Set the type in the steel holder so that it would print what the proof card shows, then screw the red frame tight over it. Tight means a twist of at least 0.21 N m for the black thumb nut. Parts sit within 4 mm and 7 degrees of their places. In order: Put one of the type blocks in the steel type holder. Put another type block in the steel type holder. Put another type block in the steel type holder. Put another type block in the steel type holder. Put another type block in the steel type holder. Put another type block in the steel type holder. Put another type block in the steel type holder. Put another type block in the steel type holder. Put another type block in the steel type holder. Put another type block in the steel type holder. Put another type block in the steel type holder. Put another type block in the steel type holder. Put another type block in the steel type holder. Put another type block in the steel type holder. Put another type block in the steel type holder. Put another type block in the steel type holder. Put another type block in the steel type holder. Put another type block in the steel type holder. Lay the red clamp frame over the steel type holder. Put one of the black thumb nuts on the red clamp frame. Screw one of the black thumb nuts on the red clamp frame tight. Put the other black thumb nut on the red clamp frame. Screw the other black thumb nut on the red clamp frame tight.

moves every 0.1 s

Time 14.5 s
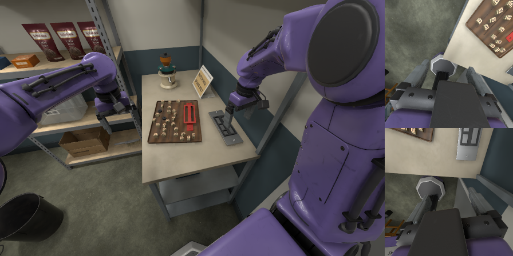C545 R544598355500600500587500549094e538507280 L434597347500600500587500549094e432535263 E471545

hold
L500500495
L500500487
L499499471
L499499453
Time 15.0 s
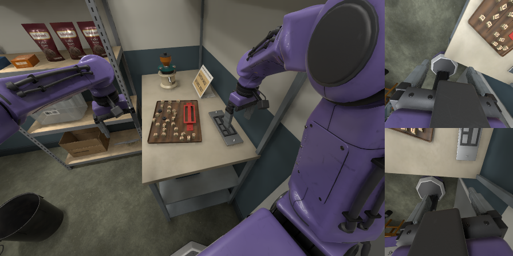C545 R544598355500600500587500549094e538507279 L434597340500600500587500549094e431531259 E471545

L498498437
L499499427
L499499422
L498500421e490469435
L498499421e485477433
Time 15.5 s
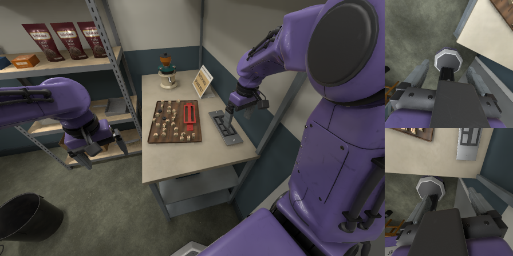C545 R544598355500600500587500549094e538507280 L434597308500600501587500549094e428511233 E471545

L498500421e470488432
L498500424e456501434
L498500429e439517439
L498500442e440527452
L498500459e452527467
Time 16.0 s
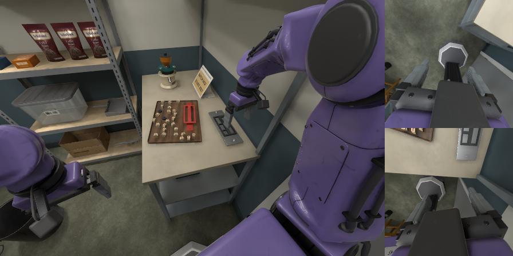C545 R544597356500600500587500549094e538507280 L434597277500600501587499548094e408513204 E471545

L499500477e472519482
L500500490e487510493
hold
hold
hold
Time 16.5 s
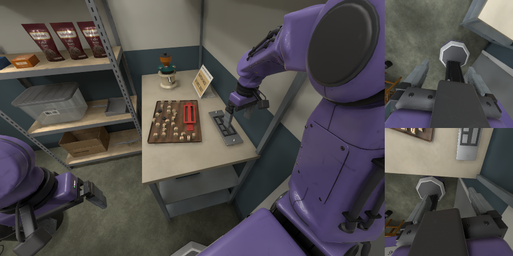C545 R544597355500600500587500549094e537507280 L433597272500600500587500549094e401518198 E471545

hold
hold
hold
B500500504
B501500511
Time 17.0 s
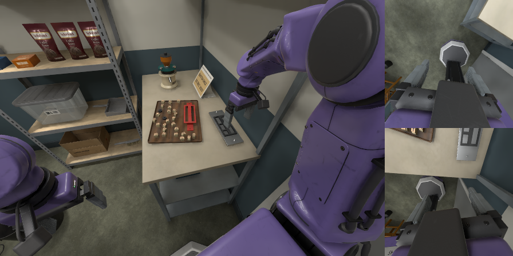C545 R544597355500600500587500549094e538507279 L433597272500600500587500549094e400518199 E471545

B501500520
B502500528
R498500500 B502500536
L499500499 B503500543
B503500550
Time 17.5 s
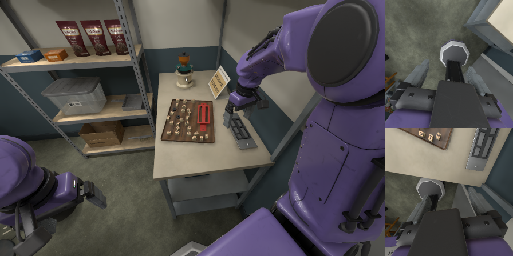C545 R544598355500600500587500549094e539507279 L433597272500600500587500549094e400518200 E471545

R499499500 B504500556
B504500563
B504500568
B504500573
B505500577
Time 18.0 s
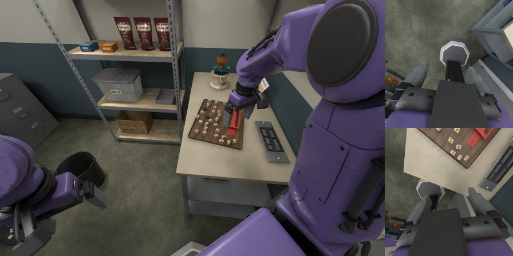C545 R544597355500600500587500549094e539507279 L433597272500600500587500549094e400518201 E471545

B506500581
R499500500 B506500584
L499500500 B505500586
B505500588
B506500589
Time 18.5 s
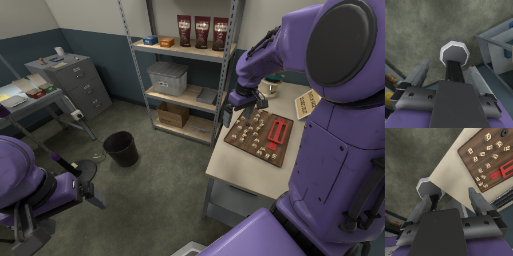C545 R544597356500600500587500549094e539507278 L433597272500600500587500549094e400518201 E471545

B506500589
B506500589
B506500587
B506500585
B505500582
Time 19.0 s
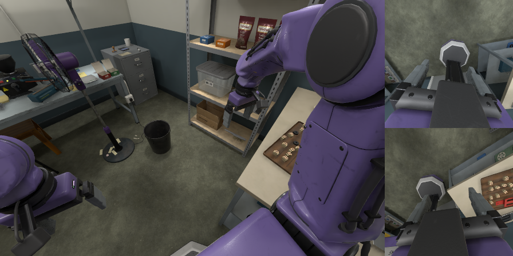C545 R544597355500600500587500549094e537507280 L433597272500600500587500549094e401518198 E471545

B505500579
B505500575
B505500570
R501500500 B504500564
B504500558
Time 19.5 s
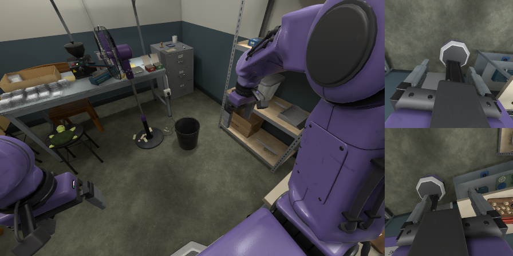C545 R544597355500600500587500549094e539507279 L433597272500600500587500549094e400518200 E471545

B503500551
B503500544
L501500500 B503500536
R501500500 B502500529
L501500501 B501500522
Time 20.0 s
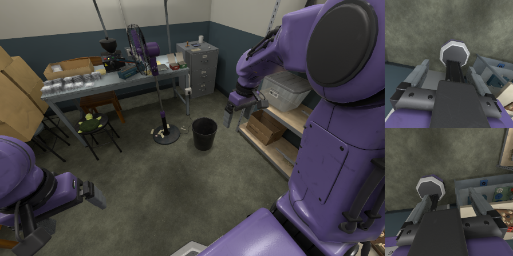C545 R544597355500600500587500549094e538507279 L433597272500600500587500549094e401518199 E471545

B501500514
R502500499 L501499500
B503500497
B508500488
B514500480
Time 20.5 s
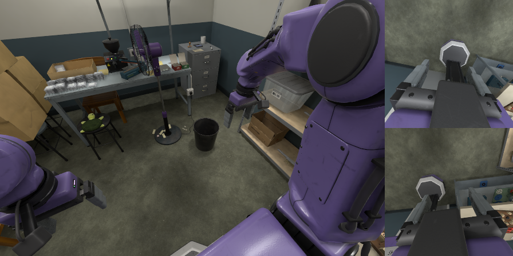C545 R544597356500600500587500549094e537507280 L433597273500600500587500549094e401518198 E471545

B519500473
R500501502 B524499466
L500500502 B530499458
B535499451
R501501501 B539498445
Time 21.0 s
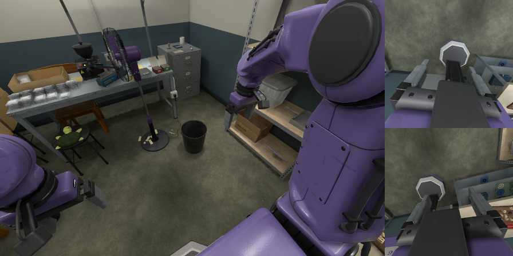C545 R544597355500600500587500549094e537507279 L433597273500600500587500549094e402518196 E471545

L500501502 B543498437
B548497433
B551497428
R501500501 B554496423
L501500501 B557496419
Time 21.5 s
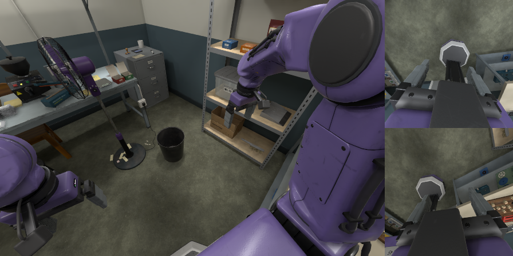C545 R545597355500600500587500549094e538507278 L433597273500600500587500549094e403518194 E471545

B559495416
B560495415
B561495414
B561495414
B561495413
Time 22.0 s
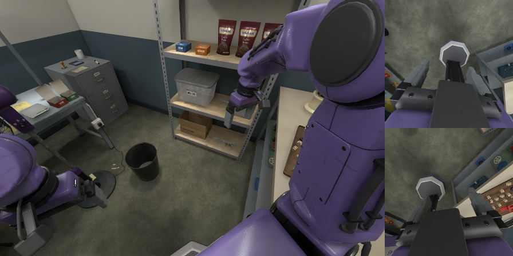C545 R545597355500600500587500549094e538507278 L434597273500600500587500549094e404518193 E471545

B560495414
B560495416
B558495418
B555495422
B552496426
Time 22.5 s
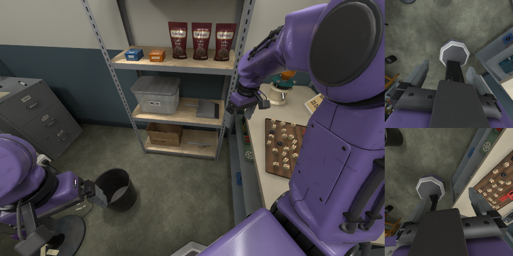C545 R545597355500600500587500549094e538506278 L434597273500600500587500549094e403518194 E471545

B549496432
B546496436
B542497441
B537497450
R500500499 B532498457
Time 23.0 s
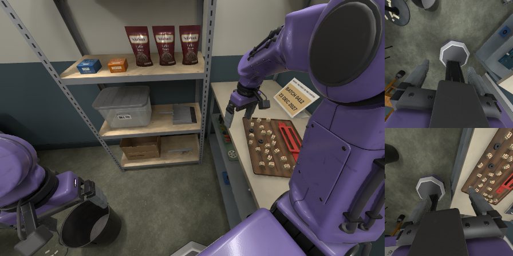C545 R545597355500600500587500549094e538506278 L434597273500600500587500549094e403518195 E471545

B527498464
B522498472
R500499499 L500499498 B516499479
B510499488
R499499499 L500500497 B505499494
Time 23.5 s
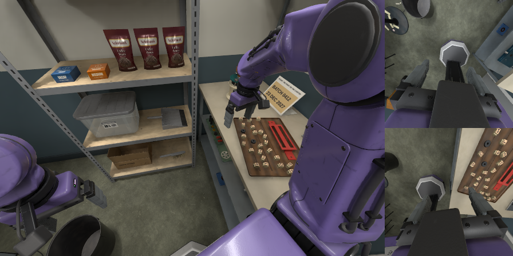C545 R545598355500600500587500549094e538506279 L433597272500600500587500549094e401518198 E471545

R499499498 L500500497
hold
hold
hold
hold
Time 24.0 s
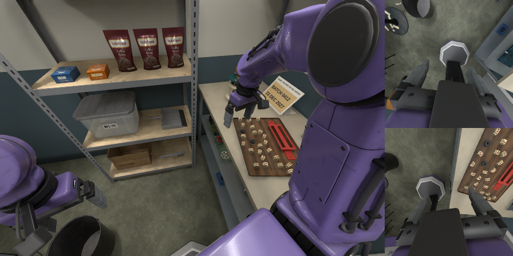C545 R544597355500600500587500549094e538507280 L433597272500600500587500549094e401518199 E471545

hold
hold
hold
hold
hold
B500500500 E495501
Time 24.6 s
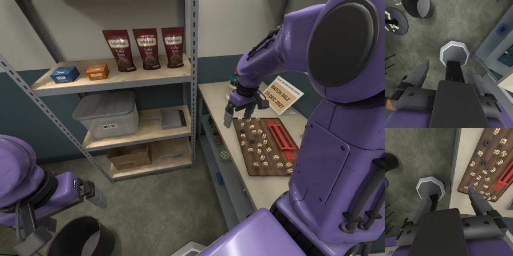C545 R544597355500600500587500549094e538507280 L433597272500600500587500549094e401518199 E471545

E474506
E445512
E421517
E416518
E434514
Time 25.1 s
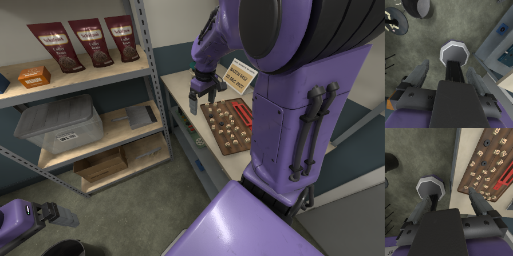C549 R504596364500600500569500573094e521505289 L423595251500600500569500573094e415517171 E454549

hold
hold
hold
hold
hold
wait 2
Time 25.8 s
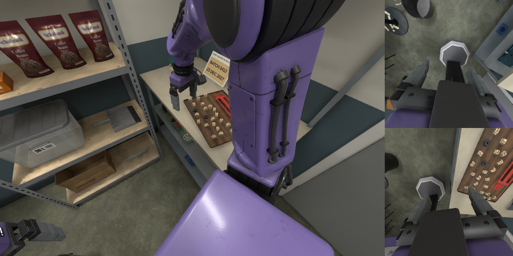C550 R492596364500600500561500579094e515505291 L422595244500600500562500579094e421516164 E448550

B502500497
B509500488
B518500476
B527499466
R498502504 B536499457
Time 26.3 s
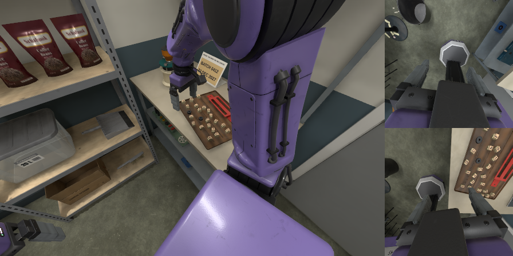C550 R492595364500600500561500579094e515505291 L422595244500600500562500579094e423516162 E448550

R499502503 L498501503 B543498448
R500501501 B549498439
R501501501 L500500502 B553497431
B557497425
B559496421
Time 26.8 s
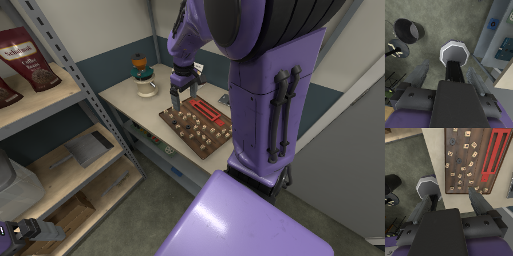C550 R492596364500600500561500579094e516505290 L422595245500600500562500579094e425516160 E448550

R501501502 B560496420
R501500501 B558496421
B555497425
B551497430
B546498437
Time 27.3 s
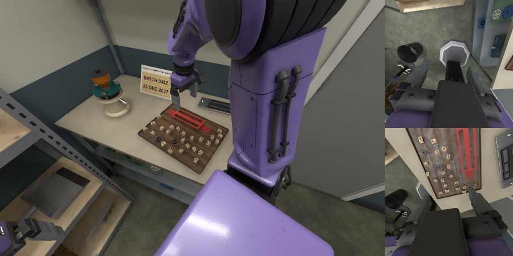C550 R493596364500600500562500579094e516505290 L422595245500600500562500579094e424516160 E448550

B539498446
B532499457
R501499498 B523499468
B514500481
R500499497 L502499497
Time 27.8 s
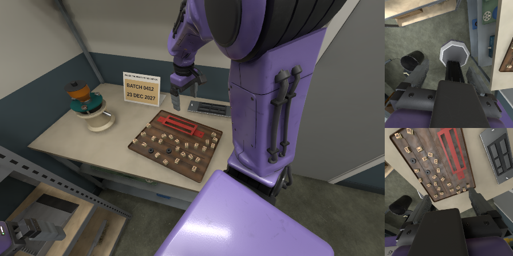C550 R493596363500600500562500579094e516505290 L422595244500600500562500579094e421516163 E448550

R500498497 L502499496
hold
hold
hold
hold
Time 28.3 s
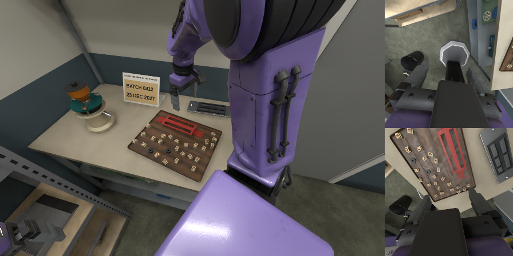C550 R492596364500600500561500579094e515505291 L422595244500600500562500579094e421516164 E448550

hold
hold
hold
hold
hold
R502507495499500498477
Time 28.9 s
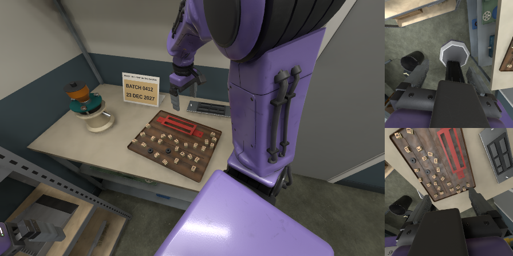C550 R492596364500600500561500579094e515505291 L422595244500600500562500579094e421516164 E448550

R505515488497500496460
R510529476494501493460
R514542467492501490474
R517555459489501487500
R519562456488501486500
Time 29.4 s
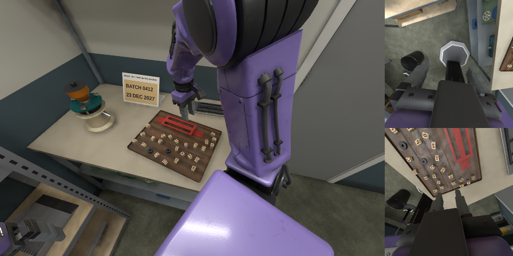C550 R496610353512599491562500578032e510507292 L422595244500600500562500579094e420516164 E448550

R519566455487501485500e464520521
R519566456488501485500e460526525
R517563460489501486500e460531528
R515557465490501487500e464534528
R511543474492501491500
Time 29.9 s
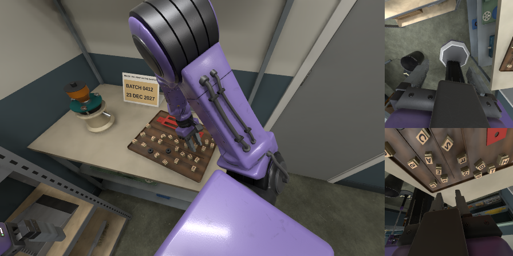C550 R505639334534590473564500577032e493519304 L422595244500600500562500579094e421516164 E448550

R507529482495501494500
R504514491
R502506496499500499500
hold
hold
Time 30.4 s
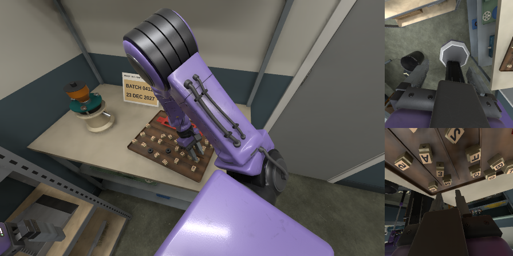C550 R507647329538587468564500577032e488525308 L422595244500600500562500579094e421516164 E448550

hold
R500502500
R500505500
R500511500
R500516501
R499519502
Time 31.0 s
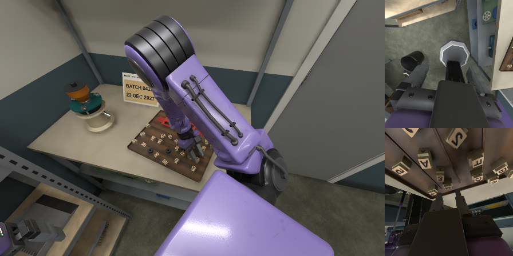C550 R507651329538586468564500577032e487527310 L422595244500600500562500579094e421516164 E448550

R499519501
R500515500
R500511500
R500506500
hold
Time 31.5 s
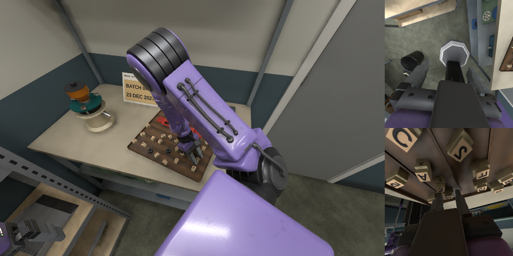C550 R507657329538587468564500577032e485532314 L422595244500600500562500579094e421516164 E448550

hold
R500500500500500500483
hold
hold
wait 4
R500495500
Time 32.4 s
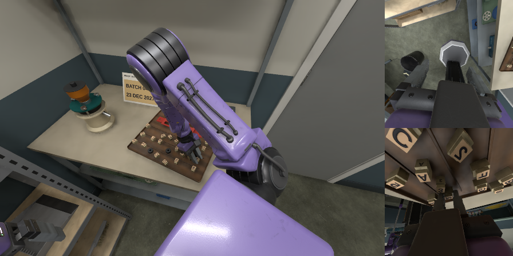C550 R507657329538587468564500577023e485532314 L422595244500600500562500579094e421516164 E448550

R501489500
R501478502
R503470505500499500500
R508465516500497500500
R514466528500495500500e512484492
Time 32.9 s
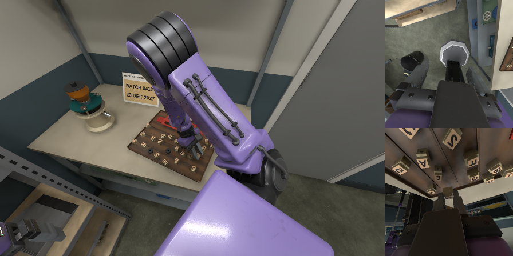C550 R508647332538587469563500578023e489525310 L422595244500600500562500579094e421516164 E448550

R522472545500493500500
R528479558500490500500
R533486567501489500500
R535491571501488500500
R536495573501488500500
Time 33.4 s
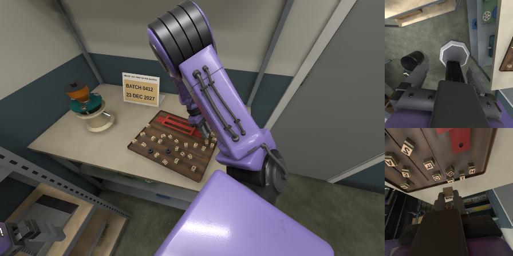C550 R520637357541587474552501586023e496524318 L422595244500600500562500579094e421516164 E448550

R536498573501487500500
R536501573501488499500
R535505573501488499500
R535509573501488499500e519534538
R535512572502487499500
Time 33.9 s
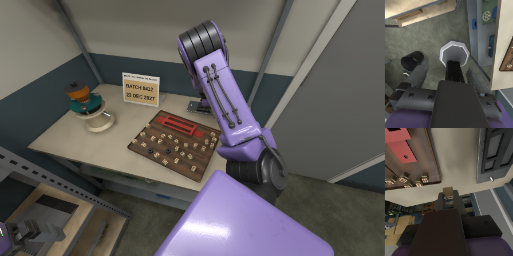C550 R535638390546587481535501593023e506535336 L422595244500600500562500579094e421516164 E448550

R532514566501488499500
R528514558501489499500
R521512544501492500500
R514509530502494500500
R507505516
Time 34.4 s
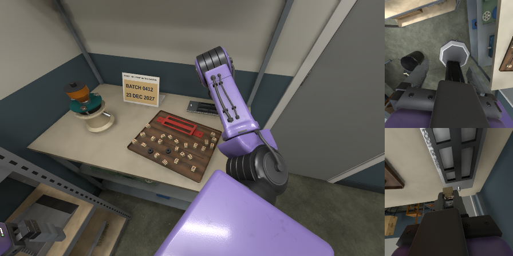C550 R547644413549587488522501598023e515552348 L422595244500600500562500579094e420516163 E448550

hold
hold
hold
hold
R500502500
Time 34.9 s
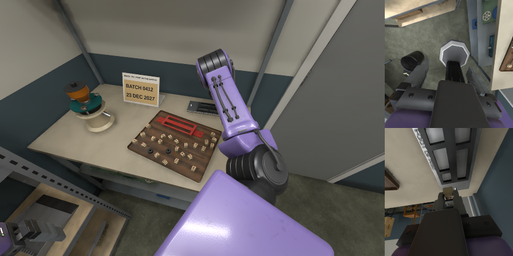C550 R548644415549587490520500598023e515553349 L422595244500600500562500579094e420516164 E448550

R500503500
R501506500
R501508500499500500500
R502511500
R502512500
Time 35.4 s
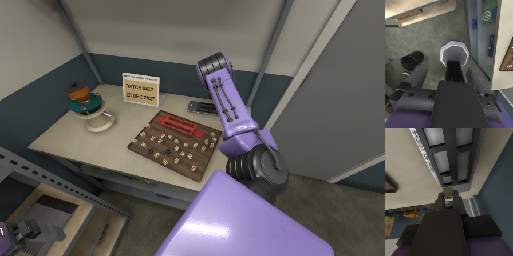C550 R548648415549586489520501598023e516555350 L422595244500600500562500579094e421516164 E448550

R501513499
R500513499
R501512499
R501510500
R502508500
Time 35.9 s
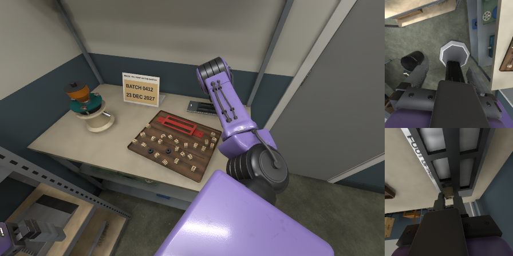C550 R549653415549586489520501598023e516559351 L422595244500600500562500579094e421516164 E448550

R501506500
R501504500
hold
R500501500
hold
hold
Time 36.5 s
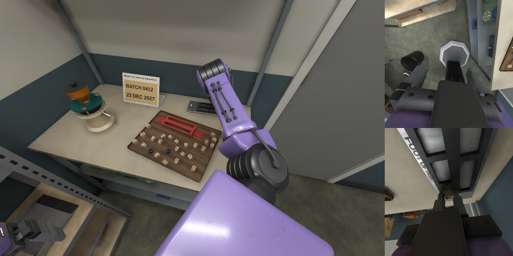C550 R549655415549587489520500598023e516560351 L422595244500600500562500579094e421516164 E448550

R500501500500500500515
R500501500500500500507
hold
hold
R500497499
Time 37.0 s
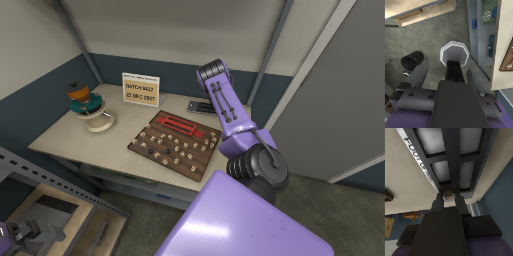C550 R549655415549587489520500598030e516560351 L422595244500600500562500579094e420516164 E448550

R500494499
R500487499500501500500
R499480498501502500500
R494474492504507501504
R488473482508513502500
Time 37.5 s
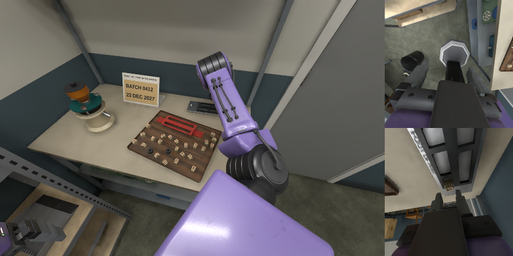C550 R547647413548587490525498597034e515555349 L422595244500600500562500579094e420516164 E448550

R480476469513523503500
R473481457517532504500
R467488448520540505500
R464493443520544506500e467464460
R463497441519547506503
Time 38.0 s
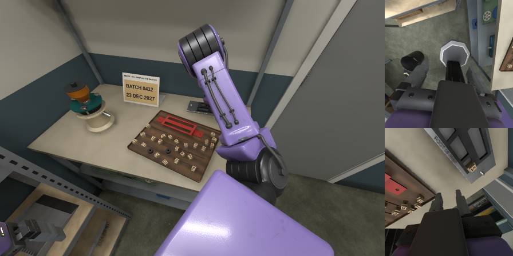C550 R533641390535594493576476560037e501533332 L422595244500600500562500579094e421516164 E448550

R462499441518547507500
R462502441517548508495
R463504441515548508500
R463507441513549508500
R463510442511549509500
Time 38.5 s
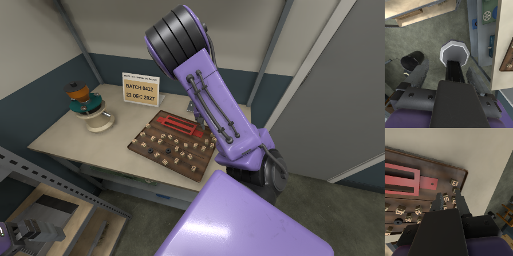C550 R518642366521598496598479493032e494525317 L422595244500600500562500579094e421516164 E448550

R462513442510549509500
R462515443508549510500e492490469
R465516445506547510500
R468517450505544510500
R474516459503536508500
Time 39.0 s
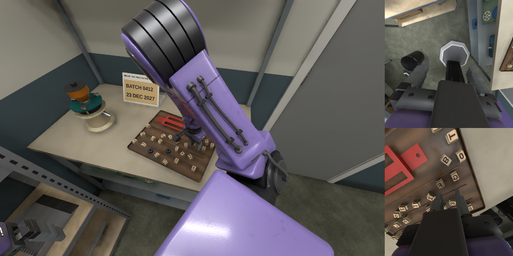C550 R502649342505600500569497428032e491520304 L422595244500600500562500579094e421516164 E448550

R481512470501526506500
R488507482500516504500
R494503492500508502500
hold
hold
hold
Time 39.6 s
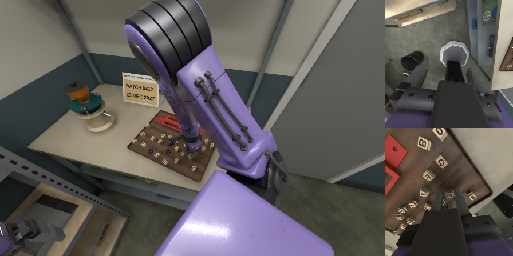C550 R498651336500600500554500416032e492519303 L422595244500600500562500579094e421516164 E448550

R500503499
R500507499
R500513499500499500500
R500516500
R500515500
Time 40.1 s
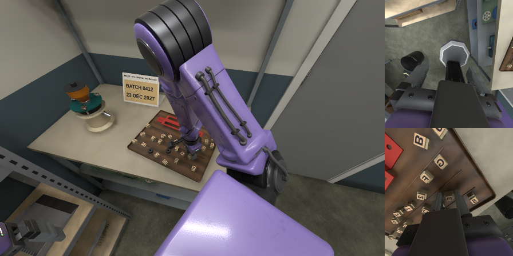C550 R498656335500600500555500416032e493521309 L422595244500600500562500579094e421516164 E448550

R500512500
hold
R500503500
hold
R500501500500500501483
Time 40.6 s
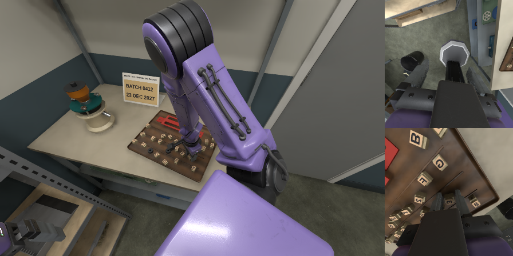C550 R498659336500600500555500416032e494523314 L422595244500600500562500579094e421516164 E448550

hold
R500500500
hold
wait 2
R500499500
R500494500
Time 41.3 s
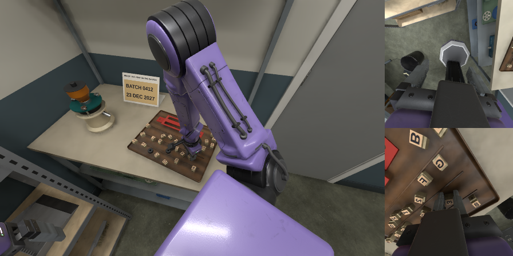C550 R498659335500600500555500416023e495522315 L422595244500600500562500579094e421516164 E448550

R500487500500499500500
R501476502500498500500e489490464
R504467506500494499500e492487459
R510464518500485499500e500487469
R517467531500474500500e510490490
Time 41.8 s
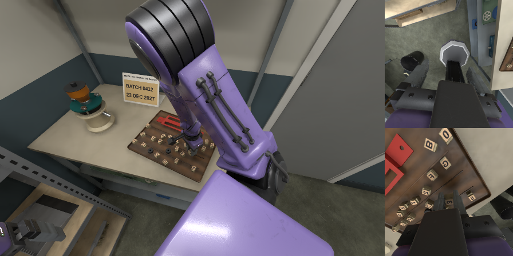C550 R500648338500600500561500421023e494518302 L422595244500600500562500579094e421516164 E448550

R526476547499461500500
R531483558500452500500
R535490565500448499500
R536494566501446499500
R537497566501446499500
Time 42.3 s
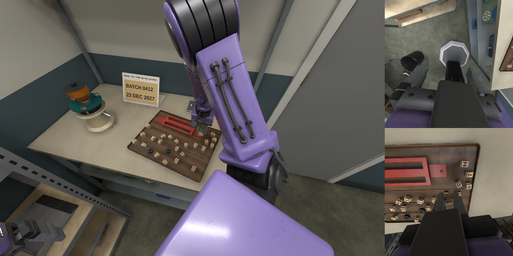C550 R512640363499600499598500480023e505517314 L422595244500600500562500579094e421516163 E448550

R537500566501445500500
R537504567501445500500
R536507567501445500500e540525543
R536511566501446500500
R535513565501446500500
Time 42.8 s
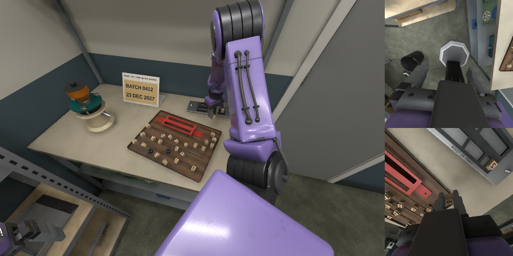C550 R529641392500600498579501562023e523526335 L422595244500600500562500579094e420516163 E448550

R533516561502449500500
R529516555502454500500
R523514542502464500500
R515510529501475500500
R507506516501487500500
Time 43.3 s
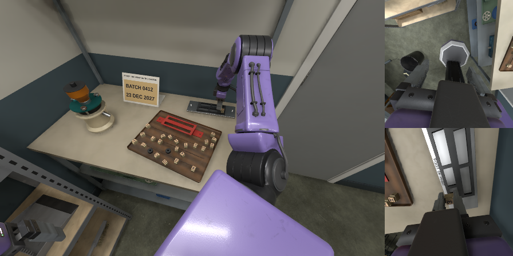C550 R541648414500600499525501597023e538543347 L422595244500600500562500579094e420516163 E448550

hold
hold
hold
hold
R500501500
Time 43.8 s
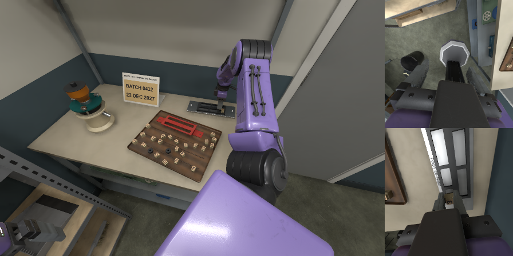C550 R541648416500600499521501598023e539545348 L422595244500600500562500579094e421516164 E448550

R500503500500500501500
R500506500
R500508499
R500510500501500500500
R500512500
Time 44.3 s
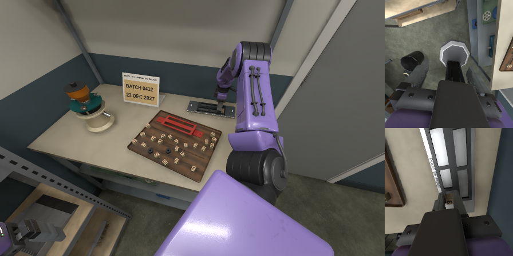C550 R541652416500600500521500598023e539546349 L422595244500600500562500579094e420516164 E448550

R500512500
R500511500
R500508500
R500506500
R499504500
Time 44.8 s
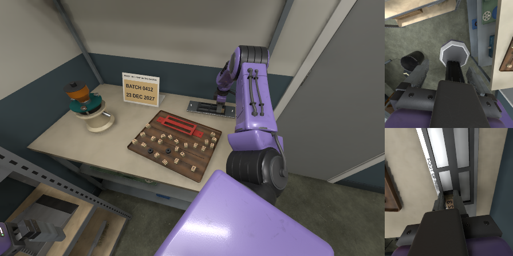C550 R541656416500600500521500598023e539549350 L422595244500600500562500579094e420516164 E448550

hold
hold
hold
R500501500500500500515
R500501500500500500507
hold
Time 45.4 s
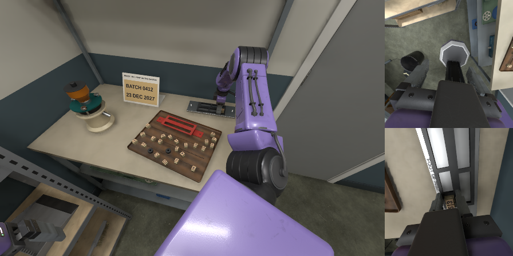C550 R541656416500600500521500598030e539550350 L422595244500600500562500579094e421516164 E448550

hold
R500497499
R500494499
R500487499
R499479497
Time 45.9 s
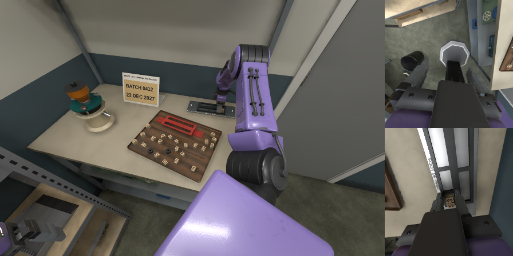C550 R541654416500600500521500598030e539548350 L422595244500600500562500579094e421516164 E448550

R495474490500499500504
R491472477499497500500
R485476462499496500500
R480481446500494500500
R475490435500493500500
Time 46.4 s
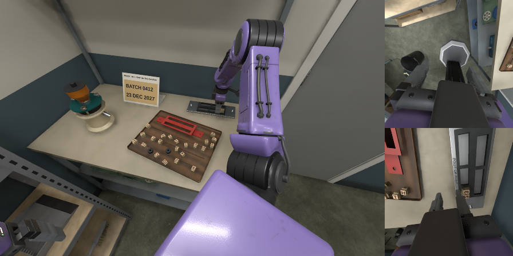C550 R535643401500600501515499599034e538533341 L422595244500600500562500579094e421516164 E448550

R473497428499492500500e483462468
R472505427499492500503e482470472
R472512427499492500500
R473516431499493500495
R476519437499493500500
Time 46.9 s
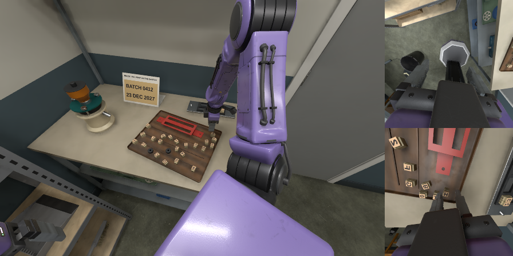C550 R523647370500600501503499600032e530519329 L422595244500600500562500579094e421516164 E448550

R481517449499494500500
R487514463
R492509478499498500500
hold
hold
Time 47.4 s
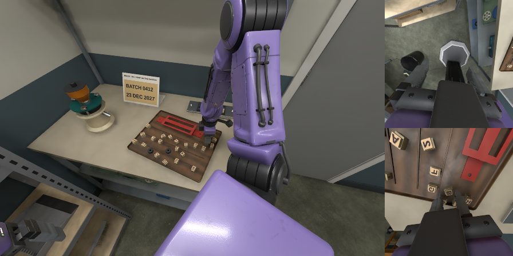C550 R519652357500600500498500600032e525518327 L422595244500600500562500579094e421516164 E448550

hold
R499503500
R499507500
R499512500500499500500
R500516500
R500515500
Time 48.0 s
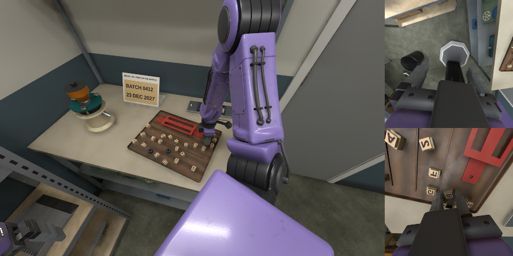C550 R518655357500600500498500600032e525521330 L422595244500600500562500579094e421516164 E448550

R500512500
R500506500
hold
R500501499
R500500499500500500483
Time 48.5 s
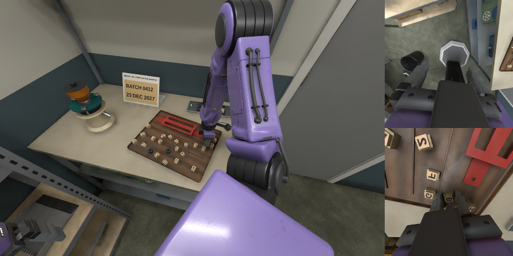C550 R518659357500600500497500600032e524523333 L422595244500600500562500579094e421516164 E448550

hold
R500500500
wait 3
R500499500
R500495500
R500489500
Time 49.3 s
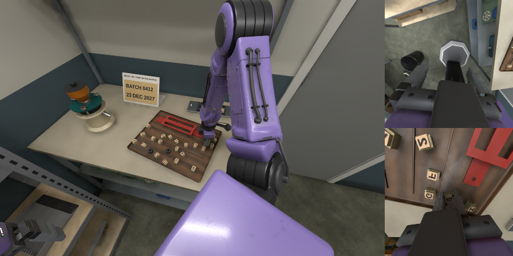C550 R518658357500600500497500600023e524523332 L422595244500600500562500579094e421516164 E448550

R500479501500501500500
R501470503500504500500
R504467508500512500500
R507469514500521500500
R510476523500532500500
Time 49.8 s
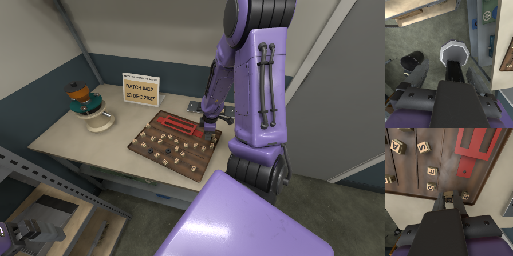C550 R519646359500600500511500599023e526515324 L422595244500600500562500579094e421516164 E448550

R512482529500541500500
R514488534500547500500
R515491536500549500500
R516494536500550500500e483512512
R516496536500550500500e482515514
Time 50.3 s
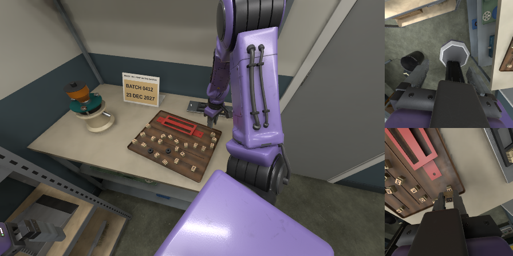C550 R526640374500600500573500568023e522517325 L422595244500600500562500579094e421516164 E448550

R517497536500550500500
R516498537500550500500
R516499537500550500500
R516500537500550500500
R516501536501550500500
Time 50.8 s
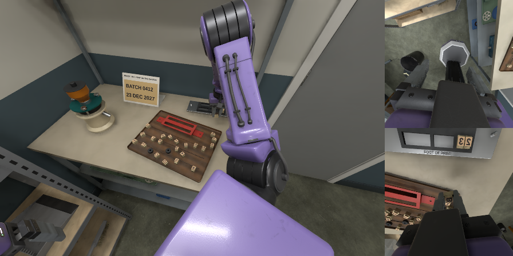C550 R533639390500600499600500496023e516526333 L422595244500600500562500579094e421516164 E448550

R516503536501550500500
R516505536501550500500
R517506536500550500500
R516507536500550500500e501533521
R516507536500550500500
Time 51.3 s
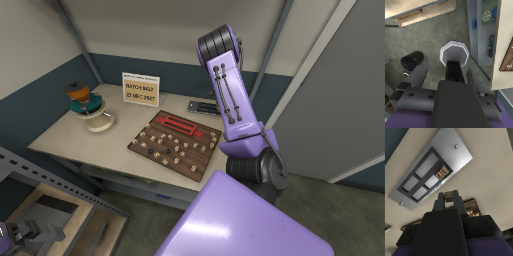C550 R540642407500600499567500426023e515539343 L422595244500600500562500579094e421516164 E448550

R515510535501550500500
R515511534501550500500
R514512531501547500500
R513511528500542500500
R509509521500531500500
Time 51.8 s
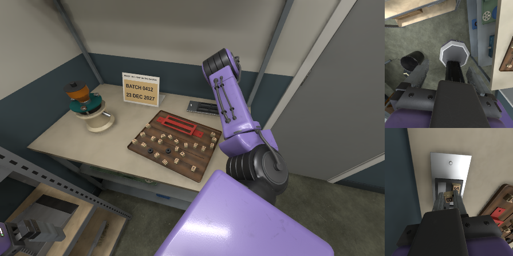C550 R547646422499600499499499400023e521555351 L422595244500600500562500579094e420516164 E448550

R507506514501521500500
R503503507501511500500
hold
hold
hold
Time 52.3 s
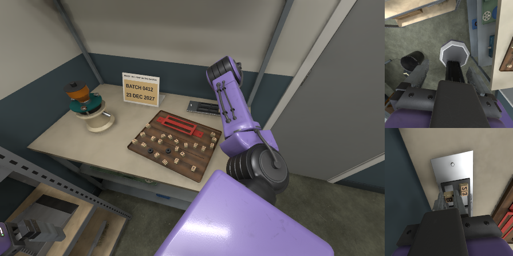C550 R548648425500600500480500402023e524559353 L422595244500600500562500579094e421516164 E448550

hold
R500501500
R500503500
R501506500
R501509500
R501511499
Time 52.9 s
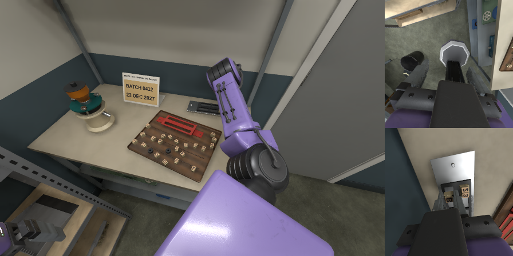C550 R549650426500600500480500402023e524561353 L422595244500600500562500579094e421516164 E448550

R501512499
R501511499
R501510500
R501508500
R501507500
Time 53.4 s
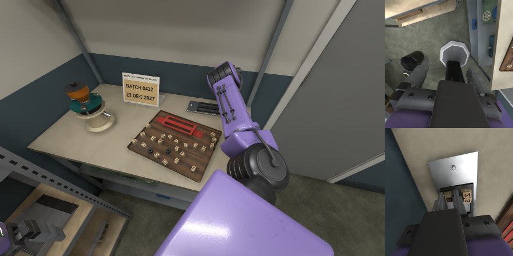C550 R549655425500600500480500402023e525564353 L422595244500600500562500579094e421516164 E448550

R501504500
R501503499
hold
hold
R500500500
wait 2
R500500500500501500515
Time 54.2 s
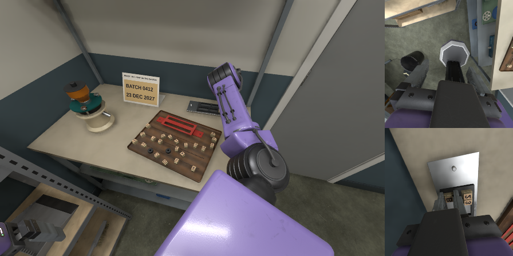C550 R549656425500600500480500402023e525565354 L422595244500600500562500579094e421516164 E448550

R500500500500501500507
hold
hold
R500497500
R500493500
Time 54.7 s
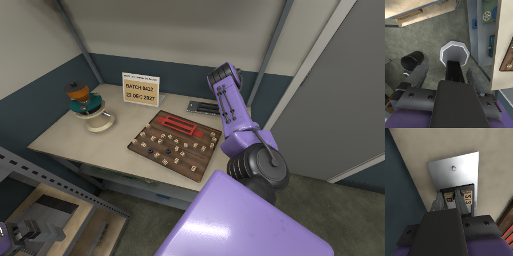C550 R549656425500600500479500402030e525565354 L422595244500600500562500579094e421516164 E448550

R499485498500499500500e493491498
R497477495500498500500e490483496
R490472487500495500504
R481472473500492500500
R469476458500487500500
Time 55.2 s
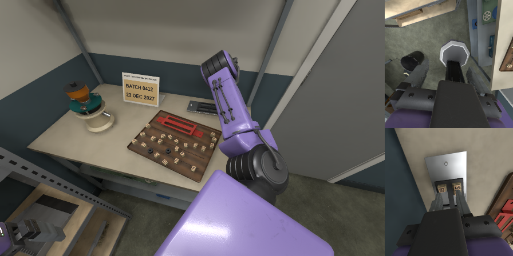C550 R545646419499600500486500401034e519555350 L422595244500600500562500579094e420516164 E448550

R459481444500483499500
R454487435499479499500e455453459
R451493430499478499500e458459455
R451498429499478500500e463465454
R450501429499478500503e469469453
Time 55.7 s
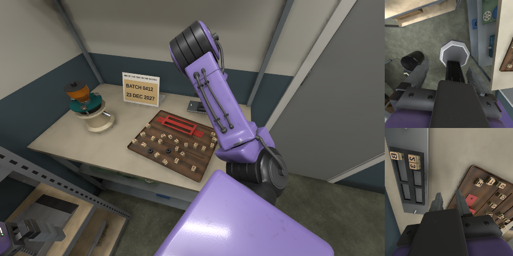C550 R525641390500600501518501402034e501534332 L422595244500600500562500579094e421516164 E448550

R450504429499478500500e473473452
R450507429499478500496e477478453
R450511429499478500500e481483455
R451514430498478500500e484487457
R453517433498478500500e486491462
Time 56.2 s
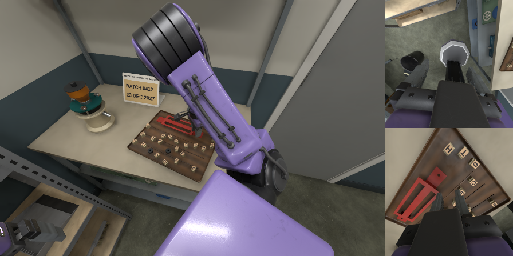C550 R502645359500600501550500413031e491524311 L422595244500600500562500579094e421516164 E448550

R456519437499479500500e492493471
R463517448499483501500e499493483
R473514461499487501500e501495491
R483508477499492501500e501498496
R491504489e500499499
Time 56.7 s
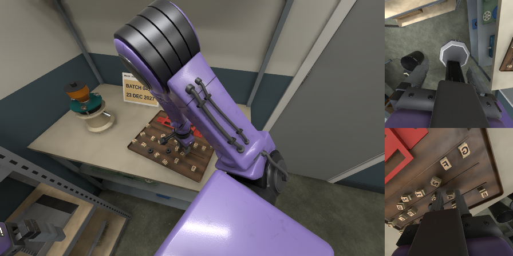C550 R489651340500600500567500426031e488522302 L422595244500600500562500579094e421516164 E448550

hold
hold
hold
R500503499
R500507499
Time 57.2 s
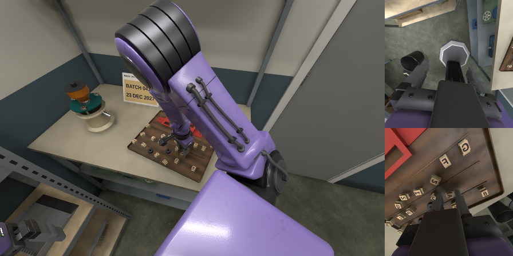C550 R489652339500600500568500426031e489522302 L422595244500600500562500579094e421516164 E448550

R500513498
R500516499
R500515499
R500511500
R500507499
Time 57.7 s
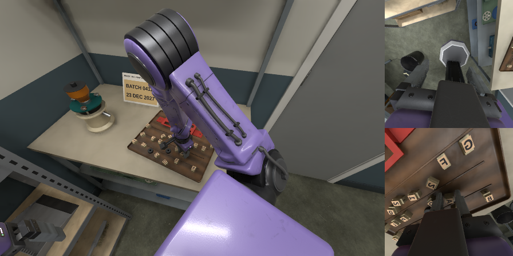C550 R489658339500600500568500426031e488525308 L422595244500600500562500579094e421516164 E448550

hold
R500501500
R500500500500499500484
hold
R500500500
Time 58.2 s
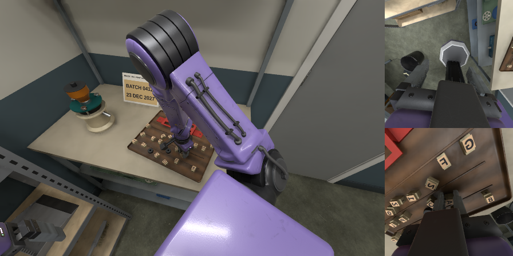C550 R489659339500600500568500427023e488525310 L422595244500600500562500579094e421516164 E448550

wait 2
R500500500500501500492
R500499500
R500494500
R500487500500499500500
R502477502500498500500
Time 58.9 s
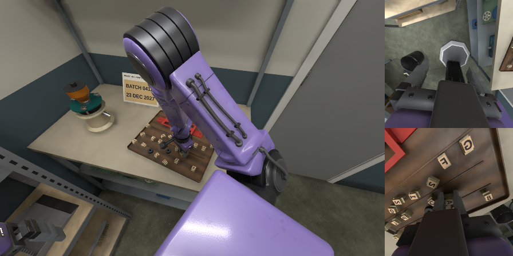C550 R489656339500600500568500427023e489524307 L422595244500600500562500579094e421516164 E448550

R505468507500495500500
R512464520500486500500
R520467533500476500500
R530475550500464499500
R538483562500456499500e527499536
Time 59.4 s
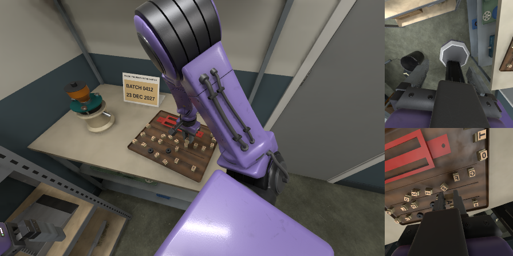C550 R497642353499600500589501454023e495517305 L422595244500600500562500579094e421516164 E448550

R543489570500451499500e531505547
R545493572501450500500e536509550
R545497572501450500500e540513551
R546501571501449500500
R546504572501449499500
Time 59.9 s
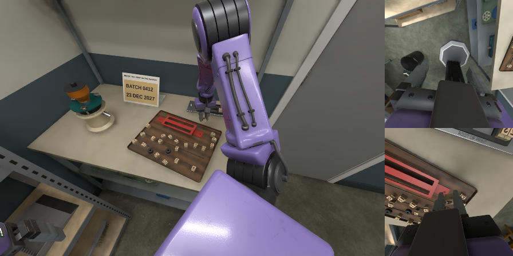C550 R516640384499600499595501530023e512521327 L422595244500600500562500579094e421516164 E448550

R545506573502449500500
R544510573502449500500
R543513571502449500500
R541516567502452500500
R537517560502457500500
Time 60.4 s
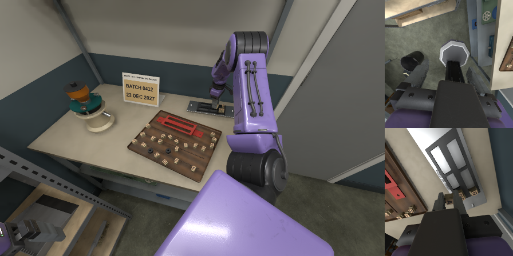C550 R536645416500600499546501589023e534539346 L422595244500600500562500579094e420516163 E448550

R529514546502467500500
R520509532502478500500
R509504517501488500500
R503501507501495500500
hold
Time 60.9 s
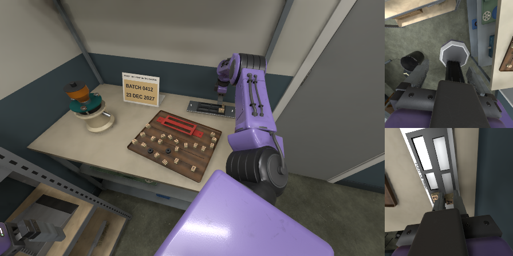C550 R543648427500600500520500598023e541555352 L422595244500600500562500579094e421516164 E448550

R499500500
hold
hold
R500501500
R500502500
R501506500
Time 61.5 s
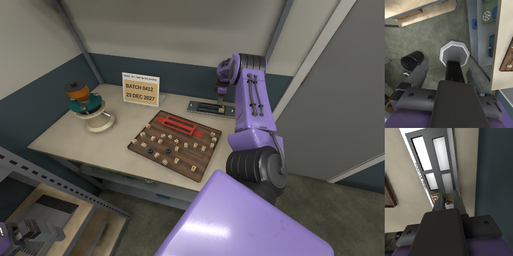C550 R543649427500600500521500598023e541555352 L422595244500600500562500579094e421516164 E448550

R501509500
R501511500
R501512499
R501512499
R501510499
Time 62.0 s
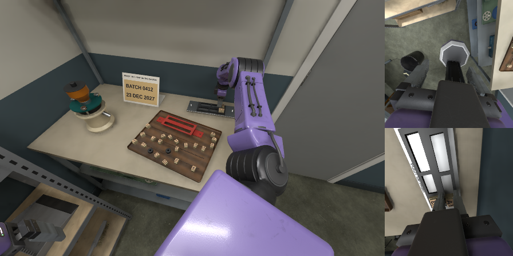C550 R543654427500600500521500598023e541558353 L422595244500600500562500579094e421516164 E448550

R501508500
R501506500
R501504500
R501503500
hold
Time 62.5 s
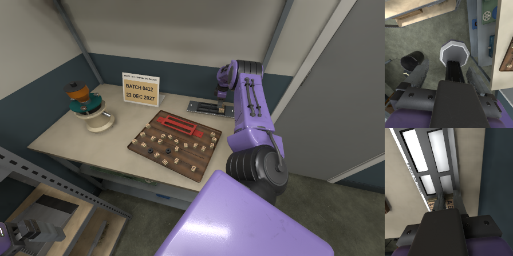C550 R544656427500600500521500598023e541561353 L422595244500600500562500579094e421516164 E448550

hold
hold
R500500500500500500514
R500500500500500500507
hold
hold
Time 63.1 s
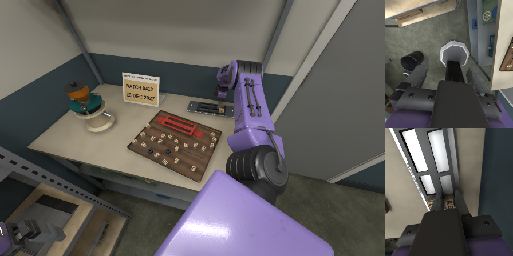C550 R544656427500600500521500598030e541561353 L422595244500600500562500579094e421516164 E448550

hold
R500496499
R500490499
R499481497500498500500
R498474492500496500504
R495471479500489500500e501459487
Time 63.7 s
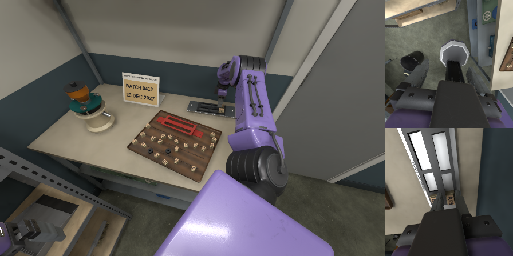C550 R543651426500600500519500598030e541555352 L422595244500600500562500579094e421516164 E448550

R492472464500481500500
R487478445500471500500
R485485431499463500500
R483494422499459500500
R482501420499457500500e503457466
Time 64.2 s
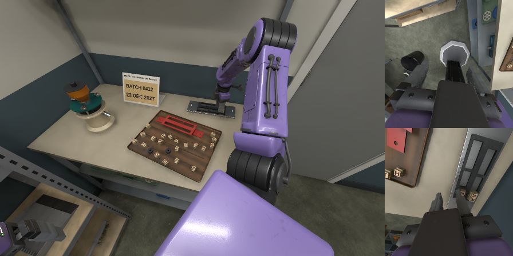C550 R538642402500600501474499597034e544531339 L422595244500600500562500579094e421516164 E448550

R481508419499457500503e497466470
R481513421499457499500e489473475
R483518426499459499497e489482481
R485519434499463500500e490489489
R489517450499472500500e494495495
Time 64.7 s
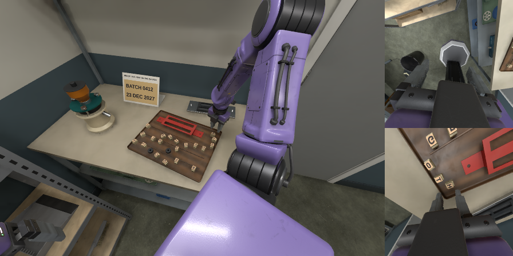C550 R530647368500600501421500562032e541519329 L422595244500600500562500579094e421516164 E448550

R492512467499481500500e495498499
R496508483499490500500
hold
hold
hold
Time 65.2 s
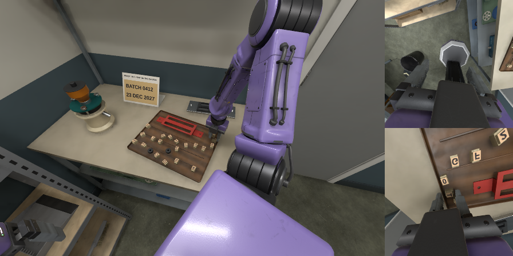C550 R528651359500600500412500547032e540519328 L422595244500600500562500579094e421516164 E448550

R500502500
R500506500
R499512499
R499516499
R500515500
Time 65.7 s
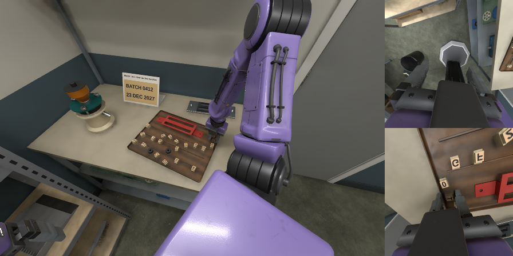C550 R528655359500600499412500547032e538521331 L422595244500600500562500579094e421516164 E448550

R500511500501499500500
R500506500
R500503499
hold
R500500500500501500483
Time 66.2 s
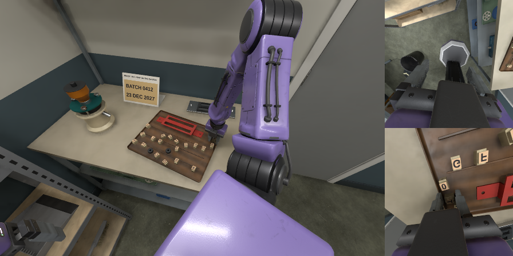C550 R528658359500600500411500546032e537523334 L422595244500600500562500579094e421516164 E448550

hold
hold
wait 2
R500500500500499500492
R500499500
R500495500
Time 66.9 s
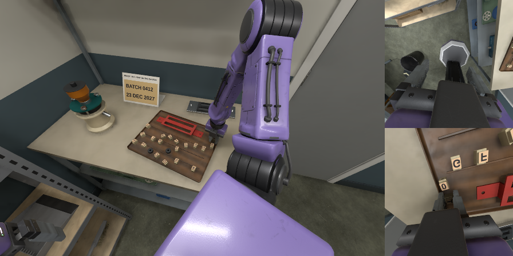C550 R528658359500600500411500546023e537523334 L422595244500600500562500579094e421516164 E448550

R500488500500501500500
R500477503500502500500
R501468507500504500500
R503464521500511500500
R506466535499520500500e503491487
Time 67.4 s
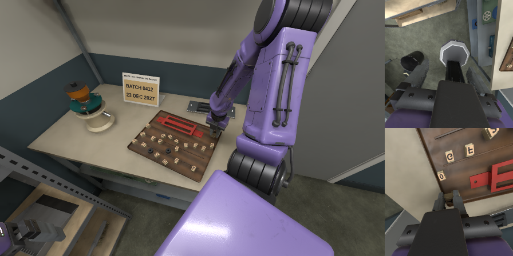C550 R528646364500600501416500554023e541517327 L422595244500600500562500579094e421516164 E448550

R509473555499530500500e493502503
R511482569500536500500e487513518
R511492578500540500500e487524530
R512499581500542500500e487534537
R513505581501543500500
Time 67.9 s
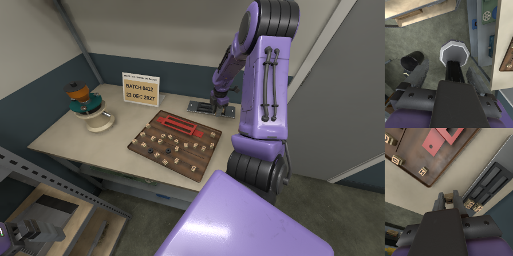C550 R533640395500600499460501592023e537524334 L422595244500600500562500579094e421516164 E448550

R513510580501543500500
R512516575501540500500
R511518567501536500500
R509516550502528499500
R506512533502519499500
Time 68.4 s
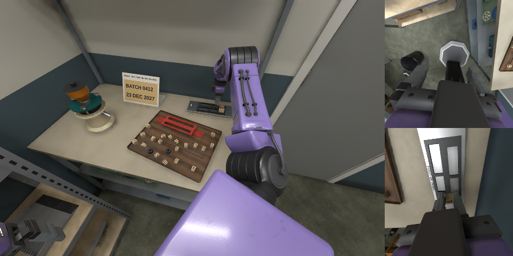C550 R538646424500600499515501599023e534550350 L422595244500600500562500579094e420516163 E448550

R503507517502510500500
hold
hold
hold
hold
R500501500
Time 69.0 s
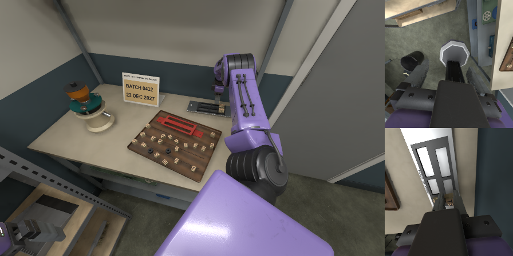C550 R538647428500600500520500598023e534555352 L422595244500600500562500579094e421516164 E448550

R500503500
R501506499
R501509499
R501511499
R501512500
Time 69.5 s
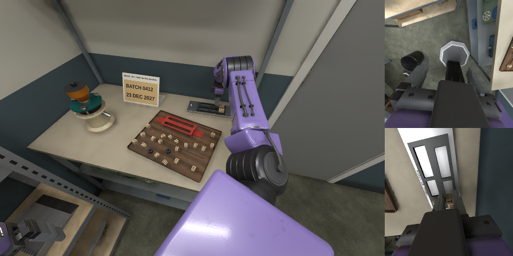C550 R539651427500600500521500598023e534557353 L422595244500600500562500579094e421516164 E448550

R501511500
R502510500
R502508500
R501507499
R500505499
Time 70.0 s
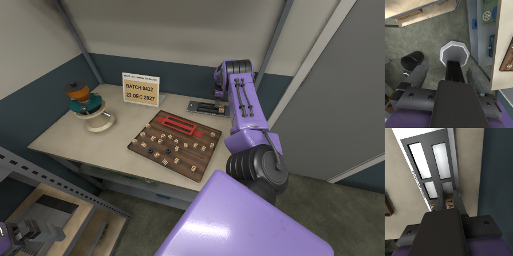C550 R539655427500600500520500598023e534560353 L422595244500600500562500579094e421516164 E448550

R500503500
hold
hold
hold
R500501500500500500515
R500501500500500500507
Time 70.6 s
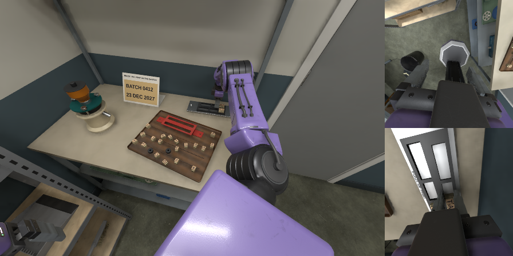C550 R539655428500600500520500598038e534561354 L422595244500600500562500579094e421516164 E448550

R500500500
R500495500
R500489499
R498481497
R495475493
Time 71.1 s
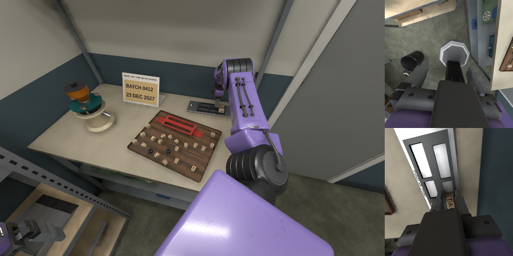C550 R539653427500600500520500598030e534558353 L422595244500600500562500579094e421516164 E448550

R487472483500500500504
R478473470
R467478454
R460484442499501499500
R455491434
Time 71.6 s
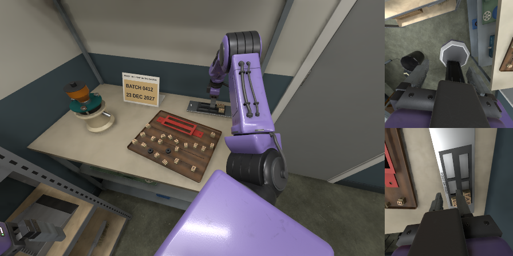C550 R528642413499600501521499598034e528537344 L422595244500600500562500579094e420516164 E448550

R453496432
R452500431499500500503
R451503431
R452506431e469479467
R452509432499500500495e468485469
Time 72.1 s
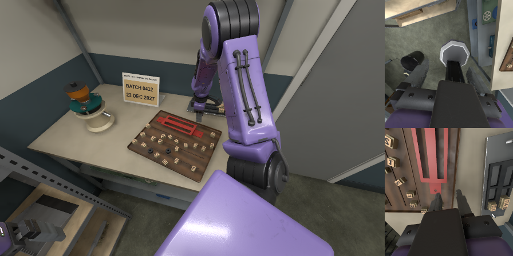C550 R507642382500600501521499598037e516522329 L422595244500600500562500579094e421516164 E448550

R452513432e468490471
R453516433e469495473
R456519437e470499477
R461519444e472503480
R470516457499501501500e478504486
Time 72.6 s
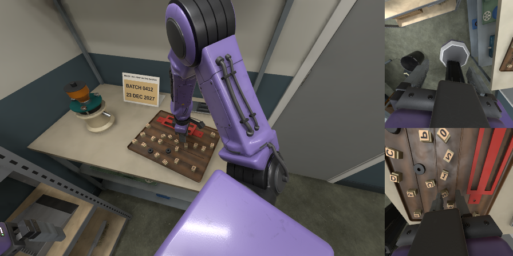C550 R487649354501600501522499598032e501519316 L422595244500600500562500579094e421516164 E448550

R480512471
R490507484
hold
hold
R499500500
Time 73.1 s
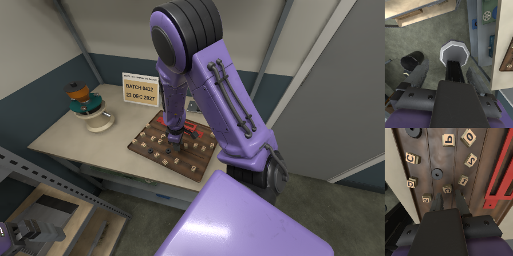C550 R482652346500600500523500597032e497520314 L422595244500600500562500579094e421516164 E448550

hold
hold
R500503499
R500506499
R499512499
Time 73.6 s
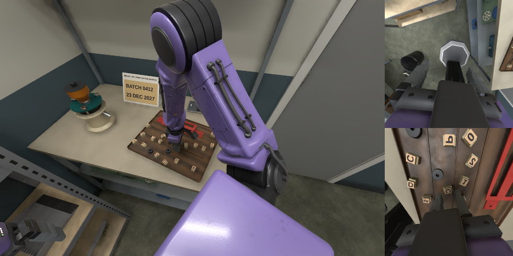C550 R482653346500600500522500597032e497521315 L422595244500600500562500579094e421516164 E448550

R499515499
R499515499
R499512499
R500507500
R500503500
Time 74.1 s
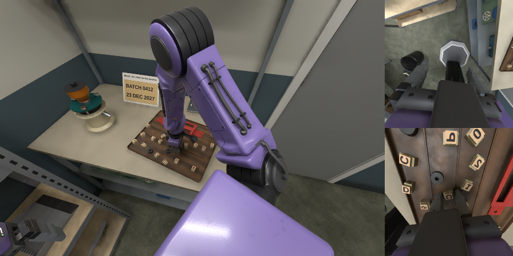C550 R482658345500600500522500597032e495525318 L422595244500600500562500579094e421516164 E448550

hold
R500500500500500500483
hold
hold
hold
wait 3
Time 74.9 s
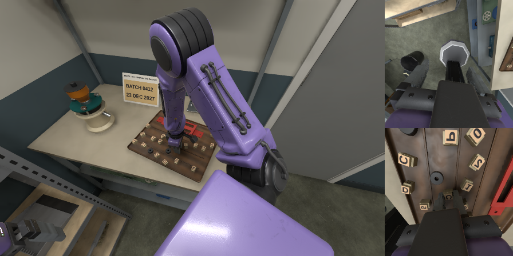C550 R482659345500600500522500597023e495525318 L422595244500600500562500579094e421516164 E448550

R500495500
R500489500
R501478501500502500500
R503470503500505500500
R508466511499513500500
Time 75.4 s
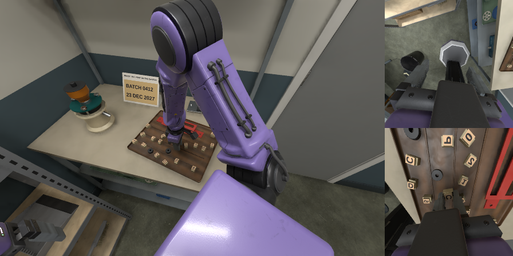C550 R482650346499600500526500597023e497521314 L422595244500600500562500579094e421516164 E448550

R513468520499522499500
R520476531499533499500
R524483540500542499500
R528489545500548500500
R530491547501550500500e495511513
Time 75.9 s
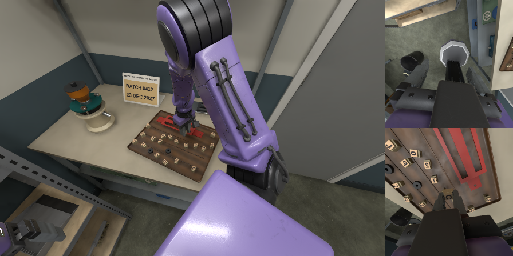C550 R492641362500600499575501566023e500518313 L422595244500600500562500579094e421516164 E448550

R531494548501551500500
R531496548501551499500
R531497547500551499500
R531499548500550500500
R531500548500551500500
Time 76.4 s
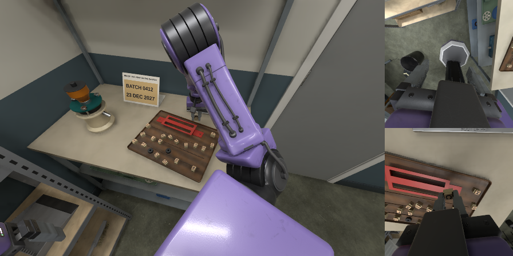C550 R506639384500600499600500491023e499525322 L422595244500600500562500579094e421516164 E448550

R531502548501551500500
R531504548501551499500e503529529
R531505547501551499500e506532530
R530507547501551500500e510534531
R530508547501551500500e516535531
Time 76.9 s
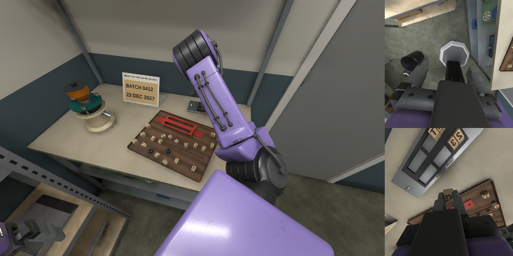C550 R520641405500600499562499422023e502539336 L422595244500600500562500579094e421516164 E448550

R530510547501551500500e520538531
R530512546501550500500e524540529
R528513543501547500500
R525513538501542500500
R518510529501532500500
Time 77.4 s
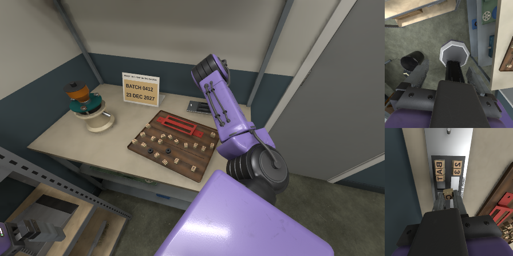C550 R532647424500600499494499400023e513557349 L422595244500600500562500579094e421516163 E448550

R512507520501522500500
R505503510501512500500
hold
hold
R500500500
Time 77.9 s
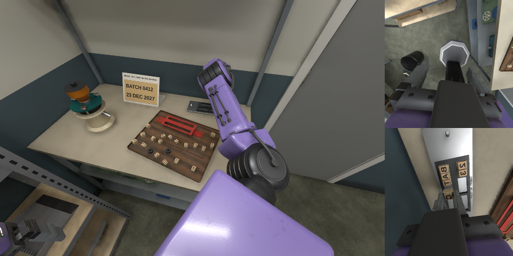C550 R535648428500600500479500402023e518563352 L422595244500600500562500579094e421516164 E448550

hold
hold
R500501500
R500502500
R501506500
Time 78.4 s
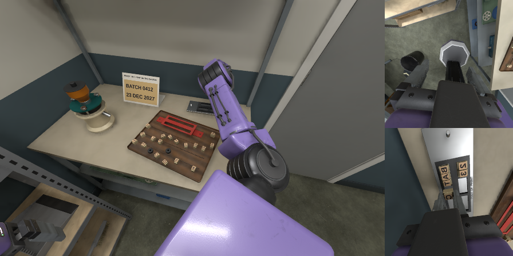C550 R535649428500600500479500402023e518563352 L422595244500600500562500579094e421516164 E448550

R502509499
R502511499
R501512500
R501511500
R501511500
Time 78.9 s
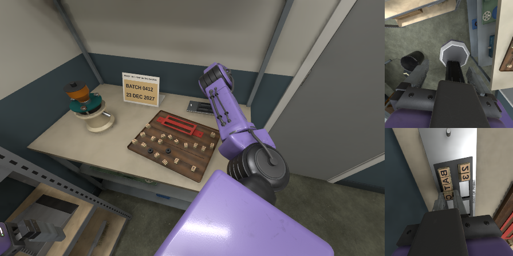C550 R535654428500600499479499402023e519566353 L422595244500600500562500579094e421516164 E448550

R501508499
R501506499
R501504499
R501503500
hold
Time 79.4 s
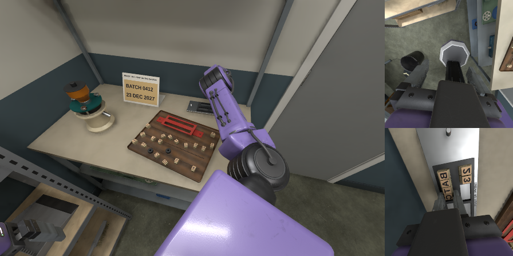C550 R536656428500600500479500402023e519568353 L422595244500600500562500579094e421516164 E448550

hold
hold
R500501500500500500515
R500501500500500500507
R500500500
R500496500
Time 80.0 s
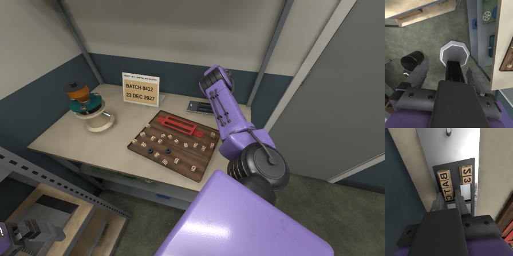C550 R536656428500600500479500402030e519568353 L422595244500600500562500579094e421516164 E448550

R500491500
R499483498501499500500
R499477494500497500500
R497473484500491500500e484469491
R496474472500483500505e477461484
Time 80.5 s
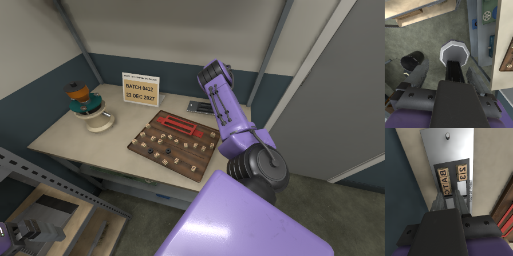C550 R535649426500600500483500401030e517561351 L422595244500600500562500579094e420516164 E448550

R493479454500474500500e470452476
R491485440500466500500e471448470
R490493430499460500497e474450466
R490500425499457499500
R490508424499456499500
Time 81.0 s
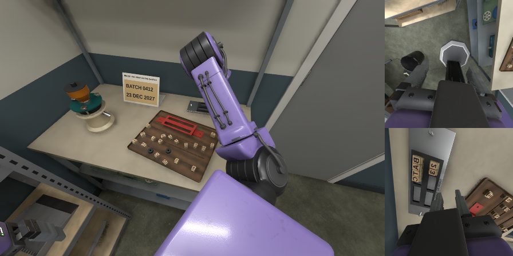C550 R532643401500600501535501406032e505539338 L422595244500600500562500579094e421516164 E448550

R489514425499457500500
R490517432499460500500
R491518441499465500500
R494516456499473499500e504488491
R496512470499482500500e503494496
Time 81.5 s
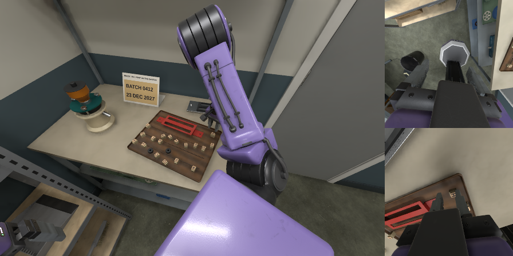C550 R528650372500600501581501441032e506526329 L422595244500600500562500579094e420516164 E448550

R498507484499490500500e501498498
Re501499500
hold
hold
hold
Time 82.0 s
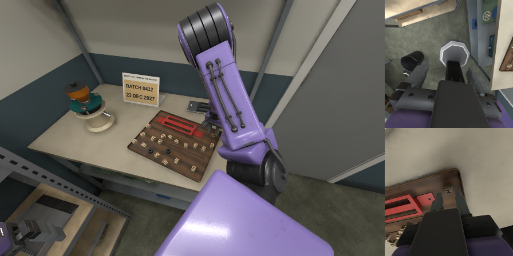C550 R527652368500600500586500449032e506526328 L422595244500600500562500579094e420516164 E448550

R499503500
R499506499
R499512499
R499516499
R500515500500499500500
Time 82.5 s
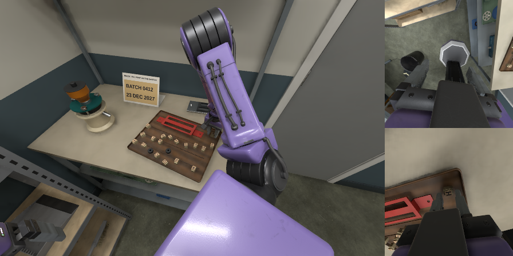C550 R527656368500600500586500448032e507528331 L422595244500600500562500579094e421516164 E448550

R500511500
R500506500
R500503499
hold
R500501500500500500483
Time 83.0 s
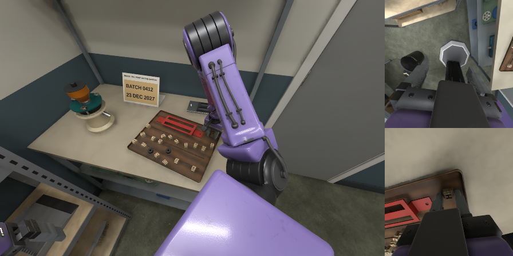C550 R527659368500600500586500449032e508530333 L422595244500600500562500579094e421516164 E448550

hold
R500500500
hold
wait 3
R500495500
R500489500
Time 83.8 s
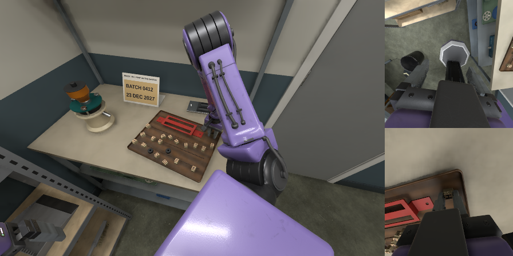C550 R527658368500600500586500449023e508529333 L422595244500600500562500579094e421516164 E448550

R500479502500501500500
R500471505500503500500
R501466515500510500500
R502467528500517500500
R504474547500527500500
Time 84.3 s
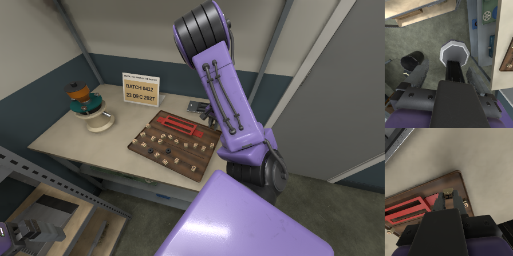C550 R527645375500600500578501437023e504525326 L422595244500600500562500579094e421516164 E448550

R505482561500534500500
R506491571500540500500
R506498575500542500500e503542535
R506505576500543500500
R506510575501543500500
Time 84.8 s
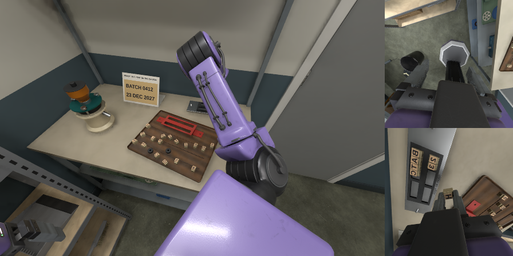C550 R530642406500600498526499404023e504540338 L422595244500600500562500579094e421516164 E448550

R506514569501540500500
R505516560502536500500
R504514545502527500500
R502510530502519500500
R501505516
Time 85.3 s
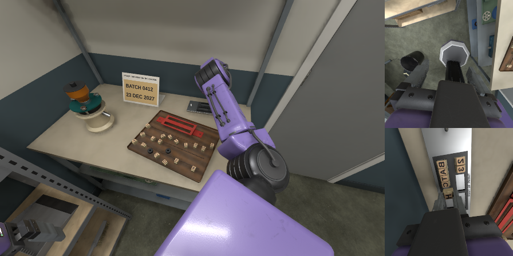C550 R532648428501600499481499402023e515561351 L422595244500600500562500579094e420516163 E448550

R500502506501504501500
hold
hold
hold
R500502500
R500503500
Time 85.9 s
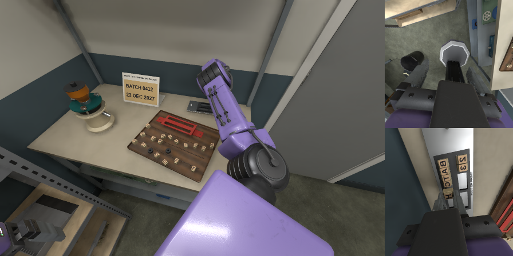C550 R532648429500600500479500402023e517563352 L422595244500600500562500579094e421516164 E448550

R500506500
R500508500
R500511500
R499512500
R499512499
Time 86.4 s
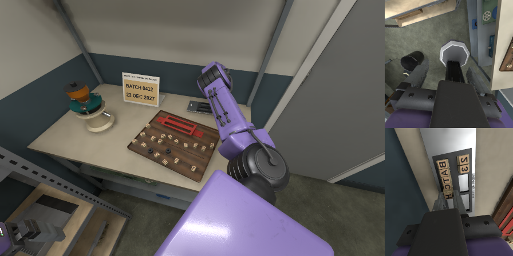C550 R532652429500600500479500402023e518566352 L422595244500600500562500579094e421516164 E448550

R499510499
R500508499
R500506500
R500504500
R500503500
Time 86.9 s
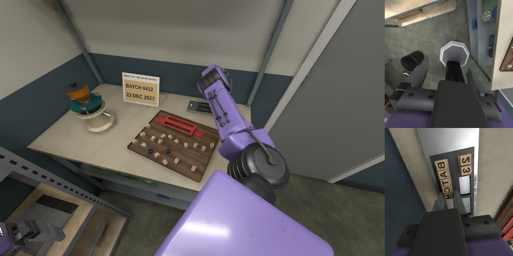C550 R531656429500600500479500402023e518569353 L422595244500600500562500579094e421516164 E448550

hold
hold
hold
R500501500500500500515
R500501500500500500507
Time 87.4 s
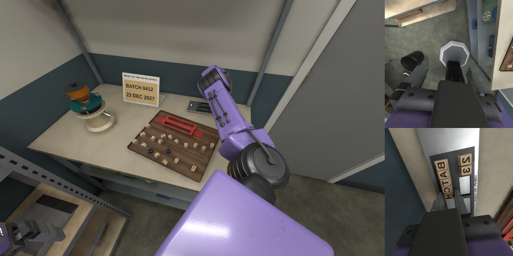C550 R531656429500600500479500402038e518569353 L422595244500600500562500579094e421516164 E448550

hold
hold
R500499500
R500495500
R500490499
R500481498500498500500
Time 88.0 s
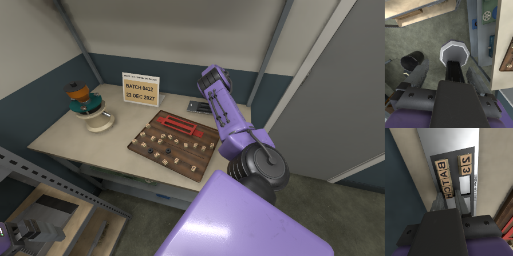C550 R532654429500600500479500402030e517566352 L422595244500600500562500579094e421516164 E448550

R499474495500494500504e491479495
R498472487500485500500e485470490
R498474476500475500500e480463486
R496480465500462500500
R496485458500453499500
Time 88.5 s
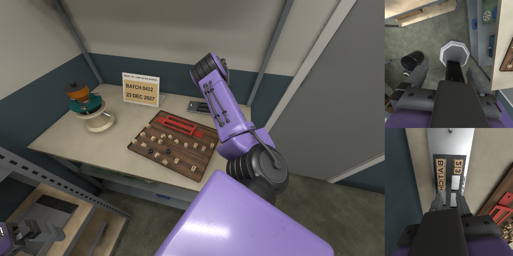C550 R531644422500600501508501400034e511554348 L422595244500600500562500579094e421516164 E448550

R495491453500448499500
R495494451499447499500
R495497450499446499503e492465476
R495498450499446499500e495467476
R495501449499445500495e499469477
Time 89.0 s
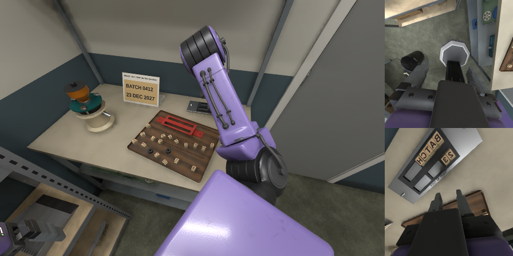C550 R529641400500600501578501438037e506536337 L422595244500600500562500579094e421516164 E448550

R494502449499445500500
R495505450499446500500
R495507451499446499500
R495509451499446499500
R494510451499446499500
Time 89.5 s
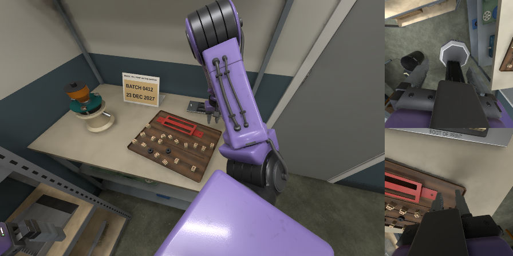C550 R526644378500600501598500518032e510523328 L422595244500600500562500579094e420516164 E448550

R494511452499446500500
R495513453499447500500
R495515456499450500500
R496515461500454500500
R497512471500465500500
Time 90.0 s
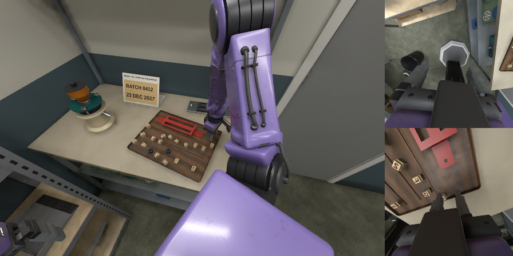C550 R524649357500600500554500584032e521517325 L422595244500600500562500579094e420516164 E448550

R498508480500476500500
R499504490500488500500
hold
hold
hold
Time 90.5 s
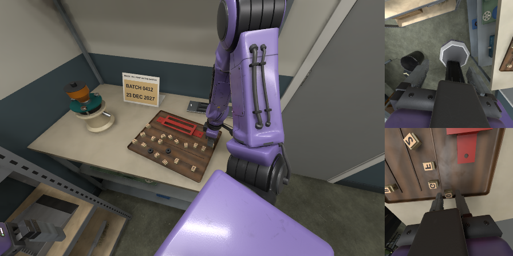C550 R524652352500600500535500594032e523517325 L422595244500600500562500579094e421516164 E448550

R500503499
R500507499
R499513498
R499516499
R499515499
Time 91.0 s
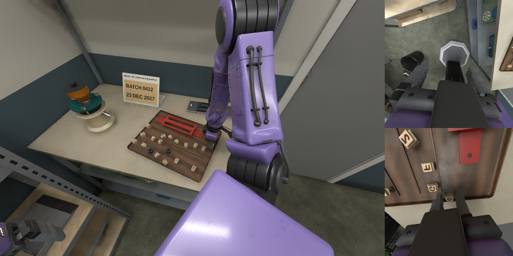C550 R523656352500600500535500594032e523520329 L422595244500600500562500579094e421516164 E448550

R500511500
R500506500
hold
R500501499
R500500500500500500483
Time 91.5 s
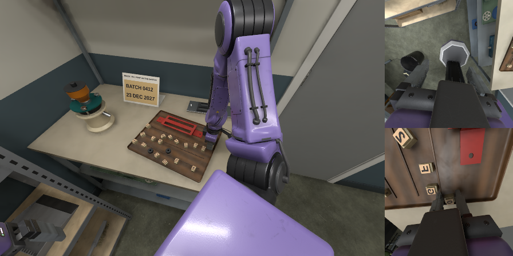C550 R523659352500600500535500594032e524522331 L422595244500600500562500579094e421516164 E448550

hold
R500500500
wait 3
R500499500
R500495500
R500489500
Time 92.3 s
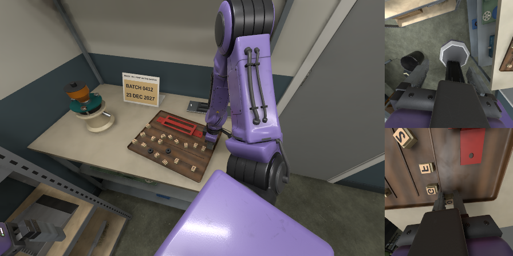C550 R523658352500600500535500594023e524522331 L422595244500600500562500579094e421516164 E448550

R500478502
R500470506e493481474
R500465518500499500500e492482474
R500466531499498500500e493489481
R501472550499497500500
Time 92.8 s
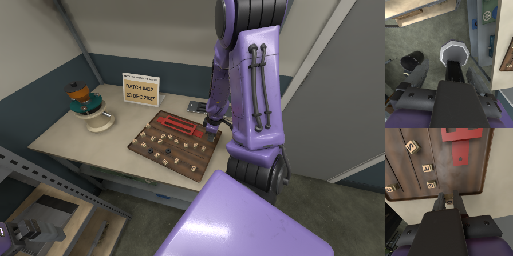C550 R523646357500600500534500594023e522515322 L422595244500600500562500579094e421516164 E448550

R502480564500496500500
R502489574500496500500
R502494578501496500500
R501499579501496500500
R501503579501496500500
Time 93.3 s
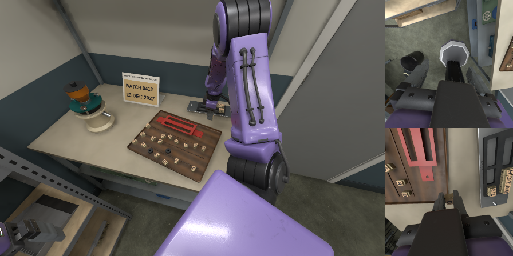C550 R524640389500600499528501596023e522523332 L422595244500600500562500579094e421516163 E448550

R501509578501496500500
R501513577501496500500
R501517572502496500500
R501518564502497500500
R501515547
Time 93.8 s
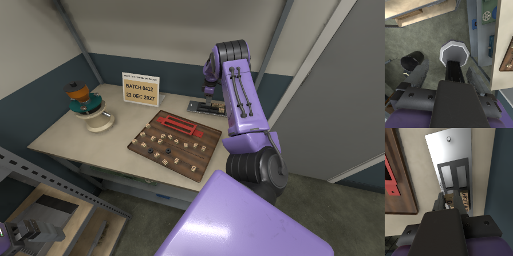C550 R524645422501600499522501598023e525549349 L422595244500600500562500579094e421516163 E448550

R501511532502499501500
R500506516
hold
hold
hold
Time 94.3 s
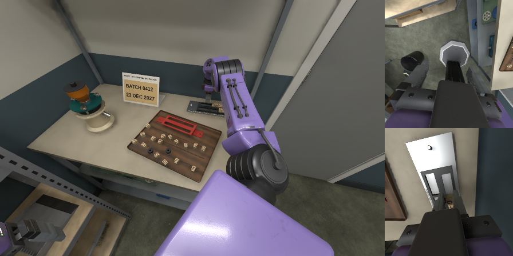C550 R524648431500600500521500598023e527560353 L422595244500600500562500579094e421516164 E448550

R500500500
hold
R500501500
R500503500
R501506500
R501509500
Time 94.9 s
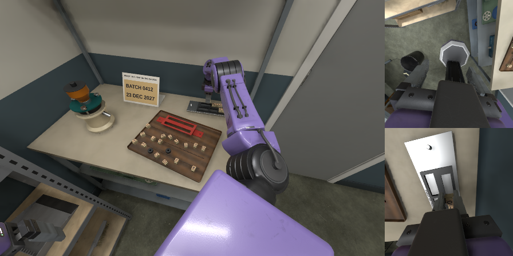C550 R525649431500600500521500598023e527561353 L422595244500600500562500579094e421516164 E448550

R501511500
R501512500
R501512499
R501511499
R501509499
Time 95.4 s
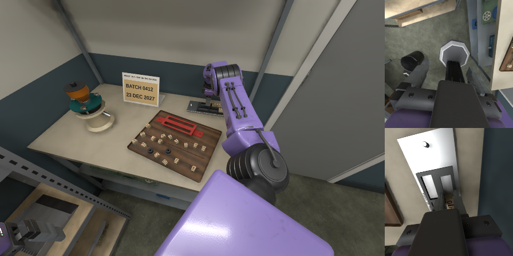C550 R525655430500600500521500598023e527564354 L422595244500600500562500579094e421516164 E448550

R501506500
R501504500
R501503500
hold
hold
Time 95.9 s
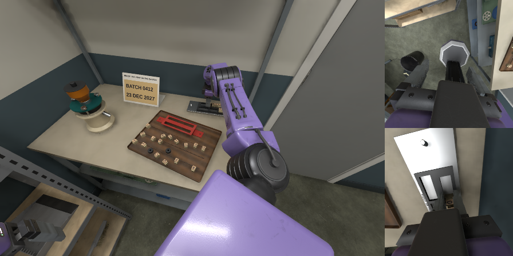C550 R525656431500600501521500598023e527566354 L422595244500600500562500579094e421516164 E448550

hold
R500501500499500500515
R500501500499500500507
hold
hold
hold
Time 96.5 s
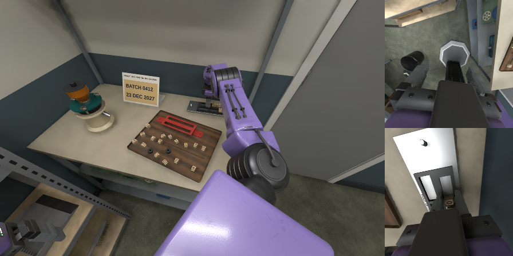C550 R525656430500600500521501598030e527567354 L422595244500600500562500579094e421516164 E448550

R500496499
R500491499
R498482498
R494476496e494477495
R484473489500502500500
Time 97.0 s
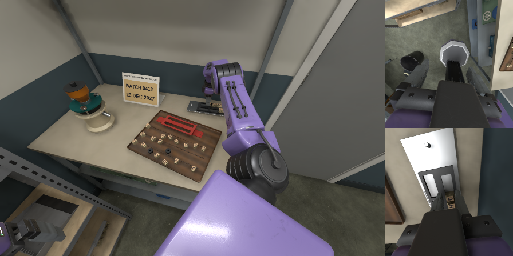C550 R525651430500600500521500598030e527562353 L422595244500600500562500579094e420516164 E448550

R472474480500503500505
R457478468500505500500
R446483460500506499500
R439489454499508499500
R437493452499508499505
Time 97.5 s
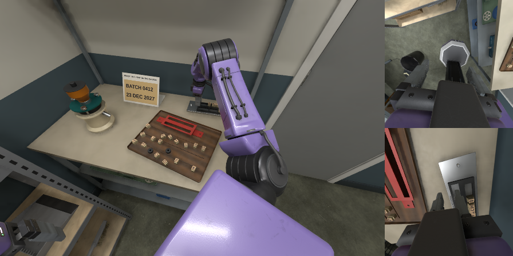C550 R506642416500600501529499596030e515543345 L422595244500600500562500579094e421516164 E448550

R435496452499508500505e460477471
R435498452499508500497e459482469
R434501451499508500500e460488469
R434503451499508500500e463492468
R435504451500508501500e465496469
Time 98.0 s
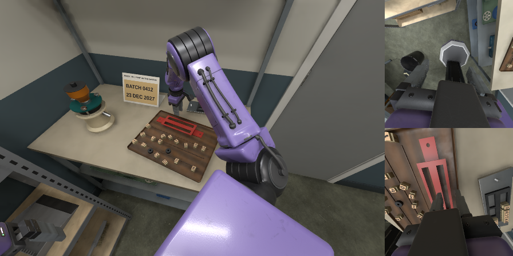C550 R477642394500600500541500591032e497535331 L422595244500600500562500579094e421516164 E448550

R436506452500508501500e465501469
R436508453499507500500
R436510453499507500500
R436512453499508500500
R437514453500508501500
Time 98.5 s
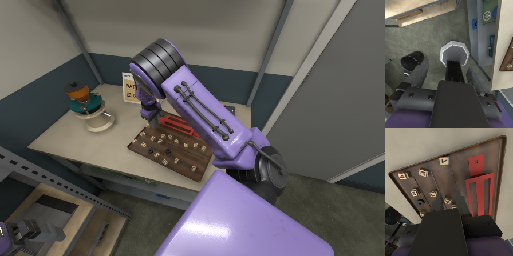C550 R448645373501600500552500586032e482538317 L422595244500600500562500579094e421516164 E448550

R441515456500507501500
R448515461500506501500e480518483
R461512471499505500500e489515493
R474508480e496509500
R487504491e500504503
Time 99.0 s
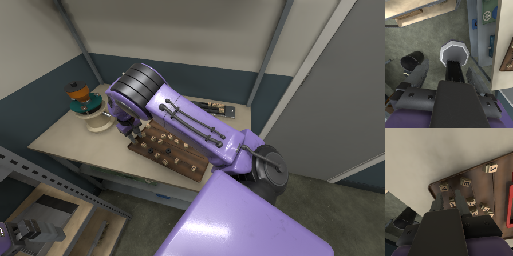C550 R426651357501600500559500580032e474545310 L422595244500600500562500579094e421516164 E448550

R495501497
hold
hold
hold
R499503500
R499507501501500501500
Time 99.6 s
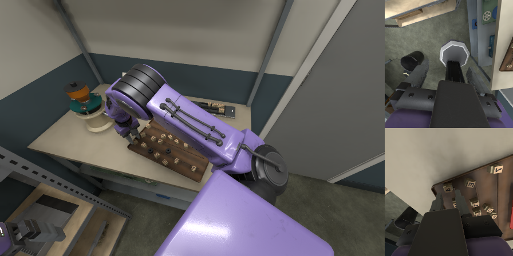C550 R425652356500600499559500580032e474546311 L422595244500600500562500579094e421516164 E448550

R499512501501499501500
R499516501
R499515500
R499512500
R500507500
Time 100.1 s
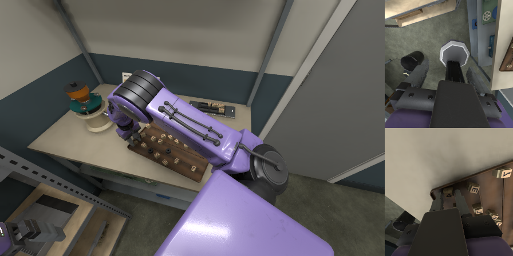C550 R424658356499600500559500581032e473550312 L422595244500600500562500579094e421516164 E448550

hold
hold
R501500500500500500483
hold
hold
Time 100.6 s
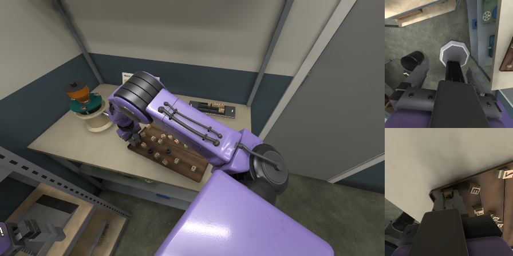C550 R424659356499600500559500581023e473550312 L422595244500600500562500579094e421516164 E448550

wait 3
R500499500
R500495500
R500489500
R501479501500501500500
R505470504500503500500
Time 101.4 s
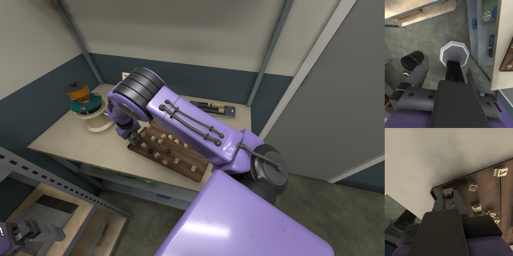C550 R425654356499600500559500581023e473548312 L422595244500600500562500579094e421516164 E448550

R514466511500511500500
R526468519500520500500
R540474531499532499500
R550481540499541500500
R558487546499547500500
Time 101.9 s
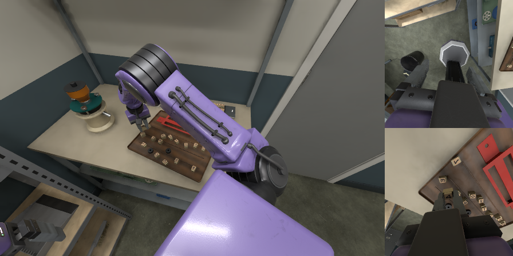C550 R440641368499600500588501548023e480537313 L422595244500600500562500579094e421516164 E448550

R561492547500549500500e515494516
R562494548500550499500e514499518
R563496548500550499500e514503521
R563498548500550499500e515506525
R563500548500550500500
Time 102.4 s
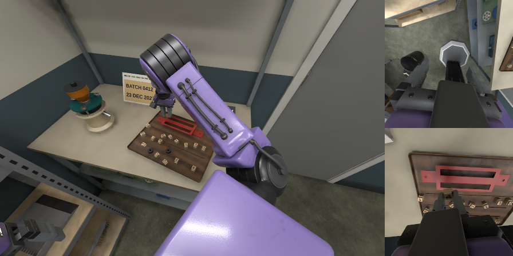C550 R468639390500600500596500472023e487537323 L422595244500600500562500579094e421516164 E448550

R562503549500550500500
R562505549500550500500
R562506549501550499500
R562507548501550499500
R561510547501549500500
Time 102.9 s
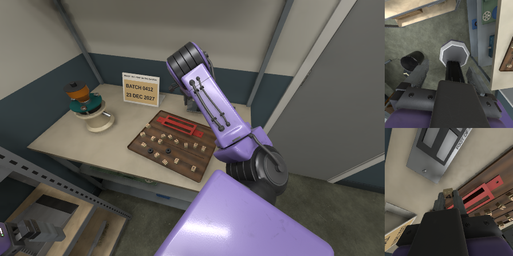C550 R496642412500600499547499412023e497545337 L422595244500600500562500579094e421516164 E448550

R561512547501549500500
R557514544501546500500
R550514539501541500500
R537511529501531500500
R524507520501521500500
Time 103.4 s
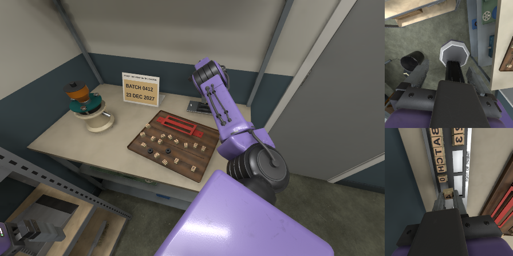C550 R519647429500600499485499401023e513562350 L422595244500600500562500579094e420516163 E448550

R511503510501511500500
R504501504
hold
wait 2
R500502500
R499503500
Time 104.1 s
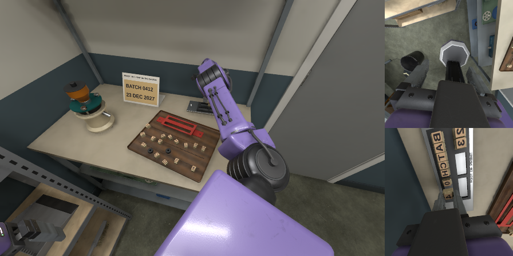C550 R521648431500600500479500402023e516565352 L422595244500600500562500579094e421516164 E448550

R500506500
R500508500
R501511499
R501512499
R501512499
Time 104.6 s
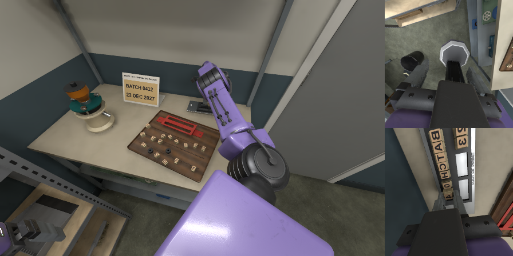C550 R521652431500600500479500402023e517568352 L422595244500600500562500579094e421516164 E448550

R501510500
R501508500
R501506500
R501504500
R501503500
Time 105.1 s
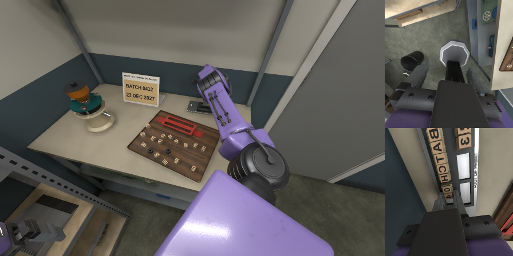C550 R521656431500600500479500402023e517571353 L422595244500600500562500579094e421516164 E448550

hold
hold
hold
R500501500499500500515
R500501500500500500507
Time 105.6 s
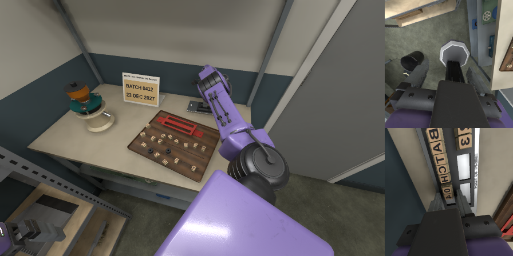C550 R521656431500600500479500402030e518572353 L422595244500600500562500579094e421516164 E448550

R500500500
R500495500
R500490499
R499481497500499500500e492485497
R496475493499497500500
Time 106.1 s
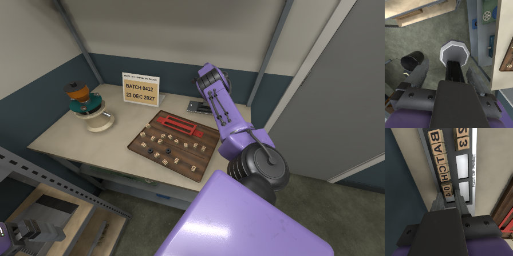C550 R521652431500600500480500402030e517568352 L422595244500600500562500579094e420516164 E448550

R489471482499493500504
R481472469500488500500
R472477452500482500500
R465483439500478499500
R461491431499475499500e461452456
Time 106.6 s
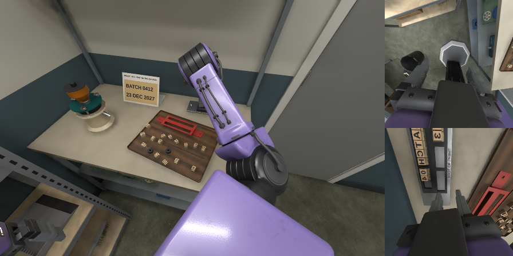C550 R511642413500600501504501400034e504547342 L422595244500600500562500579094e421516164 E448550

R459496429499473499500e464460454
R459502428499473500500e470467454
R459507428499473500503
R460512429499473500500
R460515430499473500500
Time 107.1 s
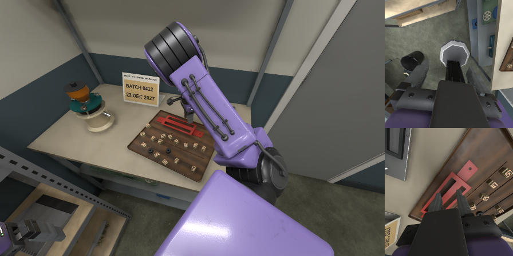C550 R492644381500600501544501410037e491532322 L422595244500600500562500579094e421516164 E448550

R463519435499475500495
R467520442499478500500
R475517456499483500500e488499481
R483512470499488500500e491501487
R491507484
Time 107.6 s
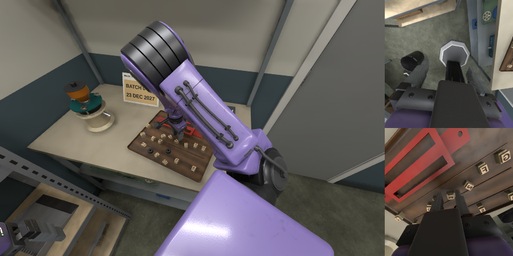C550 R481651360500600500568500426032e485529310 L422595244500600500562500579094e421516164 E448550

hold
hold
hold
R500503500
R500506499
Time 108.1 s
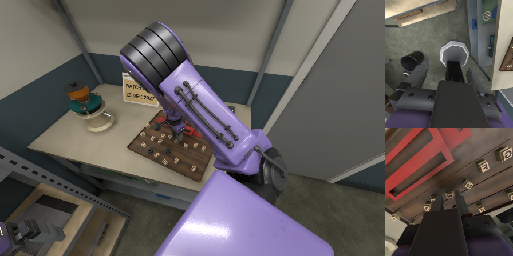C550 R480652359500600500568500427032e485529310 L422595244500600500562500579094e421516164 E448550

R499512499500499500500
R499515499
R500515499
R500512500
R500507500
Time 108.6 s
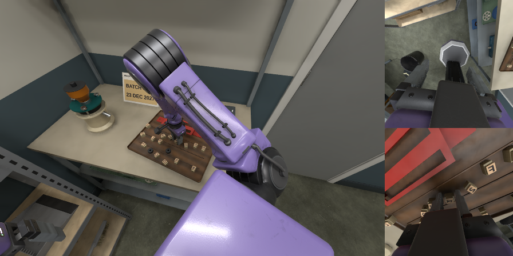C550 R480658358500600500569500427032e484532313 L422595244500600500562500579094e421516164 E448550

hold
hold
R500500500500500500483
hold
hold
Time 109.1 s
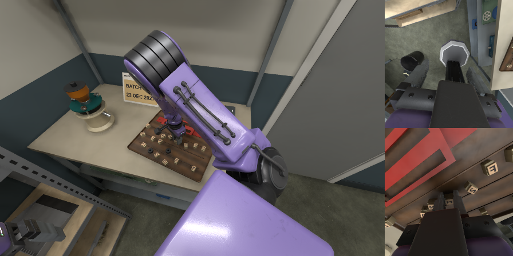C550 R480658358500600500569500427023e484533314 L422595244500600500562500579094e421516164 E448550

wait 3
R500499500
R500495500
R501488500
R501478501500499500500
R503469505500496500500
R507465514500487500500
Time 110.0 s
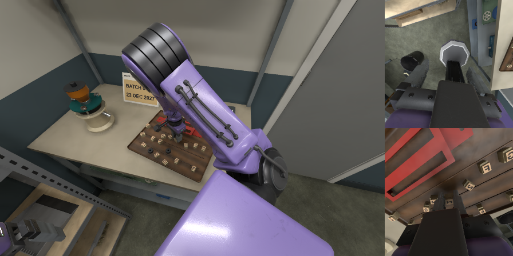C550 R480652359500600500570500429023e485529310 L422595244500600500562500579094e421516164 E448550

R513467526500478500500
R520474540500466500500
R526481552500457500500
R530488559500451499500e530505540
R531493561500449500500e531511543
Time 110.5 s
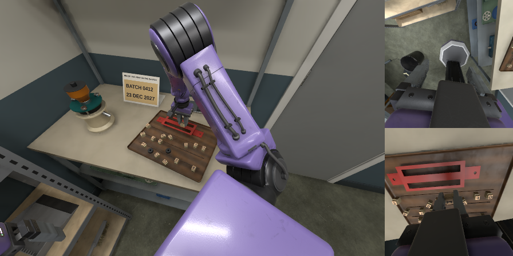C550 R489640377500600499597500474023e497525320 L422595244500600500562500579094e421516164 E448550

R531497561501449500500e533516543
R531500562501449500500
R532503562501449500500
R531506562501448500500
R530510561501448500500
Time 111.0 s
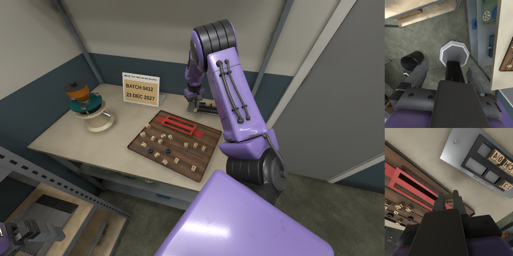C550 R503640405500600499585501552023e513535339 L422595244500600500562500579094e421516164 E448550

R529514560501449500500
R527516556501453500500
R524516550501458501500
R518513538502468501500
R512509526502478501500
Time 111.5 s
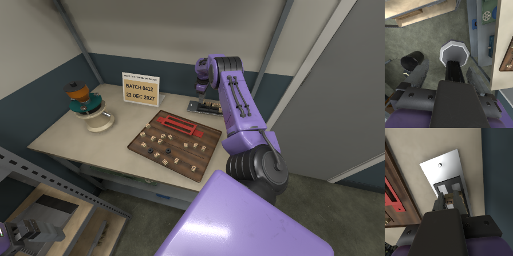C550 R515647429500600499531501595023e525559352 L422595244500600500562500579094e421516163 E448550

R505505513501488501500
hold
hold
R499500500501500500500
R499500500
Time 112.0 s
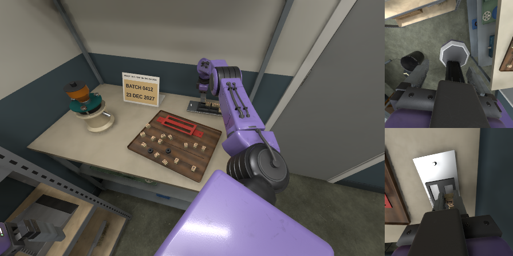C550 R517648432500600500520500598023e526565354 L422595244500600500562500579094e421516164 E448550

hold
hold
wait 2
R500501500
R501502500
R501506499
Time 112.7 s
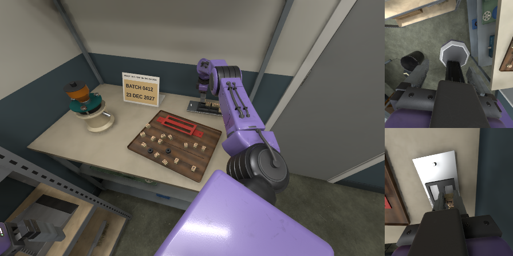C550 R517648432500600500520500598023e526565354 L422595244500600500562500579094e421516164 E448550

R501508499
R501511499
R502512500
R502512500
R501510500
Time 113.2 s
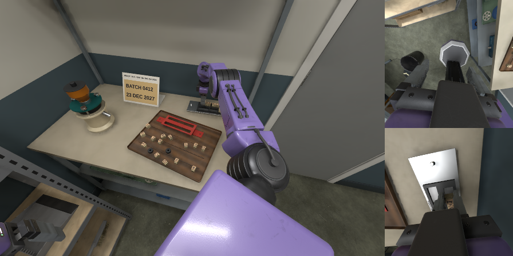C550 R517653432500600500520500598023e526568354 L422595244500600500562500579094e421516164 E448550

R501508500
R501506499
R501505499
hold
hold
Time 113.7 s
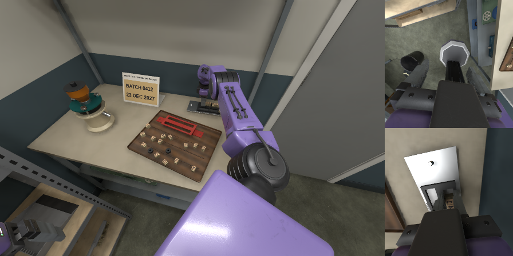C550 R518656432500600500520500598023e526570354 L422595244500600500562500579094e421516164 E448550

hold
R500501500499500500515
R500501500500500500507
R500500500500500500500
hold
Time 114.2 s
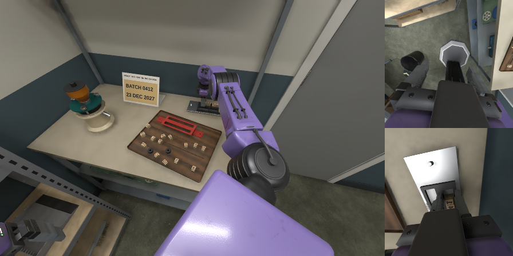C550 R517656432500600500520500598030e526570354 L422595244500600500562500579094e421516164 E448550

R500497500
R500493500
R500486499
R499478496
R495473486500499500504
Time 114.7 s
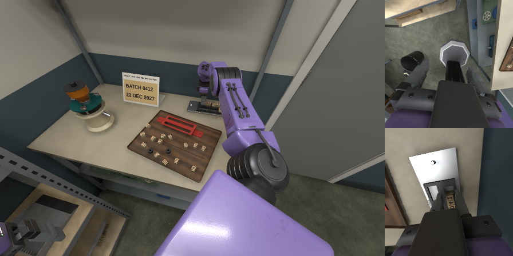C550 R517651431500600500520500598030e527566354 L422595244500600500562500579094e421516163 E448550

R489471472500498500500
R483474454500496500500e496432479
R478480438499494500500e492431471
R476487428499493499500
R475494423499493499500
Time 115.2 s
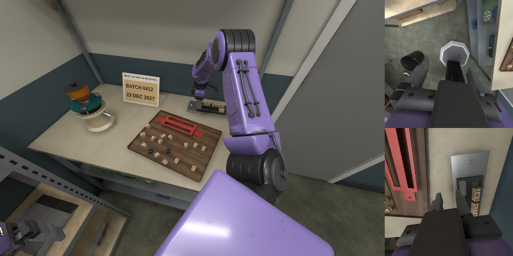C550 R509641408500600501513499599034e525538344 L422595244500600500562500579094e421516164 E448550

R474500421499493499503
R473505420499493500500
R472509421499493500495
R472513422499493500500
R474517425499493500500
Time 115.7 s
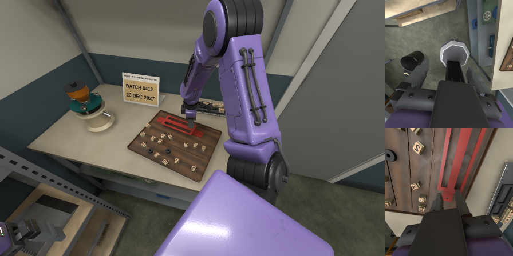C550 R497645373500600501502499600032e518522329 L422595244500600500562500579094e421516164 E448550

R476520431499494500500
R481519443499495500500
R486515459499496500500
R491510475
hold
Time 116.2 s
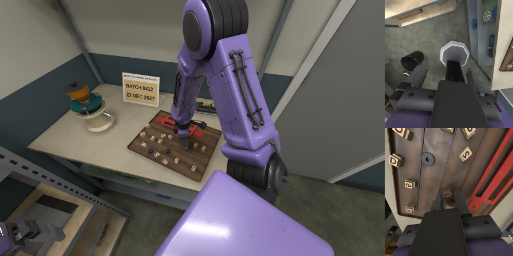C550 R490651352500600501496499600032e509520323 L422595244500600500562500579094e421516164 E448550

hold
hold
R499503500
R499506499
R499512498499499500500
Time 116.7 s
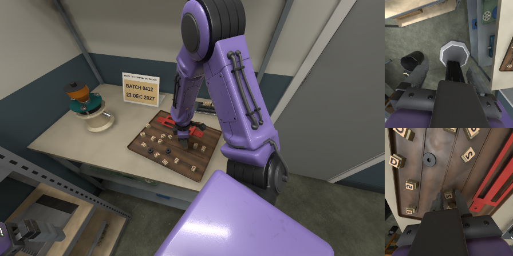C550 R489653352500600500496500600032e508521323 L422595244500600500562500579094e421516164 E448550

R499515499
R500515499
R500512500
R500507500
hold
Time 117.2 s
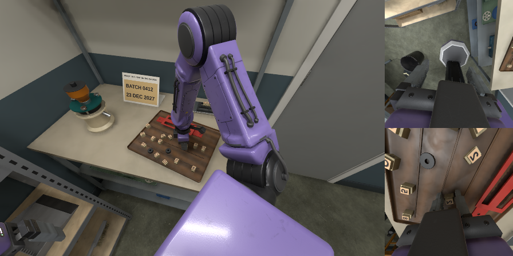C550 R489658351500600499495501600032e506525327 L422595244500600500562500579094e421516164 E448550

hold
R500500500500500500483
hold
hold
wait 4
R500495500
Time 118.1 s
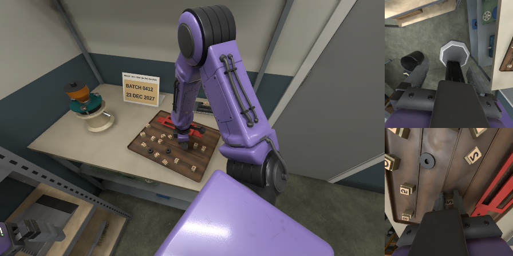C550 R489658351500600499495501600023e506525327 L422595244500600500562500579094e421516164 E448550

R501488500
R501476502
R502468507500501500500
R506464520500502500500
R511466535500504500500
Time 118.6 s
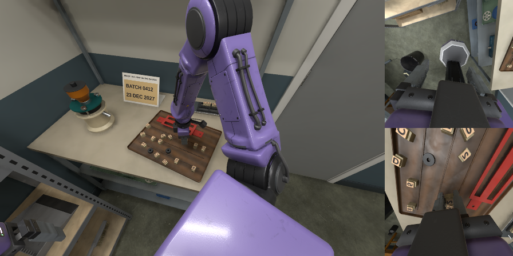C550 R490648354500600500496500600023e511518322 L422595244500600500562500579094e421516164 E448550

R517473554500505500500e519498508
R520482568500506500500e516509519
R523490576500507500500
R524495579501507500500
R524499579501507499500
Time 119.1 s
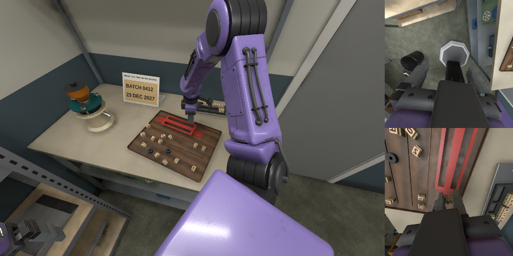C550 R499640383499600499505501600023e520523331 L422595244500600500562500579094e421516164 E448550

R525503579501507499500
R523509579501507500500
R523514578501507500500
R521517573502507500500
R519518566502506500500
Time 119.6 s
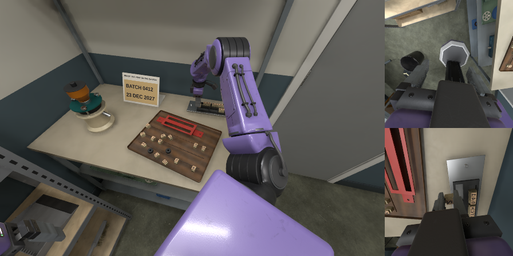C550 R509643418500600498516502599023e524546348 L422595244500600500562500579094e421516163 E448550

R515515550502505500500
R511511533
R505506517
hold
hold
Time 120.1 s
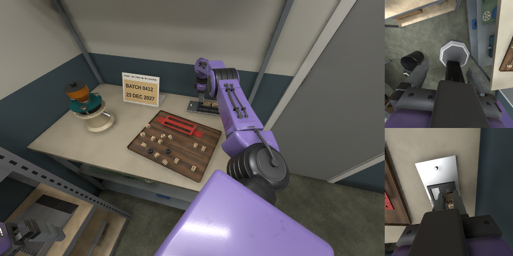C550 R514648433500600500520500598023e525567354 L422595244500600500562500579094e421516164 E448550

hold
hold
R499502500500501500500
R499503500
R499506500
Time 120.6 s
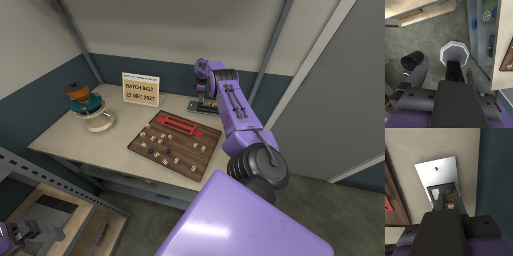C550 R513649433500600500521500598023e524567354 L422595244500600500562500579094e421516164 E448550

R499508500
R500511500
R500512500
R500512500
R500511500
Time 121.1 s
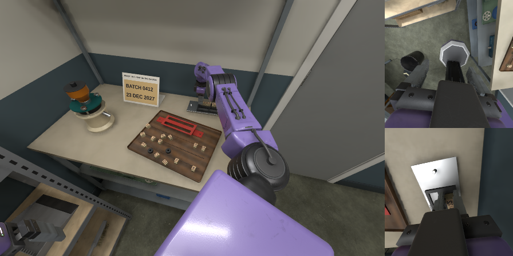C550 R513654433500600500521500598023e524571354 L422595244500600500562500579094e421516164 E448550

R500508500
R500506500
R500505500
R500503500
hold
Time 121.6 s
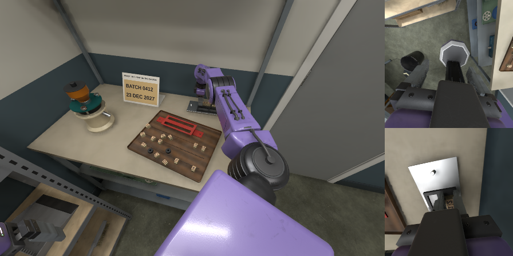C550 R513656433500600500521500598023e524574354 L422595244500600500562500579094e421516164 E448550

R500501500
hold
hold
R500501500500500500515
R500501500500500500507
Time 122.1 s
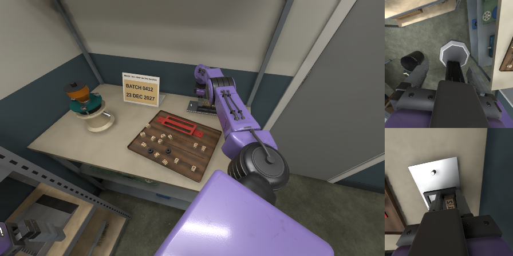C550 R513656433500600500521500598038e524574354 L422595244500600500562500579094e421516164 E448550

hold
hold
hold
hold
hold
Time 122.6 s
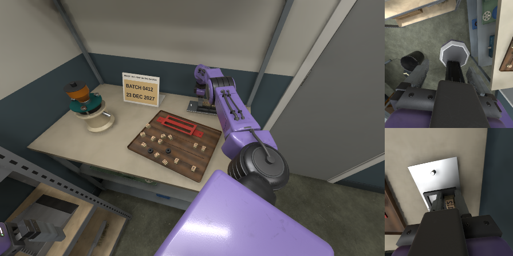C550 R513656433500600500521500598030e524574354 L422595244500600500562500579094e421516164 E448550

hold
R500499500
R500495500
R499490499
R498482497500501500500
R496476493500504500504
R491472481500511500500
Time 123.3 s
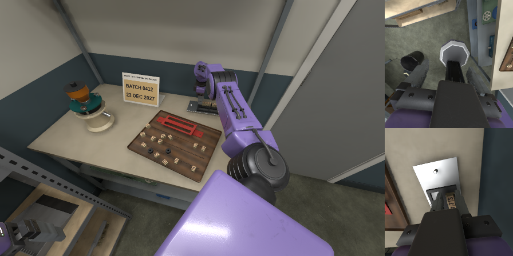C550 R513651432500600500522500597031e524568354 L422595244500600500562500579094e421516164 E448550

R485473466500520500500
R477478447499529500500e485428475
R472483434499537500500e475432467
R469489427499541500500
R468493425499543500500
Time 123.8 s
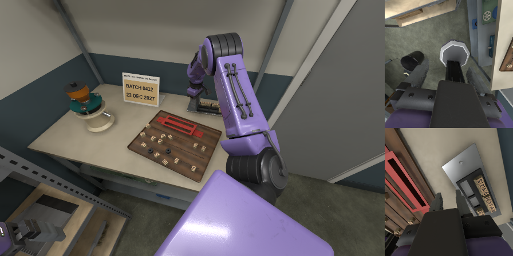C550 R502642409499600500562500578034e517538343 L422595244500600500562500579094e421516164 E448550

R467497424499543500503
R467499423499544499500
R467502423499544499495
R466504423499543500500
R466507423498543501500
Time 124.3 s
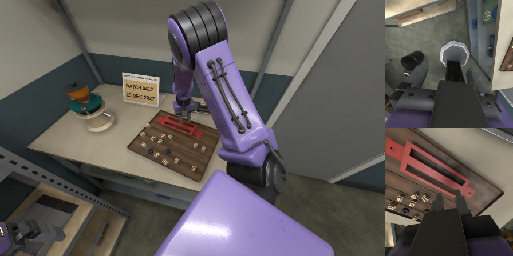C550 R488641375500600501598500522032e500523321 L422595244500600500562500579094e421516164 E448550

R466510424498543501500
R467513425498543500500
R467516425499543500500e474500453
R469517429499540500500e483500463
R472517436499536500500e490500475
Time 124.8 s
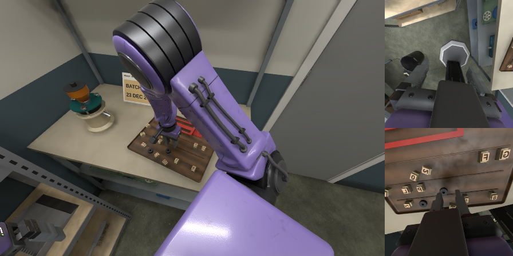C550 R474647342500600501590500457032e488521299 L422595244500600500562500579094e421516164 E448550

R479514452499528500500e494501486
R485510467499519501500e497501493
R492506482499510501500e499501498
R496503492
hold
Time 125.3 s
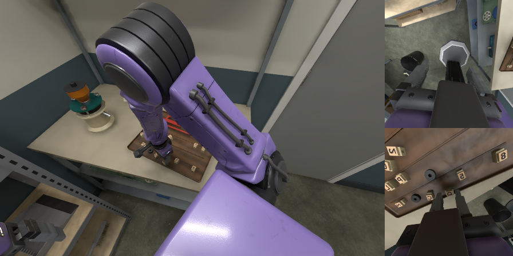C550 R467651328500600500574500433032e487521295 L422595244500600500562500579094e421516164 E448550

hold
hold
R499503499
R499506499e499503508
R499512498e498506514
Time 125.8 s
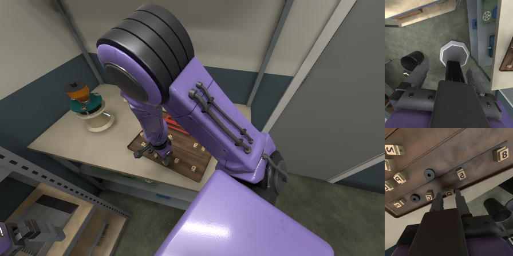C550 R467652328500600500574500433032e486522296 L422595244500600500562500579094e421516164 E448550

R499516498e496508516
R500516498
R500511500
R500506500
R500503500
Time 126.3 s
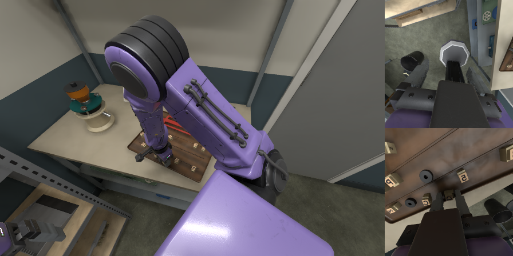C550 R467658327500600500574500433032e485525301 L422595244500600500562500579094e421516164 E448550

hold
R500500500500499500483
hold
hold
R500500500
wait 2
R500499500
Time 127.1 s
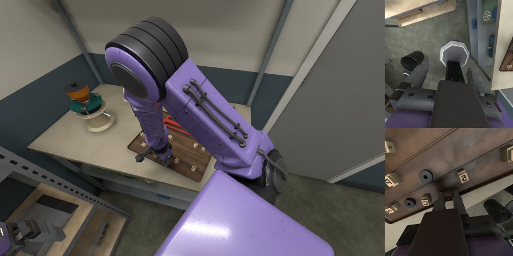C550 R467658327500600500575500434023e484525301 L422595244500600500562500579094e421516164 E448550

R500495500
R500488500
R502477502500499500500
R505469506500496500500
R513466516500489500500
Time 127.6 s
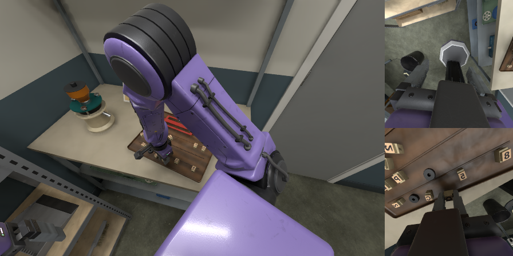C550 R467651328500600500576500435023e488520297 L422595244500600500562500579094e421516164 E448550

R522468528500481500500
R534474544500472499500
R543482555500464499500
R548489562500460499500
R550493564500458500500
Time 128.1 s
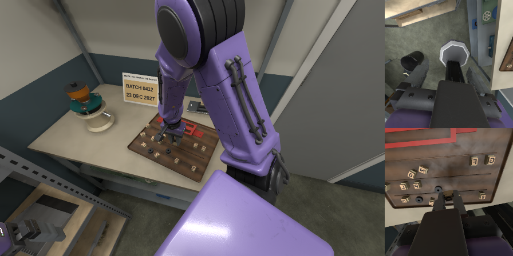C550 R482640347499600499597501474023e504514308 L422595244500600500562500579094e421516164 E448550

R551495565501457499500
R551498566501457499500
R552501566501457499500
R551503566501457500500
R552506566501457500500
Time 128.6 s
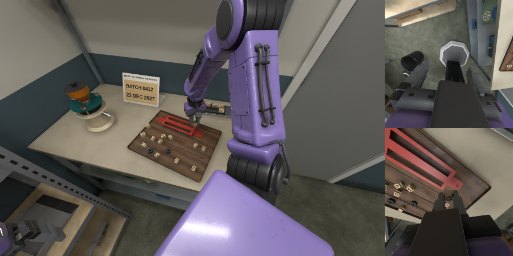C550 R505639376499600499592501540023e526519328 L422595244500600500562500579094e421516164 E448550

R551508566501457500500
R551510566501457499500
R549512565502457500500
R546515560502460500500
R542516554502464500500
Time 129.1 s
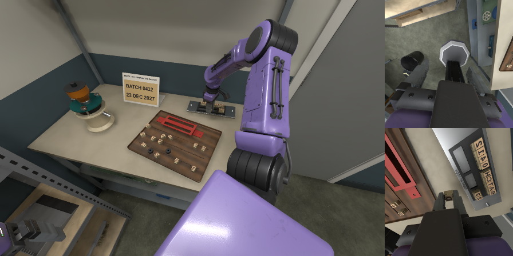C550 R526644405499600499547502588023e547537343 L422595244500600500562500579094e420516164 E448550

R533513541501473499500
R523508529501481499500
R511504515
R504501507502496500500
R500499501501499500500
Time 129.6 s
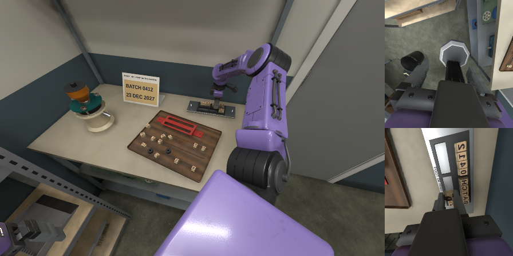C550 R536648417500600499521501598023e552549348 L422595244500600500562500579094e421516164 E448550

R500499500
hold
hold
R500501500
R500502500
R500506500
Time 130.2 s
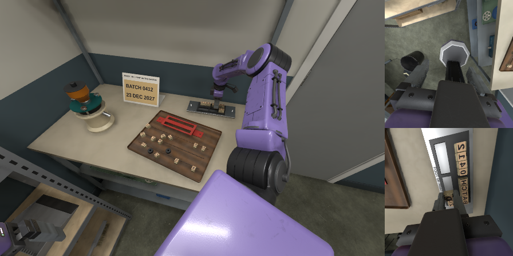C550 R536648417500600500521500598023e552549348 L422595244500600500562500579094e421516164 E448550

R501509500
R501512500
R502512499e504509502
R501511499
R501510499
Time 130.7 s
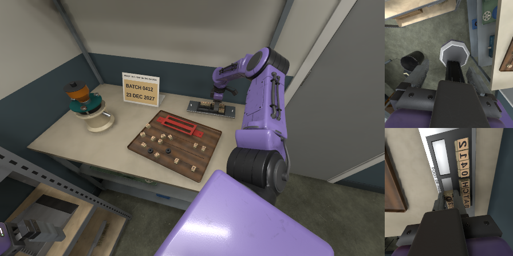C550 R537652417500600500521500598023e553552349 L422595244500600500562500579094e421516164 E448550

R501508500
R501507500
R500505500
hold
R500501500
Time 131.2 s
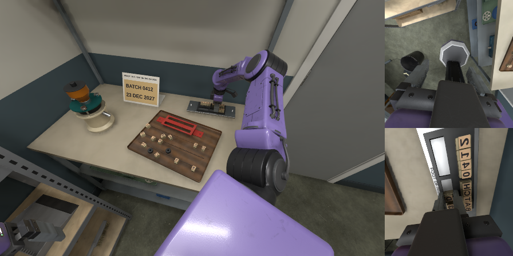C550 R537655417500600500521500598023e553554349 L422595244500600500562500579094e421516164 E448550

hold
hold
R501501500500500500515
R501501500500500500507
hold
hold
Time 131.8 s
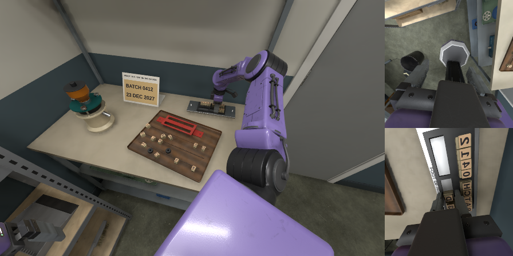C550 R537656417500600500521500598030e553554349 L422595244500600500562500579094e421516164 E448550

R499497500
R499493499
R498486499500499500500
R496478498500498500500
R487473494500492500504
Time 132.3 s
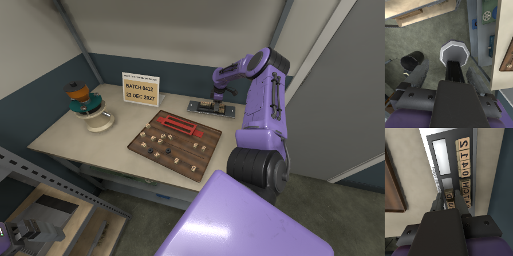C550 R537651417500600500520500598030e553551348 L422595244500600500562500579094e421516164 E448550

R473472487500483500500
R456477479500472500500
R441482472500462500500
R431489467499456500500
R427493465499454500500e484492500
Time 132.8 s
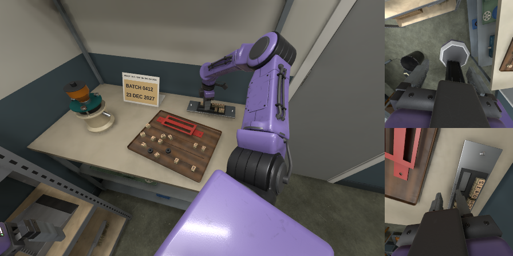C550 R516642408500600500475500597034e549541345 L422595244500600500562500579094e421516164 E448550

R426497464499453500500
R425499465500453501503
R425501465500452501500
R424504465500452501500
R424506464500452501495
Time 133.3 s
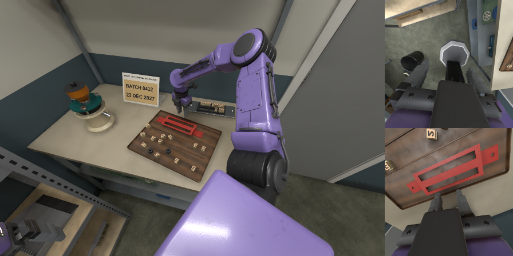C550 R483641391501600500416500554037e537541347 L422595244500600500562500579094e421516164 E448550

R424509464500453501500
R425511465500453501500
R426514466500453501500
R429516467500454501500
R433517469500457501500
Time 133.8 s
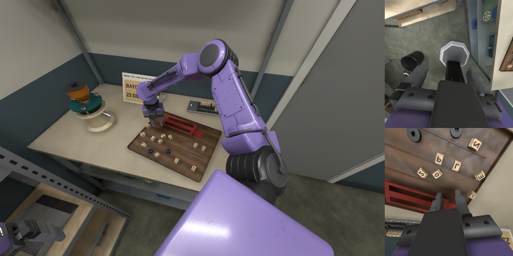C550 R446647374501600500403501476032e510550346 L422595244500600500562500579094e421516164 E448550

R445516474500465501500
R460512482500475501500
R476507490500485501500
R489503496
R497501499500498501500
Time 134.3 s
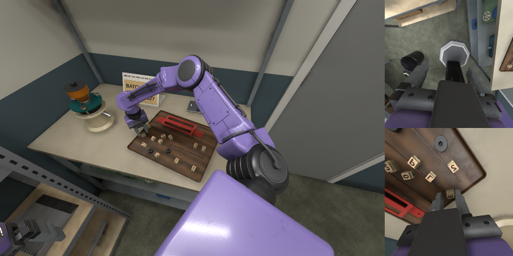C550 R432651367501600500415501447032e502555344 L422595244500600500562500579094e421516164 E448550

hold
hold
hold
R500503501
R499507501
R499512500
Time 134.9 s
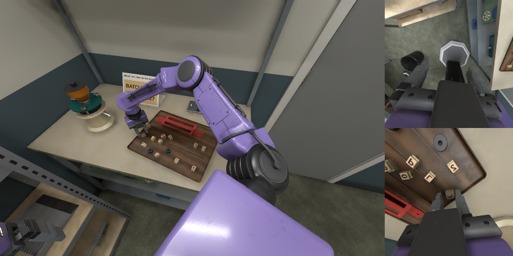C550 R432652368500600500415500447032e501556344 L422595244500600500562500579094e421516164 E448550

R499516500500499500500
R499515500
R500512500e501509502
R500506500
hold
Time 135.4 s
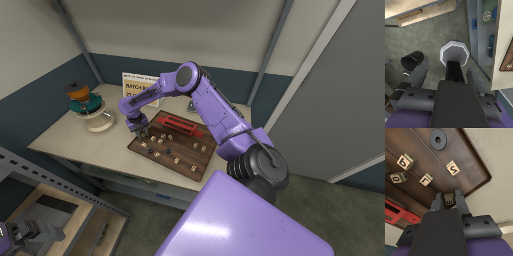C550 R432658367500600500416500446032e500560345 L422595244500600500562500579094e421516164 E448550

R500501500
R500500500500500500483
hold
R500500500
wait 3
R500499500
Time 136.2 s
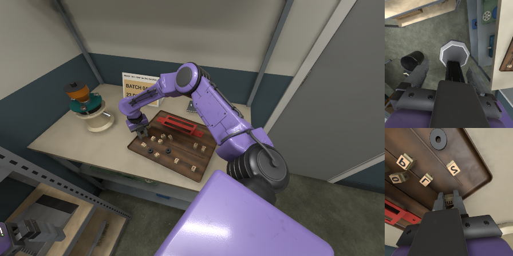C550 R432658367500600500416500446023e500560345 L422595244500600500562500579094e421516164 E448550

R500495500
R500488500
R502478501500502500500
R506470502500505500500
R517466509500512500500
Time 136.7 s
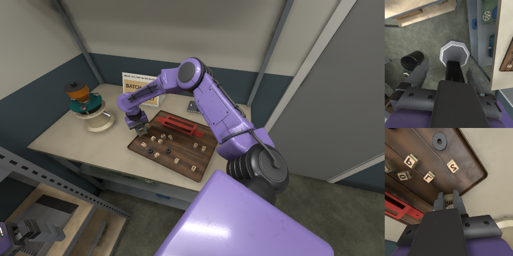C550 R432652368500600500414500448023e502556345 L422595244500600500562500579094e421516164 E448550

R531467515500520500500
R547473524499531500500
R559480531499540500500
R568488535499546499500
R571492536499548499500
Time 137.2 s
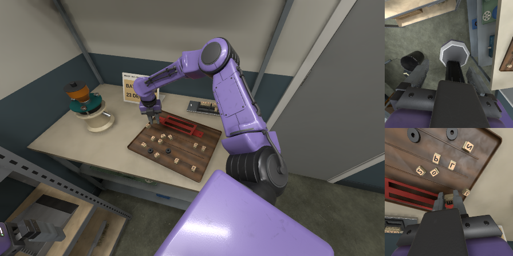C550 R453640379499600500400499494023e520545347 L422595244500600500562500579094e421516164 E448550

R572496537499549499500e546490501
R572498537500549499500e543494500
R573501537500549499500
R573503537500549499500
R573505538500549499500
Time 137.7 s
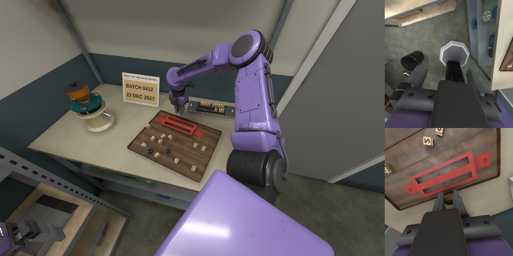C550 R485640395499600500424499565023e539542347 L422595244500600500562500579094e420516164 E448550

R572507538499549499500
R572510537499549499500
R571513537500549499500
R566515534500545499500e513516505
R559515530500540499500e510519506
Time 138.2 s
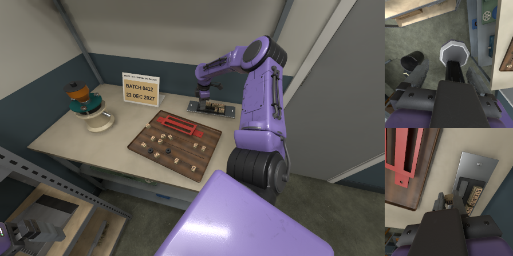C550 R517644412499600499489500599023e548546347 L422595244500600500562500579094e421516164 E448550

R544512523500530499500e507516504
R530508516501521499500
R515504508501511499500
hold
hold
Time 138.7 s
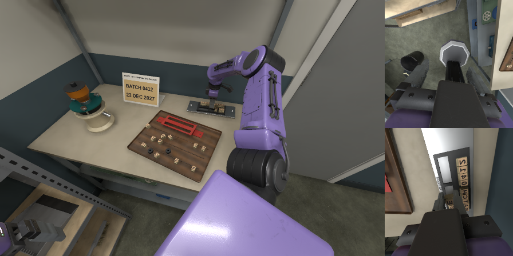C550 R530648419500600500521500598023e550551349 L422595244500600500562500579094e421516164 E448550

hold
hold
R500501500
R500502500
R501506500
R501508500
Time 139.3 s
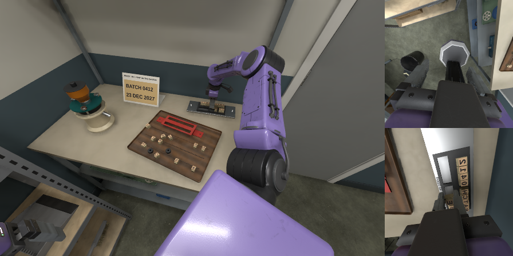C550 R530649419500600500521500598023e549551349 L422595244500600500562500579094e421516164 E448550

R501511500
R501512499
R501512499
R502511499
R501508500
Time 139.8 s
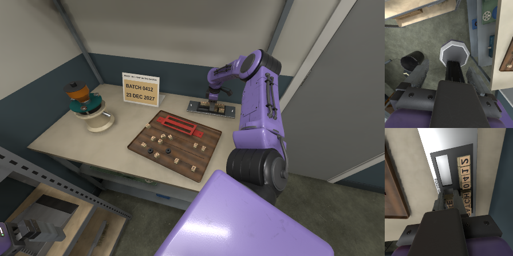C550 R530654419500600500521500598023e549554350 L422595244500600500562500579094e421516164 E448550

R501506500
R501504500
R501503500
hold
hold
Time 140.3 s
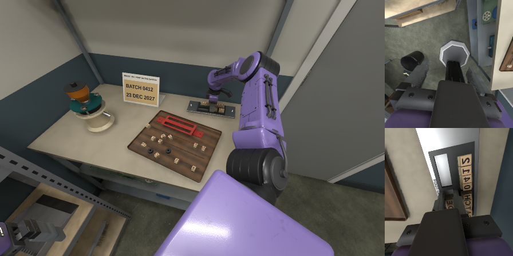C550 R531656419500600500521500598023e549555351 L422595244500600500562500579094e421516164 E448550

hold
R500501500500500500515
R500501500500500500507
hold
hold
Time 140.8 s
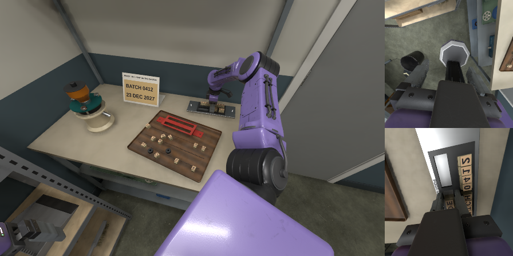C550 R531656419500600500521500598030e549555351 L422595244500600500562500579094e421516164 E448550

R500499499
R500495499
R500490499
R498482499
R495476495500501500504
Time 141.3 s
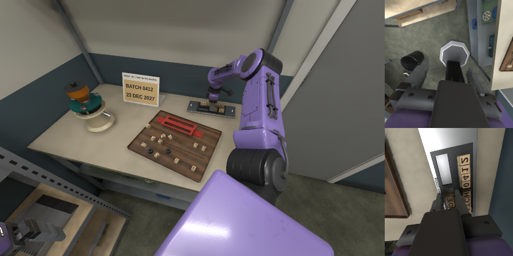C550 R530652418500600500521500598031e549553350 L422595244500600500562500579094e420516164 E448550

R486473486500503500500
R476473475499505500500
R463478462499508500500
R454483451499510500500e482461482
R448490444500512500500e476462481
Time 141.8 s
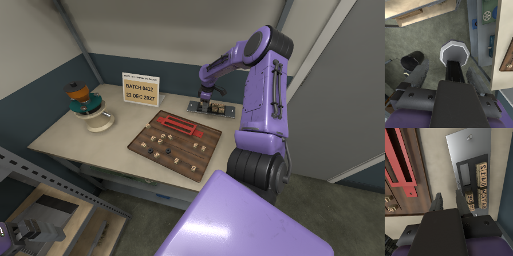C550 R516642404500600500531500595034e546538344 L422595244500600500562500579094e421516164 E448550

R445493442499512500503
R444497441499512500500
R444499441499512500494
R444502440499512500500
R444505440499512500500
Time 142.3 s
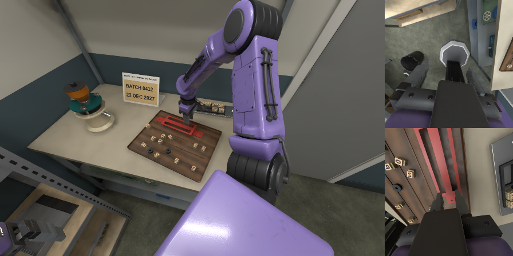C550 R492641378500600500548499587031e529524335 L422595244500600500562500579094e421516164 E448550

R443507440499512500500
R444510441499512500500
R444512441499512501500
R445515442499511501500
R448516445499511501500
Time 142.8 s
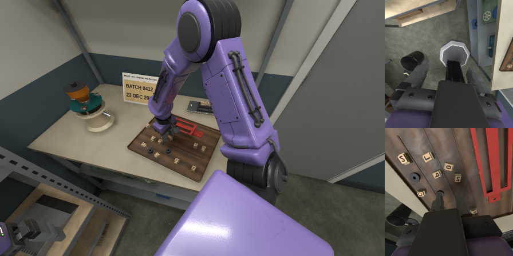C550 R467646352500600500564500577031e507521323 L422595244500600500562500579094e421516164 E448550

R454517451499510501500
R465514462499508501500
R476511474
R488506486499502500500
hold
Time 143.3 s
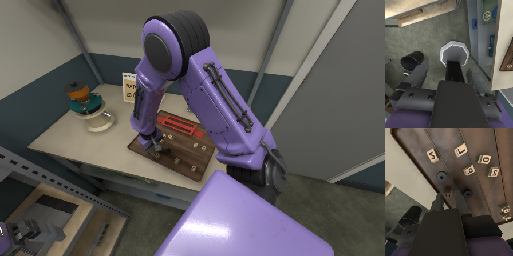C550 R455651339500600500570500571031e493525316 L422595244500600500562500579094e421516164 E448550

hold
hold
R499503499
R499506498
R499512498
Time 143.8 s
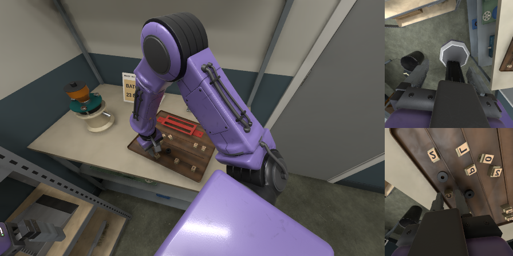C550 R455652338500600499571500571031e492525316 L422595244500600500562500579094e421516164 E448550

R499516498501499501500
R499515499
R500512499
R500506500500500500500
R500504500
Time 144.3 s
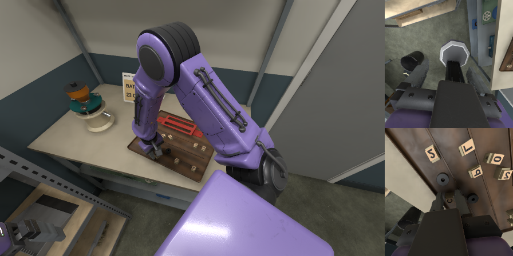C550 R454658337500600500570500571031e489529317 L422595244500600500562500579094e421516164 E448550

hold
R500500500500500500484
hold
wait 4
R500499500
R500495500
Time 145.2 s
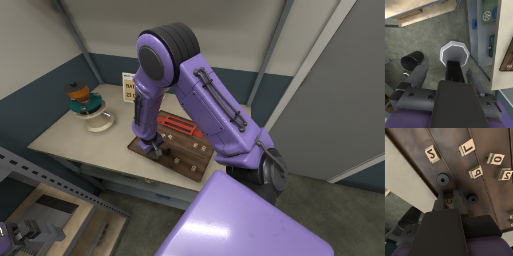C550 R454658338500600500570500571023e489529317 L422595244500600500562500579094e421516164 E448550

R500489500
R502479502
R505470505500499500500e521481498
R513466514500497500500
R522467524500495500500
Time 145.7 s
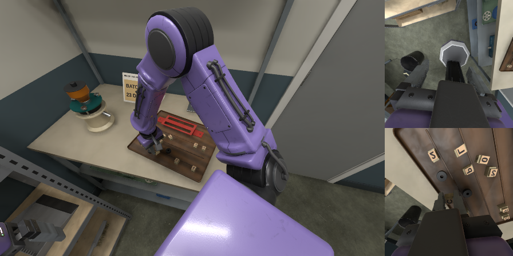C550 R456648340499600500569500572023e496523316 L422595244500600500562500579094e421516164 E448550

R535474538500493499500
R544481548500491499500
R550488556500489499500
R552492558500488500500
R553495559500488500500
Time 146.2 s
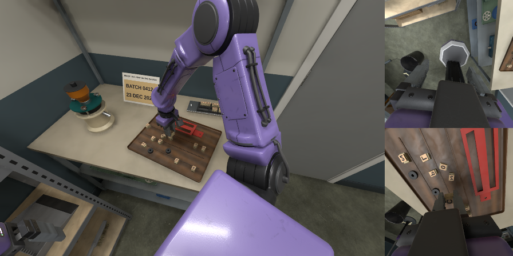C550 R475639361499600500558501582023e516519326 L422595244500600500562500579094e421516164 E448550

R554498560500488499500
R554501560501488499500
R554503560501488499500
R554505560501489500500
R554507560501489499500
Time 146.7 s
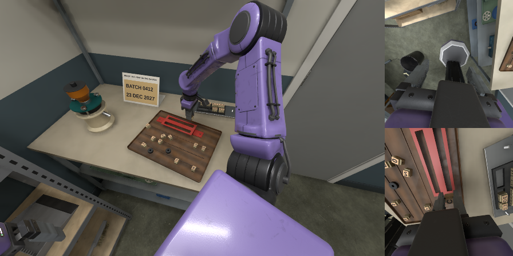C550 R499639387499600499541501591023e535527337 L422595244500600500562500579094e421516164 E448550

R554510560501489499500e534535523
R553513559501488499500
R549515555501489500500
R544515549501490500500
R533512537501493500500
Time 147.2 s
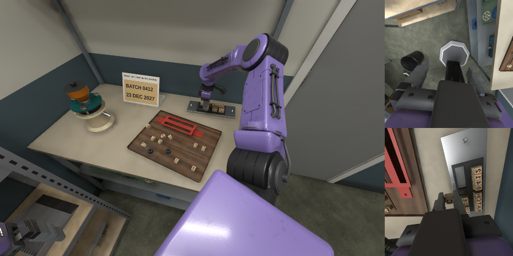C550 R521645412499600499525501597023e547545347 L422595244500600500562500579094e420516163 E448550

R523508525501495499500
R511504513
hold
R500499501501500500500
hold
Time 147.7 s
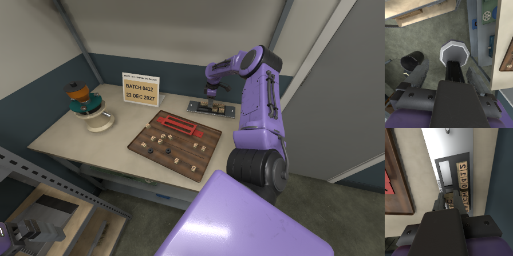C550 R527647419500600500521500598023e548551349 L422595244500600500562500579094e421516164 E448550

hold
R500502500
R500503501
R500506501
R500508500
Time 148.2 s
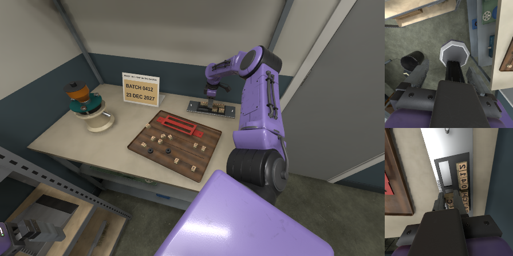C550 R527648419500600500521500598023e548551350 L422595244500600500562500579094e421516164 E448550

R500511500
R500512500
R500512500
R500510500
R499508500
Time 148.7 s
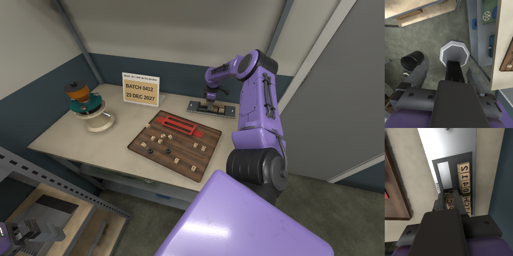C550 R527653419500600500521500598023e547554351 L422595244500600500562500579094e421516164 E448550

R500506500
R500506500
hold
R500502500
hold
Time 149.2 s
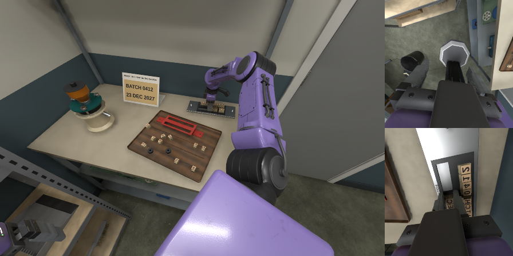C550 R527655419500600500521500598023e546555351 L422595244500600500562500579094e421516164 E448550

hold
hold
R500500500500500500514
R500500500500500500507
hold
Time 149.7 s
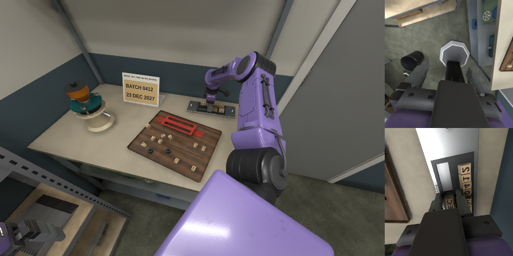C550 R527656419500600500521500598030e546555351 L422595244500600500562500579094e421516164 E448550

hold
R500499500
R500495500
R499490500
R498482498500501500500
R494476495500504500504
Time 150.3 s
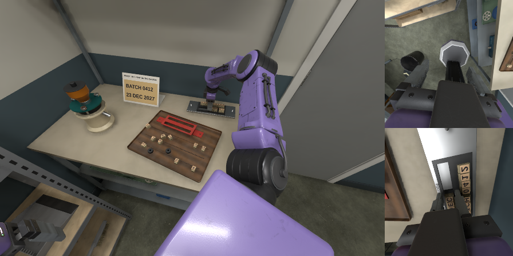C550 R527653419500600500521500598030e547554350 L422595244500600500562500579094e421516164 E448550

R483473487500510500500
R470474478500517500500
R455479467500526500500
R444484459499533500500
R438490453499537500500e459466483
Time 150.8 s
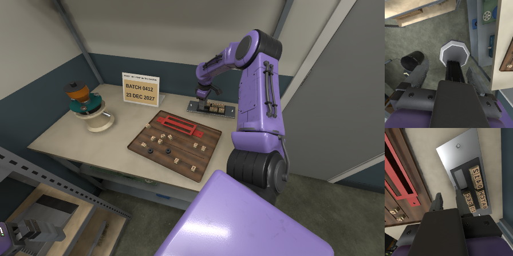C550 R512642409500600501549500587034e539539345 L422595244500600500562500579094e420516164 E448550

R436494451499538500503
R435498450499538500500
R434501450499539501495
R433504450499539501500
R433506450500539501500
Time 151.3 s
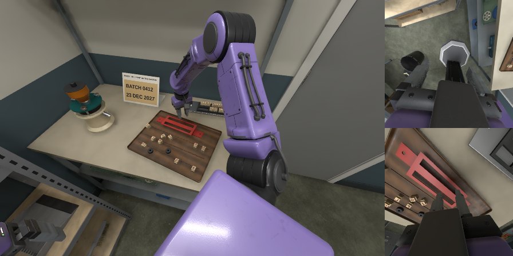C550 R483641387500600500590500544032e516528335 L422595244500600500562500579094e421516164 E448550

R433508450500538500500
R434510450499538500500
R434513451499538501500
R435516452499538501500
R439517455500536501500
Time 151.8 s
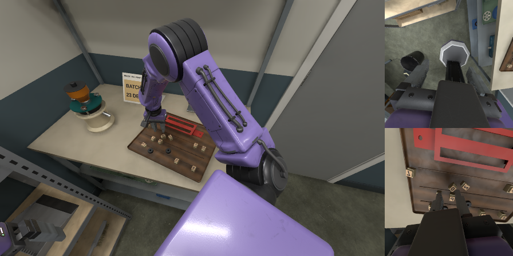C550 R454646365500600500599500485032e491530320 L422595244500600500562500579094e421516164 E448550

R447517459500532501500
R459514469500525501500
R472510479499517501500
R486505489
R495502496
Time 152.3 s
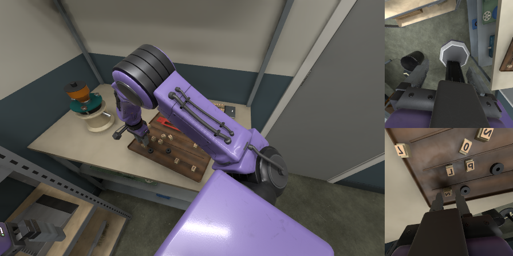C550 R437651352500600500587500450032e479537310 L422595244500600500562500579094e421516164 E448550

hold
R500500500500500500500
hold
hold
R499503501
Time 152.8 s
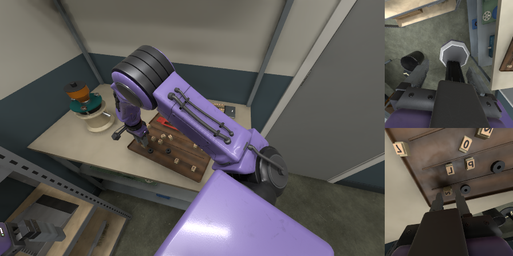C550 R437652351500600500587500450032e478537310 L422595244500600500562500579094e421516164 E448550

R499507501
R499512501
R499515501500499500500
R499515500
R499512500
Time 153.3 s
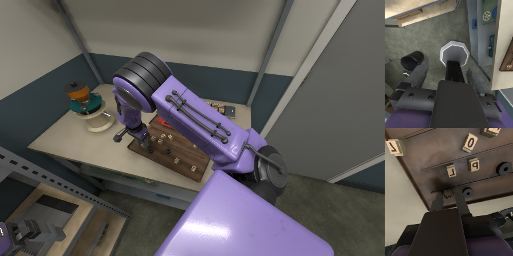C550 R436657351500600500587500451032e477540311 L422595244500600500562500579094e421516164 E448550

R500507500
R500503500
hold
R500500500501500500483
hold
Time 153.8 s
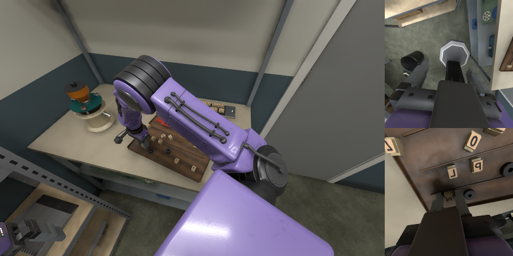C550 R436659351500600500587500451023e476542312 L422595244500600500562500579094e421516164 E448550

hold
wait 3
R500499500
R500495500
R500489500
R502478501500499500500
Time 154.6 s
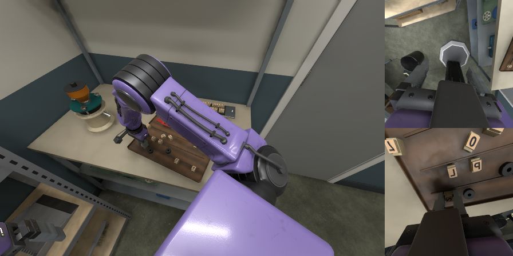C550 R436657352500600501587500451023e477541311 L422595244500600500562500579094e421516164 E448550

R505470504499497500500
R515465512499491500500
R527467521500484500500
R541474533500475500500
R552481541500468500500
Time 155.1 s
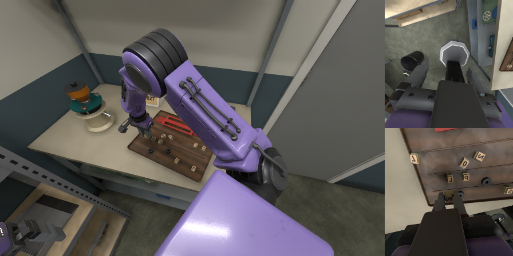C550 R444643358499600501595501467023e486530314 L422595244500600500562500579094e421516164 E448550

R559488547500463499500
R562492549500462499500
R563495550500461499500
R564498549500461499500
R564500550500461500500
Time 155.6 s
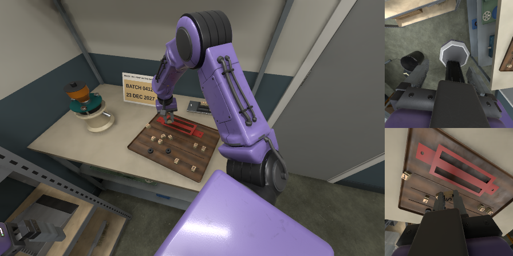C550 R472639380500600500596501526023e507527330 L422595244500600500562500579094e421516164 E448550

R563503550501462500500
R563505550501462500500e554519530
R562507550501461499500e552525527
R562510549501461499500
R561512549501462500500
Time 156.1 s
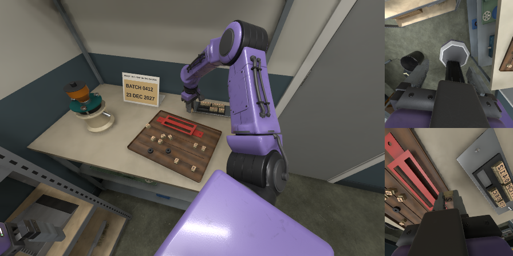C550 R500642403500600499564501577023e531536344 L422595244500600500562500579094e420516164 E448550

R557514545501464500500
R550514540501468500500
R538512531501476499500
R526508521501484499500
R512504511501491499500
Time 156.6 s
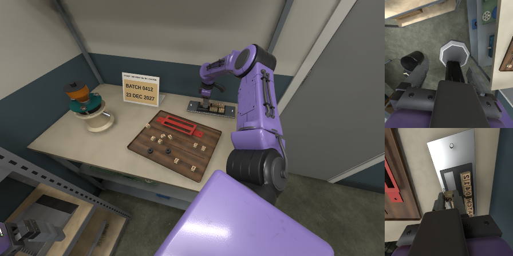C550 R521648419500600499524501597023e544551350 L422595244500600500562500579094e420516163 E448550

R504500504
R500499501
hold
hold
R500501500
R500503500
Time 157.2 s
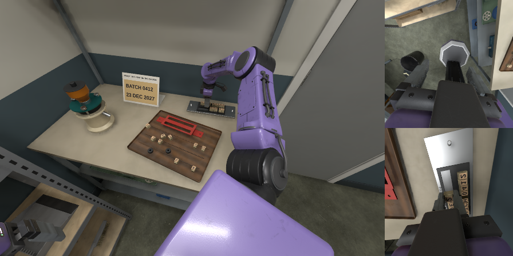C550 R522648420500600500520500598023e544552350 L422595244500600500562500579094e421516164 E448550

R500506500
R501508500
R501511499
R501512499500500501500
R501512499
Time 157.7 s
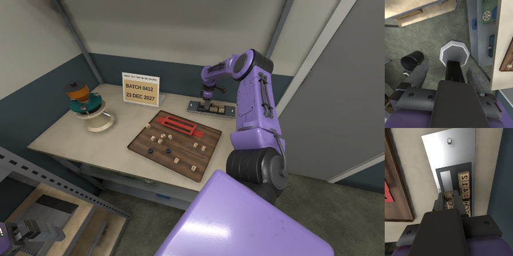C550 R522652420500600500520500598023e544554351 L422595244500600500562500579094e421516164 E448550

R501510500
R501508500
R501506500
R501504500
R501503500
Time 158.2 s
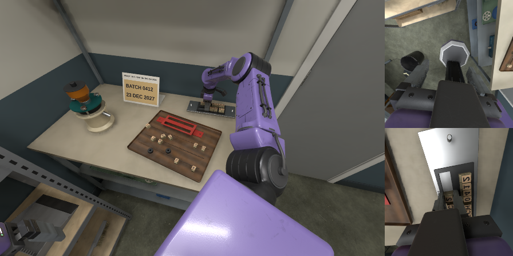C550 R523655420499600500520500598023e544556352 L422595244500600500562500579094e421516164 E448550

hold
hold
R500500500500500500514
R500500500500500500507
hold
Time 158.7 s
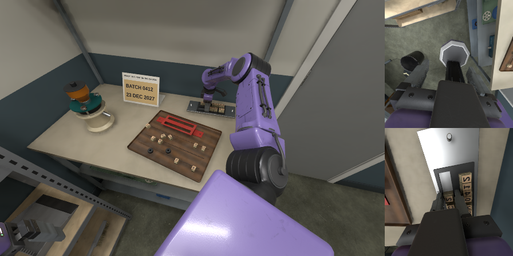C550 R523656420499600500520500598030e544557352 L422595244500600500562500579094e421516164 E448550

hold
hold
R500496499
R500491499
R498482498500501500500
R494475495500503500504
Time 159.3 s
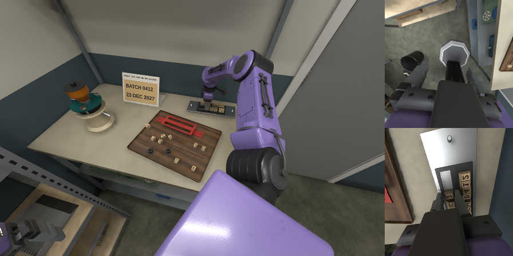C550 R523652420499600500521500598030e544554351 L422595244500600500562500579094e421516164 E448550

R484471487500507500500
R472472477500511499500
R457478465499516499500
R447484456499520500500e474464485
R440491450499523500500e467467484
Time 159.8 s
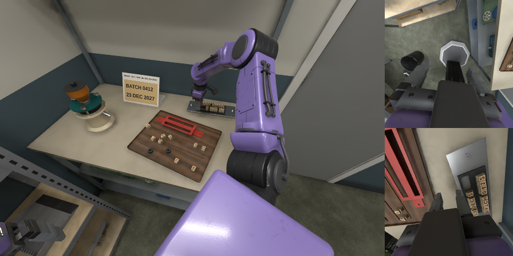C550 R506642407500600500542500591034e539540346 L422595244500600500562500579094e421516164 E448550

R438497448500524500500e461472483
R436502448499525500503
R437507448499525500500
R437512448499525501495
R438516449500524501500
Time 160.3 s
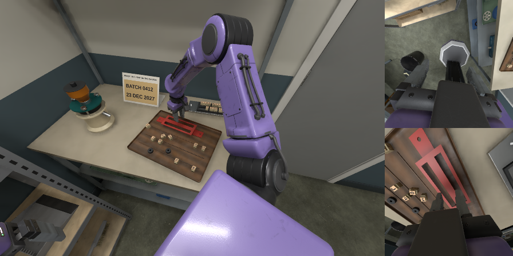C550 R478644383500600500573500568032e518530337 L422595244500600500562500579094e421516164 E448550

R442519452499522501500
R449520457499520500500
R462517468499515500500
R474512478500511501500
R486506489
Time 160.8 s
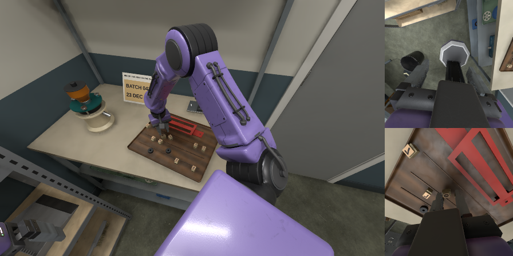C550 R460651368500600500588500547032e499532330 L422595244500600500562500579094e421516164 E448550

hold
hold
hold
hold
R500503500
R500506500
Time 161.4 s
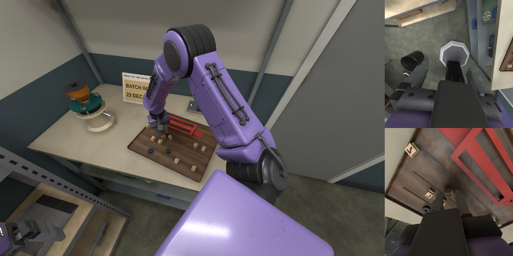C550 R459652367499600500589501546032e498532329 L422595244500600500562500579094e421516164 E448550

R499512500
R499516501
R499516501500499499500
R500512500
R500506500500500500500
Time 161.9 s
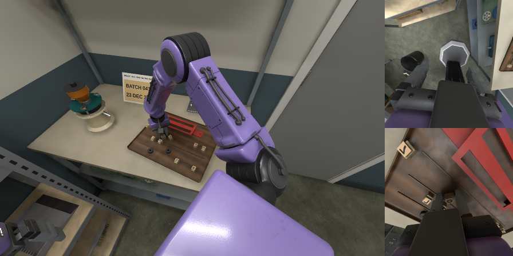C550 R459658367500600500588500547032e496537331 L422595244500600500562500579094e421516164 E448550

R501503499
hold
R500500500500500500483
hold
hold
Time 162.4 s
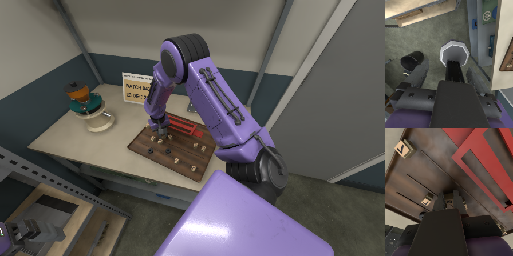C550 R459658367500600500589500547023e495537331 L422595244500600500562500579094e421516164 E448550

R500500500
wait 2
R500499500
R500495500
R501489500
R502479501500499500500
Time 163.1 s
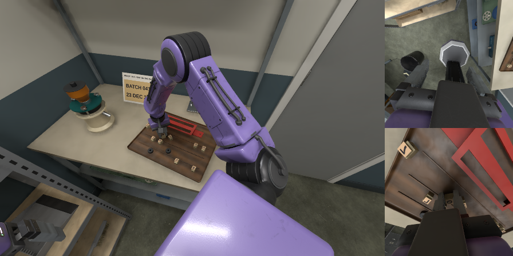C550 R459656367500600500589500547023e496536331 L422595244500600500562500579094e421516164 E448550

R505470504500498500500
R513464512500494500500
R523465521500490500500
R536472534500484500500
R547480544500480499500
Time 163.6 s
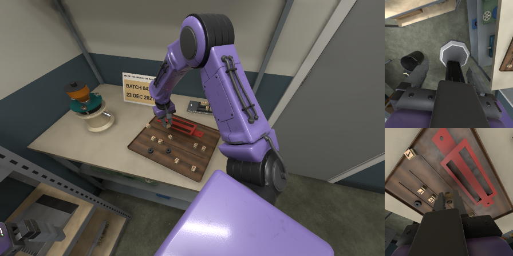C550 R468642377499600500581500559023e507528331 L422595244500600500562500579094e421516164 E448550

R554488551500477499500
R557494553500476499500
R558499554500476500500
R558504553500476500500e546525525
R557509553500475500500
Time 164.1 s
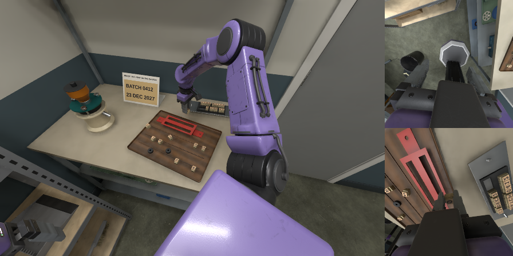C550 R494640400499600499553501585023e528534342 L422595244500600500562500579094e421516164 E448550

R556513553501475500500
R552516549501477499500
R546517543501480499500
R534514532501485500500
R522510522501490500500
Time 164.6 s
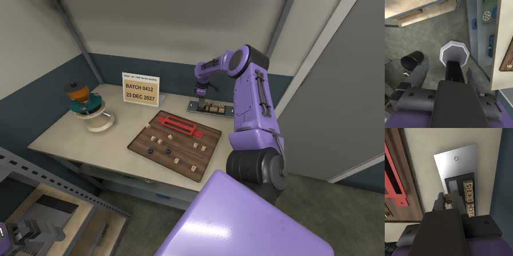C550 R514647420500600499524501597023e539551350 L422595244500600500562500579094e420516163 E448550

R510505511
R503502504501498500500
R500500501
hold
hold
R500501500
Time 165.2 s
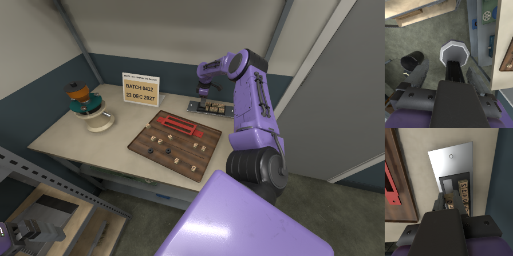C550 R516648422500600500521500598023e540554352 L422595244500600500562500579094e421516164 E448550

R500503500
R500506500
R500509499
R501511499
R501512500
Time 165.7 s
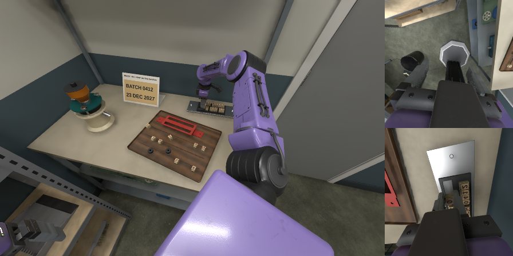C550 R516651422500600500521500598023e540555352 L422595244500600500562500579094e421516164 E448550

R501512500
R501510500
R501508499
R501506499
R500505500
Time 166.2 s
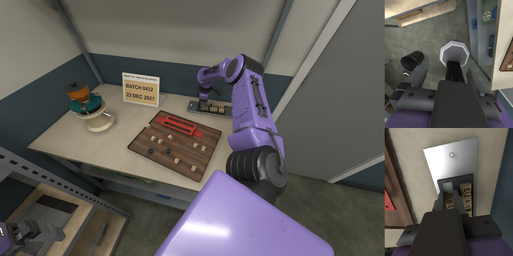C550 R517655422500600500521500598023e539558353 L422595244500600500562500579094e421516164 E448550

R500503500
R500501500
hold
hold
R500501500500500500514
R500501500500500500507
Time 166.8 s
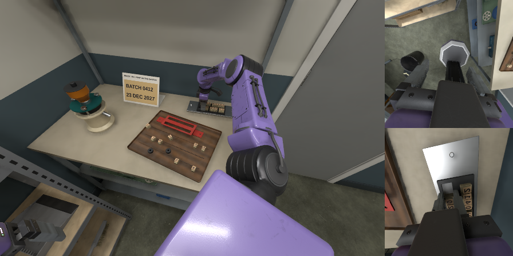C550 R517656422500600500521500598036e539558353 L422595244500600500562500579094e421516164 E448550

R500500500
R500499500
R500497500
R500494500
R500488499
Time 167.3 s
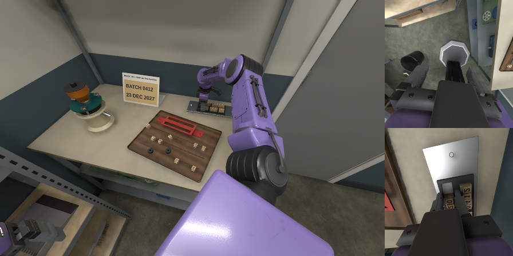C550 R517655422500600500521500598030e539558353 L422595244500600500562500579094e421516164 E448550

R498480497500499500500
R493474491500496500504
R485471483500493500500
R475474470500488500500e506470489
R464480458500483500500e504468486
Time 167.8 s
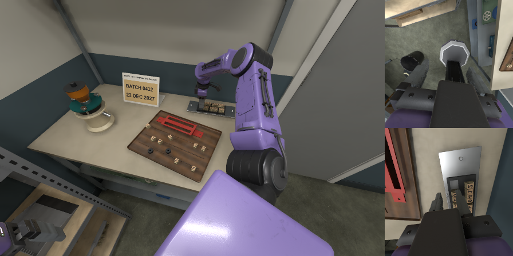C550 R512645416499600500513500599034e541548349 L422595244500600500562500579094e420516164 E448550

R456487449500479500500
R452493444499477499500
R451499441499476499503
R450504440499475500500
R450509441499475500495e480489494
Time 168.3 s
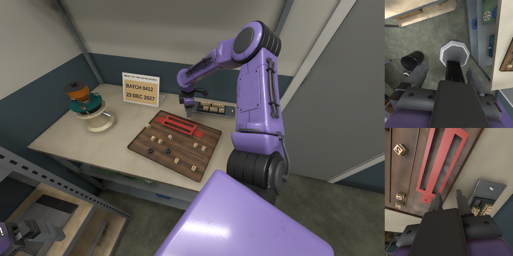C550 R489642389500600500474500597035e535534343 L422595244500600500562500579094e421516164 E448550

R451514442499476500500
R454518445499477500500
R458520450500479501500
R465518459500483501500
R475514471499487501500
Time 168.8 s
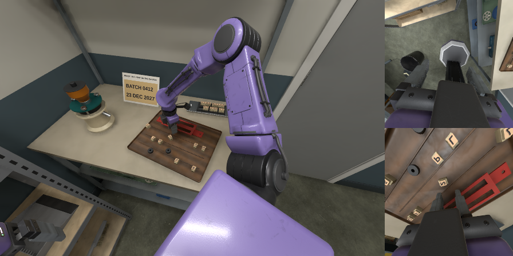C550 R472649368500600500447500584032e524534342 L422595244500600500562500579094e421516164 E448550

R485509483499492501500
R494504492
hold
R500500499500500500500
R500500500
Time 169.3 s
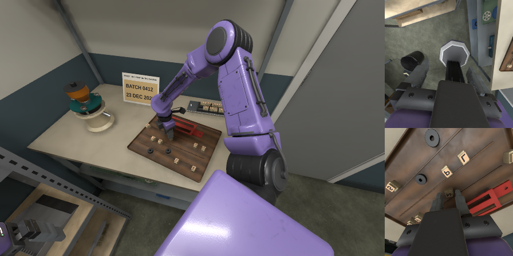C550 R468651364500600500441500580032e521535342 L422595244500600500562500579094e420516164 E448550

hold
R500501500
R499504499
R499509499500499500500
R498514499
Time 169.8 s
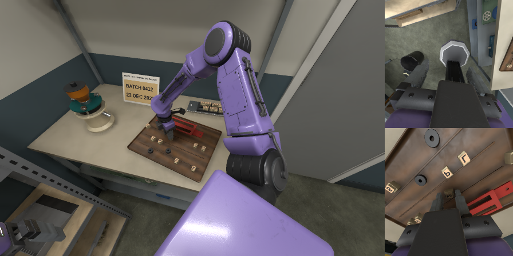C550 R468653363500600500441500580032e520536342 L422595244500600500562500579094e420516164 E448550

R499516499
R500514499
R500509500
hold
R500502500
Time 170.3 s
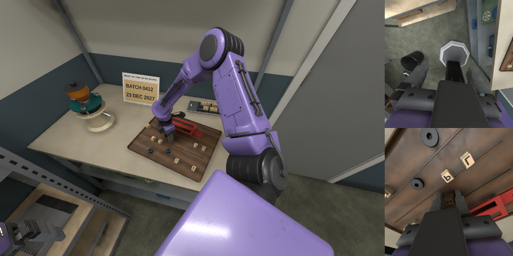C550 R468658363500600500440500580032e517539343 L422595244500600500562500579094e421516164 E448550

hold
R500501500500500500483
hold
hold
hold
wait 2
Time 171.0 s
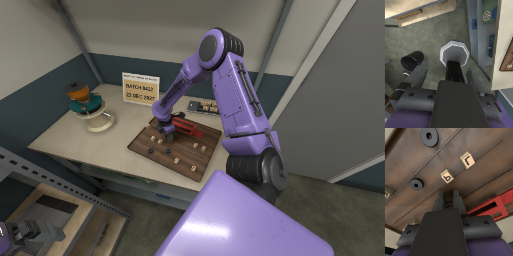C550 R468659363500600500440500580023e517539343 L422595244500600500562500579094e421516164 E448550

R500496500
R500491500
R501481501
R503470504500501500500e518486495
R510463513500505500500e525484495
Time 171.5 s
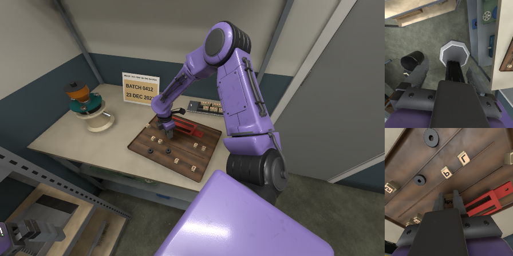C550 R468651364500600500441500580023e520535342 L422595244500600500562500579094e421516164 E448550

R520463525500511500500e531487496
R531469541500517500500e532493499
R541478554500523499500e531501503
R548487564500526499500
R551496568500528499500
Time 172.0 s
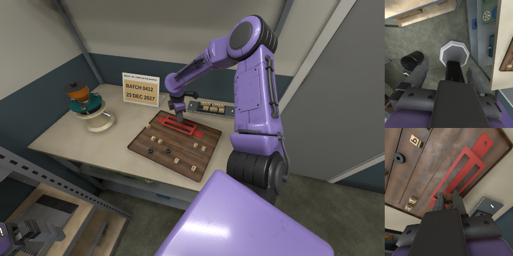C550 R484640386500600500468500595023e534533342 L422595244500600500562500579094e420516164 E448550

R552503569500528500500
R552509568500528500500
R550513565501527500500
R546517561501525499500
R538518551501521499500
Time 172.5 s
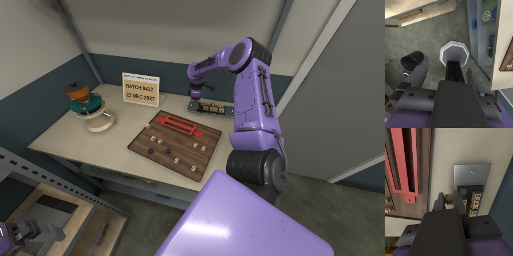C550 R506644415500600499509501600023e538546349 L422595244500600500562500579094e420516164 E448550

R527515538501516499500
R516510522502510500500
R507504510
hold
R500500500500500500500
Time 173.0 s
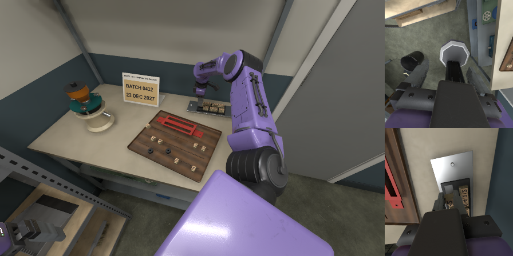C550 R512648423500600500521500598023e537554352 L422595244500600500562500579094e421516164 E448550

hold
hold
hold
R500501500
R500502500
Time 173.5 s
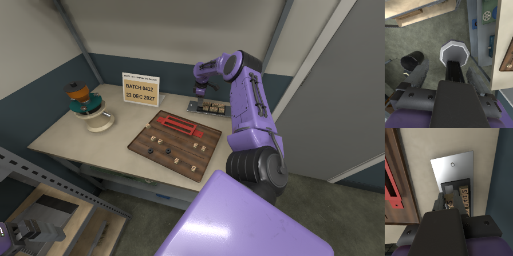C550 R512648423500600500521500598023e537555352 L422595244500600500562500579094e421516164 E448550

R501506500
R501509500
R501512500
R501512500
R501511499
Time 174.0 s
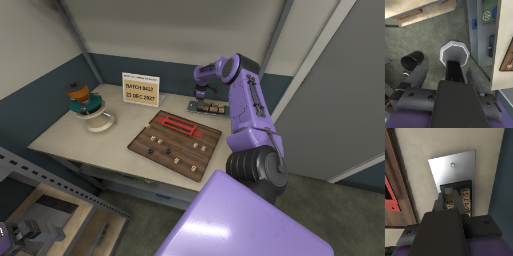C550 R513653422500600500521500598023e536558353 L422595244500600500562500579094e421516164 E448550

R501510499
R501508500
R501507500
R501504500
hold
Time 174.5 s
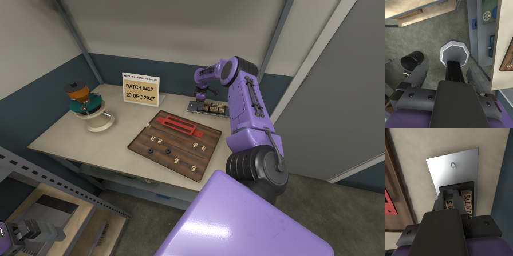C550 R513656422500600500521500598023e536559353 L422595244500600500562500579094e421516164 E448550

R501501500
hold
R500500500
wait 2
R500500500500500500515
R500500500500500500507
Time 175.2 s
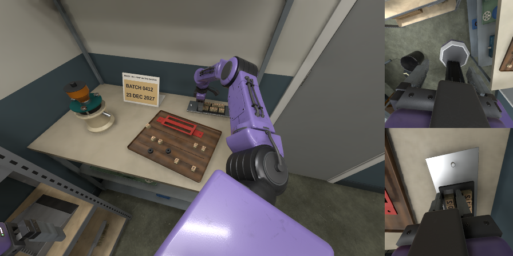C550 R513656422500600500521500598037e536559353 L422595244500600500562500579094e421516164 E448550

hold
hold
R500498500
R500493500
R498486499
R496477497
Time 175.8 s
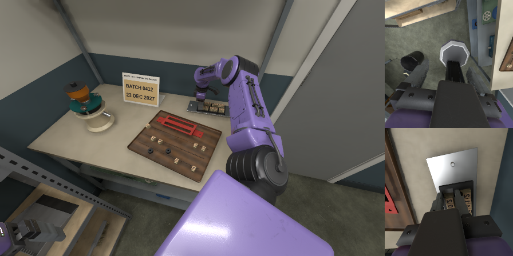C550 R513654422500600500521500598030e536558353 L422595244500600500562500579094e421516164 E448550

R487472493500502500504
R474471486500505500500e497476493
R457475478500507500500
R442481471500510500500
R432488466500511500500
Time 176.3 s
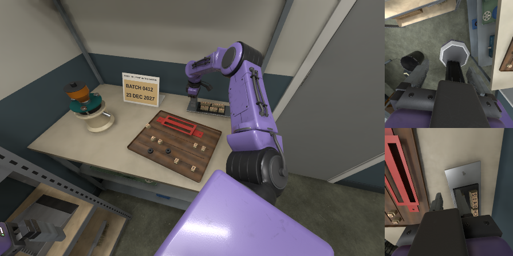C550 R499643415500600500528500596034e532547350 L422595244500600500562500579094e420516164 E448550

R427494463499512500500
R426499462499512500503
R426503462499512500500
R427508463500512500497
R427512463500512500500
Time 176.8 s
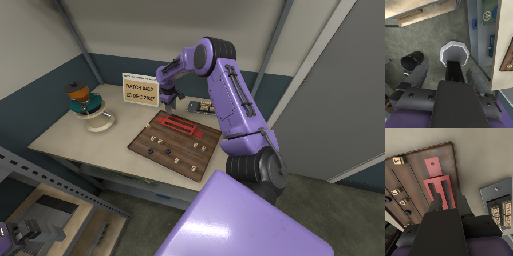C550 R466642399500600500546500589035e511543343 L422595244500600500562500579094e421516164 E448550

R430516465500512500500
R435519467500511501500
R447518473500509501500
R462514481500506501500
R478509489500504501500
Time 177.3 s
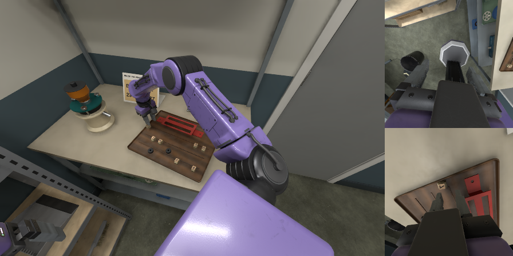C550 R439650385501600500560500580032e492551337 L422595244500600500562500579094e421516164 E448550

R490504496
hold
hold
hold
hold
R500503500
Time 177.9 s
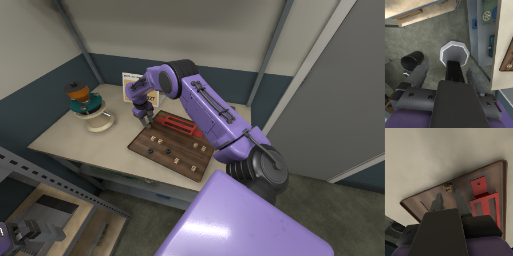C550 R437651384500600500561500579032e491553336 L422595244500600500562500579094e421516164 E448550

R499506500
R499512501
R498515501
R499515500
R499512500
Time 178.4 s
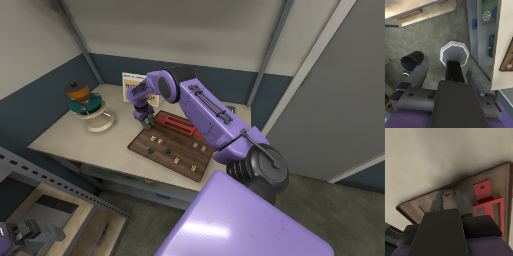C550 R436657384500600500561500579032e490557337 L422595244500600500562500579094e421516164 E448550

R500507500
hold
hold
R500500500500499500483
hold
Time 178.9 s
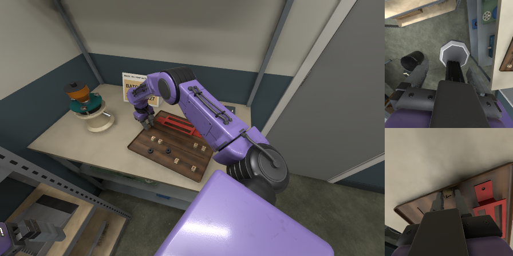C550 R436658384500600500561500579023e489558337 L422595244500600500562500579094e421516164 E448550

hold
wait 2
R500500500500501500492
R500499500
R500495500
R501489500
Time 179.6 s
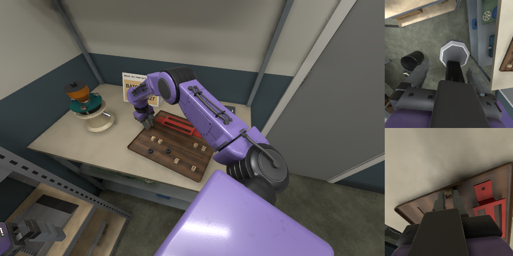C550 R436657384500600500561500579023e489558337 L422595244500600500562500579094e421516164 E448550

R502479500500501500500
R504471501500503500500
R510466505500511500500
R519468510500520499500
R530474516500531499500
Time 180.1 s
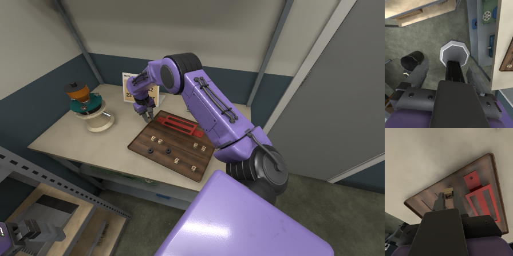C550 R440644386500600500573500568023e493548336 L422595244500600500562500579094e421516164 E448550

R538481521499540500500
R544487524499546500500
R546491525500549500500
R548494525500549499500e517491505
R547495525500549500500
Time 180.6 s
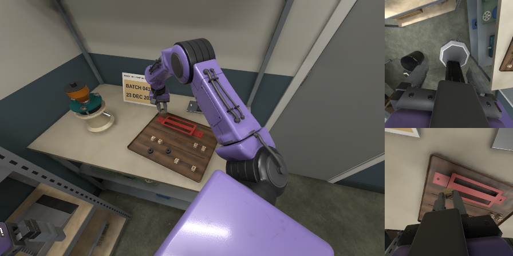C550 R460639397500600500600500502023e500541337 L422595244500600500562500579094e421516164 E448550

R548498525500549500500
R548499526500550500500
R548503526500550499500
R547504526500550499500
R547507525500549500500
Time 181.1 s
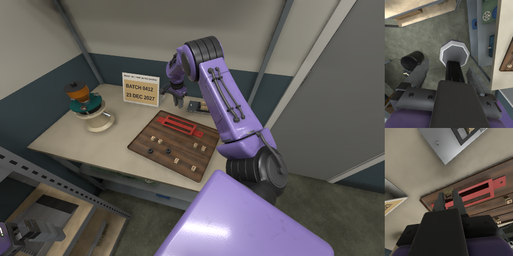C550 R482640409500600500572500430023e506542340 L422595244500600500562500579094e421516164 E448550

R547508525500549500500
R547510525500549500500
R546512524500549499500
R543513523501546499500
R537513520501540500500
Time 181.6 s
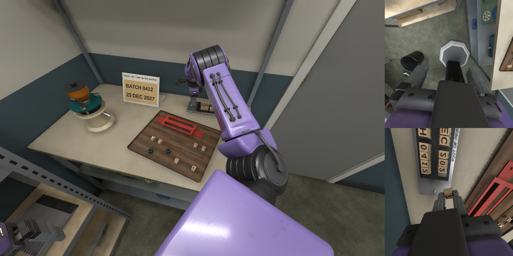C550 R502645420500600499504499400023e511549346 L422595244500600500562500579094e421516164 E448550

R527510515501530500500
R519507509501521500500
R509503505
R504501502500504500500
hold
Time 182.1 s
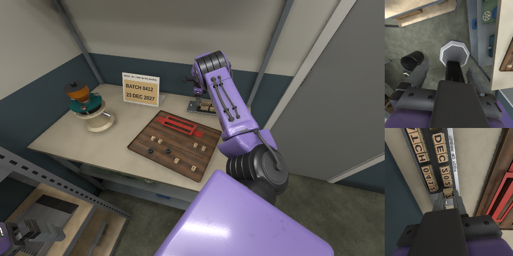C550 R509647423500600500479500402023e514554349 L422595244500600500562500579094e421516164 E448550

hold
hold
R500502499
R500503499
R500506499
R501508500
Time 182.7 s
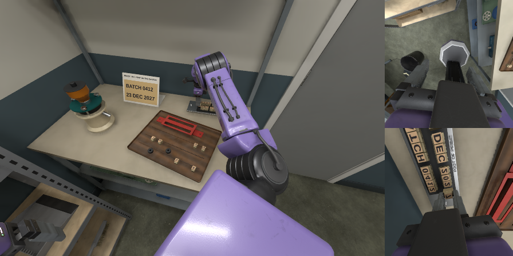C550 R509649423500600500480500402023e514554349 L422595244500600500562500579094e421516164 E448550

R501511500
R501512500
R500512500
R500511499
R500508500
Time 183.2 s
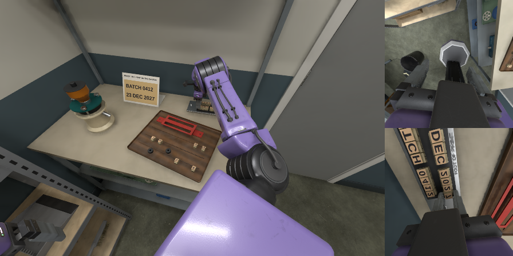C550 R509654423500600500480500402023e514558350 L422595244500600500562500579094e421516164 E448550

R500506500
R500505500
hold
hold
hold
R499500500500500500515
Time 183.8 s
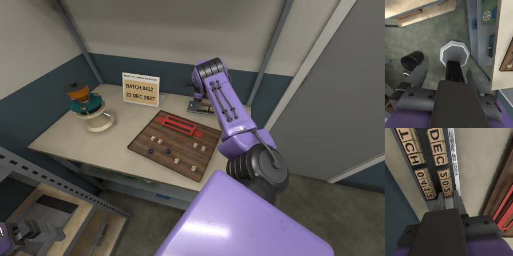C550 R509655423500600500480500402023e514559350 L422595244500600500562500579094e421516164 E448550

R500500500500500500507
hold
R500500500
R500498500
R500494500
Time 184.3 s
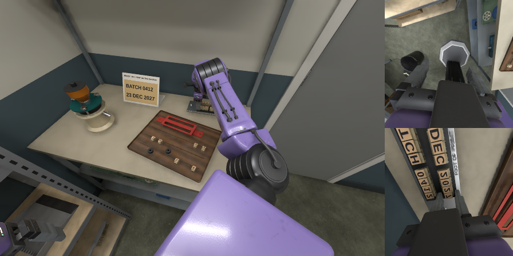C550 R509655423500600500480500402030e514559350 L422595244500600500562500579094e421516164 E448550

R500486499500499500504
R499478498500498500500
R497474495500491500521
R494475491500482499500
R491480486500470499529
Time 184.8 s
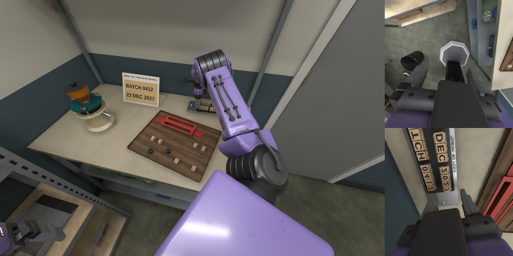C550 R508647422500600500490500401055e514551348 L422595244500600500562500579094e420516164 E448550

R488487481500459500500
R486493477500452500510
R484497476500449500500
R484499475499448500500
R484500475499448500500
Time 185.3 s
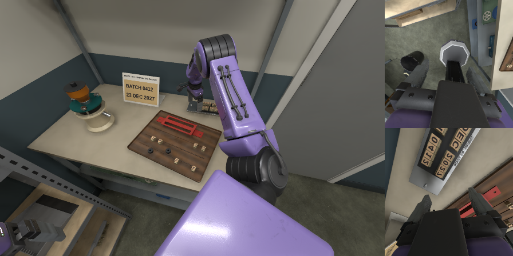C550 R502643412500600501558501419094e515541344 L422595244500600500562500579094e421516164 E448550

R484501475499448500500
R484502475500448500500
R484503475500447500500
R485505475500447500500
R485506476500448500500
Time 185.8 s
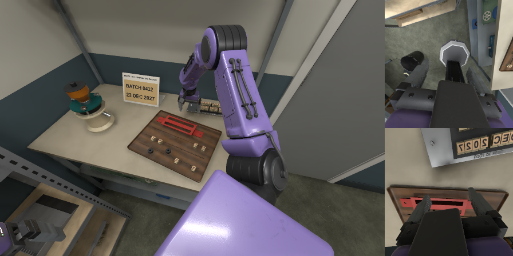C550 R495644401500600500599500488094e518535341 L422595244500600500562500579094e421516164 E448550

R485507476499448500500
R484508477499448500500
R485509476500448500500e512501503
R486510478500450500500
R487510479500453500500
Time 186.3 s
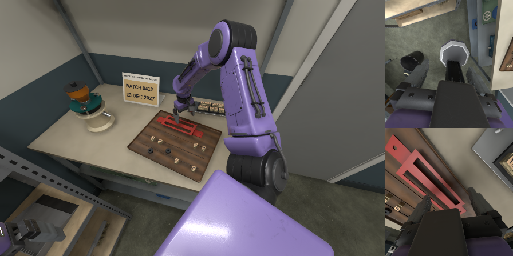C550 R488648390500600500576500565094e523534341 L422595244500600500562500579094e421516164 E448550

R490509483500461500500
R492507488500472500500
R495504493500484500500
R498502496500493500500
hold
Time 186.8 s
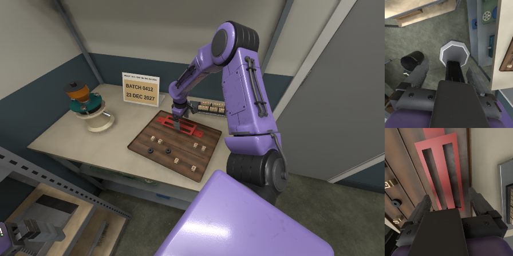C550 R485651385500600500543500590094e524535342 L422595244500600500562500579094e421516164 E448550

hold
hold
R499503500
R499507499
R499513499499499500500
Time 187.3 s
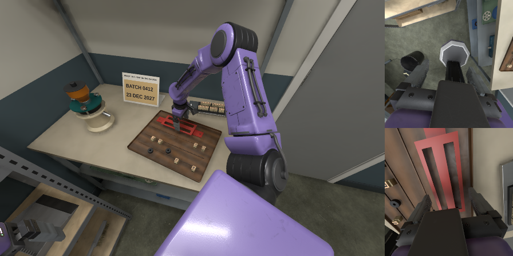C550 R484652385500600500543500590094e524536343 L422595244500600500562500579094e421516164 E448550

R499516499
R500516499
R500511499
R500506500
R500503500
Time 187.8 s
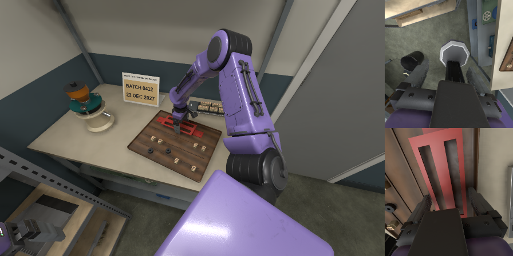C550 R484658384500600499543501591094e522539345 L422595244500600500562500579094e421516164 E448550

hold
R500501499500500500476
hold
R500500500
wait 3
R500499500
R500495500
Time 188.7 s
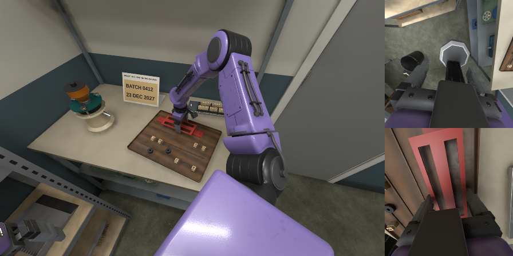C550 R484658384500600499543501590079e522540345 L422595244500600500562500579094e421516164 E448550

R500490500
R500480500
R501472500
R506466504
R513466510500498500500
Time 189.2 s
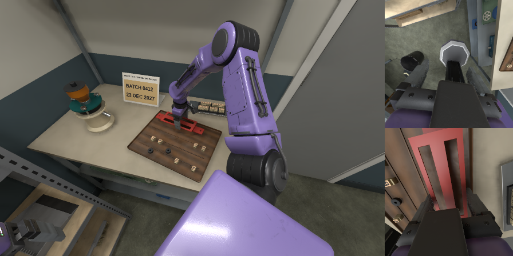C550 R485649385500600500543500590079e525534342 L422595244500600500562500579094e421516164 E448550

R525470519500497500500
R536477528500495500500e534499501
R546485535500494500500e537507505
R552491539500493500500e536513507
R555497541500493499500e532518508
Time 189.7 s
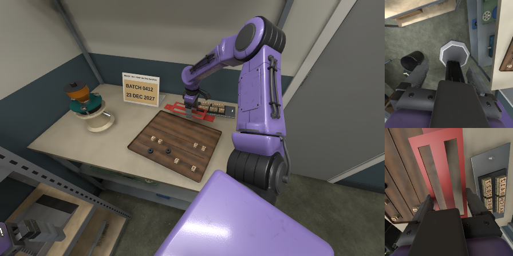C550 R501639397499600499535501594079e540534342 L422595244500600500562500579094e420516164 E448550

R555501541501494499500e529522509
R554507541501494500500
R553511541501493500500
R550515538501493500500
R544516533501494499500
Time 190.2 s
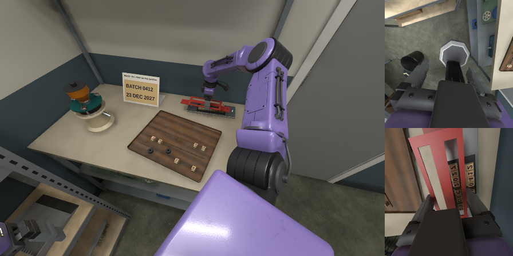C550 R525643416500600499525501597079e551547347 L422595244500600500562500579094e420516164 E448550

R532513525501496500500
R521509517
R510504509501499500500
R504501503
hold
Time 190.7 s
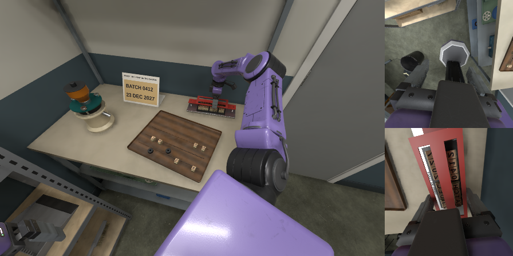C550 R535647423500600500521500598079e553555350 L422595244500600500562500579094e421516164 E448550

hold
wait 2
R500501500
R500502500
R500505500
R500507500
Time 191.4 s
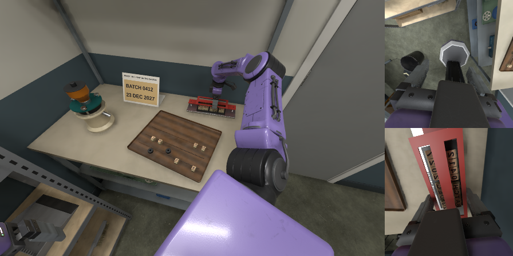C550 R535648423500600500521500598079e552555350 L422595244500600500562500579094e421516164 E448550

R500509500
R500509500
R499508500
R499507500
R499506500
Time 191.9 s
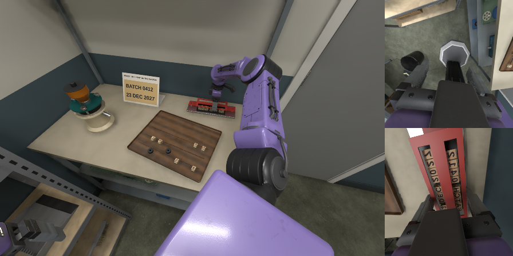C550 R535652423500600500521500598079e551558351 L422595244500600500562500579094e421516164 E448550

R500507500
R500508500
R500508500
R500506500
R500503500500500500500
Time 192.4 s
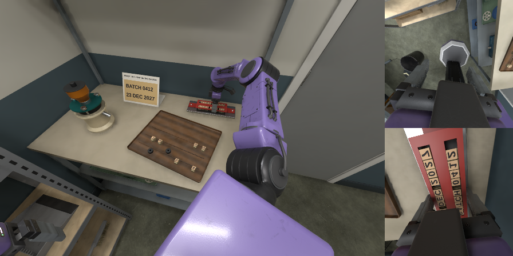C550 R535655423500600500521500598079e551559351 L422595244500600500562500579094e421516164 E448550

hold
R499500500
hold
hold
R500500500500500500514
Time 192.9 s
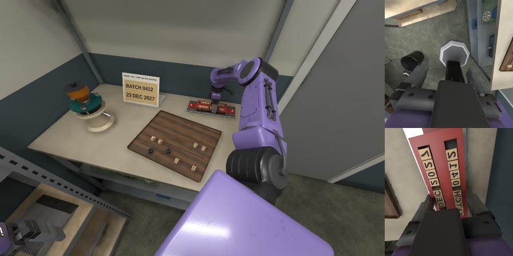C550 R535656423500600500521500598079e550560351 L422595244500600500562500579094e420516164 E448550

R500500500500500500513
hold
hold
R500498499
R500493499
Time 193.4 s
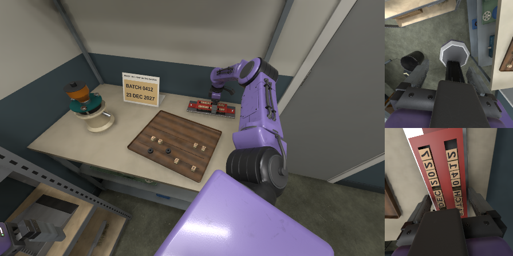C550 R535655423500600499521500598092e550560351 L422595244500600500562500579094e421516164 E448550

R498485498500501500494
R495476496500502500500
R486472488500507500477
R474473477500513500500e501466488
R459477464501519500478e493459486
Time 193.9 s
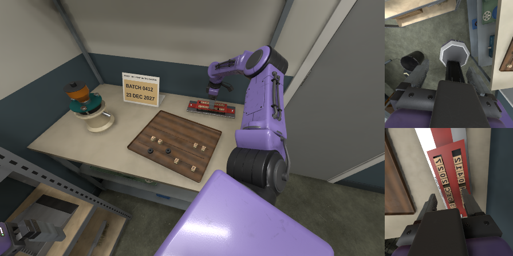C550 R529645418500600500531500595049e551551349 L422595244500600500562500579094e420516164 E448550

R448483454501525500500
R442489447501528500495
R439494444500530500500
R438497443500530500500
R437500443500531501500
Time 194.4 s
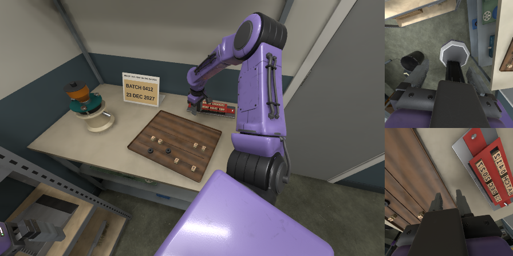C550 R502641394501600503568498573036e537531341 L422595244500600500562500579094e421516164 E448550

R437503443500531501500
R436505443500530501500e445483476
R436507443500530501500
R436509443501530501500
R437512443501530501500
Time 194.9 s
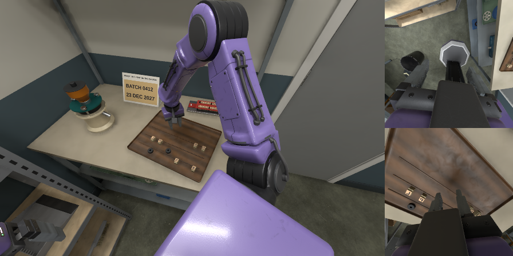C550 R474643369501600504594498533036e511523328 L422595244500600500562500579094e421516164 E448550

R437515443501530502500
R440517446500529502500
R444518449500527502500
R453516458500523502500
R466513468500517502500
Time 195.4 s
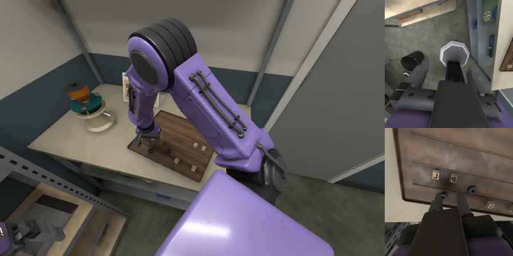C550 R450650347501600505600499492036e488527312 L422595244500600500562500579094e421516164 E448550

R479509480500510501500
hold
hold
R499500500
hold
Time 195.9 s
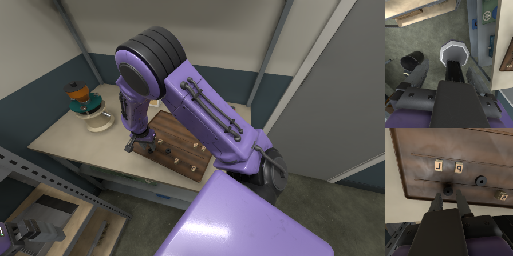C550 R446652344501600505599500486036e483529308 L422595244500600500562500579094e421516164 E448550

hold
R500503500
R499507500
R499514500
R498518500
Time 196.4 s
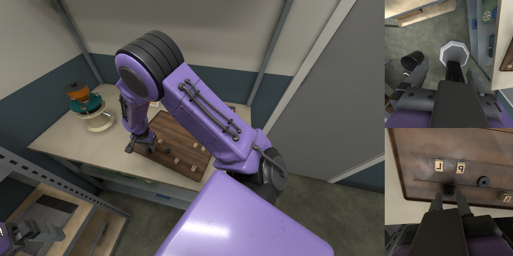C550 R446655344501600505599500486036e482531309 L422595244500600500562500579094e421516164 E448550

R499517500
R499512500
R500507500
hold
hold
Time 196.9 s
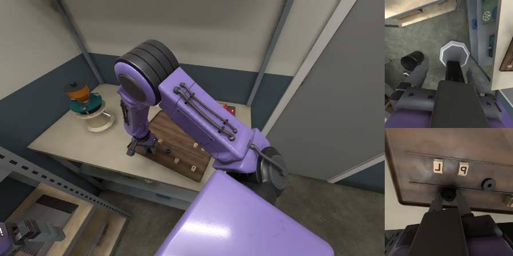C550 R446659344501600505599500486036e480535310 L422595244500600500562500579094e421516164 E448550

R500501500500500501482
hold
R500500500
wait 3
R500499500
R500495500
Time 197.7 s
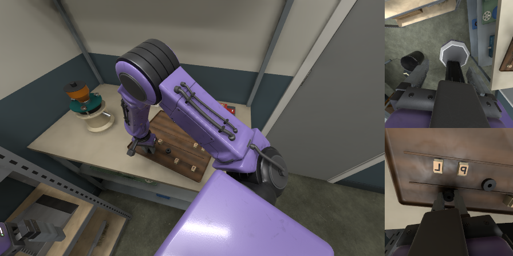C550 R446659344500600505599501486026e481534311 L422595244500600500562500579094e421516164 E448550

R501488500
R502477503
R504468507
R511464519500498499500
R520466532500496499500
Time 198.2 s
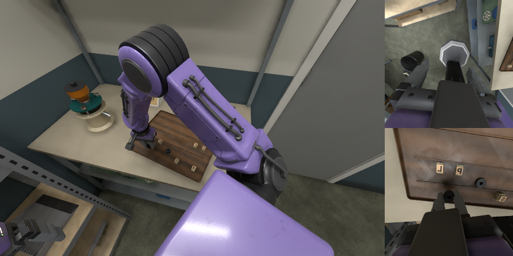C550 R447649347500600505599501487026e486528309 L422595244500600500562500579094e421516164 E448550

R529473549500493499500
R536481561500492500500
R541488569500492500500
R543492571500491500500e536508543
R544496571500491499500e535514542
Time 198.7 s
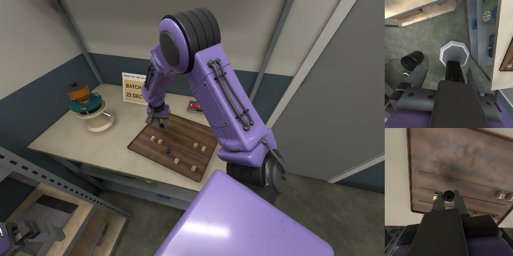C550 R463640373499600505600501499026e500526324 L422595244500600500562500579094e421516164 E448550

R543499571500491499500
R543502572501491500500
R542505572501491500500
R542508571501491500500
R541511570501491500500
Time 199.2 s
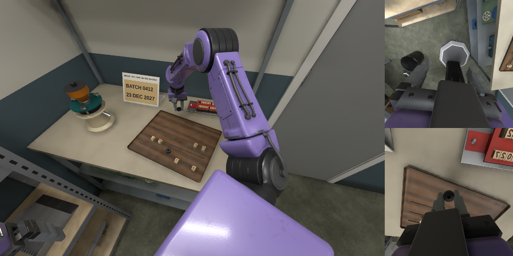C550 R482641405499600504599500513026e514538342 L422595244500600500562500579094e421516164 E448550

R538514566501492500500
R534515559501493500500
R526513545502495500500
R517509531502496500500
R507504516
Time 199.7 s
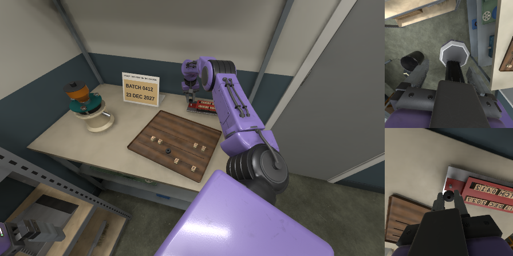C550 R497647429499600504597500523026e520561352 L422595244500600500562500579094e420516163 E448550

R502501506
hold
hold
hold
hold
hold
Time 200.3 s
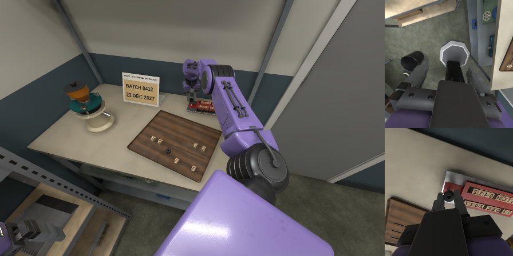C550 R497647431499600505597500524026e520563352 L422595244500600500562500579094e421516164 E448550

R499501500
R499503500
R499507499
R500510499
R500512499
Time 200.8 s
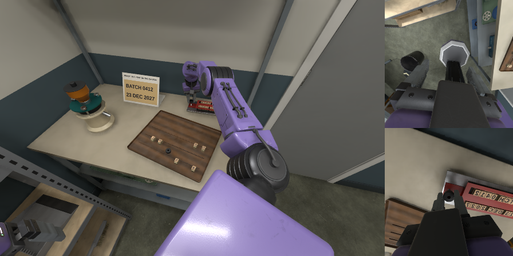C550 R497650431499600505597500524026e519565353 L422595244500600500562500579094e421516164 E448550

R500511500
R500509500
R500508500
R500505500
R500505500
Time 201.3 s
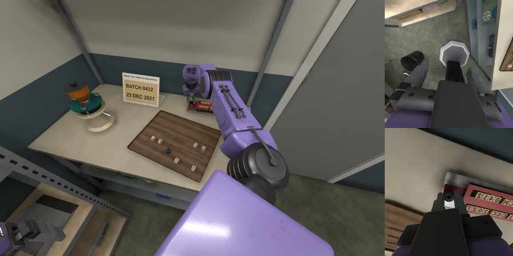C550 R497653431499600505597500524026e519568353 L422595244500600500562500579094e420516164 E448550

hold
hold
hold
hold
hold
R499502500
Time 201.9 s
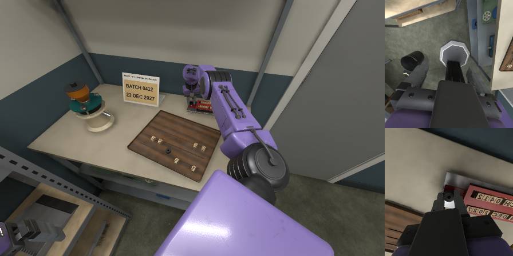C550 R497654431499600505597500524026e519568353 L422595244500600500562500579094e421516164 E448550

R500504500500503501500
R499504500500521502500
R499502500499542503500
R499502500499556503500
R499502500499561504500
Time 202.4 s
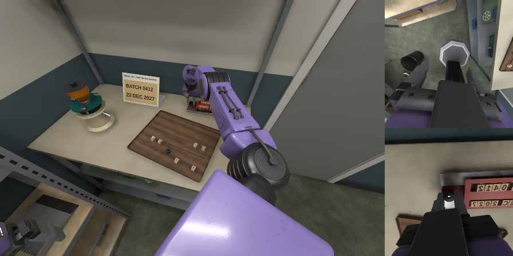C550 R497655431499600505599501483026e517569353 L422595244500600500562500579094e421516164 E448550

R499502500499562504500
R499502500500562504500
R499502500500562504500
R499502500500562504500
R499501500500562504500
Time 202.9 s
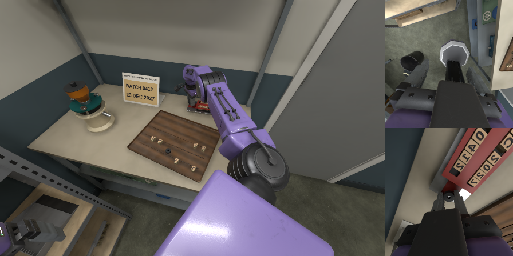C550 R497655431499600505543505410026e515569352 L422595244500600500562500579094e421516164 E448550

R499501500500561504500
R499501500500561503500
R499501500499558503514
R499501500499540502510
R500501500500520501500
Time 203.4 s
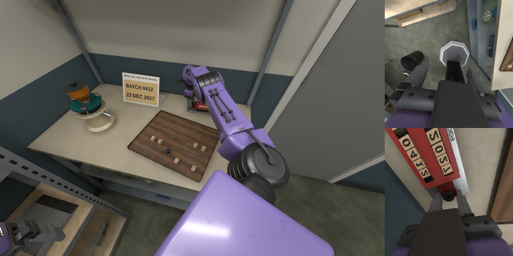C550 R497655431499600505457504410036e513570352 L422595244500600500562500579094e421516164 E448550

hold
R501500500500497500500
R500500500500476499500
R500500500500454498500
R500501500501439497500
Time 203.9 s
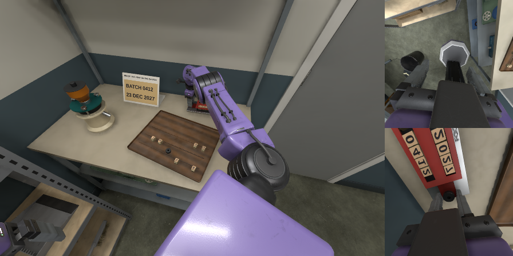C550 R497655431499600505476504403036e514570352 L422595244500600500562500579094e421516164 E448550

R500500500501435497500
R500500499501434497500
R500500499501433497500
R500500500501433497500
R500500500501434496500
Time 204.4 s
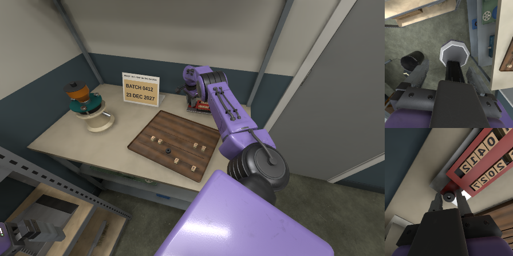C550 R497655431498600505578504438036e517569353 L422595244500600500562500579094e421516164 E448550

R501501500501434496500
R500501500501434497500
R500500500501434497500
R500500500501434497500
R500500499501433496500
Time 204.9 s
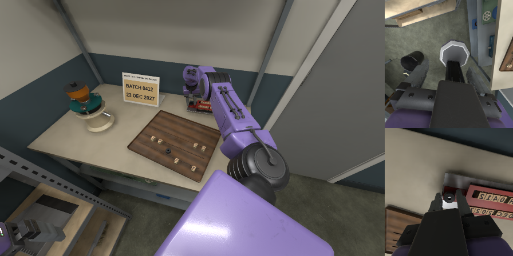C550 R497656431498600505597500526036e519569353 L422595244500600500562500579094e421516164 E448550

R500501500501433496500
R500501500501434496500
R500501500501434497500
R500500500500434497500
R500500500501434496500
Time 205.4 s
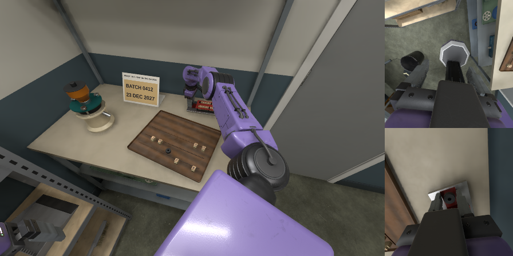C550 R497656431498600505525496597036e521571354 L422595244500600500562500579094e421516164 E448550

R501500500501434496500
R500500499501433497500
R500500500501433497500
R500501500501434497500
R500501500501434497500
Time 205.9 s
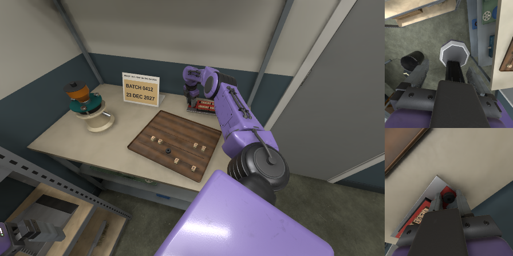C550 R497656431499600505429496570036e523572354 L422595244500600500562500579094e421516164 E448550

R500501500501434497500
R500500500501434497500
R500500500501438497500
R500500500501457498500
R500500500501479499500
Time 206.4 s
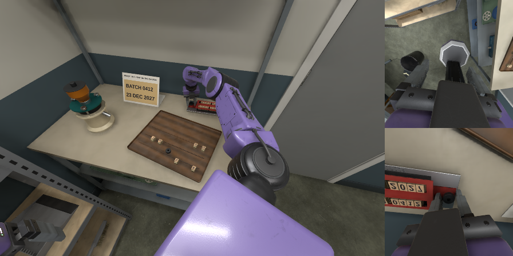C550 R497656431499600505402500482036e525573354 L422595244500600500562500579094e421516164 E448550

R500500500500494500500
R500500500500499500482
hold
hold
hold
R499500500500504500500
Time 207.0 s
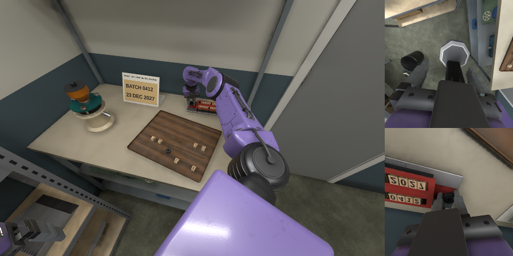C550 R497656431499600505403500477026e525573354 L422595244500600500562500579094e421516164 E448550

R499500500500524501500
R499500500499546502500
R499500500499561503500
R499500500499565504500
R499500500500566504500
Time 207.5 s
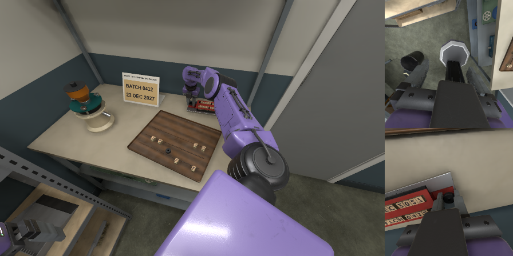C550 R497656431500600505409498542026e523573354 L422595244500600500562500579094e421516164 E448550

R499500500500566504500
R499500500500567504500
R499499500500567505500
R499499500500567504500
R499499500500566504500
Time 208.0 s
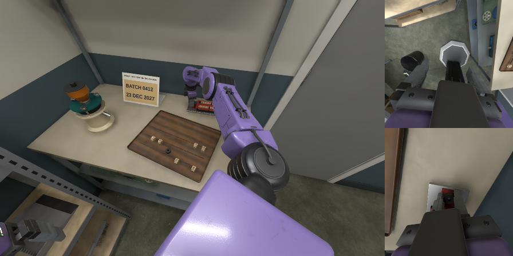C550 R497657431499600505491495599026e521571353 L422595244500600500562500579094e421516163 E448550

R500499500500566504500
R500499500500566504500
R500499500499566504500
R499499499499566503500
R499499499499567504500
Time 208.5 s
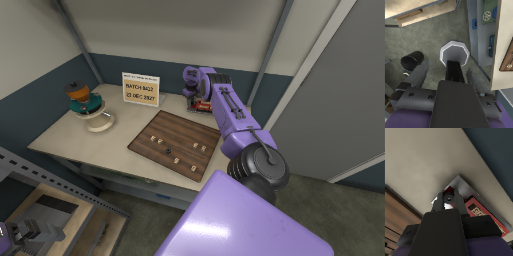C550 R497657431499600505581498558026e519571353 L422595244500600500562500579094e421516164 E448550

R499499499499567504500
R499499499499567504500
R499499499499566504500
R499499499499566504500
R499499499499566505500
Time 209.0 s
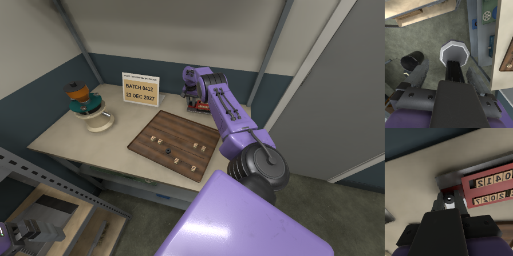C550 R497657431500600505591502459026e516571352 L422595244500600500562500579094e421516163 E448550

R499499499500566505500
R498499499500566505500
R498499499500567505500
R498499499500567505500
R498499500500567504500
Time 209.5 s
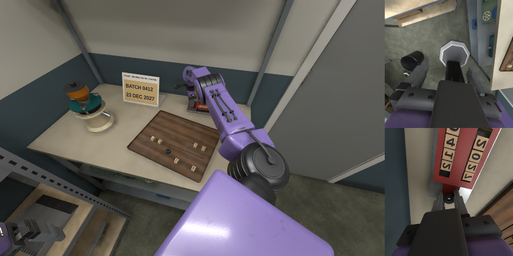C550 R497657431499600504510504401026e514571352 L422595244500600500562500579094e420516163 E448550

R498499500500562503500
R498499500500543503500
R498499500501521502500
hold
hold
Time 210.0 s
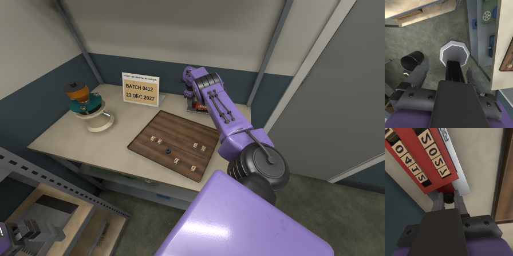C550 R497657431499600505452504412026e513571351 L422595244500600500562500579094e420516164 E448550

hold
R498499500500499500515
R498499500500499500510
hold
hold
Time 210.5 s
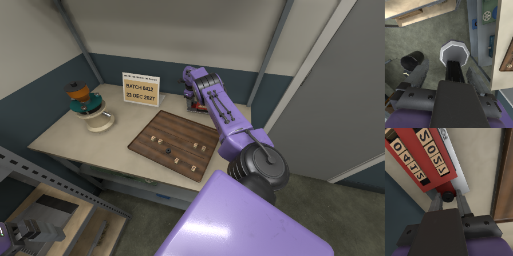C550 R497656431499600505453503412036e513571352 L422595244500600500562500579094e421516164 E448550

R501500500501488500500
R501500500501465499500
R501499500501446497500
R501500500501436496500
R500500500501434497500
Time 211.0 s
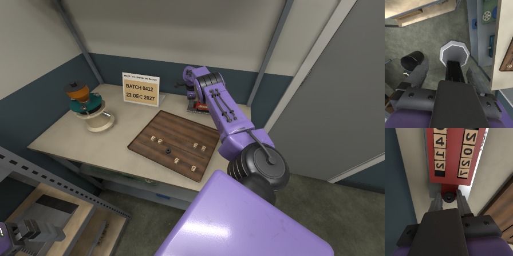C550 R497656431499600505516505401036e514570352 L422595244500600500562500579094e421516164 E448550

R500500500501433497500
R500500500501433497500
R500500500501434496500
R500500500501434496500
R500499500501434496500
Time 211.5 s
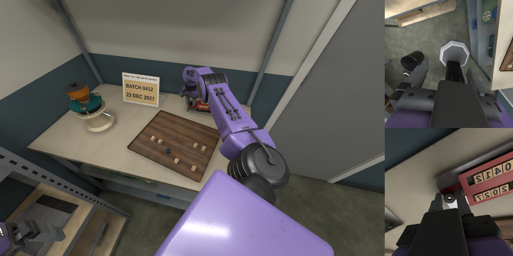C550 R497657431499600505594503465036e516570353 L422595244500600500562500579094e421516164 E448550

R500499499500434497500
R500499499500434497500
R501500500501433497500
R501500500501433497500
R500500500501433497500
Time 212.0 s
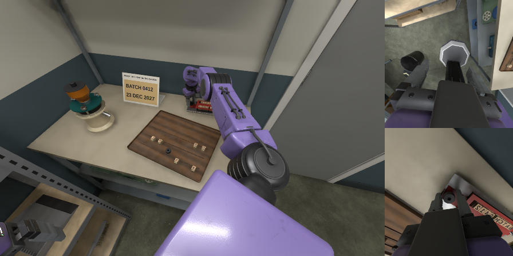C550 R497656431498600505577498564036e519571353 L422595244500600500562500579094e421516164 E448550

R500500500501434496500
R500500500501434496500
R500500500501434497500
R500500500501434497500
R500500500501434497500
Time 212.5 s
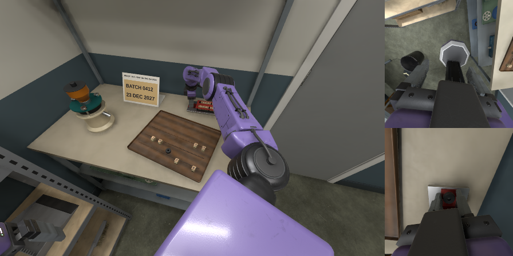C550 R497656431499600505484495599036e521572354 L422595244500600500562500579094e421516164 E448550

R500500500501434497500
R500500500501434497500
R500500500501434497500
R500500499501433497500
R500499500501433497500
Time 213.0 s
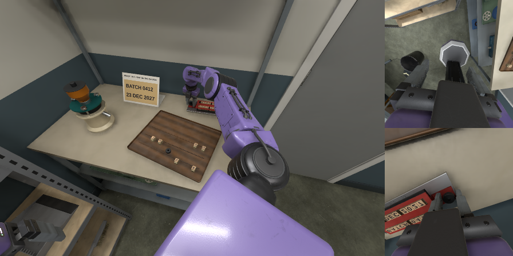C550 R497657431499600504407497536036e523572354 L422595244500600500562500579094e421516164 E448550

R500499500501433497500
R500500500501446497500
R500500500501469498500
hold
hold
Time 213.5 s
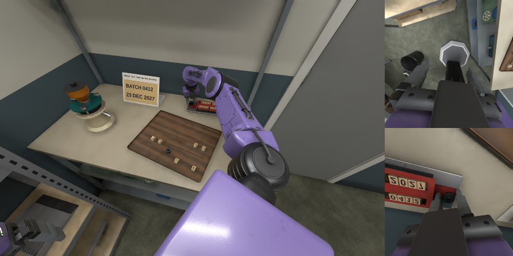C550 R497656431499600505403500478036e525573354 L422595244500600500562500579094e421516164 E448550

R500500500500500501482
hold
hold
hold
R500500499500512501500
R500500499500535502500
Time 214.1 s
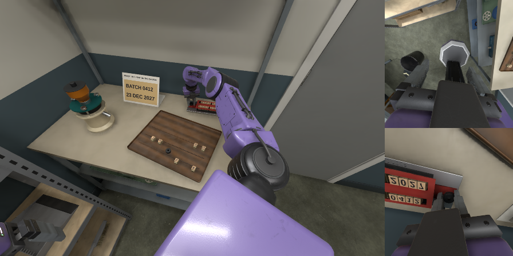C550 R497656431499600505402500480026e525573354 L422595244500600500562500579094e421516164 E448550

R500500499499555503500
R499500499499564504500
R499500499499566504500e499502501
R499500500499566504500
R499500500500566504500
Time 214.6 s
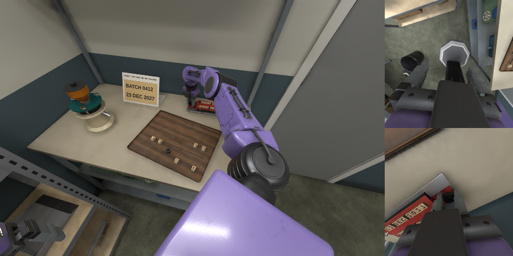C550 R497656431500600504427497568027e523572354 L422595244500600500562500579094e421516163 E448550

R499500500500566504500
R499500500500567504500
R499500500500567504500
R499500500500567504500
R500500500500566503500
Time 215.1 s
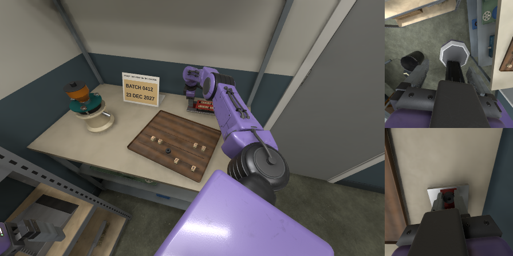C550 R497656431499600505522496597026e521571354 L422595244500600500562500579094e420516164 E448550

R500500500499566503500
R500500500499566504500
R499499500499566504500
R499499500499566504500
R499499500499567504500
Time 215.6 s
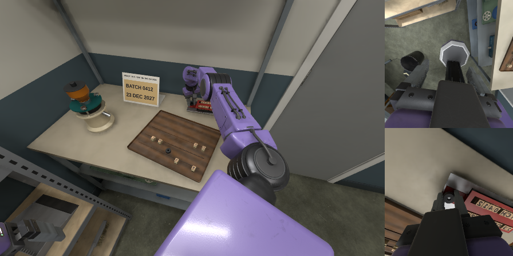C550 R497656431499600505595499530026e519571353 L422595244500600500562500579094e421516164 E448550

R499499500499567504500
R499499500500567504500
R499499500500566504500
R499499500500566504500
R500500500500566504500
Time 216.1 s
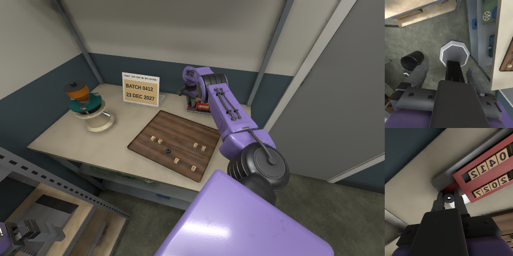C550 R497656431500600504574503433026e516571352 L422595244500600500562500579094e421516163 E448550

R500500500500567504500
R500499500500567504500
R500499500500566504500
R500499500500566503500
R500499500500554502500
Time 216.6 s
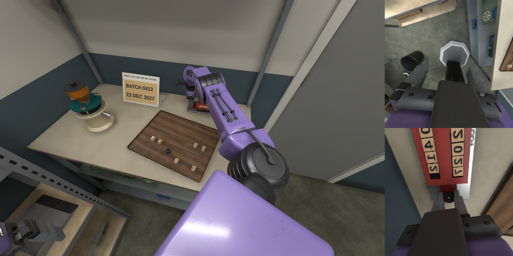C550 R497656431498600505479504402026e514571352 L422595244500600500562500579094e421516164 E448550

R500499500500532501500
hold
hold
hold
hold
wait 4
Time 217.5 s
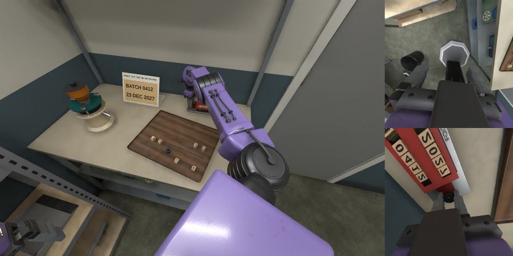C550 R497656431499600505453504412026e513571352 L422595244500600500562500579094e421516164 E448550

R500498499500500500514
R500498499500500500510
hold
hold
R500501500500488500500
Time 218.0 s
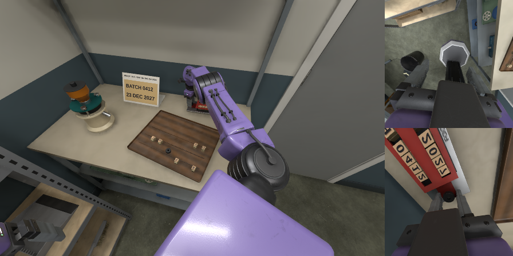C550 R497656431499600505453504412036e513570352 L422595244500600500562500579094e421516164 E448550

R500501500500466499500
R500500500501446497500
R500500500501436497500
R500499500501434497500
R500500500501433497500
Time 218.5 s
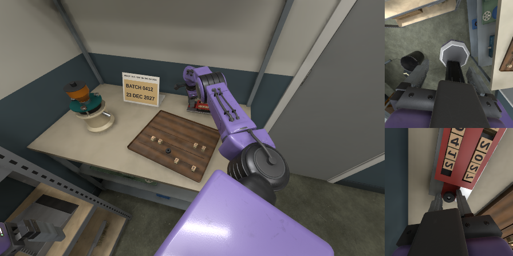C550 R497656431499600505536505407036e515570352 L422595244500600500562500579094e421516164 E448550

R500500500501433497500
R500500500501434497500
R501499500501434497500
R500499500501434496500
R500500499501433496500
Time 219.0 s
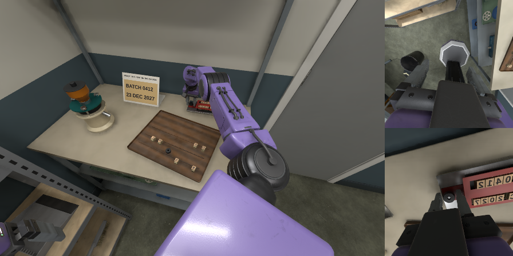C550 R497656431499600505599502485036e518570353 L422595244500600500562500579094e421516164 E448550

R500500500501434496500
R500500500501434497500
R500500500501434497500
R500500499500434497500
R500500499501434496500
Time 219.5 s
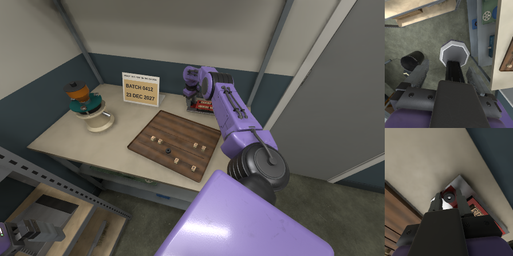C550 R497656431498600505563497578036e520570353 L422595244500600500562500579094e421516164 E448550

R500500500501433496500
R500500500501433497500
R501500500501434497500
R500499500501434497500
R500499500501434497500
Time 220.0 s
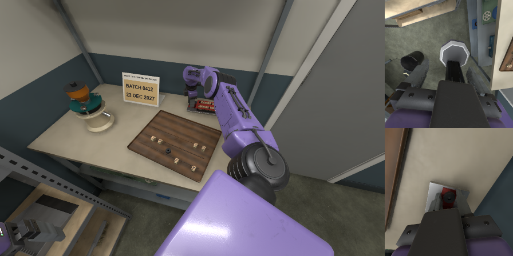C550 R497656431498600505464495593036e523571354 L422595244500600500562500579094e421516164 E448550

R500500500501433496500
R500500500501434496500
R500500500501434497500
R500500500501434497500
R500500500501433497500
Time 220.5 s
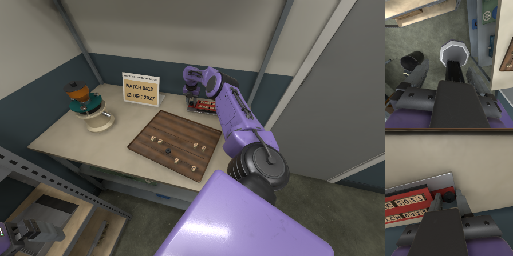C550 R497656431499600505401498516036e525572354 L422595244500600500562500579094e421516164 E448550

R500500500501446498500
R500500500501468499500
hold
R500500500500498500500
R500499500500501500482
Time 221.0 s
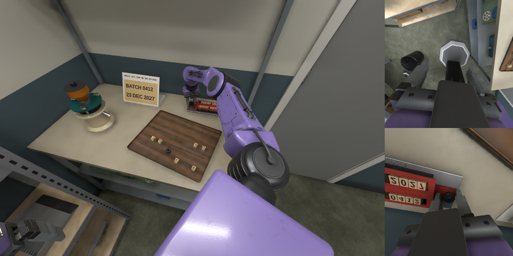C550 R497656431498600505403500477036e526572354 L422595244500600500562500579094e421516164 E448550

hold
R500500500500500500500
hold
R500500500500512500500
R500500500499535501500
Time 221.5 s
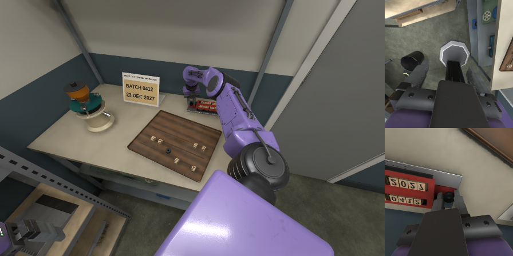C550 R497656431499600505401500485027e526573354 L422595244500600500562500579094e421516164 E448550

R500500500499555503500
R500500500499564504500
R500500500500566504500
R500499500500566504500
R500499500500567504500
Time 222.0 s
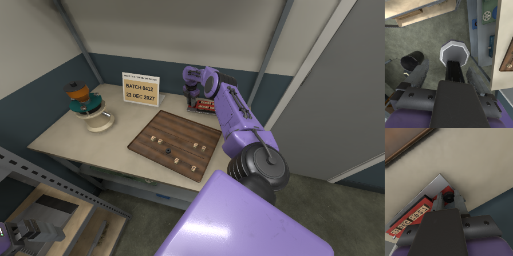C550 R497656431499600505434496575027e523571354 L422595244500600500562500579094e421516163 E448550

R500499500500567504500
R500499500500567504500
R500499500500566504500
R500499500500566504500
R500499500500566503500
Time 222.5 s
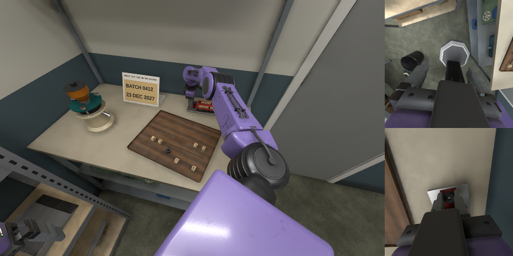C550 R497656431499600505532496595027e521571353 L422595244500600500562500579094e421516164 E448550

R500499500499566503500
R500499499499566503500
R500499499499567504500
R500499499499567504500
R500499499499567504500
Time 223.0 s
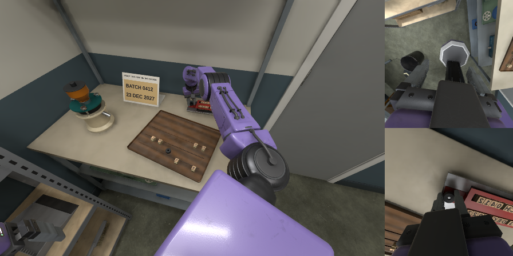C550 R497656431500600505598499520027e518570353 L422595244500600500562500579094e421516163 E448550

R500499499499566504500
R500499499499566505500
R500499499499566505500
R500499499500566504500
R500499499500566504500
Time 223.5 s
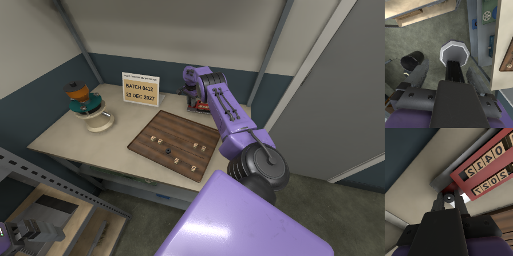C550 R497656431500600504567503426027e516570352 L422595244500600500562500579094e421516163 E448550

R499499500500567504500
R499499500500567504500
R499499500500567504500
R499499500500566504500
R499499500500554503500
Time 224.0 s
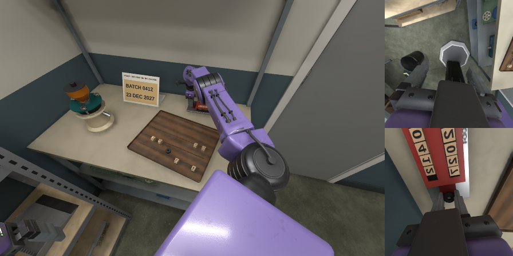C550 R497656431499600505469504405027e514571352 L422595244500600500562500579094e421516164 E448550

R500499500500532502500
hold
hold
hold
R499499500500500500515
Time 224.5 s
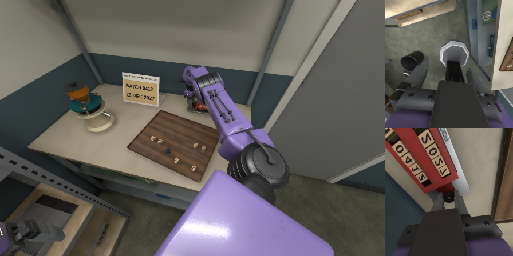C550 R497656431499600505452504412029e513570352 L422595244500600500562500579094e421516164 E448550

R499499500500500500509
hold
hold
R501500500500496500500
R501500500500476499500
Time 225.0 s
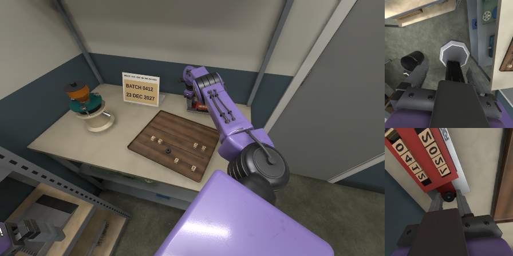C550 R497656431499600505455504411036e513571352 L422595244500600500562500579094e421516164 E448550

R500500500501454498500
R500500500501439497500
R500500499501435497500
R500500499501434496500
R500500500501434497500
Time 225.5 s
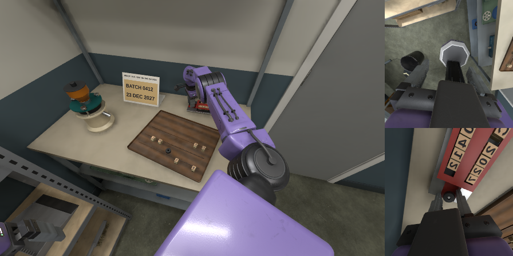C550 R497656431499600505546505411036e515570352 L422595244500600500562500579094e421516164 E448550

R500499500501433497500
R500499500501433497500
R500499499501434497500
R500500500501434496500
R500500500501434496500
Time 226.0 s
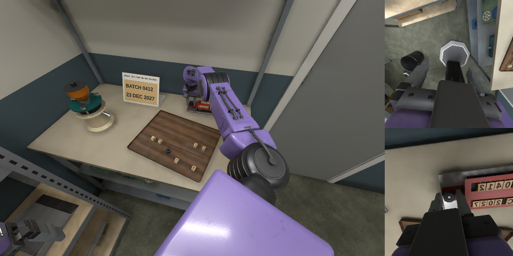C550 R497656431499600505600502496036e517570353 L422595244500600500562500579094e421516164 E448550

R500500500501434496500
R501500500501434497500
R500500500501434497500
R500500500501433497500
R500500499501433496500
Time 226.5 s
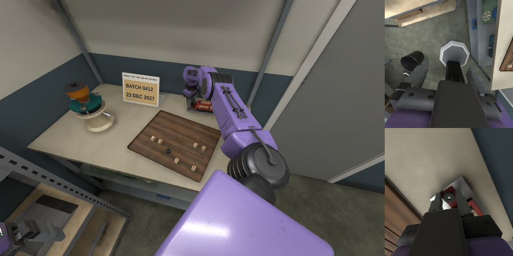C550 R497656431498600505554497584036e520570353 L422595244500600500562500579094e421516164 E448550

R500500499501434496500
R500500500501434496500
R500500500501434497500
R500500500501434497500
R500499500501434497500
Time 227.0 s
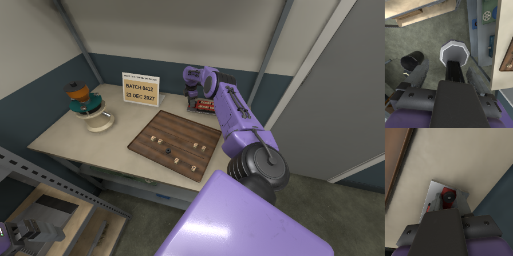C550 R497656431498600505455495589036e522571354 L422595244500600500562500579094e421516164 E448550

R500499500501434496500
R500500500501433496500
R499500500501433497500
R500500500501434497500
R501500500501438497500
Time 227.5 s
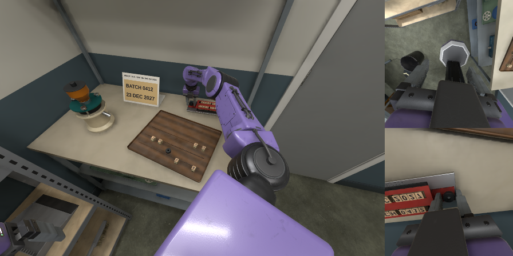C550 R497656431499600505400498505036e525572354 L422595244500600500562500579094e421516164 E448550

R500500500500457498500
R500500500500479499500
hold
R500500500500499500482
R500500500500500500500
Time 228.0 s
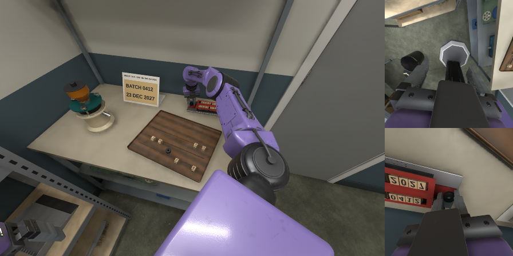C550 R497656431499600505403500477026e525573354 L422595244500600500562500579094e421516164 E448550

hold
hold
R500500500500504500500
R500500500500523501500
R500500500500546502500
R500500500499561504500
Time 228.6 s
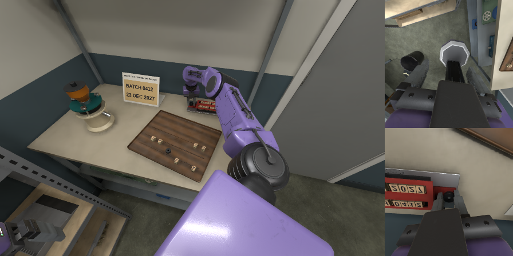C550 R497656431500600505400499502026e525572354 L422595244500600500562500579094e421516164 E448550

R500499500499566504500
R500499500499566504500
R500499500500566504500
R500499500500566504500
R500499500500567504500
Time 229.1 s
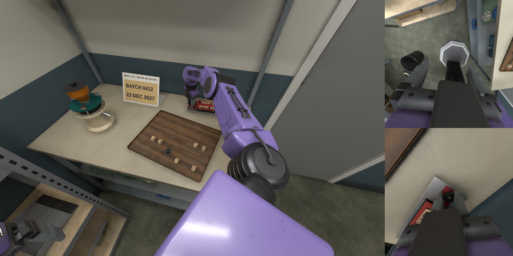C550 R497656431499600505451496587026e522571354 L422595244500600500562500579094e421516164 E448550

R500499500500567504500
R500499500500567504500
R500499500500566504500
R500499500500566503500
R500499500499566503500
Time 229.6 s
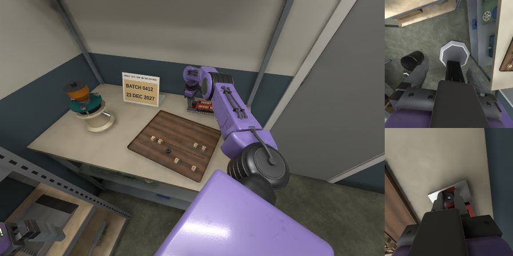C550 R497656431499600505551496586026e520570353 L422595244500600500562500579094e421516164 E448550

R500499500499566503500
R500499500499567504500
R500499500499567504500
R500499500499567504500
R500499500499566504500
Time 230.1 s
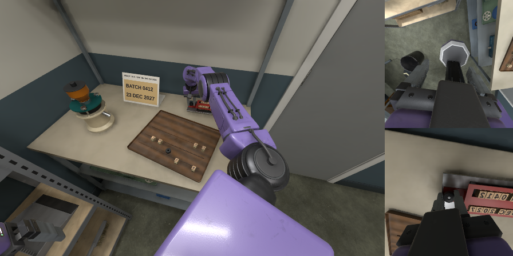C550 R497656431499600505600501499026e517570353 L422595244500600500562500579094e421516164 E448550

R500499500499566504500
R500499500499566504500
R499499500500566504500
R499499500500566504500
R499499500501567504500
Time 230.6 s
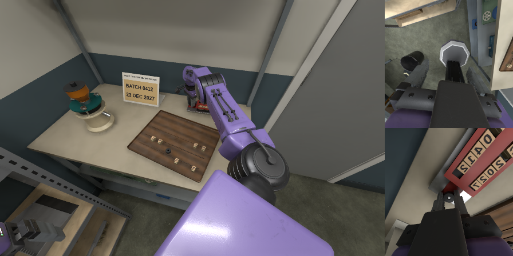C550 R497656431500600504550503413026e515571352 L422595244500600500562500579094e421516163 E448550

R499499500501567505500
R499499500501567504500
R500499500500563504500
R500499500500543503500
R500499500500521502500
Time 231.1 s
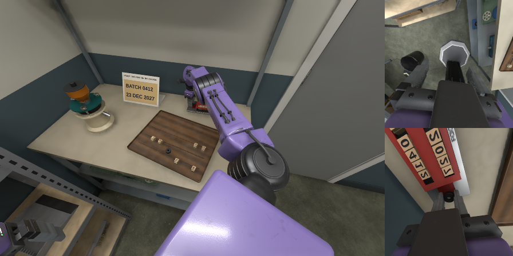C550 R497656431499600505457504410026e513571352 L422595244500600500562500579094e421516164 E448550

hold
hold
hold
R499499500500500500515
R499499500501500500510
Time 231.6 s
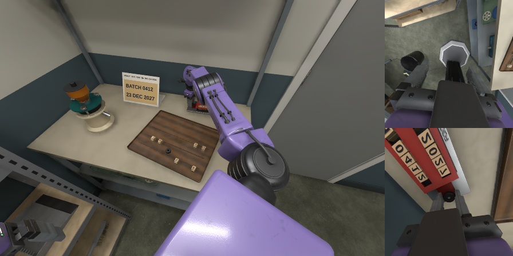C550 R497656431498600504452503412041e513571352 L422595244500600500562500579094e421516164 E448550

hold
hold
R501500499500488499500
R501500500500466498500
R501500500500447497500
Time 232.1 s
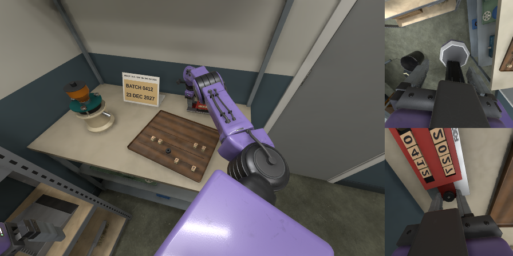C550 R497656431499600505475504403036e513570352 L422595244500600500562500579094e421516164 E448550

R500500500501437497500
R500500499501435497500
R500500500501435497500
R500500500501436497500
R500500500501436497500
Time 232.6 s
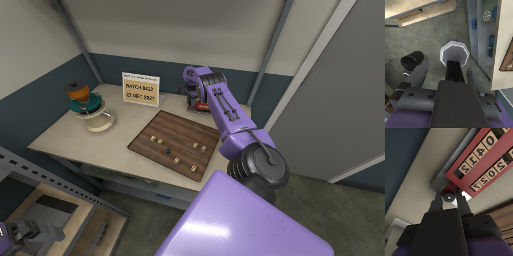C550 R497656431498600505569505428036e515570352 L422595244500600500562500579094e421516164 E448550

R500499499501435497500
R500499500501435496500
R500499500501435496500
R500500500501435496500
R500500500500435497500
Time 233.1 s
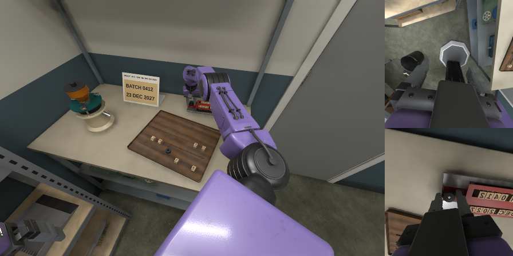C550 R497656431499600505598500521036e518570353 L422595244500600500562500579094e421516164 E448550

R500500500500435497500
R500500500501436497500
R500500500501436497500
R500500499501436497500
R500500499501435497500
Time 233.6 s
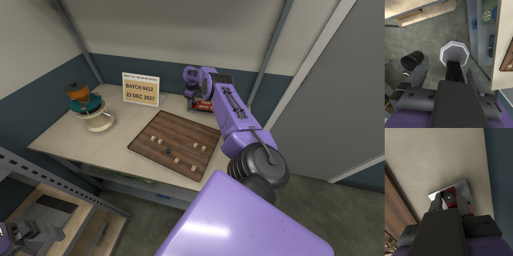C550 R497656431499600505534496594036e520571353 L422595244500600500562500579094e421516164 E448550

R500500500501447497500
R500499500501469498500
hold
R499499500500498500500
R500500500500500500482
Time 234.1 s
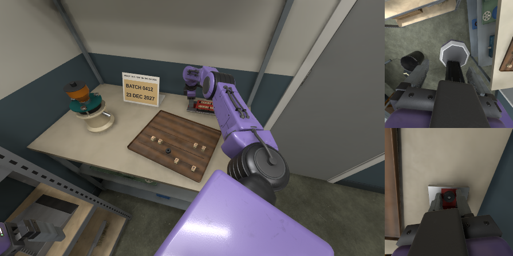C550 R497656431499600505496495600036e521570354 L422595244500600500562500579094e421516164 E448550

hold
hold
hold
R500500500500512501500
R500500500499533502500
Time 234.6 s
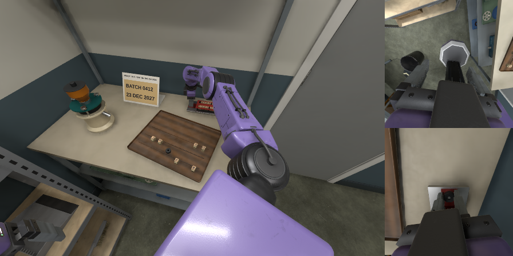C550 R497656431499600505504495600026e521570354 L422595244500600500562500579094e421516164 E448550

R500500500499552503500
R500500500499561503500
R500500500499563503500
R500500499499564503500
R500500499499564504500
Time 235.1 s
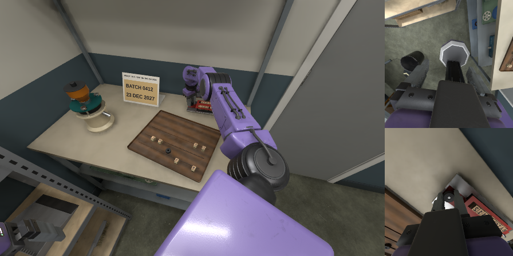C550 R497656431499600505584498554026e519570353 L422595244500600500562500579094e421516164 E448550

R500500499499564504500
R500500499499563504500
R500500499499564504500
R500500499499564504500
R499499499499565504500
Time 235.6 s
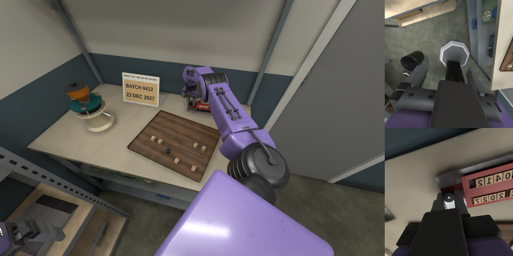C550 R497656431499600505592503460027e516570353 L422595244500600500562500579094e421516164 E448550

R500499500499565504500
R500500501500565504500
R500500500500560503500
R500500500500552503500
R500500500500542503500
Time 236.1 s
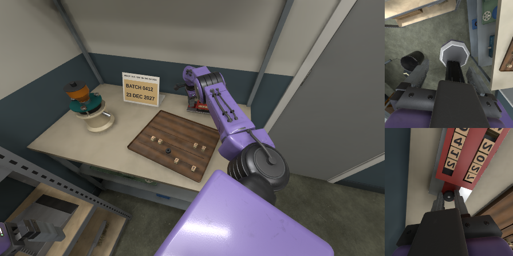C550 R497656431499600505524505403027e514570352 L422595244500600500562500579094e421516164 E448550

R501500500500532502500
R501500500500523501500
R500500500500518501500
R500500500500512501500
hold
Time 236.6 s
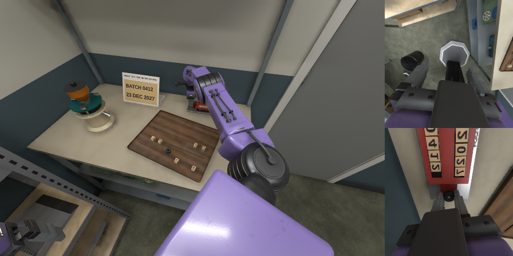C550 R497656431499600505495505400027e514570352 L422595244500600500562500579094e421516164 E448550

R500500500500503500500
hold
hold
hold
R500500500501501500514
R500500500501501500509
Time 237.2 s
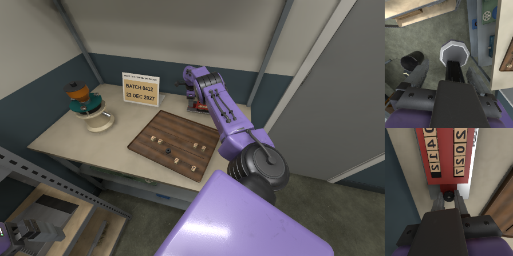C550 R497656431499600505493505400027e514571352 L422595244500600500562500579094e421516164 E448550

hold
hold
R500497500
R500493500
R500486498500499500500
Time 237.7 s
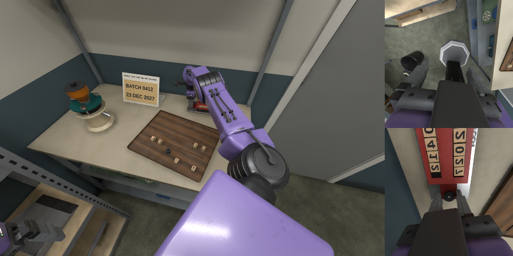C550 R497655431499600505493505400036e513569352 L422595244500600500562500579094e421516164 E448550

R500478496500497500500
R498474490500490500500
R495474482500481499500e503459493
R491478472499469498500
R488483464499458497500
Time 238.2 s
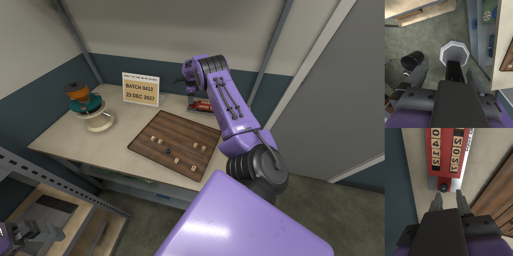C550 R496645425499600505514505401036e514554349 L422595244500600500562500579094e421516164 E448550

R486488459499451497500
R486492456499448497500
R485495455499447498500
R485497455499447498500
R485498455499447498500
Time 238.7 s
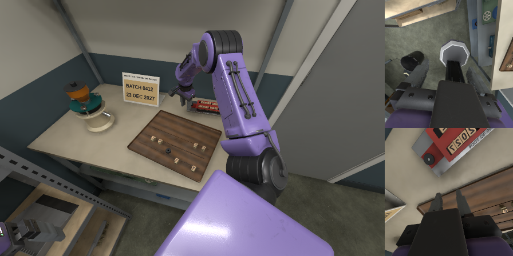C550 R490641406499600504580503441036e517537342 L422595244500600500562500579094e421516164 E448550

R485499455499447498500
R485500455499447498500e514483492
R485501455499447498500e514486493
R485503455499447498500e513490495
R485505455499448498500e511493496
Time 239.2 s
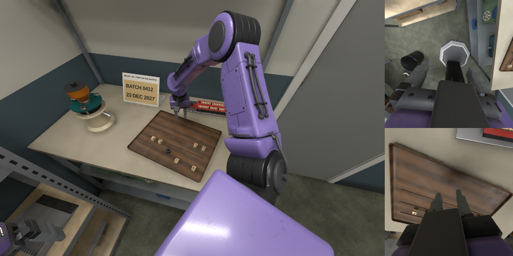C550 R483642386499600503598500520036e522529338 L422595244500600500562500579094e421516164 E448550

R485506455499448499500
R485506456499448499500
R485507456499448499500
R485508456499448499500
R486510456499448499500
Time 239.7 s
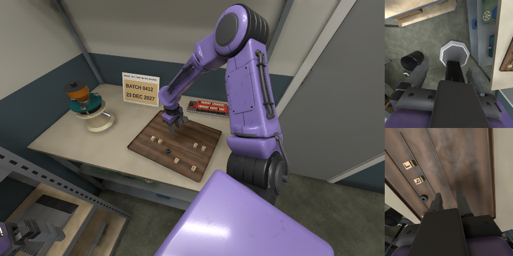C550 R476645366500600502551499586036e525527337 L422595244500600500562500579094e421516164 E448550

R486512457499447499500e501507506
R486513459499449499500e499510508
R487513462499453500500
R490511469499462500500
R493508477499472500500
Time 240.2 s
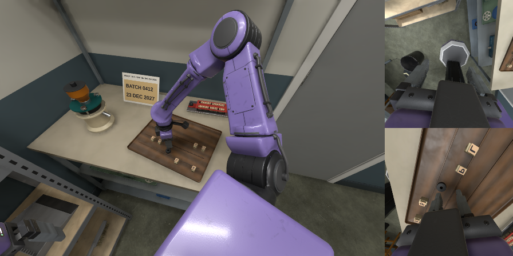C550 R470650348500600500477500597036e524531339 L422595244500600500562500579094e421516164 E448550

R496505486499483500500
R498502494
hold
hold
hold
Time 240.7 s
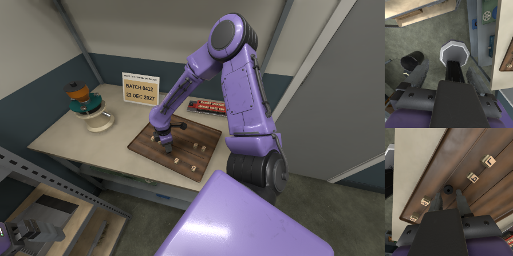C550 R469651344500600500463500593036e523532340 L422595244500600500562500579094e421516164 E448550

hold
hold
R500501500
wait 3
R499503500
R499507499
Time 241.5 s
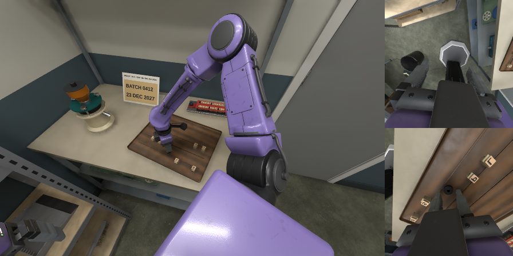C550 R469652344500600500463500593036e522532340 L422595244500600500562500579094e421516164 E448550

R499513499
R499517499501499500500
R499517499
R500513499
R500507500
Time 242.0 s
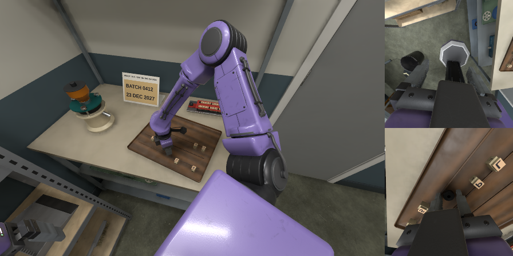C550 R469658344500600500462500593036e517535341 L422595244500600500562500579094e421516164 E448550

hold
R500501500
R500500500500500500482
hold
hold
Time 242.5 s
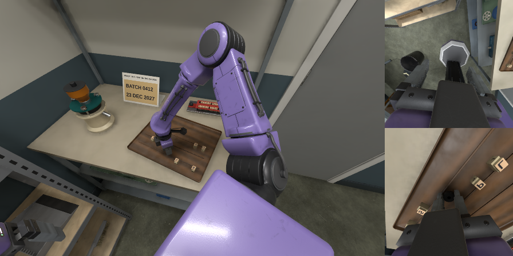C550 R469659344500600500462500593027e517535341 L422595244500600500562500579094e421516164 E448550

hold
R500500500
hold
R500499500
R500494500
R501487500
R503477501e520490498
R507468505
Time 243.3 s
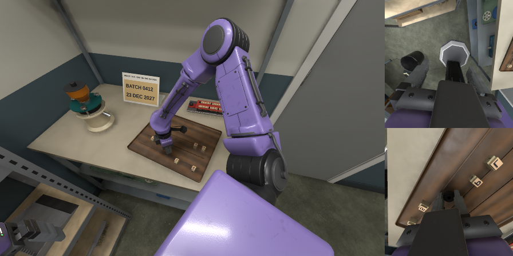C550 R469655344500600500462500593027e520533340 L422595244500600500562500579094e421516164 E448550

R518465514500501500500
R532467525
R548475536
R559482545499501499500e566503496
R566489549e563508494
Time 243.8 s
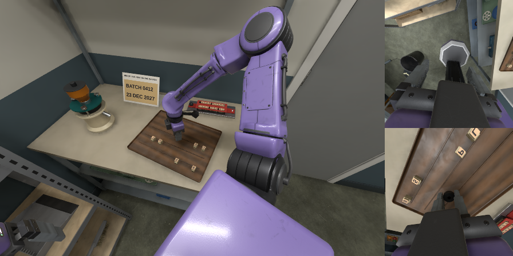C550 R484642356499600500463499593027e544530339 L422595244500600500562500579094e421516164 E448550

R568493550500501499500e547503489
R568496550500501499500e522490485
R568497552e503484485
R568498553501502499500e497488491
R569500553e500499499
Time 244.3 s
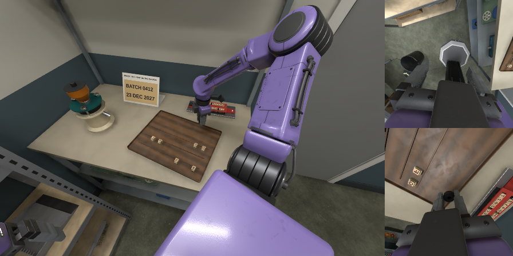C550 R514640379499600499465500594027e556528334 L422595244500600500562500579094e421516164 E448550

R570503553501502499500e500506506
R570507553e497512512
R569509552e494519517
R567511551501501499500e493525521
R563512549e495532523
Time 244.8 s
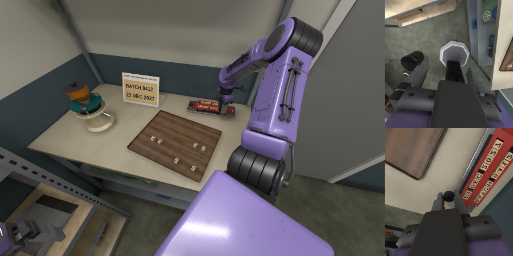C550 R544643402499600499467501594027e555534339 L422595244500600500562500579094e421516164 E448550

R557513544e503537522
R545512534501501499500
R532509523
R517505512
hold
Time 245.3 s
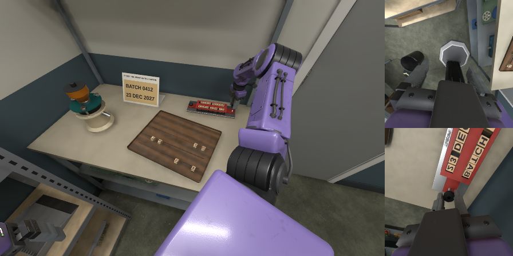C550 R563648417500600499468501595027e557548345 L422595244500600500562500579094e420516163 E448550

hold
hold
hold
R500501500
R500503500
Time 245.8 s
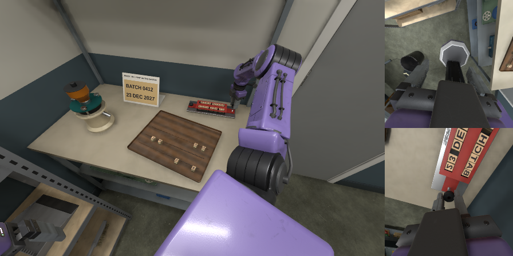C550 R563648417500600500468500595027e557548346 L422595244500600500562500579094e420516164 E448550

R500506500
R500509500
R500511500
R500512500
R500510500
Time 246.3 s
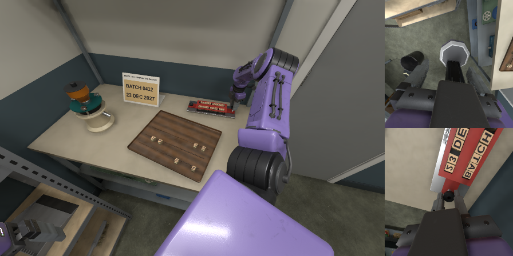C550 R563652417500600500468501595027e558551347 L422595244500600500562500579094e421516164 E448550

R500508500
R500505500
R500503500
R500501500
hold
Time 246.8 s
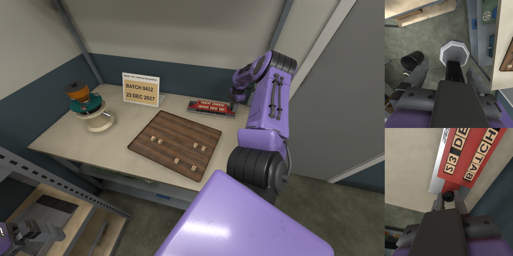C550 R563654417500600500468500595027e558553347 L422595244500600500562500579094e421516164 E448550

hold
R500502499
R500504499500504501500
R500504499500522501500
R500501500500542500500
R500501500500556500500
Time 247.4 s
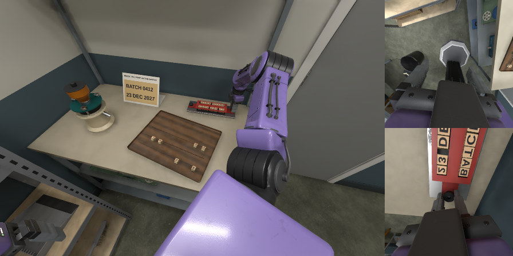C550 R563655417500600500500500600027e556553348 L422595244500600500562500579094e420516164 E448550

R500501500500560500500
R500501500500561500500
R500501500500561500500
R500501500499561500500
R500501500499561500500
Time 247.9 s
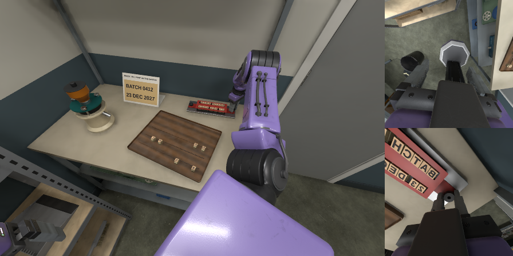C550 R563655417499600500582500557027e549552350 L422595244500600500562500579094e421516164 E448550

R500501500499561500500
R500501500499561500500
R500501500499561500500
R500501500500561500500
R500501500500561500500
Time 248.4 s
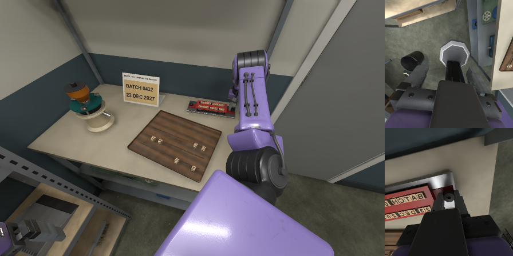C550 R563655417500600500594500465027e542553351 L422595244500600500562500579094e421516164 E448550

R500501500500561500500
R500501500500561500500
R499501500500561500500
R499501500500561500500
R499500500500561500500
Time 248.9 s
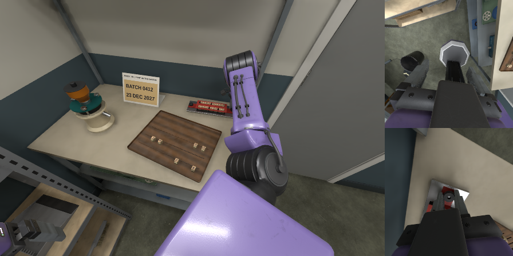C550 R563655417500600500525500403027e536555352 L422595244500600500562500579094e420516164 E448550

R499500500500561500500
R499500500500561500500
R499500500500561500500e489507502
R499500500500561501500
R499500500500561500500
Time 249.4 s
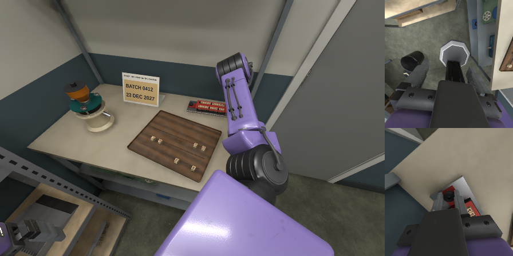C550 R563655417500600500435500424027e531557353 L422595244500600500562500579094e421516164 E448550

R499500500500558500500
R499500501500540500500
R500500501500520500500
hold
hold
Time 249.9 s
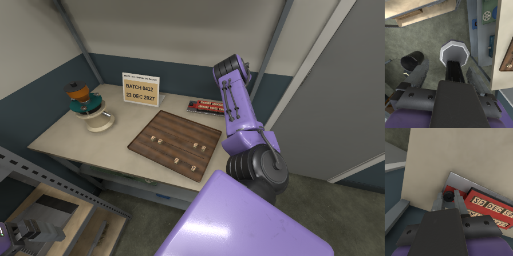C550 R563655417500600500408500461027e529558353 L422595244500600500562500579094e421516164 E448550

hold
R499500501500499501515
R499500501500499501509
hold
hold
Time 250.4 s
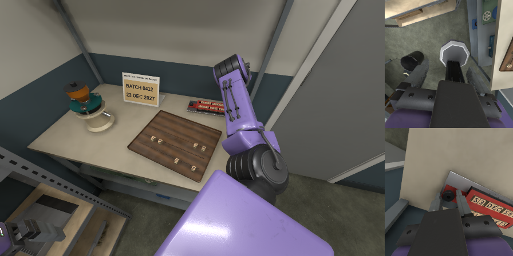C550 R563655417499600500408500460036e529558353 L422595244500600500562500579094e421516164 E448550

hold
hold
R501500499500487500500
R500501499500465500500e502499500
R500501500500446500500
R500500500500436500500
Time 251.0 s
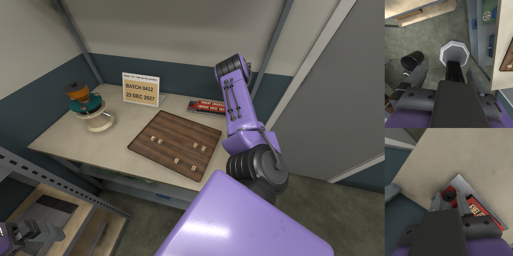C550 R563655417500600500435500424036e530558353 L422595244500600500562500579094e421516164 E448550

R500500500500434500500
R500500500501433500500
R500501500501434500500
R500501500500434500500e509497499
R500500499500434500500
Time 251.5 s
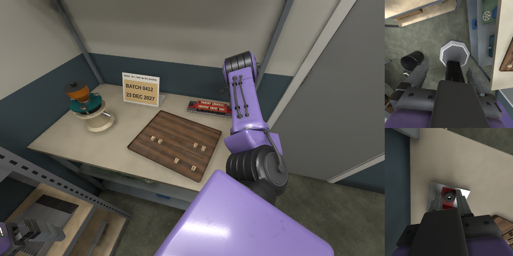C550 R563656417500600500533500406036e535555352 L422595244500600500562500579094e420516164 E448550

R500500499500433500500
R500500499500433500500
R500500500500434500500
R500500500500434500500
R500501500500434500500
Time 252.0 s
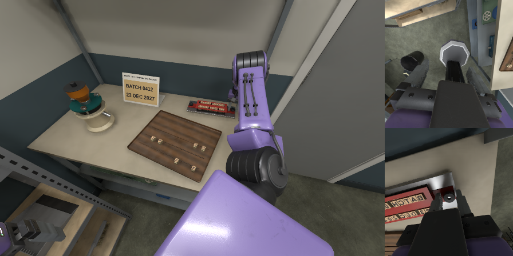C550 R563656417500600500598500481036e541553351 L422595244500600500562500579094e421516164 E448550

R500501500500434500500
R500501500500434500500
R500500500501433500500
R500500499501433500500
R501500499500434500500
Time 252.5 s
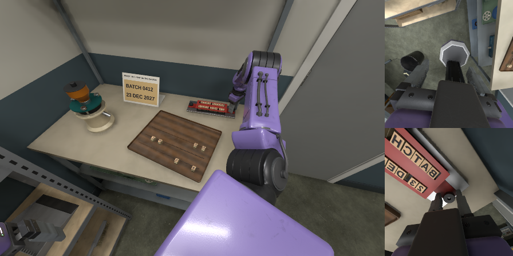C550 R563656417500600500565500576036e549553350 L422595244500600500562500579094e421516164 E448550

R500500500500434500500
R500501500500434500500
R500501500500434500500
R500501500500446500500
R500500500501468500500
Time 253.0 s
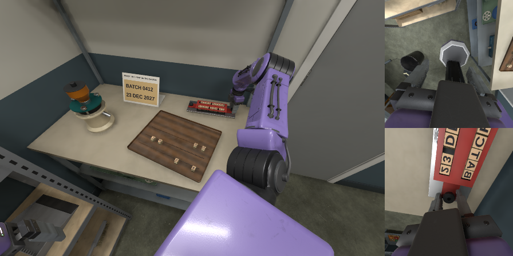C550 R563656417500600500475500597036e558554348 L422595244500600500562500579094e420516164 E448550

hold
hold
R500500500500501500482
hold
hold
hold
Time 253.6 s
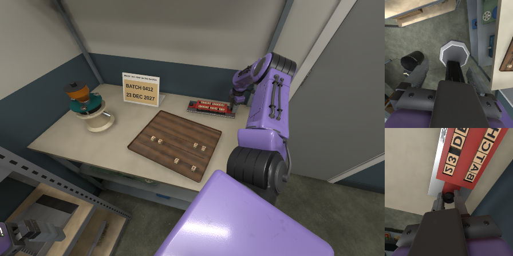C550 R563656417500600500471500596026e559554348 L422595244500600500562500579094e421516164 E448550

R500500500500512500500
R500500500500534500500
R500500500500555500500
R500500500499564500500
R500500500499566500500
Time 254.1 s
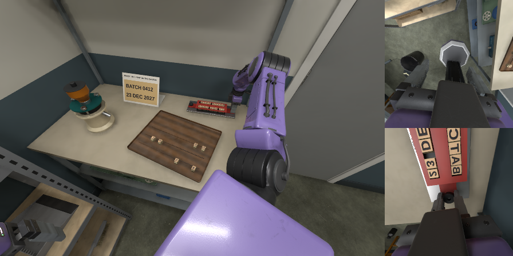C550 R563656417499600500526500597026e554553349 L422595244500600500562500579094e421516164 E448550

R500500500499566500500
R500500500499567500500
R500500500499567500500
R500499500500566500500
R500499500500566500500
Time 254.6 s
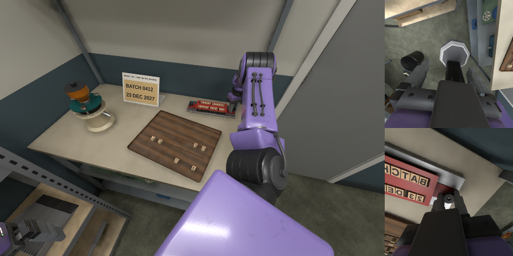C550 R563657417500600500596500526026e546553351 L422595244500600500562500579094e421516164 E448550

R500499500500566500500
R500499500500566500500
R500499500500566500500
R500499500500566500500e483505503
R500499500500567500500
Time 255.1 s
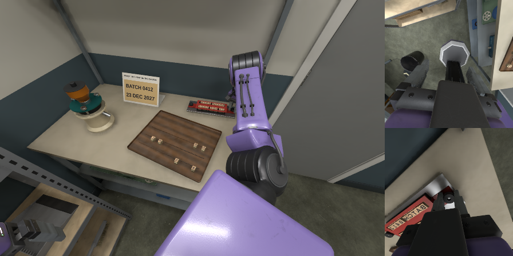C550 R563657417500600500572500430026e538554352 L422595244500600500562500579094e421516164 E448550

R500499500500567500500
R500499500500566500500
R500499500500566500500
R500499500500566500500
R500499500500567500500
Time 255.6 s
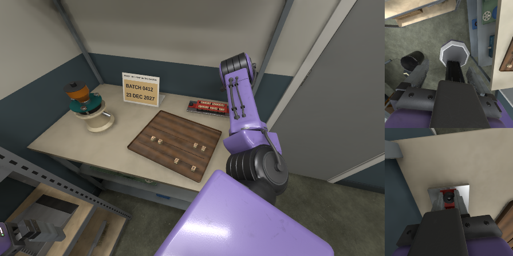C550 R563657417500600500475500403026e533557353 L422595244500600500562500579094e421516164 E448550

R500499500500567500500e489506501
R500499500500567500500
R500499500500554500500
R500499500500531500500
hold
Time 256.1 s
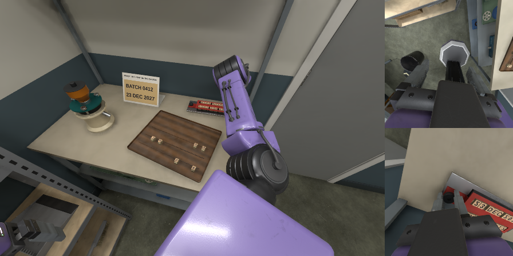C550 R563657417500600500409500458026e529559353 L422595244500600500562500579094e421516164 E448550

R500499500500502500500
hold
hold
R500499500500500500515
R500499500500500500510
hold
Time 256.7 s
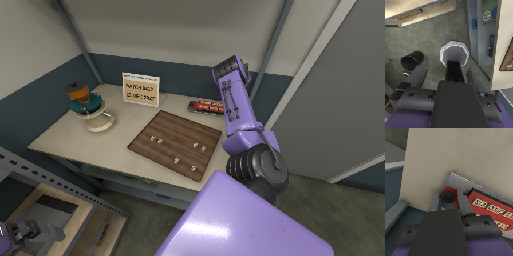C550 R563656417500600500408500460036e529559353 L422595244500600500562500579094e421516164 E448550

hold
R500500500500488500500
R500500500500465500500e503499500
R500500500500445500500
R500500499500436500500
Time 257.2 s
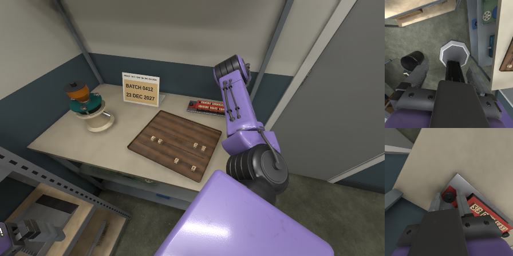C550 R563656417500600500428500431036e530558353 L422595244500600500562500579094e421516164 E448550

R500499499500434500500
R500499499500434500500
R500499500500433500500e510496500
R500500500500434500500
R500500500500433500500
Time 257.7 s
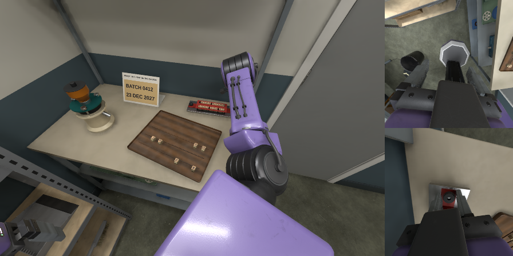C550 R563656417500600500523500403036e534556352 L422595244500600500562500579094e421516164 E448550

R500500500500434500500
R500500500500434500500
R500500500500434500500
R500500500500433500500
R500500500500433500500
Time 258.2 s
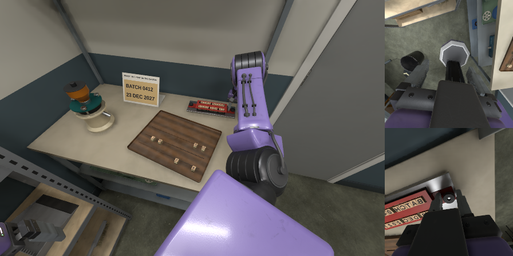C550 R563657417500600500596500471036e541554351 L422595244500600500562500579094e421516164 E448550

R500499500500434500500
R500500499500434500500
R500500499500434500500
R500500499500434500500e513499497
R500500500501434500500
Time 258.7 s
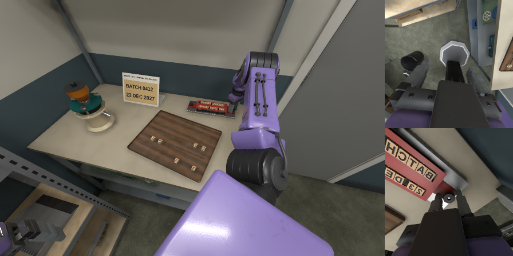C550 R563657417500600500573501568036e549553350 L422595244500600500562500579094e421516164 E448550

R500499500501434500500
R500500500500434500500
R500500500500434500500
R500500500500446500500
R500500500501468500500
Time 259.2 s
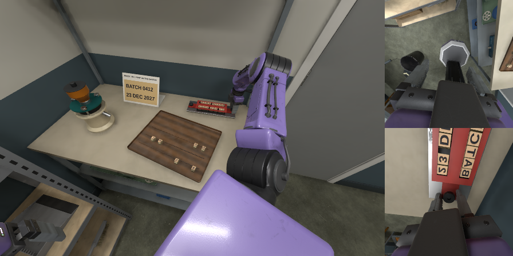C550 R563657417500600500481500598036e556554348 L422595244500600500562500579094e420516164 E448550

hold
R500500500500498500500
R500500499500500500482
hold
hold
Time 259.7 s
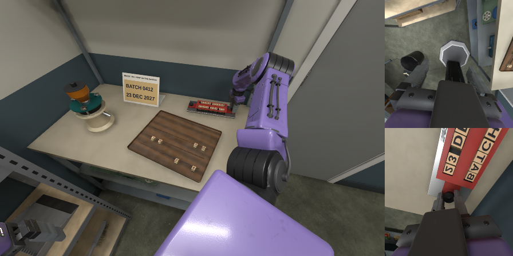C550 R563657417500600500470500595026e557554348 L422595244500600500562500579094e421516164 E448550

hold
R500500500500513500491
R500500500500535500500
R500500500500555500500
R500500500500564500500
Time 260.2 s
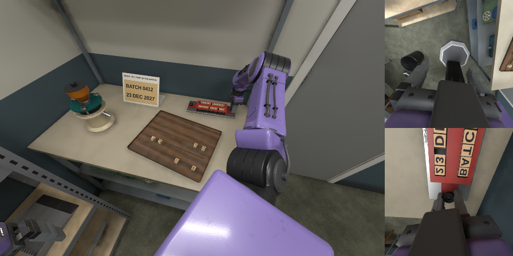C550 R563657417500600500505500600026e554553349 L422595244500600500562500579094e420516164 E448550

R500500500500566500500
R500500500500566500500
R500500500499566500500
R500499500499567500500
R500499500499567500500
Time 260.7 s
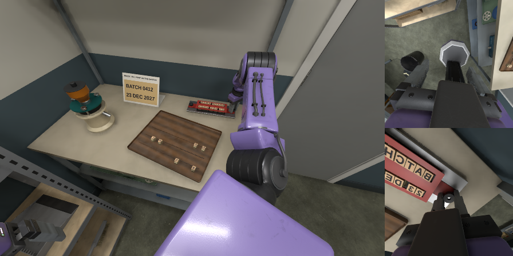C550 R563657417500600500589500546026e546553351 L422595244500600500562500579094e421516164 E448550

R500499500500566500500
R500499501500566500500
R500499501500566500500
R500499501500566500500
R500499501500566500500
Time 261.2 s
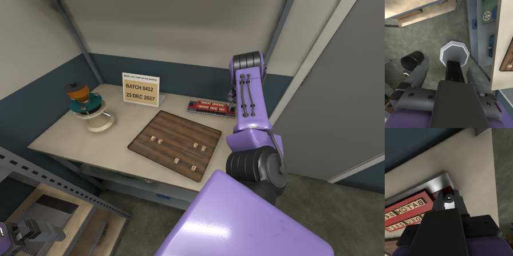C550 R563657417500600500584500446026e539554352 L422595244500600500562500579094e421516164 E448550

R500499500500567500500
R500499500500567500500
R500499500500566500500
R500499500500566500500
R500499500500566500500e486508502
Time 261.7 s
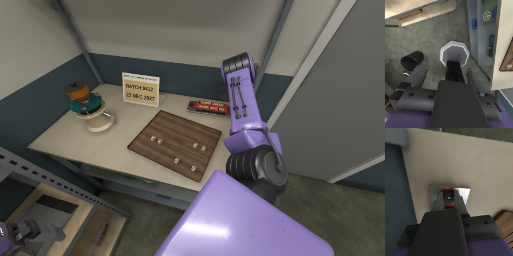C550 R563657417499600500496500400026e534556352 L422595244500600500562500579094e421516164 E448550

R500499500500567500500
R500499500499567500500
R500499500499566500500
R500499500499553500500
R500499500500532500500
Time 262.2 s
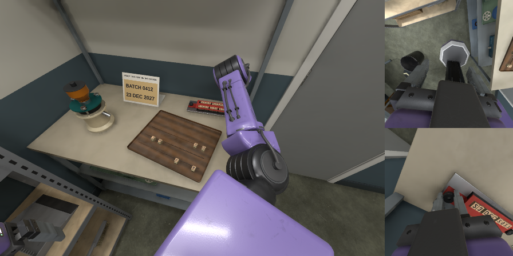C550 R563656417499600500413500450026e529559353 L422595244500600500562500579094e421516164 E448550

hold
hold
hold
R500499500500500500515
R500499500500500500510
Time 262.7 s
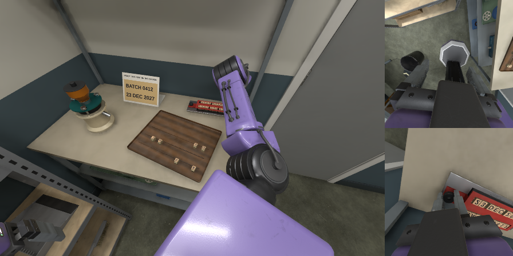C550 R563656417500600500408500460037e529559353 L422595244500600500562500579094e421516164 E448550

hold
hold
R500500499500496500500
R500500499500476500500
R500500500500454500500
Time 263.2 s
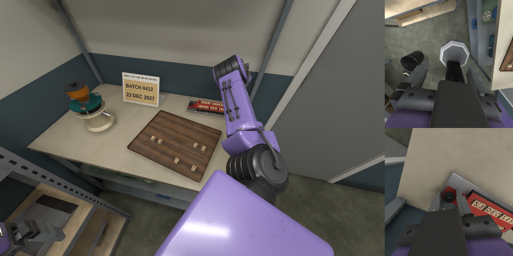C550 R563656417500600500416500446036e529559353 L422595244500600500562500579094e421516164 E448550

R500500500500439500500e506497500
R500500500500435500500
R500500500500434500500
R500500500500434500500
R500499500500433500500
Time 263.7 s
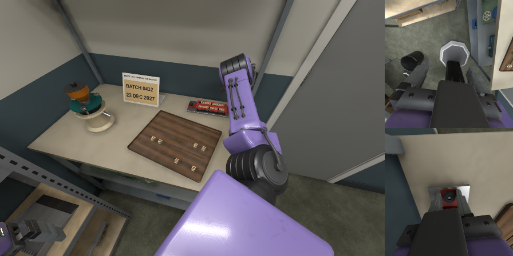C550 R563657417500600500502500400036e533557353 L422595244500600500562500579094e421516164 E448550

R500499499500433500500
R500499499500433500500
R500500499500434500500
R500500500501434500500
R500500500500434500500e511497498
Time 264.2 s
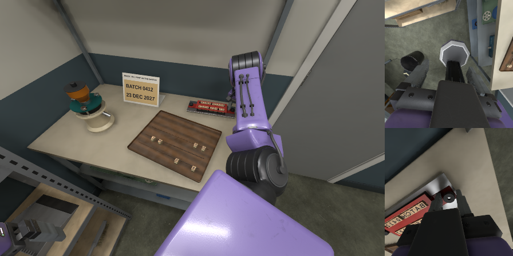C550 R563657417500600500588500452036e539554352 L422595244500600500562500579094e421516164 E448550

R500500500500434500500
R500500500500434500500
R500500500500434500500
R500500500500434500500
R500499500500433500500
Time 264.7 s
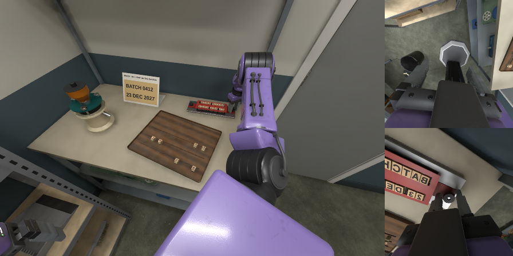C550 R563657417500600500586500552036e546553351 L422595244500600500562500579094e421516164 E448550

R500500499500433500500
R500500499500434500500
R500500500500434500500
R500500500500434500500
R500500500501437500500
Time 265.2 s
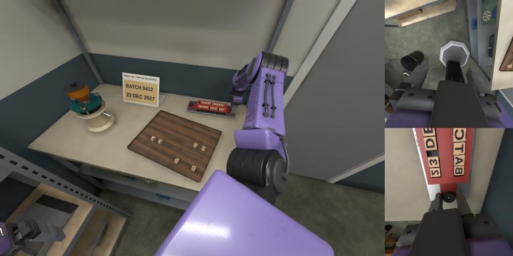C550 R563656417500600500498500600036e554554349 L422595244500600500562500579094e421516164 E448550

R500500500501457500500
R500500500500479500500
hold
R500500500500500500482
hold
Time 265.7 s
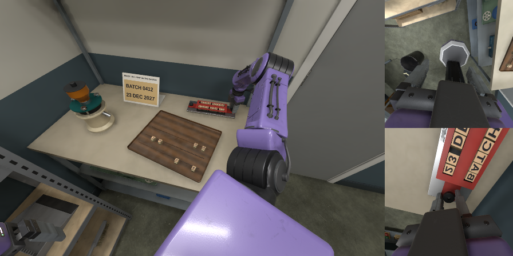C550 R563657417500600500470500595027e557554348 L422595244500600500562500579094e421516164 E448550

hold
hold
R500499500500504500500
R500499500500523500500
R500499500500546500500
R500499500500561500500
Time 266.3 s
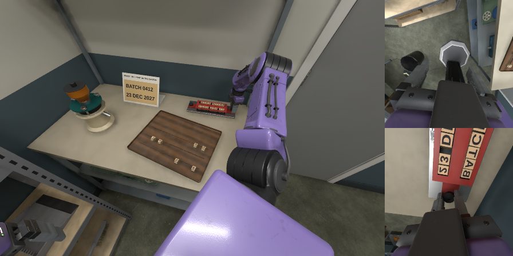C550 R563657417500600500495500600027e555554349 L422595244500600500562500579094e420516164 E448550

R500499500500566500500
R500499500500566500500
R500499500500566500500
R500499500500566500500
R500499500500566500500
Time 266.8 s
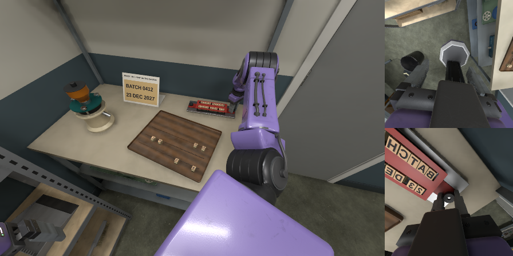C550 R563657417500600500583500555027e547553350 L422595244500600500562500579094e421516164 E448550

R500499500500567500500
R500499500499567500500
R500499500499566500500
R500499501499566500500
R500499501500566500500
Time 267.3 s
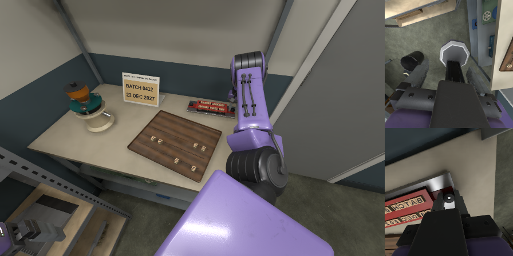C550 R563657417500600500590500455027e540554352 L422595244500600500562500579094e421516164 E448550

R500499501500567500500e482506502
R500499500500566499500
R501499500500566499500
R501499500500566499500
R501498500500567500500
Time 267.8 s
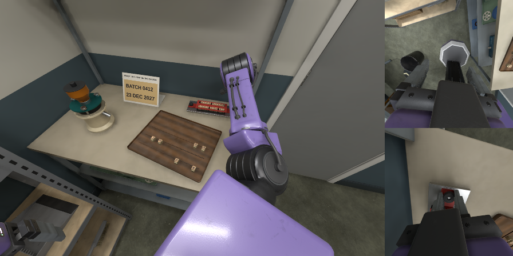C550 R563657417499600500506500400027e533557353 L422595244500600500562500579094e421516164 E448550

R501498500500567500500
R500498500499566500500
R500498500499566500500
R500498500499562500500
R500498500500543500500
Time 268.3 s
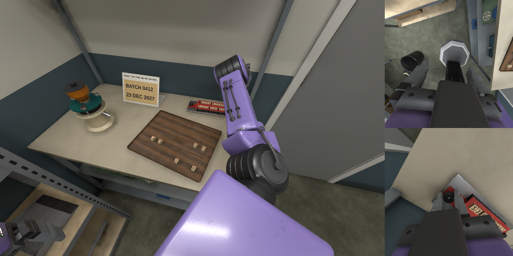C550 R563657417499600500418500443027e530559353 L422595244500600500562500579094e421516164 E448550

R500498500500521500500
R500498500500506500500
hold
hold
R500498500500500500514
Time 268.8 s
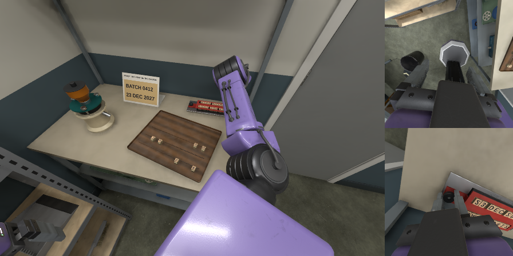C550 R563657417500600500408500460027e529559353 L422595244500600500562500579094e421516164 E448550

R500498500500500500509
hold
hold
R501500499500496500500
R501501499500476500500e500500500
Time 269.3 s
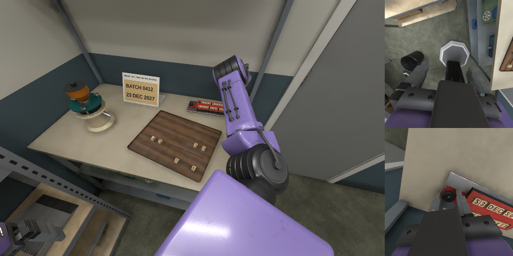C550 R563656417500600500409500459036e529559353 L422595244500600500562500579094e421516164 E448550

R500500499500454500500
R500500499500439500500
R500500500500435500500
R500500500500434500500
R500500500500433500500
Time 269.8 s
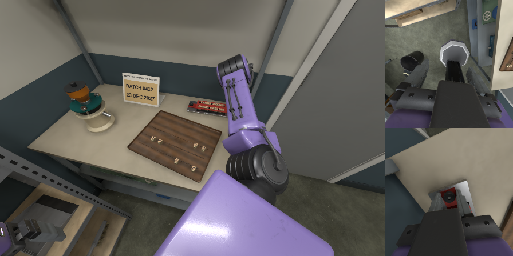C550 R563657417500600500471500404036e532558353 L422595244500600500562500579094e420516164 E448550

R500500500500433500500e509495498
R500500500500434500500
R500499500500434500500
R500499499500434500500
R500499500501433500500
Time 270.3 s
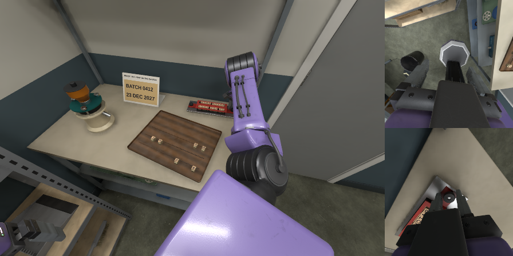C550 R563656417500600500569500427036e537555352 L422595244500600500562500579094e421516164 E448550

R500500499500433500500
R500500500500434500500e512497498
R500500500500434500500
R500500500500434500500
R500500500500434500500
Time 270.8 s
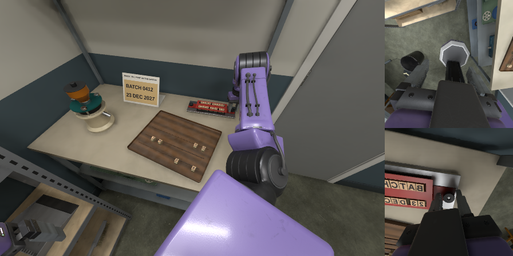C550 R563657417500600500597500523036e544554351 L422595244500600500562500579094e421516164 E448550

R500500500500434500500
R500500499500434500500
R500499500500433500500
R500500500500433500500
R500500500501434500500
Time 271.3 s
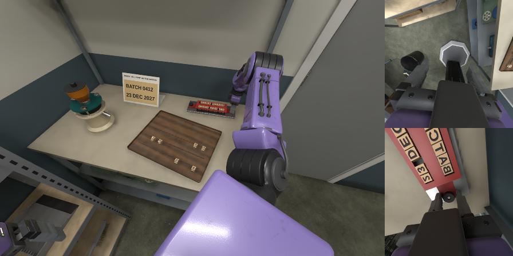C550 R563657417500600500529501596036e552553349 L422595244500600500562500579094e420516164 E448550

R500500500501438500500
R500500500500457500500
R500500499500479500500
hold
R500500500500500500482
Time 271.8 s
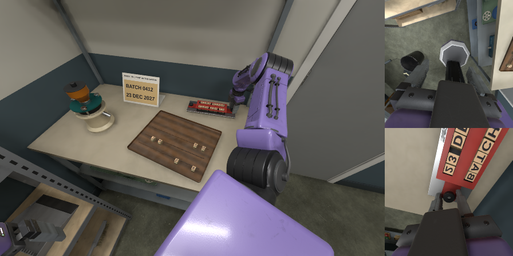C550 R563657417500600500470500595036e557554348 L422595244500600500562500579094e420516164 E448550

R500499500
hold
hold
R500500500500504500500
R500500500500523500500
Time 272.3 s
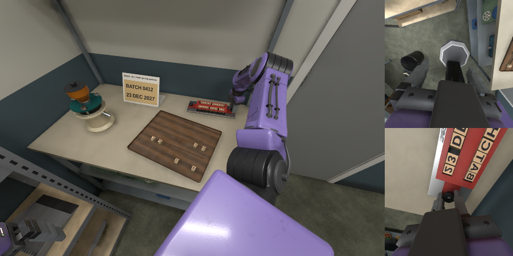C550 R563657417500600500478500598026e556554348 L422595244500600500562500579094e420516164 E448550

R500500500500545500500
R500500500500561500500
R500499500500566500500
R500499500500566500500
R500499500499566500500
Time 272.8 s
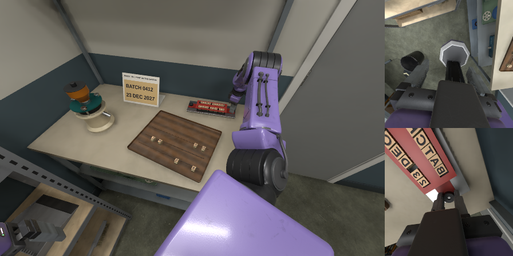C550 R563657417499600500562500578026e550553350 L422595244500600500562500579094e421516164 E448550

R500499500499566500500
R500499500499567500500
R500499500500567500500
R500499500500566500500
R500499500500566500500
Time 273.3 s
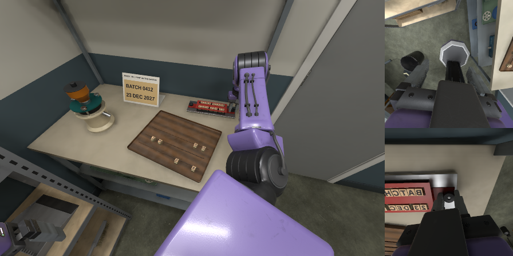C550 R563657417500600500599500485026e542554351 L422595244500600500562500579094e421516164 E448550

R500499500500566500500
R500499500500566500500
R500499500500566500500e483507503
R500499500499567500500
R500499500499567500500
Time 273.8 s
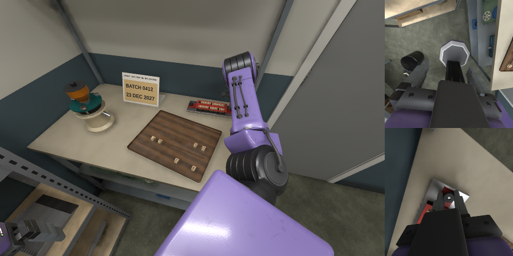C550 R563656417499600500537500407026e535555352 L422595244500600500562500579094e421516164 E448550

R500499500500567500500
R500499500500566500500
R500499500499566500500
R500499500499566500500
R500499500499566500500
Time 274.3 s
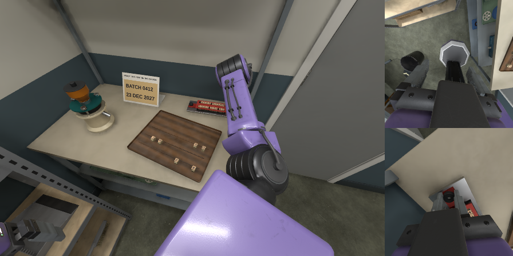C550 R563657417499600500438500421026e531558353 L422595244500600500562500579094e421516164 E448550

R500499500500563500500e490506501
R500499500500544500500
hold
hold
hold
hold
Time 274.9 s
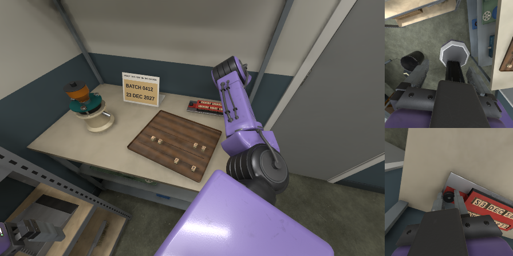C550 R563657417500600500408500460026e528560353 L422595244500600500562500579094e421516164 E448550

R500499500500500500514
R500499500500500500509
hold
hold
R500500499500488500500
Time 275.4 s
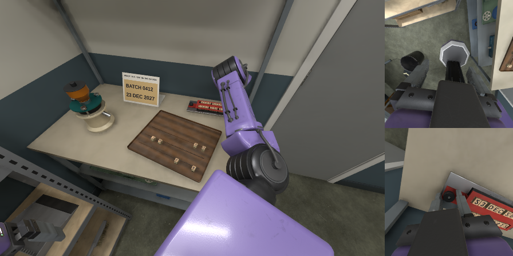C550 R563656417500600500408500460035e528560353 L422595244500600500562500579094e421516164 E448550

R500500500500466500500
R500500500500446500500
R500499500500436500500
R501500499500434500500e507495499
R500499500500433500500
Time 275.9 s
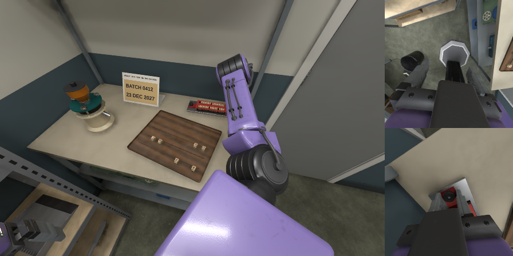C550 R563656417499600500461500408035e531558353 L422595244500600500562500579094e421516164 E448550

R500500500500433500500
R500500500500434500500
R500500499501434500500
R500499499501434500500
R500500499500434500500
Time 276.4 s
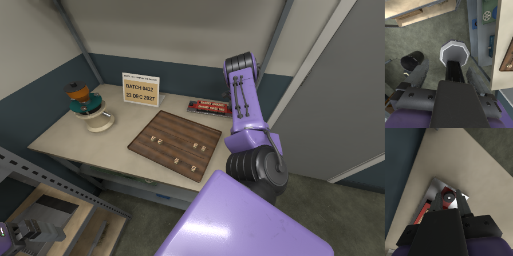C550 R563657417500600500560500420035e536555352 L422595244500600500562500579094e420516164 E448550

R500499500500434500500e511497498
R500500500500434500500
R500500500500434500500
R500500500500434500500
R500500500500434500500
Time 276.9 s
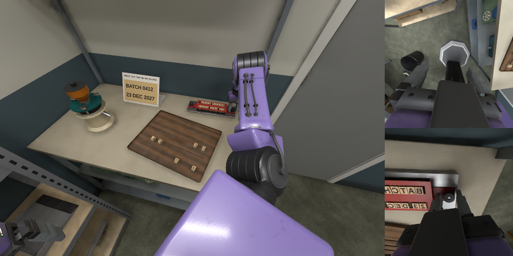C550 R563656417500600500599500512035e542554351 L422595244500600500562500579094e421516164 E448550

R500500500500434500500
R500500500500434500500
R500500500500434500500
R500499500501434500500
R500499500501446500500
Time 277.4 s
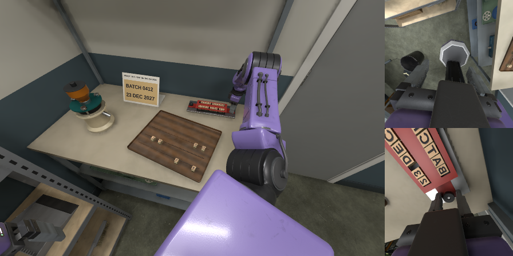C550 R563656417500600500540500592035e551553350 L422595244500600500562500579094e421516164 E448550

R500500499500468500500
hold
hold
R500500500500501500482
hold
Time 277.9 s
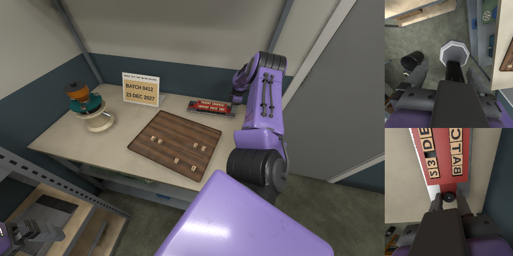C550 R563656417500600500513500599035e553553349 L422595244500600500562500579094e421516164 E448550

hold
hold
R500499500500512500500
R500499500500534500500
R500499500500554500500
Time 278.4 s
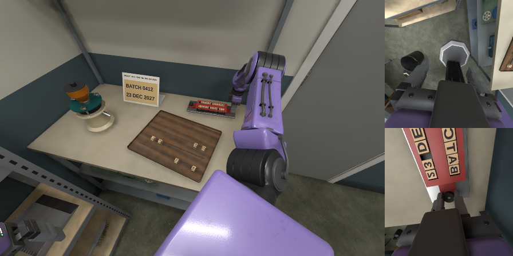C550 R563656417499600500529500596027e552553349 L422595244500600500562500579094e421516164 E448550

R500499500500563500500
R500499500500565499500
R500499500500565499500
R500499500500565500500
R500499500500565500500
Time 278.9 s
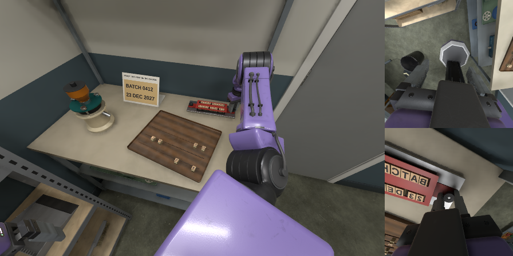C550 R563656417500600500596500527027e544553351 L422595244500600500562500579094e421516164 E448550

R500499500500565500500
R500499500500566500500
R500499500499566500500
R500499500499566500500e483506502
R500499500500565500500
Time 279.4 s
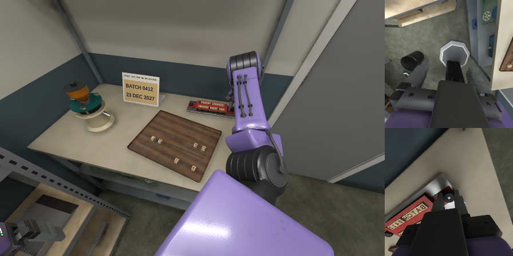C550 R563657417499600500573500431027e537555352 L422595244500600500562500579094e421516164 E448550

R500499500500565499500
R500499500500566499500
R500499500500566500500
R500499500500561500500
R500499500500553500500
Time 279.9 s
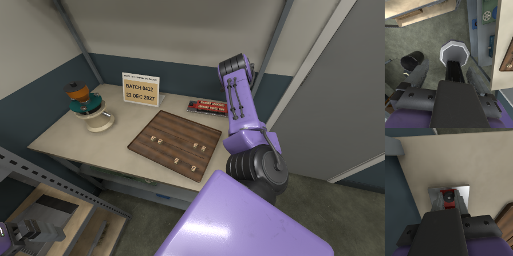C550 R563657417500600500482500402028e532557353 L422595244500600500562500579094e421516164 E448550

R499499500500542500500
R500499500500533500500
R500500500500524500500
R501500500500518500500
R500500500500512500500
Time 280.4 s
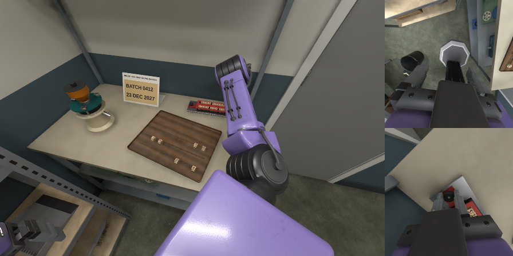C550 R563657417500600500437500422027e530559353 L422595244500600500562500579094e421516164 E448550

R500500500500507500500
hold
hold
R500500500500501500514
R501500500500501500509
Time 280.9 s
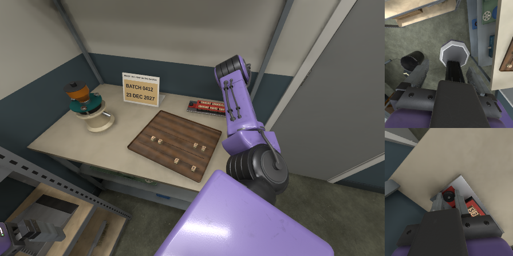C550 R563656417500600500433500425041e530559353 L422595244500600500562500579094e421516164 E448550

hold
hold
R500499499e496500499
R499495499e495498499
R499490500500500500504
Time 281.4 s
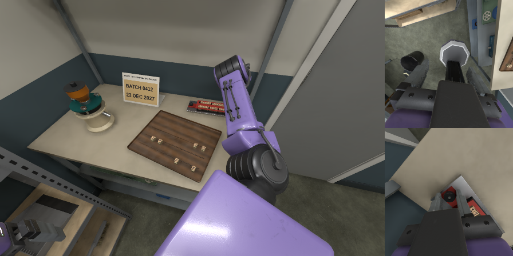C550 R563656417500600500433500426035e529559353 L422595244500600500562500579094e420516164 E448550

R499482499
R498473498500500500512
R493464496
R488458492500500500508
R481455488
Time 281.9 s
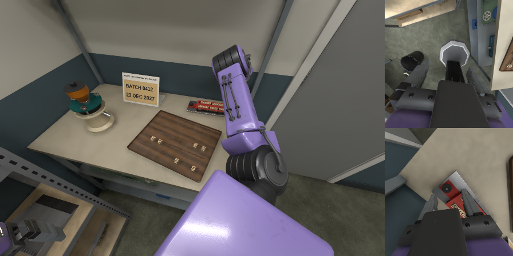C550 R561644416500600500433500426059e526549350 L422595244500600500562500579094e420516164 E448550

R476454484
R473457483
R474463483e476472478
R480473487e481481483
R486482491
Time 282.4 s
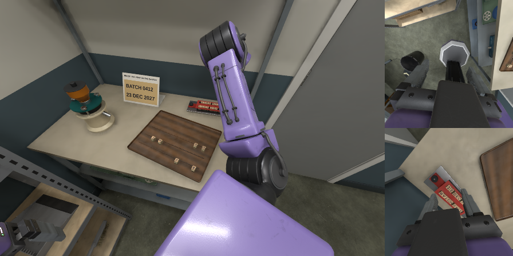C550 R551626409500600501433500426059e516535341 L422595244500600500562500579094e421516164 E448550

R492491495
hold
R499500499500501500500
R500500500
hold
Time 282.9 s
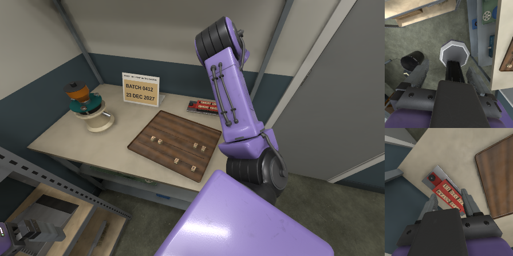C550 R549623407500600500432500426059e515533339 L422595244500600500562500579094e420516164 E448550

hold
hold
hold
hold
hold
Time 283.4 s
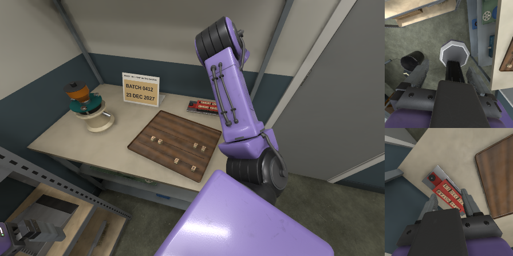C550 R549623407500600500432500426059e515533339 L422595244500600500562500579094e421516164 E448550

hold
hold
hold
hold
hold
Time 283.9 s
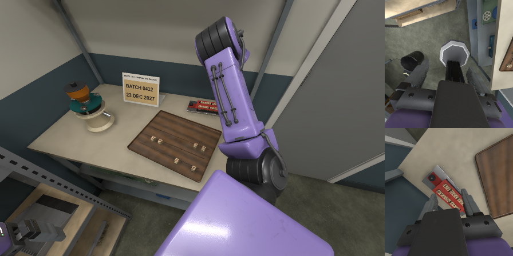C550 R549623407500600500432500426059e515533339 L422595244500600500562500579094e421516164 E448550

done
